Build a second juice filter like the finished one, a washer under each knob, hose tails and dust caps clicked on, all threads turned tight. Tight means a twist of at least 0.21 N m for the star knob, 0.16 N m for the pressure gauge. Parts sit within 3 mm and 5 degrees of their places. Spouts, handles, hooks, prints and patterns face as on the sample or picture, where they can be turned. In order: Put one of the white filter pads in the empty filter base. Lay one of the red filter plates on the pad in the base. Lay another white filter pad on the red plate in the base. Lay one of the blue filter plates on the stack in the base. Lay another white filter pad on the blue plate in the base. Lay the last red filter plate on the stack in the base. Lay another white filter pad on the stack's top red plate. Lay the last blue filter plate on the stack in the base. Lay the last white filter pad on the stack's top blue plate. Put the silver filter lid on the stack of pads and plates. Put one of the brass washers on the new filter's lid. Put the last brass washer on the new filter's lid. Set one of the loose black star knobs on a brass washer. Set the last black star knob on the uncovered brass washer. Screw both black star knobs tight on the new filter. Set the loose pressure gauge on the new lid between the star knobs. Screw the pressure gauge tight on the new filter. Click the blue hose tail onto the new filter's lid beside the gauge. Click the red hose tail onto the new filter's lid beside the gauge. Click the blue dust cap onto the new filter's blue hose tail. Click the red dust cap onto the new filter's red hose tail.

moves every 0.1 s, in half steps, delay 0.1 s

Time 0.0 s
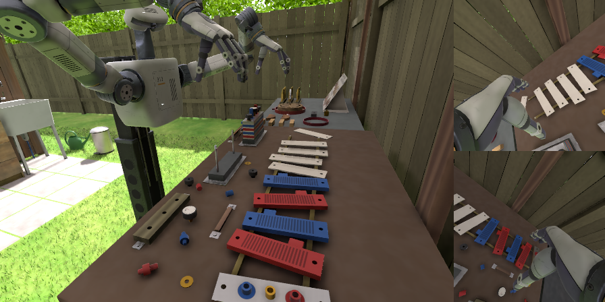C523 R496511396500600500593500463096t515488623i521606624m504606625r487607622l472604602e391470396 L545518501500600500407500537096t515512623i521394624m504394625r487393622l472396602e521501587

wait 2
Li501500500r500511501l500502501
Li502500500m501500500r500542494l502524507
Li502500500m502500500r502563467l506554496
Lr503549448l507560468
Ll505537455
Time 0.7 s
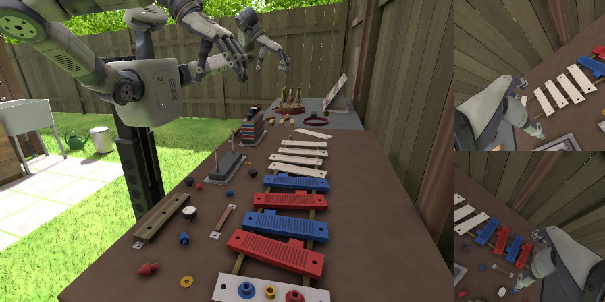C523 R496511396500600500593500463096t515488623i521606624m504606625r487607622l472604602e391470396 L545518501500600500407500537096t515512623i523395624m505394625r489451601l476439605e521501587

Ll501510466
Ll500500486
Lt500499500i501501500m500501500r500499495l500499494
L506498506500496500500t500488501i500515501m500512500
L518496512500490500500i500515501
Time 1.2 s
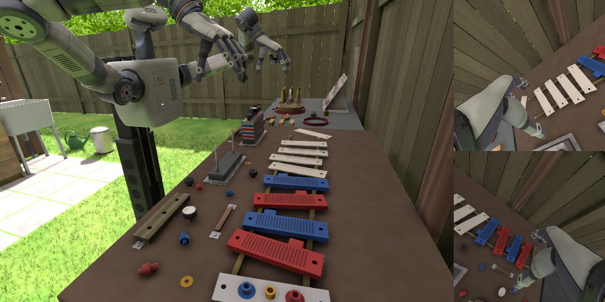C523 R496511396500600500593500463096t515488623i521606624m504606625r487607622l472604602e391470396 L545518501500600500407500536095t515508624i524400625m506398625r490460567l479461560e521501587

L538514528500480500500t500486501i500513500m500512500r500500499
L559544542500470500500t500488500i500510500m500512500
L576572553500464500500t500494500i500505500m500511500
L584588557500462500500t500495500i500504500m500505500
L583594560500462500500t500498500i500501500m501500500
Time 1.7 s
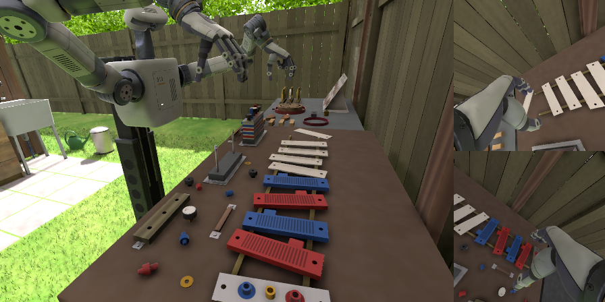C523 R496511396500600500593500463096t515488623i521606624m504606625r487607622l472604602e391470396 L557527510500600500401500515062t515493624i523416625m506415625r490460566l479461560e521505591

L579596558500464500500t500490500i500505500m500503500r500500499l500499499e498540523
L578598556502464499500t500499500i500501500m500501500r500501500l500499500e498534518
L580598555502462499500t500489499i500506500m500507499r500500499l500500499
L581598557501462497500t500502500i500499500m500501500r500500501l501500500
L580600555499464498500m500499500
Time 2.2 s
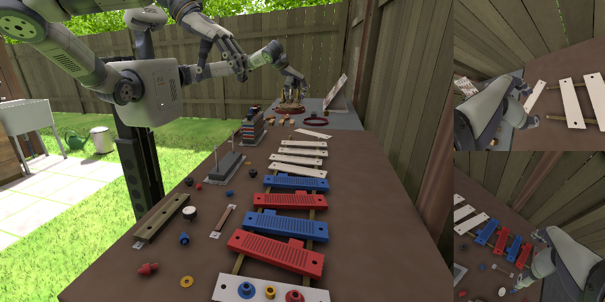C523 R496511396500600500593500463096t515488623i521606624m504606625r487607622l472604602e391470396 L577551524499600500401499483048t515484624i523421625m506420625r490460565l478461559e521515596

L578600556500464500500l500500501
L578602556500464500500m500499500
L576600553501464497500e507538474
L571598549501466497500e508536466
L563588544502468499500e506532462
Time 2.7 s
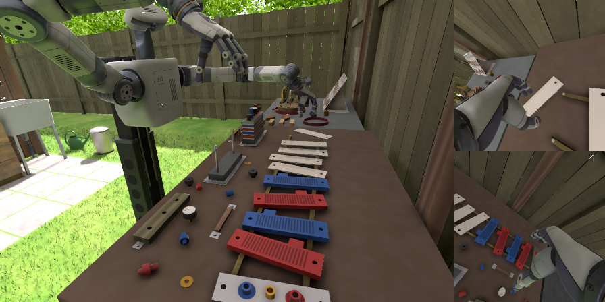C523 R496511396500600500593500463096t515488623i521606624m504606625r487607622l472604602e391470396 L597576538500600500411500454056t515488625i523418625m506418625r490460567l478461560e522526593

L552576535500474500500e507530460
L536556524499482498500
L522540514499488498500
L509522506
L503508501
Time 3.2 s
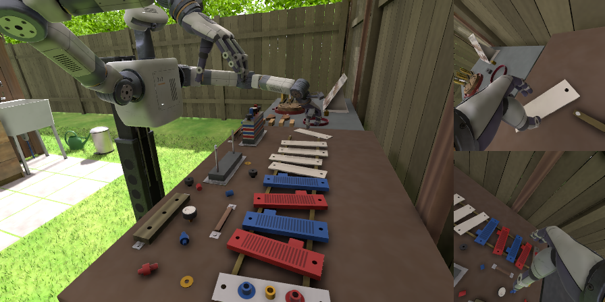C523 R496511396500600500593500463096t515488623i521606624m504606625r487607622l472604602e391470396 L607592545500600500420499439056t515488625i523418625m506418625r490460567l478461560e523533584

hold
hold
L501510497
L501520497
L501532497
L502536499
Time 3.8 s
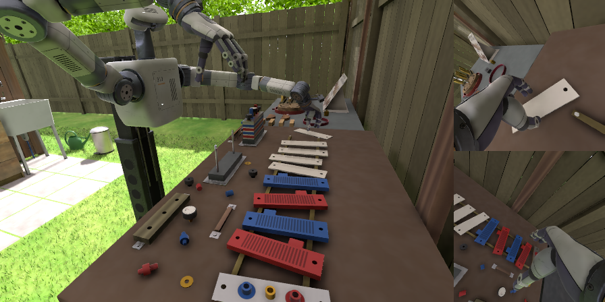C523 R496511396500600500593500463096t515488623i521606624m504606625r487607622l472604602e391470396 L607595545500600500420500439056t515488625i523418625m506418625r490460567l478461560e523535583

L500530500
L499520498
L499510498
hold
hold
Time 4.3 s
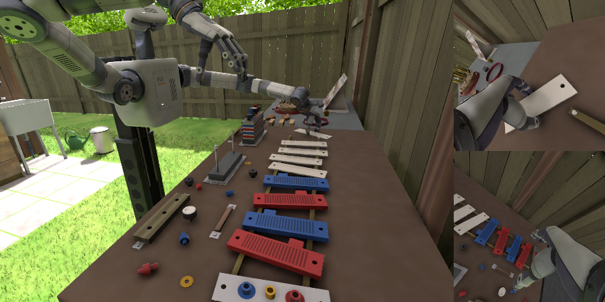C523 R496511396500600500593500463096t515488623i521606624m504606625r487607622l472604602e391470396 L607600544500600500420500439056t515488625i523418625m506418625r490460567l478461560e523537582

Lt500494500i500506500m500506500
Lt500488500i500512500m500512500
Lt500499500i500501500m500502500
Lt500496499i500500499m500500499r500500499l501500499
L500504500t501491498i500504499m500504499r500500497l501500497
Lt501489498
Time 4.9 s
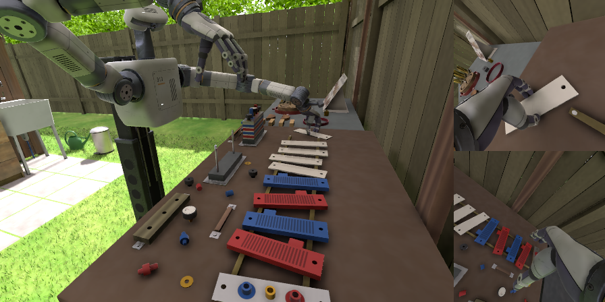C523 R496511396500600500593500463096t515488623i521606624m504606625r487607622l472604602e391470396 L607599544500600500420500439043t515481624i524424625m506423625r490460565l479461559e523537582

Lt501490499i500506500m500506499r500500497l500500497
Lt500490499r500500497
Lt501489499m500506499r500500497l500500498
Lt501488498i499504499r500500497l501499498
L500496500r500500497l501499498
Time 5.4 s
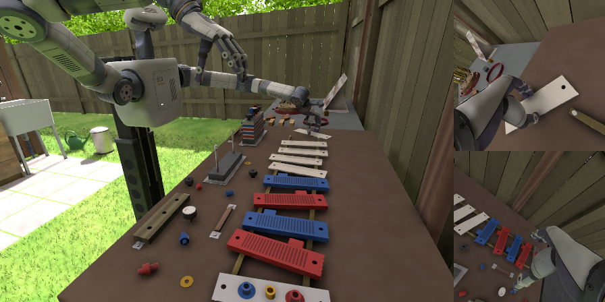C523 R496511396500600500593500463096t515488623i521606624m504606625r487607622l472604602e391470396 L607599544500600500420500439039t515480624i524426625m506424625r491460561l479460555e523537582

L500482500
L501462502r500499498l500500498
L500444500
L500444500
L500458500t501489498r499499498l500499499
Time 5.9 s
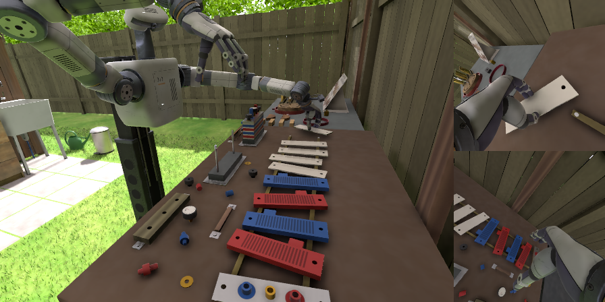C523 R496511396500600500593500463096t515488623i521606624m504606625r487607622l472604602e391470396 L607591544500600500420500439039t515480624i523426625m506424625r491459558l479460552e523535584

L500478500e504482499
hold
Lr500498499l500499499
hold
hold
B500496500
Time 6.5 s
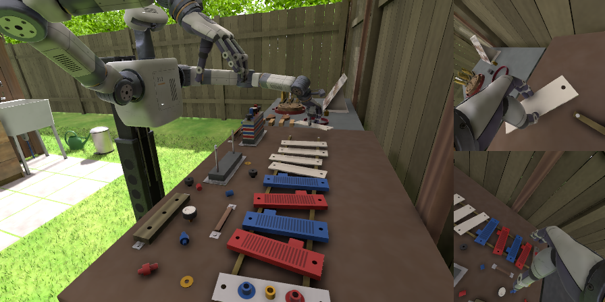C523 R496511396500600500593500463096t515488623i521606624m504606625r487607622l472604602e391470396 L607587544500600500420500439039t515480624i523426625m506424625r490457556l478458551e524531584

B500484501
B500467501
B500454502
B500450502
L498496494502500499500 B501453502
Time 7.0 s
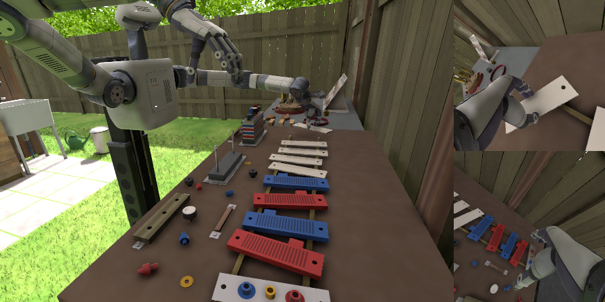C523 R491511383500600500593500464096t515488623i521606624m504606625r487607622l472604602e387470385 L601587532500600499421500439039t515480624i523426625m506424625r490457556l478458551e519531574

B501465501
B500482501
L502504511
hold
hold
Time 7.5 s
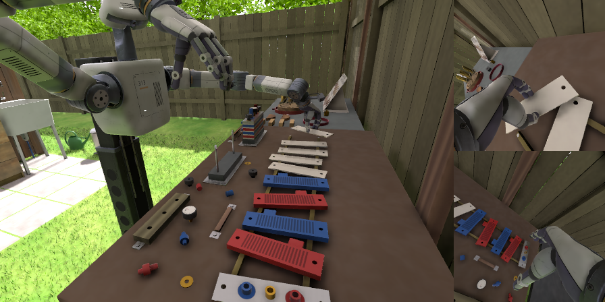C523 R487511371500600500593500464096t515488623i521606624m504606625r487607622l472604602e382470370 L597587520500600500421500439039t515480624i523426625m506424625r490457556l478458551e513531559

hold
hold
hold
hold
hold
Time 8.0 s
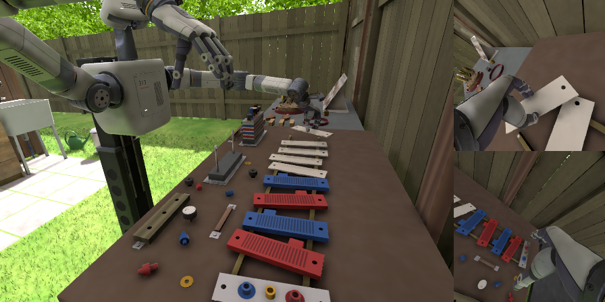C523 R487511371500600500593500464096t515488623i521606624m504606625r487607622l472604602e382470371 L597587521500600500421500439039t515480624i523426625m506424625r490457556l478458551e514531560

hold
hold
hold
hold
Ri501500500r500487501l500497502
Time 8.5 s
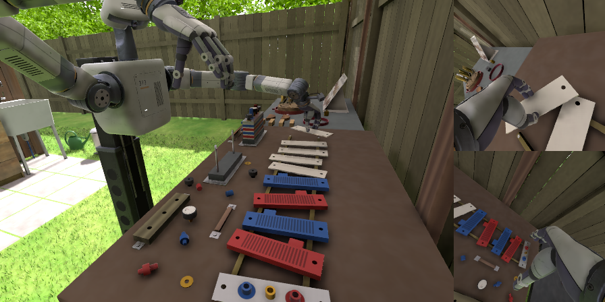C523 R487511372500600500593500464096t515488623i521606624m504606625r487607622l472604602e382470371 L597587521500600500421500439039t515480624i523426625m506424625r490457556l478458551e514531560

Ri502500500m501500500r500460494l502476507
Ri502500500m502500500r502440468l506444494
Rm502500500r503451451l507440465
Rr503478455l504465454
Rl501493468
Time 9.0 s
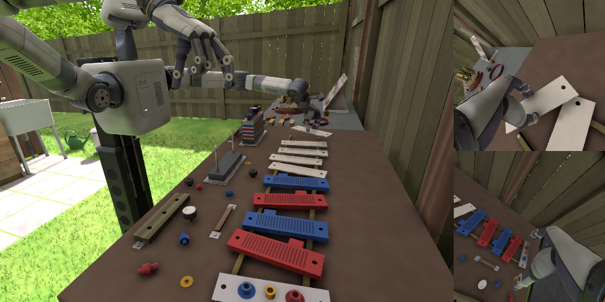C523 R487511372500600500593500464096t515488623i523605624m506606625r490541582l479539583e382470371 L597587521500600500421500439039t515480624i523426625m506424625r490457556l478458551e514531560

Rl500501487
Rr500500498
R499500498r500500499l501500497
R497500492502502499500
R491498482503506498500
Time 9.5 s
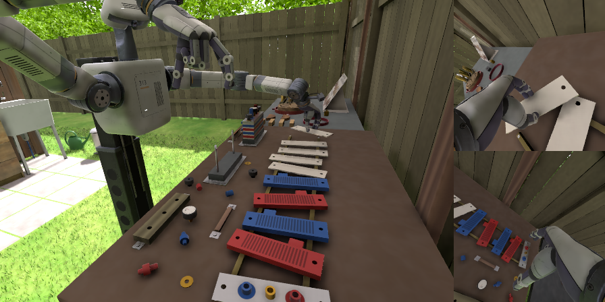C523 R487511371500600500593500464096t515488623i523606624m506606625r490540567l479539560e382470371 L597587521500600500421500439039t515480624i523426625m506424625r490457556l478458551e514531560

R484496469506512494500
R479496458507516493500e471516493
R474498447511520491500e467520491
R469500439513522491500e462526489
R463506433517524489500e457538486
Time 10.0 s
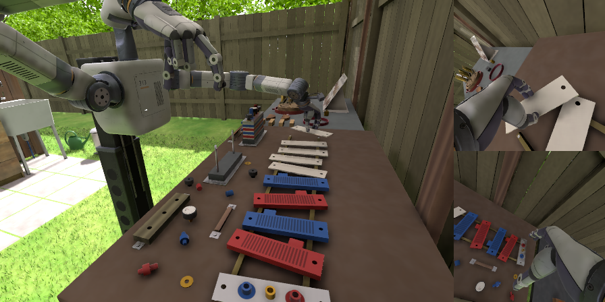C523 R483510362506600506588497453096t515488623i523606624m506606625r490540567l479539560e377474369 L597587521500600500421500439039t515480624i523426625m506424625r490457556l478458551e514531560

R458512427520528487500e454546485
R457520425523530484500e453554483
R456528423526530485500e456562481
R458540427529530486500e461570481
R464552432532530486500e467580479
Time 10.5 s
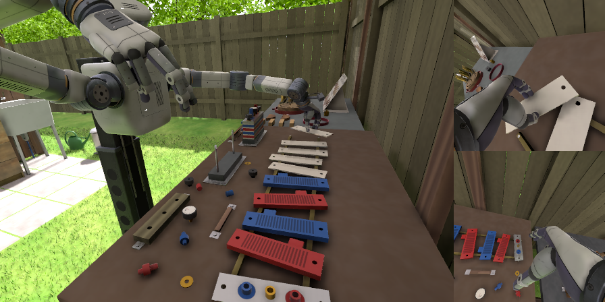C523 R473514345521595522574499433096t515488623i523606624m506606625r490540567l479539560e366486365 L597587521500600500421500439039t515480624i523426625m506424625r490457556l478458551e514531560

R474564440536530486500e474588479
R486574450539526486500
R502584463540524488500e498598479
R520592479540520488500e514598478
R541596497541516489500
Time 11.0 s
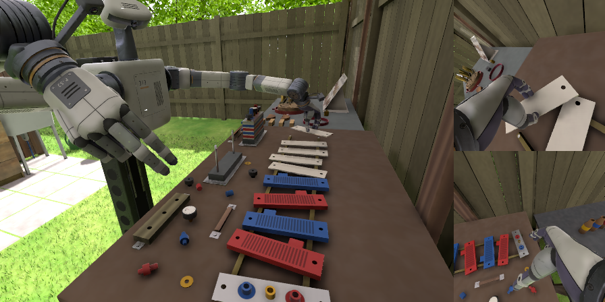C523 R470531333540581544557516419096t515488623i523606624m506606625r490540567l479539560e361508360 L597587521500600500421500439039t515480624i523426625m506424625r490457556l478458551e514531560

R562592517540510492500e547596481
R579588536540506495500e564592484
R599578559537502497500e580582487
R613568579532498501500e594566490
R626552599528492503500e609552494
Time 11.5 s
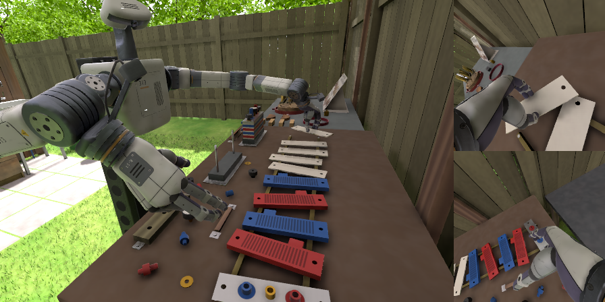C523 R489552342547559565554540425096t515488623i523606624m506606625r490540567l479539560e373531355 L597587521500600500421500439039t515480624i523426625m506424625r490457556l478458551e514531560

R630536613522488504500e618536501
R631522629518486505500e627522507
R626508635510486508500e624504513
R614494635503486512500e628482518
R598486625497486517500e622466524
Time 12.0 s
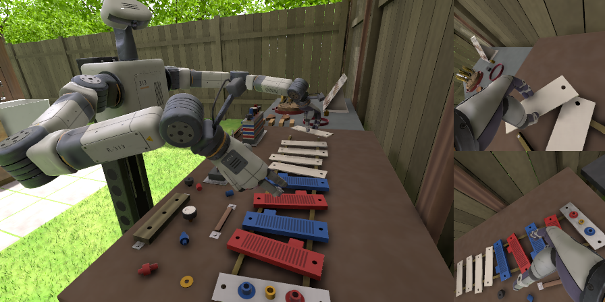C523 R520559372536550579558553439096t515488623i523606624m506606625r490540567l479539560e403539356 L597587521500600500421500439039t515480624i523426625m506424625r490457556l478458551e514531560

R580492613492490527500e618452532
R562514600485496539500e616440540
R547528584478502546500e613440550
R536530565471508546500e605436557
R527518547463514542500e592430562 Le500500500
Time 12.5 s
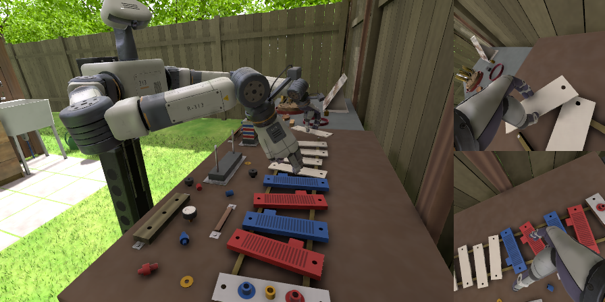C523 R537562399513569571541562433096t515488623i523606624m506606625r490540567l479539560e438525368 L597587521500600500421500439039t515480624i523426625m506424625r490457556l478458551e514531560

R520502530458516535500e578426563
R517488515455520530500e569430567
R513482501455522526500e560434568
R507480488454524521500e550440565
R499480481456526517500e539448558
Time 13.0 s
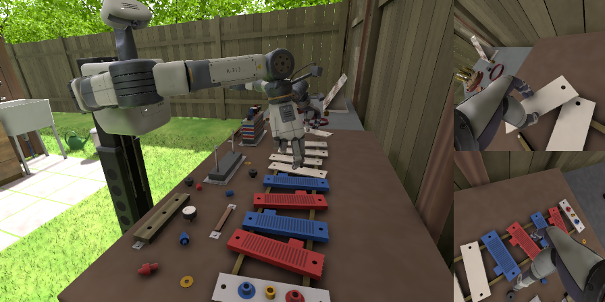C523 R540561401504590543516542411096t515488623i523606624m506606625r490540567l479539560e452511381 L597587521500600500421500439039t515480624i523426625m506424625r490457556l478458551e514531560

R498474479458526513500e532456555
R498470479462524511500e527468552
R498468479467522508500e524472547
R498470482472518504500e517478537
R498472487477514501500e513480530
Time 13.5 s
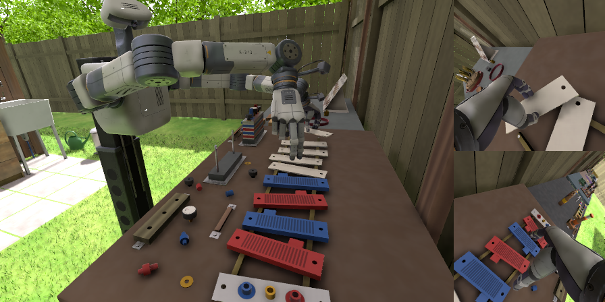C523 R540555395500599512494512401096t515488623i523606624m506606625r490540567l479539560e460501394 L597587521500600500421500439039t515480624i523426625m506424625r490457556l478458551e514531560

R499478491481510501500e508486523
R498484494488508501500
R498492497
hold
hold
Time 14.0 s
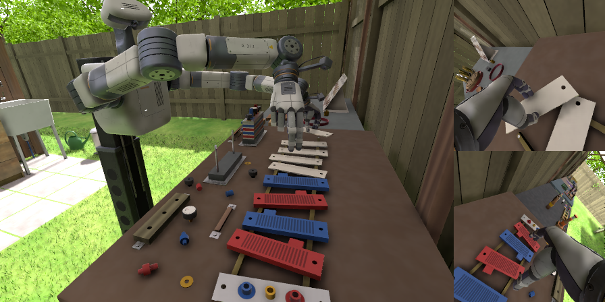C523 R539551392500600500486500401096t515488623i523606624m506606625r490540567l479539560e462497399 L597587521500600500421500439039t515480624i523426625m506424625r490457556l478458551e514531560

R501516502t500505501i500493501m500494500 L492486496500502500500
R501538502t500512501i500485501m500488500 L481470489500506500500
R500572500t500513501i500486501m500488500 L452456472502514499500
R499600498t500511500i501496500m500489500 L426450453502522499500
R499620498t500505500i501497500m500495500e511556495 L405450441502528499500
R500620500i500500499m500499500e510556501 L397452436501530497500
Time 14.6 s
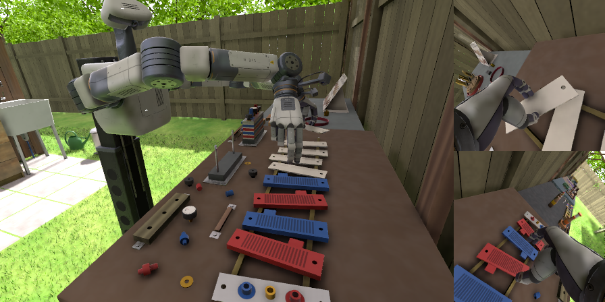C523 R539566393500600501487501401073t515503624i524591626m506591625r490540567l479539560e463507397 L586578514501600501415501448039t515480624i523426625m506424625r490457556l478458551e512528568

R499606503t500506500i500496500m500498500r500500498l500500499e511550505 L392454435502530499500e492478527
R498586501t500501500i499500500m500499500r500500499l499500500 L391458433500530500500e498478511
R500560500i500499500m500498500l500500501 L387460431500532500500
R500538500l500500501 L387464431502530499500
R500516500 L388462430502530499500
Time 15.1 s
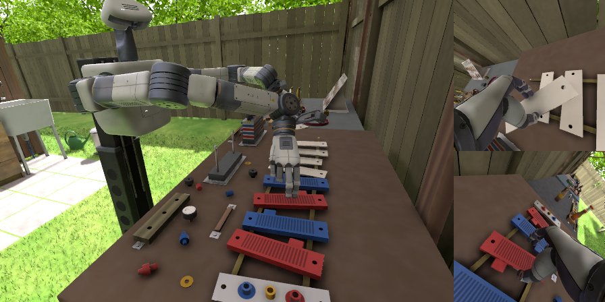C523 R539588393500600501487501401069t515505624i523589625m506589625r490540566l479539560e465517398 L560568498504600501404504472039t515480624i523426625m506424625r490457556l478458551e511524571

L388466430500530500500
L388468430500532500500e510482464
L386468430499532498500e511478459
L386472430499532498500e512482446
L386476430500532500500e511470437
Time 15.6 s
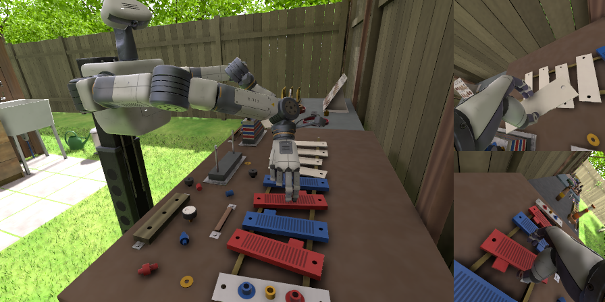C523 R539589393500600500487500401069t515505624i524588625m506589625r490540566l479539560e465517398 L535560483506600500400506495039t515480624i523426625m506424625r490457556l478458551e513520565

L386478430502532499500e509454427
L387482431501532497500e504436427
L391492433499530498500e501450422
L398502438500528500500e500472421
L416520450500524500500
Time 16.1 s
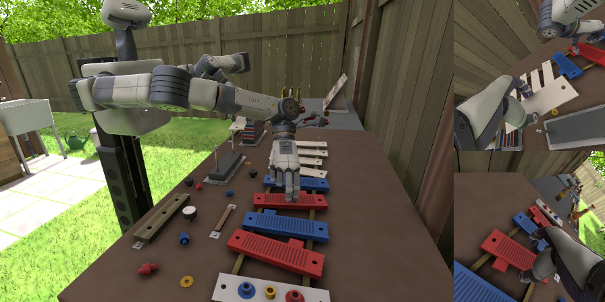C523 R539589393500600501487501401069t515505624i524588625m506589625r490540566l479539560e465517398 L507555466508600498403508521039t515480624i523426625m506424625r490457556l478458551e515510547

L438534462500520500500
L467538479498512501500
L484532491
L497518499
hold
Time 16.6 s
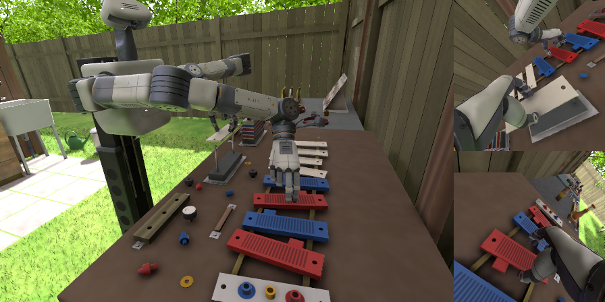C523 R539589393500600501487501401069t515505624i524588625m506589625r490540566l479539560e465517398 L494562457508600497407509535039t515480624i523426625m506424625r490457556l478458551e515512535

hold
L500500500
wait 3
L501506502
L501510502498498501500
L501512502
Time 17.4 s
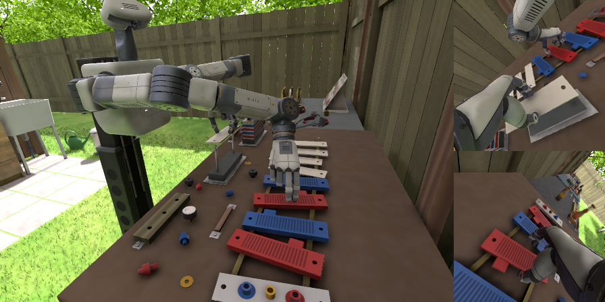C523 R539589393500600501487501401069t515505624i524588625m506589625r490540566l479539560e465517398 L494564458508600497407508535039t515480624i523426625m506424625r490457556l478458551e515514536

L501510502
L500508500
L500506500
L500504500
L500504500
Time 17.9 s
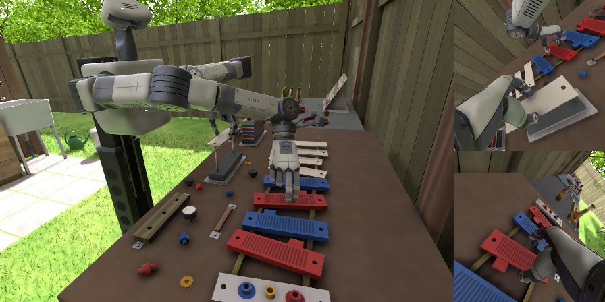C523 R539589393500600501487501401069t515505624i524588625m506589625r490540566l479539560e465517398 L494566458507600496406508534039t515480624i523426625m506424625r490457556l478458551e515515536

hold
hold
hold
L500508500
L498514501
L498516501
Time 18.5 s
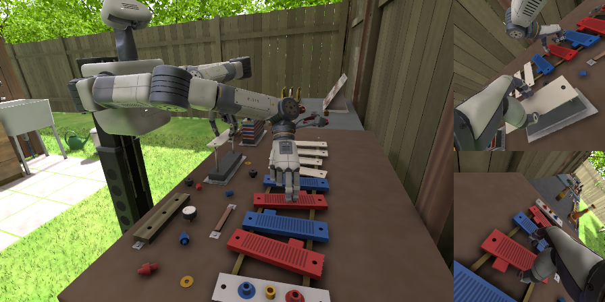C523 R539589393500600501487501401069t515505624i524588625m506589625r490540566l479539560e465517398 L494567458507600496406508534039t515480624i523426625m506424625r490457556l478458551e515515536

L498514501
L500512500
L500510500
hold
L498502501
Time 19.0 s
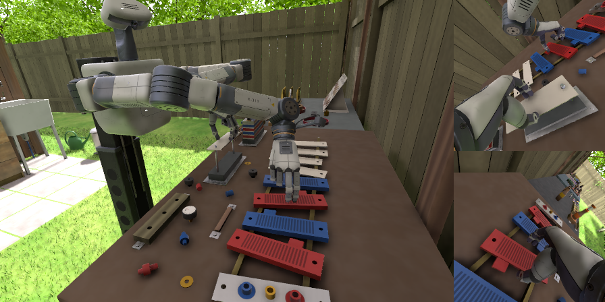C523 R539589393500600501487501401069t515505624i524588625m506589625r490540566l479539560e465517398 L494570458507600496406508534039t515479624i523426625m506424626r490457556l478458551e515518536

hold
hold
R502508499 L500516500501500502500t502483496i500508499m500510497e500500500
R502516499 L502532499504500502500t502481496i499509499m500511497
R501520497 L501550497506500506500
R501518497 L502560496506500508500t502481495i499509498m499511497
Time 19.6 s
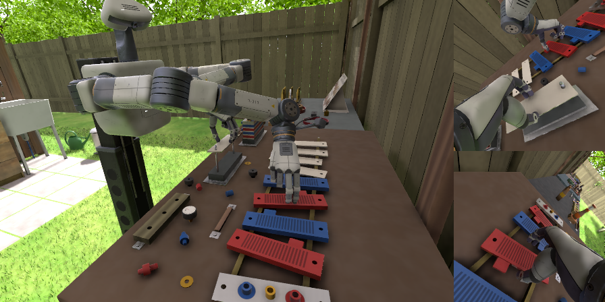C523 R540591393500600501487501401069t515505624i524588625m506589625r490540566l479539560e465519399 L494574458506600498406507534039t515479624i524426625m507423626r490457556l478458551e515520535

R499522498 L502570499506500508500
R498522501 L502570499504500507500
R500520500 L502558499e498530497
R500518500 L501542497e499518498
R500512500 L500522500
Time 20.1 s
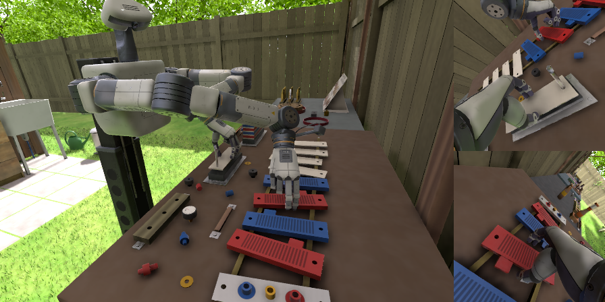C523 R540596392500600501487501401069t515505624i524588625m506589625r490540566l479539560e466521399 L494589457501600502406500534039t515479624i523426625m506424626r490457556l478458551e515528534

hold
hold
Rt500506500i500493500m500494500
Rt500512500i500487500m500488500 L500500500501500502500t502487497i500505499m500507498r500501502l500501501
Rt500512500i500488500m500488500 Lt501498500i500498500m500501499r500501503l501502506
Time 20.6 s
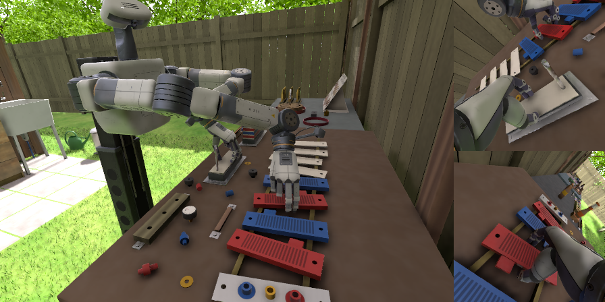C523 R540597392500600501487501401062t515508624i524584625m506585625r490540566l479539560e466522400 L494592457501600501406501534039t515479624i523426625m506424626r490457556l478458551e515529534

Rt500501500i500499500m500499500 Lt500507500i500494500m500497499r500502508l500501506
Rt500508499i499498500m500499499r500500499l500500498 Lt500508500i500493500m500496500r500501505l501502507
Rt501517498i499494499m500495498r500500497l501500497 Lt500508500
Rt501521497i499491499m500492498 Lt500503500i500498500r500500502
Ri499490499r500500497l501501497 Ll500500501
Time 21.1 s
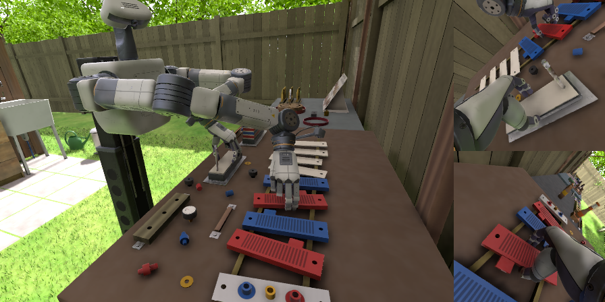C523 R540597392500600501487501401051t515514624i523580625m506580625r490540563l479539557e466522400 L494592457500600502406500534052t515487624i523419625m507420625r490459563l479461559e515529534

Rt502522496i499487498m500488497r500500497 Lr500500502
Rl500500498
Rm500488498r500500497l500500498 Lr500501501
Rl500500498 Lr500501501
hold
Rt501522496r499501498l500501498
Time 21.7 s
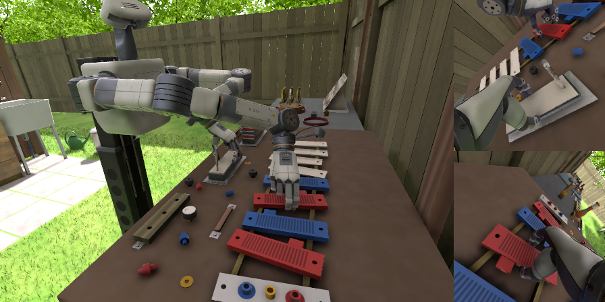C523 R540597392500600501487501401051t515514624i523579625m506580625r491540559l479540553e466522400 L494592457500600502406500534052t515487624i523419625m507420625r490460566l479461560e515529534

L503492501500498500500t500502500i500498500m500498500
L511480502500494500500
Rr500501499l500501499 L533472509500482500500
L560470518500464500500
L584476525500450500500
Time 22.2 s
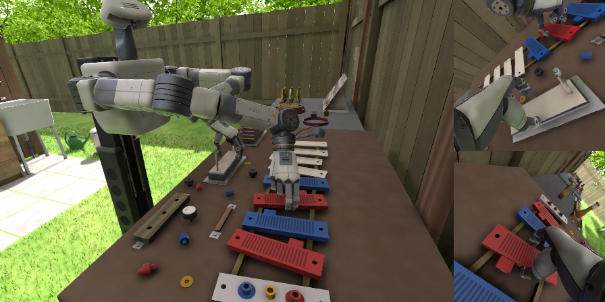C523 R539597392500600501487501401051t515514624i523579625m506579625r490541557l478541552e466522400 L498588458500600502403500526056t515489624i523418625m507418625r490460566l479461560e515527535

Rr500502499 L600482532500442500500e502488521
L608490532500440500500
L608492532499442498500
L608496532499442498500
L609498533499442498500
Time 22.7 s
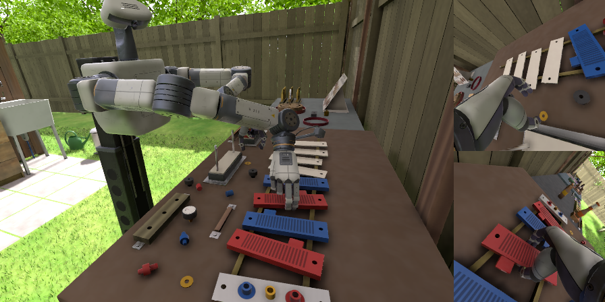C523 R540597392500600501487501401051t515514624i523579625m506579625r490543556l478542551e466522399 L523584466499600501402500478056t515489624i523417625m507418625r490460566l479461560e516526540

L608500532500440500500e499502496
L609502533502440499500e499500481
R499492503498498501500 L609502530501442497500e499500477
R496478508498494501500 L608504532501442497500
R484458523499484498500e489456476 L605504531499442498500
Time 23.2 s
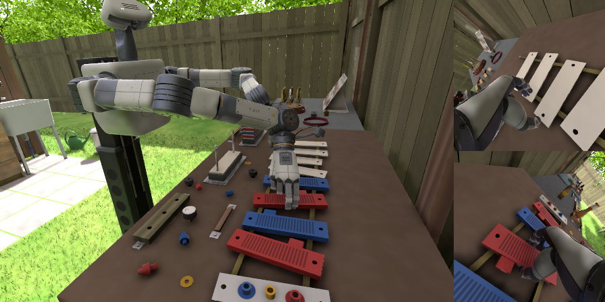C523 R539596393499600500488500401051t515514624i523579625m506579625r490543556l478542551e466521399 L553585475499600500429500429056t515489624i523417625m507418625r490460566l479461560e515527537

R470442544499472498500 L597508529499444498500
R454432564497462499500 L587510526499450498500
R444432578498456501500 L571512520501458497500
R440434586498452501500 L553512515501468497500
R437436590498450501500e468436478 L533514509501480497500
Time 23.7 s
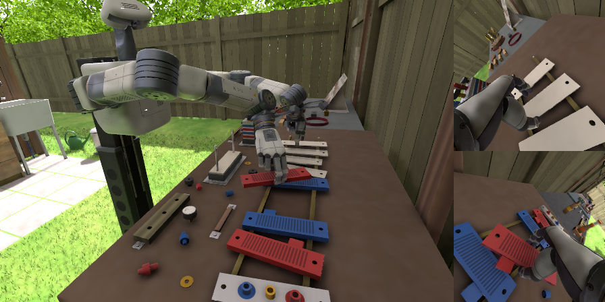C523 R529581408501600498520498402051t515514624i523579625m506579625r490543556l478542551e458505390 L573587481499600500463500407056t515489624i523417625m507418625r490460566l479461560e513529522

R437440590497450499500e472438487 L515512504502490499500
R436440595497448499500e474442493 L506506501
R435444594497448499500e476450497
R437448593498448501500e481456501
R437452593498448501500e483460504
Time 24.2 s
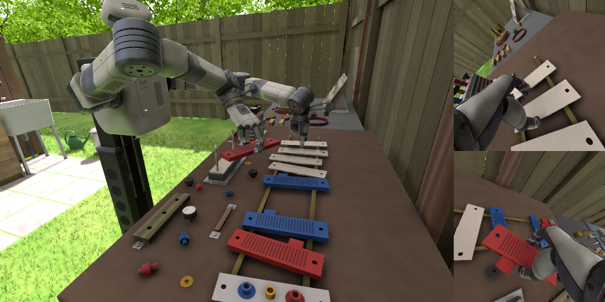C523 R513566431503600496560495420051t515514624i523579625m506579625r490543556l478542551e452492388 L575589481500600501467500406056t515489624i523417625m507418625r490460566l479461560e512530519

R435456594499448498500e487462509
R435464594499448498500
R438472592499448498500
R447492579499454498500
R459514561500462500500
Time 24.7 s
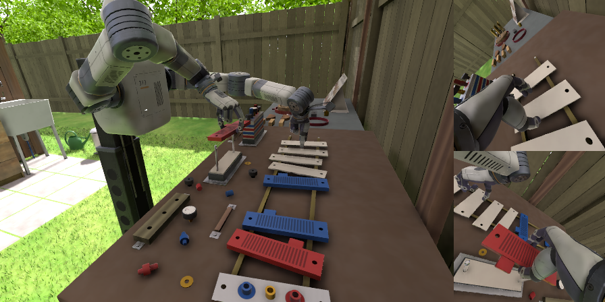C523 R498559453507600496588492453051t515514624i523579625m506579625r490543556l478542551e451485391 L575588481500600501467500406056t515489624i523417625m507418625r490460566l479461560e512530519

R473528539500474500500
R487530521e513510508
R496522505e508506504
R498512501501500502500
hold
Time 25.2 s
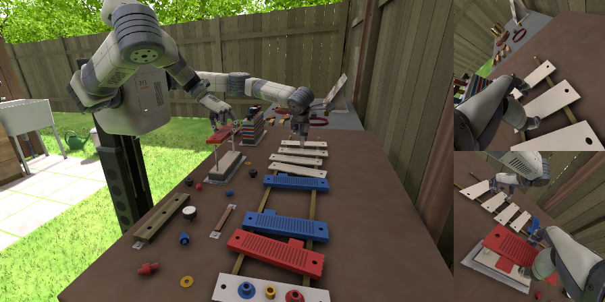C523 R494564458508600497593492463051t515514624i523579625m506579625r490543556l478542551e453487393 L575589481500600501467500406056t515489624i523417625m507418625r490460566l479461560e512530519

hold
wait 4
R502502499
R502504496499500503500
R501506497
R502506499
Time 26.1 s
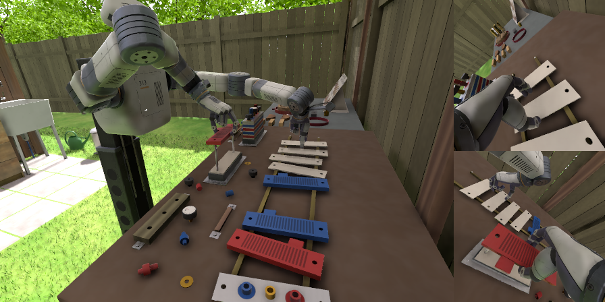C523 R494565458506600497593493463051t515514624i523579625m506579625r490543556l478542551e454488393 L575589481500600501467500406056t515489624i523417625m507418625r490460566l479461560e512530519

R500506500
R500506500
R498506501
R500504500
R500504500
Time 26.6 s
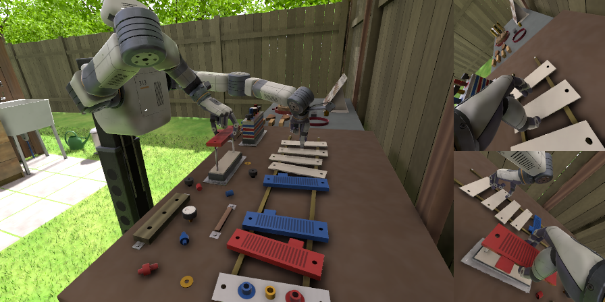C523 R494567458506600497593494463051t515514624i523579625m506579625r490543556l478542551e454488393 L575589481500600501467500406056t515489624i523417625m507418625r490460566l479461560e512530519

R500504500
hold
hold
Ri500488498m499489497
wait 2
R500506500
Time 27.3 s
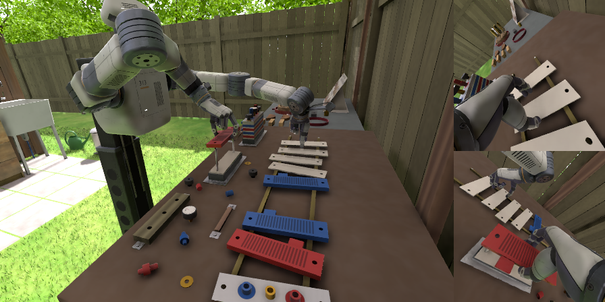C523 R494568458506600497593494463051t515513624i524579625m506579625r490543556l478542551e455489393 L575589481500600501467500406056t515489624i523417625m507418625r490460566l479461560e512530519

R498514501
R498516501
R498514501
R500510500
R497508499
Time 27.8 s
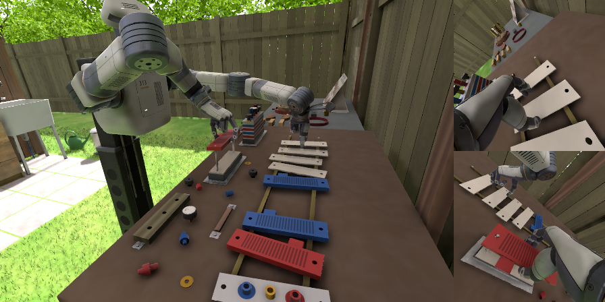C523 R494571458506600497593494463051t515514624i524579625m506579625r490543556l478542551e456491393 L575589481500600501467500406056t515489624i523417625m507418625r490460566l479461560e512530519

R497504499
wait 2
R498500501
hold
R500508500501500502500t502520497i499490499m499490498 L500504500
R500522500t501518497m499491498 L500510500
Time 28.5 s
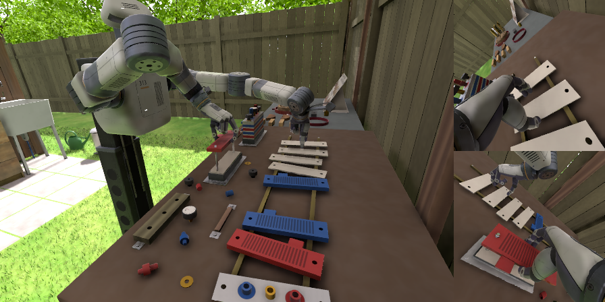C523 R494572458506600497593494463051t515514624i524579625m506579625r490543556l478542551e456492393 L575589481500600501467500406056t515489624i523417625m507418625r490460566l479461560e512530519

R500540500501500504500t501517498i499491500m500492499e513520508 L500518500
R500556500502500506500t501516498e517530511 L502520499
R503566501502500506500t501515498i500491499e519538507 L500520500
R502568499501500504500m499492498e519544507 L500520500
R500558500499500503500t501514498i500492499m499493498e517538508 L500520500
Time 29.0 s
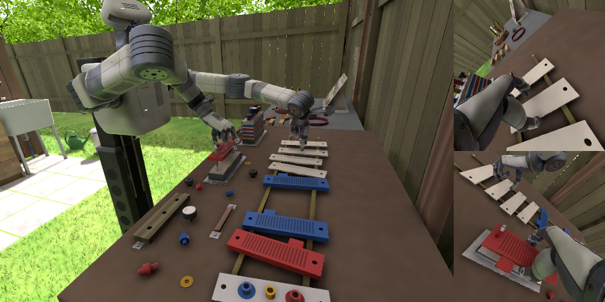C523 R494582458502600498593498463051t515514624i524579626m506580626r490543556l478542551e459498394 L575592481500600501467500406056t515489624i523417625m507418625r490460566l479461560e511532517

R500540500 L500520500
R500522500 L500514500
R500510500
Rm500494499 L500502500
Ri499493499
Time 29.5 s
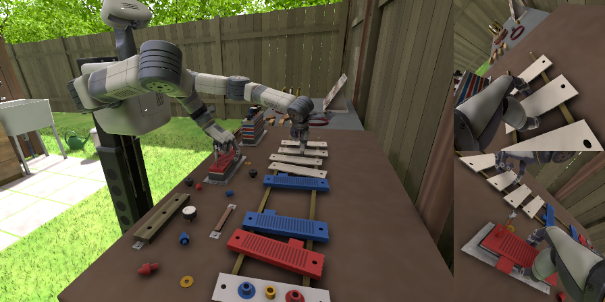C523 R494592458500600498593499463051t515513624i524579625m506579625r490543556l478542551e462504395 L575596481500600501467500406056t515489624i523417625m507418625r490460566l479461560e510534516

Rt501507500i500496500m500497500 Lt500488500i500512500m500512500
Rt500499500i501500500m499500500
Rt500498500i500502500m500502500 Lt500499500i500501500m500501500
Rt500496500i500504500m500504500 Lt501495499i500501500m500502499r500500499l500500499
Rt500496500i499506500m500505500r500499502l500499501 Lt501490498i500503499m499505498r500500497l501500497
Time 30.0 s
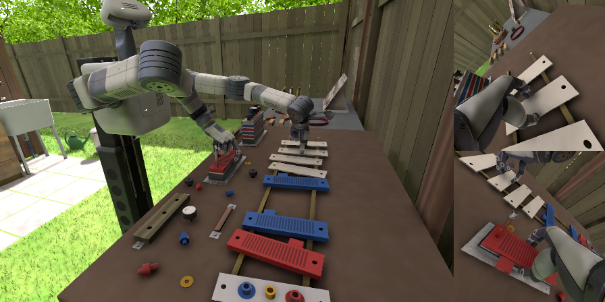C523 R494591458500600498593499463055t515511624i525581626m505581626r490543556l478542551e462504395 L575596481500600501467501406040t515481624i524427625m507425626r490460566l479461560e510534516

Ri500504500m500504500r500497503l500499504 Lt501489498
Rt500499500r500498506l500499503 Lt501489498i500504499m500506498r500500497l501500497
Rm501500500r500499504l501499505 Lt501487498m500507498r500500497l500500497
Ri499500500 Li499505500r500500497
Rr500500502l501499504 Lr500500497l500499498
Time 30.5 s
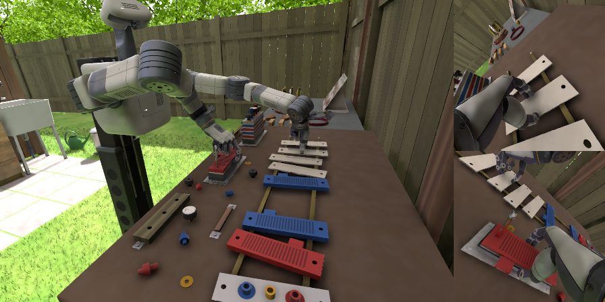C523 R494592458500600498593499463063t515508624i524586626m506586626r490540562l478540556e462504396 L575596481500600500467500406040t515480624i524427625m507424625r491460561l479461555e510534516

Rr500500502l500500502 Lr500499497l501499498
Rr500500502
Rr500500502l500500501 Lr499499498l500499498
R500498500t500497500i500503500m500503500r500500502
R502480499501498502500r500500502
R508460494501492502500 Lr500499499l500499499
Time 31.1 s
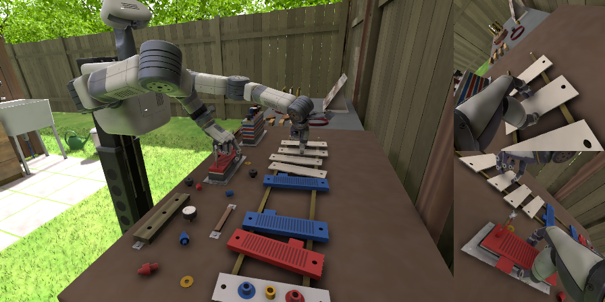C523 R494591458500600498593499463064t515507624i523586626m506586626r490540565l479539560e462504396 L575596481500600501467501406039t514480624i523427625m506425625r490459557l479459552e510534516

R527440479500474500500
R549436462500454500500e436450437 L497500499498502501500
R568450447500438500500e426464425 L492486498500506500500r500498499
R577474442503430501500e430482431 L482468495500512500500
R580494440503426501500e447494449 L462450487500524500500
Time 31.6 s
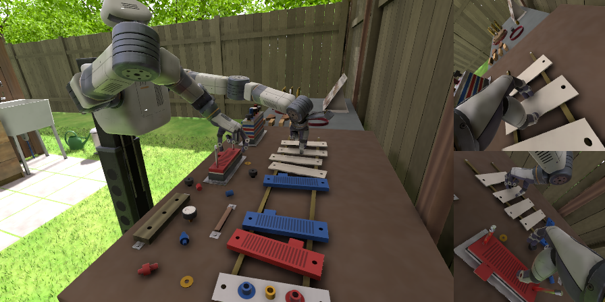C523 R502579452500600498599500490068t515505624i523588626m507588626r490540566l479539560e451495385 L574596481500600500465500406039t514480624i523427625m506424625r490458556l478458551e511534518

R577502439501428502500e467486476 L439440481500538500500
R568506447500438500500e488484496 L430444482502542499500
R559506456501448497500 L432454485502538499500
R550508464501456497500e503538486 L441462484503534501500e503464534
R552510463502458499500e502584470 L442462481503534501500e508444526
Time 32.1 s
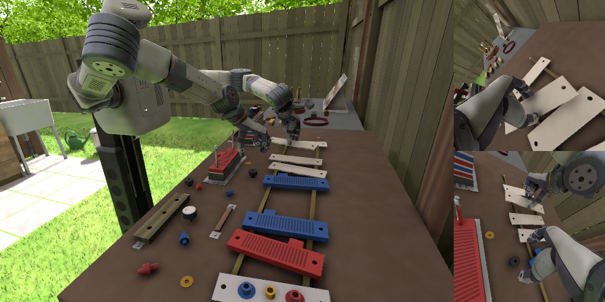C523 R521579438500600499588500547068t515505624i523588626m507588626r490540566l479539560e444495378 L560582477502600501439502421039t514480624i523427626m506424625r490457556l478458551e515525534

R553514460500454500500e507616471 L435462478502536499500e502430521
R555516456500448500500e514626486 L425460478502540499500e500440522
R557518455500446500500e527618508 L421458478502542499500e496438519
R563520453500442500500e543600536 L414456476501546502500e494438513
R563524453500442500500e561572563 L410454476502550499500e493446512
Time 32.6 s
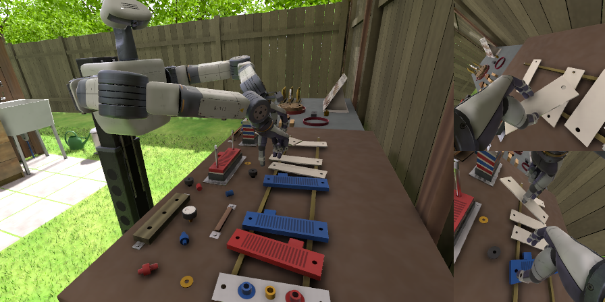C523 R533582429500600500566500575068t515505624i523588626m507588626r490540566l479539560e447518375 L544573472504600502418504443039t514480624i523427626m506424625r490457556l478458551e515513538

R556522458499448498500 L406456474502552499500e493458512
R546522464499454498500 L403456473502552499500
R534520472499466498500 L399456471502554499500
R522520483500478500500 L395460469499558498500
R512512489499488498500 L393466470499560498500
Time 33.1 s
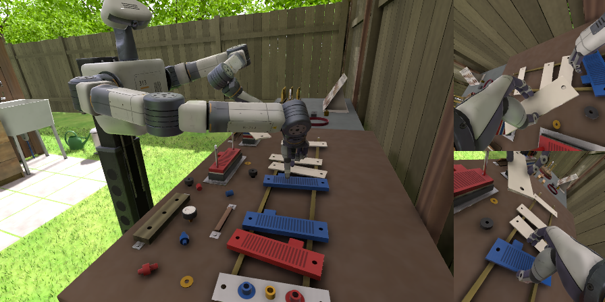C523 R546588419500600501528499596068t515505624i523588626m507588626r490540566l479539560e464531397 L518561465507600501401507488039t514480624i523427626m506424625r490457556l478458551e513501540

R504506495 L392474471499562498500e492474491
L406492474501554497500
L424514476499544498500
L452530486500530500500
L479532494
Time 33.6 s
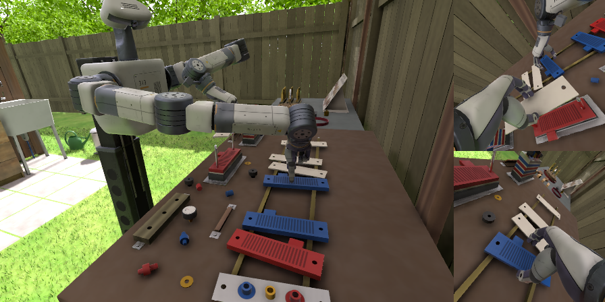C523 R547589418500600500524500597068t515505624i523588626m507588626r490540566l479539560e465532399 L495559458509600497406509533039t514480624i523427626m506424625r490457556l478458551e513499536

L494524499
L500510500498500501500
hold
L500500500
hold
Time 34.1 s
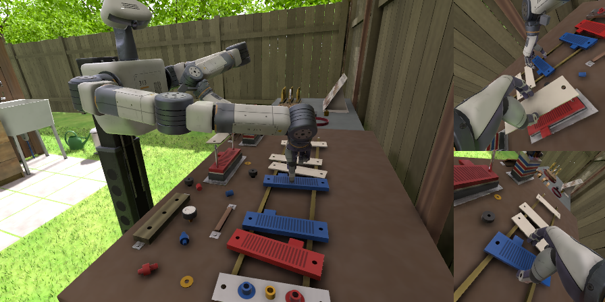C523 R547589418500600500524500597068t515505624i523588626m507588626r490540566l479539560e465532399 L494563458508600497407509536039t514480624i523427626m506424625r490457556l478458551e513501536

hold
hold
L500506500498498501500
L503510501
L503512501498498501500
L503508501
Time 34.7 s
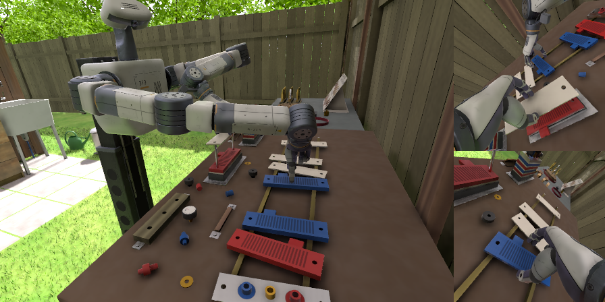C523 R547589418500600500524500597068t515505624i523588626m507588626r490540566l479539560e465532399 L494564458507600496407508535039t514480624i523427626m506424625r490457556l478458551e513502536

L500506500
L500506500
L499506498
hold
L500502500
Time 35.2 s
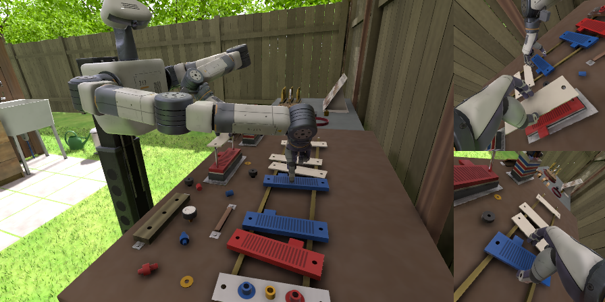C523 R547589418500600500524500597068t515505624i523588626m507588626r490540566l479539560e465532399 L494566458507600496407508535039t514480624i523427626m506424625r490457556l478458551e514503536

hold
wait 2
L500508500
L498514501
L498516501
L498514501
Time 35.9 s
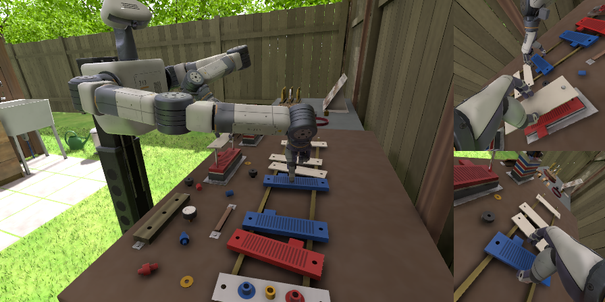C523 R547589418500600500524500597068t515505624i523588626m507588626r490540566l479539560e465532399 L494568458507600495407508535039t514480624i523427626m506424625r490457556l478458551e514504536

L499512498
L499510498
hold
hold
hold
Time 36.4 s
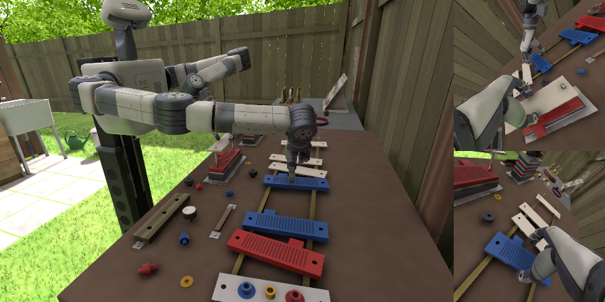C523 R547589418500600500524500597068t515505624i523588626m507588626r490540566l479539560e465532399 L494570458507600496407508535039t514480624i523427626m506424625r490457556l478458551e514506535

R500508500 L500512500t503481496i500507498m500510497
R499516498 L500524500501500504500t503479495i499509498m499511497
R500520500 L503542501502500506500m499512497e502522496
R500520500500502500500 L503552501503500508500i499509498e503524498
R500520500 L502558499502500506500
R497520499 L497558502503500508500t501495499
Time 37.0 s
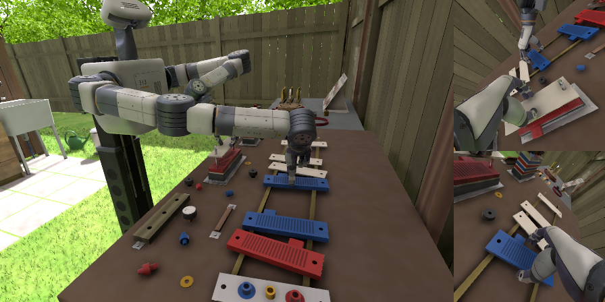C523 R547594418500600500525500597068t515505624i523588626m507588626r490540566l479539560e465534400 L495579457504600497406505535018t516462620i523430625m506428625r490457556l478458551e515511534

R498518501 L495546503t500502501i500504499m500507498
R498516501 L495532503t499505502i500502500m500505499
R498512501 L492518503t499508503i500501500m500504499
Lt499510503i500499500m500502499
Lt499510502i500498500m500501499
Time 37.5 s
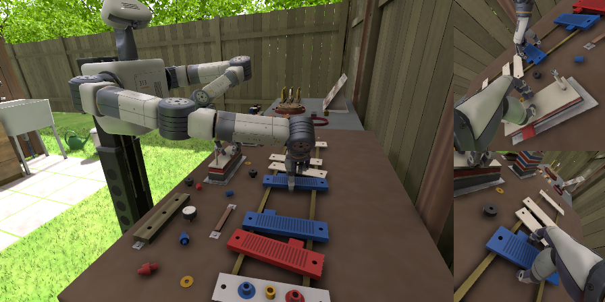C523 R547597418500600500525500597068t515505624i523589626m507588626r490540566l479539560e465536401 L495587457501600497406502535020t516464621i523430625m506427625r490457556l478458551e515516534

Rt500507500i500495500m500494500 Lt499509501r500500501
Rt500513500i500489500m500488500 L498500501t500508501i500497500m500500499r500502502l500501501
Rt500512500i500489500m500488500 Lt500511501i501495500m500497500r500501503l501502505
Rt500504500i500494500m500498500 Lt500513501i501493500m500495500r500502508l500501505
Rt500503500i500499500m500498499 Lt500512501m500495501l500501504
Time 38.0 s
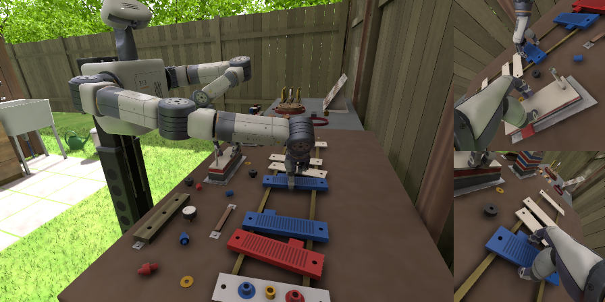C523 R547597418500600500525500597053t515513624i523580626m507580626r490540566l479539560e465536401 L494587457501600498406502535036t515476623i523425625m506425625r490458558l478460553e515516534

Rt501512499i500496499m500494498r500500498l500500498 Lt499509501
Rt501521497i499492499m499490497r500500497l501500497 Lt500503500r500500502l500500502
Rt501523496i499491498m499489497r500500497 L500500500r500500502
Rt501523496i499489499m499488498r500500497l501501497 Lt500499500l500500502
Rr500500497
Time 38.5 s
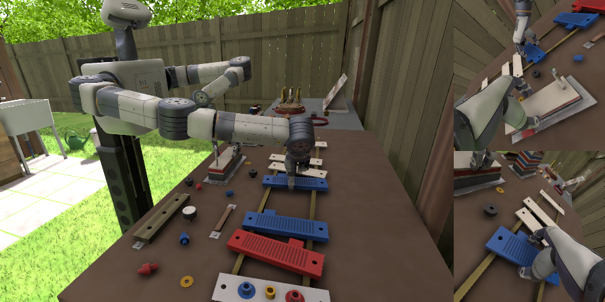C523 R547597418500600500525500597051t515514624i523580625m506580625r490540563l479539557e465536401 L494587457501600498406502535052t515488624i524421625m506420626r490459565l478460558e515516534

Rm500487497r500500497l500500498 Ll501501501
Rr500500497l500500498
hold
Rm500488497r500501497l500501498
R498490504500498500500 L501490502
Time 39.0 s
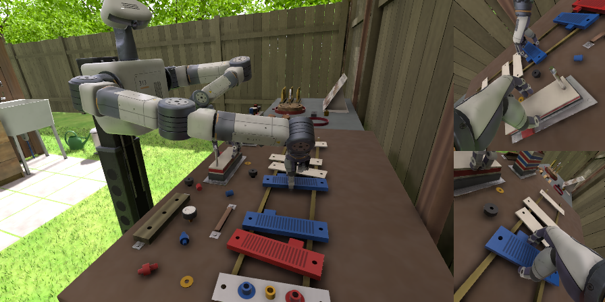C523 R547597418500600500525500597051t515514624i523579626m506580625r491540558l479540553e465536401 L494587457501600498406502535052t515487624i524421625m506420626r490460566l479461559e515516534

R494476506500492500500 L506474506
R478454514500480500500r499501499l500501499 L517448518e500460536
R455436530500466500500 L533424535e497442567
R435424543503452501500e481460453 L552404552503500501500
R425422553503444501500r500501499l500500499e482460462 L562398564
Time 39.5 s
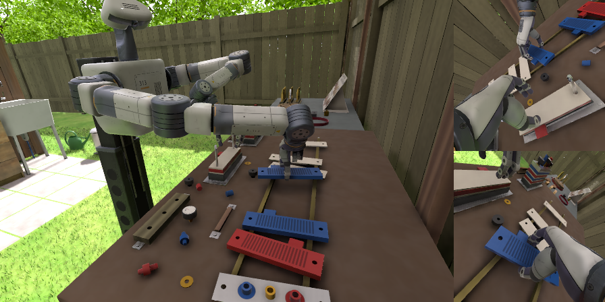C523 R540586423500600500504500600051t515514624i523579626m507580625r490542557l478542552e462530394 L500573463501600498406502535052t515487624i524420625m506420626r490460566l479461559e514506545

R418426557503438501500e486462471 L569398572
R416430558504436502500e487468480 L570404573
R415432559504436502500e495472489 L573408574
R415436559504436502500e498474494 L576414574503500501500
R413440560502436503500 L579424579
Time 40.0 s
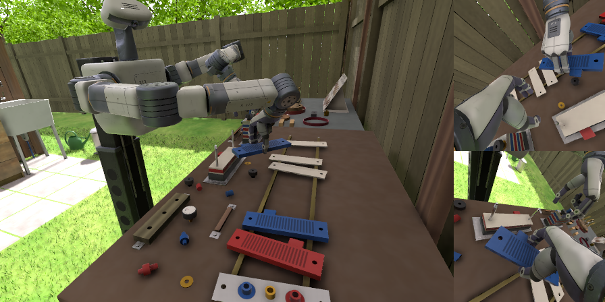C523 R521571436500600502458498591051t515514624i523579626m507580625r490542556l478542551e460524389 L516552480501600499406501535052t515487624i524420625m506420626r490460566l479461559e509498569

R411446562502434503500 L582440583
R414452562502434503500e509482513 L572474572
R416462561503436505500e513478520 L552520552
R427482553503442505500 L529550529
R440510543501452504500 L512548511
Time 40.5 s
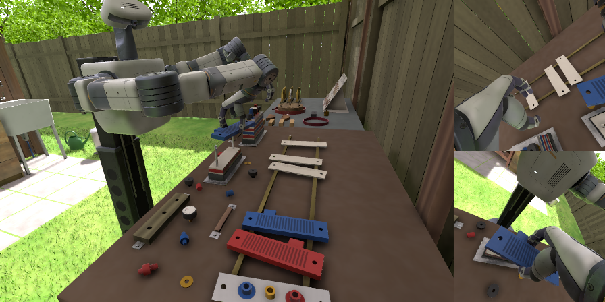C523 R500559451496600503417496555051t515514624i523579626m507580625r490542556l478542551e461518390 L532545496500600499406500535052t515487624i524420625m506420626r490460566l479461559e500500588

R461524528501466502500 L504528502
R478532514501482502500
R492524506
L499500498
R500502500
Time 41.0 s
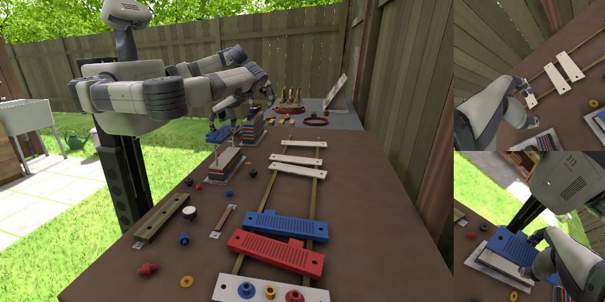C523 R493564456495600502407494537051t515514624i523579626m507580625r490542556l478542551e463521393 L533550497500600500406500535052t515487624i524420625m506420626r490460566l479461559e500504589

L500500500501500502500
L500500500
hold
hold
hold
R502504499501500502500
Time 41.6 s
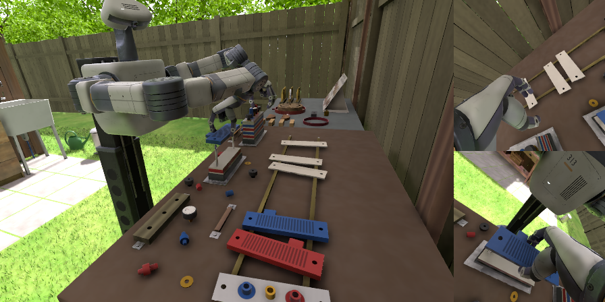C523 R493565455495600502407494537051t515514624i523579626m507580625r490542556l478542551e463521393 L533551497500600500406500535052t515487624i524420625m506420626r490460566l479461559e500504589

R504510499
R503512501
R500508500
R500504500
R500504500
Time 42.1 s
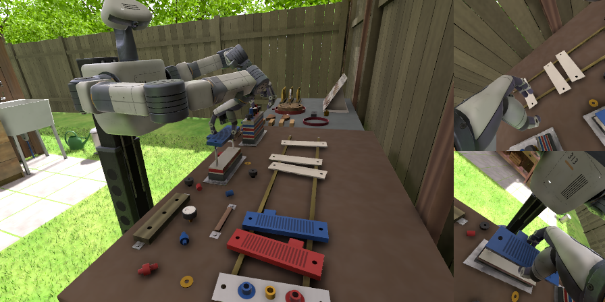C523 R493567455494600503408493537051t515514624i523579626m507580625r490542556l478542551e463523394 L533551497500600500406500535052t515487624i524420625m506420626r490460566l479461559e500504589

R500504500
R500504500
hold
hold
hold
R500506500
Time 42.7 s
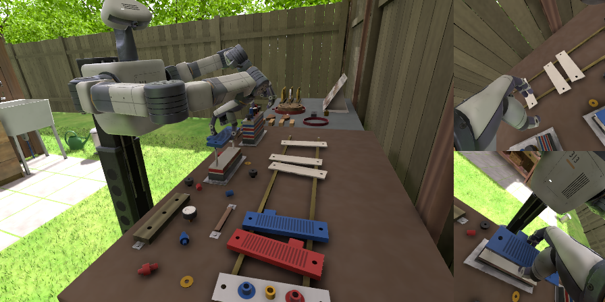C523 R493568455494600503408493537051t515514624i523579626m507580625r490542556l478542551e463523394 L533550497500600500406500535052t515487624i524420625m506420626r490460566l479461559e500504589

R502514499
R502516499
R502514499
R502510499e500500500
R502510499e500498500
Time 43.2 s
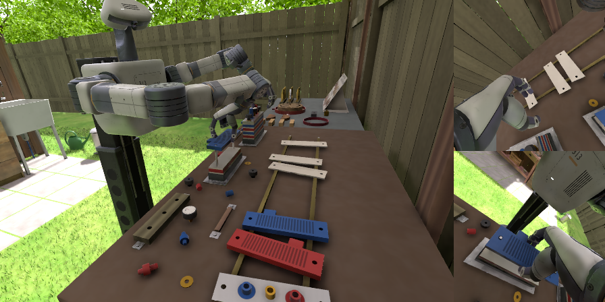C523 R493571455494600503407493537051t515514624i523579626m507580625r490542556l478542551e463525394 L533550497500600500406500535052t515487624i524420625m506420626r490460566l479461559e500504589

hold
hold
hold
R500510500502500499500t500526495i500487498m499486497r500501500
R500522500502500496500t501528494i499486498m499485497
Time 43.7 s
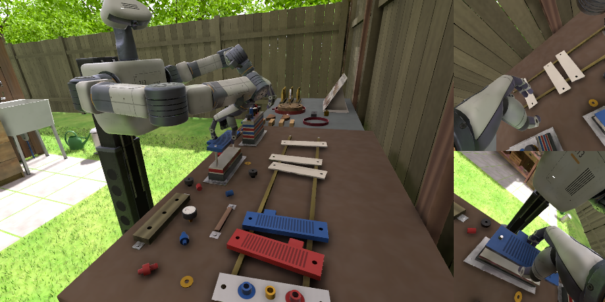C523 R493572455494600503408493537051t515514624i523579626m506580626r490543556l478542551e463525394 L533550497500600500406500535052t515487624i524420625m506420626r490460566l479461559e500504589

R500538500501500494500t501529493m500484496
R498548501500500493500i499485498m500484496
R497556499500500493500
R497552499500500493500e493520493
R497540499e495514496
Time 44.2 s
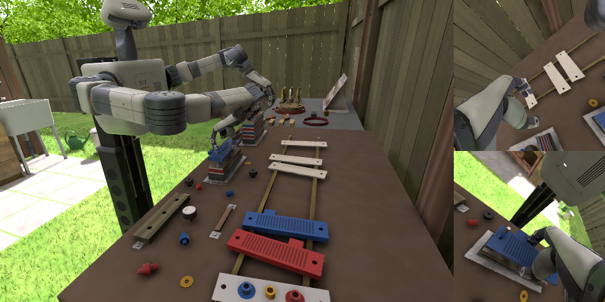C523 R493584455499600503407498538050t515514624i524579626m507580626r490543556l478542551e461531392 L533550497500600500406500535052t515487624i524420625m506420626r490460566l479461559e500504589

R498526501t501522496i499489498m499488497e500504500
R500514500t500508499i500496499m500496499e501504502
Rt500499500i500501500m500501500
Rt500497500i500503500m500503500
Rt500496500i500505500m500505500
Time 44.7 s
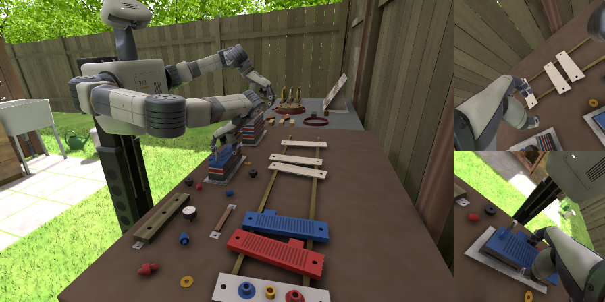C523 R493587455500600503407499538054t515512624i524581625m507581626r490543556l478542551e461531392 L533550497500600500406500535052t515487624i524420625m506420626r490460566l479461559e500504589

Rt500494500i500507500m500506500r500498503l500499504
Rt500496500m500503500r500497504l500499503
Rt500499500i500501500r500498506l501498505
R500496500l500500503
R503480501500502500500i500498500l500501503
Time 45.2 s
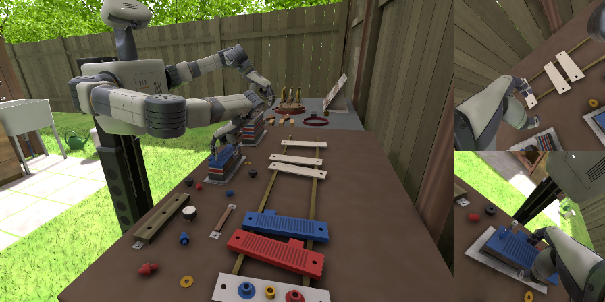C523 R493587455500600503407499538064t515507624i524587625m507586626r490540561l478540555e461532392 L533551497500600500406500535052t515487624i524420625m506420626r490460566l479461559e500504589

R509460499500508500500r500500502l500500502
R533444492500528500500r500500502
R560438486500548500500t500501500r500500503l501499502
R583454481500564500500t500508500i500496500m500496499r500500501l501499501e501474497
R595478480498572501500t500503500i500497500r500500502l501499501e501482502
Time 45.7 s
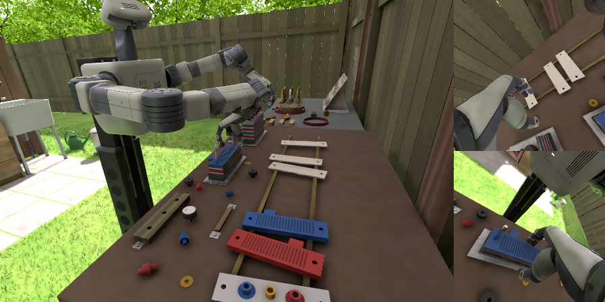C523 R504575453501600503422499562060t515510624i524585625m507585625r490540565l479539559e461526391 L533550497500600500406500535052t515487624i524420625m506420626r490460566l479461559e500504589

R599500479498574501500t501511500i500495500m500494499r500500499e506494508
R603510477497576499500t500499500i500499500m500499500r500500501
R603516477497576499500
R603522477498576501500
R604526479500576500500i500501500
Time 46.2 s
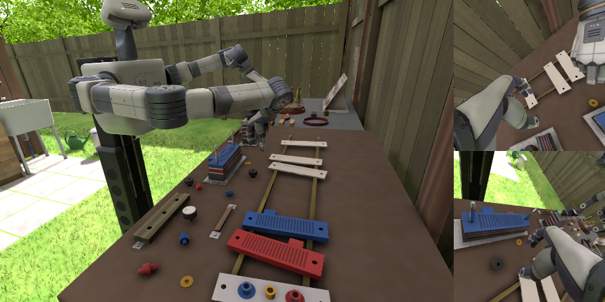C523 R528577448500600501475499597055t515512624i524582625m507582625r490540566l479539559e463527395 L533550497500600500406500535052t515487624i524420625m506420626r490460566l479461559e500504589

R603530477499576498500e514508524
R601532478499574498500e516504531
R594532478499570498500
R580530483500562500500
R565530486500550500500
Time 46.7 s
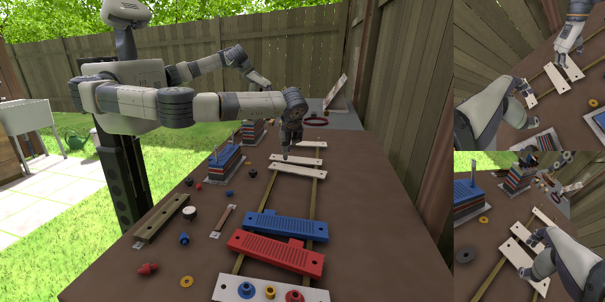C523 R552584442500600501535500594056t515512624i524582625m507582625r490540566l479539559e467529403 L533551497500600500406500535052t515487624i524420625m506420626r490460566l479461559e500504589

R543528493499534498500
R526524495497522499500
R511514498
hold
hold
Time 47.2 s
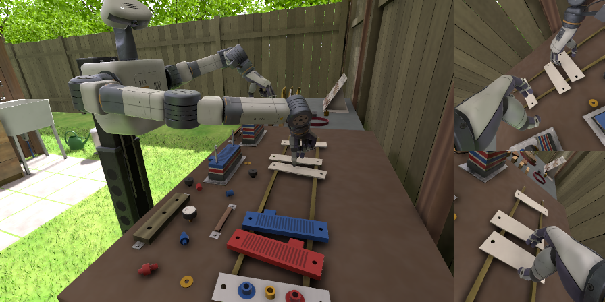C523 R558589441500600500551500586056t515512624i524582625m507582625r490540566l479539559e469531407 L533550497500600500406500535052t515487624i524420625m506420626r490460566l479461559e500504589

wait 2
R501510502
R501520502
R501532502
R500536500
R499530498
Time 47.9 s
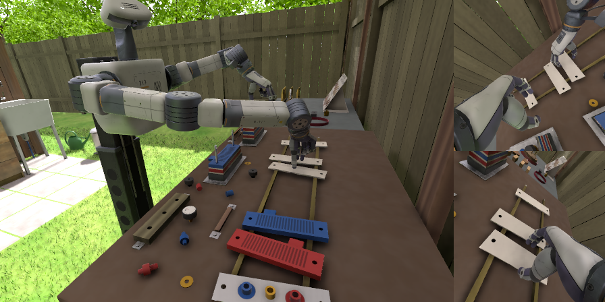C523 R558593441500600500550500586056t515512624i524582625m507582625r490540566l479539559e469534409 L533550497500600500406500535052t515487624i524420625m506420626r490460566l479461559e500504589

R499520498
R500510500
hold
hold
Rt500506500i500494500m500494500
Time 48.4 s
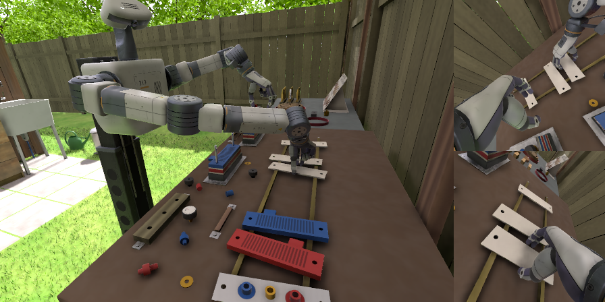C523 R558597441500600500550500586056t515512624i524582625m507582625r490540566l479539559e469536410 L533550497500600500406500535052t515487624i524420625m506420626r490460566l479461559e500504589

Rt500512500i500488500m500488500
Rt500501500i500499500m500499500
Rt500504500i500500499m500501500r500500499
Rt501509499i500496499m500497499r500500497l500500498
Rt501511498m499494499l500500497
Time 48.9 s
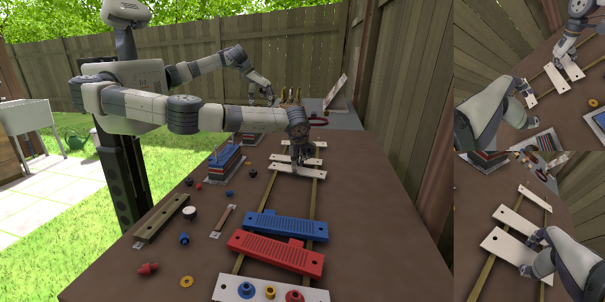C523 R558596441500600500550500586044t515518624i524577625m507578625r490540566l479539559e469536410 L533550497500600500406500535052t515487624i524420625m506420626r490460566l479461559e500504589

Rt501510498i500495500m499494499r500500497l501500497
Rt501511498i499496500r500500497l501501497
Rt501512498i499495500m500493499r500500497
Rr500500497l500500498
R497494499500502500500i500496499r500500497l500500498
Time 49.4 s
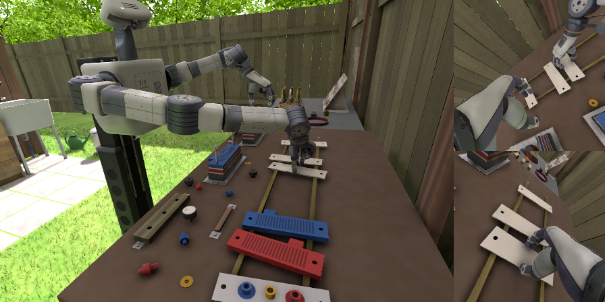C523 R558596441500600500550500586040t515520624i523573625m506576625r490540560l479540554e469536410 L533550497500600500406500535052t515487624i524420625m506420626r490460566l479461559e500504589

R491478501500506500500
R481460503502514499500e478464435
R465448509501524497500r499501498l500501499
R450446512502532499500
R439444517502540499500
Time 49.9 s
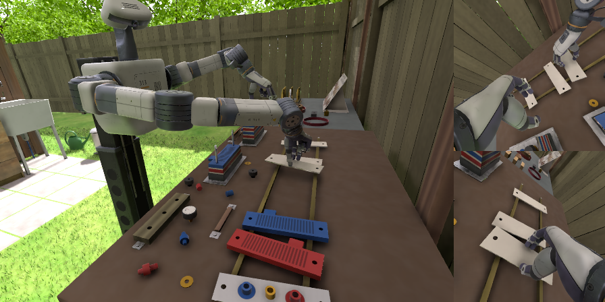C523 R552587442501600500563500578040t515520624i524573625m506576626r490541557l479540552e463527394 L533550497500600500406500535052t515487624i524420625m506420626r490460566l479461559e500504589

R428440522503546498500r500501499l500501499e454394435
R420440524503548498500e453372455
R417444524503548498500
R417450524504548499500r500502499e460398486
R416450525503550501500e462436482
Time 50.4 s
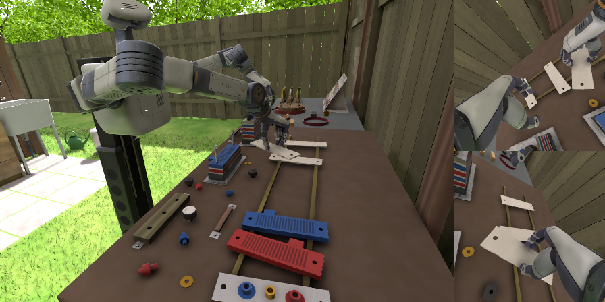C523 R536575447504600500586496551040t515520624i524573625m506576626r490542556l478541551e454504384 L533550497500600500406500535052t515487624i524420625m506420626r490460566l479461559e500504589

R411448526503556501500e466454484
R407444526501560497500
R401444528501564497500
R399450529499564496500
R400460531501564497500e507444546
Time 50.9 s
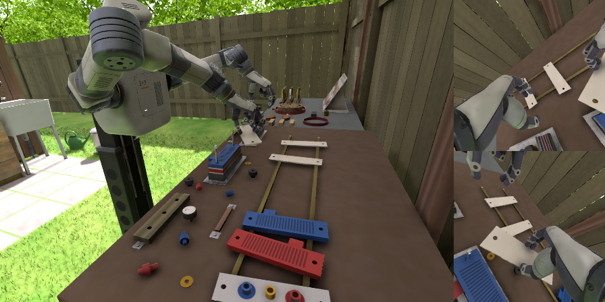C523 R513562453506600500600494505040t515520624i524573625m506576626r490543556l478541551e446489382 L533550497500600500406500535052t515487624i524420625m506420626r490460566l479461559e500504589

R410482527499560498500
R428506522497550499500
R451526516498536501500
R474532508498520501500
R489528502
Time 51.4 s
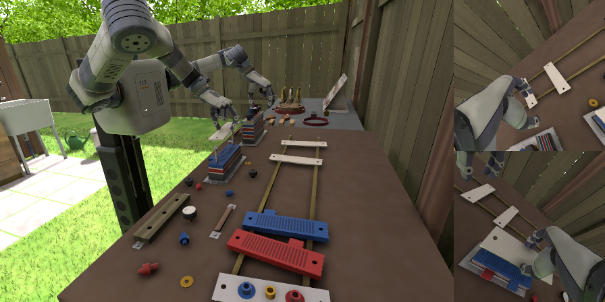C523 R495561458508600496593491464040t515520624i524573625m507576626r490543556l478541551e450481393 L533550497500600500406500535052t515487624i524420625m506420626r490460566l479461559e500504589

hold
R498504501501500502500
hold
hold
hold
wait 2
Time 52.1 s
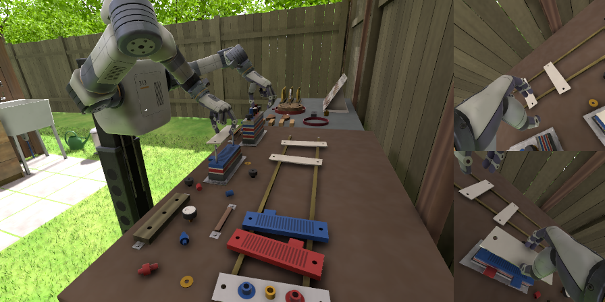C523 R494563458508600496592492463040t515520624i524573625m507576626r490543556l478541551e452482395 L533551497500600500406500535052t515487624i524420625m506420626r490460566l479461559e500504589

R500506500499500496500
R498512501498500494500
R498512501499500496500
R500510500
R502506499
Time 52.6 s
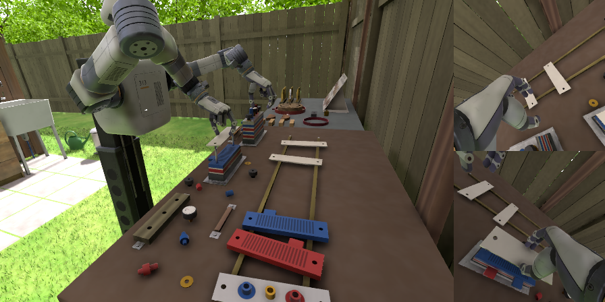C523 R494565458510599496592489463040t515520624i524573625m507576626r490543556l478541551e453484395 L533551497500600500406500535052t515487624i524420625m506420626r490460566l479461559e500504589

R500506500
R500504500
R500504500
R500504500
R500502500
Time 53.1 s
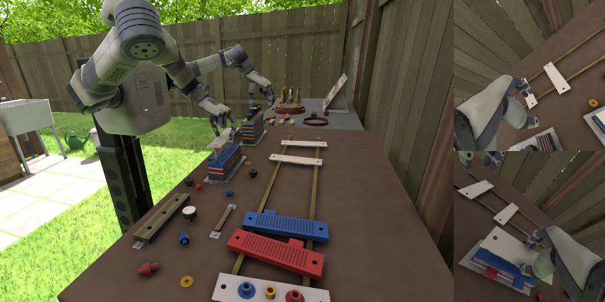C523 R494567458510599496592489463040t515520624i524573625m507576626r490543556l478541551e454484395 L533550497500600500406500535052t515487624i524420625m506420626r490460566l479461559e500504589

hold
hold
R498506501
R498514501e506502508
R498518501
R500514500
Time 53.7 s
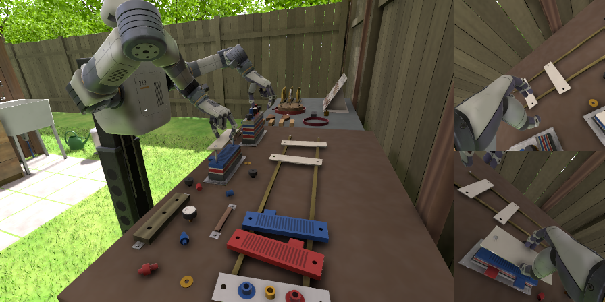C523 R494568458510599496592489463040t515520624i524574625m507576626r490543556l478541551e454485396 L533551497500600500406500535052t515487624i524420625m506420626r490460566l479461559e500504589

R500510500
R500508500
R500506500
hold
hold
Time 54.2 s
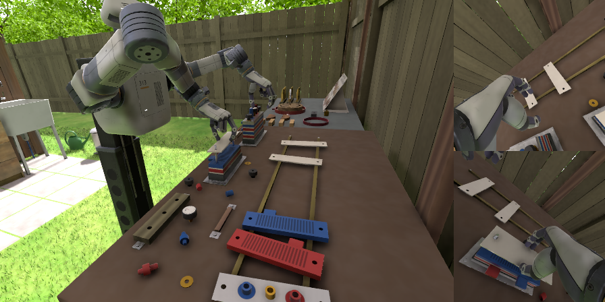C523 R494571458510599496592489463040t515520624i524574625m507576626r490543556l478541551e456486397 L533551497500600500406500535052t515487624i524420625m506420626r490460566l479461559e500504589

hold
R500506500499500503500t502519496i499492499m499490497 L504490495500508500500t500502500i500497501m500498500
R500514500501500504500t503527492i499488497m499486495 L509484489500516500500
R502526499501500509500 L521496477500536500500
R503534498502500511500t503527492 L531518463500552500500
R503540498502500511500i499487497 L540538452500564500500e517524482
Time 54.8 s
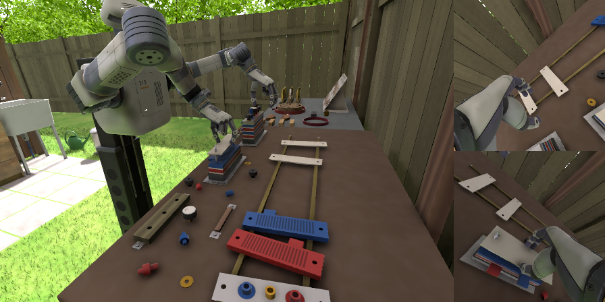C523 R494575458506600496593494463039t515521624i524574625m506576626r490543556l478541551e457489396 L537550493500600501416499554056t515489624i524417626m506418626r490460566l479461559e501505588

R504542499502500511500 L544548447499570498500e521526474
R503536501500500507500 L544556447497572499500e526532463
R500528500501500504500 L542560448498570501500e529538457
Rt503519495i499492499m500490497r500499502l500499501 L544564447498570501500e535546438
R500502500t501505499i500499500m500497499r500499503l500499503 L545566446499570498500e534552432
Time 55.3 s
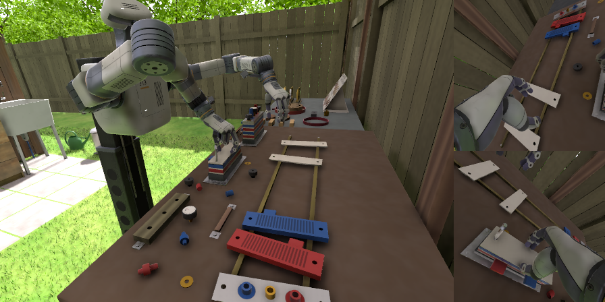C523 R494583458500600497593499462039t514521624i524574625m506576625r490543556l478541551e459494397 L546562481499600500456499590056t515489624i524417626m506418626r490460566l479461559e506511581

R502482499500500500500t501486500i500514500m500512500r500498508l500499505 L545570446499572498500
R503460493500502500500t501483500i500516500m500513500r500499505l501499504 L544570447499572498500
R507430474500512500500t500483500m500512500e465454480 L542568451499568498500
R510414450500524500500t500494500i500504500m500504500r500500502l500500502e450446468 L538562456499564498500
R518424418500538500500l500500502e444458456 L531556463499554498500
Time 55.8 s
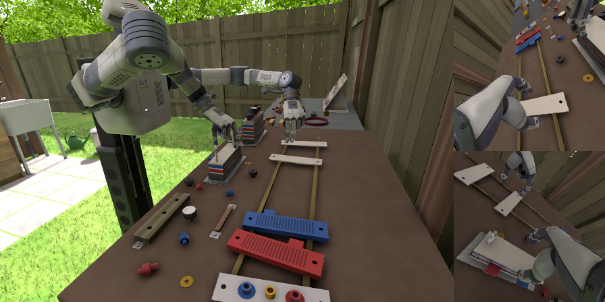C523 R495573455500600497591499458070t515505624i524589625m506589625r490541563l479540556e456490395 L557579468499600500513500599056t515489624i524417626m506418626r490460566l479461559e514525559

R523452393500546500500r500500502e448480451 L523548470499542498500
R529478377500552500500r500500502l500500502e455498451 L518536481501528497500
R529496375500554500500e463508455 L511528491502516499500
R529510375500554500500r500499501l501500501e471518460 L506514498500508500500
R529516375500554500500e477522465
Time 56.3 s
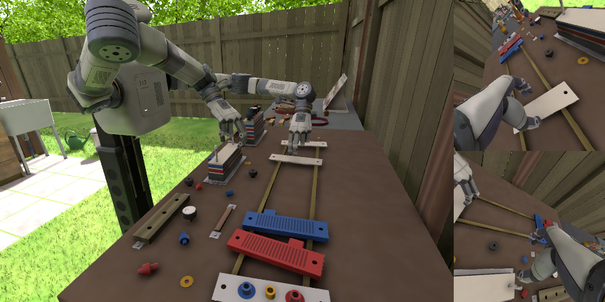C523 R501565428499600498566500425069t515505625i524589625m506589626r490541566l478540559e444485383 L562588463500600500540500592056t515489624i524417626m506418626r490460566l479461559e515533537

R529522375500554500500e482526469
R529526377500552500500l500499500e488526474
R529530377499550498500e494530480
R529532377499550498500e499532484 L500500500
R529536377499550498500e505534489
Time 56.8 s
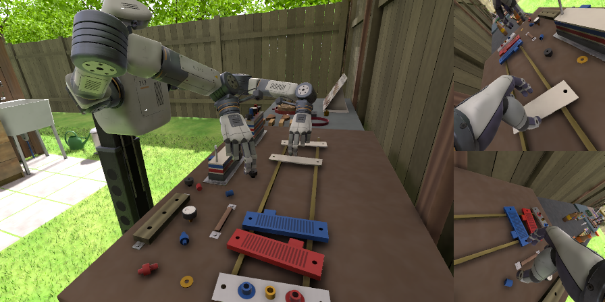C523 R509572394499600500523500403069t515505625i524589625m506589626r490540566l479539560e440493375 L562589463500600500541500591056t515489624i524417626m506418626r490460566l479461559e515533536

R529538377499552498500
R528540380499550498500e516556492
R529540382499550498500e521566496
R526540384499550498500e528562506
R526540391499548498500e535552520
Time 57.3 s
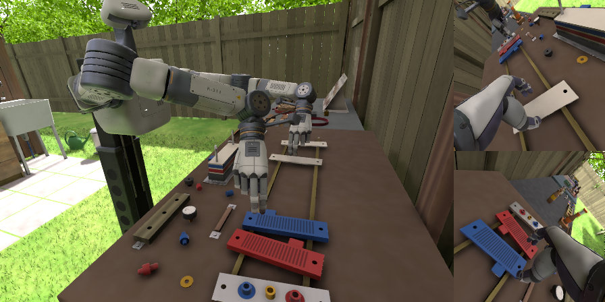C523 R515581367499600500484500401069t515505625i524589625m506589626r490540566l479539560e443503374 L562589463500600500541500591056t515489624i524417626m506418626r490460566l479461559e515533536

R523536408499542498500
R517530428499532498500
R512524453499522498500
R507518471499514498500
R504512488
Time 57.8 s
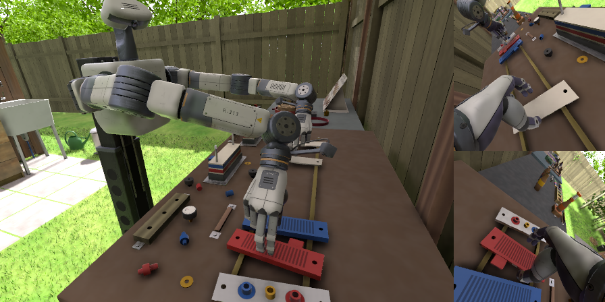C523 R520588348500600501456501410069t515505625i524589625m506589626r490540566l479539560e451515379 L562589463500600500541500591056t515489624i524417626m506418626r490460566l479461559e515533536

hold
hold
hold
hold
R500510500
R502520499
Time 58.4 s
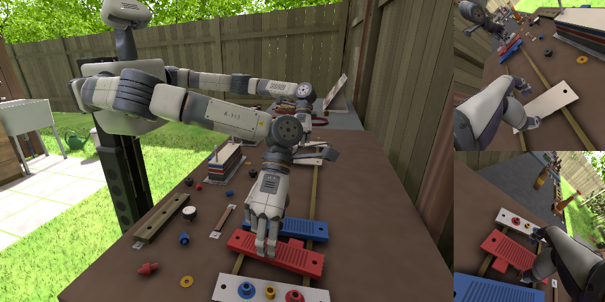C523 R520589347500600500454500411069t515505625i524589625m506589626r490540566l479539560e452517380 L562589463500600500541500591056t515489624i524417626m506418626r490460566l479461559e515533536

R502532499
R502536499
R500532500
R500520500
R500510500
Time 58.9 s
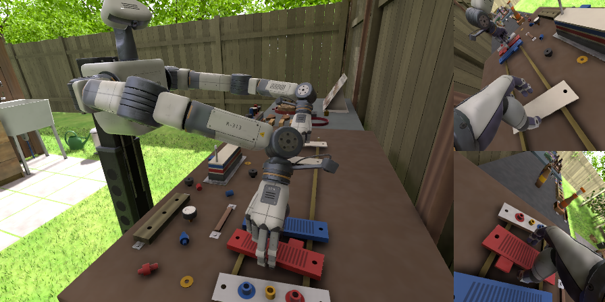C523 R520596347500600500454500411069t515505625i524589625m506589626r490540566l479539560e453522381 L562589463500600500541500591056t515489624i524417626m506418626r490460566l479461559e515533536

hold
hold
Rt500505500i500494500m500494500
Rt500511500i500488500m500488500
Rt500511500i500488500m500488500
Rt500510500i500495500m500495500
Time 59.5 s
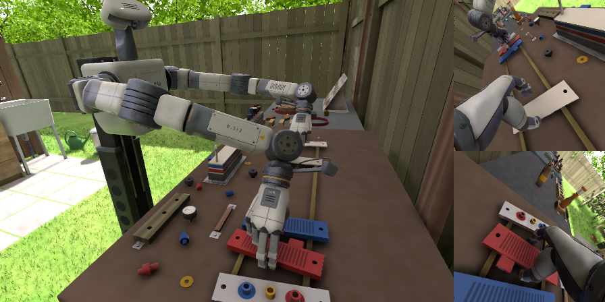C523 R520598347500600500454500411058t515510625i524583625m506583626r490540566l479539560e454522381 L562589463500600500541500591056t515489624i524417626m506418626r490460566l479461559e515533536

Rt500502500i500499500
Rt501511499i499495499m500495498r500501498l500501498
Rt501519497i499491499m500490497r500500497l501500497
Rt501522496i499490498m500489497r500500497l501500497
Rt501523496i499488498m499488497r500500497l501501497
Rr500500497l501500498
Rr500500497l500500498
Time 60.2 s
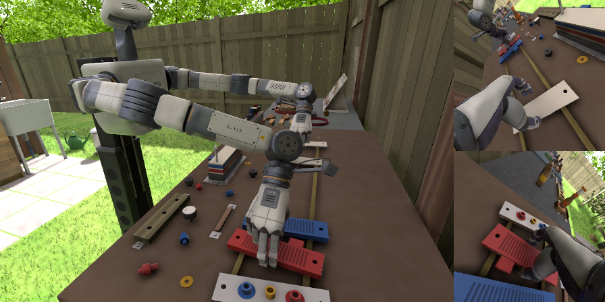C523 R520598347500600500454500411051t515513624i523579625m506579625r490540562l479540555e454522381 L562589463500600500541500591056t515489624i524417626m506418626r490460566l479461559e515533536

Rr500500497l500500498
hold
Rr500501497l500501498
R501490502
R501472504498498501500
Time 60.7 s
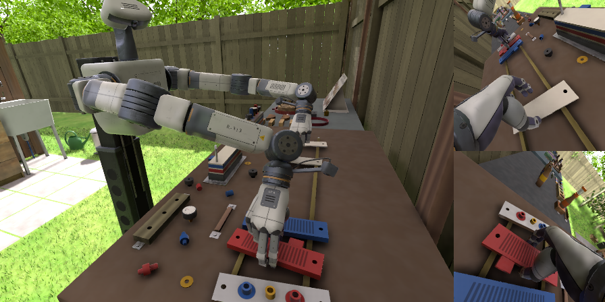C523 R520597347500600500454500411051t515513624i523579625m506579625r491541557l479540552e454522381 L562589463500600500541500591056t515489624i524417626m506418626r490460566l479461559e515533536

R494446521498488501500r499501499l500501499
R486424548500476500500e463428467
R482414577500466500500e453416466
R476422598498458501500r500502499e456422474
R473434612498452501500e458432480
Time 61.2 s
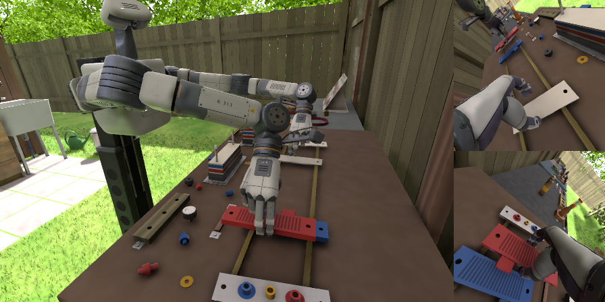C523 R518582358500600499471499404051t515513624i523579625m506579625r490542557l478541551e447510376 L562589462500600500541500591056t515489624i524417626m506418626r490460566l479461559e515533536

R472444617498450501500
R473450621498448501500
R471456623501448502500
R471458623500448500500e486462504
R471462623500450500500e493462512
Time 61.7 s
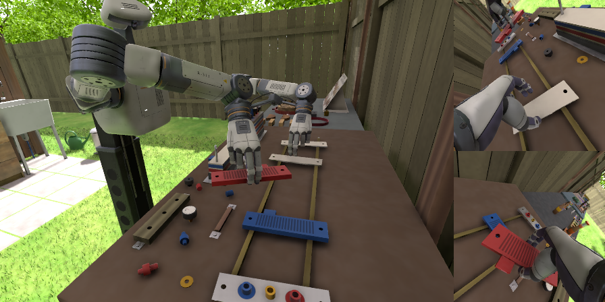C523 R510568390501600497518497402051t515513624i523579625m506579625r490543556l478541551e438495373 L562589463500600500541500591056t515489624i524417626m506418626r490460566l479461559e515533536

R472464624498450501500e502464518
R471468625498448501500e506468520
R471472625500448500500e511470524
R470474628500446500500
R470476628500446500500
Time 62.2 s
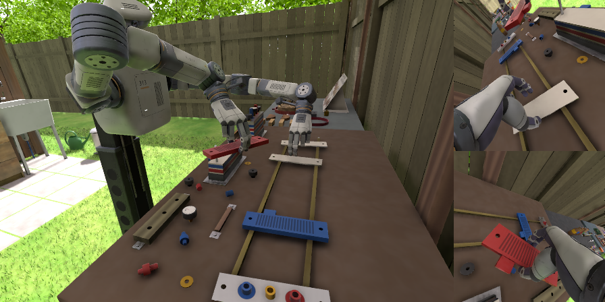C523 R503561421503600496559496419051t515513624i523579625m506579625r490543556l478541551e441487379 L562589463500600500541500591056t515489624i524417626m506418626r490460566l479461559e515533536

R469480626500446500500
R471488625500448500500e531480542
R472496620499448498500e533482545
R476508608499452498500e534492540
R480522585502460499500e532506534
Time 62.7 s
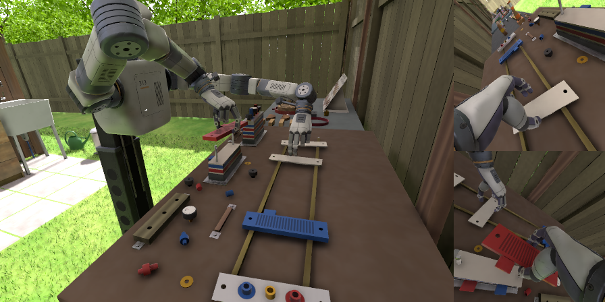C523 R497558448505600496586494449051t515513624i523579625m506579625r490543556l478541551e447483387 L562589463500600500541500591056t515489624i524417626m506418626r490460566l479461559e515533536

R487532557502474499500
R492534527500486500500
R497526509
Rt500522496m500488498
R500502500503500501500
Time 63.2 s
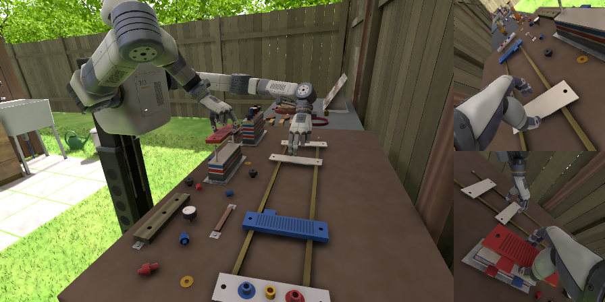C523 R494565458506600497593494464051t515513624i523579625m506579625r490543556l478541551e453486393 L562589463500600500541500591056t515489624i524417626m506418626r490460566l479461559e515533536

hold
hold
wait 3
R502502499498500501500
R502504499497502502500
R503506501495502503500
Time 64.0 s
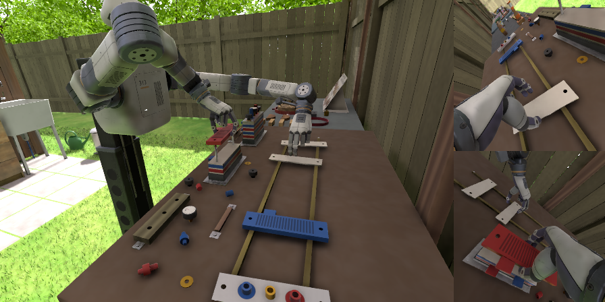C523 R494565458505600498593494464051t514513624i523579625m506579626r490543556l478541551e453486393 L562589463500600500541500591056t515489624i524417626m506418626r490460566l479461559e515533536

R503506501
R500506500
R500506500
R500506500
R500506500
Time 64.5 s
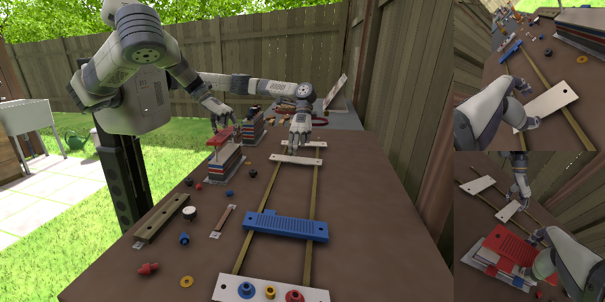C523 R495567458504600496593495464051t514513624i523579625m506579626r490543556l478541551e454487394 L562589463500600500541500591056t515489624i524417626m506418626r490460566l479461559e515533536

R500504500
R500504500
hold
hold
hold
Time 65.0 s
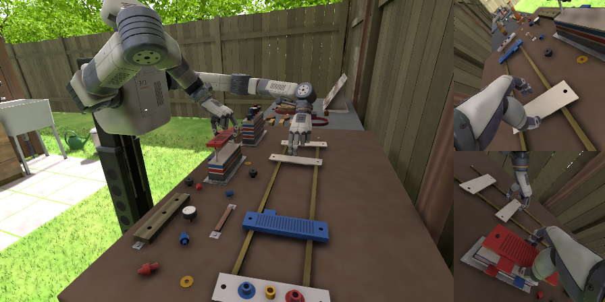C523 R495568458504600496593495464051t514513624i523579625m506579626r490543556l478541551e455488394 L562589463500600500541500591056t515489624i524417626m506418626r490460566l479461559e515533536

R498506501t502523496m500488497
R498514501
R498516501
R498512501
R500510500
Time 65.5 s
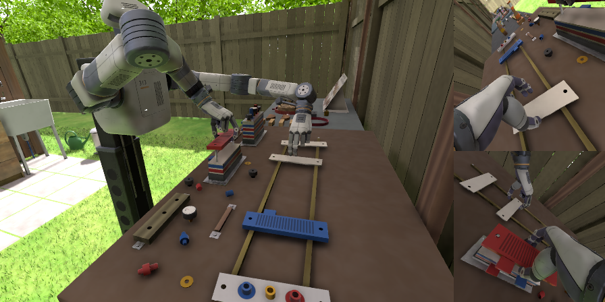C523 R494571458504600496593495464051t515513624i523579625m506579626r490543556l478541551e456489394 L562589463500600500541500591056t515489624i524417626m506418626r490460566l479461559e515533536

R500508500
R500506500
hold
hold
hold
R500510500501500502500t502520497i500490499m500489497 L502510499
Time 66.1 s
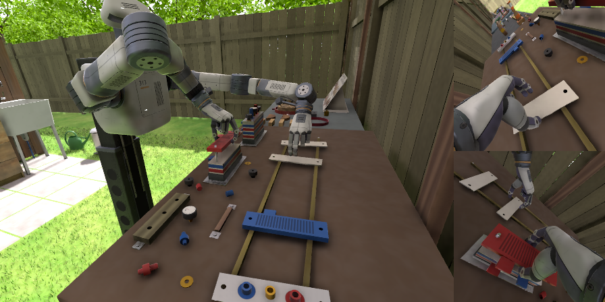C523 R494572458504600496593495464051t515513624i523579625m506579626r490543556l478541551e457490395 L562589463500600500541500591056t515489624i524417626m506418626r490460566l479461559e515533536

R499524498t502518497i500491499m500490497e506510501 L503520498
R501542497502500503500t501517498m499491498e510522501 L503526498500498500500
R501550497502500503500t501516498m499491498e513528501 L504526499
R502542499502500503500t501516498i499492499m499492498 L503526501
R500528500t501515498 L500524500
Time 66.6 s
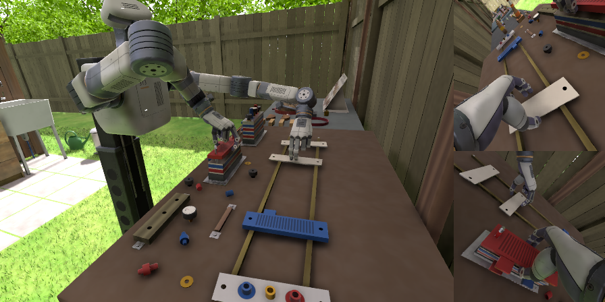C523 R494581458501600497593498464051t515513624i524579625m506579625r490543556l478541551e459496395 L563594462500600500540500592056t515489624i524417626m506418626r490460566l479461559e514536534

R500512500 L499516498
hold
Ri499493499 L500500500
R500502500t500511499i500495500m500494499 Lt500494500i500505500m500506500
Rt500504500i500498500m500498500 Lt500488500i500511500m500512500
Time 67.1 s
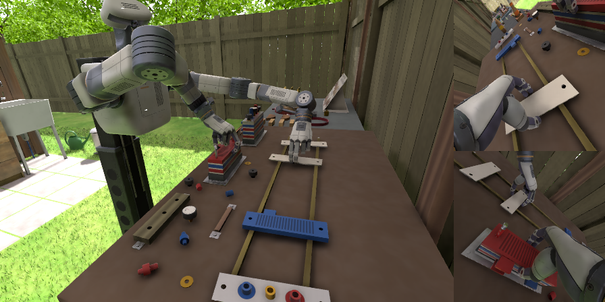C523 R495583458501600498593498464052t515512624i524579625m506579625r490543556l478541551e459497395 L563596462500600500540500592053t515488624i524419626m506420626r490460566l479461559e514537534

Rt500499500i500501500m500501500 Lt500492500i500508500m500507500
Rt500497500i500503500m500503500 Lt500497499i499500499m500500499r500500499
Rt500495500i500505500m500505500 Lt501492499i499502499m500504499r500500497l500499498
Ri500505500m500506500r500498503l500500503 Lt501491498i499503499m500505498
Rt500498500m500504500r500497504l500499503 Lt501490499i500505500m500506499r500500497l501500497
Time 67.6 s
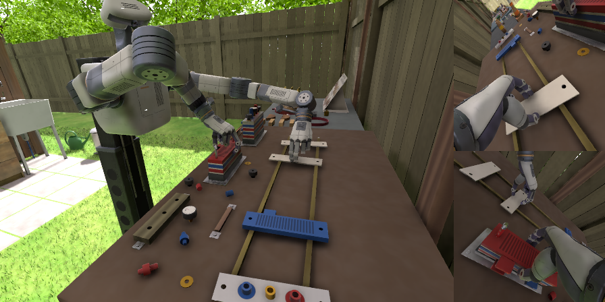C523 R494583458501600498593498464062t515508624i524584625m506584626r490543557l478541552e459497395 L563596462500600500540500592040t515480624i523427625m506424625r490459564l479460558e514537534

Rr500499505l501498506 Lt501489498m500507498r500500497l501500498
Rt500501500r500499503 Lt501488498i500504499l500500498
Rr500500502l500500503 Lt501487498r500500497l500500498
Rr500500502l500500502 Ll500500498
Rr500500502 Lr500500497l500499498
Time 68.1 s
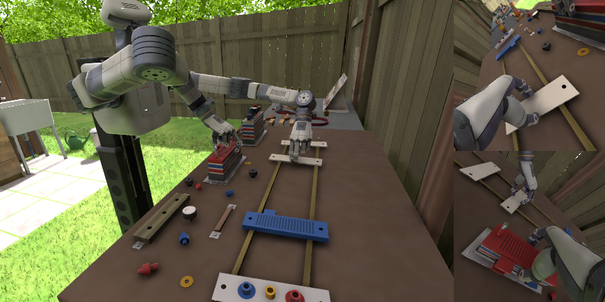C523 R494583458501600498593498464063t515508624i524585625m506586626r490541562l478540558e459497395 L563596462500600500540500592040t515480624i524427625m507425625r491460560l479460554e514537534

Rr500500502
Rr500500502l500500501 Lr499499498l500499498
R501490497500502500500t500497500i500503500m500503500r500500502
R501470494500504500500
R509452474500514500500 L497492499500504500500r500499499l500499499
R524442443501530502500e464462471 L490476499500508500500
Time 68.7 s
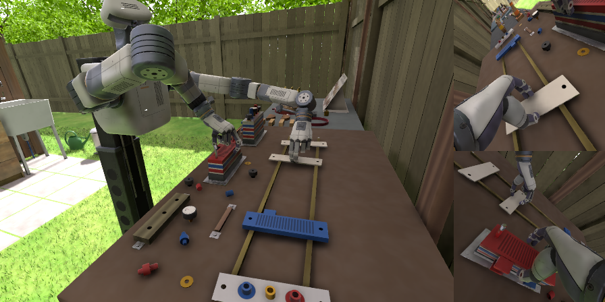C523 R495579457501600498592498462068t515506624i524588625m506588626r490540566l478539559e457494393 L563596462500600500540500592039t515480624i524427625m507424625r490459557l478459552e514537534

R537452408501544502500 L472454497498522501500
R544472386502554499500 L442434496498538501500r500499499
R546494378500558500500 L418424492498554501500e507464517
R548508374500560500500 L405422494497562502500e506462516
R549514376500558500500 L400430494498564504500
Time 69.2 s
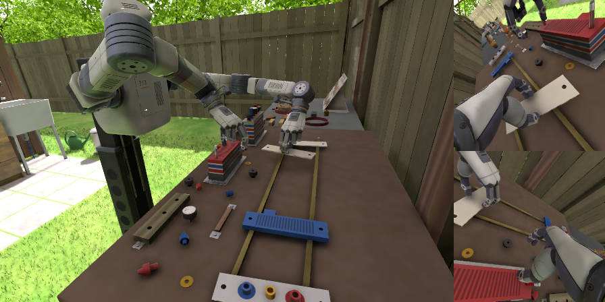C523 R503572436500600499573499432068t515505624i524588625m506589626r490540566l478539559e450492385 L552584461500600499560501580039t515480624i524427625m507424625r490458556l478458551e515532537

R549520379500556500500e491522479 L397434494499564506500
R549524379500556500500e498524487 L395434493499566506500
R547526380500556500500e504528492 L393438492499568506500
R546528378499556498500e509534496 L392440493501568504500
R547530380499556498500e517538503 L391446491501568504500
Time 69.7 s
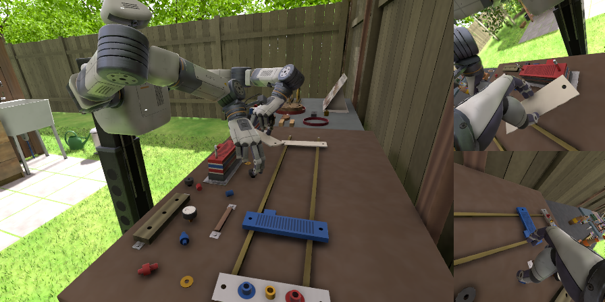C523 R516577402499600500527500404068t515505624i524588625m506589626r490540566l478539559e448500380 L524566460496600499595504530039t515480624i524427625m507424625r490457556l478458551e515524535

R547532380499556498500e523546509 L392452490501568504500
R546534385499554498500e528548517 L394462489502568506500
R541534396499550498500e533550524 L403480492502562506500e489474452
R534530415499542498500e534548530 L419506494502552506500e493480457
R524526438499532498500e531542528 L446526498502536503500
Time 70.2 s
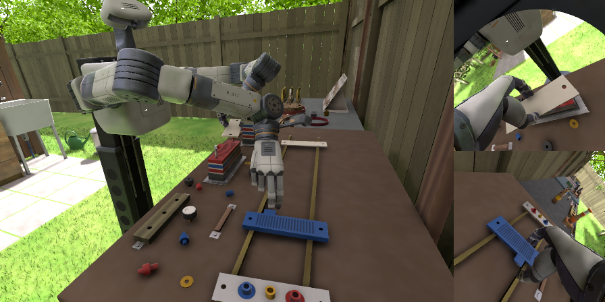C523 R526585377499600500485500401068t515505624i524588625m506589626r490540566l478539559e454509383 L501557458493600502598507480039t515480624i524427625m507424625r490457556l478458551e514520526

R516522463499520498500 L472532497501520502500
R509516482499510498500 L492526498
R506508494
hold
hold
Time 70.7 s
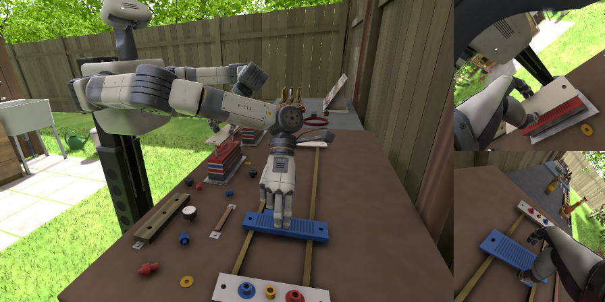C523 R530589367500600500469500405068t515505624i524588625m506589626r490540566l478539559e458516387 L494563457492600504593509464039t515480624i524427625m507424625r490457556l478458551e513520522

hold
hold
hold
hold
L500502500
L502506499501498502500
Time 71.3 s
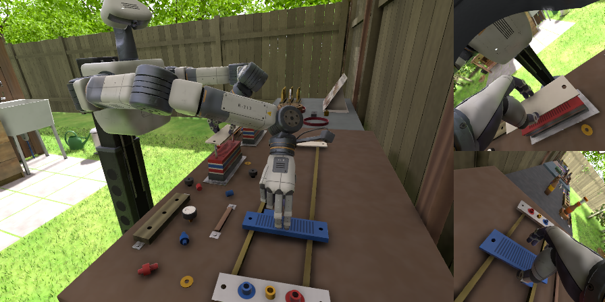C523 R530589367500600500469500405068t515505624i524588625m506589626r490540566l478539559e458516387 L494563457492600504593509464039t515480624i524427625m507424625r490457556l478458551e513521522

L503508498
L502508499503498501500
L502508499
L500508500
L500506500
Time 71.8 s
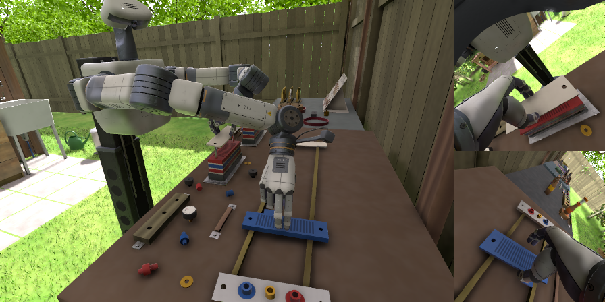C523 R530589367500600500469500405068t515505624i524588625m506589626r490540566l478539559e458516387 L494565457492600505593510465039t515480624i524427625m507424625r490457556l478458551e513522522

L501506502
hold
L500504500
hold
L500502500
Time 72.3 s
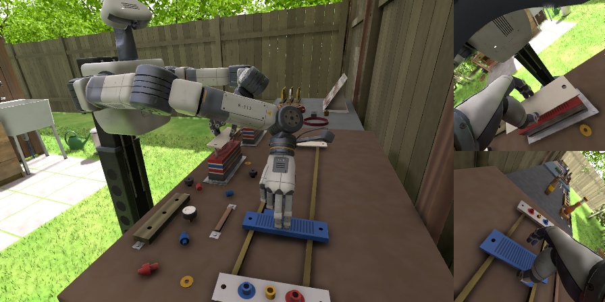C523 R530589367500600500469500405068t515505624i524588625m506589626r490540566l478539559e458516387 L494566457492600505593510465039t515480624i524427625m507424625r490457556l478458551e513522522

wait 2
L500508500
L502514499
L502516499
L500514500
L500512500
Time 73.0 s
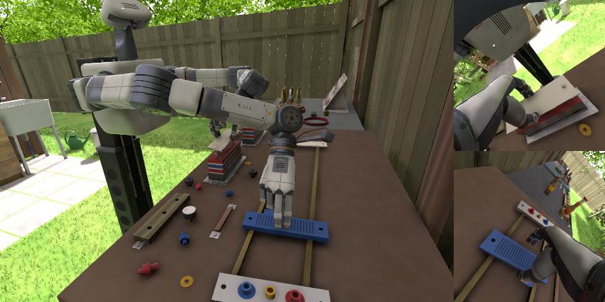C523 R530589367500600500469500405068t515505624i524588625m506589626r490540566l478539559e458516387 L494568457492600505593510465039t515480624i524426625m507424625r490457556l478458551e513524522

L500510500
hold
hold
hold
R500508500 L500504500499500498500t501485497i499506499m499509498
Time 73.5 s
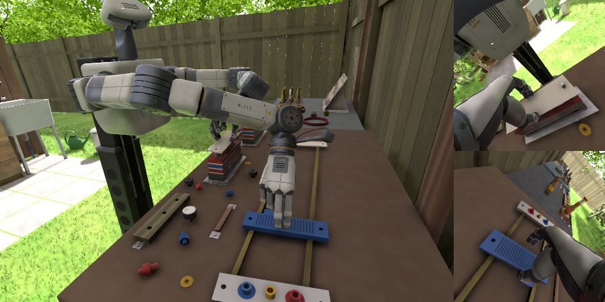C523 R530589367500600500469500405068t515505624i524588625m506589626r490540566l478539559e458516387 L494570457492600505593510465039t515480624i524426625m507424625r490457556l478458551e513525522

R497516499500498500500 L498510501497500495500t502480495i499508499m499512497
R497522499 L498516501496500493500t502479495i499509499
R498520501 L497520502494500492500
R500520500 L496522501494500492500
R500520500 L497524502494500492500e503500508
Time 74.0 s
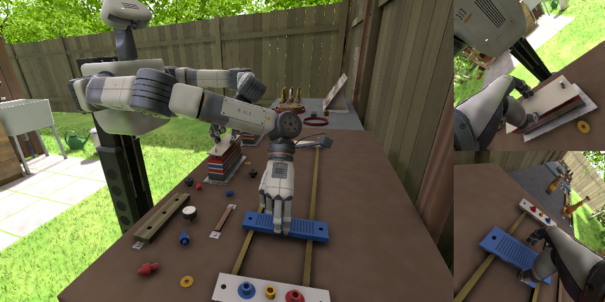C523 R530594367500600500470500405068t515505624i524588625m506589626r490540566l478539559e458518387 L494574457497600502594503465039t514480624i523427625m506424626r490457556l478458551e514526524

R500520500 L498524501496500493500
R500518500500498500500 L500518500
R500512500 L499510498499500498500
L500504500
hold
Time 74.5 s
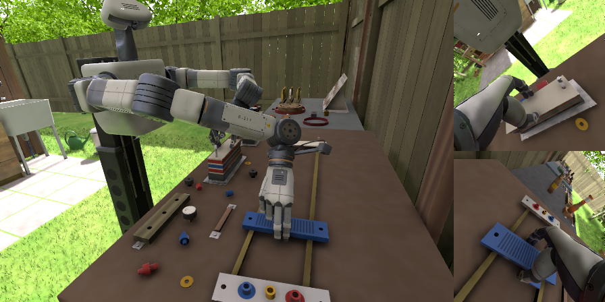C523 R530597367500600500471500404068t515505624i524588625m506589626r490540566l478539559e459521388 L494578457501600500594499465039t514480624i523427625m506424626r490457556l478458551e514526525

Rt500506500i500494500m500494500
Rt500512500i500488500m500488500 Lt502486497i500505499m500508498r500501502l500501501
Rt500512500i500488500m500488500 Lt501498499i500498500m500501499r500502506l501501503
Rt500501500i500499500m500499499 Lt501506500i500493500m500496500r500503506l501503506
Rt501509500i499498500m500499499r500500499l501500499 Lt501508500i500493500m500495500r500501507l501502507
Rt501518498i499494499m500495498r500500497l501500497 Li500494500
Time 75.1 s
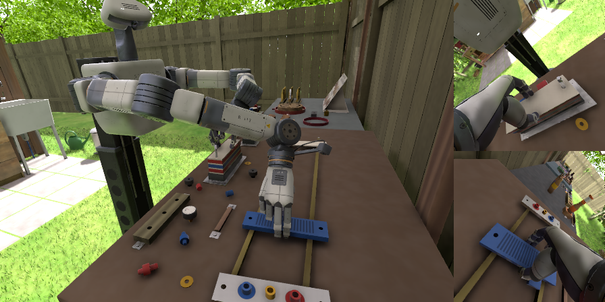C523 R530597367500600500471500404053t515512625i524580626m506580626r490540566l478539559e459521388 L494578457501600500594499465041t515480624i523425625m506423625r490460561l479460554e514526525

Rt501521497i499491499m500491498 Lt500503500i500498500r500499503
Ri499490499r500500497l501500497 Ll500500501
Rt501521496i499487499m500488498r500500497 Lr500500501
Ri499487498l500500498
Rr500500497l500500498
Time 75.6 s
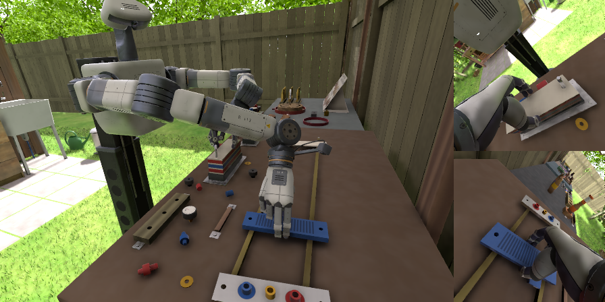C523 R530597367500600500471500404051t515514625i523580625m507580625r490540560l479540555e459521388 L494578457501600500594499465053t515487624i523419625m507419626r490460566l479461559e514526525

hold
Rt502523496r500501497l500501498
hold
L503494501500496500500t500502500i500498500m500498500
Rr499501499l500501498 L507486503500486500500
R499492503500498500500 L516478509500470500500
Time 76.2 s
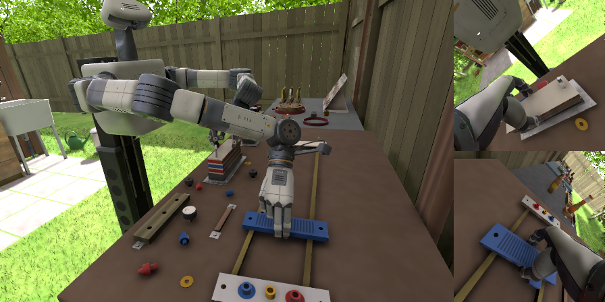C523 R530597367500600500471500404051t515514625i523579625m507579625r490541557l479541552e459521388 L494577458501600500595499468055t515488624i523418625m507418626r490460566l479461559e514526526

R497478509500494500500 L528478517500450500500
R488458529498486501500r500501499e483456482 L540482524500434500500e511490574
R477442559498472501500e471436471 L545486525500426500500e511490584
R467436584498460501500e466428470 L547490527500424500500e506492588
R461436596497454499500e462432472 L549492527500420500500e498496590
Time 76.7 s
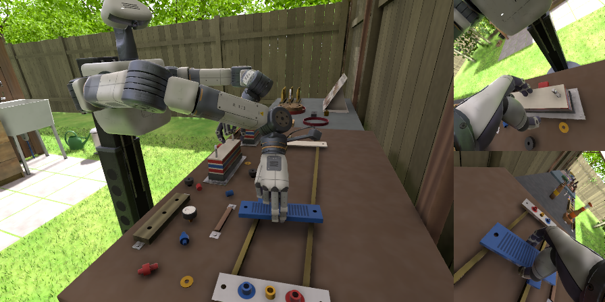C523 R526588377500600499488499401051t515514625i523579625m507579625r490542556l478541551e454510383 L504573463501600501598499522056t515489624i523417625m507417626r490460566l479461559e516524543

R458440603497452499500e465438480 L551494526500420500500e495494590
R457442608500450500500e469444487 L551496526500422500500e490492586
R457446608500450500500e474448493 L552498528499424498500e487490581
R457448605498450501500e480452499 L552496528499422498500e484488580
R457452605498450501500e486458504 L550498529499420498500e481486575
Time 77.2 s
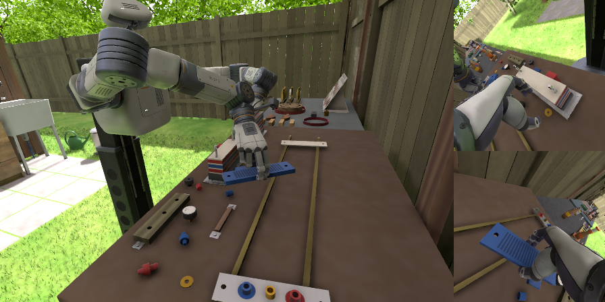C523 R515574403502600497530497405051t515514625i523579625m507579625r490542556l478541551e447496380 L517572469501600501563499578056t515489624i523417625m507417626r490460566l479461559e513522564

R455452609498450501500e489460509 L552498528500420500500e479482569
R456454611499450498500e493462514 L552500528498420501500e478480560
R456458611499450498500e497464517 L552500528498422501500e479478552
R456460611500448500500e502466521 L552500528500422500500e481476544
R455464609500448500500e504470524 L551500526500424500500e483474533
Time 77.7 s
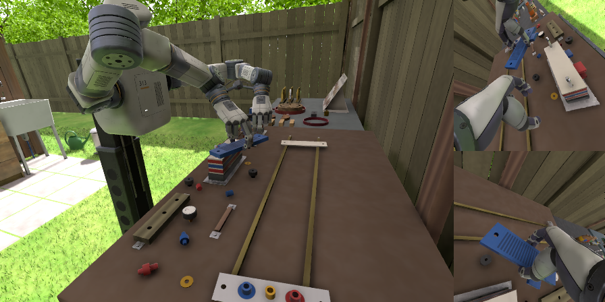C523 R506564427504600496564495423051t515514625i523579625m507579625r490542556l478541551e445488382 L528572475500600500506500600056t515489624i523417625m507417626r490460566l479461559e509518576

R457472608500448500500e508474526 L551502526500424500500
R457480605499448498500e513480530 L551502526500422500500
R462494595499454498500e519490528 L552502528502420499500
R471514575502462499500e521502524 L552504528502420499500
R482528548502476499500 L551504526499422498500
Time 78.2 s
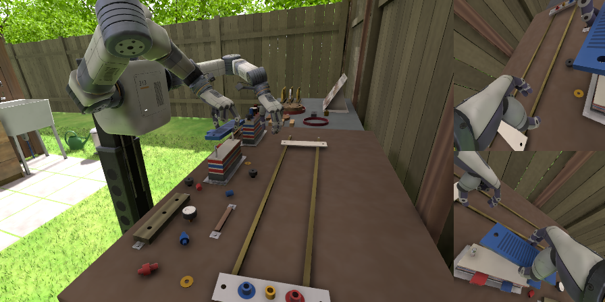C523 R495559453507600497590493456051t515514625i523579625m507579625r490542556l478541551e448483389 L541572482499600501444499583056t515489624i523417625m507417626r490460566l479461559e506512581

R491532523502486499500 L553504525499422498500
R496524508 L553506525500422500500
L554506527500420500500
L554506527500418500500
L552506528502420499500
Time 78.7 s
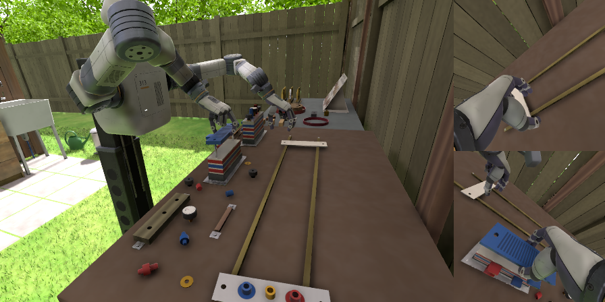C523 R494565457507600498593493464051t515514625i523579625m507579625r490542556l478541551e452485392 L554573489499600500405500530056t515489624i523417625m507417626r490460566l479461559e508512578

L551508526502422499500e519498446
L551510526502422499500e519498442
L550512524500422500500e518502440
L549514527500420500500e517510436
L549514527500420500500e517516431
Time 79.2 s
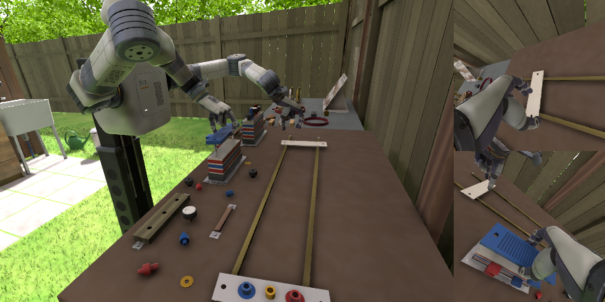C523 R494564457507600498593493464051t515514625i523579625m507579625r490542556l478541551e452485392 L567576496500600499407499463056t515489624i523417625m507417626r490460566l479461559e513513565

L548518526502422499500e513516429
L547520524502424499500
L547526524502426499500
L540530521500432500500
L534538518500442500500
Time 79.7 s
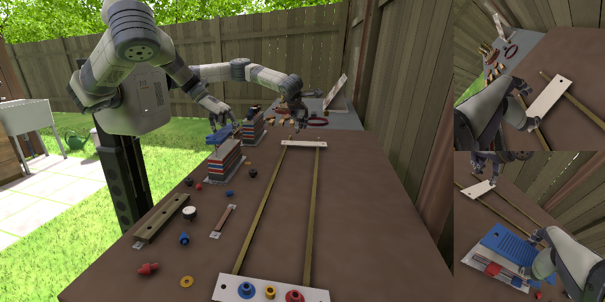C523 R494565457507600498593493464051t515514625i523579625m507579625r490542556l478541551e452485392 L580582502500600500454500411056t515489624i523417625m507417626r490460566l479461559e516520544

R500500500 L523538513500458500500
L513534508502476499500
L505522504
hold
L501502502500500500500
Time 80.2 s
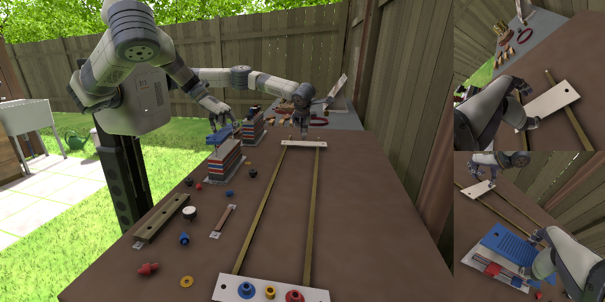C523 R494565457507600499593493464051t515514625i523579625m507579625r490542556l478541551e452485392 L583588504500600500472500404056t515489624i523417625m507417626r490460566l479461559e515525535

L500500500
Ri500489499m499490498r500501500
hold
R502504499499500503500
R502510499 L500500500
R502512499
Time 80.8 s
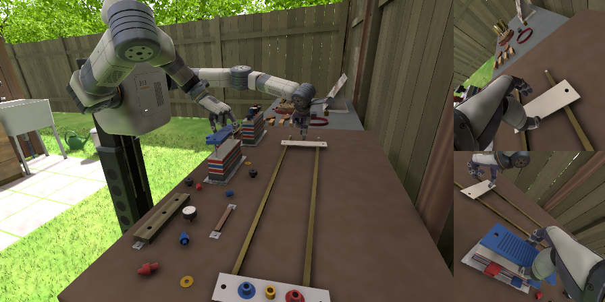C523 R494565457507600498593493464051t515514625i524579625m506580625r490543556l478541551e452486392 L583588504500600500472500404056t515489624i523417625m507417626r490460566l479461559e515526535

R500510500498500501500
R500506500
R500504500
R500504500
R500504500
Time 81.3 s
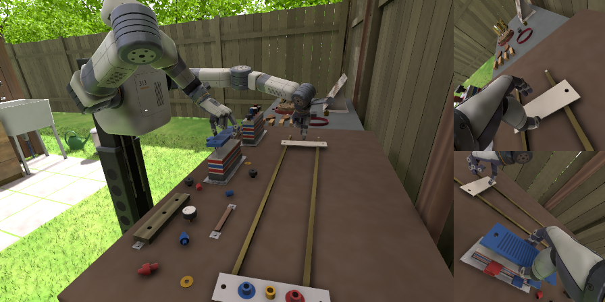C523 R494567457506600498593494464051t515514625i524579625m506580625r490543556l478541551e453487392 L583589504500600500472500404056t515489624i523417625m507417626r490460566l479461559e515526535

hold
hold
hold
R498506501
R498514501
R498516501
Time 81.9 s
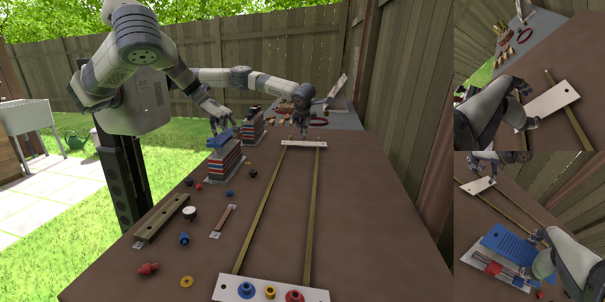C523 R494569457506600498593494464051t515514625i524579625m506580625r490543556l478541551e454488393 L583589504500600500472500404056t515489624i523417625m507417626r490460566l479461559e515526535

R500512500
R500510500
R500508500
hold
R500502500
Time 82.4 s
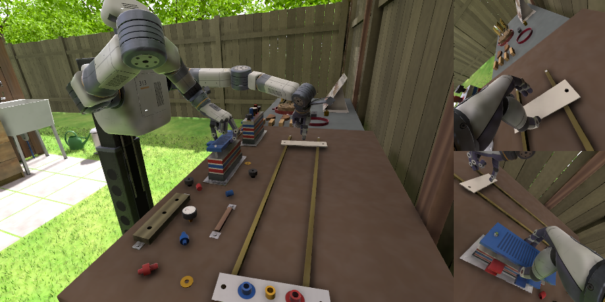C523 R494572457506600498593494464051t515514625i524579625m506580625r490543556l478541551e455490393 L583589504500600500472500404056t515489624i523417625m507417626r490460566l479461559e515526535

hold
hold
hold
R500504500501500502500t503520496i499490498m499491498 L500510500
R500512500501500504500t503519497i499491499m499492499 L502520499
R503520501502502506500t502517497e507508503 L502528499
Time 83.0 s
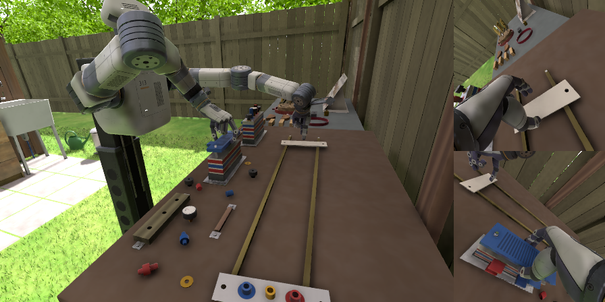C523 R494572457505600498593494464051t515514624i524580625m506580625r490543556l478541551e455490393 L583589504500600500472500404056t515489624i523417625m507417626r490460566l479461559e515526535

R503526501503502508500t502516498i499491499m500493499e508510504 L502526499
R503526501502502506500t502515498 L498526501
R500520500501500504500i500492499 L498524501
R500510500 L500516500
Rt501514498
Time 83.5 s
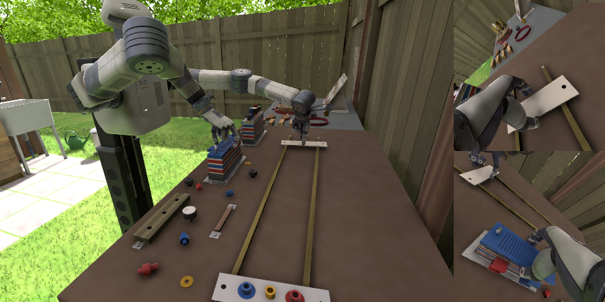C523 R494578457500600499593500464051t516514624i524580625m506580626r490543556l478541551e457493393 L583596504500600500472500404056t515489624i523417625m507417626r490460566l479461559e515530533

R500500500
R500502500t501511499i499494500m499495499 Lt500494500i500506500m500506500
Rt500504500i500498500m500498500 Lt500488500i500512500m500512500
Rt500499500i500501500m500501500 Lt500492500i500508500m500508500
Rt500497500i500503500m500503500 Lt500495500i500502500m500502499r500500499
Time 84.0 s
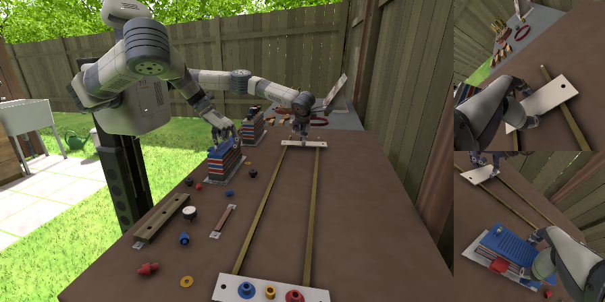C523 R494578457500600499593500464053t515513624i524580626m506580626r490543556l478541551e457493393 L583596504500600500472500404042t515482624i524425626m507424626r490460566l479461559e515530533

Rt500495500i500505500m500505500 Lt501491498i500502499m500504498r500500497l500499498
Rt500495500i500505500m500505500r500498503l500500503 Lt501490498i500503499l501500497
Rt500497500i500503500m500503500r500499503l500499503 Lt501490498m500506498r500500497l501500497
Rr500498506l501498506 Lt501489498i500504499r500500497l501500498
Rt500501500i499500500r500499504l500499503 Lt501487498m499507498r500500497l500500498
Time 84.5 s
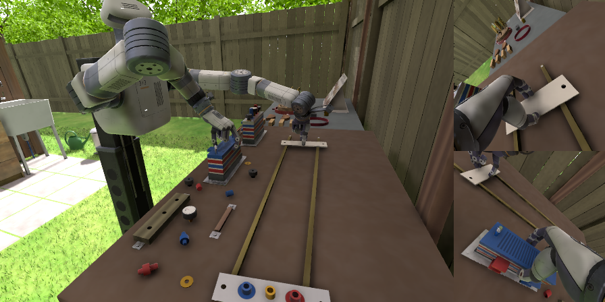C523 R494578457500600499593500463064t515507624i524586626m506586626r490542559l478541553e457493393 L583596504500600500472500404040t515480624i524427625m507424625r490460562l479461556e515530533

Lr500500497l500500498
Rr500500502l500500502 Lr500500497l500499498
Rr500500502
Rr500500502 Lr500499498l500499498
Rr500500502l501500501
R500488500t500498500i500501500m500502500l501500501 L497494499500502500500
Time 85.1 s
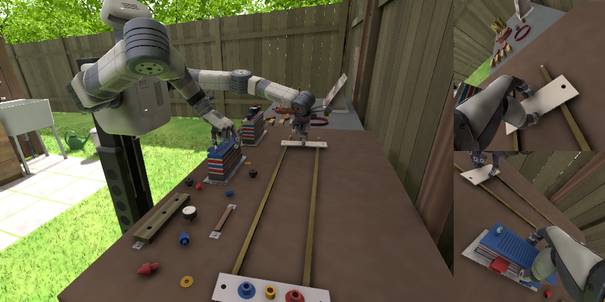C523 R494578457500600499593500464063t515508624i523586625m506586626r490541564l478540558e457493393 L583596504500600500472500404040t515480624i524427625m506424625r491459558l479460553e515530533

R501470497500502500500 L489480495500506500500r499499499l500499499
R502444482500506500500l500500501 L470460484500518500500e507460539
R506422455500516500500r500499501 L443442468502534499500e507448558
R510420421500526500500i500501500 L416434457502546499500r500499499
R514442392500534500500e428476440 L402436450502552499500
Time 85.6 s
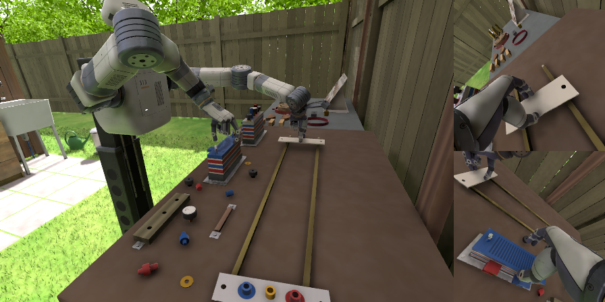C523 R495567452500600499590500457066t515506624i523587626m506588626r490540566l479539559e448486387 L575588500500600501457501410040t515480624i524427625m506424625r490458557l478459552e516521543

R518470372500538500500e432492437 L400440447502554499500
R520490364500540500500e438510440 L398446445503554501500
R520504361500542500500e445518446 L397448443503554501500
R520514361500542500500e450522454 L397450446502554499500
R520520364500540500500e457524461 L396450445502554499500
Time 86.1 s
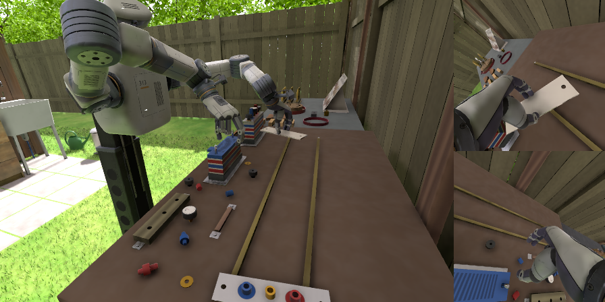C523 R499561423499600500574500432067t515506624i523588626m506588626r490540566l479540560e435487375 L553575488502600502425503434040t515480624i524427625m506424625r490458556l478458551e515513551

R519524367499540498500e465528466 L393452444502556499500
R519526367497540499500e472526473 L392454442502556499500
R520530364497540499500e477528477 L392458442502556499500
R520532364500540500500e485530481 L392460442502556499500
R519534367500538500500e493530486 L393462444501556497500
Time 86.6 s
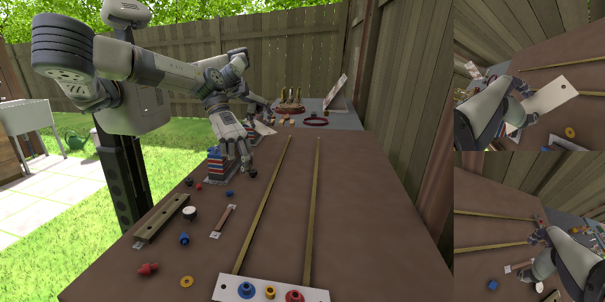C523 R504567390499600500546500411067t515506624i523588626m506588626r490540566l479540560e427493367 L527564475506600502403506476040t515480624i524427625m506424625r490458556l478458551e514505549

R519536370500538500500e501530490 L393470444501556497500
R520536371499538498500e508546490 L394480446499556498500
R519538370499538498500e514550493 L406494452500552500500
R520540369497540499500 L426514461500542500500
R522540370497540499500 L451526473500530500500
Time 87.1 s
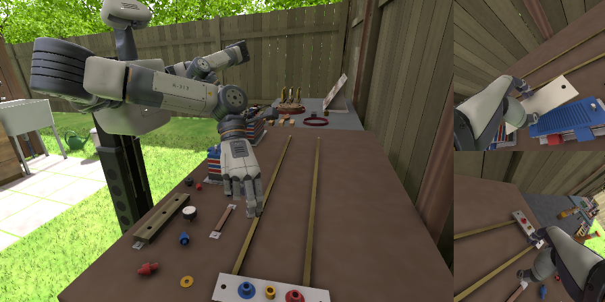C523 R508576357499600501515501401067t515506624i523588626m506588626r490540566l479540560e427503364 L501557461509600499403509523040t515480624i524427625m506424625r490458556l478458551e513499540

R520542376499538498500 L475532488
R519540389499534498500 L491526497498506501500
R516534408499530498500
R512528435499522498500
R508522458499514498500
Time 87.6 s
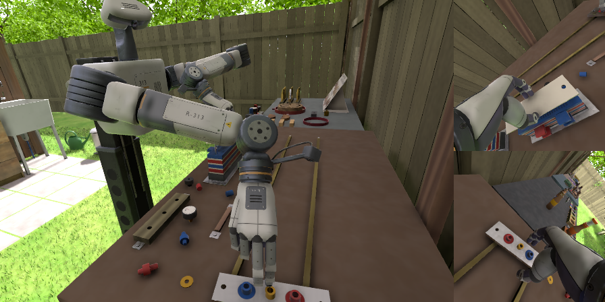C523 R512586328500600501484501401067t515506624i523588626m506588626r490540566l479540560e437515368 L494563458508600498407509536040t515480624i524427625m506424625r490458556l478458551e513503535

R507514481497508499500
R506506494
R502502499
hold
hold
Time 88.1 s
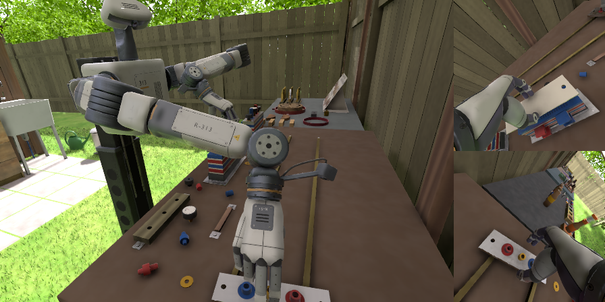C523 R514589322500600500477500403067t515506624i523588626m506588626r490540566l479540560e442519371 L494563458508600497407509536040t515480624i524427625m506424625r490458556l478458551e513503536

L500506500498500501500
L501512502496500501500
R501500502 L501512502
L501510502498500501500
L500506500
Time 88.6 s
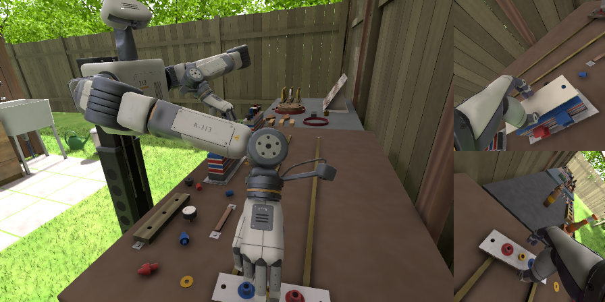C523 R514589322500600500477500403067t515506624i523588626m506588626r490540566l479540560e442519371 L494565458508600495407509536040t515480624i524427625m506424625r490458556l478458551e514504536

L500506500
L500504500
L500506500
hold
hold
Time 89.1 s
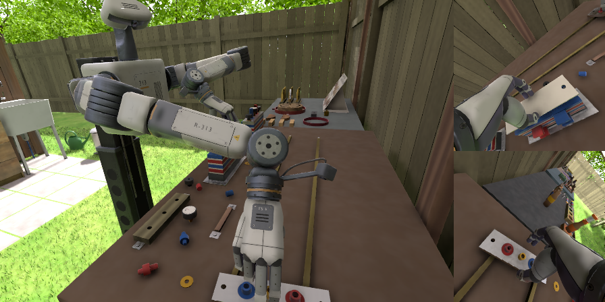C523 R514589322500600500477500403067t515506624i523588626m506588626r490540566l479540560e442519371 L494566458508600495407509536040t515480624i524427625m506424625r490458556l478458551e514505536

hold
L498506501
L497514499e501500497
Re504494502 L497516499
L500512500
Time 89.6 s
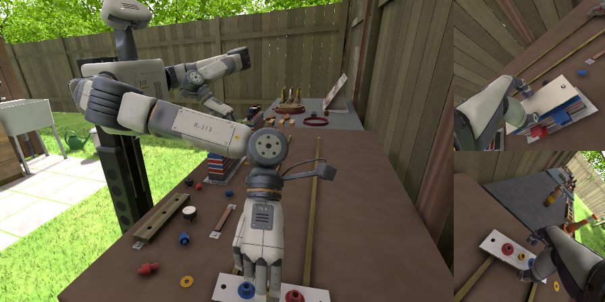C523 R514589322500600500477500403067t515506624i523588626m506588626r490540566l479540560e442519371 L494568458507600495407509536040t515480624i524426625m506424625r490458556l478458551e514505536

L500510500
L500510500
L500506500
hold
hold
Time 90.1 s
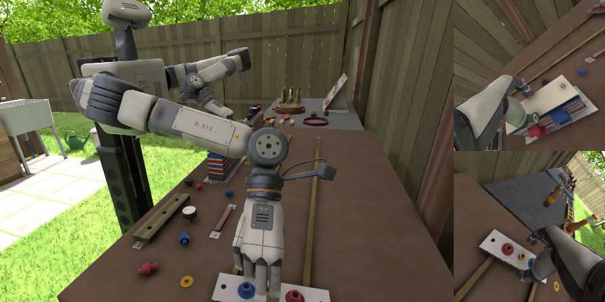C523 R514589322500600500477500403067t515506624i523588626m506588626r490540566l479540560e442518371 L494570458508600495407509536040t515480624i524426625m506424625r490458556l478458551e514506535

hold
R502508499 L500502500501500502500t502480496i499508499m500511498
R501516497 L502504499502500503500t503473492i499512498m500515496
R502522499500498500500 L502506499503500508500t503472492r500499500
R502520499 L502508499504500509500i498513497
R502520499 L503510498506500508500
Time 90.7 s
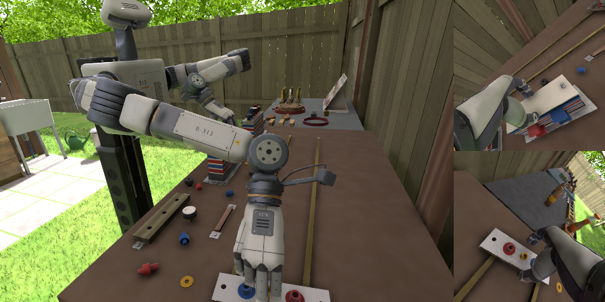C523 R514592322500600500478500403067t515506624i523588626m506588626r490540566l479540560e443521372 L494571458503600497407504535039t514479624i524426625m507424626r490457556l478458551e514507536

R500520500 L503512501504500507500
R500522500 L502510499503500505500
R500520500 L502508499502502503500
hold
hold
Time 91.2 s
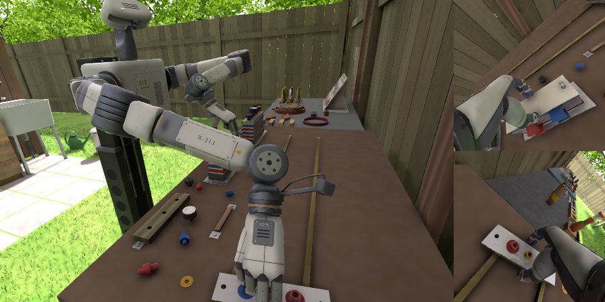C523 R514597321500600500478500403067t515506624i523588626m506588626r490540566l479540560e444523372 L494573458499600500407499536039t515479624i523426625m507424626r490457556l478458551e515509536

hold
Rt500512500i500489500m500488500 L500500500500500500500t503475493i499511498m499513496
Lt502488497i500504499m500506498r500502504l500500502
Rt500511500i500489500m500488500 Lt501502499i500496500m500498499r500504505l501503504
Rt500503500i500498500m500497499 Lt501507500i501493500m500496499r500501505l500502504
Rt501515498i499494499m500493497r500500498l500500498 Lt500509500i500493500m500495499r500500503
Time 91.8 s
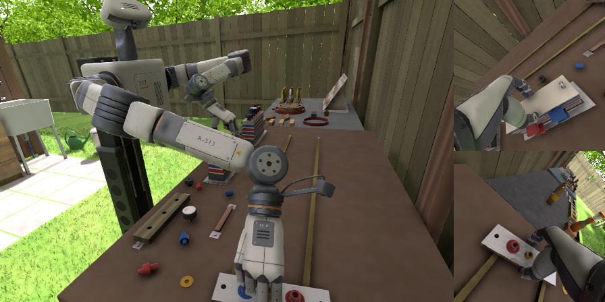C523 R514597321500600500478500403052t515512625i524579626m506579627r490540566l479540560e444523372 L494574458499600500407499536041t515480624i523425625m507423625r490460560l479460554e515509536

Rt502527495i499489498m500488496r500500497 Lt500506500i500496500m500497500r500500502l500500502
Rt502529494i499487498m500486496r500500497l501500497 Lt500502500i500499500r500500502
Rt502530493i499485498m499484496r500500497 Lr500500502l501500502
Rr500500497l501501498 Lr500500502
Ri499484497r500500497l500500498 Lr500500502l500500502
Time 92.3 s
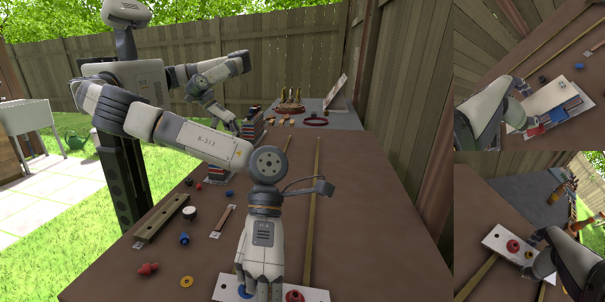C523 R514597322500600500478500403050t515514625i524579625m506579625r490540562l479540556e444523372 L494574458499600500407499536053t515487624i524419625m507419625r490460564l479461558e515509536

Rr500500497l500500498 Ll500500502
R500500500
Rm500484496r500501497l500501498
R499498503 L501498502
R499486510500496500500 L503486505
R497470524500492500500i499485498r499501499l500501498 L511470512
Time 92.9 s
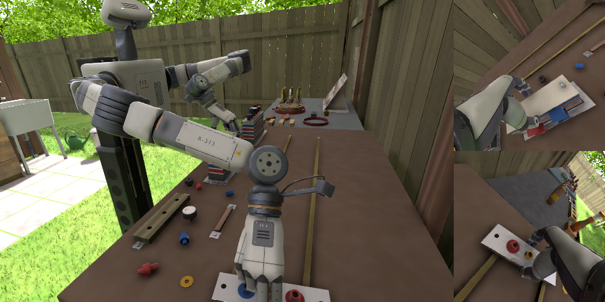C523 R514597322500600500478500402050t515514625i524579625m506579625r491541558l479541553e443523372 L495573458499600500407499536053t515487624i524419625m507419625r490460566l479461560e515508537

R492452556500482500500 L531454532
R485440589500472500500e446432466 L554444555
R483438615498464501500r500501499 L573446577
R481442626498462501500 L582452587e478484630
R481448630498460501500 L586458589e470492628
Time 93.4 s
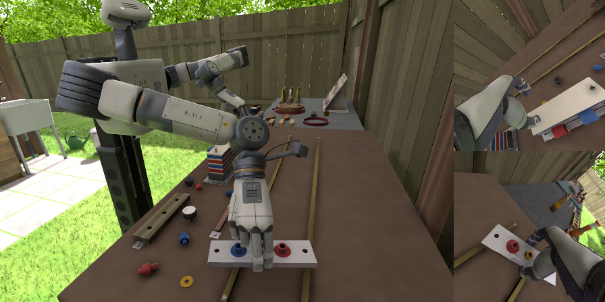C523 R511584343500600499502499400050t516514625i524579625m506579626r490542556l478542551e431509365 L508561471499600500407499536053t515487624i524419625m507419625r490460566l479461560e512503559

R482452628500462500500 L585462588e463498618
R481454630500462500500 L583466584
R481454633500462500500e487468502 L578470580
R481456633500460500500e494468506 L568474570
R481458630500462500500e506468513 L554480555
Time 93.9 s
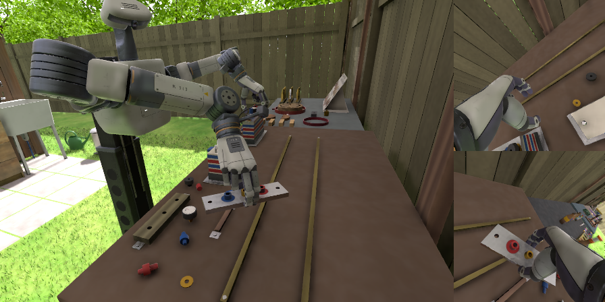C523 R506574372501600498531497405050t516514625i524579626m506579626r490542556l478542551e426502364 L526553490499600500407499536053t515487624i524419625m507419625r490460566l479461560e505504581

R483460629500462500500e513470516 L536486536
R482462628500462500500e519468521 L523492521
R481464630500460500500e528472527 L511496509
R481464633500462500500e533470531
R481466633500462500500e539470537
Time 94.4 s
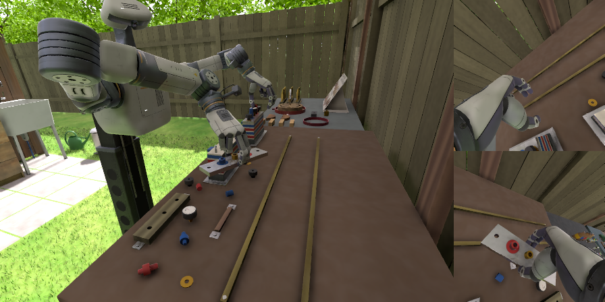C523 R501565408502600497562496422050t516514625i524579626m506579626r490542556l478542551e431493369 L534551497499600500407499536053t515487624i524419625m507419625r490460566l479461560e501506589

R481468630499462498500e542470542
R481472630499460498500e545472547
R481476633500460500500e550474553
R481482633500460500500e553476558
R480490629502460499500e551480562
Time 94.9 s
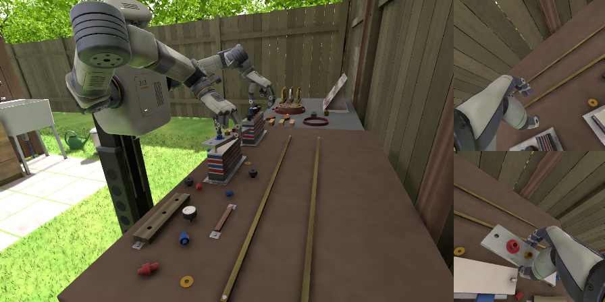C523 R497558440504600497585494447050t516514625i524579626m506579626r490542556l478542551e443486381 L533551497499600500407499536053t515487624i524419625m507419625r490460566l479461560e501505589

R483506608502466499500 L498500501499500498500
R487520581500474500500
R492528546500484500500
R497528521502492499500
R499518503
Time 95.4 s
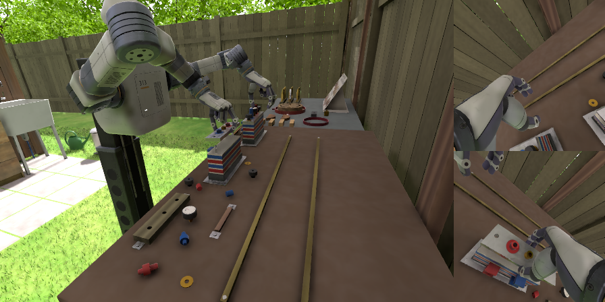C523 R494563458506600498593494465050t516514625i524579626m506579626r490542556l478542551e452487391 L533551497500600500407500536053t515487624i524419625m507419625r490460566l479461560e500506590

hold
hold
hold
hold
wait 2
R500502500499500498500
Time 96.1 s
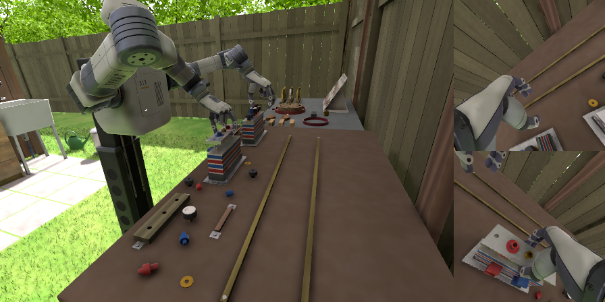C523 R494564458506600498593494465050t516514625i524579626m506579626r490542556l478542551e452488391 L533551497500600500407500536053t515487624i524419625m507419625r490460566l479461560e500506590

R498506501498500497500
R498508501
R500506500
R500504500
R500504500
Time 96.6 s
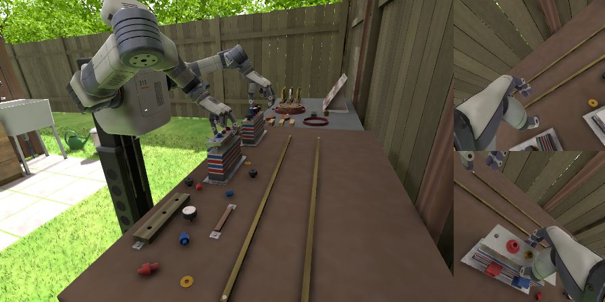C523 R494566458507600497593492465050t516514625i524579626m506579626r490542556l478542551e454489391 L533551497500600500407500536053t515487624i524419625m507419625r490460566l479461560e500506590

R498504501
hold
R498500501
hold
R500498500
R500498500
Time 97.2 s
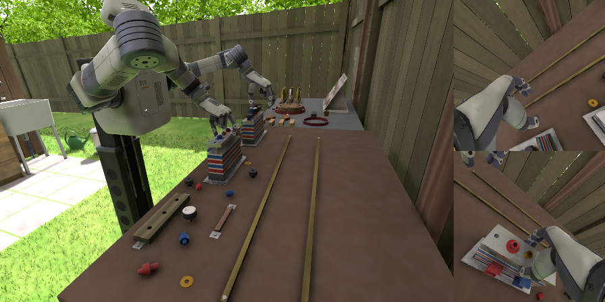C523 R494567458507600497593492465050t516514625i524579626m506579626r490542556l478542551e454490392 L533551497500600500407500536053t515487624i524419625m507419625r490460566l479461560e500506590

hold
R500502500
R498510501
R498514501
R498512501
R498508501
R498506501
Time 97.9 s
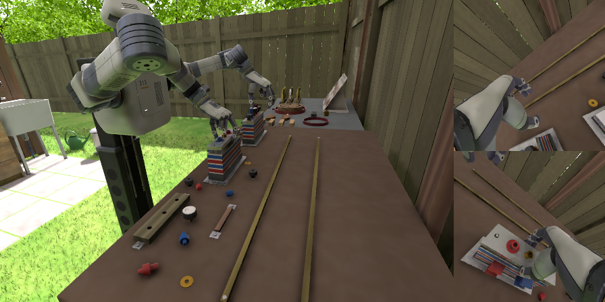C523 R494570458507600497593492465050t516514625i524579626m506579626r490542556l478542551e455492392 L533551497500600500407500536053t515487624i524419625m507419625r490460566l479461560e500506590

R498504501
hold
hold
hold
R500500500501500502500
R500502500503500505500
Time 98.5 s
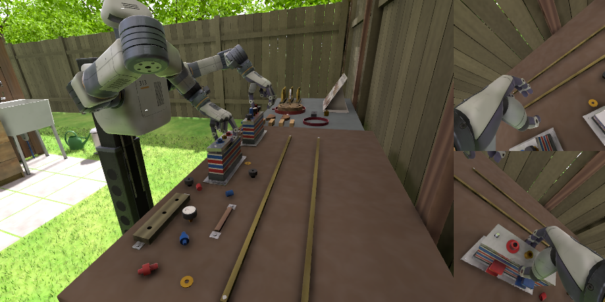C523 R494571458507600497593492465050t516514625i524579626m506579626r490542556l478542551e456492392 L533551497500600500407500536053t515487624i524419625m507419625r490460566l479461560e500506590

R502504499504500507500e496502493
R502506499504500509500e497500495
R502506499503500508500
R502506499503502505500t501523495i499488498m500488497r500501500
R502504499t500508499i500496499m500496499 L500500500
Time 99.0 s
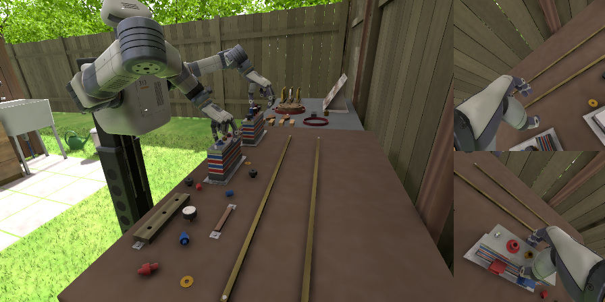C523 R494573458501600500593499465050t516514625i524579626m506579626r490542556l478542551e455493391 L533551497500600500407500536053t515487624i524419625m507419625r490460566l479461560e500505590

Rt500499500i500501500m500501500r500499500
Rt500497500i500504500m500503500r500499500
Rt500496500i500505500m500505500
Rt500495500i500506500m500506500r500500503l500499504
Rt500498500i500502500m500503500r500499504l500499503
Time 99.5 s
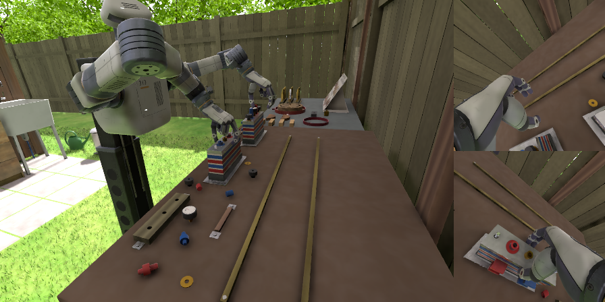C523 R494573458501600501593500464059t515509624i524584625m507583626r490542556l478542551e455494390 L533551497500600500407500536053t515487624i524419625m507419625r490460566l479461560e500505589

Rr500499507l501498506
Rt500501500m500499500l500499503
Rt500501500r500500504l500500503
Rl500500502
Rr500500502l501499502
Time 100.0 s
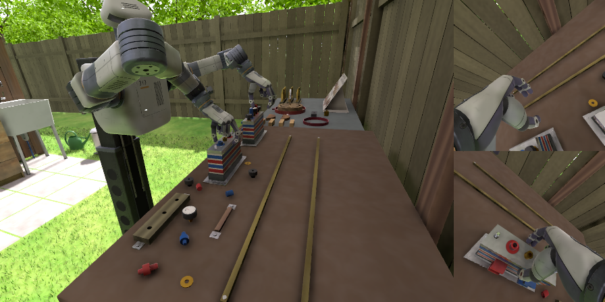C523 R494573458501600501593500464062t515508624i524585625m507585626r490540565l478540558e455494390 L533551497500600500407500536053t515487624i524419625m507419625r490460566l479461560e501505589

Rl500500501
Rl500500501
Ri500501500m499499499
Rt500496501i498506501m499488496
Rt500488500i495514500m498470481
Rt500483499i494517499m499465464
Rt500484498i494513498m501467454
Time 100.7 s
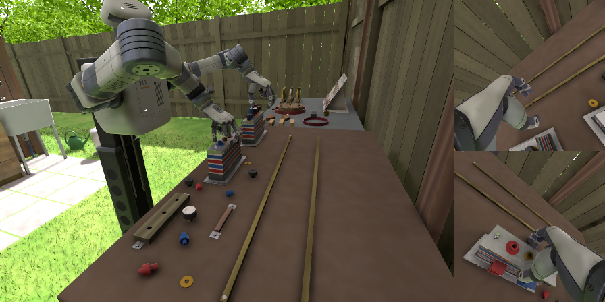C523 R496573457501600501593499464073t515497625i519600626m504571615r490540566l478539559e455494390 L534551497500600500407500536053t515487624i524419625m507419625r490460566l479461560e500506589

Ri496506498
R484494506
Rm500498494
Rm500500498
hold
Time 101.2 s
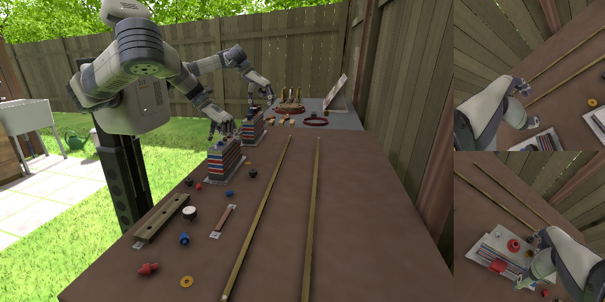C523 R494573458501600501593500464072t515488623i516605624m506543575r490540566l478539559e455494390 L533550497500600500407500536053t515487624i524419625m507419625r490460566l479461560e500505589

hold
hold
hold
hold
hold
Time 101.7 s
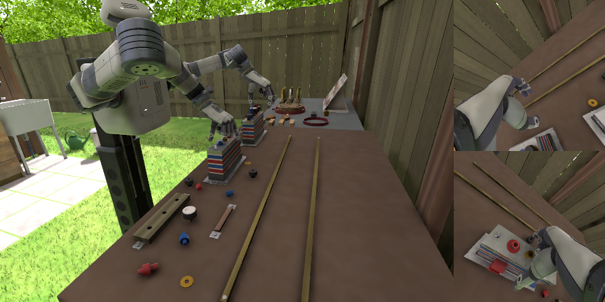C523 R494573458501600501593500464072t515487623i516605624m506544574r490540566l478539559e455494390 L533550497500600500407500536053t515487624i524419625m507419625r490460566l479461560e500505589

hold
hold
hold
hold
hold
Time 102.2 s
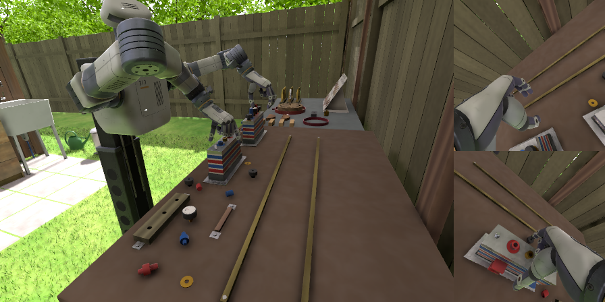C523 R494573458501600501593500464072t515487623i516605624m506544574r490540566l478539559e455494390 L533550497500600500407500536053t515487624i524419625m507419625r490460566l479461560e500505589

hold
hold
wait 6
R498490489500496500500t500509502i500485502
R496480472500494500500t500512501i500482498
R489478433500488500500t500513501i500485495
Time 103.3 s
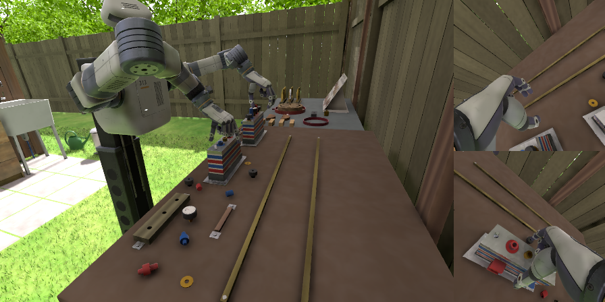C523 R494571456501600501594500466057t515495625i516591625m506544574r490540566l478539559e452493388 L534551497500600500407500536053t515487624i524419625m507419625r490460566l479461560e501505589

R483486398500482500500t500510497i500487483e400498404
R479496375500478500500t500510492i501489486e371510389
R479502367500476500500t500513483i501491490e355524395
R478508366498476501500i500497497e347536407
R478510366498476501500t500508493i500498499e343540427
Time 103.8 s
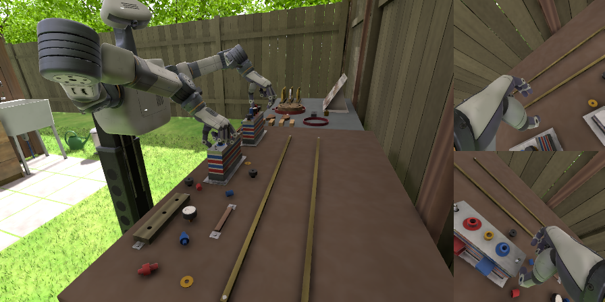C523 R489570427500600501599500483030t516515610i516575608m506544574r490540566l478539559e422496363 L533550497500600500407500536053t515487624i524419625m507419625r490460566l479461560e500505589

R479512367500476500500t500502503i501494499m500500499r500500499l501500499e348554445
R478514366500476500500t500501499i500499500m500499500r499500500l501500500e352566459
R478518366500476500500t500500497m500500501r500500501
R478520366499476498500m500500501r500500501
R481520366497476499500t501502498
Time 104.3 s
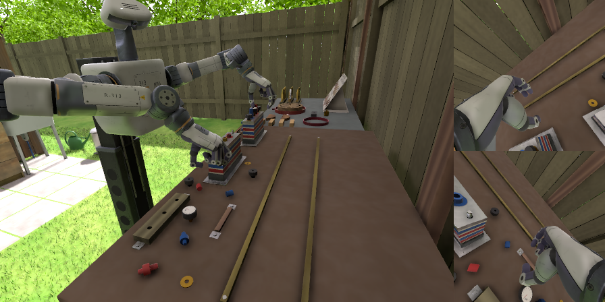C523 R484574397500600501600500501026t516518607i517573607m506543575r490540566l479539559e393508354 L533550497500600500407500536053t515487624i524419625m507419625r490460566l479461560e500506590

R479522365497476499500t501505499i501496499m500500499r500500499
R478526366498476501500t501509498i502491497m500500497r500500497l500500498
R479528367498476501500t500502500i500498500m500500499r500500499l500499500
R481530371497476499500t500498501i499504502m500500501r500500501l500500501
R481534374499476498500t500496501i499506502
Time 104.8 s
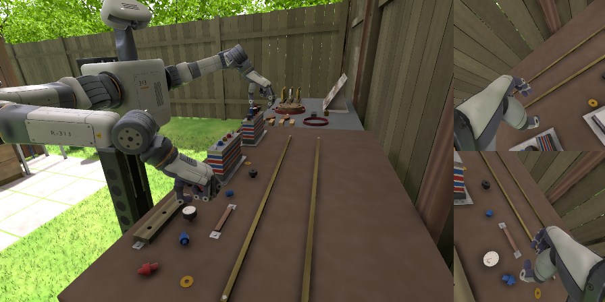C523 R479580364500600501598500521018t517523606i517568606m506544573r490540565l479539559e376517355 L533550497500600500407500536053t515487624i524419625m507419625r490460566l479461560e500506590

R479542379500478500500
R481548385500478500500
R486554406497482499500
R492554433497486499500
R496546465497492499500
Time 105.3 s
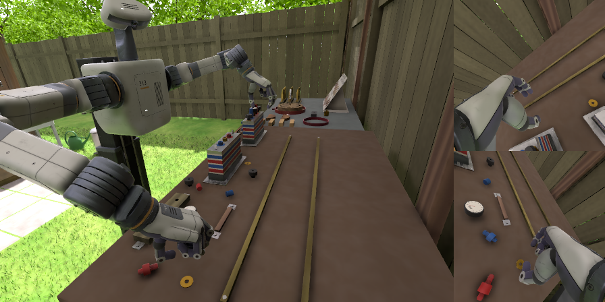C523 R475592335500600501592500538023t517520607i517573608m506544574r490540566l479539560e382520354 L533551497500600500407500536053t515487624i524419625m507419625r490460566l479461560e500506589

R499534484
R499518496
hold
hold
hold
hold
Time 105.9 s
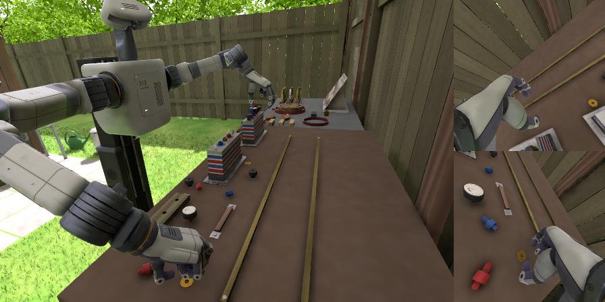C523 R474597333500600500592500539023t517520607i517573608m506544574r490540566l479539560e384521353 L533551497500600500407500536053t515487624i524419625m507419625r490460566l479461560e500506589

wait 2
R498510501
R499520503
R501532502e513504498
R503536501e518504498
R500532500e513502498
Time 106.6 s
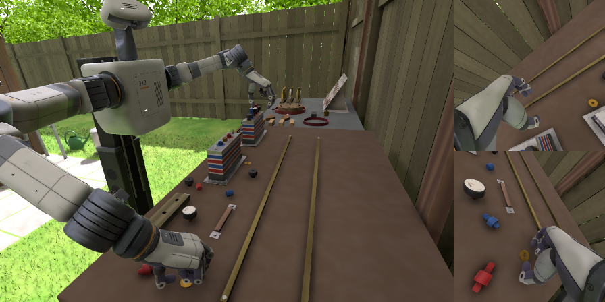C523 R474601334500600500592500540023t517520607i517573608m506544574r490540566l479539560e385522353 L533550497500600500407500536053t515487624i524419625m507419625r490460566l479461560e500506589

R499522498
R500510500
R500504500
hold
Rt500505500i500495501
hold
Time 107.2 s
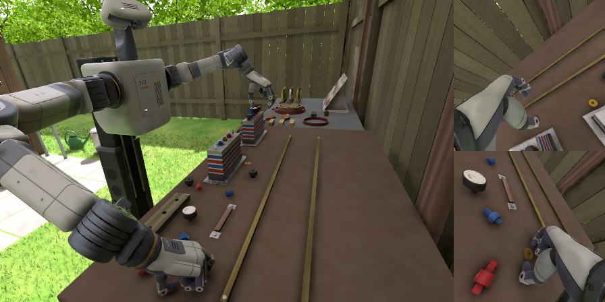C523 R475605334500600500592500539023t517521607i517573607m506544574r490540566l479539560e387522353 L533550497500600500407500536053t515487624i524419625m507419625r490460566l479461560e500506589

hold
Rt501502500i501495500
Ri501495500
Rt500502500i500495500
Rt500503500i500495500
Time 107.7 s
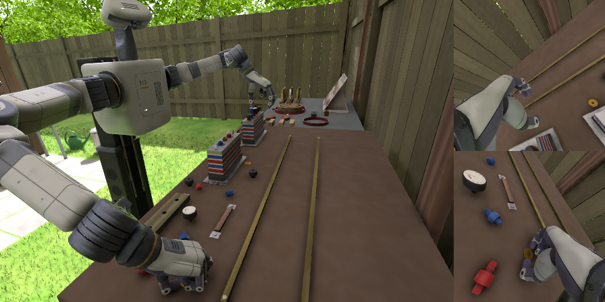C523 R475605334500600500592500539014t518526607i518566607m506544574r490540566l479539560e387522353 L533551497500600500407500536053t515487624i524419625m507419625r490460566l479461560e500506589

Rt500504500i500495501
Rt500501500i500500501
Rt500502499i500498499m500500499r500500499l500500499
Rt500503498i501497498m500500497r500500497l500500497
Rl501500497
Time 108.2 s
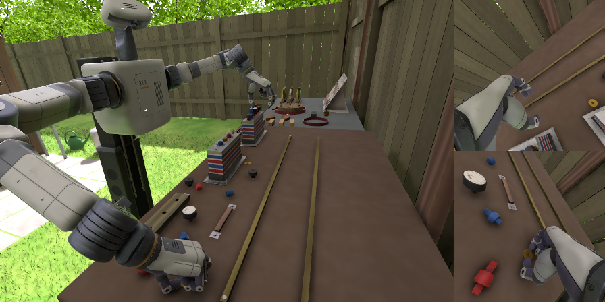C523 R475605334500600500592500539011t518528607i518563608m506544574r490540566l479539559e387522353 L533550497500600500407500536053t515487624i524419625m507419625r490460566l479461560e500506589

Rt500504498i501495498m500500497r500500497
Rm500500497r500500497l501501498
Rm500500497l500500498
Rm500500497r500500497l500500498
R500498500i501494498m500500497l500500498
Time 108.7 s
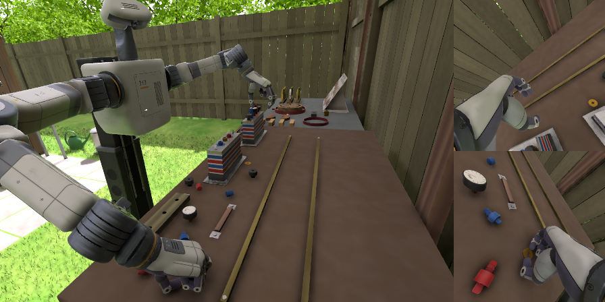C523 R474605334500600500592500539010t518528607i518564608m506544568r490540561l479540555e387522353 L533550497500600500407500536053t515487624i524419625m507419625r490460566l479461560e500506589

R500492500
R500484500m500501498r500501498l500501498
R500478500
R502474506500496500500
R502466513500492500500m500500499r499501499l500501500
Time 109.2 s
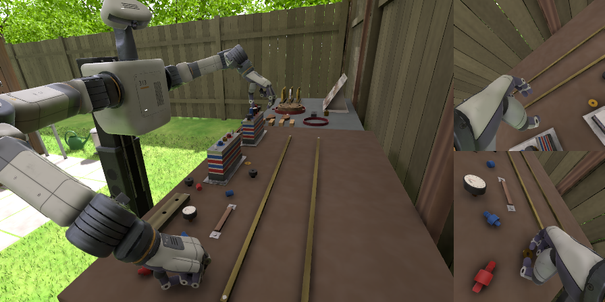C523 R474602334500600500592500540011t518528607i518564608m506545565r490541558l478541552e386522353 L533550497500600500407500536053t515487624i524419625m507419625r490460566l479461560e500506589

R504458535500482500500
R508446567500470500500
R514440597500458500500
R515438613500452500500
R514444618501448502500e517480501
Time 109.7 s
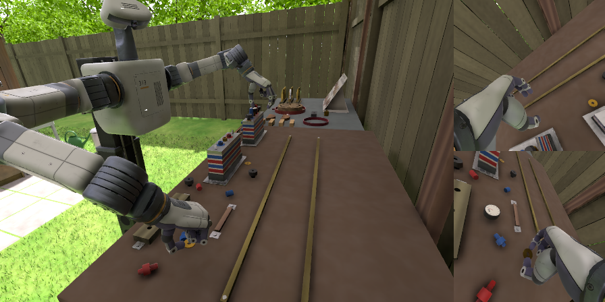C523 R476590348500600499580500560011t518529607i518564608m506545564r490542557l478541552e384519353 L533550497500600500407500536053t515487624i524419625m507419625r490460566l479461560e500506589

R515446620501448502500e529474500
R516450621501448502500
R516452624503448501500
R514452625503448501500
R513456624500448500500e562472507
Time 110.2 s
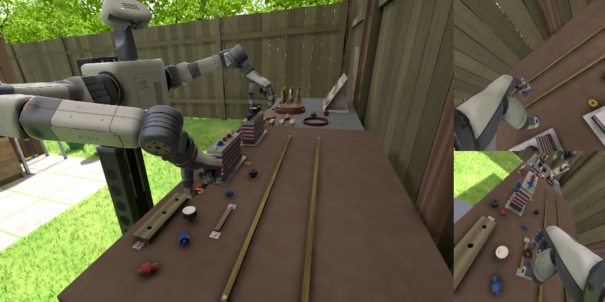C523 R480577379500600500546500589011t518529607i518564608m506545564r490542557l478541552e391515353 L533550497500600500407500536053t515487624i524419625m507419625r490460566l479461560e501506589

R516458624500448500500
R516460621500448500500
R516462624503448501500
R515466627503446501500e598474528
R515474627501446502500e604474537
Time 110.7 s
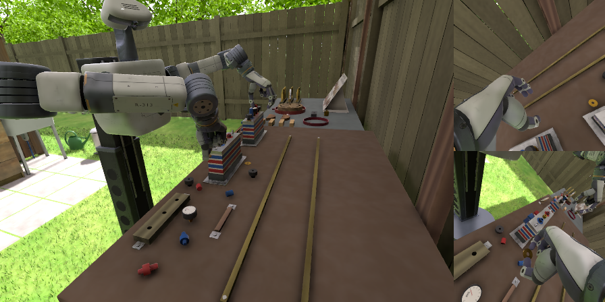C523 R484566412500600500498500600011t518529607i518564608m506545564r490542557l478541552e414507358 L533550497500600500407500536053t515487624i524419625m507419625r490460566l479461560e501506589

R514480623500448500500e605476545
R514496611500452500500e596490547
R511514589502460499500e582500544
R508528559503472501500
R503532529503486501500
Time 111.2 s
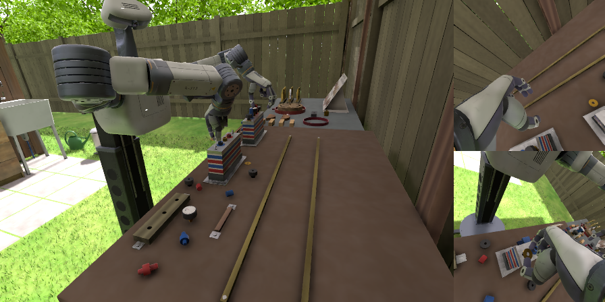C523 R487565436500600500463500593011t518529607i518564608m506545564r490542557l478541552e433504367 L534550497500600500407500536053t515487624i524419625m507419625r490460566l479461560e501506589

R501524509500494500500
R498514501t499503498r500501500
R500504500
hold
hold
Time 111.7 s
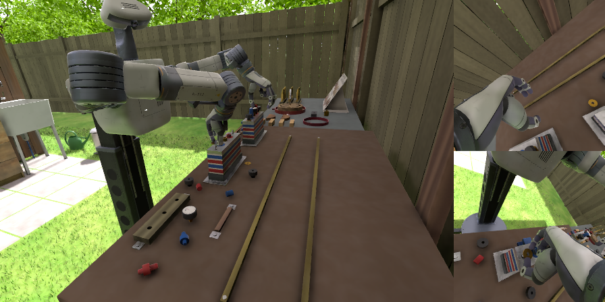C523 R487569438500600500459500591011t518529607i518564608m506545564r490542558l478541552e438507369 L533550497500600500407500536053t515487624i524419625m507419625r490460566l479461560e501505589

hold
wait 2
R500502500502496499500
R501506502502494499500
R501510502502494499500
R500512500
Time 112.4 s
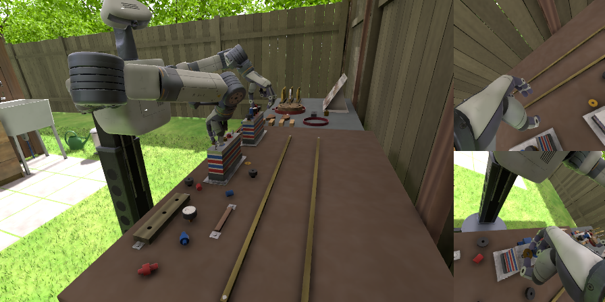C523 R487570438500600501457500590011t518529607i518564608m506545564r490542558l478541552e438507369 L533550497500600500407500536053t515487624i524419625m507419625r490460566l479461560e500506589

R500510500
R500506500
hold
hold
hold
R500506500t499507497i502490495m500500501
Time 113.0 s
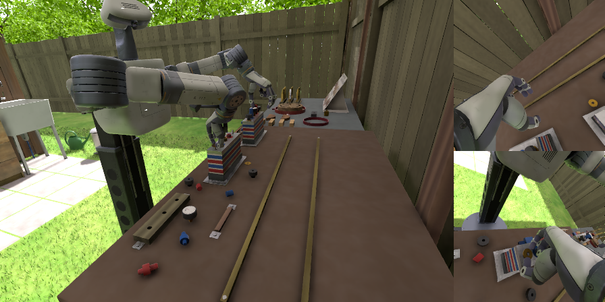C523 R487572439501600501456499590011t518529607i518564608m506545564r490542558l478541552e438508369 L533551497500600500407500536053t515487624i524419625m507419625r490460566l479461560e500506589

R500512500t499512495i503485492
R500516500t499515493i503483490m500500499
R500514500t500512495i502487493m500500499r500500499
Rt501504498i500495498
R500504500t501499499i499501500m500500501r500500501
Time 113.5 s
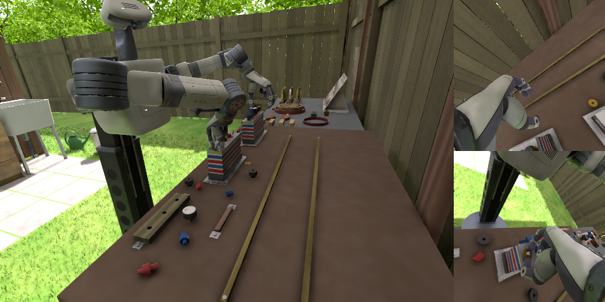C523 R487575439501600501456499590011t518528608i519563608m506545564r490542557l478541552e439510369 L533551497500600500407500536053t515487624i524419625m507419625r490460566l479461560e500506589

Rt500497499i499504500r500500501
Rt499494501i499506500
Rt499495500i499507500m500499504r500500502l500499502
Ri498506499m500500506r500501503l501498505
Ri499503499m500500506r500498506
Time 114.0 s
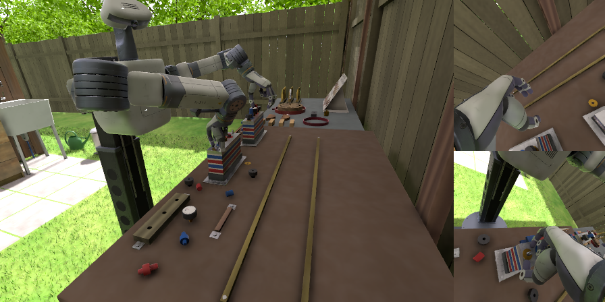C523 R487575439501600501456499590019t517523607i518570608m506544567r490542559l478541554e439510369 L533550497500600500407500536053t515487624i524419625m507419625r490460566l479461560e500505589

R500496500m500500505l500500503
R500484500i500499500r500500502l500500502e498486501
R500468500m500500502r500500502e496480501
R500452500m500500501e494474502
R500444500l500500501e494474502
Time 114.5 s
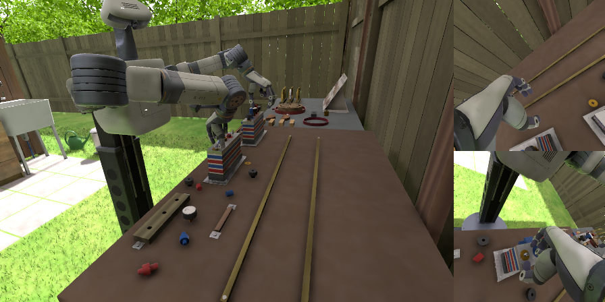C523 R487571439501600501456499590020t517522607i517571607m506544574r490541565l478540558e439508369 L533551497500600500407500536053t515487624i524419625m507419625r490460566l479461560e501505589

R500452500498500501500
R500468500
R500486500
Rl501499500
hold
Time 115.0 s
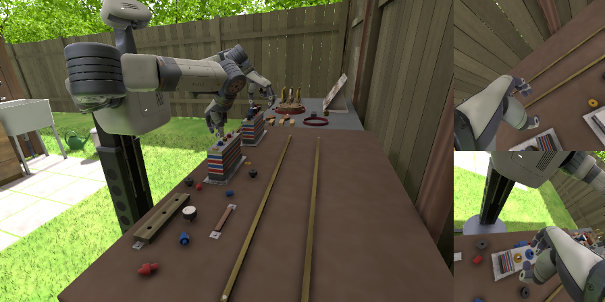C523 R487562438500600500456500590020t517522607i517571607m506544574r490541566l479539559e438503370 L533551497500600500407500536053t515487624i524419625m507419625r490460566l479461560e500506589

hold
B500496500
B499485500
B499470500
B500455500
B501446499
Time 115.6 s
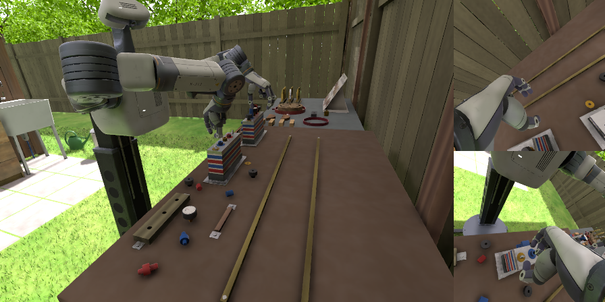C523 R485562434500600499456500590020t517522607i517571607m506544574r490541566l479539559e435503364 L531551493500600499407500536053t515487624i524419625m507419625r490460566l479461560e498506584

B500443499
B499446499
B500455500
B501467500
B500483500
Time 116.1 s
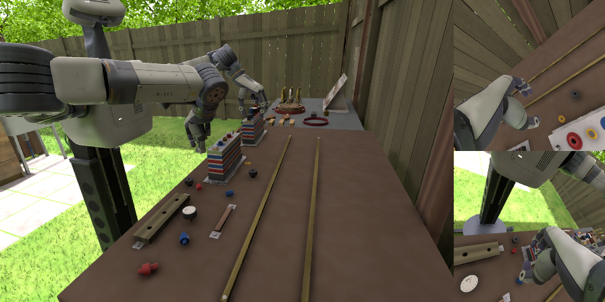C523 R473562404500600500456500590020t517522607i517571607m506544574r490541566l479539559e424504335 L520550463500600500407500536053t515487624i524419625m507419625r490460566l479461560e487505554

hold
hold
hold
hold
hold
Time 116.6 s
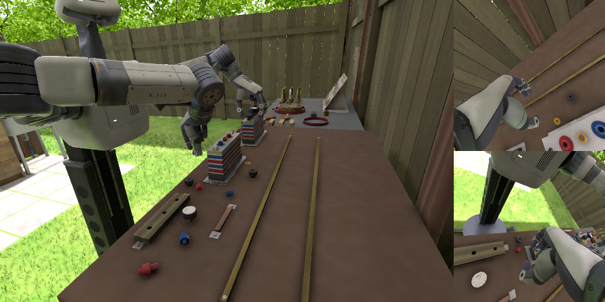C523 R473562403500600500456500590020t517522607i517571607m506544574r490541566l479539559e423504334 L520551462500600499407500536053t515487624i524419625m507419625r490460566l479461560e487505554

hold
hold
hold
hold
Lt500503501i499496501m499506498
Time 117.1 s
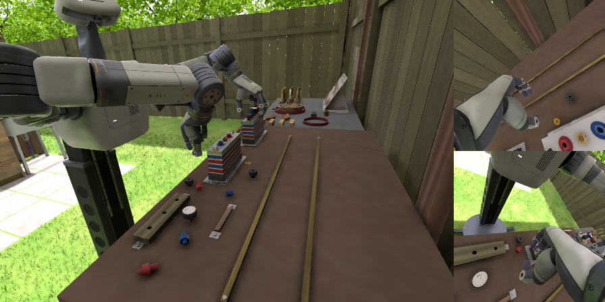C523 R473562403500600500456500590020t517522607i517571607m506544574r490541566l479539559e423503334 L519551461500600500407500536053t515487624i524419625m507419625r490460566l479461560e487505554

Lt500511501i497487501m498524487
Lt500519500i494480500m499534467
Lt500520498i494481498m501527459
Lt500514498i495489497m501512469
Lm501503484
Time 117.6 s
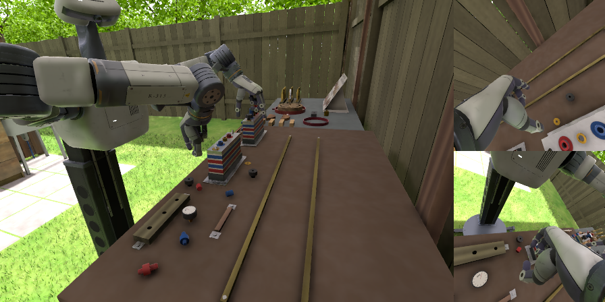C523 R473562403500600500456500590020t517522607i517571607m506544574r490541566l479539559e423503334 L519551461500600500407500536067t515508624i517397625m506455586r490460566l479461560e487506554

Lm500500493
Lm500500496
hold
hold
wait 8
L498490501500508500500t500496501i499508502
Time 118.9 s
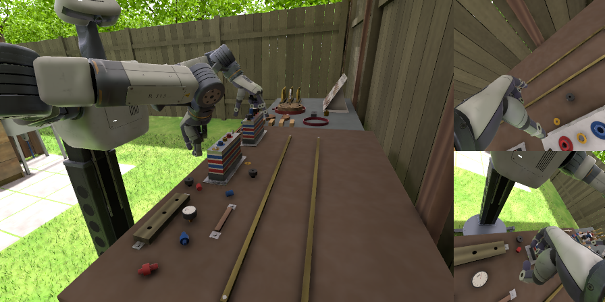C523 R473562403500600500456500590020t517522607i517571607m506544574r490541566l479539559e423504334 L519551461500600500407500536071t515512623i516394624m506457574r490460566l479461560e487506553

L499482503500518500500t500489501i499518498
L497490507500540500500t500486501
L495512511500560500500t500488498i500513490
L494534513500574500500t500490492i502512485
L494548513500578500500t501488484i502511487
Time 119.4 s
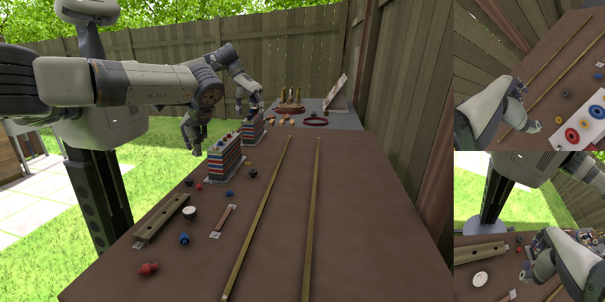C523 R473562402500600500456500590020t517522607i517571607m506544574r490541566l479539559e423504334 L519550462500600500422500563044t515496623i515417618m506457574r490460566l479461560e484508558

L492560513500578500500t501490485i501505493
L492572513500578500500t501490490i500502498e487530521
L492586513500578500500t499499500i500503500
L494596513500574500500t499495500i501509498m500500498r500500498l500500498
L495610511500564500500t500498498i500502499m501500500r499500500l501500500
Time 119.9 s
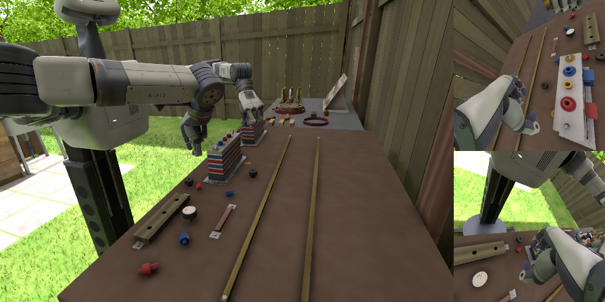C523 R473562403500600500456500590020t517522607i517571607m506544574r490541566l479539559e423503334 L516570466500600501483499599025t516482609i517429607m506456574r490460565l478461559e481518564

L497616507499552498500t501491496i501505498m500500498r500500499l500500498
L498608504499536498500t500499499i499496502m500500501r500500501l500500501e516536480
L498594504500522500500t500501500
L499566503i499496501
L498542501
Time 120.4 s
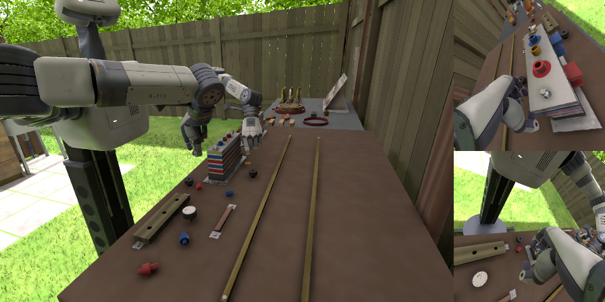C523 R473562403500600500456500590020t517522607i517571607m506544574r490541566l479539559e423504334 L516593467500600500511500599021t516478606i516427608m506457574r490460566l478461559e484526560

L500520500
hold
hold
L500500500
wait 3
L500510500
L501520502
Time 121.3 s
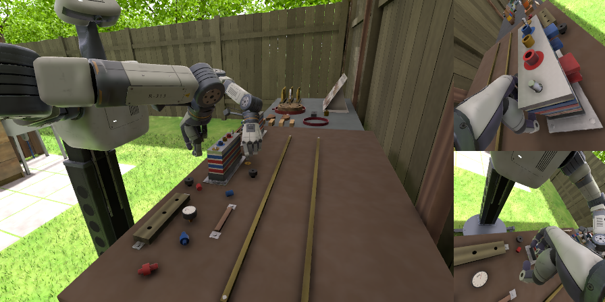C523 R473562403500600500456500590020t517522607i517571607m506544574r490541566l479539559e423504334 L516597467500600500511500599022t516479606i517427607m506457574r490460566l478461560e484528560

L503530501
L503534501
L500530500
L500522500
hold
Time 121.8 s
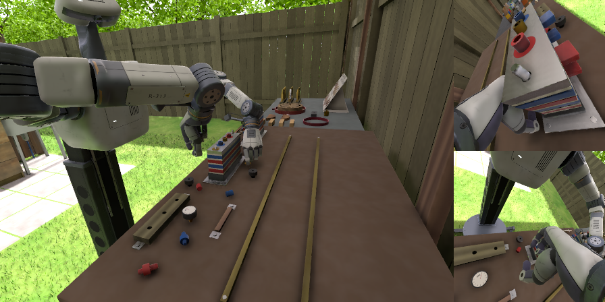C523 R473562403500600500456500590020t517522607i517571607m506544574r490541566l479539559e423504334 L516604467500600500511500599022t516479606i517427607m506457574r490460566l478461560e484531558

hold
hold
Lt501495500i501504500
hold
Li501504500
Lt500498500i500504501
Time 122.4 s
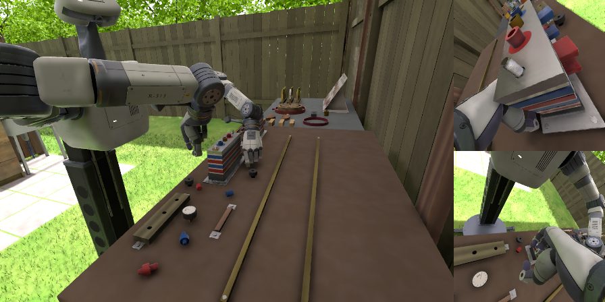C523 R473562403500600500456500590020t517522607i517571607m506544574r490541566l479539559e423504334 L516605467500600500511500599016t517475606i517431607m506457574r490460566l478461560e485531558

Li500504501
Lt500498500i500504500
Lt500497500i500505500
Lt500497500i500505500
Lt501497500i501505500
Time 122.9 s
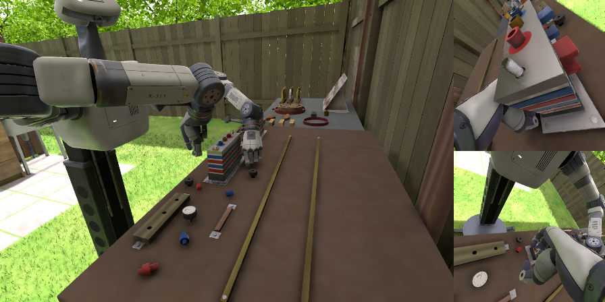C523 R473562403500600500456500590020t517522607i517571607m506544574r490541566l479539559e423504334 L516605467500600500511500599010t517472606i518437608m506457574r490460566l478461560e485531558

Lt500500499i500501499
Lt500497498i500503498m500500498r500500498l501500498
Lm500500497r500500497
Lt500496499i501504499m500500497r500500497l501500497
Lm500500497r500500497
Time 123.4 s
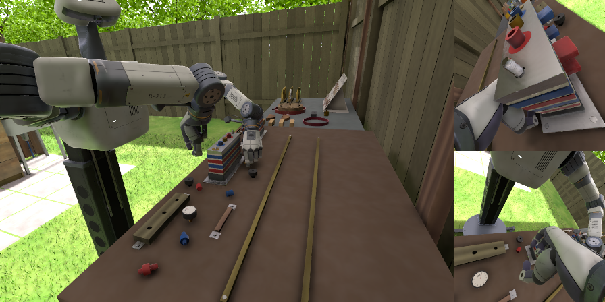C523 R473562403500600500456500590020t517522607i517571607m506544574r490541566l479539559e423504334 L516605467500600500511500599010t517471606i518437608m506456572r490460564l479461558e484531558

Li501505498m500500497r500500497l500500498
Lt500497498m500500497r500500497l500500498
hold
Lm500500497r500499498l500499498
L500494500
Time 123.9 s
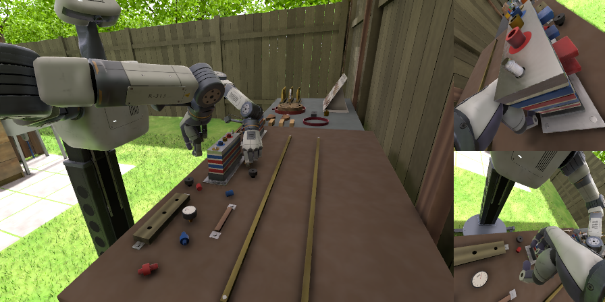C523 R473562403500600500456500590020t517522607i517571607m506544574r490541566l479539559e423504334 L516605467500600500511500599010t517471607i518437608m506456567r490460559l479460554e484531558

L500486500
L500480500m500499498r500499499l500499499
L500478500
L500472500
L502462499e497480507
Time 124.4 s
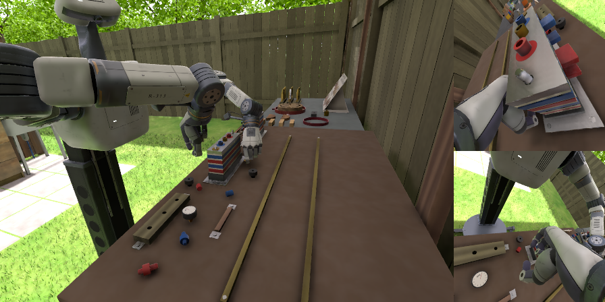C523 R473562403500600500456500590020t517522607i517571607m506544574r490541566l479539559e423504334 L516601467500600500511500599010t518471607i518437608m506455564r490458558l478459553e484530559

L502438499e497474507
L500414500e495464511
L500398500
L500398500
L500412500
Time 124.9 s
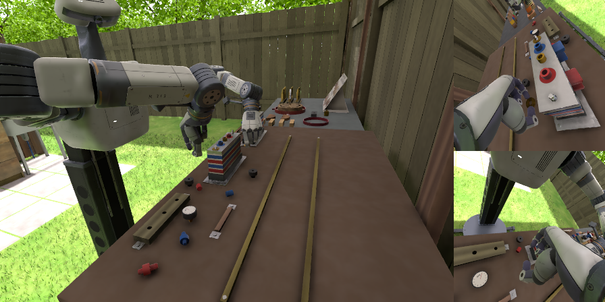C523 R473562403500600500456500590020t517522607i517571607m506544574r490541566l479539559e423504334 L516582467500600500511500599010t518471607i518437608m506455564r490458558l478459553e483524561

L500430500
L500454500
L500470500
hold
L500496500
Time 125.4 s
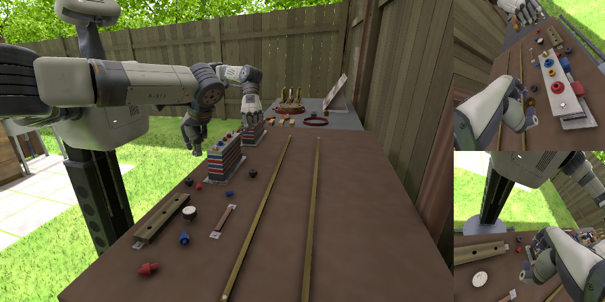C523 R473562403500600500456500590020t517522607i517571607m506544574r490541566l479539559e423504334 L516568467500600500511500599010t518471607i518437608m506455564r490458558l478459553e482520562

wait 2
B500504500
B500515500
B500531499
B500545499
B500554499
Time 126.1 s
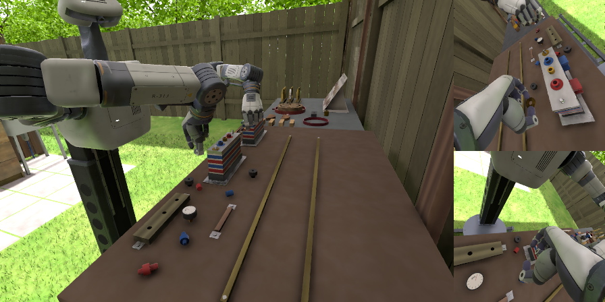C523 R476562409500600501456499590020t517522607i517571607m506544574r490541566l479539559e427504344 L519568474500600501511499599010t518471607i518437608m506455564r490458558l478459553e487519572

B500556500
B500553500
B500543499
L498498494 B500528499
B500512500
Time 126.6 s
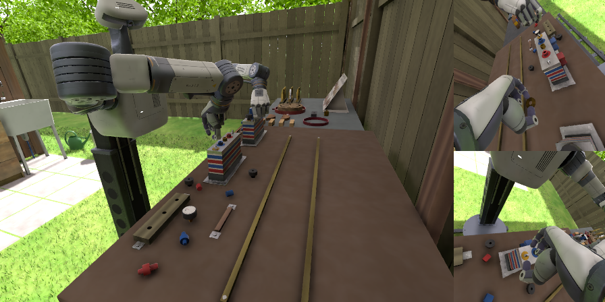C523 R486562436500600500456500590020t517522607i517571607m506544574r490541566l479539559e436504368 L529569500500600500511500599010t518471607i518437608m506455564r490458558l478459553e496519595

hold
hold
hold
hold
hold
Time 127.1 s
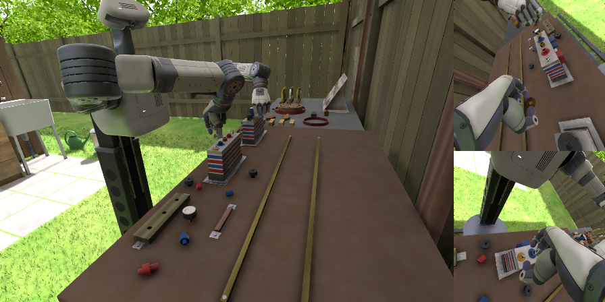C523 R486562436500600500456500590020t517522607i517571607m506544574r490541566l479539559e436504368 L529568500500600500511500599010t518471607i518437608m506455564r490458558l478459553e496519595

hold
hold
hold
hold
hold
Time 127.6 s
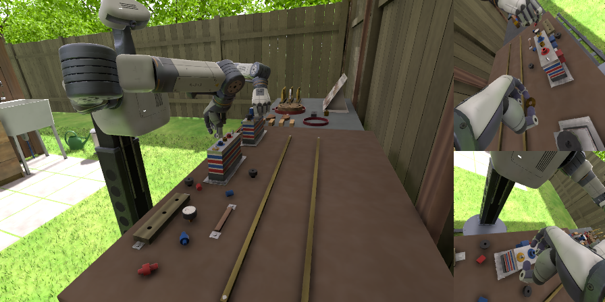C523 R486562436500600500456500590020t517522607i517571607m506544574r490541566l479539559e436504368 L530568501500600500511500599010t518471607i518437608m506455564r490458558l478459553e496519596

hold
Rt500499503i500503505m500500503
Rt501491512i500513514m499504520
Rt500478517i501526517m499522541
Rt499471512i503529509m500547545
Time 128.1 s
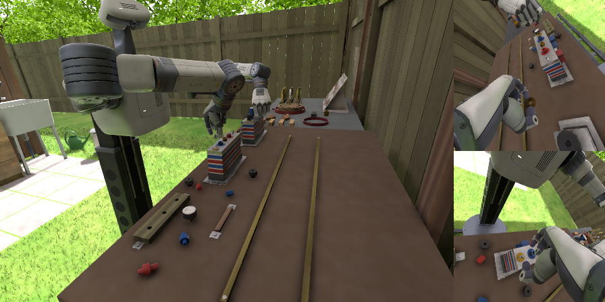C523 R486562436500600500456500590032t518516616i516581619m505545588r490541566l479539559e436504368 L530568501500600500511500599010t518471607i518437608m506455564r490458558l478459553e496519596

Rt500477504i505515502m501550528
Rt498489499i505507499m501537509
Rt498495499i504503500m501521500
hold
hold
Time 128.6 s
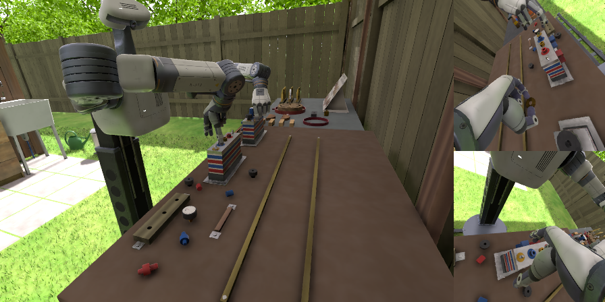C523 R486562437500600500456500590096t516490623i523606624m506602626r490541566l479539559e436504368 L530568501500600500511500599010t518471607i518437608m506455564r490458558l478459553e496519596

hold
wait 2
R494488499500502500500t500508502i500496501m500495500 L496486498500504500500
R485480496500506500500t500517502i500488501m500488500 L490474492500510500500
R458494487500516500500t500515501m500488500 L476468478500528500500
R428524478500524500500t500510500m500488500 L458474463500546500500
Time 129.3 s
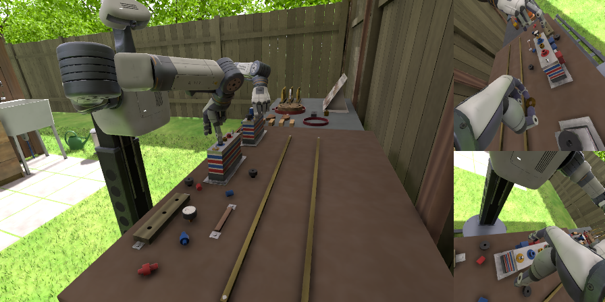C523 R485560436500600500458500591088t515496625i523597627m506601625r490541566l479539559e435503367 L529566500500600500514500599010t518471607i518437608m506455564r490458558l478459553e497519595

R413554474500528500500t500508499i501494499m500488500e409520450 L443486451500558500500
R415574473500528500500t500511500i500492499m500488500e407528454 L436496444500564500500
R428588478501524502500t500511500i500491500m500488500e425532466 L436504444500566500500
R442592486501520502500t500504500i500490500m500495500 L436510444501568502500
R463584491500514500500t500502500i500495500m500495500 L438514447501564502500e537504422
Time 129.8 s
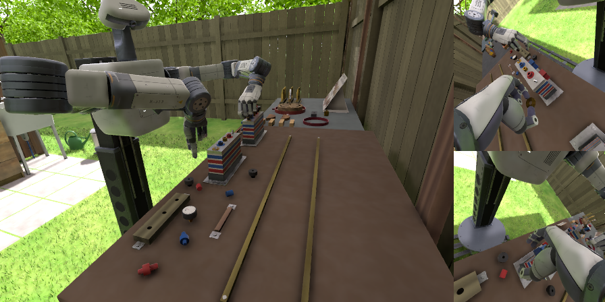C523 R465576430500600500480500598051t515515625i523582626m506579625r490541566l479539559e413510356 L514563488501600500562500578010t518471607i518437608m506455564r490458558l478459553e507519579

R479570494500508500500t500502500i500495500 L443518451501558502500e533506423
R492550498t500503500i500499500m500497500 L455518461498550501500e523506437
R497534499t500502500i500498500m500499500 L466520470498540501500
R500518500 L479520483500524500500
L488516489500514500500
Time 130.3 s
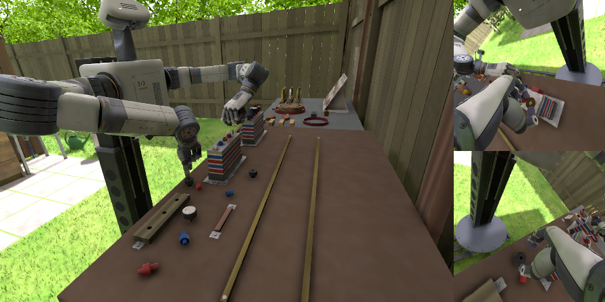C523 R461589429500600500485500599044t515518625i524577626m506576625r490541566l479539559e411515355 L503567478500600500589500546010t518471607i518437608m506455564r490458558l478459553e512521566

hold
L497504499
hold
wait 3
Lt499497498r499499499
hold
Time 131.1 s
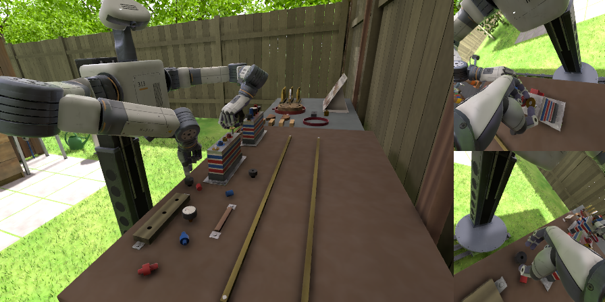C523 R461590429500600500485500599044t515518625i524576626m506576625r490541566l479539559e411515355 L502569477500600500591500541010t518471607i518437608m506455564r490458558l478459553e513522563

hold
L502502499500502500500
L503504498499504498500
hold
L502504499
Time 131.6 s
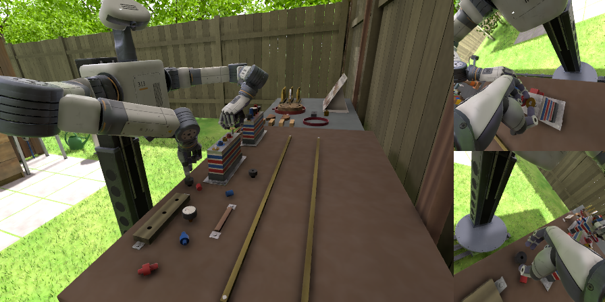C523 R461590429500600500485500599044t515518625i524576626m506576625r490541566l479539559e411515355 L502570476500600500592500539010t517471607i518436608m506455564r490457557l478459553e513522562

L501508502
L501510502
L500510500
L500506500
hold
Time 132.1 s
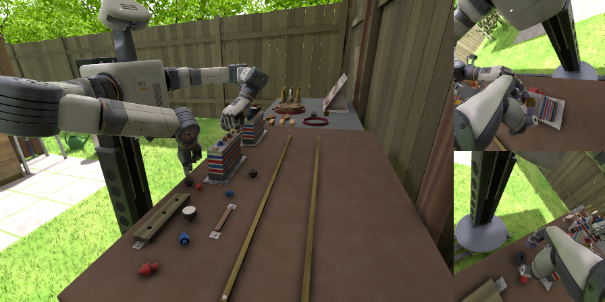C523 R461590429500600500485500599044t515518625i524576626m506576625r490541566l479539559e411515355 L502572476500600499592500539010t517471607i518436608m506455564r490457557l478459553e513523562

hold
R500510500 L500506500t499496498i501507497m500500501
R500520500 L500512500t500491495i502511494r500500501
R501532497 L500516500t501485493i503516491
R501534497e507506500 L500514500t500489495i502513494r500500499
R502530499 L500510500t500496498i501504498r500500499
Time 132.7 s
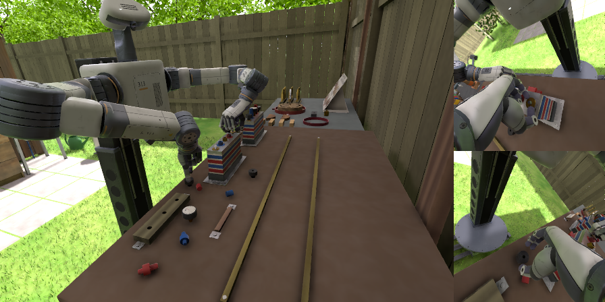C523 R461594429500600500485500599044t515518625i524576626m506576625r490541566l479539559e412517355 L502574477501600499592500539010t517471607i518437608m506455565r490458558l478459553e513524563

R501520502 Lt500501500i500499500
R498512501 Lt500503500i500496500
Lt499506501i499494500
Lt500506500i499493500m500501504r500501504l501502502
Rt500506500i500493500m500494500 Lt500503499i499494500m500500506l501502503
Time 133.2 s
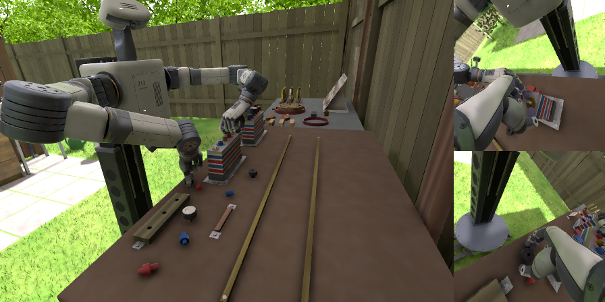C523 R461598429500600500485500599044t515518625i524576626m506576625r490541566l479539559e413518355 L502575477500600499592500539015t517474607i518433608m506455565r490458557l478459552e513524563

Rt500512500i500487500m500488500 Lm500501507l500501502
Rt500512500i500487500m500488500 Li500499500m500500505r500500502l500500502
Rt500504499i500497499m500498499 Lr500500502
Rt501514496i499494498m500496497r500500498l500501499 Li500501500r500500502l500500502
Rt502525491i498490496m500491495r500500497l501500497 Lm500500501r500500502
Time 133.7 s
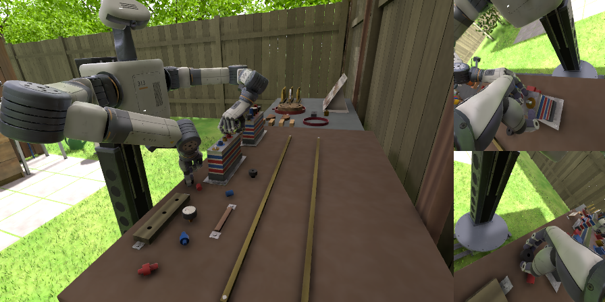C523 R461598429500600500485500599027t515525625i524566626m506566626r490541566l479539559e413518355 L502575477501600499592500539020t517477606i517428608m506456573r490459562l478461556e513524563

Rt503528490i498486495m499488495r500500497l501500497 Lr500500502l500500502
Rt503525491m499487495r500500497l501500497 Lr500500502
Rt503526491i498484495m500486495r500500497 Ll501500502
Rr500500497l500500498 Lr500501501
Ri498485496r500500497l500500498 Lr500501501
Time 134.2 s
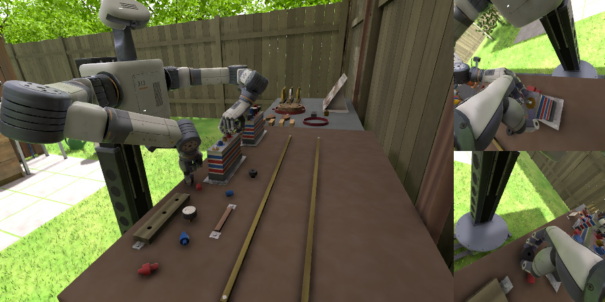C523 R461598429500600500485500599023t515528624i524566625m506566624r490540561l479539555e413518355 L502575477501600499592500539020t517477606i517429608m506456574r490459565l478461559e513524563

hold
R502490499m499487495r500501497l500501498
R502474499
R506448501500494500500
R512418507500482500500r500501499l500501499
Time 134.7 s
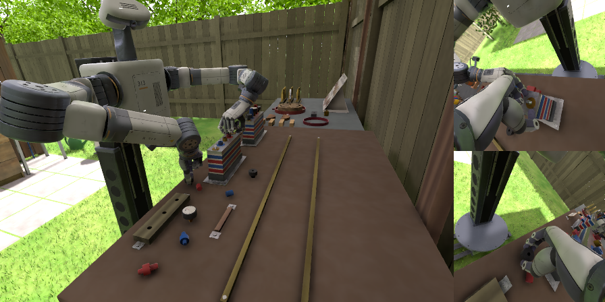C523 R462595429500600500485500599023t515528624i525566625m506566625r490541557l479540552e412516355 L502575477501600499592500539019t517477606i517429608m506456574r490460566l479461560e513524563

R526398509500466500500e534456516
R538392513500454500500e558452526
R547400517500444500500r499501499l500501499e578456537
R553408518500436500500e589462547
R553422518498432501500e597466558
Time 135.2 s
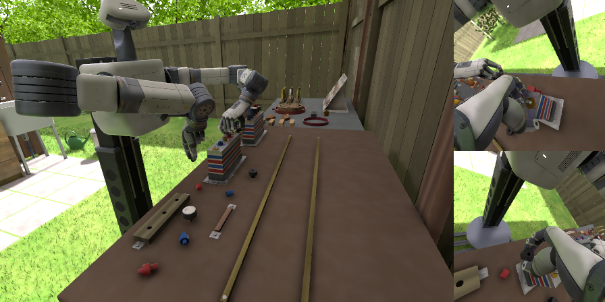C523 R469570432501600500451500587023t515528624i525566625m506566625r490542556l478542551e427506362 L502575477501600500592500539019t517477606i517429608m506456574r490460566l479461560e513524562

R555430518498432501500e593470563
R557444520498432501500e589476568
R554460519500432500500e584486572 L500500500
R547486517500440500500e572498565
R535514513500454500500e554512548
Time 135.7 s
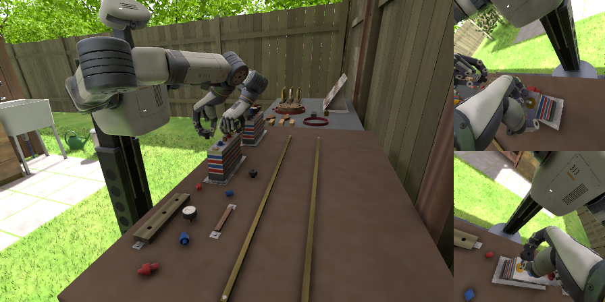C523 R483556436500600500411500546023t515528624i525566625m506566625r490542556l478542550e447501378 L502575477501600500592500539019t517477606i517429608m506456574r490460566l479461560e513524562

R522532507498470501500e536518532
R508534502e517514515
R502526499499496498500
hold
hold
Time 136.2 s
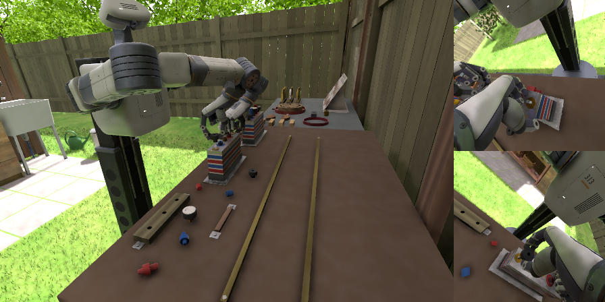C523 R487562438500600500404500529023t515528624i525566625m506566625r490542556l478542550e452504382 L502575477501600499592500539019t517477606i517429608m506456574r490460566l479461560e513524562

R500500500
hold
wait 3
R499502503497500502500
R499504503495500503500
R499506503
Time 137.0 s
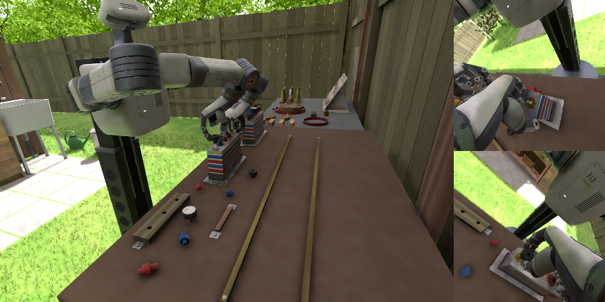C523 R487563438499600498404500529023t515528624i525566625m506566625r490542556l478542550e453504383 L502575477501600499592500539019t517477606i517429608m506456574r490460566l479461560e513524562

R501508502496500501500
R500510500
R500510500
R500508500
R500506500
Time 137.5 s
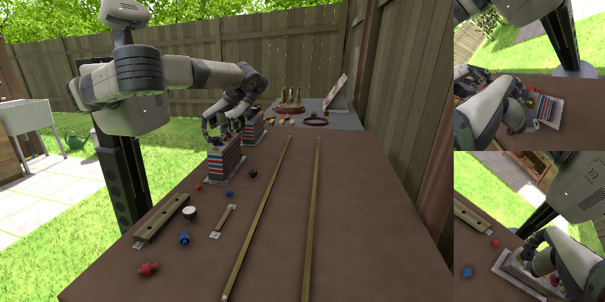C523 R487565438499600496404500529023t515528624i525566625m506566625r490542556l478542550e453505383 L502575477501600499592500539019t517477606i517429608m506456574r490460566l479461560e513524562

hold
hold
Ri497485495m500488496r500501500
hold
hold
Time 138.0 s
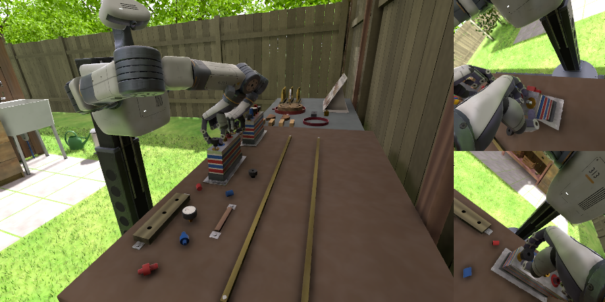C523 R487565438499600496404500529023t515528624i524566625m507566625r490543556l478542550e453505383 L502575477501600499592500539019t517477606i517429608m506456574r490460566l479461560e513524562

L500486500
L500472500
L500456500
L500450500
L500456500e500478500
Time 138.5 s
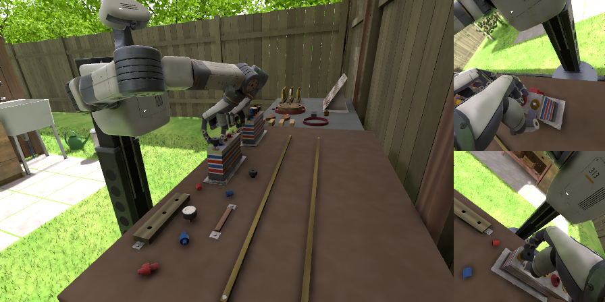C523 R487565438499600496404500529023t515528624i524566625m507566625r490543556l478542550e453505383 L502569477501600499592500539019t517477606i517429608m506456574r490460566l479461560e513523563

Re500498500 L500472500e500480500
L500486500
R500502500
hold
hold
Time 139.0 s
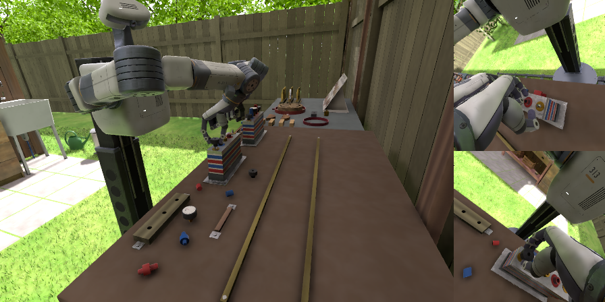C523 R487565438499600496404500529023t515528624i524566625m507566625r490543556l478542550e454505383 L502563477501600499592500539019t517477606i517429608m506456574r490460566l479461560e513519562

hold
Lt501502504i500496506m500500504
Lt501511513i501486515m499496522
Lt502523517i503474516m498474543
Lt498530511i504475509m499448543
Lt498523503i506483501m501445525
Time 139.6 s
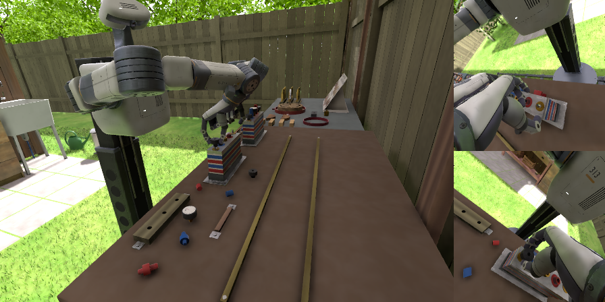C523 R487565438499600496404500529023t515528624i524566625m507566625r490543556l478542550e454505383 L502563477501600499592500539069t518500624i519402626m504431619r490460566l479461560e513519562

Lt497512499i505492498m502464506
Li503497499m501484500
hold
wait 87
R500502500
R500506500
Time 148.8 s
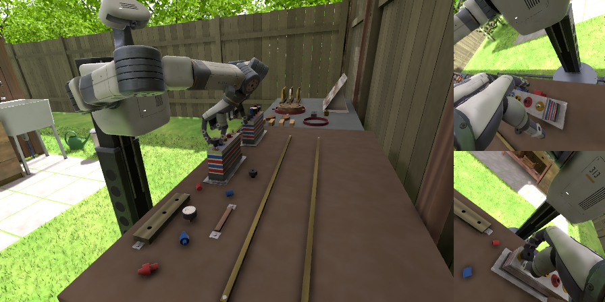C523 R487565438499600496404500529023t515528624i524566625m507566625r490543556l478542550e454505383 L502563477501600499592500539096t515512623i524394624m506394625r490460566l479461560e513519562

R500508500
R500508500t503520494i498488496m499490496
Rt501507499i499496499m500497499
Rt500499500i500501500m500501500
Rt500497500i500503500m500503500
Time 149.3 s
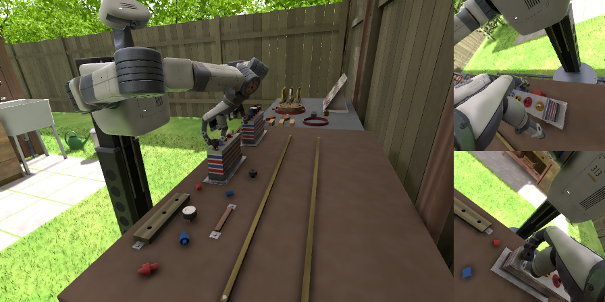C523 R487567438499600496404500529024t516527624i524566625m506566625r490543556l478542550e454506383 L502563477501600499592500539096t515512623i524394624m506394625r490460566l479461560e513519562

Rt500496499i500505500m500505500
R500502500t500496500i500505500m500505500r500498504l501498504
Ri500503500m500503500r500499503l500499503
Rt500499500r500498506l501498505
R500496500t500494500i499505500m500505500r500500504l500499503 L499498498t500490501i500508501m500506500
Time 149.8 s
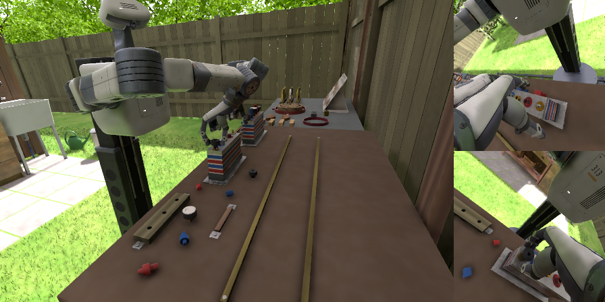C523 R487567438499600496404500529036t515522624i524572626m507572625r490542559l478540553e454506383 L502563477501600499592500539096t515512623i524394624m506394625r490460566l479461560e513519562

R499482498t500491500i499509500m500509500r500500504 L503486493t500483501i500516501m500512500
R499464491502506499500i500508500r500500502l500500502 L508474483t500485501i500514501m500512500
R490454463502522499500r500500502e463476467 L520474451t500487500i500512500m500512500
R479458432502540499500r500500502l501500502e433478439 L531484417t500486500i500512500m500512500
R471486402503554501500t500499500l501500502e411496420 L543504392t500493500i500511500m500512500
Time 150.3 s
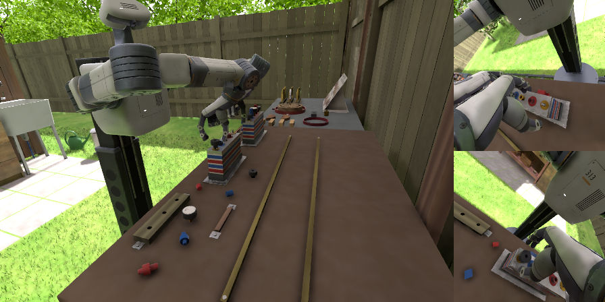C523 R486560434499600497407501538053t515513624i524581626m507581625r490541564l478539558e447502377 L505559471500600499592500539065t515492624i524414625m506410625r490460566l479461560e515517553

R467518390503560501500r500499501e397518415 L547522382t500495500i500505500m500512500
R466542388502560499500r500499501e396528423 L545548391t500497500i500504500m500505500
R466554391502560499500e392532432 L541568403500498500500m500504500
R468560394502560499500e392536442 L532588426t500499500
R467564397502556499500e401534456 L522598447t501490499i499506500m500507499r500500498l500500499
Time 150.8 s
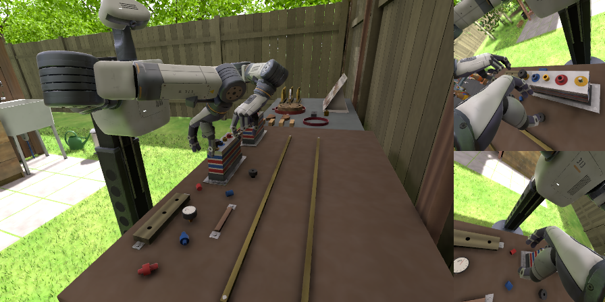C523 R478565410499600499433500575054t515512624i524581626m507581625r490540566l479539559e426507362 L514567447500600500592500540047t515484624i524423625m506422625r490460566l479461560e515521530

R469564400499554498500 L513594469t500495499i500503499m500503499r500500499
R471564406499552498500 L507582486t500501500i500499500m501499500r500500501l500501500
R475558423499546498500 L504558495l500500501
R481550438499536498500 L500540500r500500501e498514494
R488538460500524500500 L500518500
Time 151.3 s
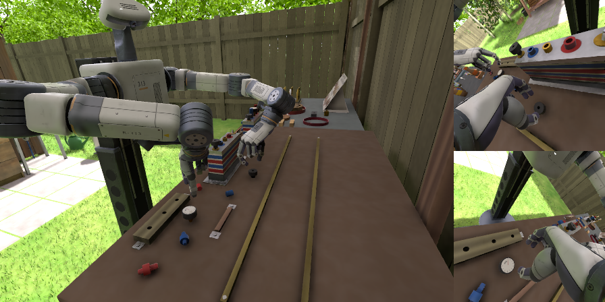C523 R471581387500600500474500596054t515512624i524581626m507581625r490540566l479539559e404515353 L518587439500600500592500540042t515481624i524425625m507424625r490460566l478461559e512532519

R493526478500514500500
R497514492
hold
hold
hold
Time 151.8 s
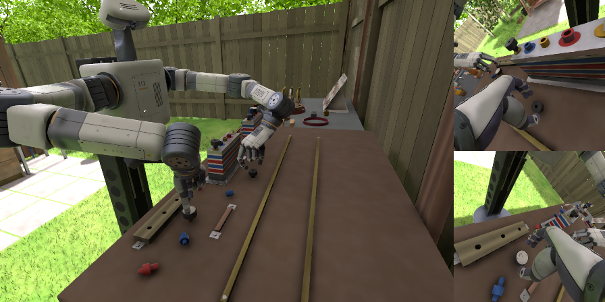C523 R469587381500600500485500599054t515512624i524581626m507581625r490540566l479539559e399518352 L518590439500600500592500540043t515482624i524424625m507424625r490460566l478461560e512532519

hold
R500500500
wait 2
L500518500
L501536497
L501542497
L502534499
L500520500
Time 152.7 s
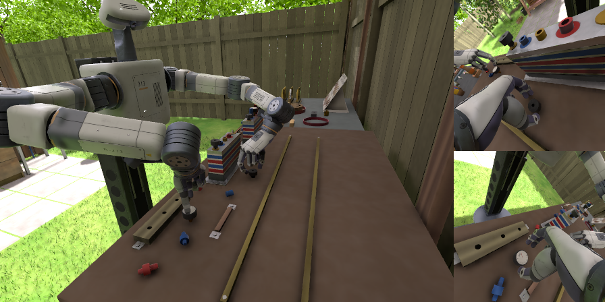C523 R469587381500600500485500599054t515512624i524581626m507581625r490540566l479539559e399518352 L518596438500600500592500540043t515482624i524424625m507424625r490460566l478461560e511536518

hold
L500500500
Lt500494500i500506500m500506500
Lt500488500i500512500m500512500
Lt500488500i500512500m500512500
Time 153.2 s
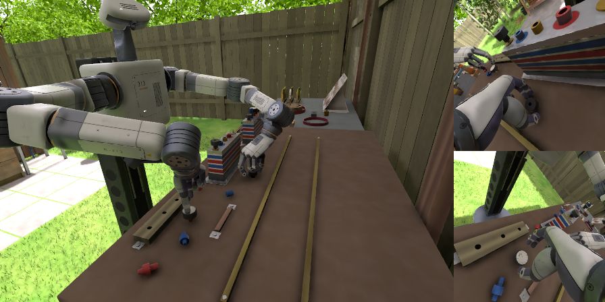C523 R469587381500600500485500599054t515512624i524581626m507581625r490540566l479539559e399518352 L518598438500600500592500540032t515477624i524430626m507430625r490460566l478461560e511536518

Lt500498500i500502500m499501500
Lt501489497i499504499m499504498r500500498l501500498
Lt502478493i499509497m499509496r500500497
Lt503474491i498513496m500513495r500500497l501500497
Lt502476491i498513495r500500497
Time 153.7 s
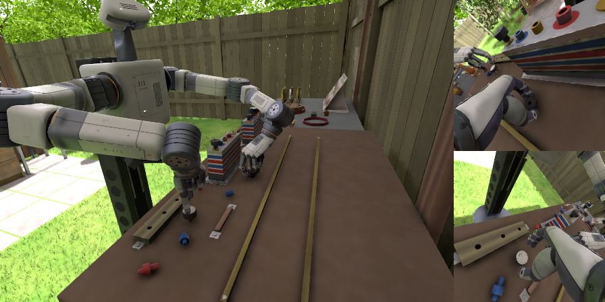C523 R469587381500600500485500599054t515512624i524581626m507581625r490540566l479539559e399518352 L518598438500600500592500540024t515472624i524433626m506432625r490460564l479461558e511536518

Lt502474491i498515495m500515494r500500497l501500497
Lr500500497
Lr500500497l500500498
Lr500499497l500500498
L498492501500496500500
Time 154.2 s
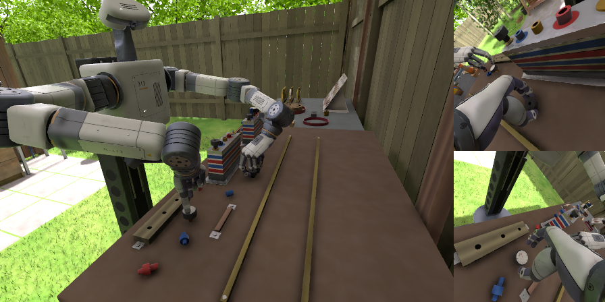C523 R469587381500600500485500599054t515512624i524581626m507581625r490540566l479539559e399518352 L518598438500600500592500540023t514472624i524435625m507433625r490460560l479461554e511536518

L498478504500490500500r500499498l500499498
L498464511500474500500
L493454519500454500500e521466575
L489450527500438500500t504473490r499499499l500499499
L485448532500430500500
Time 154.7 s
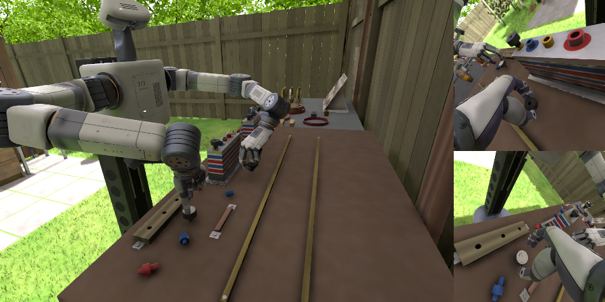C523 R469587381500600500485500599054t515512624i524581626m507581625r490540566l479539559e399518352 L517589442501600500577499564023t514472624i524435625m507433625r490459557l478459552e514531531

L484450534498426501500
L484452534499422503500r500499499l500499499e503442594
L484454534499422503500e495428583
L483456533501424502500
L483460533500426500500
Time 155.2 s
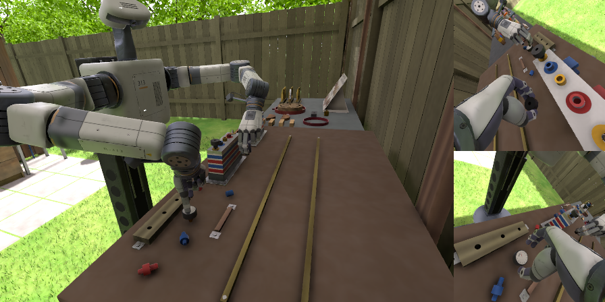C523 R469587381500600500485500599054t515512624i524581626m507581625r490540566l479539559e399518352 L513578450500600500523500597023t514472624i524435625m507433625r490458556l478458551e515516553

L485460532500426500500
L486462533498426501500
L484462534499424503500
L484462534501422502500
L486462533501420502500e488460501
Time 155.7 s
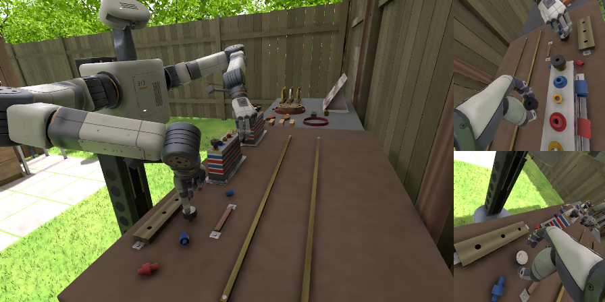C523 R469587381500600500485500599054t515512624i524581626m507581625r490540566l479539559e399518352 L510569458500600500467500594023t514472624i524435625m507433625r490458556l478458551e511502561

L486464533500420500500e489460488
L486466533500420500500e491458479
L486468533500422500500
L485470532500424500500t505473490r500499500
L485476532503424501500
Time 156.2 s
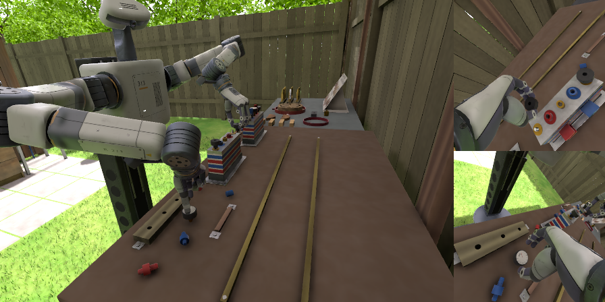C523 R469587381500600500485500599054t515512624i524581626m507581625r490540566l479539559e399518352 L506560467500600499412501548023t515472624i524435625m507433625r490457556l478458551e508492557

L485480532503424501500e493462447
L485484532501424502500e491466446
L485490532501424502500e492474448
L486502529501430502500e496488447
L491516523504442502500e501498454
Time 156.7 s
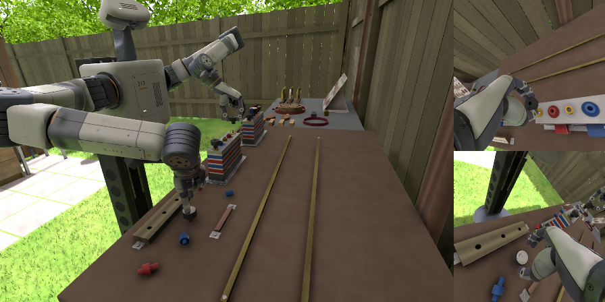C523 R469587381500600500485500599054t515512624i524581626m507581625r490540566l479539559e399518352 L502556475501600499401501487023t516472624i524434625m507433625r490457556l478458551e507485546

L493526514504460502500
L496530508501476502500
L498524504
L499514503
hold
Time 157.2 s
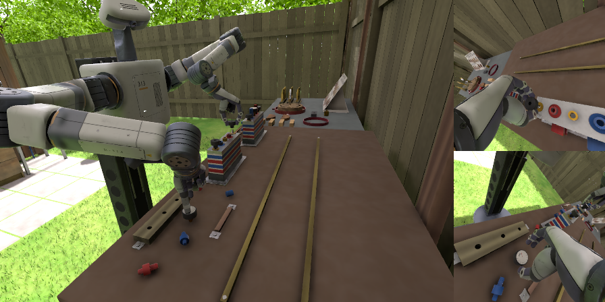C523 R469587381500600500485500599054t515512624i524581626m507581625r490540566l479539559e399518352 L501562477500600500405500468023t516472624i524434625m507433625r490457556l478458551e508487541

hold
hold
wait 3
L500502500502498499500
L502504499503496498500t502473491
L502506499
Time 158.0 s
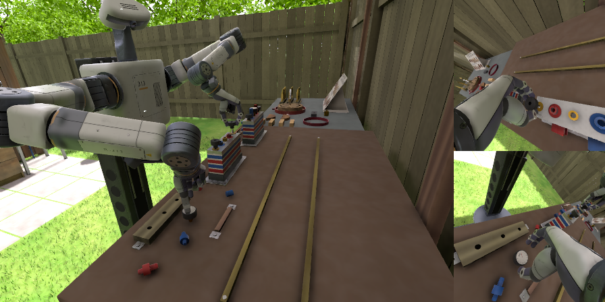C523 R469587381500600500485500599054t515512624i524581626m507581625r490540566l479539559e399518352 L501562477501600501406501467023t516472624i524435625m507433625r490457556l478458551e508487540

L500506500502498499500
L500508500
L500510500
L500508500
L500506500
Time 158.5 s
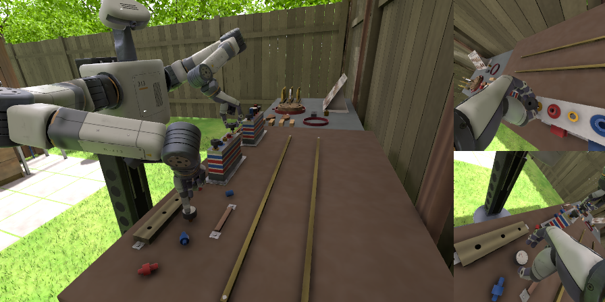C523 R469587381500600500485500599054t515512624i524581626m507581625r490540566l479539559e399518352 L502564477501600501406502466023t515472624i524435625m507433625r490457556l478458551e508488538

hold
hold
hold
R503486508500496500500t500505500i500495500m500495500
R506470520500488500500
R514452546500472500500t500503500i500499500m500499500e536474507
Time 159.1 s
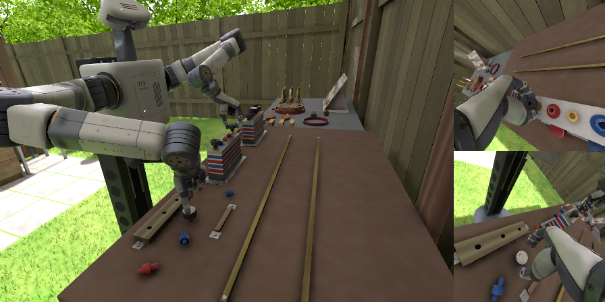C523 R469586381500600500485500599052t515513624i524580626m507580625r490540566l479539559e399518352 L502565477501600501406502466023t515472624i524435625m507433625r490457556l478458551e509488538

R521442570500460500500t500512498i499495499m500495499r500500498l500500499
R528434589500450500500t500505500i500496500m500497500r500500499l500499500
R531434597500446500500t501512498i499492499m499492499r500500498l500500498
R532438602500444500500t500494501i500502501m500502501r500500501l500500501e595466535
R531442604500442500500e603462547
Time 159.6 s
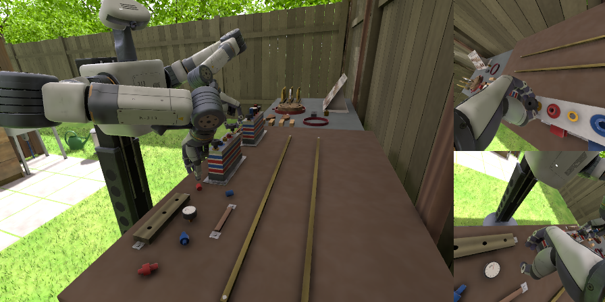C523 R475572398500600500452500588034t516524624i523573625m506573625r490540565l478539559e414511356 L502565477501600502406502466023t515472624i524435625m507433625r490457556l478458551e508488538

R532444609500442500500t499492501i501504500e608464558
R531450607501442502500e603470564
R531458604501444502500e602474574
R529472598500444500500e595482578 Lt504473490
R525494584500452500500e578494570
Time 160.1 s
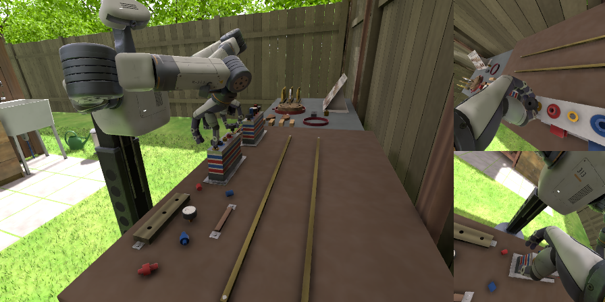C523 R483558427500600500414500551044t515518624i524576625m507576626r490540566l478539560e444502374 L502565477501600502406502466023t515472624i524435625m507433625r490457556l478458551e509488538

R519516562500464500500e558506555
R510528537500478500500e537514533 L500502500
R504530514e516514513 L499506498
R501528502502498499500e507514503 L499510498
R499524498e502510499 L499508498
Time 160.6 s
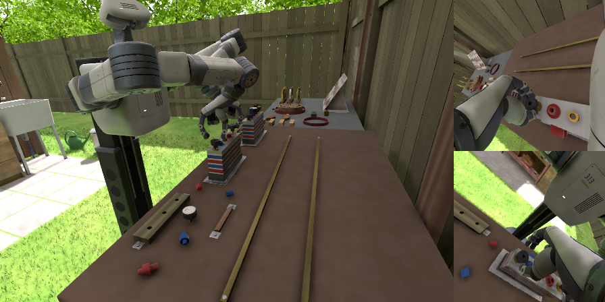C523 R486563438500600500404500530044t515518624i524576625m507576626r490540566l478539560e452505382 L502566477501600501406502466023t515472624i524435625m507433625r490457556l478458551e509489538

R500520500 L500504500
R500518500500500500500t500507500i500494500m500493500
Rt500513500i500488500m500487500
Rt500512500i500488500m500487499
Rt500503499i499499500m500498499
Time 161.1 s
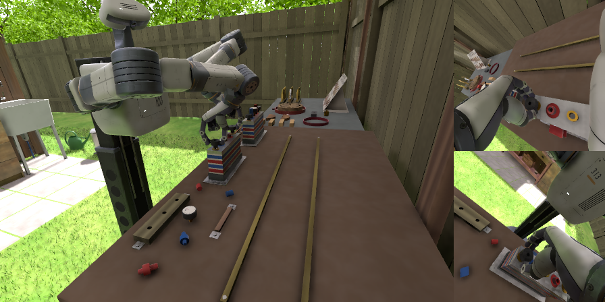C523 R486567438500600500404500529031t515524624i524570625m507569626r490540566l478539560e453506382 L502566477501600501406501466023t515472624i524434625m507433625r490457556l478458551e509489538

Rt501511497i499497499m499497498r500500498l501500498
Rt502522493i498492497m499492496r500500497
Rt503527491i498488496m499488495r500500497l501500497
Rt503525491r500500497
Rt503527490i498486496m500487495r500500497l501501497
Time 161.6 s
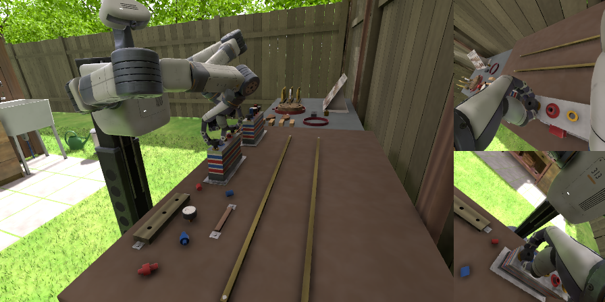C523 R487567438500600500404500530024t515528624i524567625m506566625r490540563l479539557e452506382 L502566477501600502406501466023t515472624i524434625m507433625r490457556l478458551e509489538

Rr500500497
Rr500500497l500500498
Rr500501497l500500498
R497500499500526500500 L500500500500526500500
R497500499500572500500e461500459 L500500500500572500500e500498565
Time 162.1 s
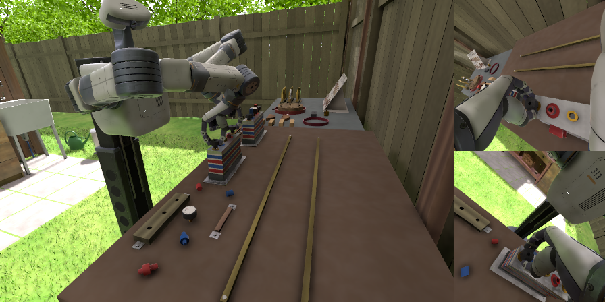C523 R487567438500600500404500529023t515528624i524566625m506565625r490540559l479540554e453506382 L502566477501600501406501466023t515472624i524434625m507433625r490457556l478458551e509489538

R497500499500610500500r500501498l500501498 L498500501500610500500
R498500501500626500500e417490430 L498500501499626498500e488514638
R498500501500624500500 L497500502499624498500
R498498501502616499500m500488496r499501499l500501499e414478447 L497500502499616498500
R500498500502608499500 L497500502500606500500e468522608
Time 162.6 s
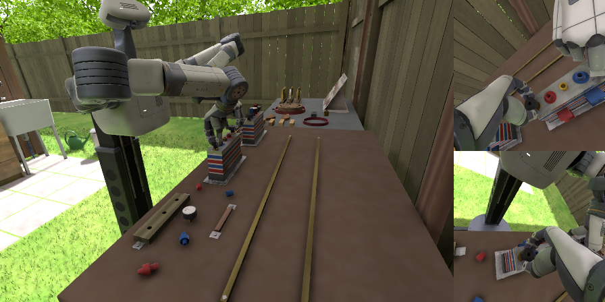C523 R486567438500600499466501594023t514527624i524566625m506565625r490542556l478541551e434504366 L502566478502600500417501555023t516472624i524435625m507433625r490457556l478458551e506493569

R498498501502594499500 L498500501498592501500e468504574
R498498501502580499500 L497500502498580501500
R498500501502572499500e458456494 L497500502498574501500
R498498501500566500500 L497500502500568500500
R498498501500560500500 L498500501498560501500e502522511
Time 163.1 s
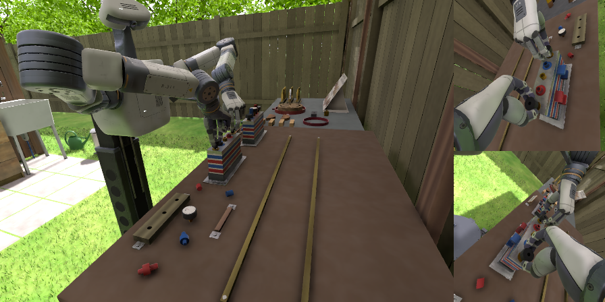C523 R486567438500600500533500595023t514527624i524566625m506565625r490542556l478542551e422497362 L502566478501600499470501595023t516472624i524434625m507433625r490457556l478458551e501494581

R498498501500554500500 L498500501498554501500e509544511
R499500503500554500500e494412542 L498500501500554500500
R499500503500552500500e504384572 L497500502500554500500
R499498503500550500500e509386583 L497500502500550500500
R498498501498544501500e508428559 L498500501498546501500
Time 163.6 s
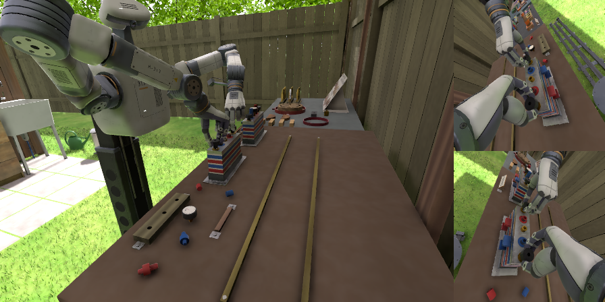C523 R486567438500600500572500569023t514527624i524566625m506565625r490542556l478542551e419478370 L502566478501600498517502599023t516472624i524435625m507433625r490457556l478458551e503501582

R498500501499540503500e504490509 L498500501500542500500
R498500501500542500500e502532474 L498500501500542500500
R498500501500542500500e504550463 L497500502502542499500
R501498502500542500500e509550467 L497500502500542500500
R501500502500552500500e523556473 L498500501500552500500t502473490i497514496
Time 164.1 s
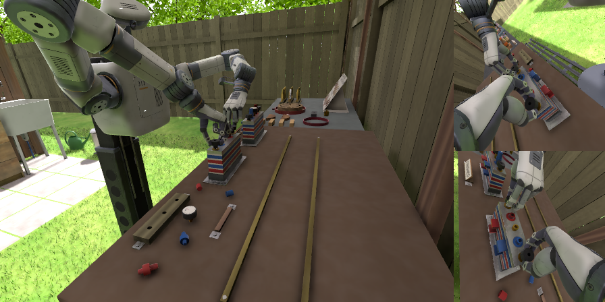C523 R486567438500600500592500539023t513528624i524566625m506566625r490542556l478542551e420474373 L502566478500600498551502586023t516472624i524435625m507433625r490457556l478458551e506507578

R500500500500576500500t506527491m499487495r500501500e545542496 L499500503501576502500
R500498500500600500500 L499500503502598499500
R501498502498618501500e594484572 L501500502500616500500
R501498502498624501500 L501500502500624500500e527510388
R501498502498628501500 L500500500500628500500
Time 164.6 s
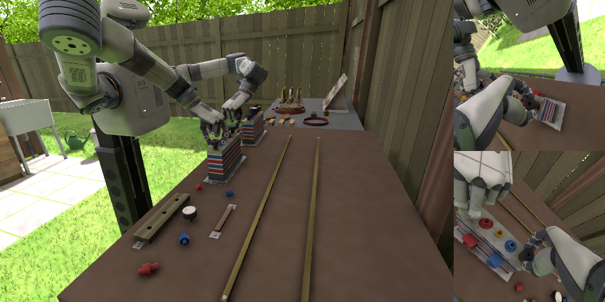C523 R486567438500600501593501463023t515527624i524566625m505565625r490543556l478542551e437479381 L502566478499600498597502524023t515472624i523434625m507433625r490457556l478458551e514512557

R501498502498622501500e582490594 L500500500502622499500e510498392
R499498503498582501500 L500500500503580501500
R499498503498536501500 L500500500502534499500
R500498500498510501500
R501498502
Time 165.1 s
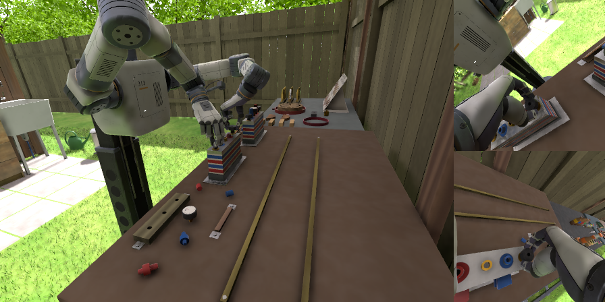C523 R486567438500600501549500413023t515527624i523566625m505565625r490543556l478542550e447477393 L502567478497600500591502458023t516473624i523435625m507434625r490457556l478458551e515512543

Rt503528490m500489495
Rt501514496i499493498m500494498 Lt500485496i499507498m500507497
Rt501500500i500499500m500499500 Lt500501500i500501500m500501500
Rt500498500i500502500m500502500 Lt500502500i500498500m500498500
Rt500496500i500504500m500504500 L501500502t500504500i500496500m500496500
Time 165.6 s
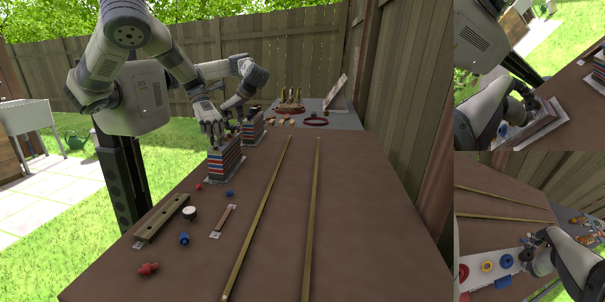C523 R486567438500600500548500412026t515525624i524567625m505566626r490543556l478542550e448478394 L502566478498600500591502458026t516475624i523434626m507433625r490457556l478458551e515512543

Rt500495500i500505500m500506500r500499502l500499501 Lt500503500i500495500m500495500
Rt501497500m501505500r500497503l501498505 Lm500497500
Ri500501500m501502500r500499505l500499504 Lm500499500r500500503l500501501
Rr500499503l501498504 Lr500502506l501502505
R499500498500474500500t500501500r500500502l501499504 L500500500500474500500r500501504l501502504
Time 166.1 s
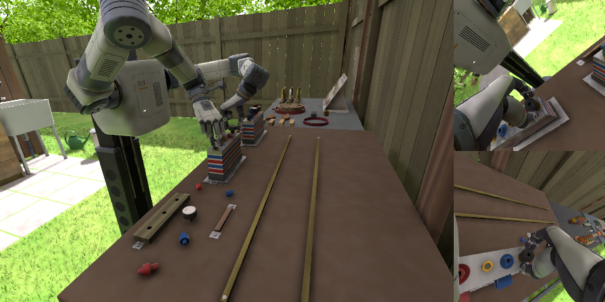C523 R486566438500600500548500412036t515521624i524572625m506572626r490541560l478540555e448478394 L502566478498600500591502458034t515478624i523429626m507428625r490458559l478459552e515512543

R500502500500428500500r500500502l501499504 L500500500500428500500i501500500r500502505l501501506e497502557
R500500500500390500500r500500502 L498500501500390500500r500501504l500501504
R497500499500376500500r500500502e410520401 L498500501500376500500r500502503l500501504e482492610
R497500499502376499500r500500502 L497498499500378500500r500500502l500500502
R497500499502384499500r500500502e405528419 L498498501500384500500r500500502e470482602
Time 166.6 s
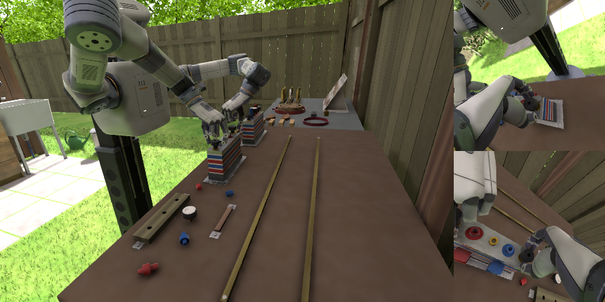C523 R486567438499600500594501467034t515522624i524572625m506572626r490541563l479539559e437480380 L502567478499600499596501529035t515478624i524429626m507428625r490460565l478461559e513512558

R499498498502394499500r500500502 L498498501500394500500
R500498500500412500500e442498471 L500500500498412501500
R501500502502430499500r500499501e466486492 L500500500497432499500
R503500501502440499500 L500500500499440498500
R502500499502444499500e487500494 L500500500500442500500e478468529
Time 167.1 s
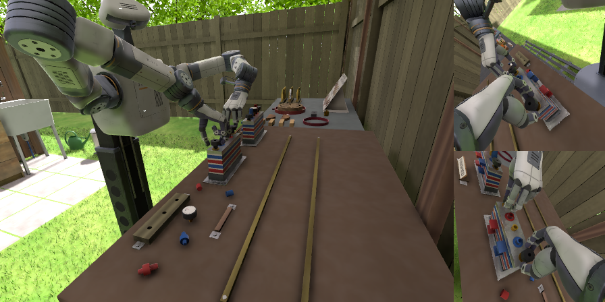C523 R486567438499600500591501542034t515522624i524571625m506572626r490540566l479539559e420482368 L502567478500600499549501587035t515478624i524429626m507428625r490460566l478461560e507508577

R502500499502442499500e489540473 L499500498500442500500
R502500499500440500500e496582457 L499500498500440500500e479446512
R501500497500436500500e501604454 L499500498500438500500
R498500497500436500500 L500500500500438500500
R499500498500434500500 L498500501501436502500e493478497
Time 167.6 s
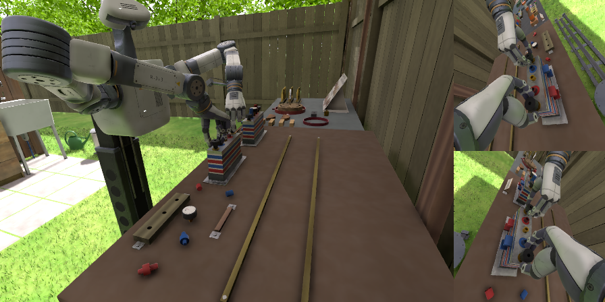C523 R486567438500600500554500584034t515522624i524571625m506572626r490540566l479539559e419498361 L502567478501600499495501600035t515478624i524429626m507428625r490460566l478461560e501494581

R501500502500432500500 L499500503501432502500
R502502503500428500500 L501500502500428500500
R501502502500424500500 L503500498499424498500
R499502498500412500500e560528525 L501500494500412500500
R499500498500402500500 L501500497500400500500
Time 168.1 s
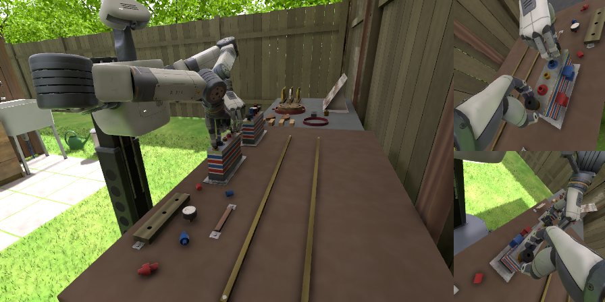C523 R486567438499600500502500600034t515522624i524571625m506572626r490540566l479539559e426507362 L502567478501600500443500582035t515478624i524429626m507428625r490460566l478461560e502493578

R500500500502390499500e580514548 L501498497500388500500
R501502502500382500500 L502500499500380500500
R503502501500374500500e588506571 L500500500500374500500e516474357
R502502499499372498500t500502500i500498500m500497500 L500502500500372500500t500498500i500504500m500502500
R500500500499406498500t500510500i500495500m500494500e553494554 L497500499502406499500t500490500i500506500m500510500
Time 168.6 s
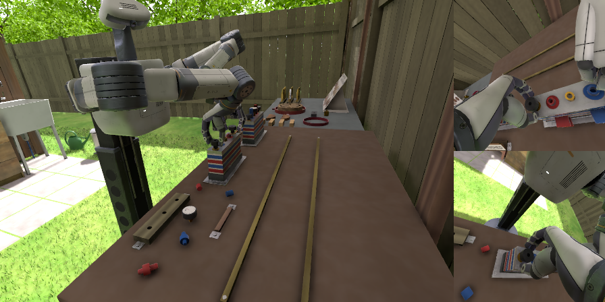C523 R486567438500600501412500548033t515523624i524571625m506571626r490540566l479539559e449511377 L502567478500600499401500488034t515478624i524430626m507429625r490460566l478461560e508487545

R500500500497454499500t500505500i500495500 L497500499503452501500t500495500i500506500m500505500
R500498500t499499500i500495500m500494500 Lt499500500i500506500m500505500
Rt499503499i500499500m500498499 Lt501492498i499504499m499504498r500500499
Rt500515496i499495498m500494497r500501499l500501499 Lt502480494i498509497m499509496r500500497l501500497
Rt502527492i499490497m500490495r500500497l500500498 Lt503472490i498513495m499512494
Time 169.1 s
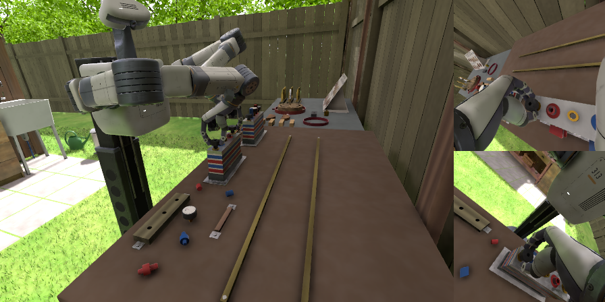C523 R486567438500600500404500529027t516525625i524567626m506566626r490540566l479539559e453510381 L502567478500600500405500467025t515474624i524434626m506434626r490460566l478461559e508488539

Rt502531489i498487496m499486494l501500497 L498500501t503478493i498510496m500509496r500500497
Rr500500497l501501497 L498500501500502500500t503481494i498509497m500508497r500500497l501500498
R497500499500534500500t502528490i498487496r500500497 L498500501500534500500r500500497l501499498
R498500501500582500500r500500497l500500498e455502453 L501500502498580501500r500500497l500500498e497498579
R498500501500616500500r500500497l500500498 L501498502498616501500t501481495r500500497l500500498
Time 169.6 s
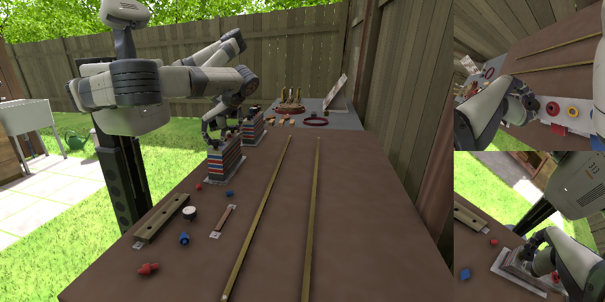C523 R487567438500600500410500543023t515528624i524566625m505566625r490540561l479540555e452511380 L502567477500600500402500481024t516473624i524434625m506434625r490460561l479460555e509488541

R498500501500626500500e415494430 L498498501500626500500t501480494i499510497l500500498e487520639
R498500501502622499500r500501497l500501498 L498500501500624500500t501477493i499512497m500510497r500499497l500499498
R498498501502618499500e410480445 L498500501500618500500t501475491i498513496m500511496l500499498e471526623
R498498501502606499500 L498500501497606499500t501473490i498514496m500512495e467510592
R499498503503590501500t504528490r500501499l500501499 L498500501497590499500r499499499l500499499
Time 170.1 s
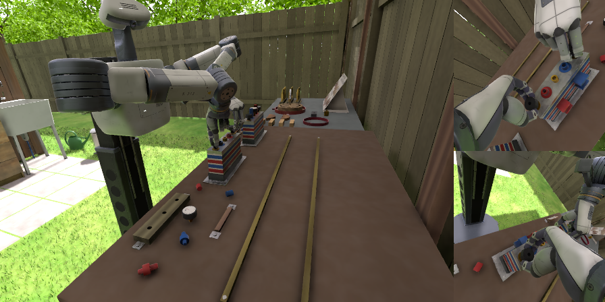C523 R486567438500600499498501600023t514527624i524566625m505566625r490541557l478541552e428507363 L502567478500600501439499579023t516472624i524434625m506434625r490459557l478459552e503492575

R501498502502578499500 L498500501498578501500t501474491
R501498502502572499500e457462490 L500500500501572502500r500498499
R501498502500568500500t505529489r499501499e468446502 L500498500500568500500e503526515
R501498502500566500500e476432511 L500498500498566501500
R501498502500564500500 L500500500498566501500
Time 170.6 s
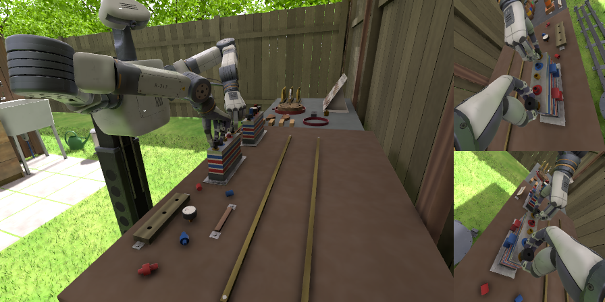C523 R486567438500600500552500586023t514528624i524566625m505565625r490542556l478542551e420500360 L502567478500600501490499600023t515472624i524435625m506434625r490457556l478458551e501494580

R499498503500564500500 L498500501500566500500t503475491
R498500501500564500500e501480509 L498498501500566500500t502482495i498510497m500509497
R499500503500566500500e508514497 L498500501500568500500
R500500500500570500500 L498500501500570500500
R501498502499574498500 L498500501500572500500
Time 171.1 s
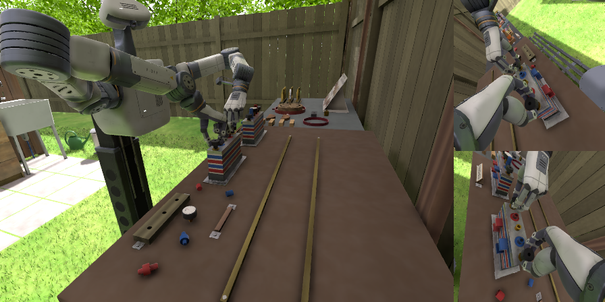C523 R486567438499600500589500546023t514528624i524566625m505566625r490542556l478542551e418491363 L502567477500600500545500589024t515473624i524435625m506434625r490457556l478458551e505505578

R501498502497584499500 L498500501500584500500
R501498502498598501500 L498500501500598500500t502480494e530516422
R501500502500612500500t506528490i498486496r500501499e596472568 L498500501500612500500
R503498501499622498500 L498500501500620500500t502478493i498511497m500509496
R503498501497628499500e607476599 L498500501500626500500t502475492i498512497m500510496
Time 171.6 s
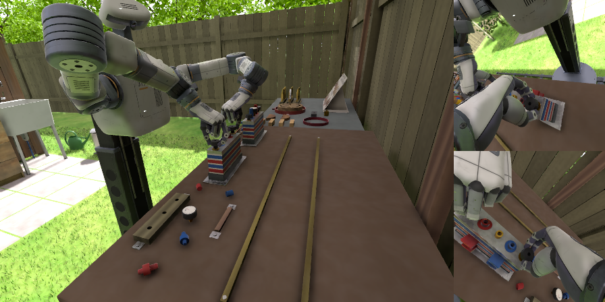C523 R486567438500600501591501459023t515528624i524566625m505566625r490543556l478542551e437488375 L502567477500600500598500519023t515473624i524435625m506435625r490457556l478458551e513511558

R503498501498628501500 L499500503500626500500t502472490i498513496m499511495e511500394
R501498502497596502500 L498498501500596500500
R501498502497548502500 L500498500502546499500
R500498500 L498498501502512499500
hold
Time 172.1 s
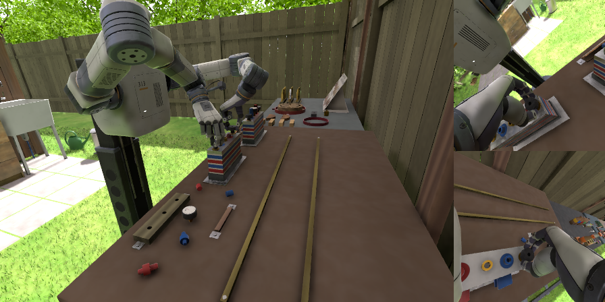C523 R486567438500600500548500413023t515528624i524566625m505565625r490543556l478542551e449486388 L502567477499600500590500457023t516473624i524435625m505435625r490457556l478458551e515511542

hold
Rt503519494i498491497m501492497 Lt501482494i498509497m500507497
Rt501505499i500498499m500498499 Lt500496499i500502499m500502499
Rt500499500i500502500m500501500 Lt500501500i500498500m500498500
Rt500497500i500504500m499503500 Lt500503500i500496500m500496500
Rt500495500i500505500m500505500r500499501l500500501 Lt500504500i500494500m500494500r500500501l500500501
Ri500504500m501505500r500498504 Lt499503500r500502504l500500503
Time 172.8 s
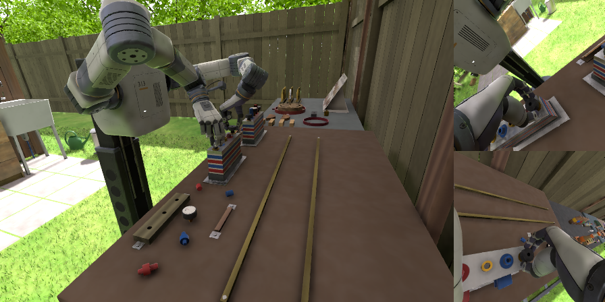C523 R486567438500600500548500412030t515524625i524569625m505568625r490543556l478542551e450487388 L501567477499600500590500457030t516477624i524432625m505432625r490457556l478458551e515511542

Rt500498500i500501500m501502500l501498505 Lt499501500m501498500r500501503l500501503
Rr500499507l500499503 Lr500502506l501502505
R500500500500486500500l501497504 L501500502500486500500i499500500l501502504
R500500500500442500500r500500504l501498503e467498462 L500500500500442500500r499500504l500500503
R500500500502400499500r500500502l501499503 L500502500500400500500r500500502l500500502
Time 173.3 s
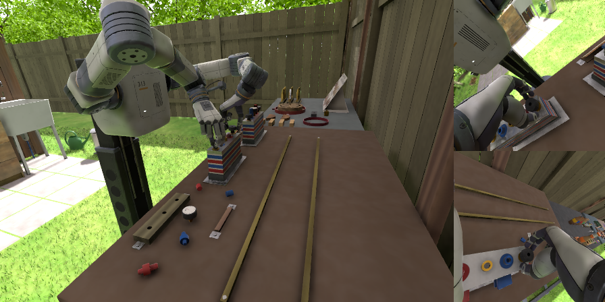C523 R486567438499600500554500416035t515522624i524571625m506571625r490540564l478539556e447486386 L502567478500600500593500464035t515479624i524428625m506429625r490460563l479461557e515511546

R498500501502378499500r500500502e409512407 L500500500500376500500r500500502l500500502e486498605
R497500499502374499500 L498500501500374500500t500499500r500500502
R497498499499380498500l500501501e398526419 L498498501500382500500e472486605
R499498498501388497500 L500500500498388501500r500500501
R500498500502404499500e430504463 L502498499497402499500e469476576
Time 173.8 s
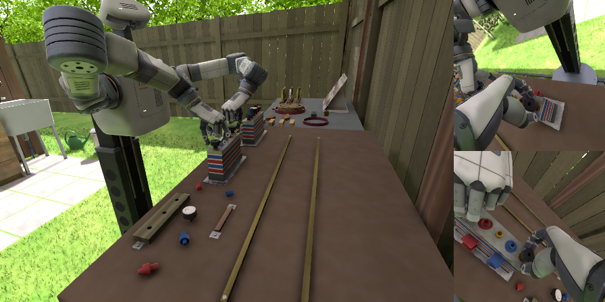C523 R486567438499600500599501490035t515522624i524571625m506571625r490540566l479539559e429490369 L502567478500600501587499550034t515478624i523428625m506429625r490459566l478461559e511510565

R502500499502418499500 L500500500497418499500
R503498501502428499500 L500498500500430500500
R502500499502432499500 L500500500500432500500e476464533
R502498499502432499500e492534484 L499500498500432500500e476446521
R502500499500430500500 L498500501500432500500
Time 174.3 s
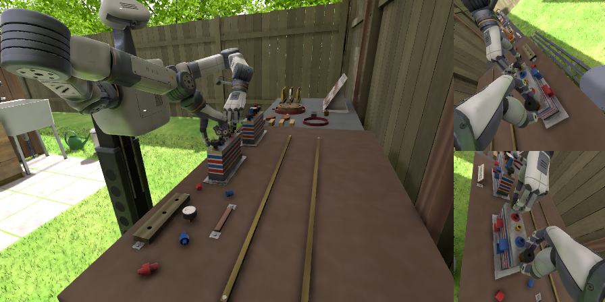C523 R486567438500600500582501557035t515522624i524571625m506571625r490540566l479539559e418492363 L502567478500600501533499594034t515478624i523428625m506429625r490459566l478461559e505504579

R500500500500430500500 L500500500500430500500
R500502500500430500500 L500500500500430500500e488466501
R500502500500428500500 L500500500500430500500
R500500500500426500500 L500500500500428500500
R500500500502424499500 L502500499500424500500
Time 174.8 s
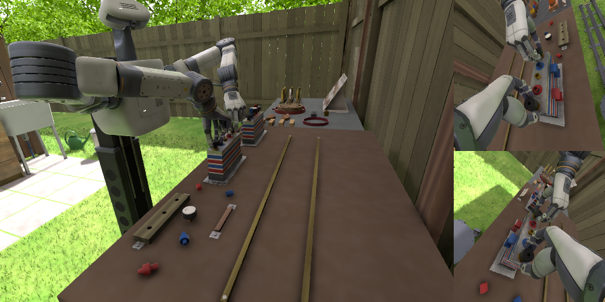C523 R486567438500600500537501593035t515522624i524571625m506571625r490540566l479539559e421504360 L501567478500600501475499597034t515478624i523428625m506429625r490459566l478461559e501494580

R500500500500416500500e556526523 L502500499499414498500
R500502500500404500500 L501500497499402498500
R501500502500392500500e583516548 L501500497499390498500
R501502502500382500500 L502500499500382500500e524470371
R502500499500374500500 L502500499500374500500
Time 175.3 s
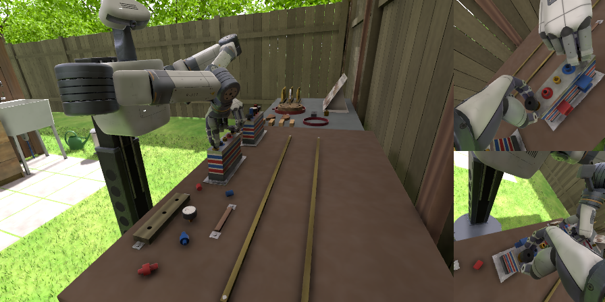C523 R486567438500600500453500588035t515522624i524571625m506571625r490540566l479539559e441511370 L502567478500600500410500544034t515478624i523428625m506429625r490459566l478461559e507489559

R499502498500372500500e582500573 L500500500500372500500e508484365
R500500500500398500500t500506500i500490500m500495500 L497500499502398499500t500495500i500510500m500509501
R500500500497446499500 L497500499503444501500
R500500500497484499500t500505500i499495500m500495500 Lt500495500i500505500m500505500
Rt500500499i499500500m500495500 L498500501t501494499i500502499m500502498
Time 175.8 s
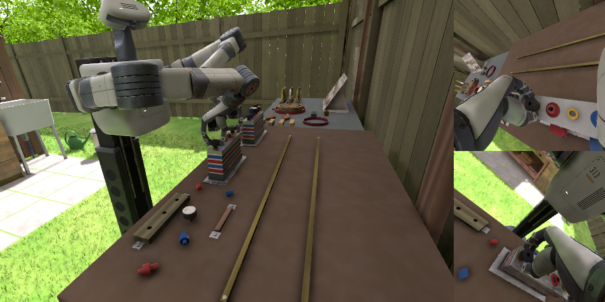C523 R486567438500600501405499530027t515524625i525566626m506567625r490540566l479539559e453512381 L502567478501600500405500468027t514476625i524434626m507434627r490459566l478461559e508487539

Rt500503499i499497499m500499499 Lt502483495i499507497m499507496r500500497l501500498
Rt501514497i499491498m500496498r500500499l500500499 Lt503474491i498513495m499513494
Rt502522494i498487496m500492496r500500497l501500497 Lt503473490i498514495m499514494r500500497l501500497
Rt502522494 Lt504473490i498515495m499515494r500500497
R500500500500526500500m500492497r500500497l501501497 L500500500500524500500t503476492i498513496m500513495r500500497l500500498
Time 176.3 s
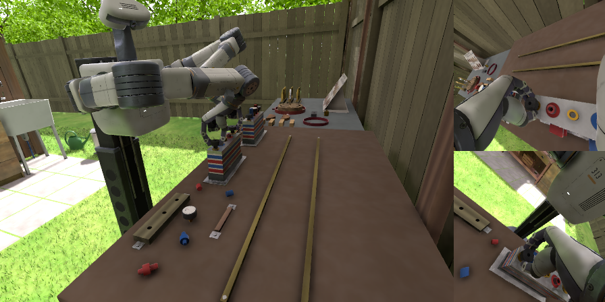C523 R486567438500600500404500530024t515526624i524565626m506565625r490540564l479539557e453512381 L502567478500600500405500468024t515473624i524434625m506434625r490460563l479460557e508487539

R500500500499572498500r500500497e461500459 L500500500500570500500t503481495i498511498m500510497r500500497l500500498e499496568
R500500500499610498500l500500498 L500500500498610501500r500500497l500499498
R500500500500626500500t503522493i498487496m500491497r500500497l500500498e416492428 L500500500498626501500i498511497l500499498e488518638
R500500500503624501500t503525492i498486496m500490496l500500498 L498500501500624500500t502478493i498513496m500511496r500499497l500499498
R500500500502618499500t504528491i498485495m500489496r500501497l500501498e408480441 L497500499500618500500t502475491i498514495m500512495l500499498
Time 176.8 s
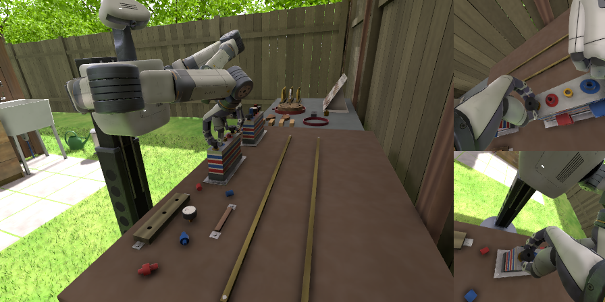C523 R486567438500600499449501586024t514526624i524565626m506565625r490540560l479540554e438511368 L502567478499600500408499539024t516474624i524434626m506435625r490460559l479460553e506490564

R500498500502608499500t503520494i498488496m500492497r500501497l500501498 L497500499500610500500t501472490i498515495m500513494l500499498e469516598
R500498500502592499500t503522493i498487496m499491497 L498500501498592501500r499499499
R500498500502578499500t503524492r500501498l500501499 L498500501498578501500e479496538
R500498500500570500500t503521494i498489497m500492497l500501499 L497500499500570500500r499498499
R500498500500568500500t503520494m500492497r499501499e466454496 L497500499500568500500e500518514
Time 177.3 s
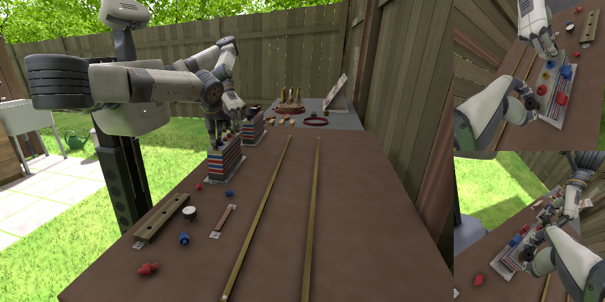C523 R486567438500600500521500598024t514526624i525565626m506565625r490541557l478541551e424506361 L502567478500600500460500592024t516473624i524434625m506435625r490458556l478458551e501492578

R500498500500568500500i497488497r499501499e473438506 L498500501498568501500e510546515
R498500501500568500500 L498500501498568501500
R498500501500568500500 L498500501500568500500
R498500501500568500500e496470508 L498500501500570500500
R498500501500568500500t504522493i498486495m500491496 L498500501500570500500
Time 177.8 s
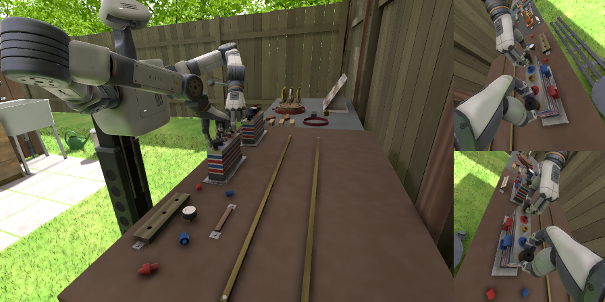C523 R486567438500600500575500566024t515526624i524565626m506565625r490543556l478542551e418492362 L502567477500600500522500598024t515473624i524434625m506435625r489457556l478458551e504503580

R498500501500572500500t504525492i498485495m500489496 L498500501500572500500
R500500500500576500500t505528490i497484494m500488495 L498500501500574500500
R500500500500588500500 L498500501500586500500e528520441
R498500501498598501500 L498500501500598500500
R498498501498610501500e594472569 L498500501500610500500e529512406
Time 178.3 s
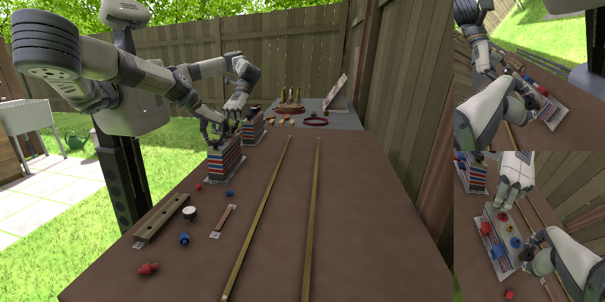C523 R486567438500600500599500514023t515527624i524565626m506565625r490543556l478542551e423491365 L502567477500600500572500570024t515473624i524434625m506435625r489457556l478458551e509509572

R501498502498622501500 L498500501500620500500
R501498502498628501500e604474599 L499498503502626499500e521502390
R500498500498628501500 L499498503502626499500
R498498501498594501500 L498498501502594499500e504492423
R499498503498548501500 L498498501500548500500
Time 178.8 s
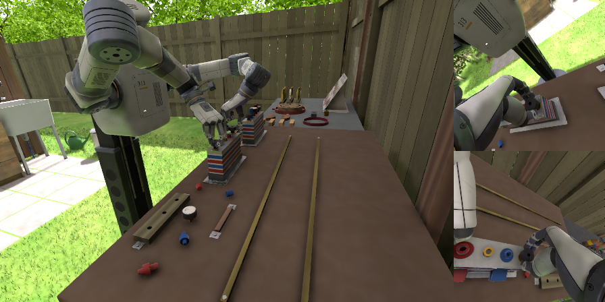C523 R486567438500600501558500419023t515527624i524565626m506565625r490543556l478542551e448486387 L502567477500600500595500468024t515473624i524434625m506435625r489457556l478458551e515512543

R499498503498514501500 L499498503t502473490m499512495
Lt501480494i499511497m500509497
Lt501477492i498513496m500510496
Rt502519495i498489497m500492497 Lt501484496i499508498m500507498
Rt501504499i500497499m500498499 Lt500496499i499502499m499502499
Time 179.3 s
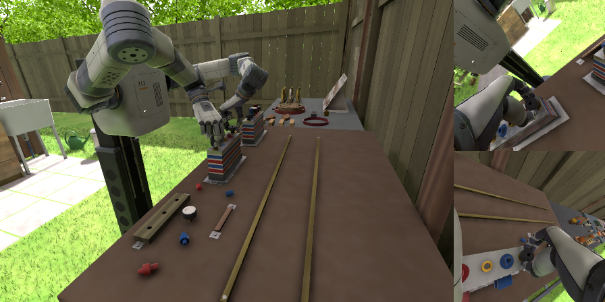C523 R486567438500600500548500412023t515527624i524565626m506565625r490543556l478542551e450486389 L502567477500600500590500457024t515474624i524434625m506435625r489457556l478458551e515511542

Rt500498500i500502500m500501500 Lt500501500i500498500m499499500
Rt500497500i500503500m500503500 Lt500503500i500496500m500497500
Rt500495500i499506500m500505500r500500501l500500501 Lt500504500i500495500m500495500r500501501l500500501
Rm500506500r500499504l500498504 Lm501495500r500502504l501502503
Rt500498500i500503500m500504500r501497505l500499503 Lt500501500r500501503l501502505
Rm500501500r500498506l501499504 Lr500501506l500501503
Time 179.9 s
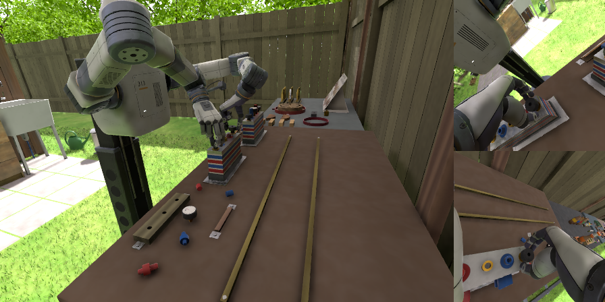C523 R486567438500600500548500412035t515521624i524572626m506571625r490542557l478541552e450486389 L502567478500600500590500457034t515479624i524429625m506430626r490458557l478459552e515511543

R499500498500486500500t500501500i500499500r500500503 L500500500500486500500
R499500498500442500500r500499503l501498504e466496463 L500502500500442500500t500499500r500500504l500500502
R499500498500400500500r500500502 L500502500500400500500r500500502
R500500500500378500500r500500502l500499503e410512408 L498500501500376500500r500500502e486498605
R498500501502376499500r500500502 L498498501500374500500l501500502
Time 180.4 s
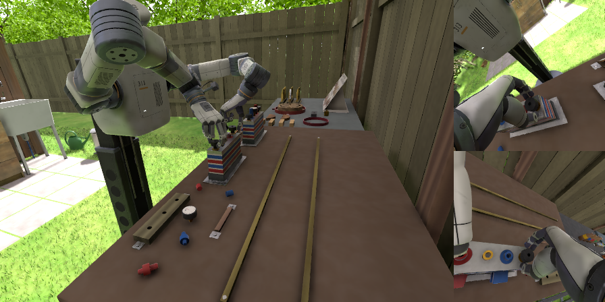C523 R487567438500600500575500434035t515522624i524571626m506572625r490540564l479539558e444486382 L502567478500600500599500490035t515478624i524428625m507428626r490459564l478460557e514511550

R498498501502382499500r500500502e397526417 L500498500500382500500e472484603
R499500498502388499500 L500500500498388501500r500501501
R502498499502402499500e428502461 L500498500498404501500l500500501e469476576
R500498500502418499500 L500500500498418501500
R500498500502428499500 L500500500499428498500
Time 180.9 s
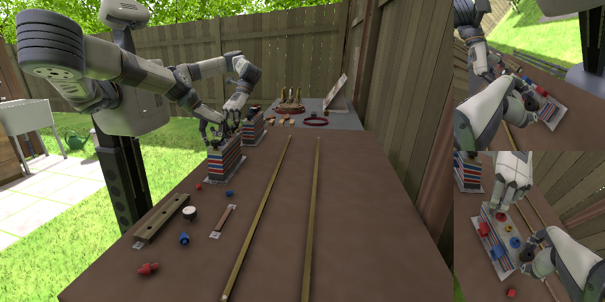C523 R486567438499600500597501524035t515522624i524571626m506572625r490540566l478539560e422491365 L502567478500600501564500577035t515478624i524428625m507428626r490460566l478460559e508508573

R502500499502432499500 L500500500499432498500e476466533
R503500498502432499500e493540483 L499498498500432500500e476446521
R502500499499432498500e499570474 L500500500498432501500l501501500
R499500498500432500500 L500500500500434500500
R499500498500432500500 L498500501500434500500e488464496
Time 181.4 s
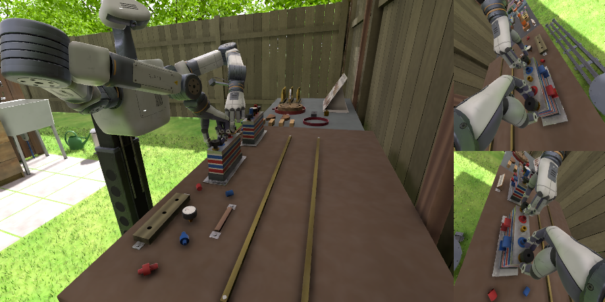C523 R486567438500600500567500574035t515522624i524571626m506572625r490540566l478539560e418497361 L502567478500600500510500599035t515478624i524428625m507428626r490460566l478461559e502498580

R500500500500430500500 L500500500500432500500
R501502502500428500500 L500502500500428500500
R501502502500428500500 L502500499500428500500
R500502500500420500500 L501498497500418500500
R500500500500406500500e568520534 L501498497500404500500
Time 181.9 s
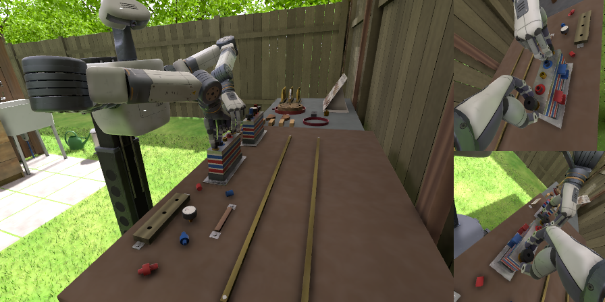C523 R486567438500600500508500600035t515522624i524571626m506572625r490540566l478539560e428510362 L501567478500600501448499586035t515478624i524428625m507428626r490460566l479461559e503492575

R500500500500394500500 L501500497499392498500
R503500501500384500500e587510558 L502500499499382498500e525472375
R500502500500376500500 L502500499500376500500
R500500500500372500500e585500573 L502500499500372500500e509480362
R500500500500390500500t500509500i500494500m500491500 L498502501502390499500t500495500i500509500m500506500
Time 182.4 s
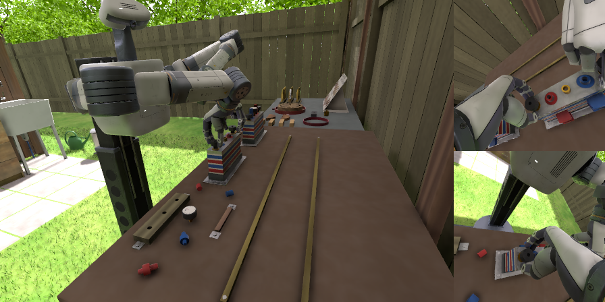C523 R486567438500600500431500572035t515522624i524571626m506572625r490540566l478539560e444513372 L502567478500600499402500518035t515478624i524428625m507428626r490460566l479461559e507487554

R502500499497436499500t500510500m500490500 L498500501503434501500i500510500
R500500500497476499500t500501500i500493500m500495500 Lt500495500i500505500m500506500
Rt500504499i500497499 L498500501501496502500t500499500m500501500
Rt501515496i499493498m500494497r500501498l501500498 Lt501490498i499506498m499505498r500499499
Rt501526491i498489496m500490495r500500497 Lt502479494i498512497m499510496r500500497l500499498
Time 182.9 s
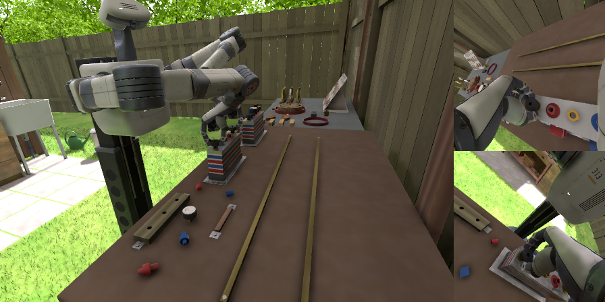C523 R486567438500600500404500529026t516525625i524566626m506566625r490540566l478539559e453513381 L502567478500600500405500468027t515475625i524434626m507433626r490460566l479461559e508487539

Rt501522493i498490497m500491496r500500497l501501497 Lt503471490i498516495m499514494l501500497
Rr500500497 Lr500500497l501500497
R498500501500518500500t501520494r500500497l501500498 L498500501500518500500r500500497l501499498
R500500500500562500500i499490497r500500497l500500498e467498465 L500500500500562500500t502480494i497512496m500509497r500500497l500500498e499498556
R500500500500604500500 L500500500500602500500r500500497l500500498
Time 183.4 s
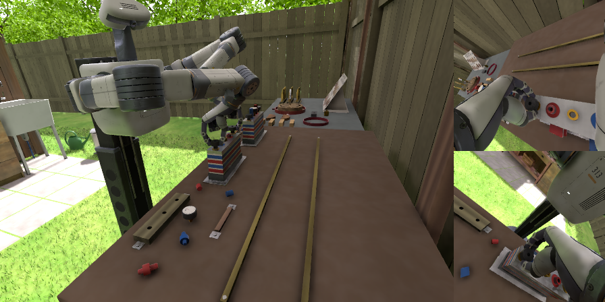C523 R486567438500600500405500532024t515527624i524566625m506565625r490540562l479540556e452513380 L502567478500600500404500471023t515473624i525435626m506435625r490460562l479461556e508487540

R498500501500624500500t502523493i498489497m500490497r500501497l500500498e419494429 L498500501500622500500r500499497l500500498e491514631
R500500500500626500500t503526491i498488496m500489495l500501498 L498500501498626501500t502478493i498513496m500510496r500499497l500499498
R500500500502620499500t502523493i498489497m500490496r500501497l500501498e410484440 L498500501498620501500t502475492i498515496m500512496l500499498e475528632
R500500500502610499500t503525491i498488496m500488495l500501498 L498500501498612501500t503473491i498516495m500513495r500499498e469516605
R498498501502594499500t503527491i498487496r500501498 L498500501499596498500t503472490i498517495l500499499
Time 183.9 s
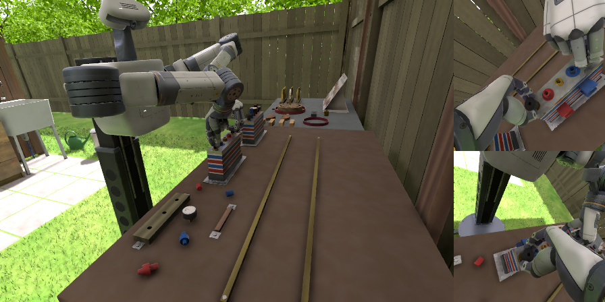C523 R486567438500600499482501598024t514527624i524565625m506565625r490541557l478541552e430510363 L502567478500600501428499569023t515473624i524435626m506434625r490459558l478460552e503491573

R500498500502580499500l500501499 L498500501500580500500i498517494m500514494r500499499l500499499e478498543
R500498500500572500500t505528490m499487495r499502499 L498500501499572503500i497517494r500499499l500499499
R500498500500568500500e466454496 L498500501499568503500
R498498501500568500500e472440504 L500500500498568501500e509548518
R499498503500568500500t504526491m499488495 L498500501498568501500e519576514
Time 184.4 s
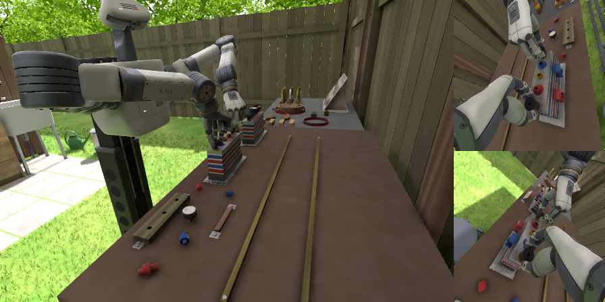C523 R486567438500600500542500591023t514527624i525565625m506566625r490543556l478542551e421504360 L502567478500600500481500598023t514473624i524435626m506434625r490458556l478458551e500492579

R499500503500570500500t504521494i497490497m500490497 L499500503499570503500t504473491i498516495m500513495r499499500
R498500501500570500500e497476507 L498500501500572500500t503480494i498512496m500510496r499499499
R498500501500572500500t504524492i498489497m500489496 L498500501500574500500t503477493i498514496m500511496
R500500500500576500500t505527491i498487496m499487495 L498500501500574500500t503474491i497515495m500512495
R501500502500580500500t505528490i498486495m499486494 L498500501500578500500t503480494i498513496m500510496
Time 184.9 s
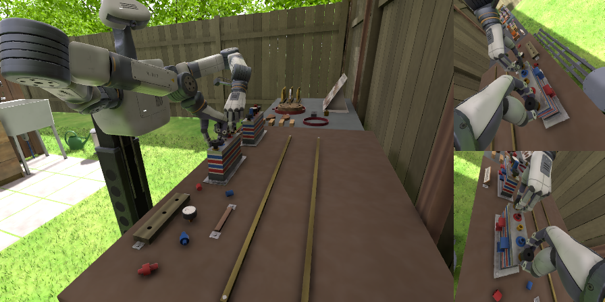C523 R486567438500600500588500547023t515528624i524566626m506566625r490543556l478542551e419494362 L502567477500600500544500590023t514473624i524435626m506435625r490457555l478458551e507508577

R501500502500590500500 L498500501500590500500e529520435
R501500502500602500500 L498500501500600500500
R501500502500614500500e597472570 L498500501500612500500
R501498502498622501500 L499500503500622500500t503477493
R501498502498628501500e606476598 L501500502502626499500t504474492i497514496m500511496e519502389
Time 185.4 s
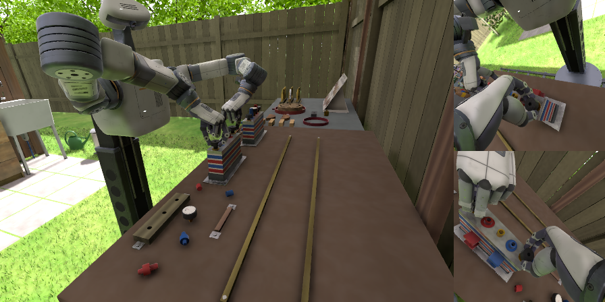C523 R486567438500600501594500467023t515527624i524565625m505565625r490543556l478542551e437490374 L502567477500600499596500528023t514474624i524436626m506435625r490457555l478458551e514513557

R500498500498626501500 L500500500502624499500t504472490i497515495m500512495
R498498501498590501500 L500498500502588499500t505471489i497516494m500513494
R498498501498544501500 L500498500500544500500t504476492i498513495m500510496
Lt503479494i498512496m499508497
R500498500498502501500t503523492i498489497m501491496 Lm499509497
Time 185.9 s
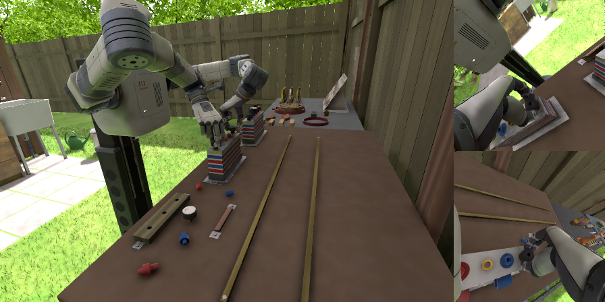C523 R486567438501600501549500413023t515527624i524565625m505565625r490543556l478542551e450489387 L502567477499600500591500458023t515473624i524435626m507435625r490457555l478458551e515513543

Rt503520494i498490498m501492497 Lt502479494
hold
Rt502519494i499491497 Lt502482495i498511497m500507497
Rt501508498i499496499m500496499 Lt501492498i499504499m500503499
Rt500499500i500501500m500501500 Lt500501500i500499500m500499500
Rt500497500i500503500m500503500 Lt500503500i500497500m500497500
Rt500496500i500505500m500505500 Lt500504500i500496500m500496500
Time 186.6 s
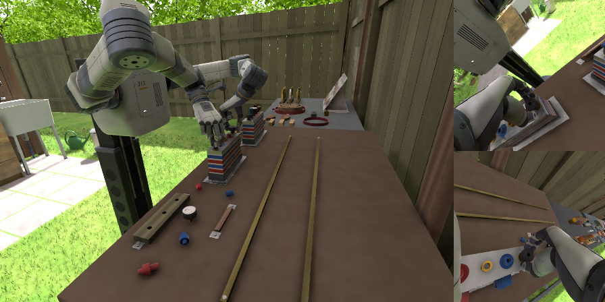C523 R486567438500600500548500412027t515525625i524567626m506567625r490543556l478542551e450489387 L502567477500600500590500457027t515475625i524434626m506434626r490457555l478458551e515513543

Rt500496500i500505500m500505500r500499504l501498502 Lt500504500i500494500m500494500r500501504l500501503
Rt500498500i500503500m500503500l501497503 Lt500502500i500496500m500496500
Rr500498507l500498505 Lr500502506l501502506
R498500501500498500500r500500504l500499504 L500502500502496499500t500499500l501501503
R500500500500462500500t500501500r500501503e478494478 L498502501502460499500m500501500r500500502l500500503e498494530
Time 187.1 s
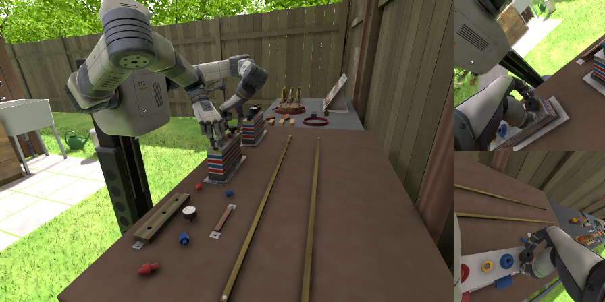C523 R486567438500600500549500413036t515521624i524572626m506572625r490541562l478539556e450489387 L502567477500600500591500458036t515479625i524428626m506428626r490460562l478460556e515513543

R500500500500414500500r500500502l501500502 L498502501500414500500r500500502l500500502
R500500500500382500500l501500502e417506416 L499498503498384501500e489496599
R498500501500374500500 L500498500498374501500r500500502
R497500499500378500500r500499501l500500501e393526412 L500498500500378500500r500500502l501500501e474488609
R497500499502384499500l500500501e397524429 L500500500500382500500
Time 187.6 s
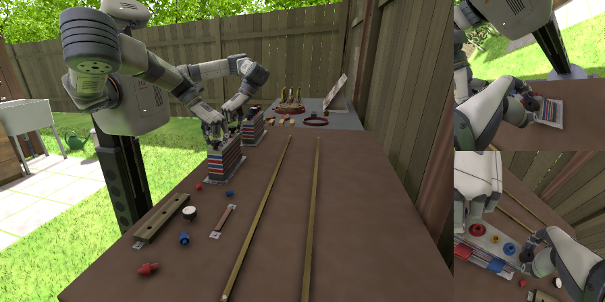C523 R486567438499600500596501473035t515522624i524572626m506572625r490541564l479539558e437490373 L502567478500600500594500535035t515478625i524428626m506429626r490459564l478460558e513512559

R500498500502396499500r500499501e416506453 L500500500498396501500r500500502l501500501
R500498500502410499500 L500500500497410499500
R502500499502422499500r500500501 L498500501497424499500
R502500499502430499500 L500500500500430500500e477466537
R503498498502430499500e489520488 L500500500500430500500e475446524
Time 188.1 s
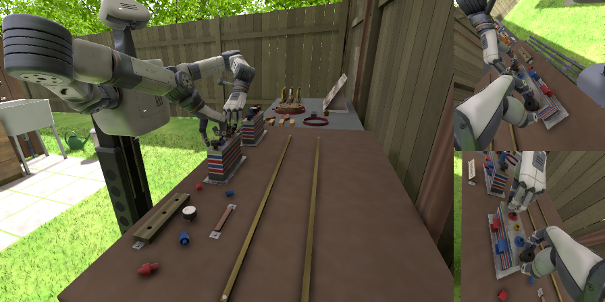C523 R486567438500600499587501550035t515522624i524572626m506572625r490540566l478539559e419493362 L502567478500600500541500591035t515478625i524428626m506429626r490459566l479460559e506508578

R502498499502428499500e499546484 L500498500500428500500
R500500500500428500500 L498498501498428501500
R500502500500428500500 L499500498498428501500e489472502
R500502500500426500500 L500502500500428500500
R501502502500424500500 L502502499500426500500
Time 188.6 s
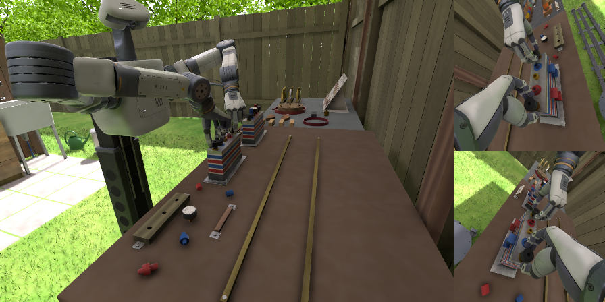C523 R486567438500600500538500593035t515522624i524572626m506572625r490540566l478539559e421505360 L501567478500600500476500597035t515478625i524428626m506429626r490459566l479460559e501496581

R500500500500422500500 L502500499500422500500
R500500500500414500500e560528525 L502498499500412500500
R500500500500404500500 L502498499500402500500
R500502500500392500500e584514550 L501498497500392500500
R502502499500382500500 L501500497500382500500
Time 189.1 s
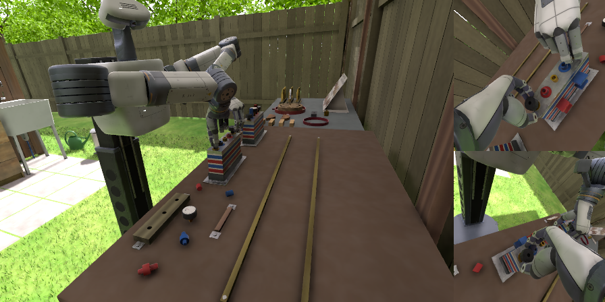C523 R486567438500600500462500593035t515522624i524572626m506572625r490540566l478539559e436512366 L502567478499600500415499553035t515478625i524428626m506429626r490459566l479460559e506492566

R502500499500374500500e590504570 L502502499502374499500e520476357
R500500500500372500500 L500502500502370499500
R500500500498398501500t500505500i500494500m500490500e562494560 L498500501502396499500t500494500i500507500m501506500e504492394
R500502500497444499500 L497500499502444499500
Rt499500500i500494500m500495500 L498498501503482501500t500495500i500507500m500506500
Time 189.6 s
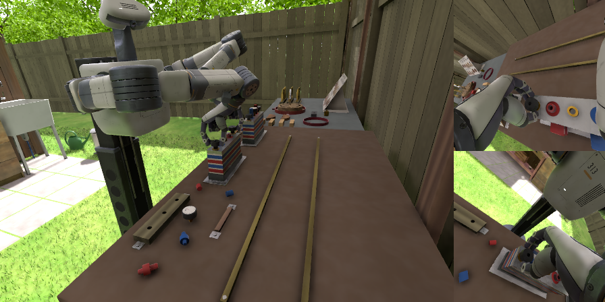C523 R486567438499600501405499532029t515524625i524569626m506567626r490540566l478539559e451513379 L502567478500600499404500471029t515476625i524432626m506432626r490459566l479460559e509490542

Rt499501499i500498499 L498500501t501498499i499502499m500502499
Rt500513497i499494498m500494497r500500499l500501499 Lt502488497i498507498m499506497r500500498l500500499
R502500499t502524493i498490497m499489495r500500497l501501498 Lt502477493i498513496m499511495r500500497l500500497
Rt503530490i498486496m499486494l501501497 Lt503471490i498516495m499514494r500500497
Rt504528490r500500497 Lm500513495r500500497l501500498
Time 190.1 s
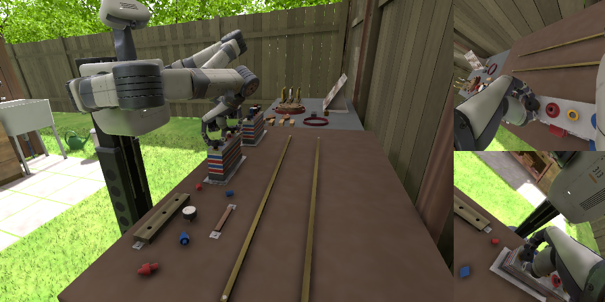C523 R486567438500600500404500530024t515526624i524566625m506565625r490540564l479540558e453512381 L502567478500600500405500468024t515473624i524434626m506435625r490459564l479460557e509489539

R500500500500526500500m500486494r500500497l501500498 L500500500498526501500t503472490r500500497l501499498
R500500500500572500500r500500497l500500498e461502459 L500500500498572501500r500500497l501499498
R500500500500610500500r500500497l500500498 L500498500498608501500r500500497l500500498
R499500498500626500500e416494428 L500498500500624500500i497515495r500499497l500500498e486518634
R499500498502624499500r500501497l500501498 L500500500500624500500e477522638
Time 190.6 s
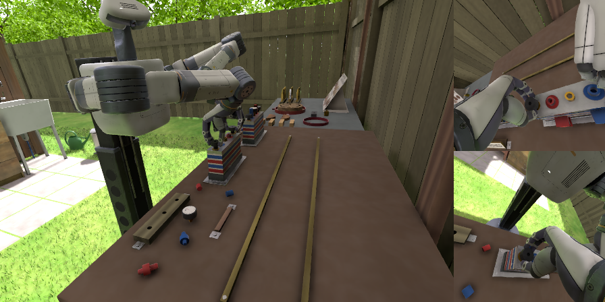C523 R487567438500600499439500579024t515527624i524566625m507565625r490540560l479540554e442513371 L502567478499600500404499528023t515473624i524434625m506435625r490459559l479460554e508491557

R497498499502620499500 L498500501499620498500r500499497l500499498
R497498499502610499500e416480453 L498500501499610498500e467512599
R498498501502594499500r500501498l500501498 L498500501500594500500
R498498501502580499500 L498500501500578500500r500499499l500499499
R498498501500572500500e455462487 L498500501499572503500
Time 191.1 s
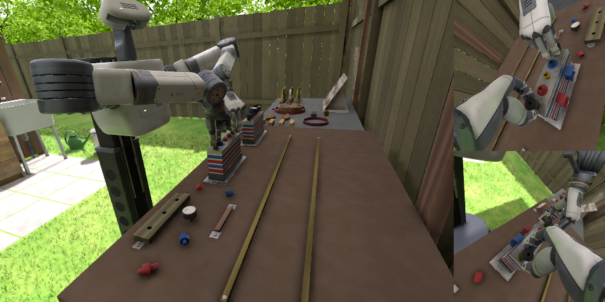C523 R487567438500600500516500599024t515527624i524566625m507565625r490542557l478541552e426509361 L502567478501600501455500589023t515473624i524434626m506435625r490458557l478459552e503494577

R498498501500570500500r500502499e466444499 L498500501499570503500
R498498501499570498500 L497498499498570501500e507538510
R498498501501570497500 L497498499500570500500
R497498502500568500500 L498500501500570500500
R497500502501570502500e500478507 L498500501500572500500
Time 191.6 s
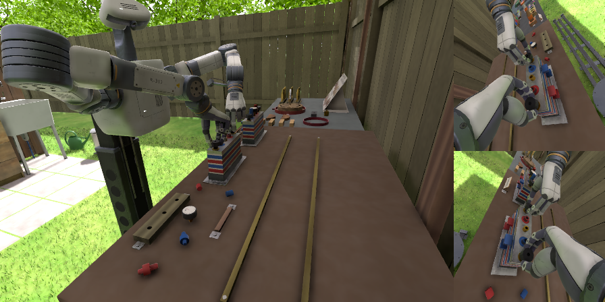C523 R487567438500600500573500569024t515527624i524566625m507565625r490543556l478542551e418494361 L502567478500600500518500598023t515473624i524434626m506435625r490458556l478458551e504502581

R497500502500574500500 L498498501500574500500
R498498501500576500500 L498498501500576500500
R499498503500582500500 L498498501500582500500
R499498503500594500500 L498500501500594500500e529518432
R499500503500606500500 L498500501500604500500
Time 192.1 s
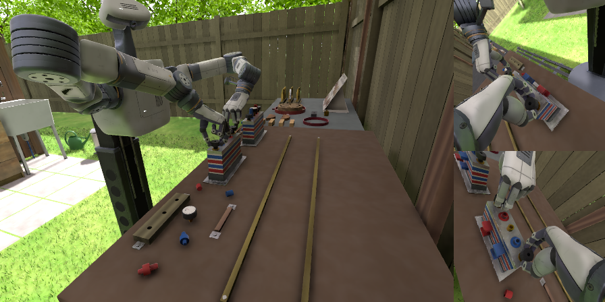C523 R486568438500600500599500517024t515527624i524566625m506565625r490543556l478542551e421493363 L502567477500600500570500571023t515473624i524434626m506435625r490458556l478458551e508510574

R499500503498616501500t505527490i497486495e604472577 L498498501500616500500
R499498503498624501500 L498498501500622500500
R499498503498628501500e603480600 L498498501500626500500e516500391
R499498503498618501500 L498498501500616500500t501472490r499499500
R499498503498576501500 L498498501502576499500
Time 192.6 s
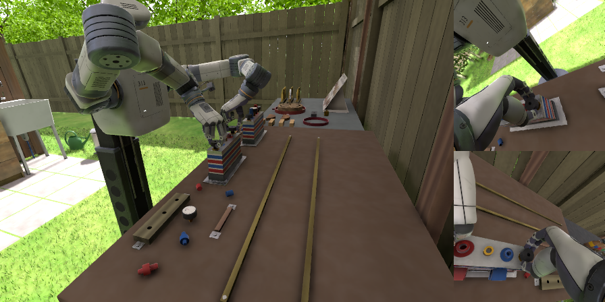C523 R486568438500600501567501426024t515526624i523565625m506565625r490543556l478542551e444488380 L502567477499600499598500480023t515473624i524434625m506435625r490458556l478458551e515513550

hold
R499498503498508501500
hold
L499498503
Rt505527491i499487496m499487495 Lt501473490m500512495
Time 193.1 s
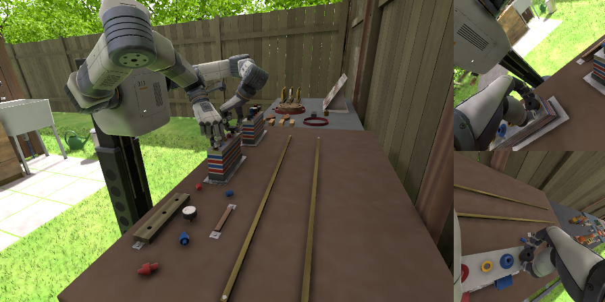C523 R486568438500600500548500412024t515526624i523566625m506565625r490543556l478542551e450488388 L502568477499600500591501457023t515473624i524434625m506435625r489457556l478458551e515513542

Rt502513497i499494498m500494498 Lt500487496i499507498m500506498
Rt500499500i499500500m501500500 Lt501500500i500499500m499500500
Rt500498500i499502500m500502500 Lt500502500i500497500m500498500
Rt500496500i500504500m500504500 Lt500503500i500495500m500495500
Ri500504500m500504500 Lt500504500i500495500m501494500r500501502l500501502
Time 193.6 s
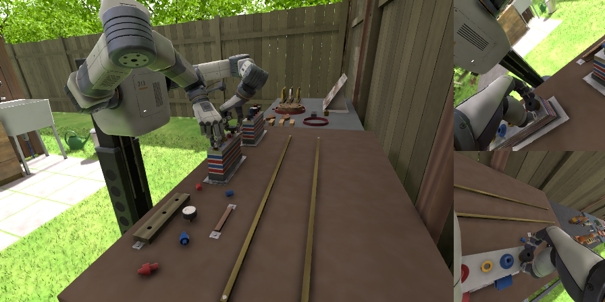C523 R486567438500600500548500412029t515524624i523568625m506567625r490543556l478542551e450488388 L502567477500600500591500458028t515476624i524432626m506433625r489457556l478458551e515513543

Rt500497500 Li500497500r501503504l500501503
Ri500501500m500502500r500498502l500499502 Lt500501500m500498500r501503505l501502505
Rt500499500r500499504l500499503 Lr500501506l501501503
R500500500500470500500t500501500i501500500r500498507l501497504 L500500500500470500500l501502503e499494520
R502500499500422500500l501499505e451496448 L500502500500424500500r500499503l501501503
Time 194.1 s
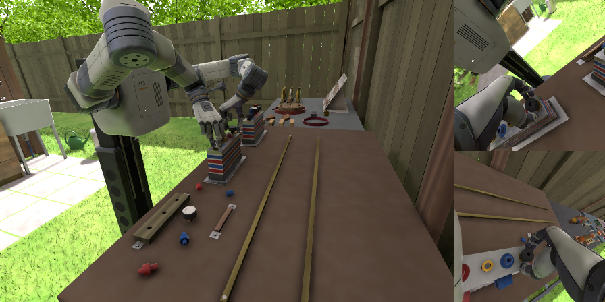C523 R486567438500600500549500413035t515521624i523571625m506571625r490542559l478541553e450488388 L502567478500600500591500459035t515479624i524428626m506428625r490460563l478460556e515513543

R499500498500386500500r499500504 L500500500499388498500t500499500r500500502
R497498499500374500500r500500502l500500503e401516405 L498500501500376500500r500500502l500500502e484498609
R497498499500378500500r500500502 L498498501500378500500
R499498498500384500500l500500502e400526425 L500500500498384501500e470486602
R500500500502394499500r500499501e414516447 L500500500497394499500
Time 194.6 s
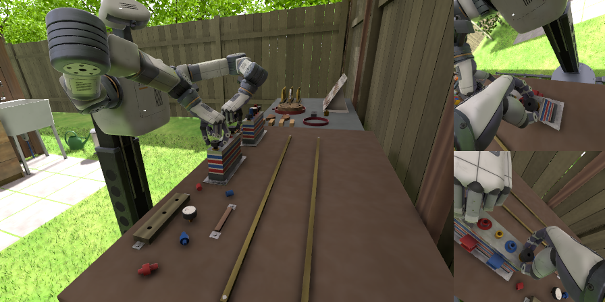C523 R486567438499600499599501488034t515522624i524571625m506571625r490541565l478539558e433491370 L502567478500600501587499548034t515478624i524428626m506428625r490460566l479461559e512511562

R500500500502410499500r500499501e437500470 L500500500497408499500
R500500500502422499500 L500498500498422501500
R502500499502428499500 L500500500498428501500
R503498498502430499500 L500500500500430500500e476454528
R503498498502430499500e496540483 L500500500500430500500
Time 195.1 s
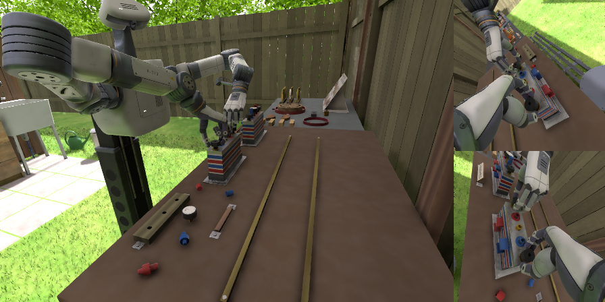C523 R486567438500600500582501557034t515522624i524571625m506571625r490540566l478539560e419493363 L502568478500600500533500594034t515478624i524428626m506428625r490460566l479461559e505506579

R500500500502430499500 L500498500500430500500
R499502498500430500500 L498500501500430500500
R500502500500428500500 L500500500500430500500e495482496
R501500502500426500500 L500500500500428500500
R501500502500424500500 L503500501500424500500
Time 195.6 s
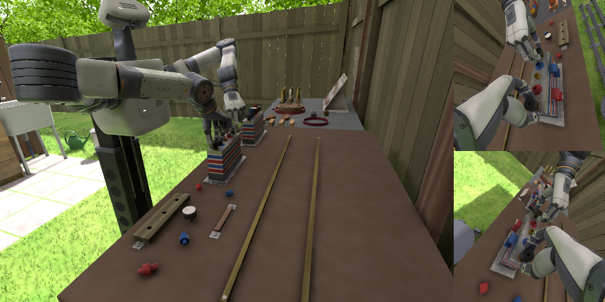C523 R486567438500600500537500593034t515522624i524571625m506571625r490540566l478539560e421503360 L501567478500600500475500597034t515478624i524428626m506428625r490460566l479461559e501495580

R500500500500418500500 L502500499500416500500
R499502498500406500500e567524532 L501500497500406500500
R500502500500396500500 L501500497499396498500e528476405
R503500501500386500500 L502500499499384498500
R501500502500376500500e589510565 L502500499500376500500e521470359
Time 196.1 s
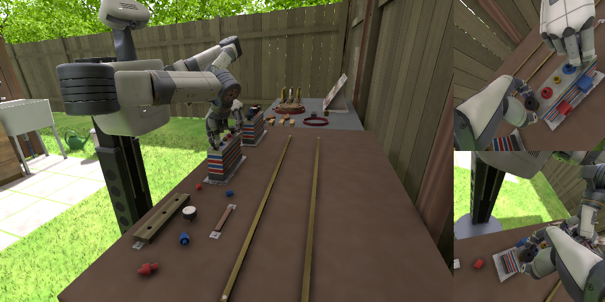C523 R486567438500600500461500592034t515522624i524571625m506571625r490540566l478539560e435511366 L502568478500600500414500552034t515478624i524428626m506428625r490460566l479461559e506493569

R500500500500372500500 L502500499501372502500
R500500500500384500500t500507500i500495500m500495500e570498569 L499498498502382499500t500495500i500506500m500505500e506486379
R500500500498426501500t500510500 L497500499502424499500
R500500500497468499500t500504500i500495500m500495500 L498500501503468501500t500495500i500506500m500505500
Rt500498500m500494500 L498500501t501501500i500506500m500505500
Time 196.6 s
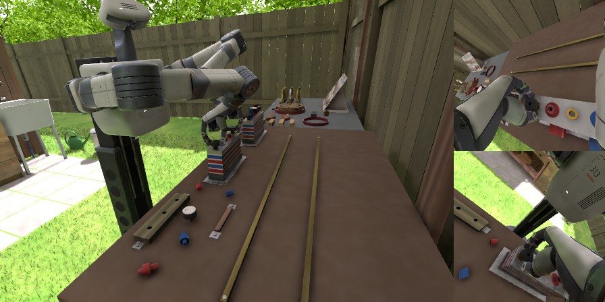C523 R486567438500600501404499530027t515526625i524567626m506567626r490540566l478539560e453512381 L502567477500600499405500468027t514475625i524433626m506432626r490460566l479461559e509489540

Rt500508498i499497499m500496498 Lt501493499i499504499m500503499
Rt501520495i499492498m500493497r500500498l501500498 Lt502481495i498508497m500508497r500500497l500500498
Rt502528491i498489497m499490495r500500497 Lt503471490i497513495m499512494l501500497
Rr500500497l501500497 Lt503471490i498514495m499513494r500500497
R498500501500512500500i498487496m500488495r500500497 L498500501500510500500i498515495m500514494r500500497l501499497
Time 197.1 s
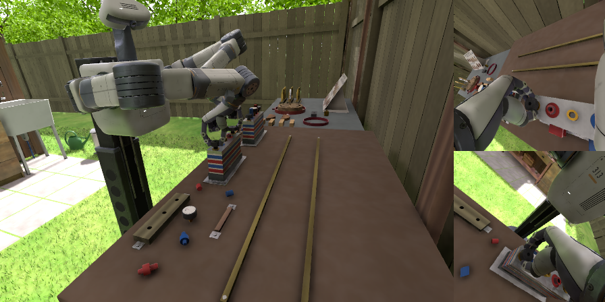C523 R487567438500600500404500529024t516527624i524566625m506566625r490540563l479539558e453512381 L502567477500600500405500468024t515473624i524434625m506434625r490460564l479461557e509489539

R498500501500554500500t502526491r500500497l500500498 L501500502500552500500r500500497
R497500499500596500500t502528490i498486496m500487495r500500497l500500498e443500444 L501500502500596500500r500500497l500500498e498502598
R497500499500620500500r500500497l500500498 L498500501500620500500r500500497l500500498
R498500501500626500500t503529489r500501497l500501498e410490430 L498500501500626500500e483522641
R500500500502622499500t505529489l500501498 L498500501498622501500r500499497l500499498
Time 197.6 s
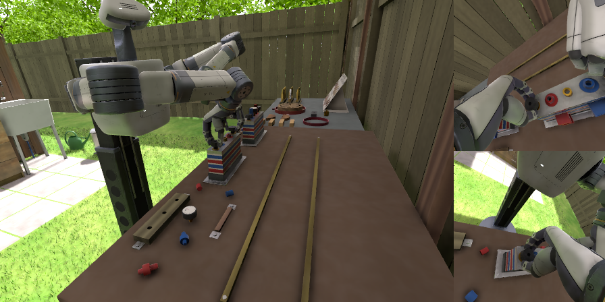C523 R486568438500600499450501586023t514527624i524565625m506565625r490540559l479540554e440512369 L502568477499600501408499540024t515473624i524435625m507434625r490460559l479460553e508491561

R500500500502616499500e412478448 L498500501498616501500e467518616
R498500501502600499500r499501498l500501498 L498500501497602499500e468504579
R498500501502584499500 L498500501497586499500
R498500501500574500500 L498500501498576501500t502472490r499499499l500499499
R499500503500570500500r500502499e462454494 L498500501498570501500
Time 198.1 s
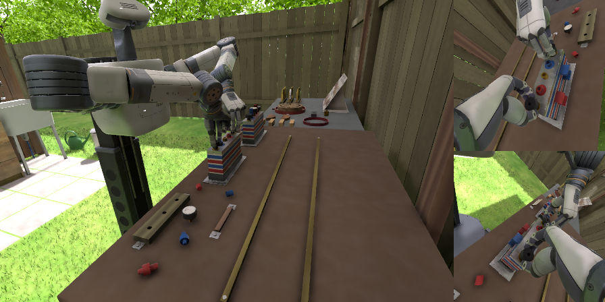C523 R486568438500600500529500596023t514528624i524566625m506566625r490541556l478541551e422506360 L502567477500600501468499595023t514473624i524435625m507434625r490459557l478459551e501493579

R499500503500568500500 L500500500498568501500e503530515
R501498502500566500500e481438511 L498500501500568500500r500498499
R501500502500566500500 L501500502500568500500e517554501
R498500501500568500500e495464511 L500500500500568500500
R498500501498570501500 L499500503498570501500
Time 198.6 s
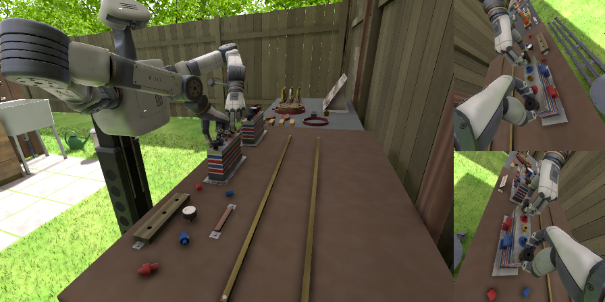C523 R486568438500600500573500569023t514527624i524566625m506566625r490543556l478541551e418495361 L502568477500600501518499598023t514473624i524435625m507434625r490457556l478458551e503500580

R501500502498574501500 L498500501500574500500
R501500502497574499500 L500500500500576500500
R501500502499586498500 L500500500500586500500t504472490e529526442
R501500502500598500500t506528489i498486495m499486494 L500500500500596500500
R501500502498610501500 L500500500500608500500e529514411
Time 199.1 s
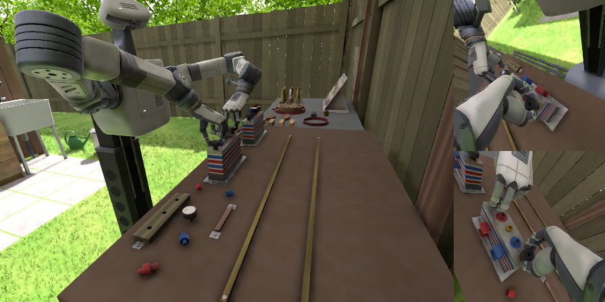C523 R486568438500600501600500510023t514528624i524566625m506566625r490543556l478541551e423492365 L502567478500600500575500566023t514473624i524435625m507434625r490457556l478458551e509510572

R501500502498618501500 L498500501500618500500e526508398
R501498502497626499500 L498500501500626500500
R501498502497628499500e597488599 L498500501500628500500e516500393
R501498502497604502500 L500500500500602500500
R500498500497556502500 L498498501502556499500
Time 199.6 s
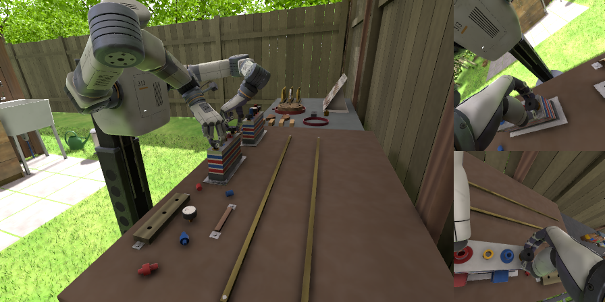C523 R486568438501600501556501417023t515528624i524566625m505565625r490543556l478541551e448487386 L502568477499600499594500465024t515473624i524435625m507434625r490457556l478458551e515512544

R500498500 L498500501502518499500
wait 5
R500496500
hold
hold
Rt502515496i499493498m500493498 Lt502485496i499507498m499507498
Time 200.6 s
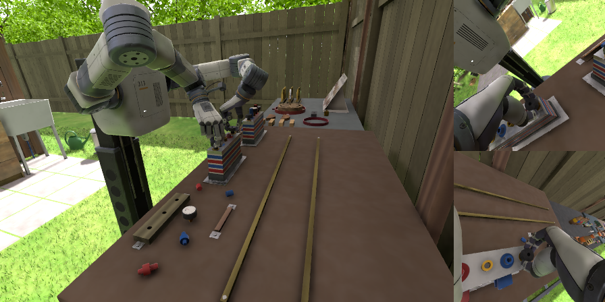C523 R486568438500600500549500413023t515527624i524566625m505565625r490543556l478541551e450488388 L502568477500600500591500458024t515473624i524435625m507434625r490457556l478458551e515512542

Rt500501500i500500501m500499500 Lt500501500i500501500m500501500
Rt500498500i500502500m500502500 Lt500502500i500498500m500498500
R500498500t500496500i500504500m500504500 Lt500503500i500496500m501496500
Rt500495499i500505499m500505499r500499502l500499501 Lt500504500i500494500m500494500r500501502l500501501
Rt500496500i500504500r500497503l501497503 Lm500496500r500504504l501503503
Rt500499500i500501500m501502500r500498506l501498505 Lt501501500i499498500r500501505l501502505
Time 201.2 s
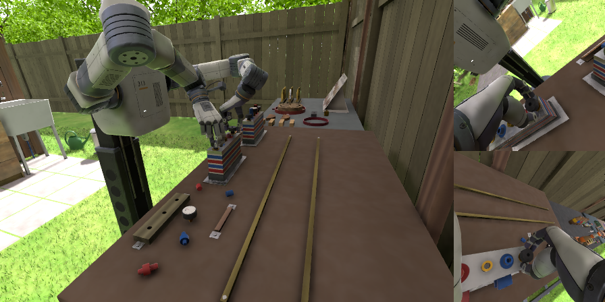C523 R486567438500600500549500413035t515521624i524572625m505571625r490541557l478540552e450488388 L502568478500600500591500458035t514479625i524429625m507428625r490458558l478460552e515512543

Rr500499504l500499503 Lt501499500r500501503
R500500500500476500500l500500502 L500500500500474500500r500499504l500500502
R500502500500430500500r500500502l500500502e457498454 L500500500500428500500t500499500r500500503l500500502e499496556
R500500500500390500500l501500502 L500500500500390500500r500499503
R497500499500374500500r500500502e403514406 L500498500499376498500r500500502l501500502e484492609
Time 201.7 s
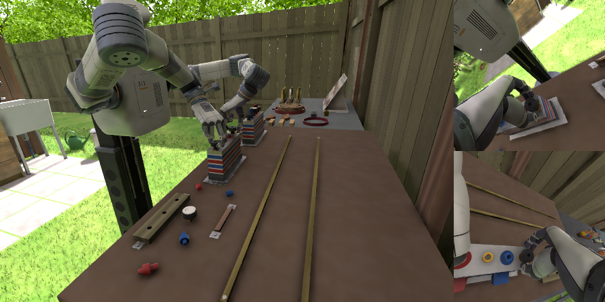C523 R487567438499600500579500438035t515522624i524571625m506572625r490540563l478539557e443488380 L502568478500600500600500496035t515478625i524429625m507428625r490459563l478461557e514512551

R497500499502376499500r500500502l501500502 L500498500500376500500
R497500499502384499500r500500502e398526423 L500498500498384501500r500501501l500500502e471484601
R500500500502392499500r500500502 L500500500498392501500r500501501
R502498499501408497500e434498470 L500500500497408499500r500501501l500500501
R500498500502422499500 L500500500497424499500
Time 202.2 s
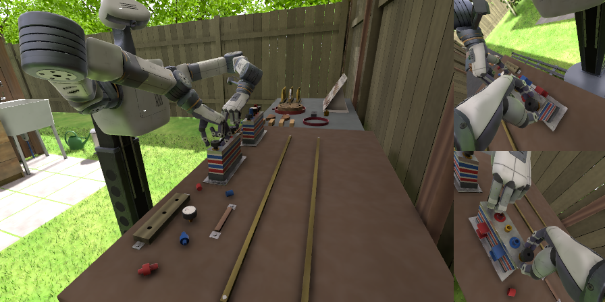C523 R486568438499600499598501522035t515522624i524571625m506572625r490540565l479539559e424492365 L502568478500600501566500575035t515478625i524429625m507428625r490460565l478461559e509510571

R500498500500430500500 L501500502500430500500e476468540
R503500501502432499500e486520486 L500500500500430500500e476452528
R503500498502432499500e494548480 L500498500500430500500e475440517
R501500497502432499500 L499500498500432500500
R499500498500430500500 L499500498500432500500
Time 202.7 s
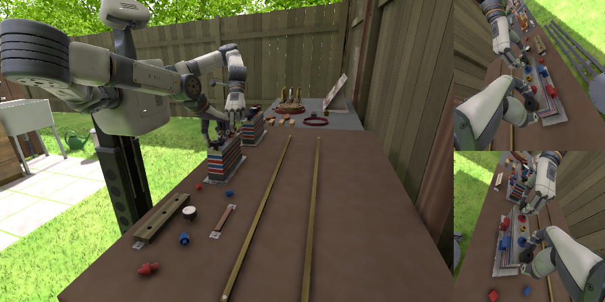C523 R486567438500600500564500577035t515522624i524571625m506572625r490540566l479539559e418498360 L502568478500600500506500600035t515478625i524429625m507428625r490460566l478461559e502497580

R500500500500428500500 L498500501500430500500e493478497
R501502502500426500500 L501500502500428500500
R501502502500426500500 L503500501500426500500
R500502500500424500500 L503498498500424500500
R500500500500412500500e562522528 L501498497499412498500
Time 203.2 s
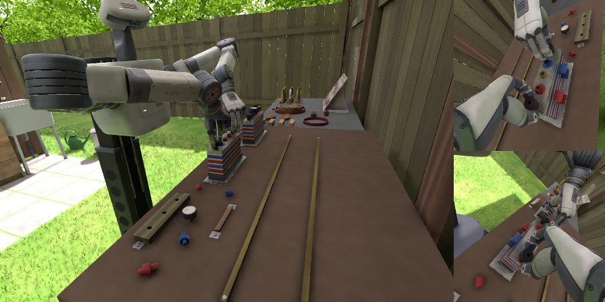C523 R486567438500600500514500599035t515522624i524571625m506572625r490540566l479539559e424507361 L502568478500600501454499589035t515478625i524429625m507428625r490460566l478461559e502494579

R500500500500400500500 L501500497499400498500
R501500502500388500500e585512552 L500500500500386500500e527472386
R500502500500380500500 L502500499500378500500
R500500500500374500500e588504571 L502500499500372500500e514476356
R499502498499376498500t500503500i500497500m500497500 L499502498500374500500t500496500i500503500m499504500
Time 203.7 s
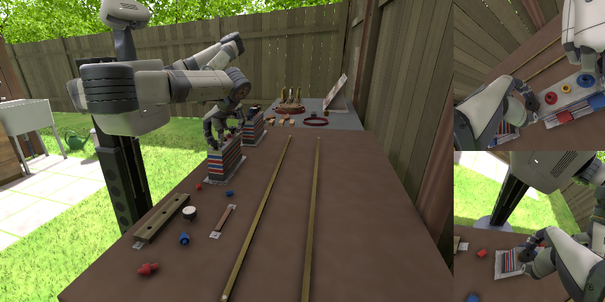C523 R486567438500600501423499564035t515522624i524571625m506572625r490540566l479539559e446512374 L502568478500600499400500507035t515478625i523429625m507428625r490460566l478461559e509489551

R500500500497412499500t500510500i500495500m500490500 L498500501502410499500t500494500i500505500m499510500
R500500500497458499500m500495500 L497500502503458501500t500494500m500505500
Rt500499500i500495500m500495500 L498500501t500499500i500505500
Rt500504499i500499500m500497499 Lt500496499i500501500m500503499
Rt501515496i499494498m500492497r500500499l500501499 Lt501485496i499506498m499508497r500500498l500500499
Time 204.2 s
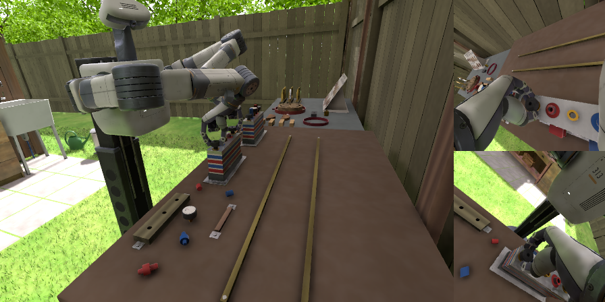C523 R486567438500600500404500529028t515524625i524566626m506566626r490540566l479539559e452513380 L502567478500600500405500468027t515475625i524433626m507433626r490460566l478461559e509489539

Rt502527492i498490497m499489495r500500497l500500497 Lt502478494i499510497m499512496r500500497l501500497
Rt502531489i498487496m499486494 Lr500500497
R500500500500502500500r500500497l501500497e501494502 L498500501500502500500t502480494r500500497l501499497
R500500500500538500500r500500497e482494481 L500500500500538500500t502480494i498510497m500511496r500500497e498494533
R500500500500584500500t501523492i499490497m500488495l501501498 L500500500500582500500r500500497l500500498
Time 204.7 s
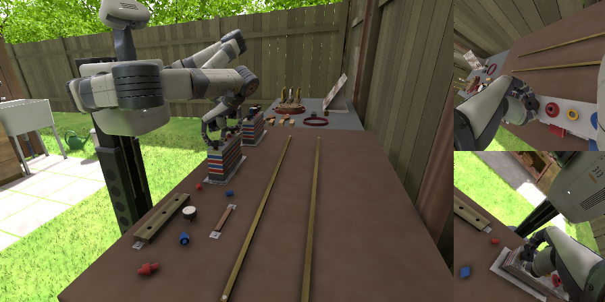C523 R486567438500600500405500532024t516527624i524566625m506566625r490540562l479539556e452512381 L502568478500600500405500470023t515473624i524434625m506434625r490460562l479460556e509489539

R500500500500616500500t501520494i499492498m500489496r500500497l500501498e430498434 L500500500500614500500t502478493i498511497m500512495r500500497l500500498e494508617
R500500500500622500500t502523493i498490497m500487495l500500498 L500500500498622501500t502477492l500499498e486518637
R500500500500618500500t503525492r500501497l500500498 L498500501498620501500t502476492i498512497r500499498l500499498
R500500500502614499500m499486495l500501498e413486445 L498500501500614500500t502475491m500512495r500499498l500499498e473526621
R500500500502604499500t503528490i498488496m499485494 L499500498499602498500t501474491i498514496m500513495e471510589
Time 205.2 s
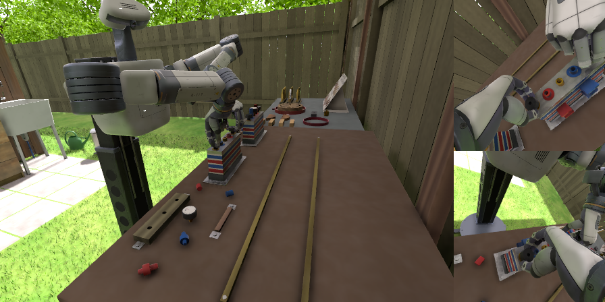C523 R486568438500600499480501598024t514527624i524565625m507566625r490541557l479540552e432510364 L502568478500600501426499567023t517472624i524433626m506435625r490459558l478459552e505493571

R500500500502588499500r499501499 L499500498500588500500t500473490i498515495m500514494r499499499l500499499
R500500500502576499500t504528490l500501499 L497500499498578501500e481496532
R503500501502572499500t506529490r500501499 L497502499498572501500r500499499
R503498501500570500500e467446501 L497500499498570501500r500498499e499518517
R502498499500568500500 L497500499500566500500e511550512
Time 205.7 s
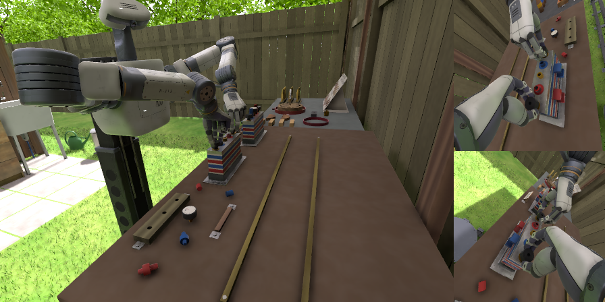C523 R486568438500600500546500589024t513527624i524565625m507566626r490542556l478542551e420502360 L502568478500600500484500599023t516472624i523434625m506435625r490458556l478458551e501494580

R502500499500566500500e484430516 L497500499501566502500e518572509
R500500500500566500500e491444516 L497500499501568502500
R500500500500566500500t508529490r499501500e500480507 L497500499501568502500
R500500500500568500500e508516497 L496500501500570500500t498473490
R502500499500570500500t511529490m498483493 L496500501500570500500
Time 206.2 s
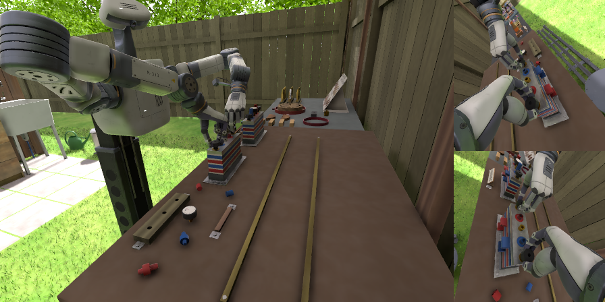C523 R486568438500600500586500552023t510528624i524564625m507567626r490543556l478542551e418494362 L502568477500600500538500592023t518472624i523434625m506435625r490457556l478458551e505507579

R502500499500578500500 L496500501501578502500
R502500499500592500500 L497500502501590502500e530526437
R502500499500604500500 L497500502501602502500
R502498499500616500500t512528489 L497500502502614499500t495473490e530514405
R501500497500622500500 L495500503502622499500
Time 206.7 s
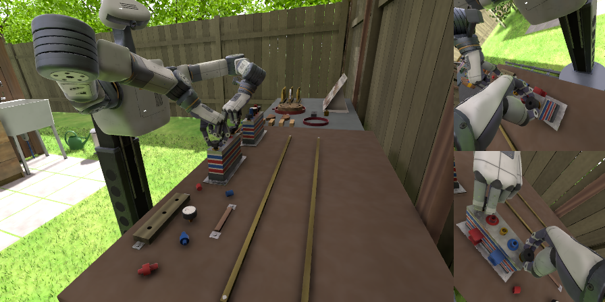C523 R486568438500600500599500486022t509528624i525564625m506566625r490543556l478542551e428493367 L502568477500600499587500549022t520472624i523433625m505436625r490457556l478458551e511512568

R501498497500628500500t515528489e601480594 L496500505503628501500t491473490m501512495e520500386
R499498498498618501500 L498500504503618501500
R501498504497576499500t518528490i497487496m500488495 L499500506503578501500t487472489
hold
R507498507500508500500t520526490i496485495m500492496 L501500502502510499500t483472489i499512496m500511496
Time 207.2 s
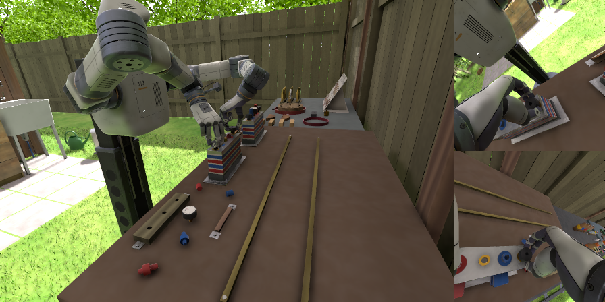C523 R485568437500600499556499417017t507531623i525565625m506561624r490543556l478542551e449490385 L502568477499600499595500468022t523472624i523434625m506437625r490457556l478458551e515514546

L501500504
R507498507t518526490i497485495 Lt489473490m500510496
Rt511512497i499493498m500496498 Lt493487496i500506498m501505498
Rt501500500i501500500m500500501 Lt501500500i499500500m501500500
Rt501497500i500502500m500502500 Lt501502500i500498500m500498500
Rt502496500i500504500m500504500 Lt500504500i500496500m500495500
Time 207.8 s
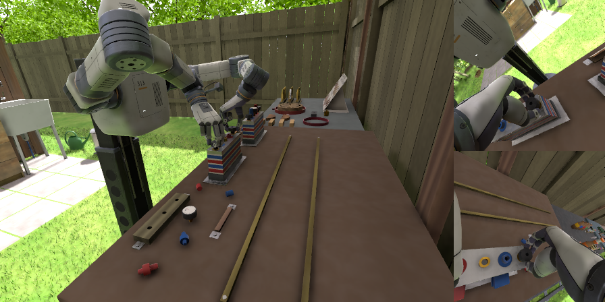C523 R486568437500600499555499416020t504530622i525566625m506562625r490543556l478542551e449490386 L501568477500600499594500467025t522475625i523433625m506437625r490457556l478458551e515514545

Rt505493501i500507500m500508500r500499502l500499502 Lt497505500i500494500m500493500r500502502l500501502
Rt508493501i500505500m501508500r500497504l500499503 Lt495503500i500497501m501493500r500501504l501502503
Rt507496501i499501500m501507500r500498507l501498506 Lt495501500i500499500m501496500r500503504l501502506
R499500498t505498501i499500501l500499504 Lt496499500r500501505
R501488497501498502500t502491501i499509501m500509501r500500504l500500502 L499488503500496500500m500501500r500500504l500500503
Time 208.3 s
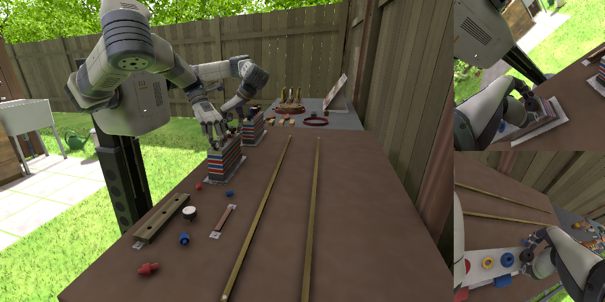C523 R486567438500600499554499416037t514521624i524572625m507574625r490540563l478540556e450490386 L502568478500600500594500466035t517479625i523428625m506428625r490460561l479461557e515514545

R502468496501494502500i500509500l500500502 L502472506500492500500r500500504l500500502
R507456481500476500500r500500502 L507456522500474500500r500500502l500500502e494476542
R513452462500452500500 L513448542500452500500r500500502e488468575
R517466443500432500500l501500501e398502412 L517452561500434500500
R517482436500422500500t501499500r500500501l501500501e383524405 L518460567500426500500
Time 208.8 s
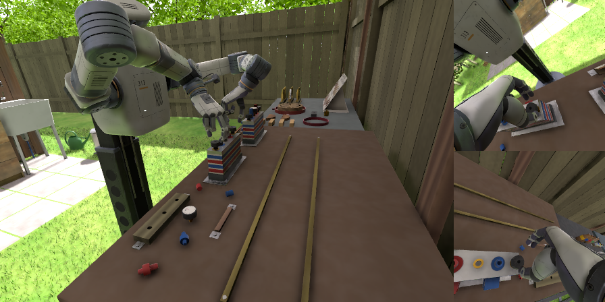C523 R489559431500600500575500434054t514513625i524581625m506581625r490541565l478540558e437488375 L504558485500600500600500494034t516478625i523428625m506429625r490459565l478461559e513508558

R513500433500418500500e379544408 L519468569500422500500t499500500
R510510436500418500500l500500501e382558420 L521474568500424500500
R504518437500418500500e385558435 L518478560501432502500
R501520440502422499500e397552453 L513482549501444502500
R497522442501424497500e410546466 L511488534500460500500
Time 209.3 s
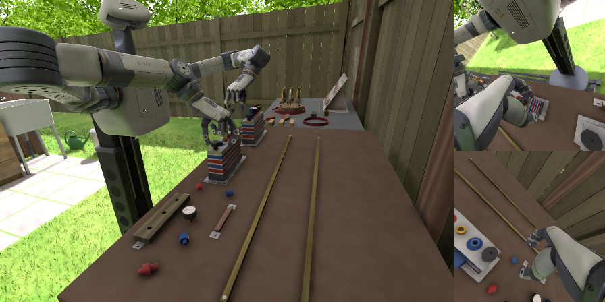C523 R491561416499600500600501498054t515512625i524581625m506581625r490540566l478539559e409500357 L508552500500600500585500552034t515478625i523428625m506429625r490459565l478461559e502507585

R494524444501426497500 L507492522500476500500
R493526447499428498500 L505496511500486500500
R490526449500428500500
R487526451500430500500e477544491 L501500502
R481530450500426500500e488544493
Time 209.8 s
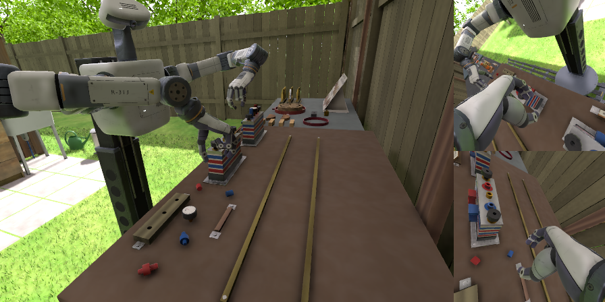C523 R489566404500600500587500550054t515512625i524581625m506581625r490540566l478539559e397507353 L509550503500600500578500562034t515478625i523428625m506429625r490459565l478461559e499508590

R476532449499420498500
R472532451499418498500
R469534453500418500500
R466536456500418500500
R461538456500418500500
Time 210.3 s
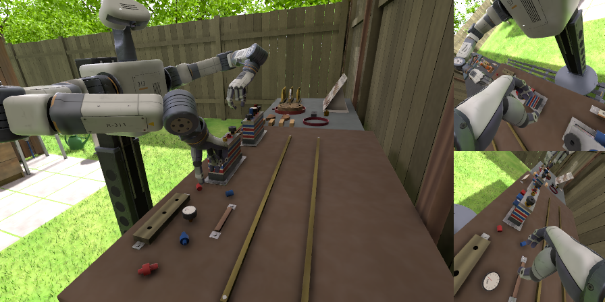C523 R482574392500600500537500593054t515512625i524581625m506581625r490540566l478539559e397516352 L509550503500600500578500562034t515478625i523428625m506429625r490459565l478461559e499508590

R458538458500420500500e531510503
R456538462500422500500e527504504
R457534468500432500500
R464532476498444501500
R474524483498460501500
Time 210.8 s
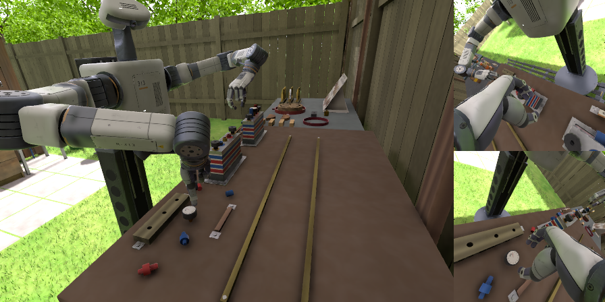C523 R471584382500600501471499596054t515512625i524581625m506581625r490540566l478539559e404520353 L509551503500600500578500562034t515478625i523428625m506429625r490459565l478461559e499508590

R484520491498476501500
R493512497500490500500
R497506499
hold
hold
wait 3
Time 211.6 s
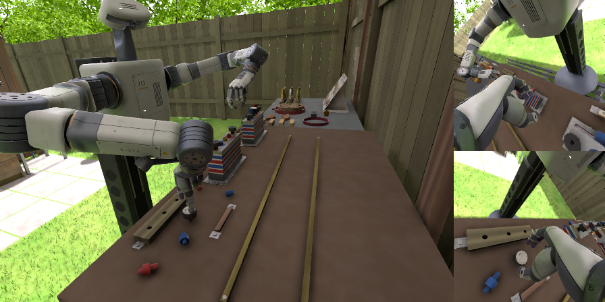C523 R469587381500600501461499592054t515512625i524581625m506581625r490540566l478539559e405521353 L509551503500600500578500562034t515478625i523428625m506429625r490459565l478461559e499508590

hold
hold
hold
R500502500
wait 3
R500510500
R500520500
R500532500
R500536500
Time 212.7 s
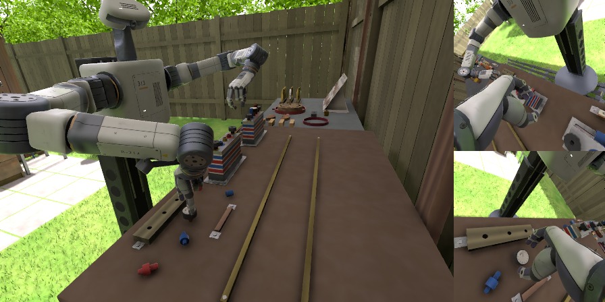C523 R469589381500600501461499592054t515512625i524581625m506581625r490540566l478539559e405522353 L509550503500600500578500562034t515478625i523428625m506429625r490459565l478461559e499508590

R500532500
R500522500
hold
hold
hold
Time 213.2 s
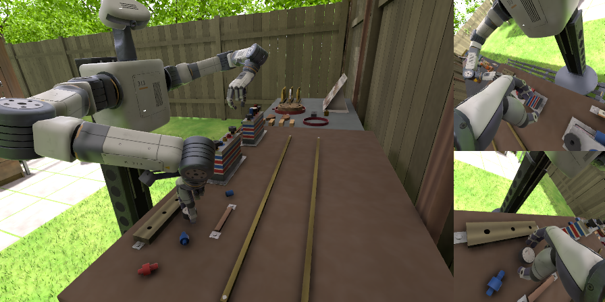C523 R469595381500600501461499592054t515512625i524581625m506581625r490540566l478539559e406524353 L509551503500600500578500562034t515478625i523428625m506429625r490459565l478461559e499508590

Rt500512500i500488500m500488500
hold
Rt500512500i500488500m500487500
Rt500502500m500497500
Rt500509498i499496499m500496498r500500499l501500499
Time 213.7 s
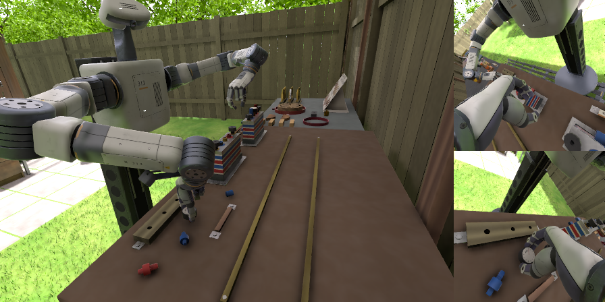C523 R469595381500600501461499592035t515520625i524569626m506570626r490540566l478539559e406524354 L509550503500600500578500562034t515478625i523428625m506429625r490459565l478461559e499508590

Rt502521494i498492497m499492496r500500497l501500497
Rt503530490i498488496m499487495
Rr500500497l501500497
R500500500t502528491i498484496m500485495r500500497 L500500500
Rl500500498
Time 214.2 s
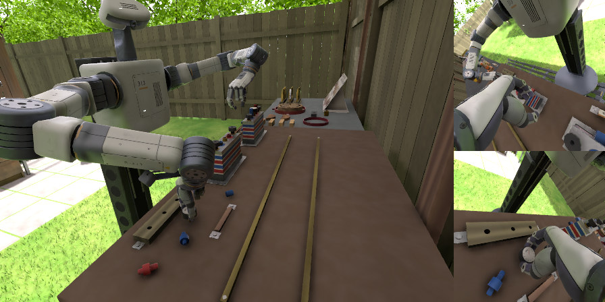C523 R469595381500600501461499592032t516524624i524570625m506570625r490540563l479540556e406524353 L509551503500600500578500562034t515478625i523428625m506429625r490459565l478461559e499508590

Rr500500497l500500498
hold
Rr500501497l500501498
R500498500
R502484506
R506466516499502498500t501528491r500501498l500501498e499482498
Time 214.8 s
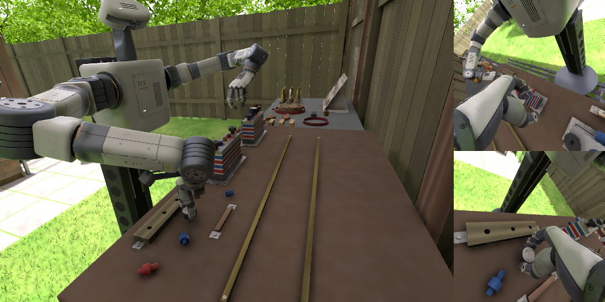C523 R469595381500600501461499592032t516523624i523570625m506570625r490541558l478541553e406524353 L509551503500600500578500562034t515478625i523428625m506429625r490459565l478461559e499508590

R512442540499506498500e503476501
R520424566500512500500e508472502
R529418587500514500500r500501499e521470506
R532418594500516500500
R533420600500516500500
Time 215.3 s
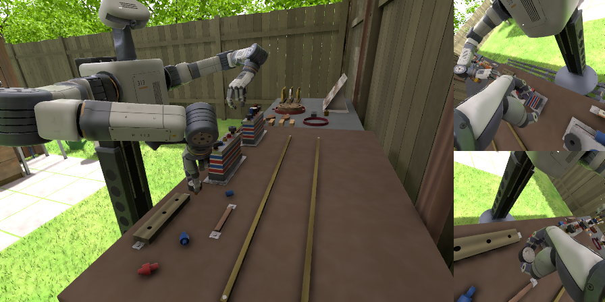C523 R475577397500600500469501595032t515523624i523570625m506570625r490542556l478541551e409517354 L509551503500600500578500562034t515478625i523428625m506429625r490459565l478461559e499508590

R534418605500516500500
R533424608500516500500e551464519
R533428608500516500500e554458524
R536430608502518499500e558456529
R537436610502518499500e561460534
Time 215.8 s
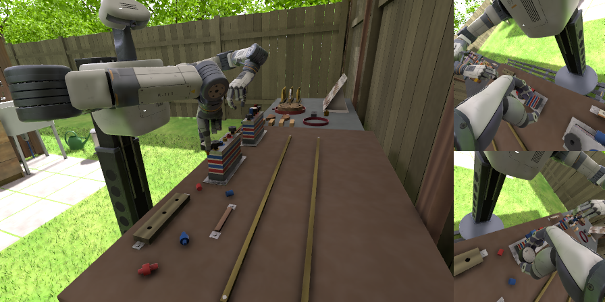C523 R483559423500600499483501598032t515523624i523570625m506570625r490542556l478541551e422508359 L509551503500600500578500562034t515478625i523428625m506429625r490459565l478461559e499508590

R538440614502518499500e565458540
R536454615500518500500e567460547
R536476615500518500500e568466551
R535502606500518500500e565478550
R526534579502514499500e549496537
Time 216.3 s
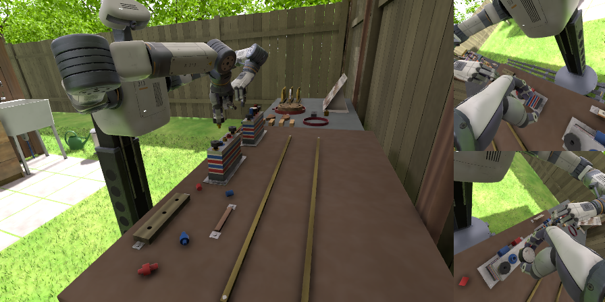C523 R492550452500600498498502600032t515523624i523570625m506570625r490542556l478541551e438499371 L509550503500600500578500562034t515478625i523428625m506429625r490459565l478461559e499508590

R514556543502508499500e529512519
R504558514
R501542502
hold
R500508500
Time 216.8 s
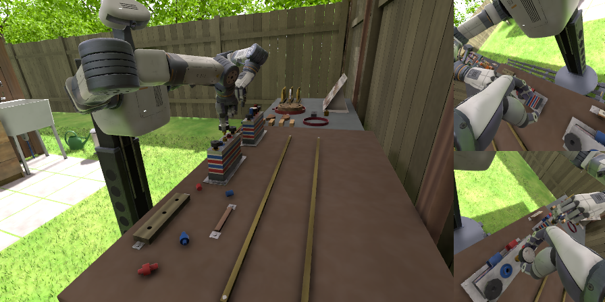C523 R494560457500600499502501600032t515523624i523570625m506570625r490542556l478541551e443502374 L509551503500600500578500562034t515478625i523428625m506429625r490459565l478461559e499508590

hold
R500500500
hold
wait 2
R500504500502500499500
R500510500503500501500
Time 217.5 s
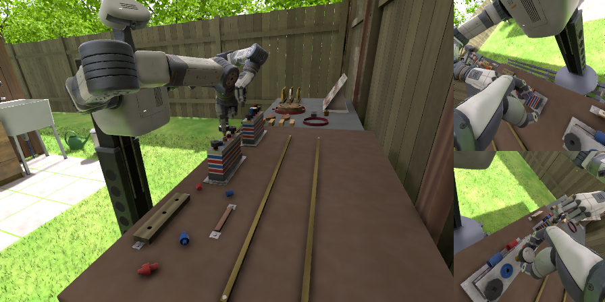C523 R494560457500600499501501600032t515523624i523570625m506570625r490542556l478541551e443503373 L509551503500600500578500562034t515478625i523428625m506429625r490459565l478461559e499508590

R499512498503500501500
R501512497
R500510500
hold
R500504500
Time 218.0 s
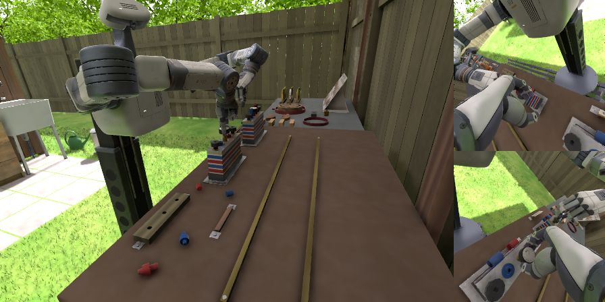C523 R494563457500600501501499600032t515523624i523570625m506570625r490542556l478541551e443505373 L509551503500600500578500562034t515478625i523428625m506429625r490459565l478461559e499508590

hold
hold
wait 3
R500500500
R500504500500506500500
R500504500500536500500e480472492
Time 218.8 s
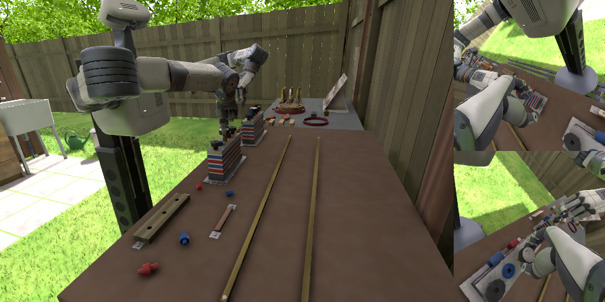C523 R494564457500600501502499600032t515523624i523570625m506570625r490542556l478541551e443505373 L509551503500600500578500562034t515478625i523428625m506429625r490459565l478461559e499508590

R500504500500570500500
R500504500500584500500
R499504498500574500500e471408517
R500502500500560500500
R500502500500554500500
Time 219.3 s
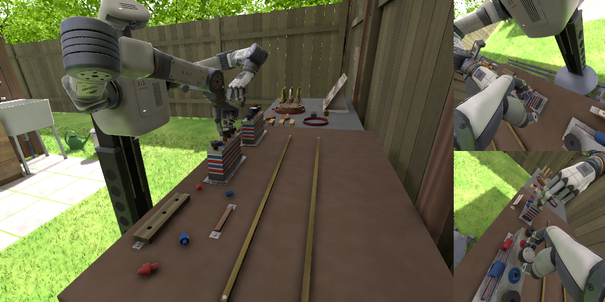C523 R494564457501600501552499585032t514523624i524570625m506570625r490542556l478541551e436487375 L509550503500600500578500562034t515478625i523428625m506429625r490459565l478461559e499508590

R499504498500554500500
R499504498498556501500e500440543
R497504499498558501500e509496511
R500504500500562500500e521540484
R501504497500564500500e528544491
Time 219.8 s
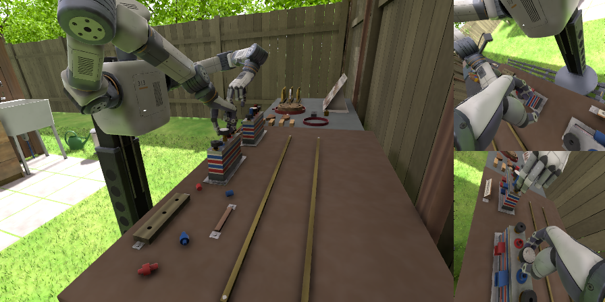C523 R494564458501600500583499556032t513523624i524569625m506570626r490542556l478541551e435476382 L509550504500600500578500562034t515478625i523428625m506429625r490459565l478461559e499508590

R499504498500576500500t505528491m500485494
R500504500499598503500e552494557
R500504500499614503500
R500502500498624501500e570476609
R500502500498628501500
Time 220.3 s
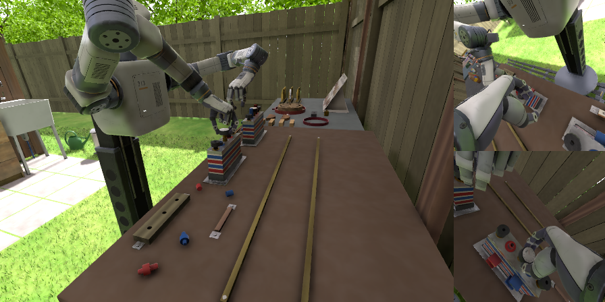C523 R494564457501600501599500488032t514523624i524569625m506569625r490542556l478541551e445479389 L509551503500600500578500562034t515478625i523428625m506429625r490459565l478461559e499508590

R500502500498630501500e561494613
R498502501498612501500
R498502501498566501500
hold
hold
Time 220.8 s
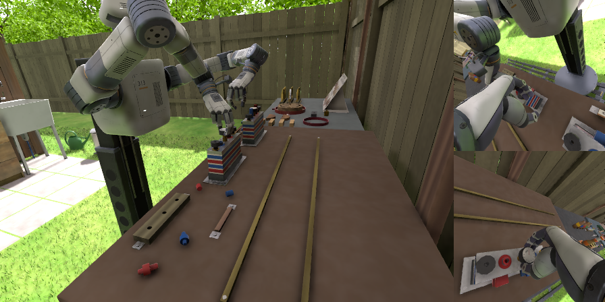C523 R494564457501600499550499413032t514523624i524569625m506569625r490542556l478541551e457477411 L509551504500600500578500562034t515478625i523428625m506429625r490459565l478461559e499508590

hold
Rt504524493i498487496m500488496
Rt501510498i499495499m500495499
Rt500499500i500501500m500501500
Rt500497500i500503500m500503500
Rt500496500i500504500m500504500
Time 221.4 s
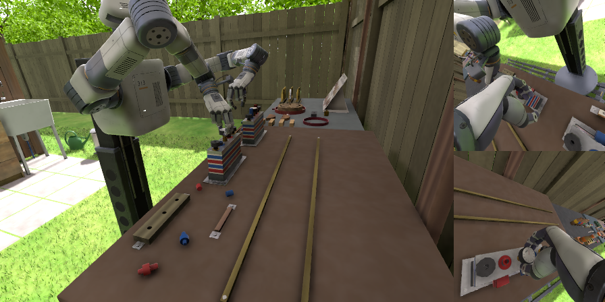C523 R494564457501600499549499413036t514521624i524571625m506571625r490542556l478541551e458478411 L509551503500600500578500562034t515478625i523428625m506429625r490459565l478461559e499508590

Rt500495500i500506500m500506500r500500503l500499503
Rt500497500m500504500r500499504
Ri500502500r500498507l501498506
R500500500500498500500t501500500l500499504
R500500500500462500500r500500503l500500502
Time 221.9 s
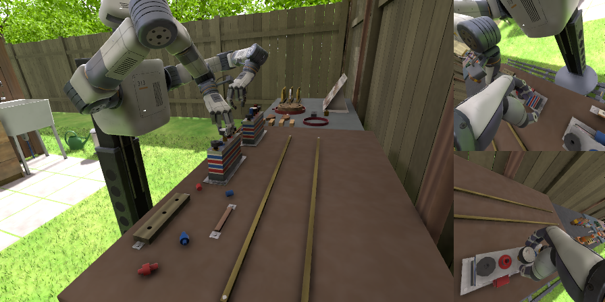C523 R494564458501600499549499413045t514517624i524577625m506577625r490540563l478539556e458478411 L509551503500600500578500562034t515478625i523428625m506429625r490459565l478461559e499508590

R500500500500416500500r500500502l500500502e467492440
R499500498500382500500t500501500r500500502l501499502
R498500497500374500500l501499502e440508391
R499498498500374500500r500500501
R500498500500376500500r500500501l500500501e430526395
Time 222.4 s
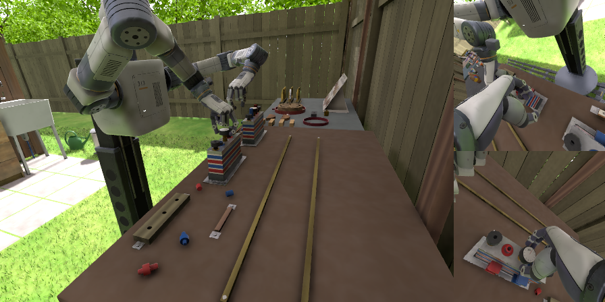C523 R494564457500600499596500473044t515517624i524577625m506577625r490540565l479539559e450478396 L509550503500600500578500562034t515478625i523428625m506429625r490459565l478461559e499508590

R500500500502390499500
R500500500502410499500e452508450
R500500500503426501500e467492476
R502498499501430502500
R504498499502434499500e489526473
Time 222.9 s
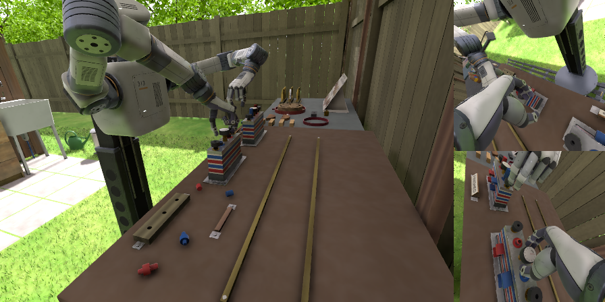C523 R494564458500600500585500552044t515517624i524577625m506577625r490540566l479539560e437481379 L509550503500600500578500562034t515478625i523428625m506429625r490459565l478461559e499508590

R503498501501434497500e499564460
R502500499502436499500
R501500497500434500500
R499500498500424500500
R498500501500414500500
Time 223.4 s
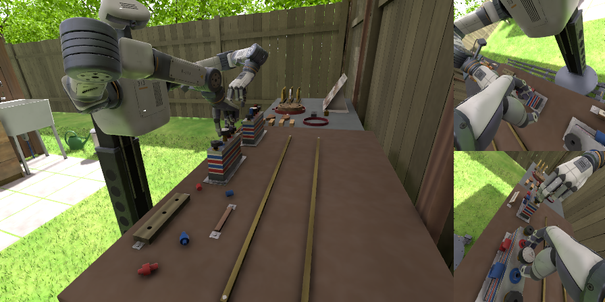C523 R494564457500600500545500589044t515517624i524577625m506577625r490540566l479539560e437494372 L509551503500600500578500562034t515478625i523428625m506429625r490459565l478461559e499508590

R500502500500404500500e548572518
R501502502500390500500
R501500502499380498500e574544561
R501500502500372500500e578528578
R501500502499370498500
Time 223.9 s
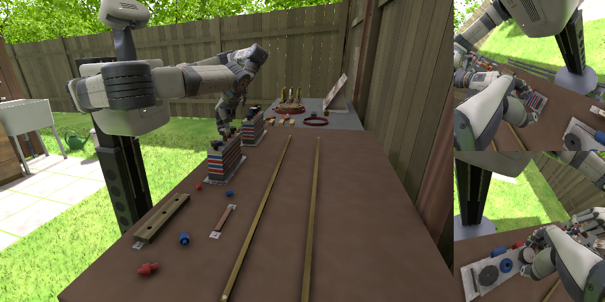C523 R494564457500600501448500585044t515517624i524577625m506577625r490540566l479539560e453513381 L509551503500600500578500562034t515478625i523428625m506429625r490459565l478461559e499508590

R501500502499372498500e569506593
R500500500497390499500t500509500i500490500m500490500
R500500500497436499500t500505500i500497500m500497500
R500500500497476499500t500501500i500497500m500498500
Rt499498500i500499500m500494500
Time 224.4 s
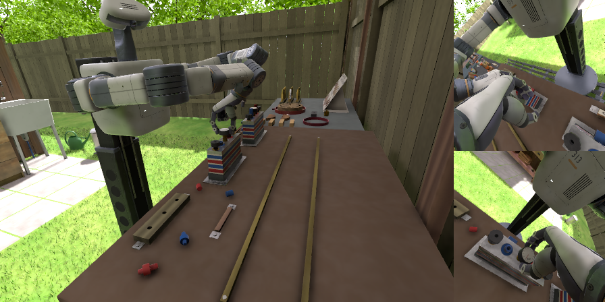C523 R494564458500600501405500530037t516521625i524572626m506572626r490540566l479539560e464514396 L509551504500600500578500562034t515478625i523428625m506429625r490459565l478461559e499508590

Ri500499500m500494500
Rt500501500i500499500m500499500
Rt501513498i499494499m500495498r500500499l500501499
Rt502524494i499489497m500490495r500500497l501500497
Rt502527492i498486496m499487494l501501497
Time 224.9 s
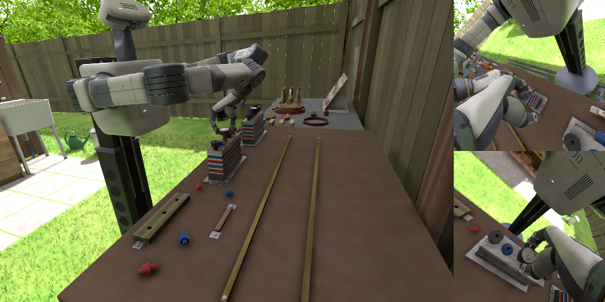C523 R494564458500600500405500530033t515522624i524570625m506569626r490540565l479539558e464514396 L509551503500600500578500562034t515478625i523428625m506429625r490459565l478461559e499508590

Rt501519495i499490497m500490496r500500497
R499500498500518500500r500500497l501500498
R500500500500562500500l500500498e473496456
R501500497500602500500r500500497l500500498
R501500497500624500500t502520495l500500498e433488410
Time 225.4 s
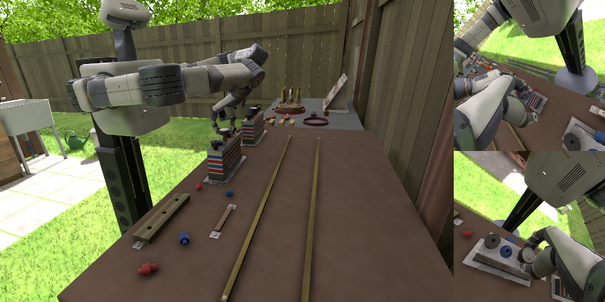C523 R494564458500600500415500553032t515522624i524569625m507569625r490540561l479540555e462514393 L509551504500600500578500562034t515478625i523428625m506429625r490459565l478461559e499508590

R501500497500628500500t503523494i498489498m499488496r500500497l500501498
R501500497502630499500t504526492i498488497m499487495l500501498e421468421
R499500498502624499500t504527492i498487497m499486495r499501498
R499500498502608499500i498486496l500501499e436442458
R500500500502596499500t504526492l500501499
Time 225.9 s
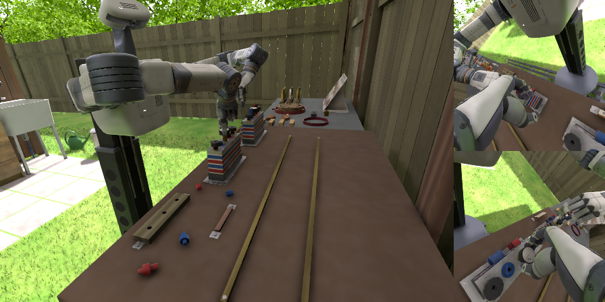C523 R494564457500600499513501599032t514523624i524569625m506570625r490541557l478541552e442505372 L509551503500600500578500562034t515478625i523428625m506429625r490459565l478461559e499508590

R500500500502586499500r500501499e462414501
R500500500502574499500e471396522
R500500500500566500500t503519496i498490498m500490497r500501499
R500500500500562500500t503518496i498491498r500501499
R497500499498562501500e497446531
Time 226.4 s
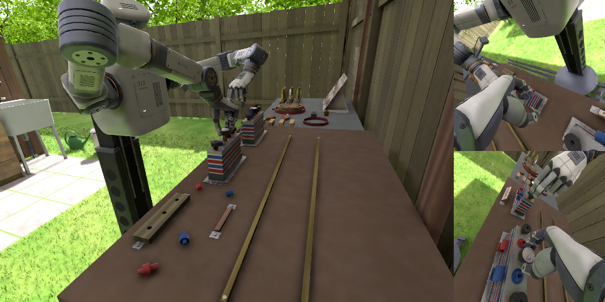C523 R494564457500600500565500576032t515523624i524569625m506569625r490542556l478542551e436486375 L509551503500600500578500562034t515478625i523428625m506429625r490459565l478461559e499508590

R497500499501568502500e509502506
R498500501500574500500t504521494i499489497m499489496e524544489
R499500498502578499500t504524493i499487496m499487495e535550498
R500500500500592500500t504527492i498486496m500486495
R498500501500610500500t504526492
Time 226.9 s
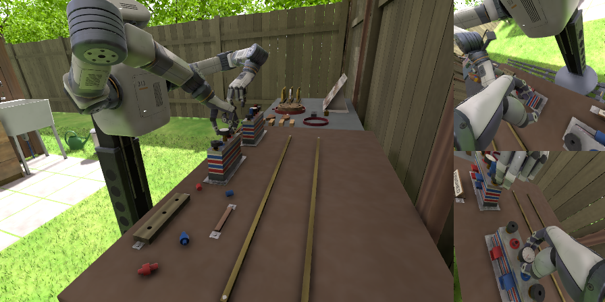C523 R494564457500600501597500526032t516523624i524570625m506569625r490543556l478542551e439486378 L509551503500600500578500562034t515478625i523428625m506429625r490459565l478461559e499508590

R499500503498622501500t503523493i498487496m500488495r500501500e573478595
R501500502500626500500t503526492i498485496m499486495e570476609
R500500500500628500500
R500498500498626501500i498486496e555498600
R498498501498590501500m500487495
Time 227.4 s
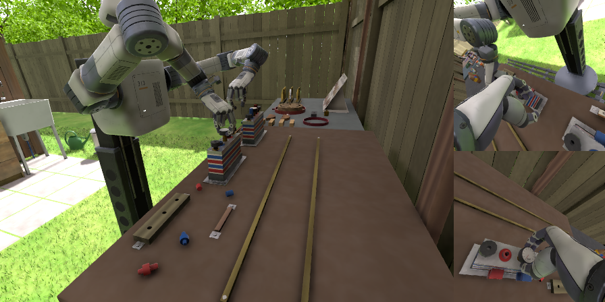C523 R494564457501600501572500430032t515523624i523569625m506569625r490543556l478542551e455482399 L509550503500600500578500562034t515478625i523428625m506429625r490459565l478461559e499508590

R498498501498544501500
hold
Rt503525493i499487497m500488496
Rt502518495i499491498m500491497
hold
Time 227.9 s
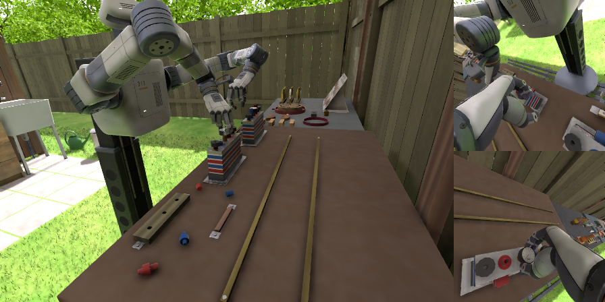C523 R494564457500600500548500412032t516523624i524569625m506569625r490543556l478542551e459483408 L509550503500600500578500562034t515478625i523428625m506429625r490459565l478461559e499508590

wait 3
Rt501511498i499494499m500495498
Rt500502500i500499500m500499500
Rt500498500i500502500m500502500
Rt500496500i500504500m500503500
Rt500495500i500505500m500506500r500499501l500499501
Rt500497500r500500503l501498503
Rr500499504l501498505
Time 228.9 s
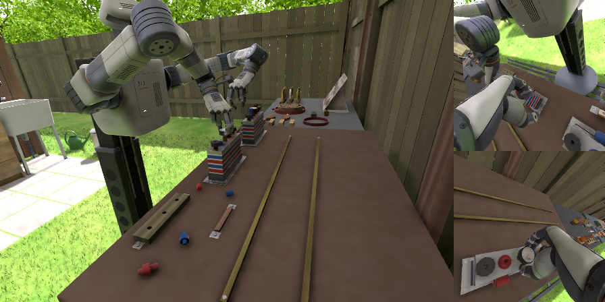C523 R494564457500600500548500412044t515517624i524575626m506576626r490543557l478540552e459483408 L509551503500600500578500562034t515478625i523428625m506429625r490459565l478461559e499508590

R500500500r500499503
R500500500500482500500r500497504
R500500500500438500500r500498504l500500502
R500500500500398500500r500498503e459496424
R499500498500376500500r500500502l500500502
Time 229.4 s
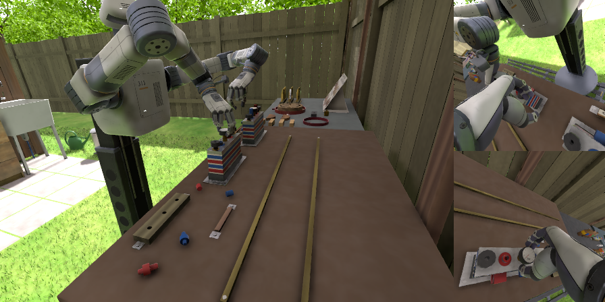C523 R494564458500600500569500428044t515517624i524576626m506577626r490540563l479539557e458483404 L509551504500600500578500562034t515478625i523428625m506429625r490459565l478461559e499508590

R499500498500372500500r500500502l500500502e434516390
R499500498501374502500
R500500500502382499500e429528408
R500500500502398499500e441516436
R500500500502414499500e456502462
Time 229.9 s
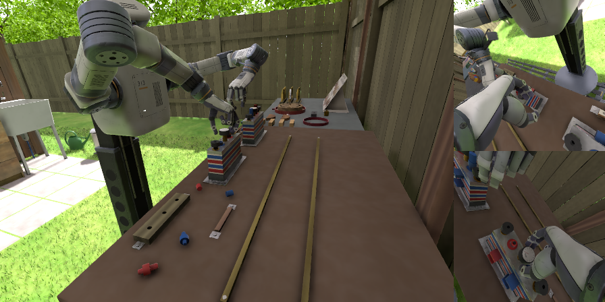C523 R494564457500600499597500523044t515517624i524576626m506577626r490540566l478539559e443487380 L509551503500600500578500562034t515478625i523428625m506429625r490459565l478461559e499508590

R501500502503422501500
R503500501502426499500
R502500499502430499500e494528480
R502500499500432500500
R500500500500432500500
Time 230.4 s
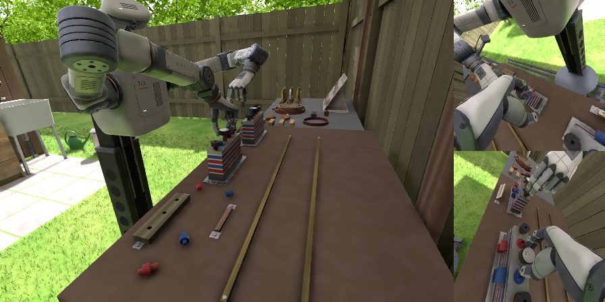C523 R494564457500600500564500577044t515517624i524576626m506577626r490540566l478539559e436490373 L509550503500600500578500562034t515478625i523428625m506429625r490459565l478461559e499508590

R500500500500422500500
R500500500500414500500e531574499
R500502500500404500500
R500502500500390500500e564558542
R501500502500378500500
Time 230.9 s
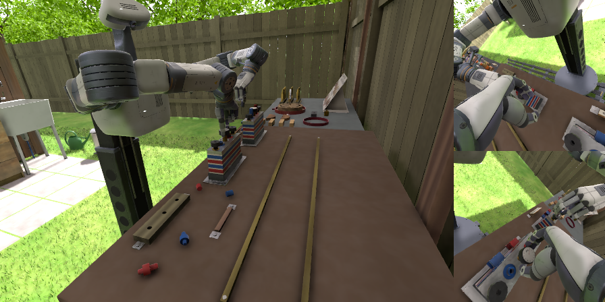C523 R494564457500600499488500599045t515517624i524576626m506577626r490540566l478539559e446510374 L509550503500600500578500562034t515478625i523428625m506429625r490459565l478461559e499508590

R501500502500374500500e577528576
R499502503500372500500
R500500500500372500500e569504593
R500500500499388498500t500509500i500490499m500490499
R500500500497434499500t500505500i500497500m500497499r500501500
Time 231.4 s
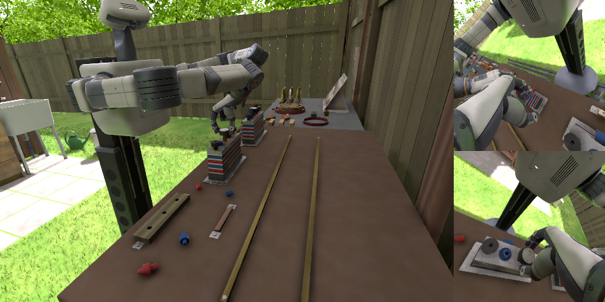C523 R494564458500600501412499547044t515517624i524576626m506576626r490540566l478539559e460515390 L509550503500600500578500562034t515478625i523428625m506429625r490459565l478461559e499508590

R500502500497476499500t500501500i500498500m500497500
Rt499499500m500495500
Ri500499500m500495500r500500501
Rt499501500m500499500
Rt500512498i499495499m500496498r500500499l500500499
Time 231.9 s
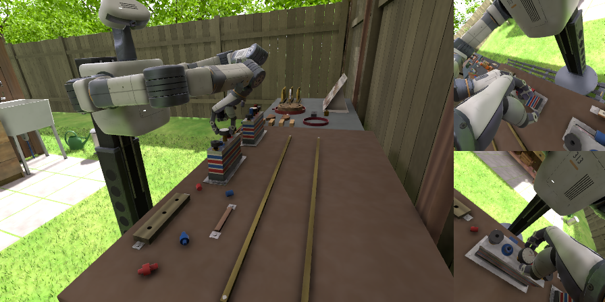C523 R494564458500600501404500529036t516519625i524571625m506569626r490540566l478539559e464514396 L509550503500600500578500562034t515478625i523428625m506429625r490459565l478461559e499508590

Rt501521496i499491498m500492497r500500497l501500497
Rt501520495i499491498m500491497
Rt501520495i499489498m500489497r500500497l501501497
R500500500500518500500m500489496r500500497
R500500500500562500500l500500498e473496456
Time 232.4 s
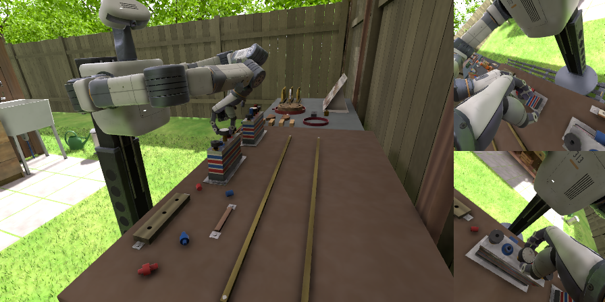C523 R494564458500600500405500530032t516522624i524569625m506569625r491540562l479540556e464514396 L509551503500600500578500562034t515478625i523428625m506429625r490459565l478461559e499508590

R500500500500602500500r500500497l500500498
R499500498500624500500e433488410
R499500498500628500500t502523494i498489497m499488496r499500497l500501498
R502500499500630500500t503526492i498488496m499487495r499501498l500501498e421468421
R502500499502624499500t504529491i498486496m499485495r500501498
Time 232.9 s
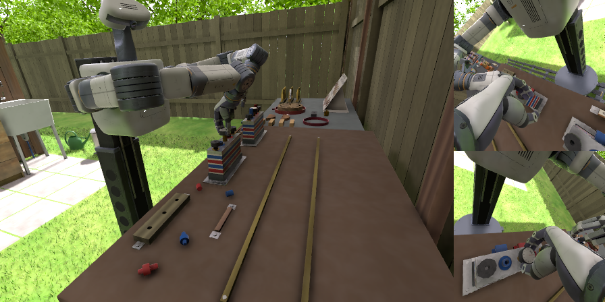C523 R494564458499600499475501597032t514522624i524569625m506569625r490540558l479541552e448511377 L509551503500600500578500562034t515478625i523428625m506429625r490459565l478461559e499508590

R499500498502610499500l500501499e436442458
R499500498502598499500r500501499l500501499
R500500500500586500500t504528491e461404502
R500498500499574498500
R500498500499566498500t503524493i498487497m501487495r500501499
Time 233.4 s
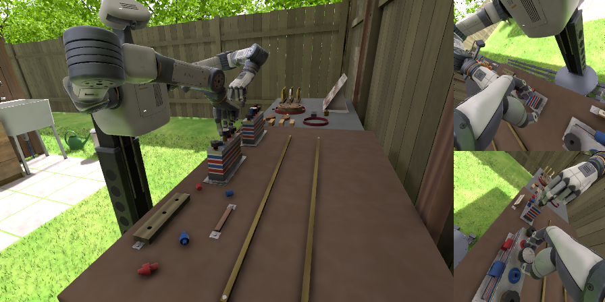C523 R494564458500600500552500585031t515523624i524569625m505569625r490542557l478542551e437492373 L509551503500600500578500562034t515478625i523428625m506429625r490459565l478461559e499508590

R499500498500564500500t503526492i498486496m501486495
R497500499500566500500t503525492i498487496e499452527
R497500499500570500500t503526492i498486496r499501500e513504508
R497500499500576500500t504528491i498485496m499485494e528546496
R499500498500582500500i498486496e540544507
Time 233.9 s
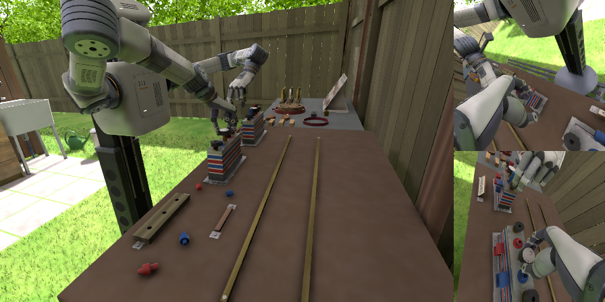C523 R494564458500600500587500549032t514523624i524569625m507569626r490543556l478542551e436483377 L509551504500600500578500562034t515478625i523428625m506429625r490459565l478461559e499508590

R498500501500596500500
R498500501498612501500
R498500501498624501500e574474600
R498500501498628501500
R498498501498630501500e564488611
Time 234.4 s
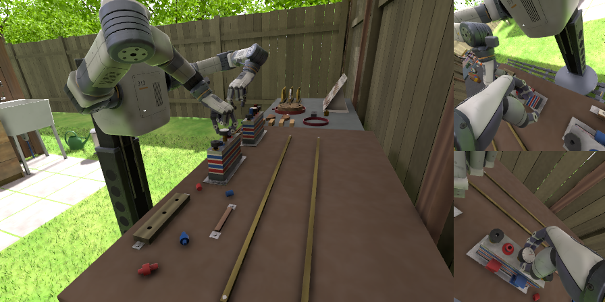C523 R494564457500600501593500463031t516523624i524569625m506569625r489543556l478542551e449486388 L509551503500600500578500562034t515478625i523428625m506429625r490459565l478461559e499508590

R498498501498622501500
R498498501498580501500
R498498501498534501500
hold
Rt503524493i498487496m500487495
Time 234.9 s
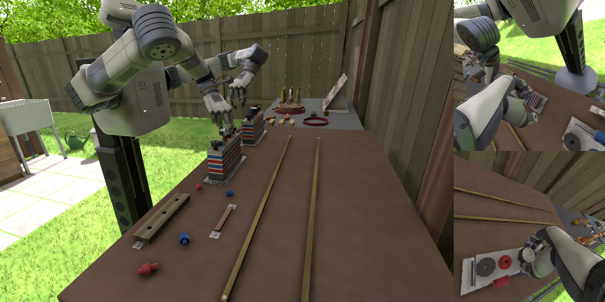C523 R494564457501600500549500413031t516523624i524569625m506569625r489543556l478542551e460485406 L509551503500600500578500562034t515478625i523428625m506429625r490459565l478461559e499508590

Rt502519495i499489497m500489496
Rt501510498i499495499m500495498
Rt500501500i500499500m500499500
Rt500498500i500502500m500502500
Rt500496500i500504500m500504500
Rt500495500i500506500m500506500r500499502l500499501
Rt499496500r500500504l501497503
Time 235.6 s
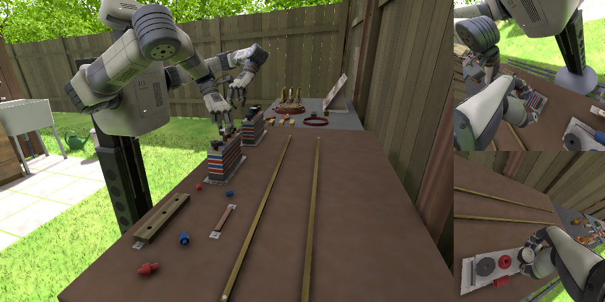C523 R494564457500600500549500413039t516519624i524573626m506573626r490543556l478542551e460485406 L509551503500600500578500562034t515478625i523428625m506429625r490459565l478461559e499508590

Rt499499500i500502500r500499504l500499504
Rl500499503
R500500500500476500500r501497504l500501504
R500502500500430500500r501498504e474494450
R500500500501390502500r500499504e453494418
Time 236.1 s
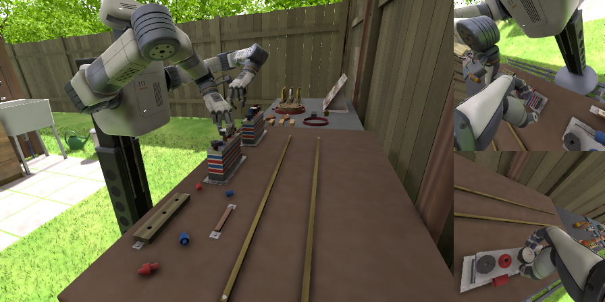C523 R494564458500600500564500423045t515517624i524576626m506576626r490540563l478540557e458485403 L509551504500600500578500562034t515478625i523428625m506429625r490459565l478461559e499508590

R498500497501374502500r500500503l501499502
R498500497502374499500e430518391
R499502498502374499500
R500500500502384499500
R500500500502400499500e444514441
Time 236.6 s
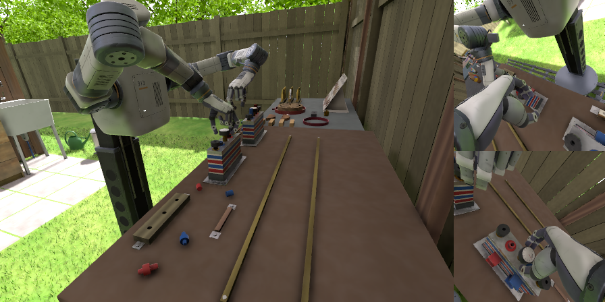C523 R494564457499600500600501508045t515517624i524576626m506577626r490540566l479539559e445487383 L509550503500600500578500562034t515478625i523428625m506429625r490459565l478461559e499508590

R500500500502412499500
R500498500502420499500
R501500502502426499500
R502500499502430499500e494520487
R502500499500430500500
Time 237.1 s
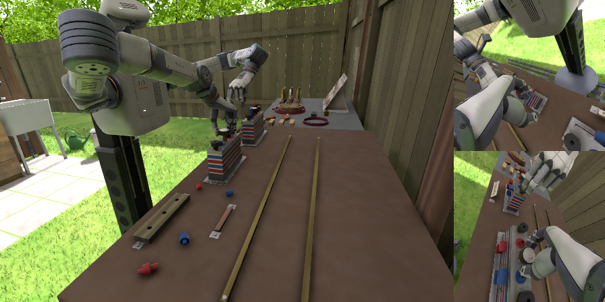C523 R494564458500600500566500575045t515517624i524576626m506577626r490540566l479539559e436492372 L509551503500600500578500562034t515478625i523428625m506429625r490459565l478461559e499508590

R502500499500426500500
R500500500500418500500
R500502500500412500500e538576506
R500502500500398500500e551562526
R501502502500384500500
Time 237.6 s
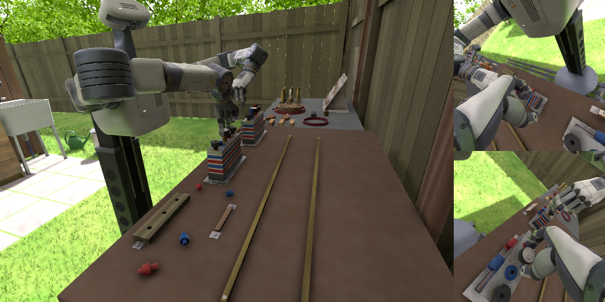C523 R494564457500600499501501600045t515517624i524576626m506577626r490540566l479539559e444508373 L509550503500600500578500562034t515478625i523428625m506429625r490459565l478461559e499508590

R501500502500374500500e577538569
R501500502500374500500
R500500500500372500500e572508589
R498502501500374500500t500503500i500497500m500497500
R500500500497406499500t500509500i500491500m500491500
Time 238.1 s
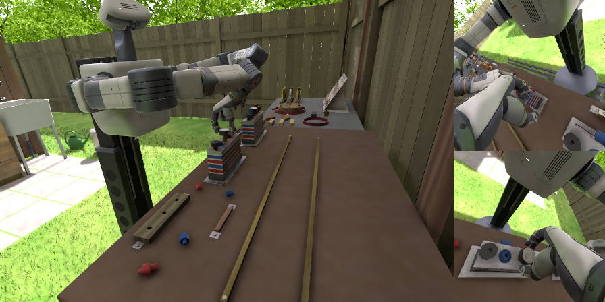C523 R494564457500600501412499548043t515518624i524576626m506576626r490540566l479539559e461515392 L509551503500600500578500562034t515478625i523428625m506429625r490459565l478461559e499508590

R501500502497454499500t501509499i499495499m500495499r500501499
Rt501518496i499493498m500493497r500500497l500500498
R499500498t501526492i498490497m500490496
R499500498497534499500t501526492i499489497m500490496r500500497l501500497e488494479
R498500501497582499500t502527492i499486497m500487496r500500497e464492442
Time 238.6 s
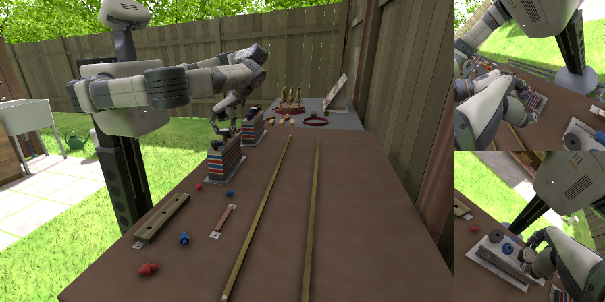C523 R494564458500600501405500531032t515523624i523570625m506570625r491540563l479539557e464515396 L509551503500600500578500562034t515478625i523428625m506429625r490459565l478461559e499508590

R497500499499616498500r500500497l501501498
R497498499502626499500r500500497l500500498e430490410
R499500498500628500500t503528491r500500497l500500498
R500500500500628500500e417458423
R498500501502618499500r499501498l500501498
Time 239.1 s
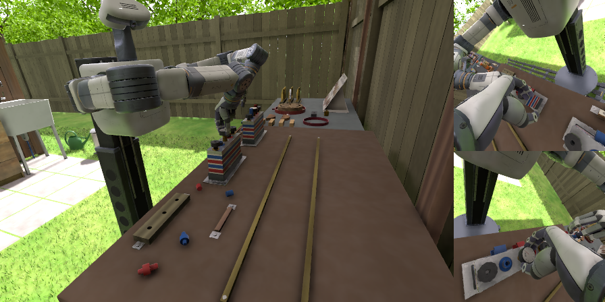C523 R494564457499600499483501599031t514523624i524569625m506570625r491540559l479540553e447511375 L509551503500600500578500562034t515478625i523428625m506429625r490459565l478461559e499508590

R498498501502604499500
R498498501502594499500e452420486
R498498501499582498500t506527491r500501499l500501499e465400509
R498498501499572498500
R498498501500564500500
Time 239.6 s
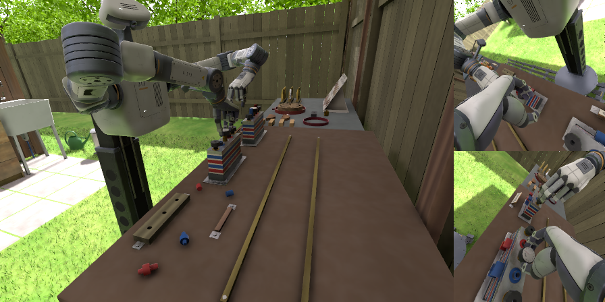C523 R494564457500600500552500585031t514523624i525570625m506570625r490541557l478541552e437496371 L509551503500600500578500562034t515478625i523428625m506429625r490459565l478461559e499508590

R498500501500564500500r500501499l500500499e497446524
R497500502498570501500e511494509
R498500501497578499500e524532501
R498500501499582498500
R499500503499596498500
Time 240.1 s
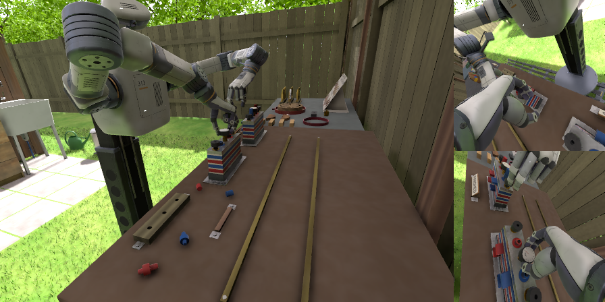C523 R494564457499600500591500541031t515524624i525570625m506570625r490542556l478542551e437488375 L509551503500600500578500562034t515478625i523428625m506429625r490459565l478461559e499508590

R499498503498610501500
R499498503498620501500e574472600
R501500502497624499500
R501498502497628499500e569482615
R501498502498628501500
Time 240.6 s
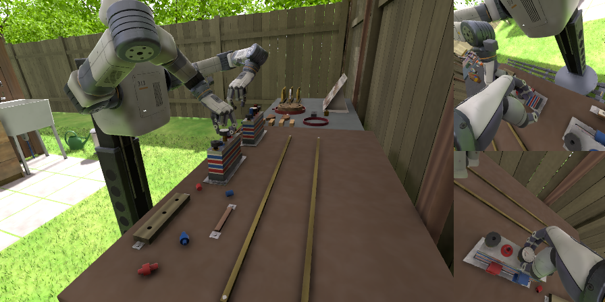C523 R494564457500600501580501440031t515524624i525570625m506570625r490542556l478542551e455485397 L509550503500600500578500562034t515478625i523428625m506429625r490459565l478461559e499508590

R501498502498596501500
R501498502497546502500
R500498500498512501500
hold
hold
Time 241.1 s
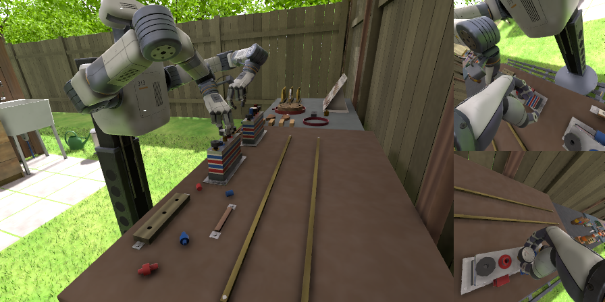C523 R494564457500600500549500413032t516524624i525570625m506570625r490542556l478542551e460486406 L509551503500600500578500562034t515478625i523428625m506429625r490459565l478461559e499508590

Rt503518496i498491498m500492498r500501500
Rt500504499i500498499m500498499r500501500
Rt500499500i500502500m500501500r500499500
Rt500497500i500504500m500503500r500499500
Rt500494500i500506500m500506500r500499501l500500501
Ri500505500m500506500r500499504l500499503
Rt500497500i499502500m500503500r500499503l501497504
R500500500r500499506l501498505
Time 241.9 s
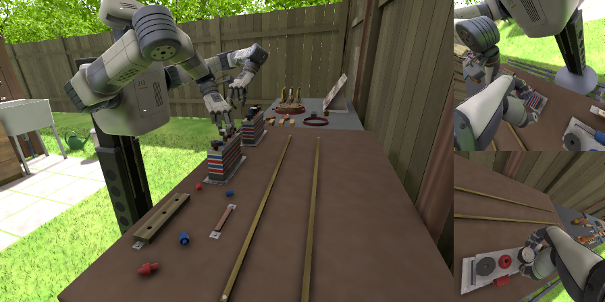C523 R494564458500600500549500413046t515517624i524577625m506577625r490541559l478540554e460486406 L509551503500600500578500562034t515478625i523428625m506429625r490459565l478461559e499508590

R500500500500486500500t500501500m500499500l500499503
R500500500500444500500r500500504l500500502e478492464
R500500500500402500500l500500502
R499500498500378500500r500500502e443502403
R499500498500372500500l501500502
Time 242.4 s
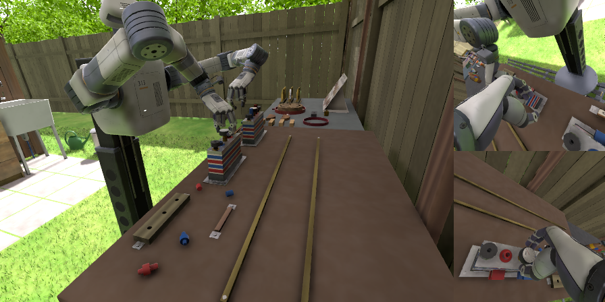C523 R494564458499600500581500442044t515517624i524577625m506576625r491540564l478539558e457485400 L509551504500600500578500562034t515478625i523428625m506429625r490459565l478461559e499508590

R499500498502374499500e426524396
R499500498502380499500
R500500500502396499500e438516433
R500500500502410499500e453504459
R500500500502418499500
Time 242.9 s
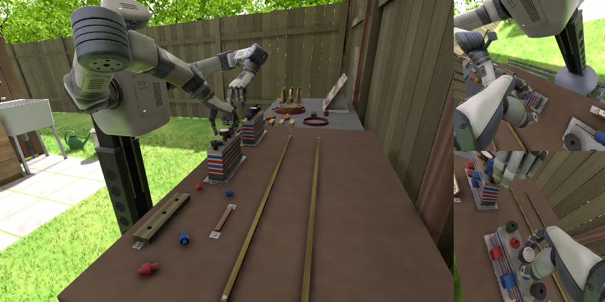C523 R494564458500600499591501542044t516517624i524577625m506576625r491540566l479539559e439489376 L509550503500600500578500562034t515478625i523428625m506429625r490459565l478461559e499508590

R502498499502424499500
R502500499502428499500e493526483
R503500501500432500500
R502500499500428500500
R500500500500420500500
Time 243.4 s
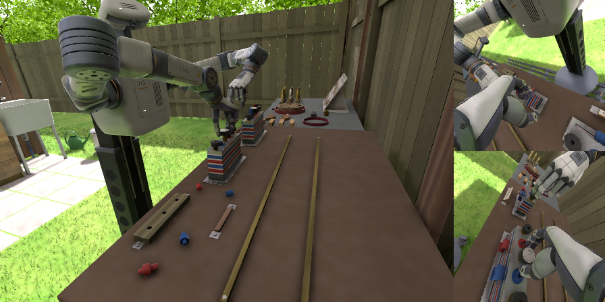C523 R494564458500600499550500587044t516517624i524577625m506576625r491540566l479539559e437497371 L509550503500600500578500562034t515478625i523428625m506429625r490459565l478461559e499508590

R500502500500412500500e533572502
R500502500500404500500
R501500502500390500500e561554541
R501500502500378500500
R501500502500372500500e579528579
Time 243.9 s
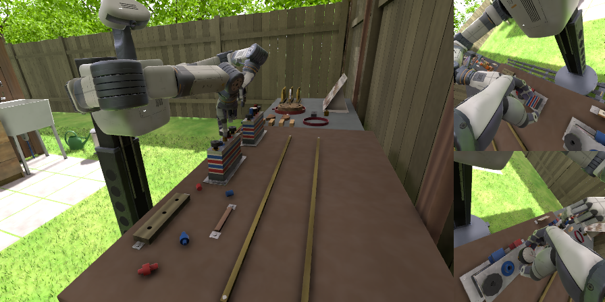C523 R494564457500600500466500594044t516517624i524577625m506576625r491540566l479539559e450513377 L509551503500600500578500562034t515478625i523428625m506429625r490459565l478461559e499508590

R501502502500370500500
R498502501500370500500e572504597
R498502501497394499500t499511500i500490500m500490500
R500500500497440499500i500488500m500489500
Rt500502500i500501500m500500499
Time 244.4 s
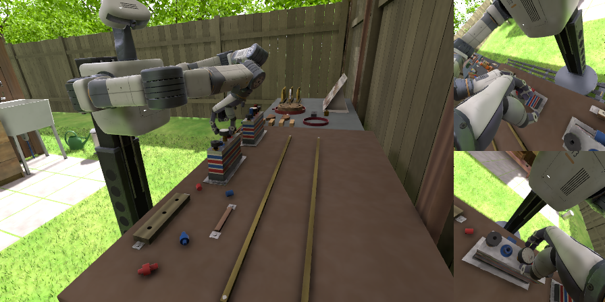C523 R494564458500600501405499531034t516521625i524570626m506569626r491540566l479539559e464515396 L509551504500600500578500562034t515478625i523428625m506429625r490459565l478461559e499508590

Rt500510497i499500499m500500498r500500499l500500499
Rt501521494i499494498m500495497r500500497l500500498
Rt502527491i499489497m500490496l501500497
R498498501497522499500t502525493m500490497r500500497
R498498501497568499500t502527492i499487497m500487496r500500497l501500497e472496454
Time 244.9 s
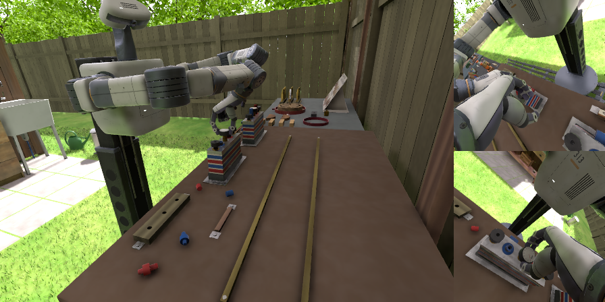C523 R494564457500600500406500533032t515524624i524570625m506570624r491540562l480539556e463515395 L510551503500600500578500562034t515478625i523428625m506429625r490459565l478461559e499508590

R497498499499608498500e448492422
R497500499502624499500r499500497l500500498
R498500501502626499500i498488497r499500497l500500498e425484413
R500500500500630500500
R500498500500624500500e425452437
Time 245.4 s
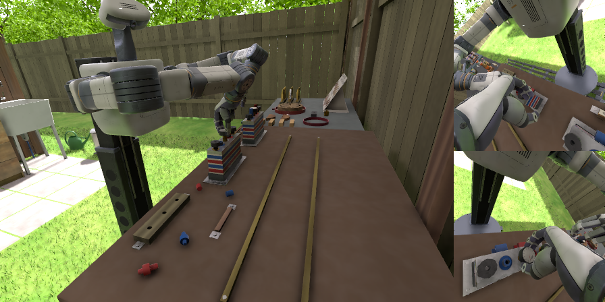C523 R494564457500600499466501594032t514523624i524569625m507570624r490540559l479539553e452513380 L509551503500600500578500562034t515478625i523428625m506429625r490459565l478461559e499508590

R500498500502610499500t505528491r500501499l500501499
R500498500502596499500e451426480
R498498501502586499500e462402504
R498498501501574497500r500501499l500501499
R498498501500566500500
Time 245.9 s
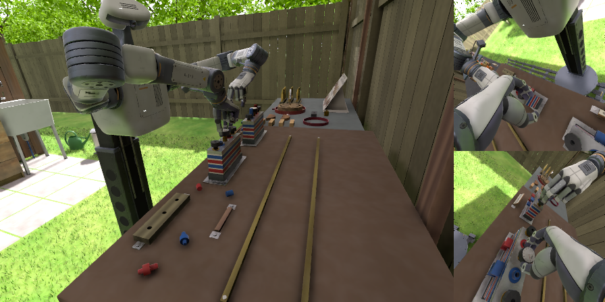C523 R494564457500600500554500584032t515524624i524570625m507570624r490541557l479540552e437492372 L509551503500600500578500562034t515478625i523428625m506429625r490459565l478461559e499508590

R498498501500564500500e494438528
R498500501498568501500m499487496r500502499l500501499e506484513
R498500501500576500500e519528499
R500498500500582500500e531534506
R500498500500592500500
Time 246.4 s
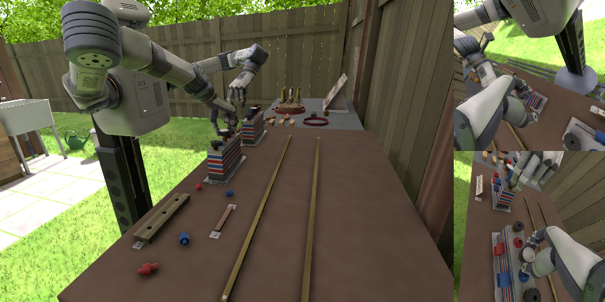C523 R494564457500600501592500539031t515524624i524570625m506571624r490543556l478542550e438489375 L509551503500600500578500562034t515478625i523428625m506429625r490459565l478461559e499508590

R501500502498606501500
R501498502497620499500e573472591
R501498502497626499500
R501498502497628499500e570482609
R500498500498628501500e561494606
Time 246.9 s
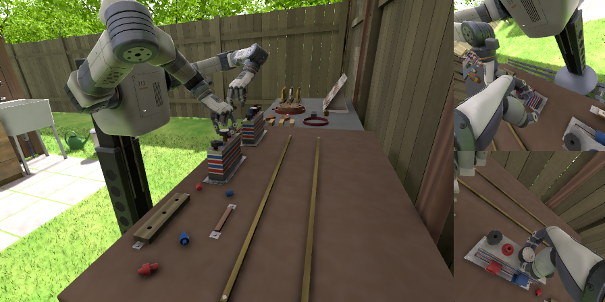C523 R494564458500600501589500455031t516524624i524570625m506570624r490543556l478542550e451486390 L509551503500600500578500562034t515478625i523428625m506429625r490459565l478461559e499508590

R500498500498606501500
R500498500498562501500
hold
hold
hold
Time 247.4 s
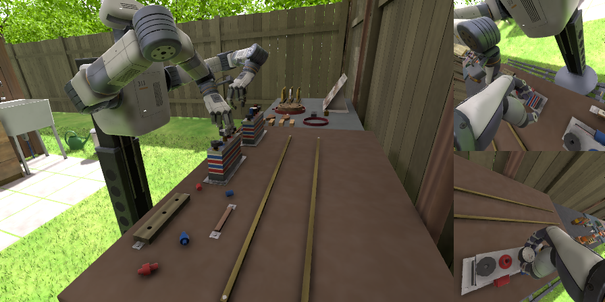C523 R494564458501600500548500413032t516524624i524570625m506570624r490543556l478542550e460486406 L509551503500600500578500562034t515478625i523428625m506429625r490459565l478461559e499508590

Rt503522494i498489498m500490497
Rt501509498i499496499m500496499
Rt500499500i500501500m500501500
Rt500497500i500503500m500503500
Rt500496500i500505500m500505500
Rt499495500i500505500m500506500r500498503l500499501
Ri500502500m500503500r500498506l501498505
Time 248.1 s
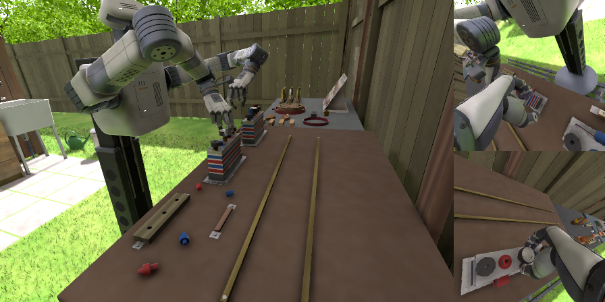C523 R494564457500600500548500413040t516520624i524575625m506575625r490543556l478542550e460486406 L509551503500600500578500562034t515478625i523428625m506429625r490459565l478461559e499508590

Rt499498500r500498506l500499504
R500500500500496500500r500500503l501499506
R500500500500458500500t500501500r500500502
R500500500500412500500r500500502l501499504e465494437
R499500498500380500500l500500502
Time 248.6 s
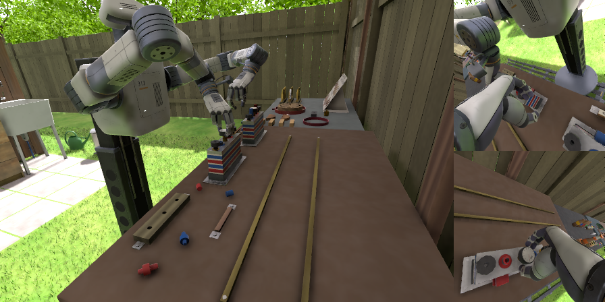C523 R494564458500600500563500422044t515517624i524576625m506577625r490541563l479539558e457485401 L509551504500600500578500562034t515478625i523428625m506429625r490459565l478461559e499508590

R499500498500374500500r500500502e436508396
R499500498500374500500r500500502
R500500500502378499500e425526401
R500500500502390499500
R500500500502404499500e448506451
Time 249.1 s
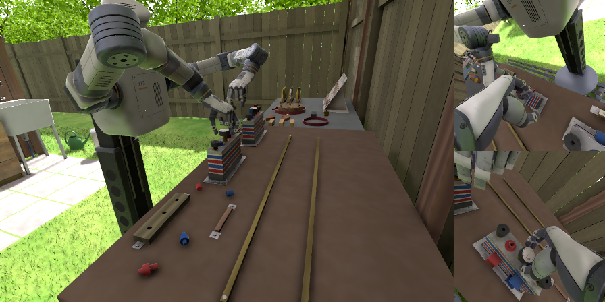C523 R494564458499600499600501506044t515518624i524576625m506577625r490540566l479539559e444489381 L509551503500600500578500562034t515478625i523428625m506429625r490459565l478461559e499508590

R500500500502416499500
R502498499502424499500
R500500500503428501500
R502500499500430500500e500530486
R502500499500430500500
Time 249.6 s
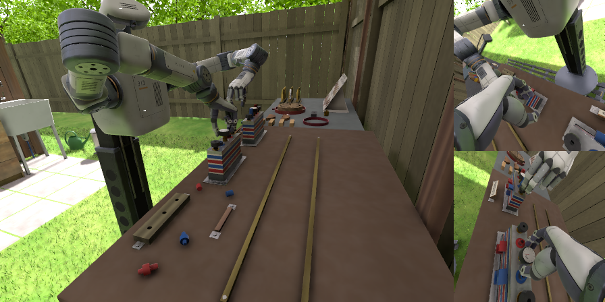C523 R494564458500600500567500574044t515518624i524576625m506577625r490540566l479539559e436493372 L509551503500600500578500562034t515478625i523428625m506429625r490459565l478461559e499508590

R503500501500422500500
R500502500500414500500
R500502500500406500500e540566514
R500502500500394500500
R499500503500382500500e572548558
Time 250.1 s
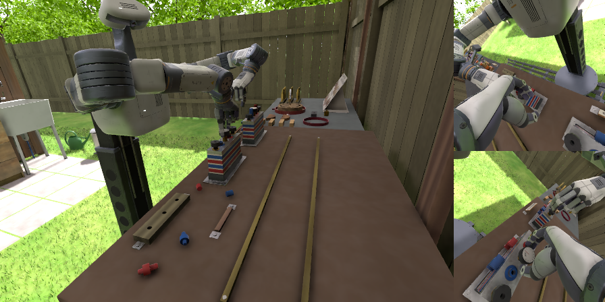C523 R494564457500600499502501600044t515518624i524576625m506577625r490540566l479539559e445510374 L509551503500600500578500562034t515478625i523428625m506429625r490459565l478461559e499508590

R499500503500374500500e579536575
R501500502500370500500e579516589
R500502500500372500500
R500500500500382500500t500507500i500493500m500494500e558500587
R500500500497426499500t500511500i500489500m500489500
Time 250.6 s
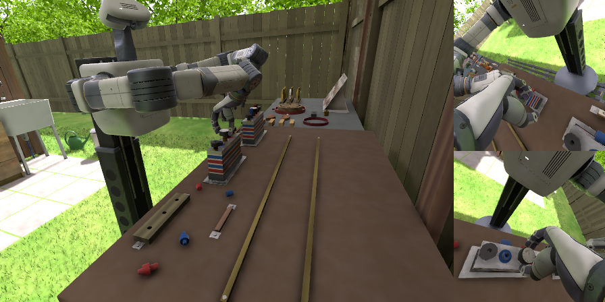C523 R494564458500600501419499559044t515518624i524576625m506577625r490540566l479539559e459515389 L509551503500600500578500562034t515478625i523428625m506429625r490459565l478461559e499508590

R500500500497468499500t500504500i500496500m500495501
Rt500508498m500501499r500500499l500500499
Rt501519495i499495498m500497498r500500497l500500497
Rt502528491i498489497m500492496
R498500501497512499500t502526492r500500497l501501497
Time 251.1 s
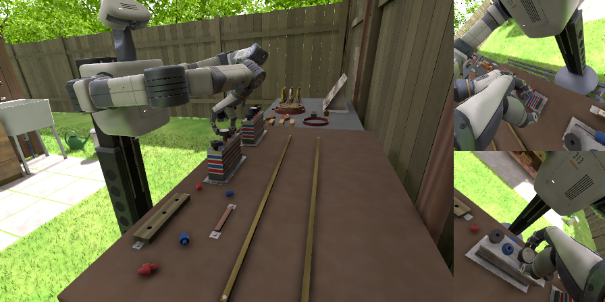C523 R494564457500600501404499529033t516523624i524570625m506571624r490540564l479539557e464515396 L509551503500600500578500562034t515478625i523428625m506429625r490459565l478461559e499508590

R498500501499554498500t502528491i498485496m499488496r500500497
R497500499499598498500l501501498e455496429
R497500499500624500500r500500497l500500498
R498500501500628500500m500489497l500500498e426482410
R500500500500630500500r499501497l500500498
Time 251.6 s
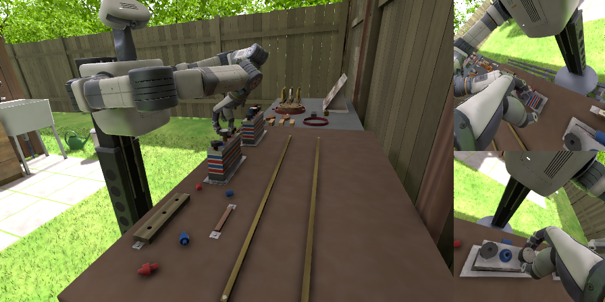C523 R494565457500600499432500574032t515523624i523570625m505570624r491540560l479541554e457514385 L509550503500600500578500562034t515478625i523428625m506429625r490459565l478461559e499508590

R500500500502626499500e420456431
R500500500502614499500l500501498
R500498500502598499500
R501498502500588500500m500488496r500501499l500501499e462414497
R501498502500578500500e472398516
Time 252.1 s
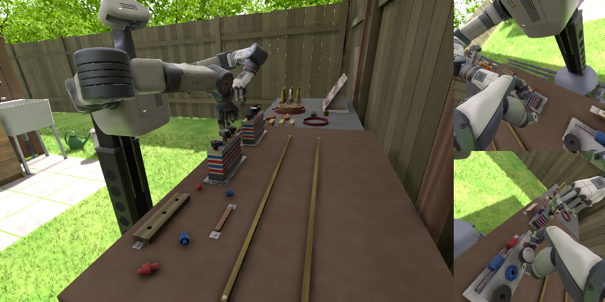C523 R494565457500600500533500594032t515524624i523570625m506570624r490541557l478541551e438500371 L509551503500600500578500562034t515478625i523428625m506429625r490459565l478461559e499508590

R500498500500570500500
R500500500500564500500r500501499e489424531
R498500501500566500500e501470516
R498500501500572500500e514520500
R500500500500580500500e529540500
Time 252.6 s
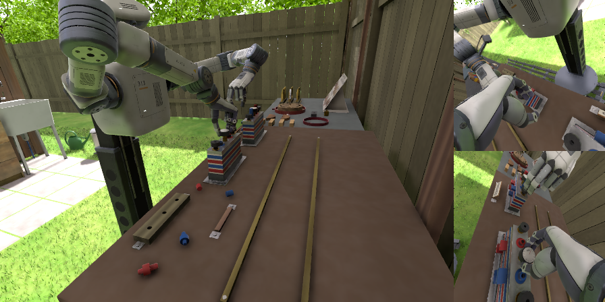C523 R494565458500600500580500560032t514524624i523570625m506570624r490543556l478542551e437487375 L509550504500600500578500562034t515478625i523428625m506429625r490459565l478461559e499508590

R500500500500590500500
R500500500500602500500
R500500500500616500500e567476583
R500500500500624500500
R500498500498626501500t505527491e572478611
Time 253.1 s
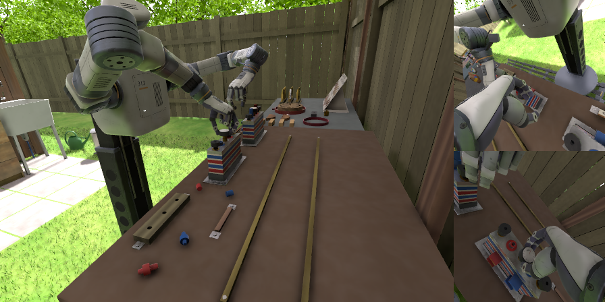C523 R494565458500600501600500491032t514524624i524570625m506570624r490543556l478542551e447488384 L509551503500600500578500562034t515478625i523428625m506429625r490459565l478461559e499508590

R500498500499628503500
R500498500498618501500e551500591
R500498500500576500500
R500498500500532500500
hold
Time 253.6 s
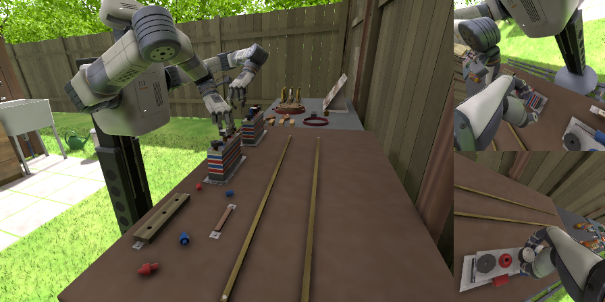C523 R494565458500600500551500414032t515524624i524570625m506570624r490543556l478542551e460486406 L509551504500600500578500562034t515478625i523428625m506429625r490459565l478461559e499508590

hold
Rt503527492i498486497m500489497
Rt501513497i499493498m500495498
Rt500499500i500500499m500500499
Rt500498500i500502500m500502500
Rt500496500i500504500m500504500
R498500501t500495500i500506501m500506501r500499502l500499502
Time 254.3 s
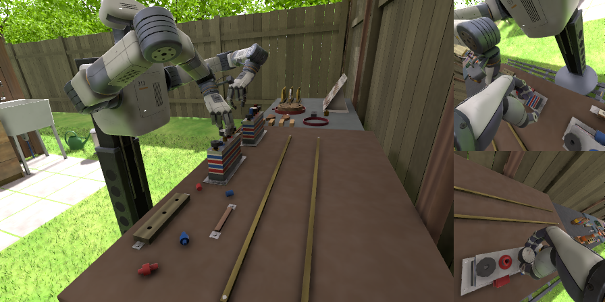C523 R494564457500600500548500412036t516521624i524572625m506572624r490543556l478542551e460486406 L509551503500600500578500562034t515478625i523428625m506429625r490459565l478461559e499508590

Ri500504500r500499504l501498503
Rt500498500i500501500m500501500r500497505l501498506
Rr500499506l500500504
R500500500500470500500t500501500l500500503
R500500500500424500500r500501503l500500502e470492448
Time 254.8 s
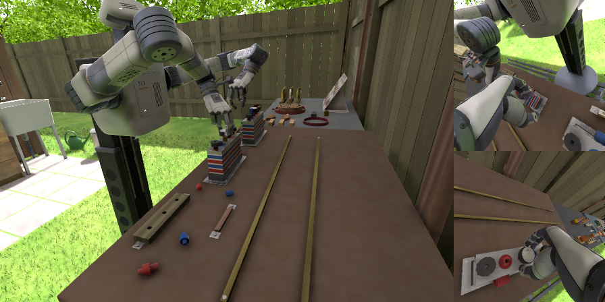C523 R494565458500600500549500413044t516517624i524576625m506576625r490540563l478540557e460486405 L509551503500600500578500562034t515478625i523428625m506429625r490459565l478461559e499508590

R501500497500388500500r500500502
R498500497500374500500r500500502l500500501e438506397
R499500498500374500500m500501501
R500498500502376499500t499500500l500499501e424524397
R500500500502386499500
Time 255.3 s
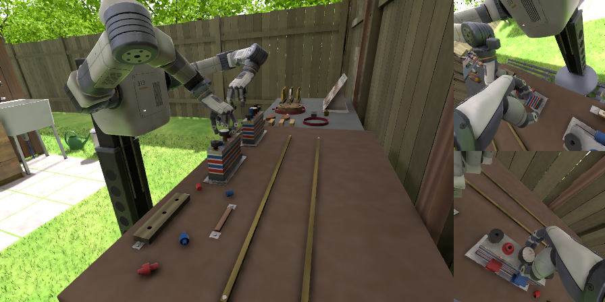C523 R494565457499600500598501479044t516517624i524576625m506576625r490540566l478540558e449487387 L509550503500600500578500562034t515478625i523428625m506429625r490459565l478461559e499508590

R500498500502402499500e442508442
R500500500502414499500l501500500
R502498499502422499500
R502500499502424499500
R502500499502430499500e494522487
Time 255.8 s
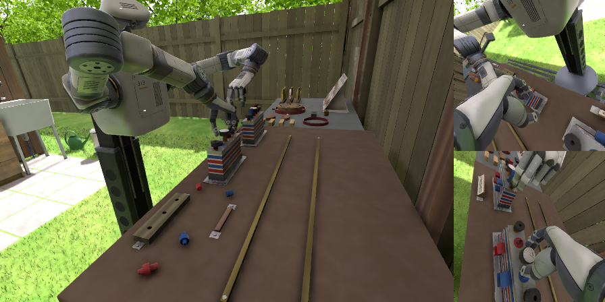C523 R494565458500600499578501563044t515517624i524576625m506577626r490540566l479539559e436492373 L509550503500600500578500562034t515478625i523428625m506429625r490459565l478461559e499508590

R502500499502430499500
R503500501500426500500
R500500500500416500500
R500502500500408500500e541570511
R500502500500398500500
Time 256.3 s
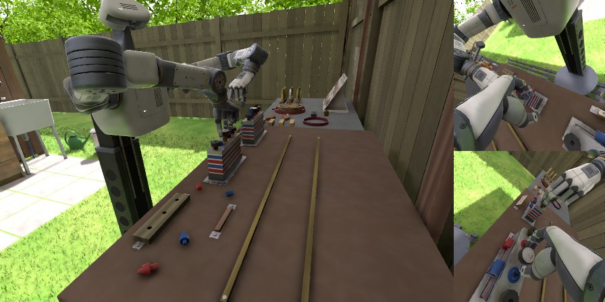C523 R494565457500600500531500595044t515517624i524576625m506577626r490540566l479539559e439503371 L509550503500600500578500562034t515478625i523428625m506429625r490459565l478461559e499508590

R501500502500384500500e568546551
R499500503500374500500
R501500502500372500500e577522583
R500502500500370500500
R500500500499374498500t500504500i500497500m500496500e564500592
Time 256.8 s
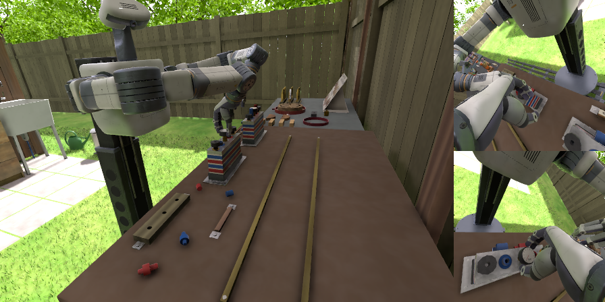C523 R494565457500600501431499572044t515517624i524576625m506577626r490540566l479539559e458515388 L509551503500600500578500562034t515478625i523428625m506429625r490459565l478461559e499508590

R500500500497412499500t500506500i500494500m500493500
R500500500497458499500t501510499i500496500m500495499r500500499l500500499
Rt501519496i499492499m500492497r500500497l500500498
R499500498497502499500t502528492i499488497m500489496l500500497
R498500501497538499500t502526492m500490496r500500497
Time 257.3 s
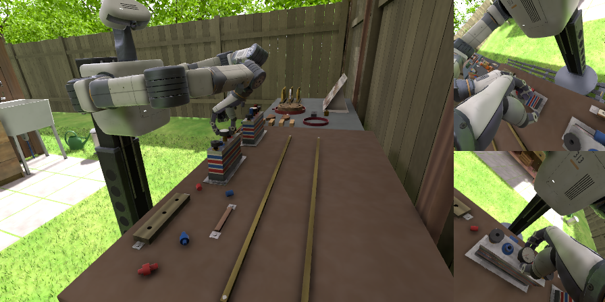C523 R494565457500600501404499529033t515523624i523571625m506570625r490540564l479539558e464515396 L509551503500600500578500562034t515478625i523428625m506429625r490459565l478461559e499508590

R498500501497584499500t503528491i499486496m500487495r500500497l501501498e463496441
R497500499500618500500m499487496r500500497l501501498
R497500499502626499500r500500497l501501498e430488410
R497500499502628499500t504528491r500500497l500500498
R498500501500628500500e417458423
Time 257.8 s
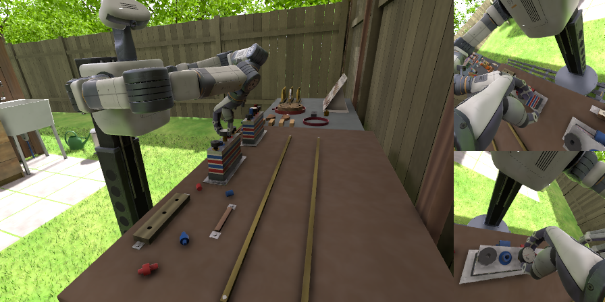C523 R494565457500600500453500588031t514524624i524570625m506570625r490540560l479540554e451513378 L509550503500600500578500562034t515478625i523428625m506429625r490459565l478461559e499508590

R498500501500618500500r500501498l500500498
R498500501502606499500
R498498501502596499500e452420486
R498498501502582499500t505528491r499501499l500501499e467404508
R498498501502570499500
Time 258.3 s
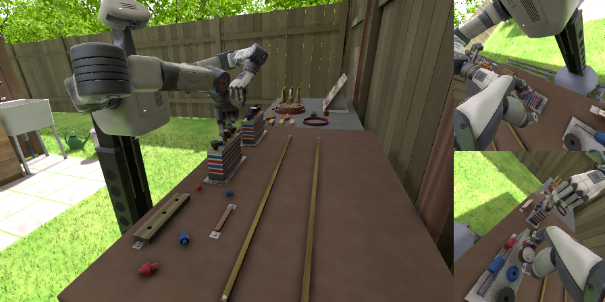C523 R494565457500600500535500594031t514524624i524570625m506570625r491541557l479540552e439501371 L509551503500600500578500562034t515478625i523428625m506429625r490459565l478461559e499508590

R498498501500564500500
R498500501500564500500r500501499e496438529
R497500502498568501500e507486514
R498500501499574498500e521534498
R498500501499578498500e535554498
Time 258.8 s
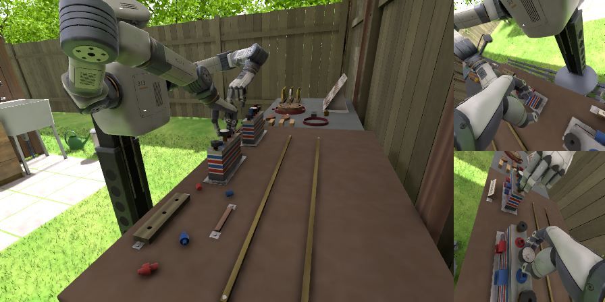C523 R494565457499600500584501554031t514524624i524570625m505570625r490543556l478541551e437488375 L509551504500600500578500562034t515478625i523428625m506429625r490459565l478461559e499508590

R498500501499590498500
R499500503500606500500e564492563
R499498503500620500500
R501498502499624498500e574476604
R500498500497592499500t508527491i497486496
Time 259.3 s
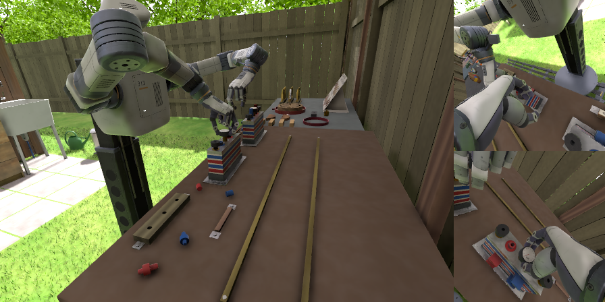C523 R494565458499600501596501472031t511524624i525570625m506571625r490543556l478541551e452489390 L509551503500600500578500562034t515478625i523428625m506429625r490459565l478461559e499508590

R499498498497546499500
Rt513527491m500486495l500501500
hold
R499498498t514528491
Rt509519496i498491498m499490497
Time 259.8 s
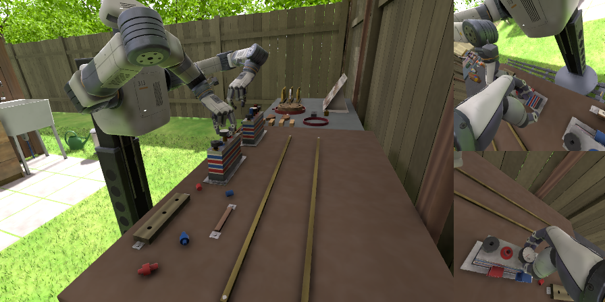C523 R494565458500600500584500445031t510524624i525570625m507571625r490543556l478542551e455488395 L509551503500600500578500562034t515478625i523428625m506429625r490459565l478461559e499508590

Rt502504499i499498499m500498499
Rt499499500i500501500m500502500
Rt500497500i500503500m500504500
R500500500500502500500t501493500i500506500m500506500r500500501l500499501
R500500500t503494500i499506500m500504500r500500503l500500503
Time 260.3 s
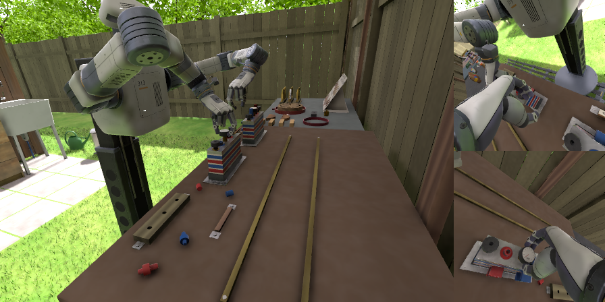C523 R494565458500600500583500445037t509521624i525572625m507574625r490543556l478542551e455488395 L509551503500600500578500562034t515478625i523428625m506429625r490459565l478461559e499508590

Rt504497500i499503500m500501500r500499503l500499504
Rr500498506l501498506
Rt502501500r500499504l501497504
Rt502501500r500500504l500500502
Rr500500502l500500502
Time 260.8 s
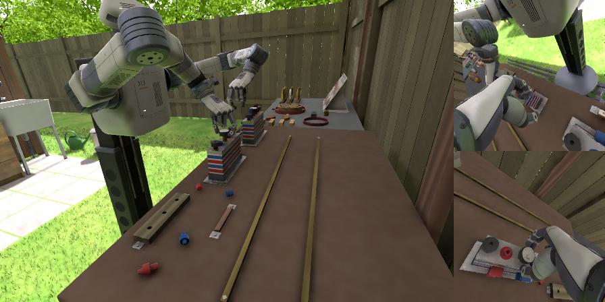C523 R494565458500600500583500444044t514517624i524577625m507576625r490541563l478539558e456488395 L509551503500600500578500562034t515478625i523428625m506429625r490459565l478461559e499508590

Rr500500502
hold
Rr500499501
Rr500499501
hold
hold
R502502499
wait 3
Ri500500501
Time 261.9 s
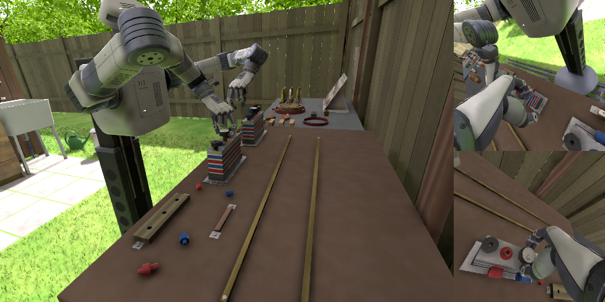C523 R494565457500600500583500444044t515518624i524577625m507576625r490540566l478539559e456488395 L509551503500600500578500562034t515478625i523428625m506429625r490459565l478461559e499508590

Rt500495501i499506502m499493497
Rt500486502i496516502m498479485
Rt500477500i495523499m499469465
Rt500477498i494521497m500475457
Ri495512497m502478460
Rt500492498m501489475
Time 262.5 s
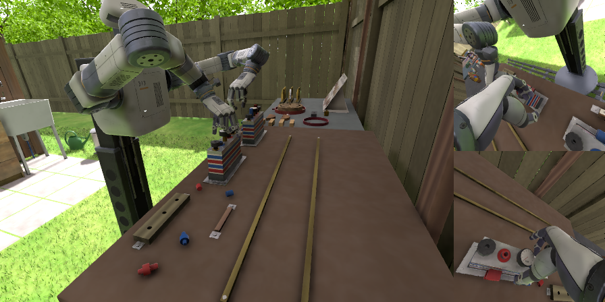C523 R495565457500600500583500444070t515490624i517604624m506545582r490540566l478539559e456488395 L510551503500600500578500562034t515478625i523428625m506429625r490459565l478461559e499508590

R494496506m501499493
hold
R504496495t500513501i499493501
R501478494498500501500t500517502i499489502
R493460483495494503500t500515501i500486501
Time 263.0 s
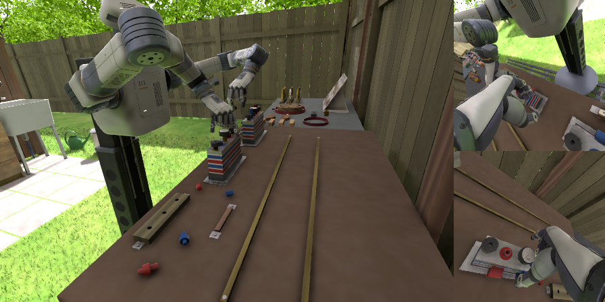C523 R494564457500600500583500444062t515495624i515600625m506544575r490540566l478539559e456488395 L510551503500600500578500562034t515478625i523428625m506429625r490459565l478461559e499508590

R484456451486484507500t500512500i500488500
R476468413479474512500t500511500i500490500e435474438
R469494386474468515500t500513500i500489500e424486426
R464518377471466514500t500511500i500489500
R462534379467466512500t500509500i500489500
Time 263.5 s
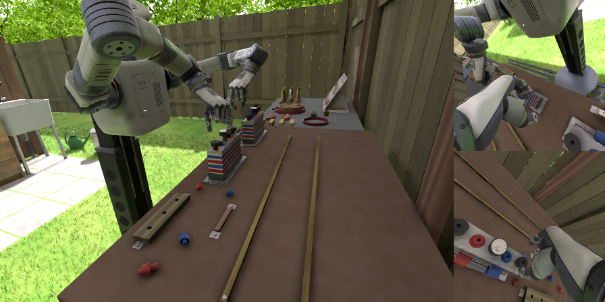C523 R488559436493598481593500463029t515518625i515579626m506544575r490540566l478539559e440483380 L509551503500600500578500562034t515478625i523428625m506429625r490459565l478461559e499508590

R463542383468468509500t500509500i500488500
R464548385468470509500t500499500i500497500e423526436
R463552383468470507500t501508498i501489498m500500498r500500499l501500499e417534437
R463554383469468504500t500504500i500496500m500500499r500500501l501500500e403566427
R461558384468466502500t501510498i501490498m500500499r500500499l500500499e383608419
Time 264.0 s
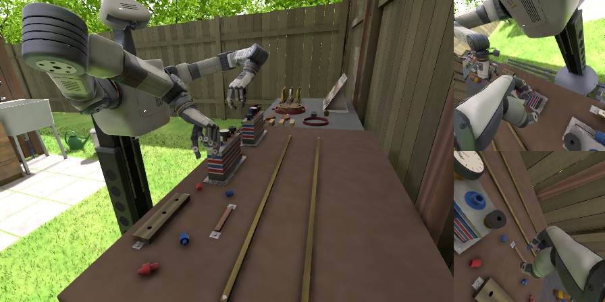C523 R480569408494590456599500487014t515526624i516566625m507544574r490540565l479539559e425489367 L509551503500600500578500562034t515478625i523428625m506429625r490459565l478461559e499508590

R461560384469468501500t500498501i500501501r500501500l500499500e361630429
R462562381468468499500t500499500m500500501r500500501l500500501e339630449
R462560386469470497500r500500501e335612476
R463558395468472495500e349578497 Le500500500
R470552412472476494500e380546511
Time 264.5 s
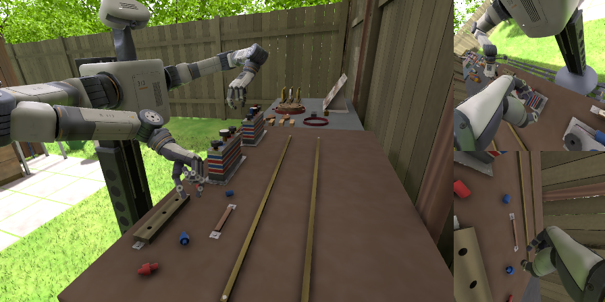C523 R470584377511574433599500516012t515528624i516566626m507544574r490540566l479539560e383521352 L509551503500600500578500562034t515478625i523428625m506429625r490459565l478461559e499508590

R478544431479480494500e412526516
R487536456488486496500
R493524476492492498500
R498512489
hold
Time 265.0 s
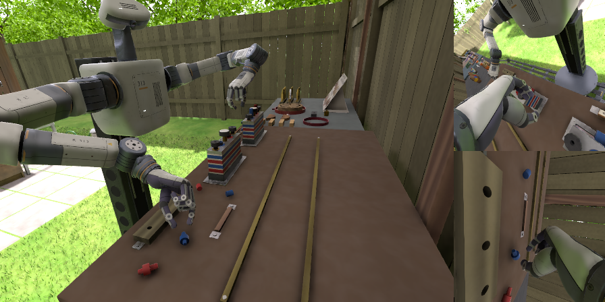C523 R467592366520565427596500526012t515528624i516566626m507544574r490540566l479539560e371524354 L509550503500600500578500562034t515478625i523428625m506429625r490459565l478461559e499508590

hold
hold
hold
R501500502
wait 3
R500510500
R501520502
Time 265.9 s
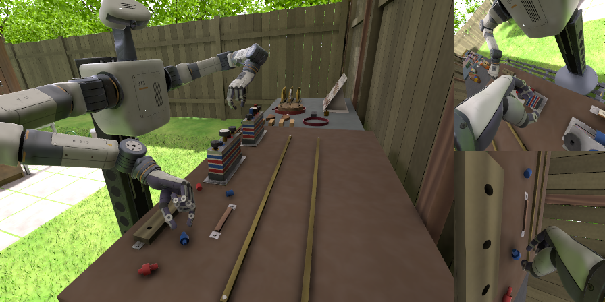C523 R467592366520565427596500526012t515528624i516566626m507544574r490540566l479539560e371525354 L509551503500600500578500562034t515478625i523428625m506429625r490459565l478461559e499508590

R501532502
R503534501
R502530499
R500520500
hold
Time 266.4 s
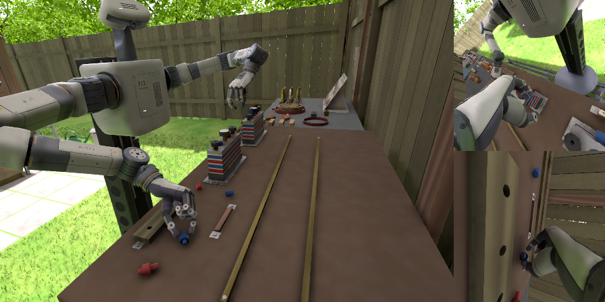C523 R468599366520565427596500526012t515528624i516566626m507544574r490540566l479539560e375526353 L509551503500600500578500562034t515478625i523428625m506429625r490459565l478461559e499508590

R500504500
hold
Rt500504501i500493500
hold
Rt499504500i500493499
Rt500506500i501493500
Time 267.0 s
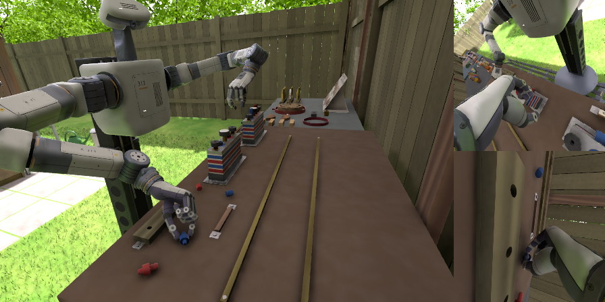C523 R468600366520565427596500526007t515531625i516561626m507544574r490540566l479539560e375526353 L509551503500600500578500562034t515478625i523428625m506429625r490459565l478461559e499508590

Ri501494500
Rt500501500i500496500
Rt500506498i501493497m500500499r500500499l500500499
Rt501513495i502488494m500500497r500500497l500500497
Rt502518494i503485493l501500497
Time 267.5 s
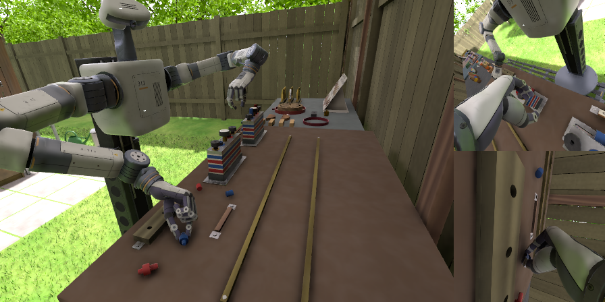C523 R468600366520565427596500526002t515533625i516556626m507544574r490540566l479539560e375526353 L509551503500600500578500562034t515478625i523428625m506429625r490459565l478461559e499508590

Rt502516494m500500497r500500497
Rt502516494i503484494m500500497r500500497l501501498
Rm500500497r500500497l500500498
Rt501515495m500500497r500500497l500500498
Rm500500497r500500497l500500498
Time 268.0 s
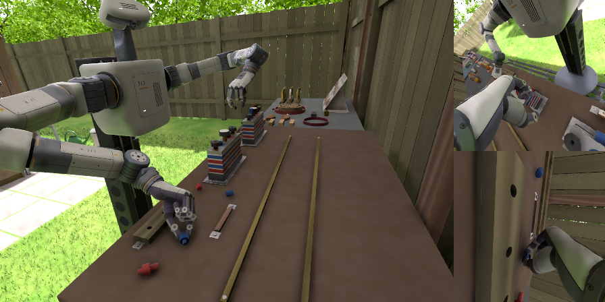C523 R468600366520565427596500526000t515535624i517556626m507544569r490540561l479540555e375526353 L509551503500600500578500562034t515478625i523428625m506429625r490459565l478461559e499508590

hold
R500498500t502515495m500500497r500501498l500501498 L501500497500498500500
R505484504504502499500 L502498492496490501500
R514466510511502502500 L505498482492480503500
R534444526523502506500m500501498r499501499l500501499 L509504467483464504500
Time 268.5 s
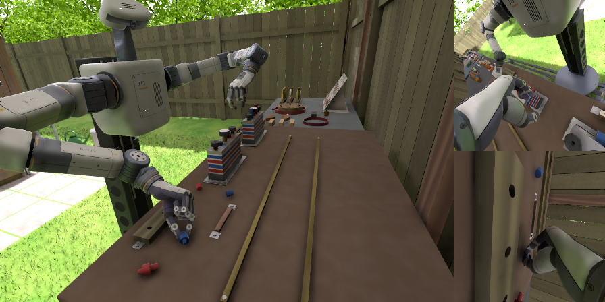C523 R468598367519567428597500526000t515535624i517555626m507544564r491541558l479541552e375525353 L510550502500600498576501565034t515478625i523428625m506429625r490459565l478461559e499508590

R552426545534502508500 L514512450475448502500
R564414563544502512500 L518522437471436500500
R563414573549502513500t503516495r500501499l500500499 L518528430469430497500
R559416578552502513500 L516532427467428493500e483504521
R551424577551504512500 L516530430469432489500e491490508
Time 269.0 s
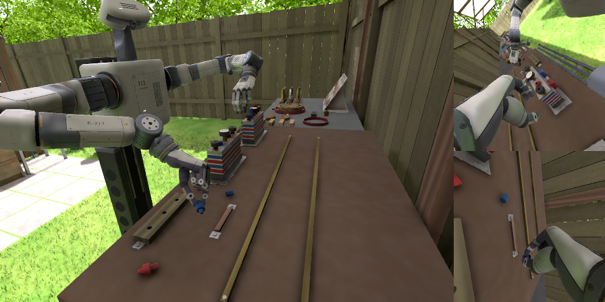C523 R480582379513586450597500524001t515535624i517555626m507545563r490542557l478542551e383520352 L513554490504598481542516589034t515478625i523428625m506429625r490459565l478461559e496512595

R537442562540504509500 L510520443474446491500e499480496
R523460545529502507500 L506514458482462491500e505476489
R516472535522502504500 L503512469487472492500e507476486
R515474533521502503500 L501514473490476492500e512498485
R515474533519502504500 L501514473489476495500
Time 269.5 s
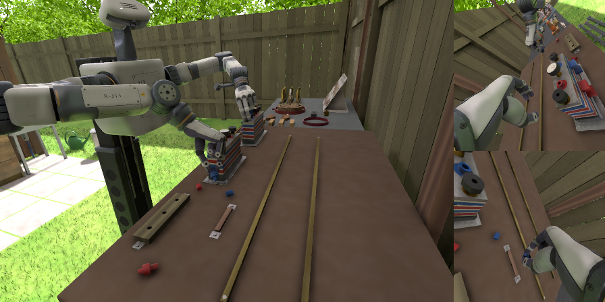C523 R488568395505598480598500522001t516535624i517555626m507545563r490542556l478542551e394513352 L517559476523592468503532595034t515478625i523428625m506429625r490459565l478461559e497508593

R516470538523500506500 L505516468488472493500
R516464549529500507500 L509518463488464489500
R517460558533502507500 L510520457486460486500
R517456568539504508500 L511518455484458484500
R517452583547504509500 L511520455486458483500
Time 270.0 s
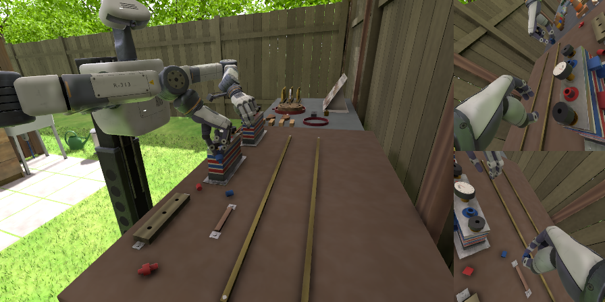C523 R492561406500600500598500521001t516535624i517555626m507545563r490542556l478542551e399511353 L518563468537587468483540590034t515478625i523428625m506429625r490459565l478461559e502520588

R511452596553502511500 L507520460490462485500
R505458605554502509500 L503520472492472488500
R497472608557504510500e528506506 L502514484496484493500
R490494608557504510500
R486520591549504508500
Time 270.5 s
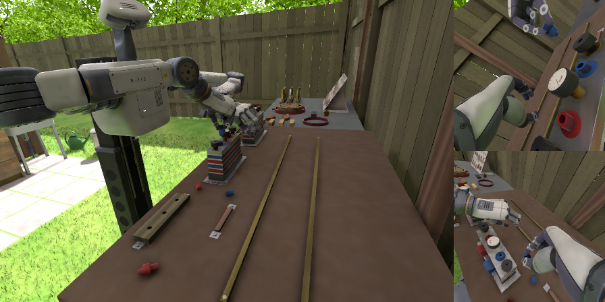C523 R493550434492588547598500517001t516535624i517555626m507545563r490542556l478542551e409512355 L520568460553580473465550579034t515478625i523428625m506429625r490459565l478461559e509535573

R486548565535502506500
R490558536520502501500 L500502500
R494552513
R498532504503500501500
hold
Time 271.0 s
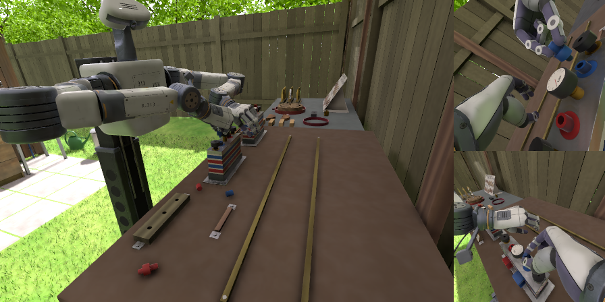C523 R491560446490575565599499516001t516535624i517555626m507545563r490542556l478542551e411519355 L520568460554580473465550579034t515478625i523428625m506429625r490459565l478461559e509535573

Rt504516495r500501500
hold
hold
hold
hold
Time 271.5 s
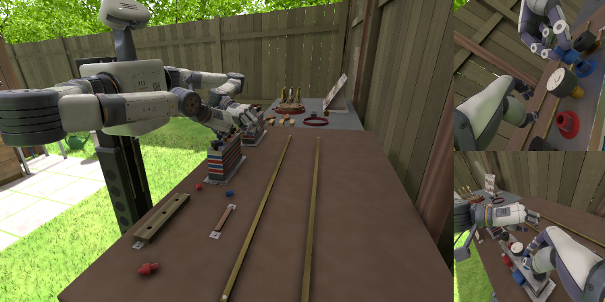C523 R491561446490575565599500516001t518535624i517555626m507545563r490543556l478542551e411519355 L520568460554580473465550579034t515478625i523428625m506429625r490459565l478461559e509535573

hold
R502504499499496498500
R502506499498494497500t501516495
R503504501498494497500
hold
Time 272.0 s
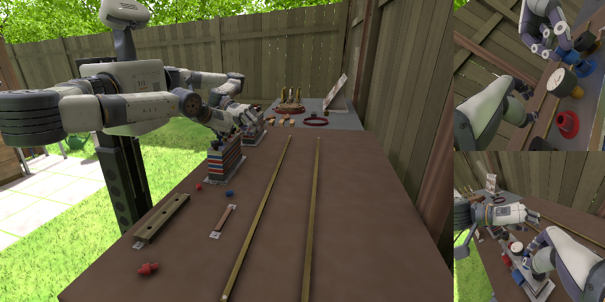C523 R491561446489576564598499518001t518535625i517555626m507545563r490543556l478542551e411520355 L520568460554580473465550579034t515478625i523428625m506429625r490459565l478461559e509535573

R500500500
hold
hold
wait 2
R500500500501502497500
R499502498502502496500
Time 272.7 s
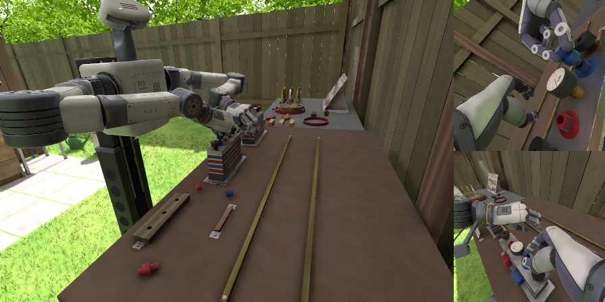C523 R491561446490576564598497519001t518535625i517555626m507545563r490543556l478542551e411520355 L520568460554580473465550579034t515478625i523428625m506429625r490459565l478461559e509535573

R498502497503502498500t500516494
R499502498503502498500
R500502500
R500506500
R500506500
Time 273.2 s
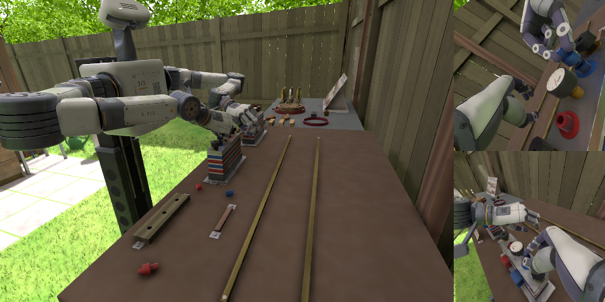C523 R491562446492575565598495518000t517535624i517555626m507545563r490543556l478542551e410521354 L520568460554580473465550579034t515478625i523428625m506429625r490459565l478461559e509535573

R500506500
R500508500501500497500
R498508501501500494500
R497508499501500494500
hold
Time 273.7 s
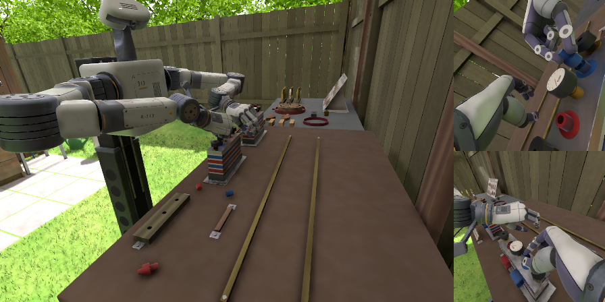C523 R491563446494575566598492517000t517535624i517556626m507545563r490543556l478542551e409522354 L520568460554580473465550579034t515478625i523428625m506429625r490459565l478461559e509535573

hold
hold
hold
R500514500500500493500
R500522500502500484500
R499528498503500483500e485512496
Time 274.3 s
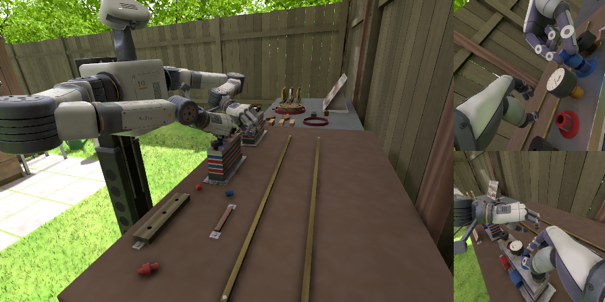C523 R491564446497575566598489517000t519535624i517556626m507545563r490543556l478542551e408522354 L520568460554580473465550579034t515478625i523428625m506429625r490459565l478461559e509535573

R499528498501500487500t497515495
R499530498
R502532499
R503530498
R502530499
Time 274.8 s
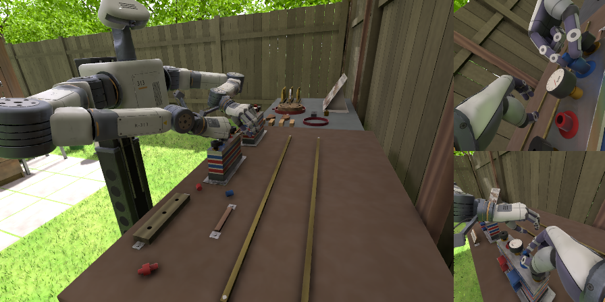C523 R491566446503574568596480517000t522536624i518556626m507545563r490543556l478542551e406524353 L520568460554580473465550579034t515478625i523428625m506429625r490459565l478461559e508535573

R501530502
hold
L504502499500500500500
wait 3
L507502500
L509504499
L510504501
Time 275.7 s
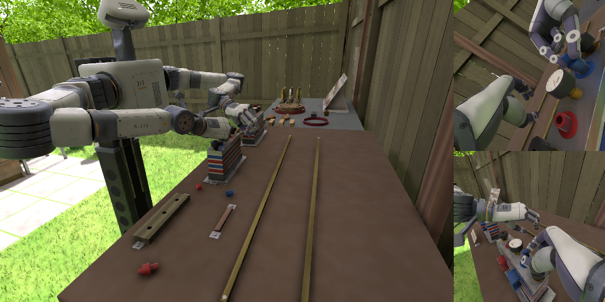C523 R491566446503573568596480517000t523537624i518557626m507545563r490543556l478542551e406524353 L520568460554580473465550579034t515478625i523428625m506429625r490459565l478461559e508535573

L507504500
hold
hold
R503518501498500504500
R504508502498500508500
R504500502496500512500
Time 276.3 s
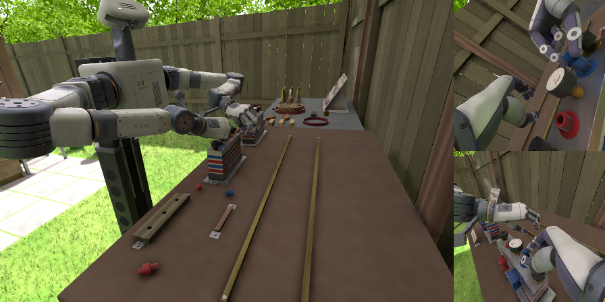C523 R491566446503574568597480517000t523537624i518557626m507545563r490543556l478542551e406524353 L520568460554580473465550579034t515478625i523428625m506429625r490459565l478461559e508535573

R504494502494500513500
R503494501497500509500
Rt498515495
R500498500
Rt500516494i502485494
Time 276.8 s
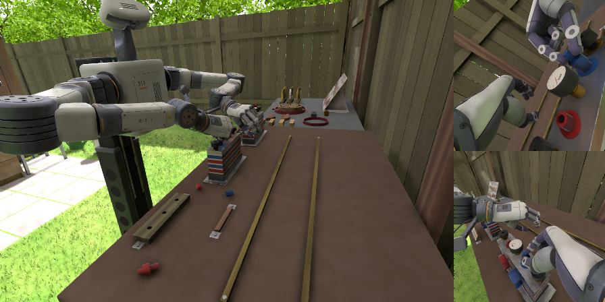C523 R491565446497575566598489517000t519535624i517556626m507545563r490543556l478542551e408522354 L521568460554580473465550579034t515478625i523428625m506429625r490459565l478461559e508535573

hold
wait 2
L496500501
hold
hold
Rt501517494
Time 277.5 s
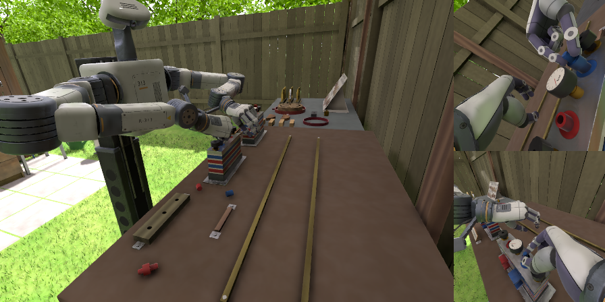C523 R491565446497575566598489517000t520535624i517556626m507545563r490543556l478542551e408522354 L520568460554580473465550579034t515478625i523428625m506429625r490459565l478461559e508535573

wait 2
Rt501511497i501490497 L501484504501498502500
R500494500t500503499i500498499 L503468512504496507500
R499478496497502499500t500499500i500502500 L516452535509490518500
R501462487493504500500t500497500i500503500 L528446560513484530500
R502454456478516500500t500494500i500508500m500500501r500500501l500500501 L536448582515478540500
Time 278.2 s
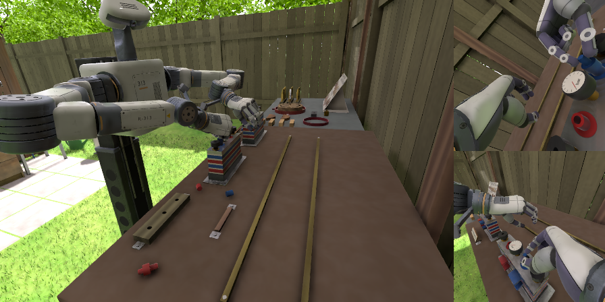C523 R491561445498576565598488516003t520533625i517557626m507545563r490543556l478542551e407521354 L523561466546587481455541579034t515478625i523428625m506429625r490459565l478461559e508527577

R503460426465526502500t498494500i499508500m500498504r500498503l500499504 L539456594517474547500
R500476399455536504500t496497500i498506500m500499506r500497504l500499503 L539464594516474549500e467444555
R498498389452538508500m500500506r500497504l501498505e464470497 L536470587512478547500
R493516385450540512500m500500503r500499506l501500503e476476499 L532480573509480539500
R489524382448540516500t499500500m500500502l500500503e486480500 L527484562508484533500
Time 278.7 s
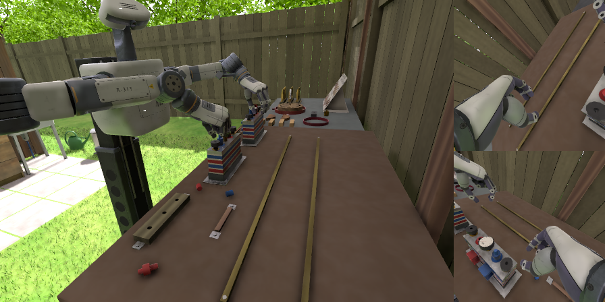C523 R491557423508592538600493495012t516528625i515566626m507544569r490540561l478540556e400514353 L530553487515599496431513571034t515478625i523428625m506429625r490459565l478461559e501516588

R482532387449540517500m499500502l500500502e497488502 L518490541504490524500
R481536388451540521500r500500502e507488503 L511492524503494515500
R476540391453540524500m500500502r500500501e518488505 L504496509503496508500
R471544392454540528500m500500502l501500501
R467548392456540532500m500500502 L500502500
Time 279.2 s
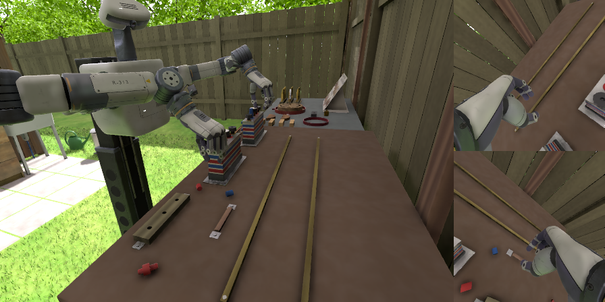C523 R486565394498600496593500462012t516528625i515566626m506544572r490540566l478540558e398510353 L533550495500600500425500566034t515478625i523428625m506429625r490459565l478461559e499514592

R463550395458538535500m500500502
R457552396462538537500l500499501
R454552398463538539500e535502506 L500500500
R448556400467540541500e539504508
R446556401468540543500e542508508
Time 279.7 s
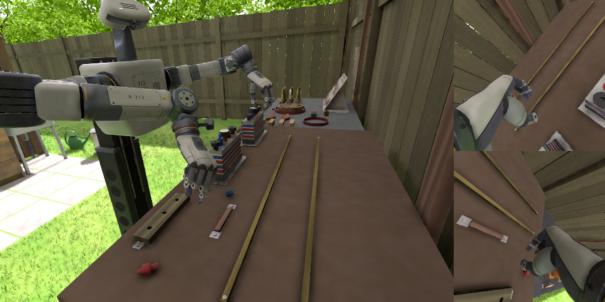C523 R474577365460587471571509430012t515528625i515566626m506543574r490540566l479539560e407511354 L533551495500600500425500566034t515478625i523428625m506429625r490459565l478461559e499514592

R442558406472538545500e535518506
R440556413477536544500e536520507
R444552427483530540500
R455544443488524532500
R468534463491516523500
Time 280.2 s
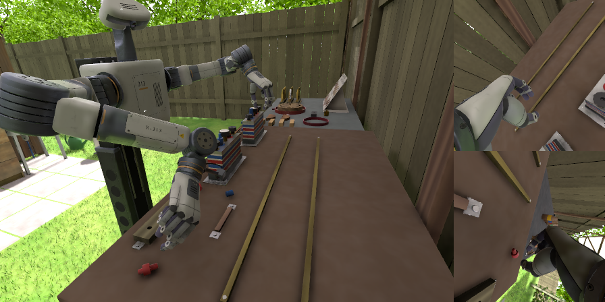C523 R460588346429564473546514412012t515528625i515566626m506543574r490540566l479539560e413514355 L533551495500600500425500566034t515478625i523428625m506429625r490459565l478461559e499515592

R479524480494510513500
R490514492
R496506498498502501500
R500502500
hold
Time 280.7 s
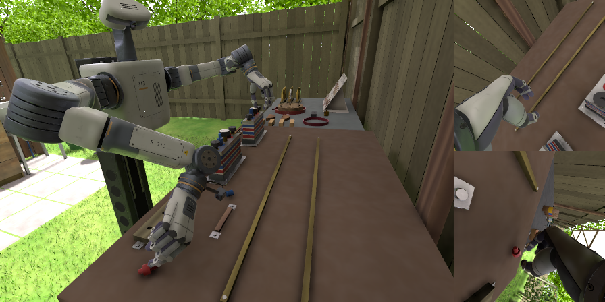C523 R456592343422557476539514409012t515528625i515566626m506543574r490540566l479539560e416518356 L533551495500600500425500566034t515478625i523428625m506429625r490459565l478461559e499515592

hold
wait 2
R502508499
R502520499500498500500
R502532499
R502536499
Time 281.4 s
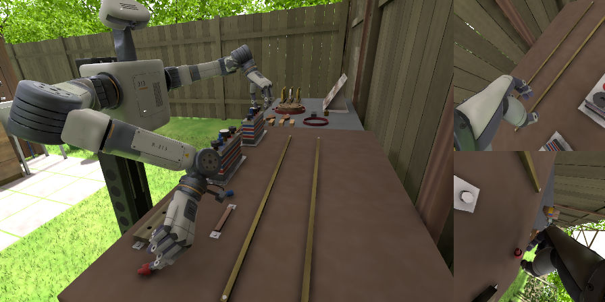C523 R457595343422557475539514409012t515528625i515566626m506543574r490540566l479539560e417519356 L533551495500600500425500566034t515478625i523428625m506429625r490459565l478461559e499515592

R502530499
R503520501
hold
R500502500
hold
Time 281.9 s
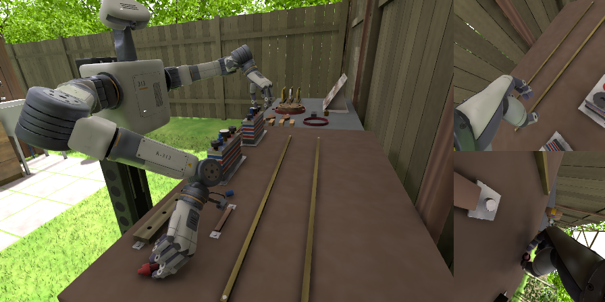C523 R457600342422557475540514409012t515528625i515566626m506543574r490540566l479539560e419522357 L533551495500600500425500566034t515478625i523428625m506429625r490459565l478461559e499515592

Rt499506500i500493500
hold
Rt500506500i501493500
Rt500505500i501493500
Rt500505500i501493500
Rt500504499i500495498
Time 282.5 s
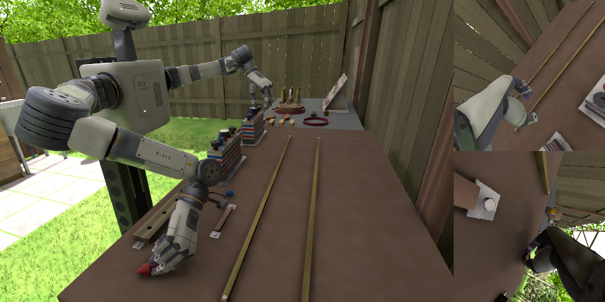C523 R457600342422557475540514409001t515534625i516558627m506544574r490540566l479539560e419522357 L533551495500600500425500566034t515478625i523428625m506429625r490459565l478461559e499515592

Rt501510496i501490495m500500498r500501498l500501498
Rt502516494i503485493m500500497r500500497l501500497
Rt502517494i503484494m500500497r500500497l501500497
Rm500500497r500500497l501501497
Rm500500497r500500497l501500498
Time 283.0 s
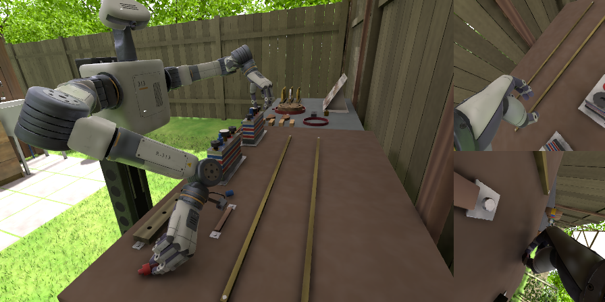C523 R457600342422557475540514409000t515536624i517556626m506544571r490540562l479539556e419522357 L533551495500600500425500566034t515478625i523428625m506429625r490459565l478461559e499515592

Rm500500497r500500497l500500498
Rm500500497r500500497l500500498
R501498502 L497500499
R504486507501494497500m500500497r500501498l500501498 L488496496504496499500
R511472517503486493500 L470494491509492499500
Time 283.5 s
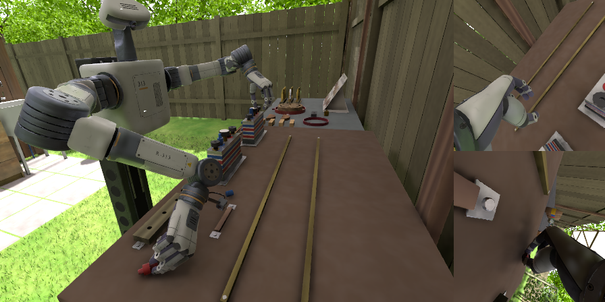C523 R457599343422558474541514410000t515535624i517556626m506544566r491540558l479540553e418521357 L532551495500600501425499566034t515478625i523428625m506429625r490459565l478461559e499514592

R526456538507472486500m500500497r499501498l500501498e473466492 L437496482519484499500
R539446558513458479500e471460493 L408502475526478499500
R547440574518446476500 L388506469530474502500
R549440580522442476500t503516494m500501499r500502499l500501499 L382510468533472502500
R547444582525442476500 L380516467534472504500e539440361
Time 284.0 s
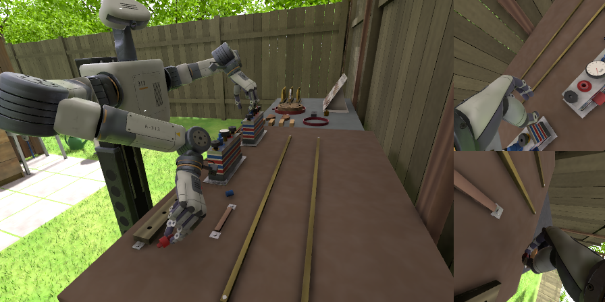C523 R467587356446573457572514432000t515536624i517556626m506544563r490541556l478541551e410513355 L510551490497598521414487550034t515478625i523428625m506429625r490459565l478461559e508506573

R547446584526442478500 L379518466534472504500e518406346
R543448587528442481500 L380526467533472507500e493386341
R542448588531442484500 L382532468533472509500e472392336
R542448588533440488500 L386544470531472511500e466428337
R539452587535440491500 L393554473528472510500e473480347
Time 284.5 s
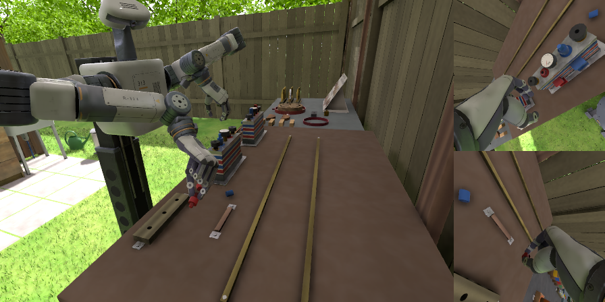C523 R478575376477587457596512473000t515536624i517556626m506545563r490543556l478542551e402510354 L483557483486589543407474525034t515478625i523428625m506429625r490459565l478461559e508487543

R539454587534442494500 L410570476524476511500e483524367
R537456588535442498500 L426582479521480510500
R538456590534442501500 L451584487513486508500
R536456589537442504500 L472574494508492504500
R534458595537440509500 L489558498
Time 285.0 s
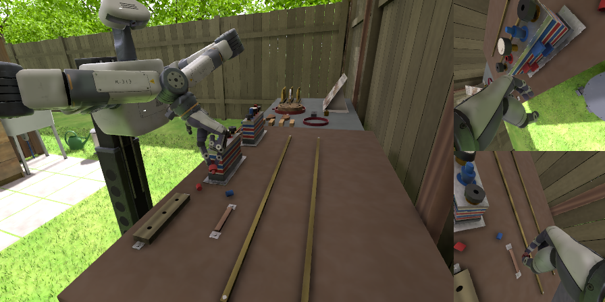C523 R488564398496597477596510526000t515536624i517556626m506545563r490543556l478542551e400507354 L464574479472579555407465503034t515478625i523428625m506429625r490459565l478461559e504491511

R532460599535440513500e557484513 L497538499
R531462597532442515500 L500520500
R530462595531442518500
R526468596529442522500
R523470600528440524500
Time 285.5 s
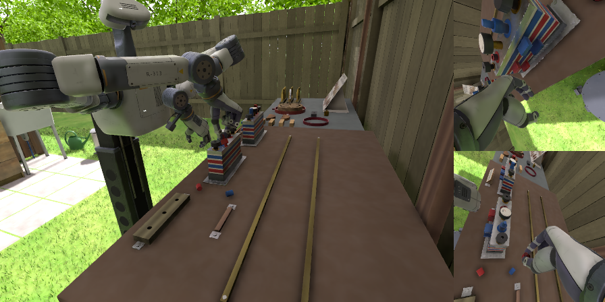C523 R495554425487599503566507575000t515536624i517556626m506545563r490543556l478542551e420505359 L463581479471578555407464503034t515478625i523428625m506429625r490459565l478461559e504496507

R521474604523440528500e617512557
R521478606522440529500e624512574
R516484607517440529500
R513492606514440532500
R508506603509442532500
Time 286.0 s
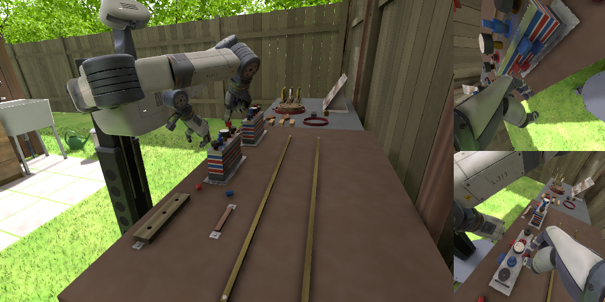C523 R499549451460591505519503598000t515536624i517556626m506545563r490543556l478542551e450510378 L463581479471578555407464503034t515478625i523428625m506429625r490459565l478461559e504496507

R505522598506446530500e602528627
R502542578502456525500
R499554553499470517500
R498554526499484510500
R498538508
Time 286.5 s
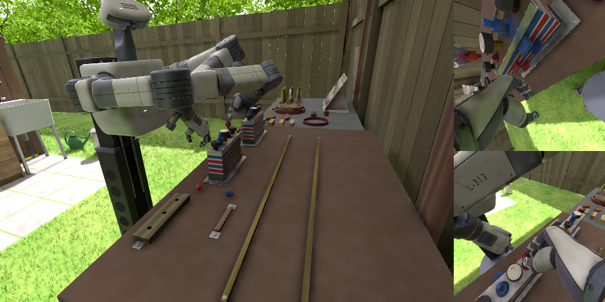C523 R499558468443582491485501599000t515536624i517556626m506545563r490543556l478542551e467518402 L463581479471579555407464503034t515478625i523428625m506429625r490459565l478461559e504496507

R500520500
R500508500
hold
hold
hold
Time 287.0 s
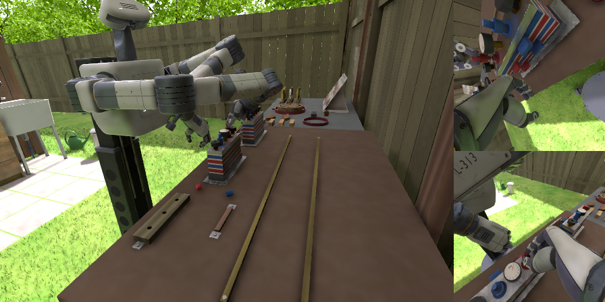C523 R499561468443582491485501599000t515536624i517556626m506545563r490543556l478542551e467520402 L463581479471579555407464503034t515478625i523428625m506429625r490459565l478461559e504496507

hold
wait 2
R501500497504500502500
R502502496508500504500
R504504495
R502504496504502502500
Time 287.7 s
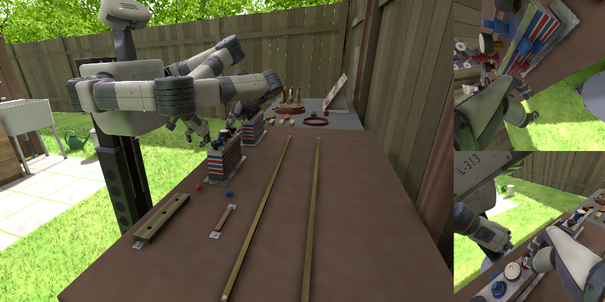C523 R499561468442581494485497599000t515536624i517556626m506545563r490543556l478542551e467521402 L463581479471579555407464503034t515478625i523428625m506429625r490459565l478461559e504496507

hold
hold
hold
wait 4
R501500502499498503500
hold
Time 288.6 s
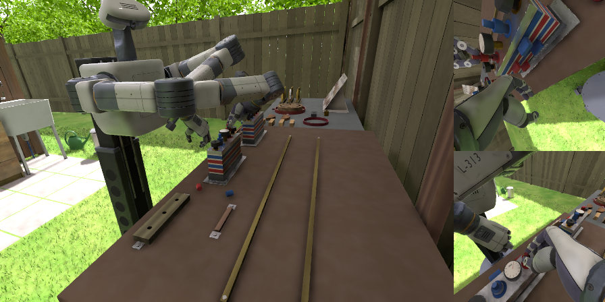C523 R499561467441581495486496599000t515536624i517556626m506545563r490543556l478542551e467522402 L463581479471579555407464503034t515478625i523428625m506429625r490459565l478461559e504496507

R501502502497498502500
hold
R500504500
R500504500
R500506500
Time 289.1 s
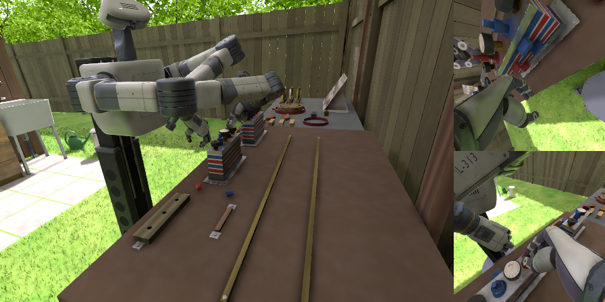C523 R499562467440580493485498599000t515536624i517556626m506545563r490543556l478542551e467522403 L463581479471579555407464503034t515478625i523428625m506429625r490459565l478461559e504496507

R500506500
R500508500503500501500e499502498
R500508500506500501500t503515495e499506498
R502508499506500501500e499504498
hold
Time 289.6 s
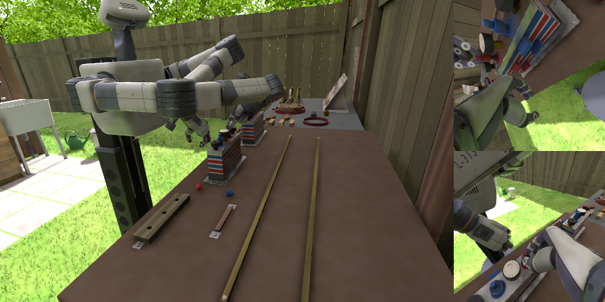C523 R499563468440580495485495599000t517536624i517556626m506545563r490543556l478542551e467523403 L463581479471579555407464503034t515478625i523428625m506429625r490459565l478461559e504496507

hold
hold
hold
R499504498
L502500499
Rt500515495i502484493
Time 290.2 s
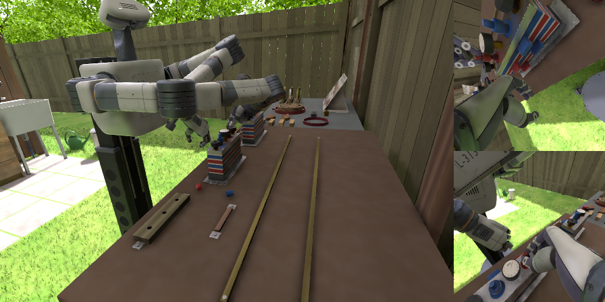C523 R499563468440580495485494599000t517536624i517556626m506545563r490543556l478542551e467523403 L463581479471579555407464503034t515478625i523428625m506429625r490459565l478461559e504496507

L503498498
hold
hold
hold
R501514497507500500500
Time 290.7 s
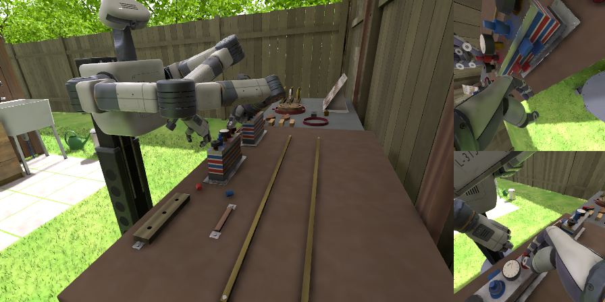C523 R499563468440580495485494599000t517536624i516556625m507545563r490543556l478542551e467523403 L463581478471579555407464503034t515478625i523428625m506429625r490459565l478461559e504496507

R502522496514500503500
R502526496514500503500
R501526497511500502500t498515495
R501530497
R499532498503500501500
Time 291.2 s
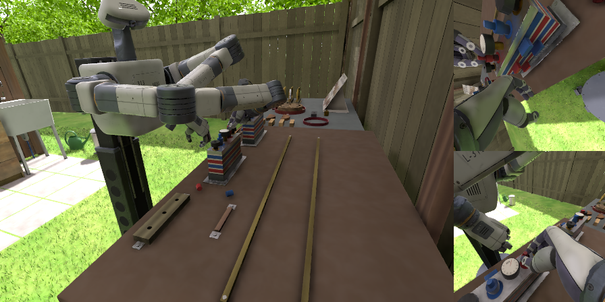C523 R500564468439579502485485598000t520536624i516556625m507545563r490543556l478542551e467527402 L463581478471579555407464503034t515478625i523428625m506429625r490459565l478461559e504496507

R499534498
R499528498
hold
hold
hold
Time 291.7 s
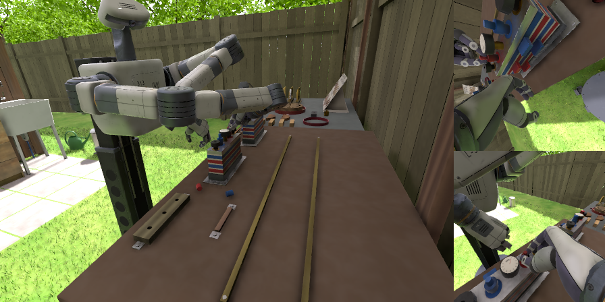C523 R500565467439579504485484597000t522537624i516556625m507545563r490543556l478542551e467528403 L463581479472579555407464503034t515478625i523428625m506429625r490459565l478461559e504496507

R497528499
hold
hold
L506502501
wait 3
R497518499497500499500
R498506501493500500500
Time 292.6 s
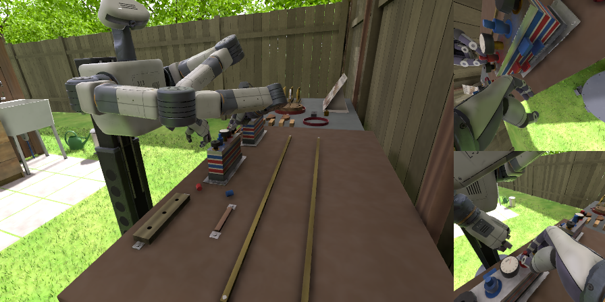C523 R500565467439579503485484597000t522536624i516556625m507545563r490543556l478542551e467528403 L463581479472579555407464503034t515478625i523428625m506429625r490459565l478461559e504496507

R498498501490502499500
R498494501489502498500
R497494499t498515494i503485494
hold
hold
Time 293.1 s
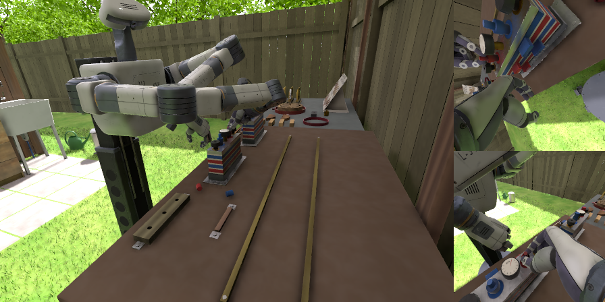C523 R499565468439580498485491598000t518536624i516556625m507545563r490543556l478542551e467526402 L464581479471578555407464503034t515478625i523428625m506429625r490459565l478461559e504496507

Rt500516495
hold
L497500499
Rt501516494 L494500499
hold
hold
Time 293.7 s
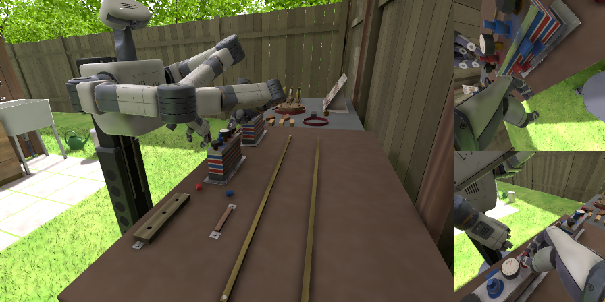C523 R500565468439580499485491598000t518536624i517556625m507545563r490543556l478542551e467526402 L464581479471579555407464503034t515478625i523428625m506429625r490459565l478461559e504496507

hold
Rt501509497i501490497
Rt500502500i500498500
Rt500498500i500502500
Rt500497500i500503500
Rt500494499i500506499m500500502r500499502l500499501
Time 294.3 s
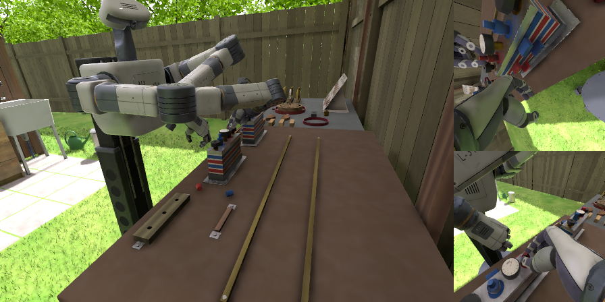C523 R499564467439580499485490598003t518534625i516559626m507545563r490543556l478542551e467526402 L463581479471578555407464503034t515478625i523428625m506429625r490459565l478461559e504496507

Rt498495500i499506500r500497503
Ri499504500m500499507r500498506l501498505
Rt498499500m500499504r500499504l501499504
R500494500t498496500i499504500m500499506r500500503l501499506
R499478498499498498500m500500505r500500502
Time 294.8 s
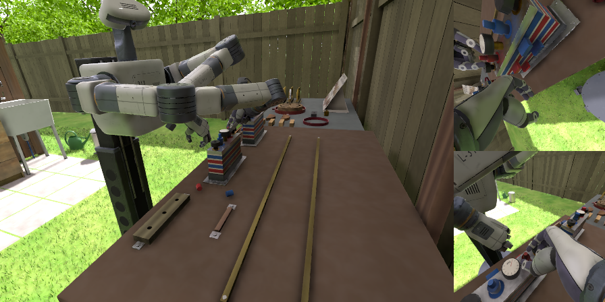C523 R499564467439580499485491598011t516529624i515565626m507544569r490540561l479540555e467526402 L463581479471578555407464503034t515478625i523428625m506429625r490459565l478461559e504496507

R499458488501498490500m500500505r500500502l500499503e493468483 L500492500
R494442466503496472500i500501500r500500502e478450452 L501474502
R489442440506494455500r500500502l500500501e458448422 L513450506496500498500
R483460420510490443500r500500502e436464401 L540424509489500495500
R482486408513490436500e417480390 L569412517482500491500
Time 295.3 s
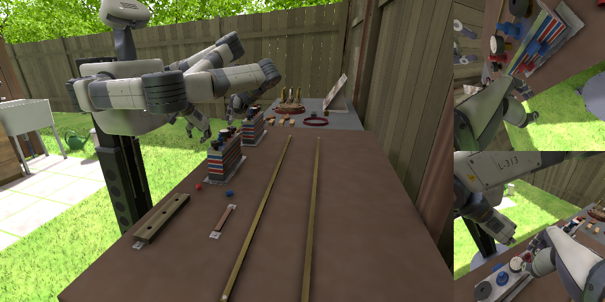C523 R499554459458591499480492598016t515525624i515569626m507543574r490540565l478539559e463517394 L465575479472580553406465503034t515478625i523428625m506429625r490459565l478461559e504493510

R484506405513490433500 L597420527475500488500
R484520405513488433500 L616436533471500486500
R484530405514488435500 L626452534470500484500
R483540403518488437500 L631462535470500484500
R483548403519490439500e370552428 L630468533469500482500e491514638
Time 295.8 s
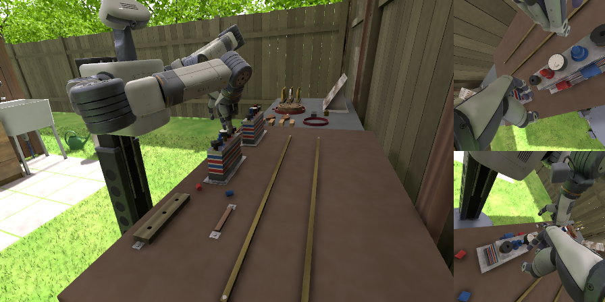C523 R497557436514599509467496594016t515525624i515569626m507543574r490540566l478539559e439519368 L492558485481592534403477510034t515478625i523428625m506429625r490459565l478461559e507484542

R484558407521490441500e369552443 L629472534469500482500e483522626
R486568411521490441500 L629476534469500482500e479530617
R486582418519490446500 L620482533472500483500
R490596427518492452500 L603486528476500485500
R493600447515492461500 L578490520481500489500
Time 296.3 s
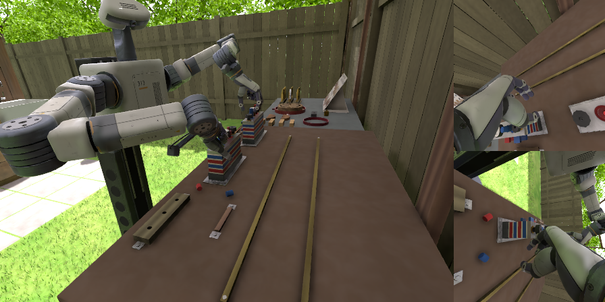C523 R495575414559575529457499590016t515525624i515569626m507543574r490540566l478539559e403536354 L525552493496600507401495514034t515478625i523428625m506429625r490459565l478461559e502492576

R496594465509494474500 L554492512486500490500
R498576482506496487500e486528504 L532496508491500494500
R501552494501500494500e499514503
R500532500499500498500
R500514500 L500500500
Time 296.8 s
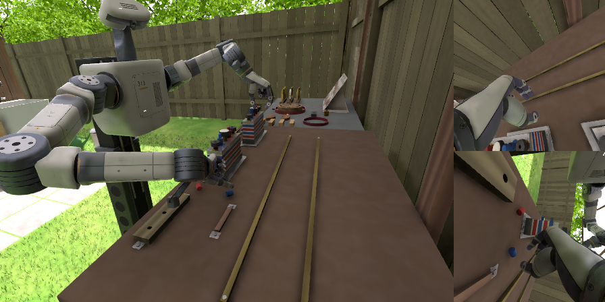C523 R495591409567566534455500589016t515525624i515569626m507543574r490540566l478539559e398542355 L533551495500600500401500514034t515478625i523428625m506429625r490459565l478461559e501495582

hold
R500500500
hold
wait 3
R500510500500504500500
R499520503500506500500
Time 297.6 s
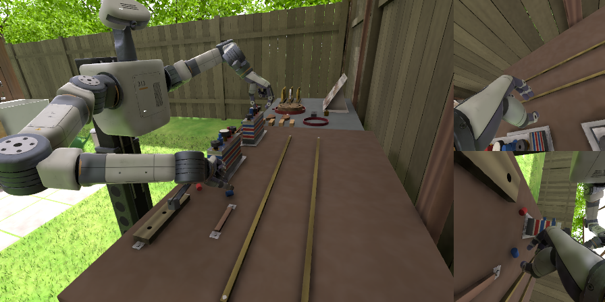C523 R495592409567566534455500589016t515525624i515569626m507543574r490540566l478539559e398543355 L533551495500600500401500514034t515478625i523428625m506429625r490459565l478461559e501495582

R499532503500506500500
R501536502500504500500
R500532500
R500522500500502500500
hold
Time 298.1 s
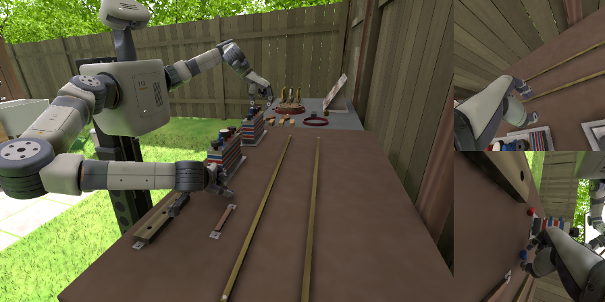C523 R495600409568566532458500591016t515525624i515569626m507543574r490540566l478539559e398546356 L533551495500600500401500514034t515478625i523428625m506429625r490459565l478461559e501495582

R500504500
hold
Rt500505500i500494500
hold
Rt500505500i500493500
Rt500505500i501493500
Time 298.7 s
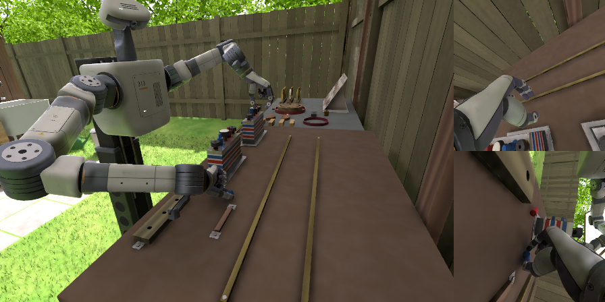C523 R495600409569566531459500591010t515529624i515564626m507543574r490540566l478539559e398546356 L533551495500600500401500514034t515478625i523428625m506429625r490459565l478461559e501495582

Rt500504500i501493500
Rt500501499i500497499
Rt501506498i501494497m500500499r500500499
Rt501511497i502490496m500500497r500500497l501500497
Rt501513496i502489496
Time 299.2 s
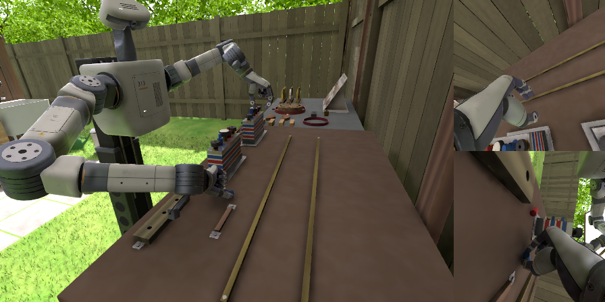C523 R495600409569566531459500591006t515530624i516559626m507544574r490540565l478539559e398546356 L533551495500600500401500514034t515478625i523428625m506429625r490459565l478461559e501495582

Rm500500497r500500497
Rm500500497r500500497l501500498
Rt501511497m500500497l501500498
Rm500500497r500500497l500500498
Rm500500497l500500498
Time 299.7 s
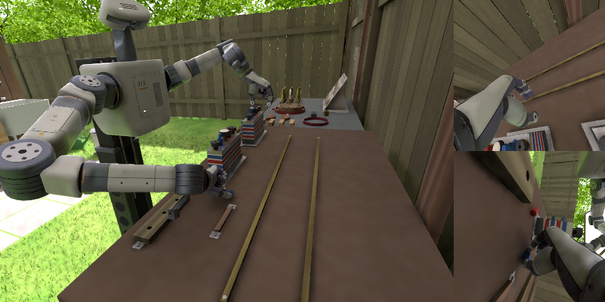C523 R495600409569566531459500591005t515532624i516559625m507544569r490540561l479539555e398546356 L533551495500600500401500514034t515478625i523428625m506429625r490459565l478461559e501495582

Rm500500497r500501497l500500498
R500496500
R500482500500502500500m500500497l500501498
R499460503498506504500
R500432514494518513500m500501498r499501499l500501499
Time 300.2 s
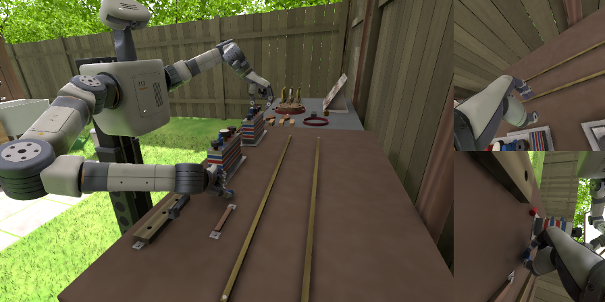C523 R495599409569566531459500591005t515532624i516559625m507544565r491541557l479540552e398546356 L533551495500600500401500514034t515478625i523428625m506429625r490459565l478461559e501495582

R499408527491532526500e503436486
R498408537490544536500e517428489
R501414540489550541500r500502499l500501499e532430493
R501426545494554545500e542442498
R503434544498556547500e555444504
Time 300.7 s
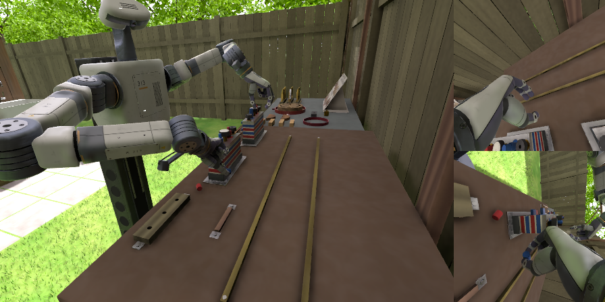C523 R494579416555583504490502599006t515532624i516559625m507545563r490542556l478541551e402529353 L533551495500600500401500514034t515478625i523428625m506429625r490459565l478461559e501495582

R503440544503558548500e562450509
R503442544507560550500
R503446544513560549500
R502448542518562548500
R502454539521560546500
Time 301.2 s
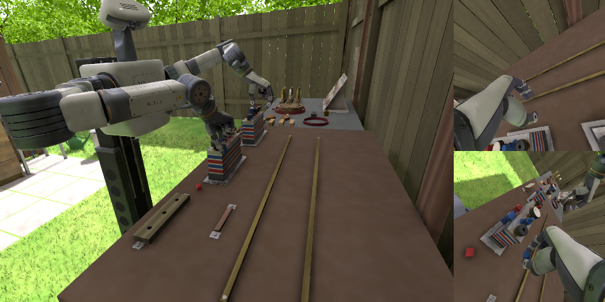C523 R493565426515598491537502593006t515532624i516559625m507545563r490543556l478542551e417518356 L533551495500600500401500514034t515478625i523428625m506429625r490459565l478461559e501495582

R502456539524560544500
R501460538529560540500
R500464536534560537500e504484502
R497470536538560535500e494488499
R496476534540558531500e484494494
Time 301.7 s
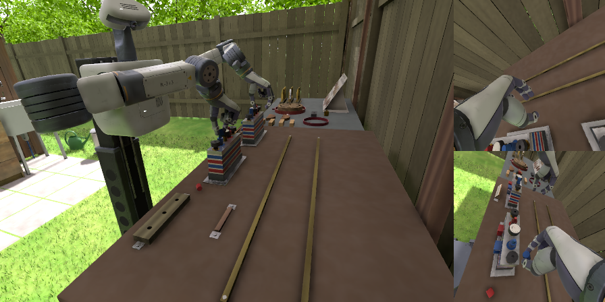C523 R492555436481597517577504563006t515532624i516559625m507545563r490543556l478542551e421513358 L533551495500600500401500514034t515478625i523428625m506429625r490459565l478461559e501495582

R495484532543558524500
R494492531545558521500
R493508526540550517500
R494522521531540511500
R496532512521526506500
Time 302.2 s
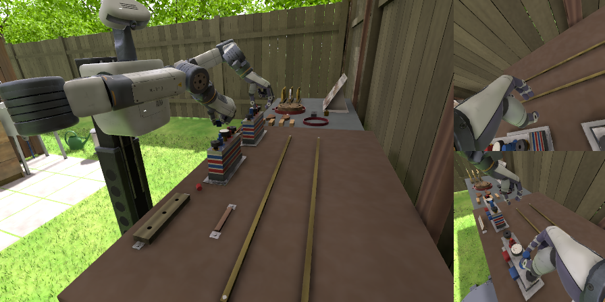C523 R491552445481580557597505524006t515532624i516559625m507545563r490543556l478542551e414516356 L533551495500600500401500514034t515478625i523428625m506429625r490459565l478461559e501495582

R497532507
R499522503503504501500
Rt502512497i501490497
R500502500
hold
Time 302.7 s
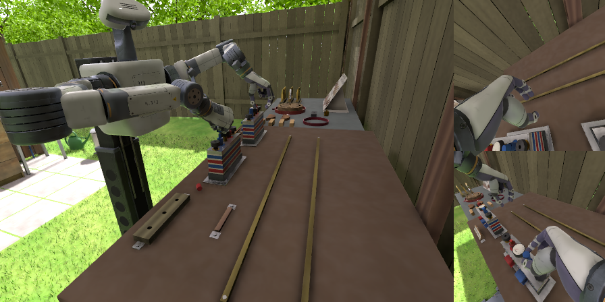C523 R491557447486575564599506516006t515532624i516559625m507545563r490543556l478542551e413519355 L533551495500600500401500514034t515478625i523428625m506429625r490459565l478461559e501495582

hold
hold
hold
R499502498501504494500
R499502498501506487500
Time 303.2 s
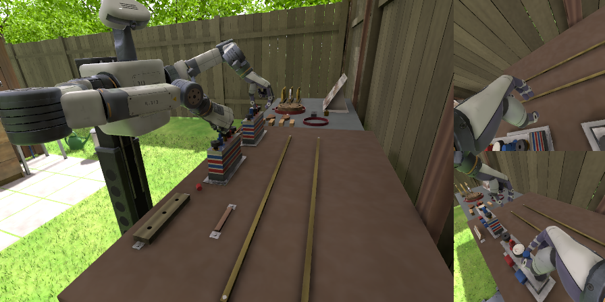C523 R491557447487575564599505515005t516532624i516560626m507545563r490543556l478542551e412519355 L533551495500600500401500514034t515478625i523428625m506429625r490459565l478461559e501495582

R496504498502506484500
R497502499503504486500
R499504498
R500504500501502494500
R500508500
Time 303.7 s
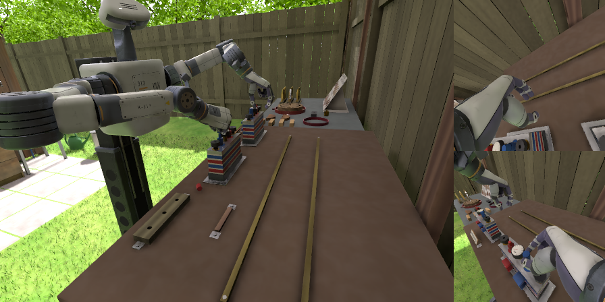C523 R490558446496575566599496512005t516532624i516560626m507545563r490543556l478542551e409520354 L533551495500600500401500514034t515478625i523428625m506429625r490459565l478461559e501495582

R498510501
R499510498t500510497i502488496
R500506500
R502504499
hold
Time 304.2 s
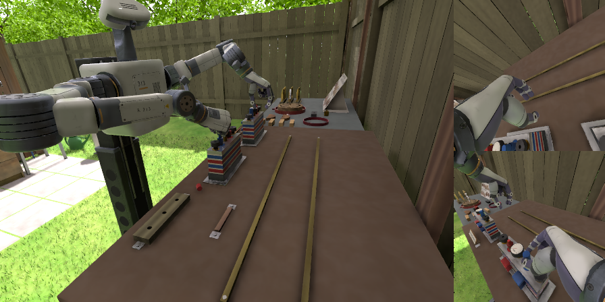C523 R490560446497575566599495511005t516532624i516560625m507545563r490543556l478542551e408521354 L533551495500600500401500514034t515478625i523428625m506429625r490459565l478461559e501495582

R500500500
hold
hold
R500506500t501518494i503482493m500500501r500500501l500500501e500494500
R500510500t502526489i505474488
R500514500t502527489i505473488
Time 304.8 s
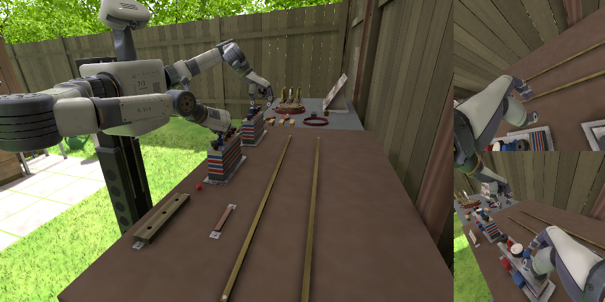C523 R490561446497575566599495511005t516532624i516559625m507545563r490543556l478542551e409521354 L533551495500600500401500514034t515478625i523428625m506429625r490459565l478461559e501495582

R500512500t502520493i504479492m500500499
R500508500t501507498i501493498m500500499
Rt501498500i499501500
Rt501496500i499503500
Rt500495500i499505499m500500501
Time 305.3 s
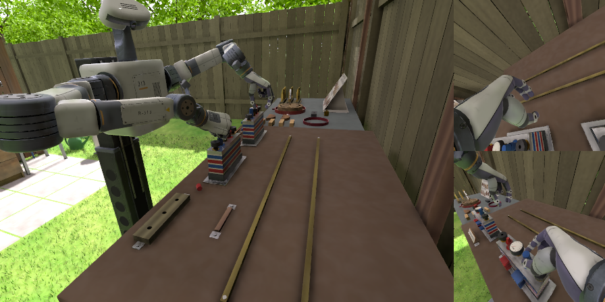C523 R490563446497575566599495511006t515532624i516560626m507545563r490543557l478542551e409521354 L533551495500600500401500514034t515478625i523428625m506429625r490459565l478461559e501495582

Rt499494500i498507499m500498504r500499502l500500501
Rt499497500i498505500m499499506r500497504l501497503
Rm499500506r500499503l500499503
R500498500t500501500m500500507r500498504l501499505
R500484500i500499500m500500505r500498503
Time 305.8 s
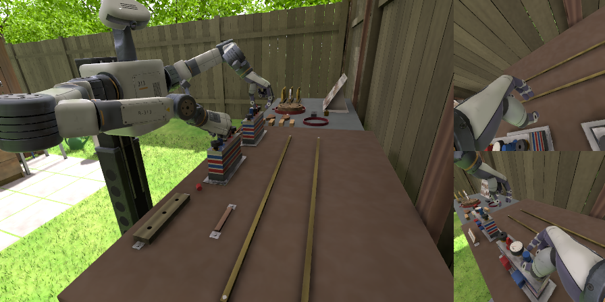C523 R490563446497575566599495511015t515526624i515568626m506544569r490541560l478540555e409521354 L533551495500600500401500514034t515478625i523428625m506429625r490459565l478461559e501495582

R500470500496500501500t500504500i501494500m500500504r500500505l501499504
R499472506476500499500
R499484510453500498500t500504500i501494500
R501492512440500497500t500503500i500494500r500500501
R502494511440500497500t500503500i500494500
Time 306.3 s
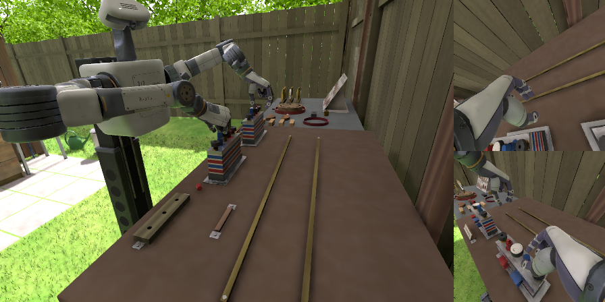C523 R490558447497584554599496512008t515530624i516562626m506543574r490540566l479539559e413516355 L533551495500600500401500514034t515478625i523428625m506429625r490459565l478461559e501495582

R501494509443500497500t500503500i501494500e572436539
R501494509447500497500t500504500i501494500e570436544
R500496507455500497500t500504500i501494499e560444544
R500500507463500498500t500504500
R501506504478500500500t500504500
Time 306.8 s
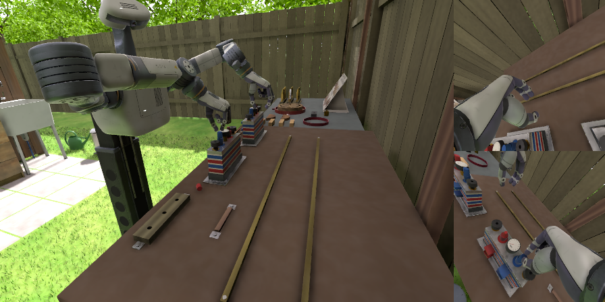C523 R491558447500600510599499513000t515535624i517553626m506543574r490540566l479539559e429502364 L533551495500600500401500514034t515478625i523428625m506429625r490459565l478461559e501495582

R499512503491500501500t500504500i500499500
R499516498t500504500
R499516498t500505500i500500501
R499522498t500501500
R500526500t500507497i501493497m500500499r500500499l500500499
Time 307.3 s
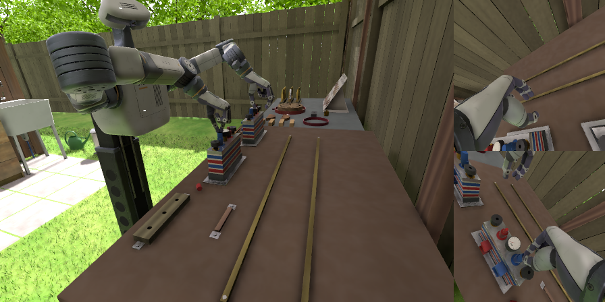C523 R491559447501600500599499513000t515540625i517552626m506543574r490540566l479539559e434500368 L532550495500600500401500514034t515478625i523428625m506429625r490459565l478461559e501495582

R502530499m500500498r500500498
R502532499t501506498m500500497r500500497l500501498
hold
R499534498
hold
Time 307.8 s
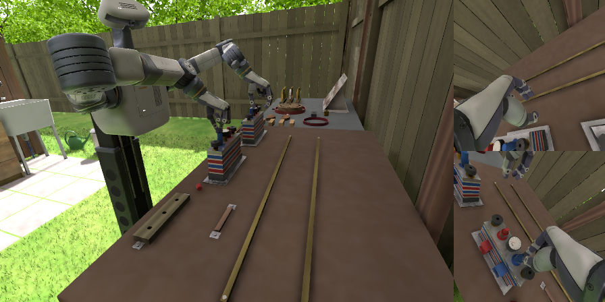C523 R491559448501600500599499513000t515539624i517550625m506543571r490540563l478540557e434500368 L532550495500600500401500514034t515478625i523428625m506429625r490459565l478461559e501495582

hold
R501524497
R501514497
R501504497
R499492498m500500499r500501499l501500499 L503500498
R498476497t501503499i500502500m500501500r500501500l501500500e489484498
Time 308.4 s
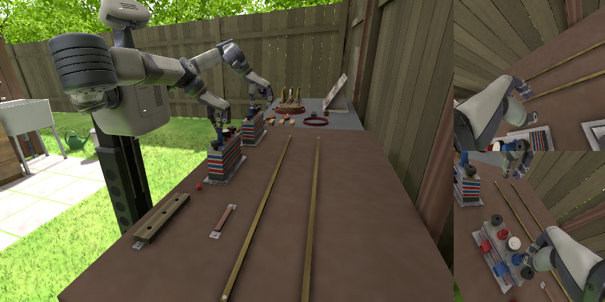C523 R491559448500600500599500513000t515538624i517549625m506543571r490540563l478540557e434500368 L533551495500600500401500514034t515478625i523428625m506429625r490459565l478461559e501495582

R496460493506498498500t500494500i498513501m500500502r500500502l500500501e474478493
R484448477521496498500t500488500i498520501m500500503r500499503l500499502e432498463
R471450457538492499500t500488500m500500503r500500502l500500502
R457480432553488501500t500492500r500500502l500500501
R450522421562484502500l500500501
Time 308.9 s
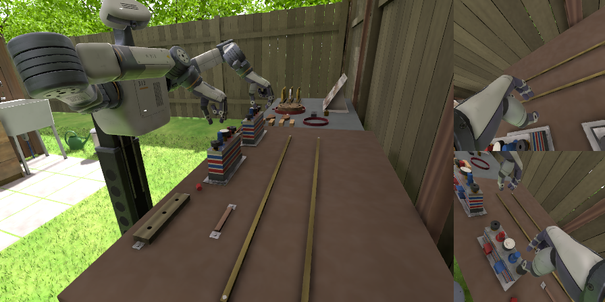C523 R487549443500599516599497516013t515527624i515567626m506544574r490540565l479539559e422500361 L533551495500600500401500514034t515478625i523428625m506429625r490459565l478461559e501495582

R448558419564484503500
R453576426560486503500i500501500
R460590433553490503500
R466600441547490502500
R472610451538492503500
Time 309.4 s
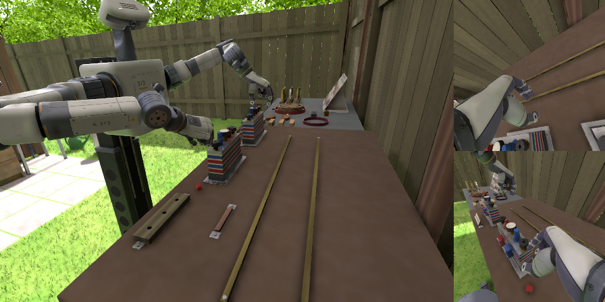C523 R475564426493579561596490524017t515525624i515569626m506544574r490540566l479539560e385522352 L533550495500600500401500514034t515478625i523428625m506429625r490459565l478461559e501495582

R478612464530492502500
R486602478520494501500
R492586491510496501500e517526501
R498562497
R499542498500500500500
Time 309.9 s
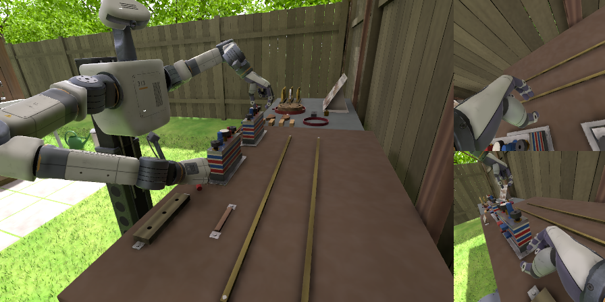C523 R471589420489565575595486526017t515525624i515569626m506544574r490540566l479539560e382532353 L533551495500600500401500514034t515478625i523428625m506429625r490459565l478461559e501495582

R498522501
R498508501
hold
hold
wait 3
R502510499500498500500
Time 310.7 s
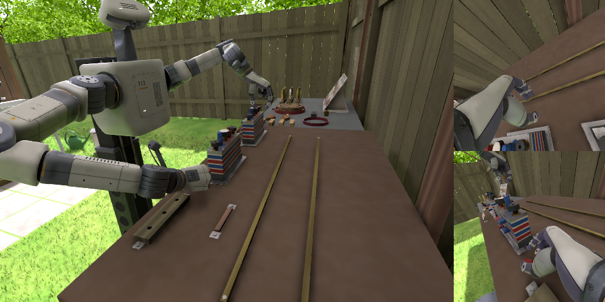C523 R471592420489565575596486526017t515525624i515569626m506544574r490540566l479539560e383533353 L533551495500600500401500514034t515478625i523428625m506429625r490459565l478461559e501495582

R502520499
R502532499501496502500
R501536502
R501532502e505526504
R500522500
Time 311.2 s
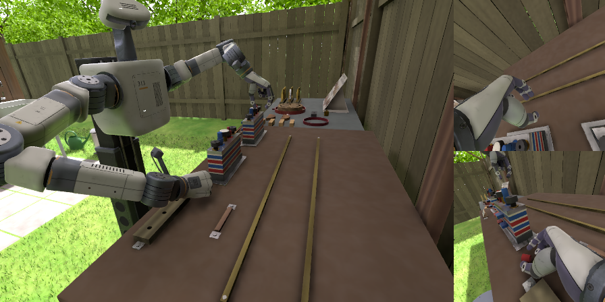C523 R471599420487565575595487528017t515525624i515569626m506544574r490540566l479539560e385537353 L533551495500600500401500514034t515478625i523428625m506429625r490459565l478461559e501495582

hold
R500504500
hold
Rt499505500i500494500
Rt498505500
Ri500494500
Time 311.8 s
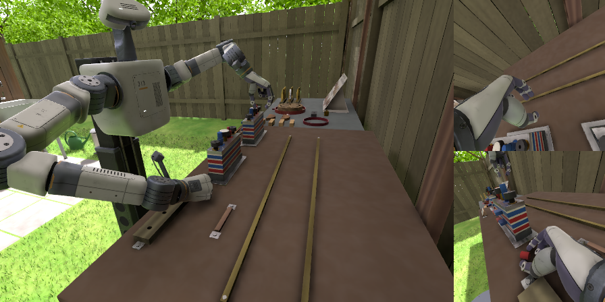C523 R471600420487565575595487528011t517528625i515564626m506544574r490540566l479539560e385539354 L533551495500600500401500514034t515478625i523428625m506429625r490459565l478461559e501495582

Rt498504500i500494500
Rt498504500i501494500
Rt498505500i501494500
Rt498503499i500496499r500500499
Rt499507498i501492497m500500498r500500498l500500498
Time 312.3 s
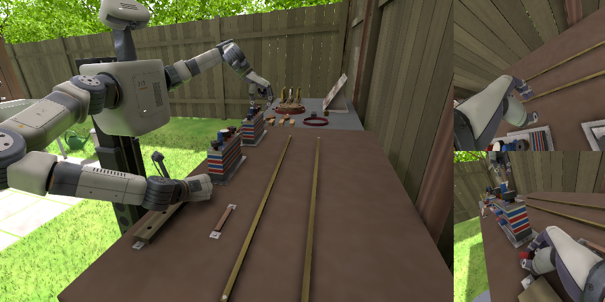C523 R471600420487565575595487528006t517531625i516560627m506544574r490540566l479539560e385539354 L533551495500600500401500514034t515478625i523428625m506429625r490459565l478461559e501495582

Rt499512496i502488495m500500497r500500497l501500497
Rm500500497r500500497
Rm500500497r500500497l501501497
Rm500500497r500500497
Rm500500497r500500497l500500498
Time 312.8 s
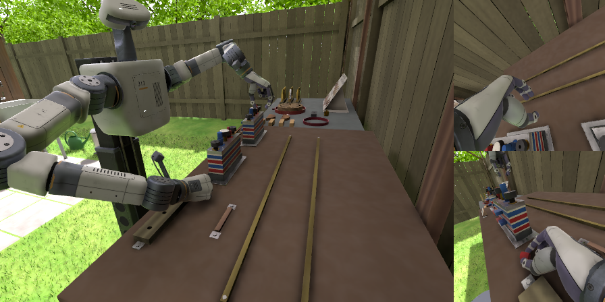C523 R471600420487565575595487528005t517532624i516559625m506544570r491540562l479540556e385539354 L533551495500600500401500514034t515478625i523428625m506429625r490459565l478461559e501495582

Rm500500497r500500497l500500498
hold
R500498500m500500497r499501497l500501498
R500480500
R501456502499498498500t500509497i501491497m500500497l500501498
R503422505496494498500t501505498i501494498r500501499
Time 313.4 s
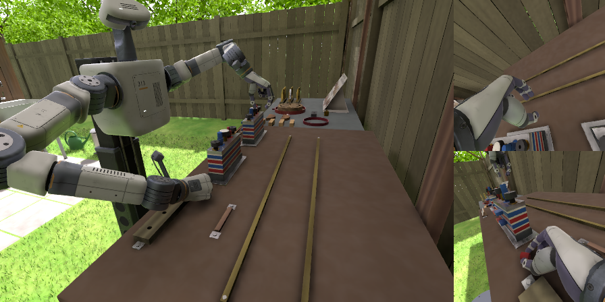C523 R471598420487565575595487528005t516532624i516559625m507544565r490541557l479541552e384537353 L533551495500600500401500514034t515478625i523428625m506429625r490459565l478461559e501495582

R506396508491490497500t501504499i501495499r500502500l500500501
R512378518484480494500t501506499m500500501r500501501
R517374529474468491500t500507498i500494498
R523384542467458486500t501508498i501492497e569462495
R526400550463452481500t500509498i501491497m500500499r500501499l500500499
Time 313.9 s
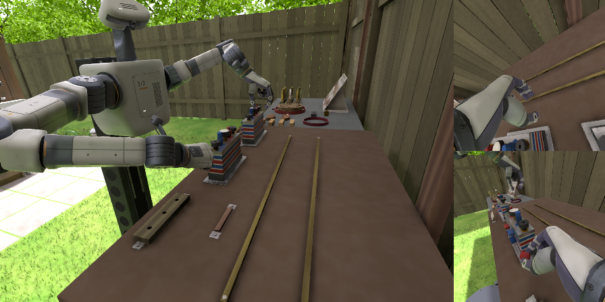C523 R473575423481573566590486542006t517531624i516559626m507544565r490542558l478541553e386530352 L533550495500600500401500514034t515478625i523428625m506429625r490459565l478461559e501495582

R527418554463448477500t501510497i502490497
R528432556464444471500t500506498i501494498
R527444559466442467500t500504499i500495499l501500500
R527454562468442463500m500500502r500499501l501500501e599466525
R526462560473442460500r500499502e590464531
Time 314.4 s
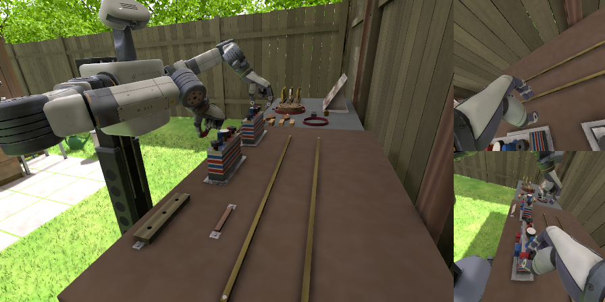C523 R479555434478593529559489580006t517531624i516559626m507544564r490543557l478541552e410522354 L533551495500600500401500514034t515478625i523428625m506429625r490459565l478461559e501495582

R523470559477442455500t501506499i501494498l500500501
R523476557483444453500t501507498
R521482556487442451500t501508498i501492498m500500499r500500499
R521488553492442452500t500509497i501491497m500500498r500501498l500500499
R522492550497442452500t501510497i502490496
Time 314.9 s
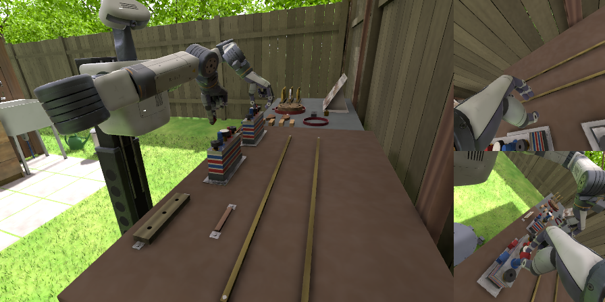C523 R486548448507600506510493599005t517532624i516559626m507544566r490542559l478541553e429516362 L533551495500600500401500514034t515478625i523428625m506429625r490459565l478461559e501495582

R523498549501444451500t501511497i502489496m500501498r500501498l500501498e536518522
R522504548506444451500e528526517
R520514544512444453500e522542514
R522520540516446456500
R519532533516456463500
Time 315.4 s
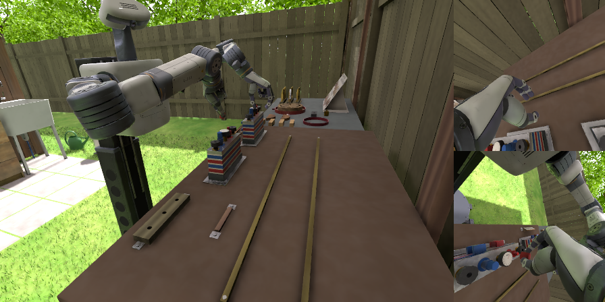C523 R493548462544587523456498590005t517532624i516559625m507545563r490543556l478542551e439525368 L533551495500600500401500514034t515478625i523428625m506429625r490459565l478461559e501495582

R516540523513466472500t500509497i501491497
R507540514509478484500t500505499i501494499
R503532505t500504499i501496499m500499502r500499501l501499501
R501518502r500499502l501499502
R500508500500500500500i500495498m500499503r500499502l501499502
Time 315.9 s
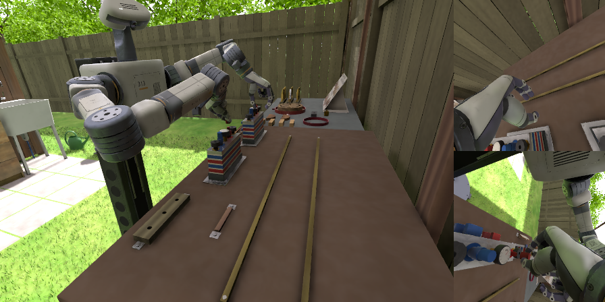C523 R496556467551576540438500578006t517531624i516559626m507545563r490543556l478542551e440534369 L533551495500600500401500514034t515478625i523428625m506429625r490459565l478461559e501495582

Rr500500502
hold
hold
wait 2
R499502498502504499500
R499504498502506499500
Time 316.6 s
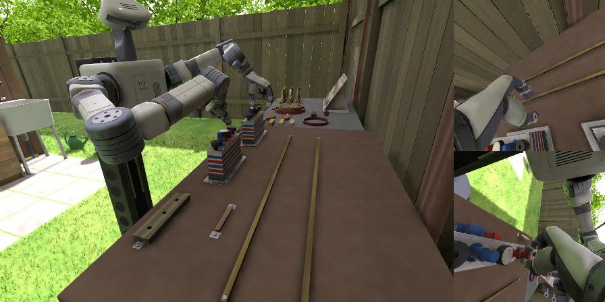C523 R496557467551576540438500578005t517531624i516559625m507544566r490542559l479541553e439535369 L533551495500600500401500514034t515478625i523428625m506429625r490459565l478461559e501495582

R499506498502508499500
R498508501
R500510500502502499500
R500510500
R500510500
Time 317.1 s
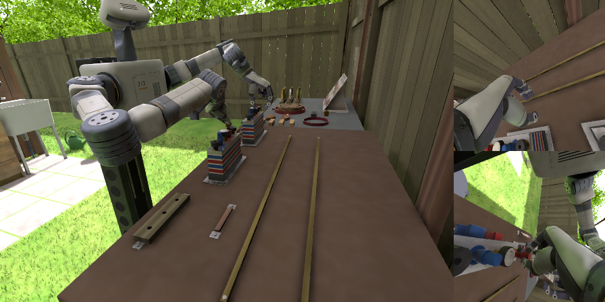C523 R496558467553575539441500581005t517531624i516559625m507544566r490542559l479541553e438536368 L533551495500600500401500514034t515478625i523428625m506429625r490459565l478461559e501495582

hold
R500504500
hold
hold
hold
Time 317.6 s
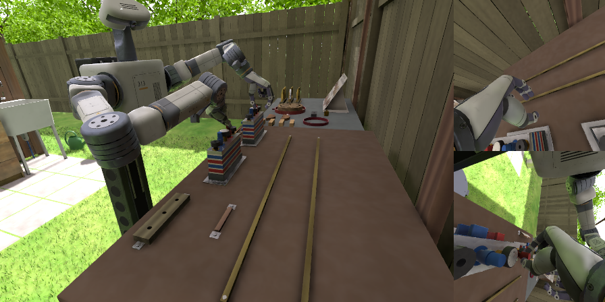C523 R496560467553575539441500581005t517531624i516559625m507544566r490542559l479541553e437537368 L533551495500600500401500514034t515478625i523428625m506429625r490459565l478461559e501495582

R500504500t500509498i501491498l500500501
R500510500t501512496i502488496m500500499r499500499l500500499
R500514500i502487496m500501498r499500498l500501499
R500512500t501510498i502490497
R500508500t500503499i501497499m500500501r501500500l500500501
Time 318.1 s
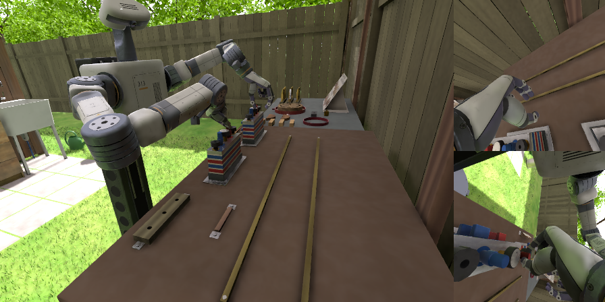C523 R496562467553575539441500581005t518532624i516559626m507545564r490542557l478541552e437538368 L533551495500600500401500514034t515478625i523428625m506429625r490459565l478461559e501495582

Rt500499500i500502500r501500501
Rt500497500i499504500
Rt500495500i499505500r500500501
Rt499493500i499507500m500499503r500498503l500500502
Rt498497500m500498504r500498504l500500503
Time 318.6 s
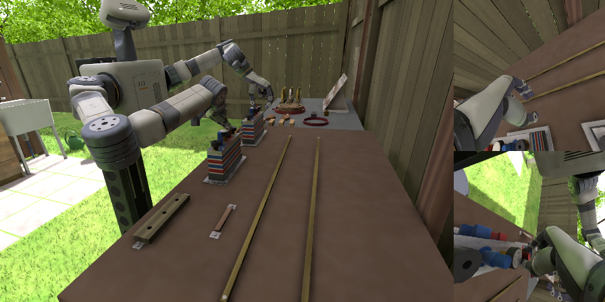C523 R496562467553575539441500581011t517528624i515564626m507544566r491542559l478541553e437538368 L533551495500600500401500514034t515478625i523428625m506429625r490459565l478461559e501495582

Rt498500500i500502500m499499504l501498504
R500498500m499499503r500499503
R500486500m500500502l501499503e501486497
R500472500497500502500t499505500i500494500m500501504r499500503l500500502
R504472502484500520500
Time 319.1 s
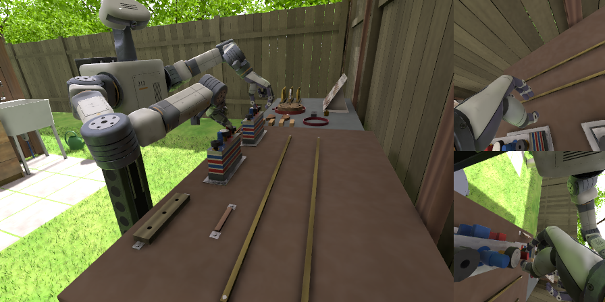C523 R496560467553575539441500581012t515527624i515566626m506543572r490540565l479539559e438536368 L533551495500600500401500514034t515478625i523428625m506429625r490459565l478461559e501495582

R507482507471500539500t500504500i501493499
R511492509466500549500t500504500i501493499
R512494511464500550500t500504500
R510496508466500547500t500504500i500496500e565448565
R509496506467500541500t500504500i500497500
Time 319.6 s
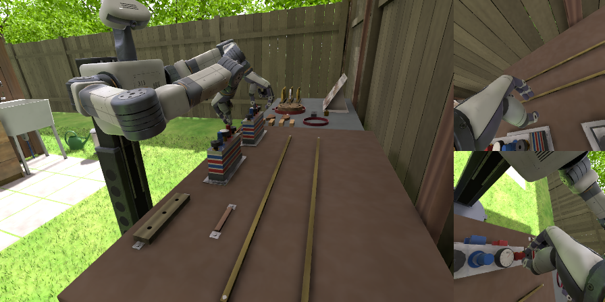C523 R497558468520597516441499581001t515534624i516556625m506543575r490540566l479539559e454524381 L533551495500600500401500514034t515478625i523428625m506429625r490459565l478461559e501495582

R508496504473502535500t500504500i500496500
R506498506478500529500t500504500i500496500
R505504504488500518500t500504500i501496500
R501512502t500504500i500497500
R499516498t500502500i500499500
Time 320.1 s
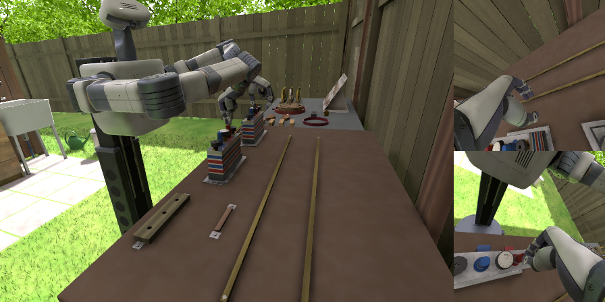C523 R498559468500600500441500581000t515539625i517552626m506543575r490540566l479539559e461519391 L533551495500600500401500514034t515478625i523428625m506429625r490459565l478461559e501495582

R499516498t500508497i501491497m500500499r500501499l500500499
R500522500t501509497m500500497r500501498l500500498
R501526502t502510496i502490496r500500497l500500497
R500528500t502511496m500500497r500500497
R500530500t502512496i502490496m500500497l501501498
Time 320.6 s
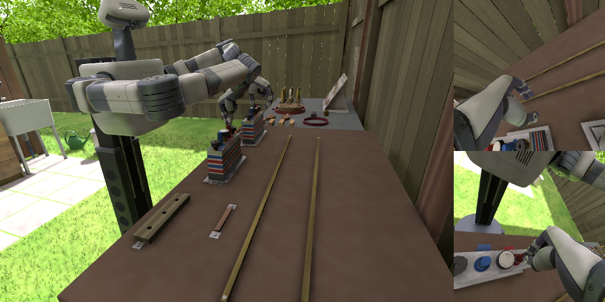C523 R498559468501600500441500581000t514539624i517549625m506543572r490540563l478539557e461520391 L533550495500600500401500514034t515478625i523428625m506429625r490459565l478461559e501495582

R501532497t502514496i502490496m500500497r500501498
R501534497t502515495i502489495l500501499
Rt502517495i502488495m500500498r500501498l500500499
Rt502515495i501489495
R501534497t501512497i499492497
Rt501509497i499494497m500500501r500500501
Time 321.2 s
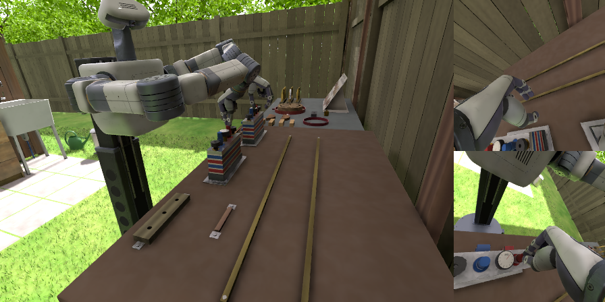C523 R497559468501600500441500581000t513538625i518550625m506544567r490541560l478540555e461520391 L532550495500600500401500514034t515478625i523428625m506429625r490459565l478461559e501495582

hold
R504528499
R503518501
R502508499e501496502
R502498499t503511497i501493497m500500501l501500501
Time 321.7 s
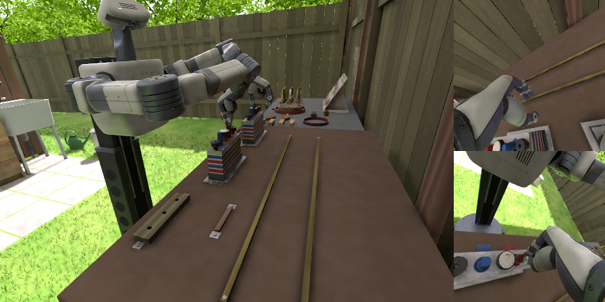C523 R497559468501600500441500581000t513538624i517549625m506544568r490541561l478540555e461520391 L532550495500600500401500514034t515478625i523428625m506429625r490459565l478461559e501495582

R502486496501502502500t502508498i500497499r500500501
R501474490500508500500t502493500i498514502m500500503r500500502l500500502
R500468471500522500500t502476501i498530503m500500504l500499503
R497468445500538500500t502471500i498533501m500500504r500500502
R496474418500554500500i499525498r500500502l500499502e434486419
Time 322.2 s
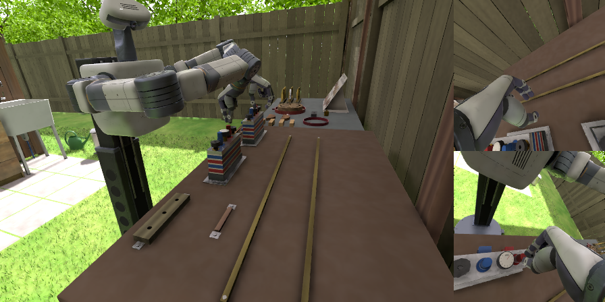C523 R498555466500600500446500584007t515530625i516560628m506543572r490541563l479540557e460518389 L533550495500600500401500514034t515478625i523428625m506429625r490459565l478461559e501495582

R496480404500562500500r500500502e416482410
R496488397500566500500
R496494397500566500500r500499501
R497496398500566500500r500499501
R497498398500566500500e402496440
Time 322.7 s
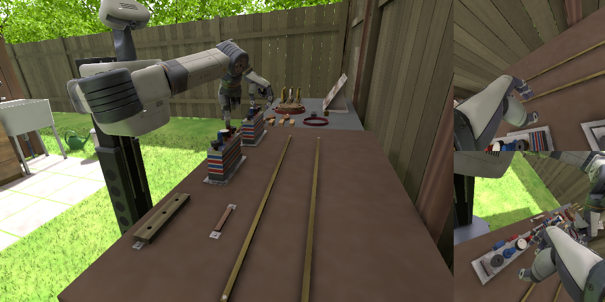C523 R497551441500600500500500600041t515508624i515585626m506543574r490541566l478539559e435515365 L533550495500600500401500514034t515478625i523428625m506429625r490459565l478461559e501495582

R497500398500566500500e403494449
R496500397500564500500e405490458
R496500400500564500500
R496500407500562500500
R498502417500556500500
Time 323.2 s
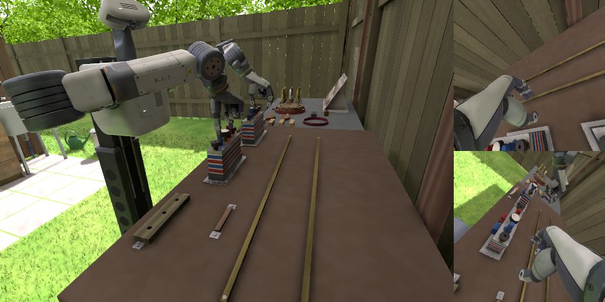C523 R496550418500600500549500587041t516508624i515585626m506543574r490540566l478539559e416513357 L533551495500600500401500514034t515478625i523428625m506429625r490459565l478461559e501495582

R499502433499546498500
R499502452499534498500
R499500469498522501500
R501500483498512501500
hold
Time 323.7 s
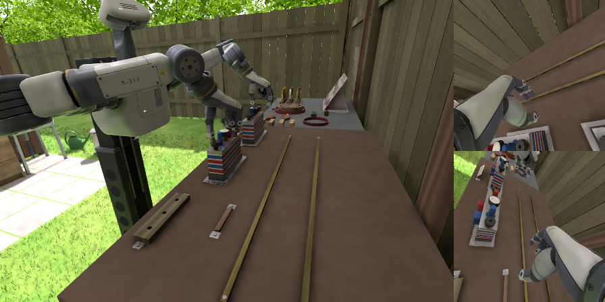C523 R496551403500600500577500564041t515508624i515585626m506543574r490540566l478539559e404514353 L533550495500600500401500514034t515478625i523428625m506429625r490459565l478461559e501495582

hold
hold
hold
hold
R500500500
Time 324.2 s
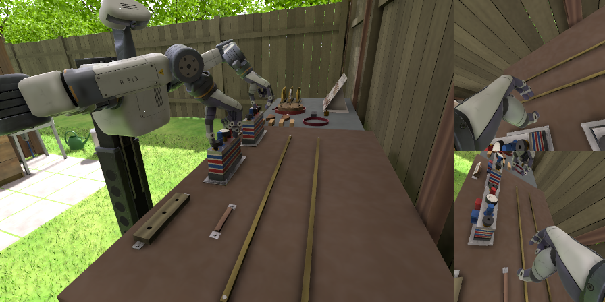C523 R496551402500600500578500562041t515508624i515585626m506543574r490540566l478539559e404514353 L533551495500600500401500514034t515478625i523428625m506429625r490459565l478461559e501495582

hold
hold
hold
hold
hold
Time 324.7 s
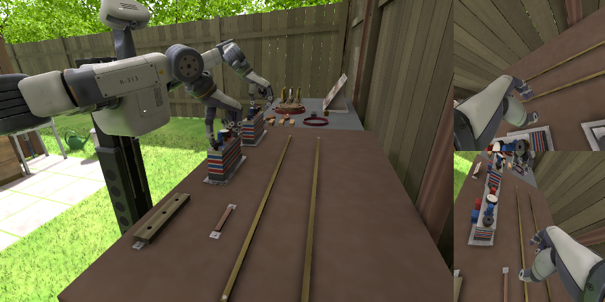C523 R496551402500600500578500563041t515508624i515585626m506543574r490540566l478539559e404514353 L533551495500600500401500514034t515478625i523428625m506429625r490459565l478461559e501495582

done
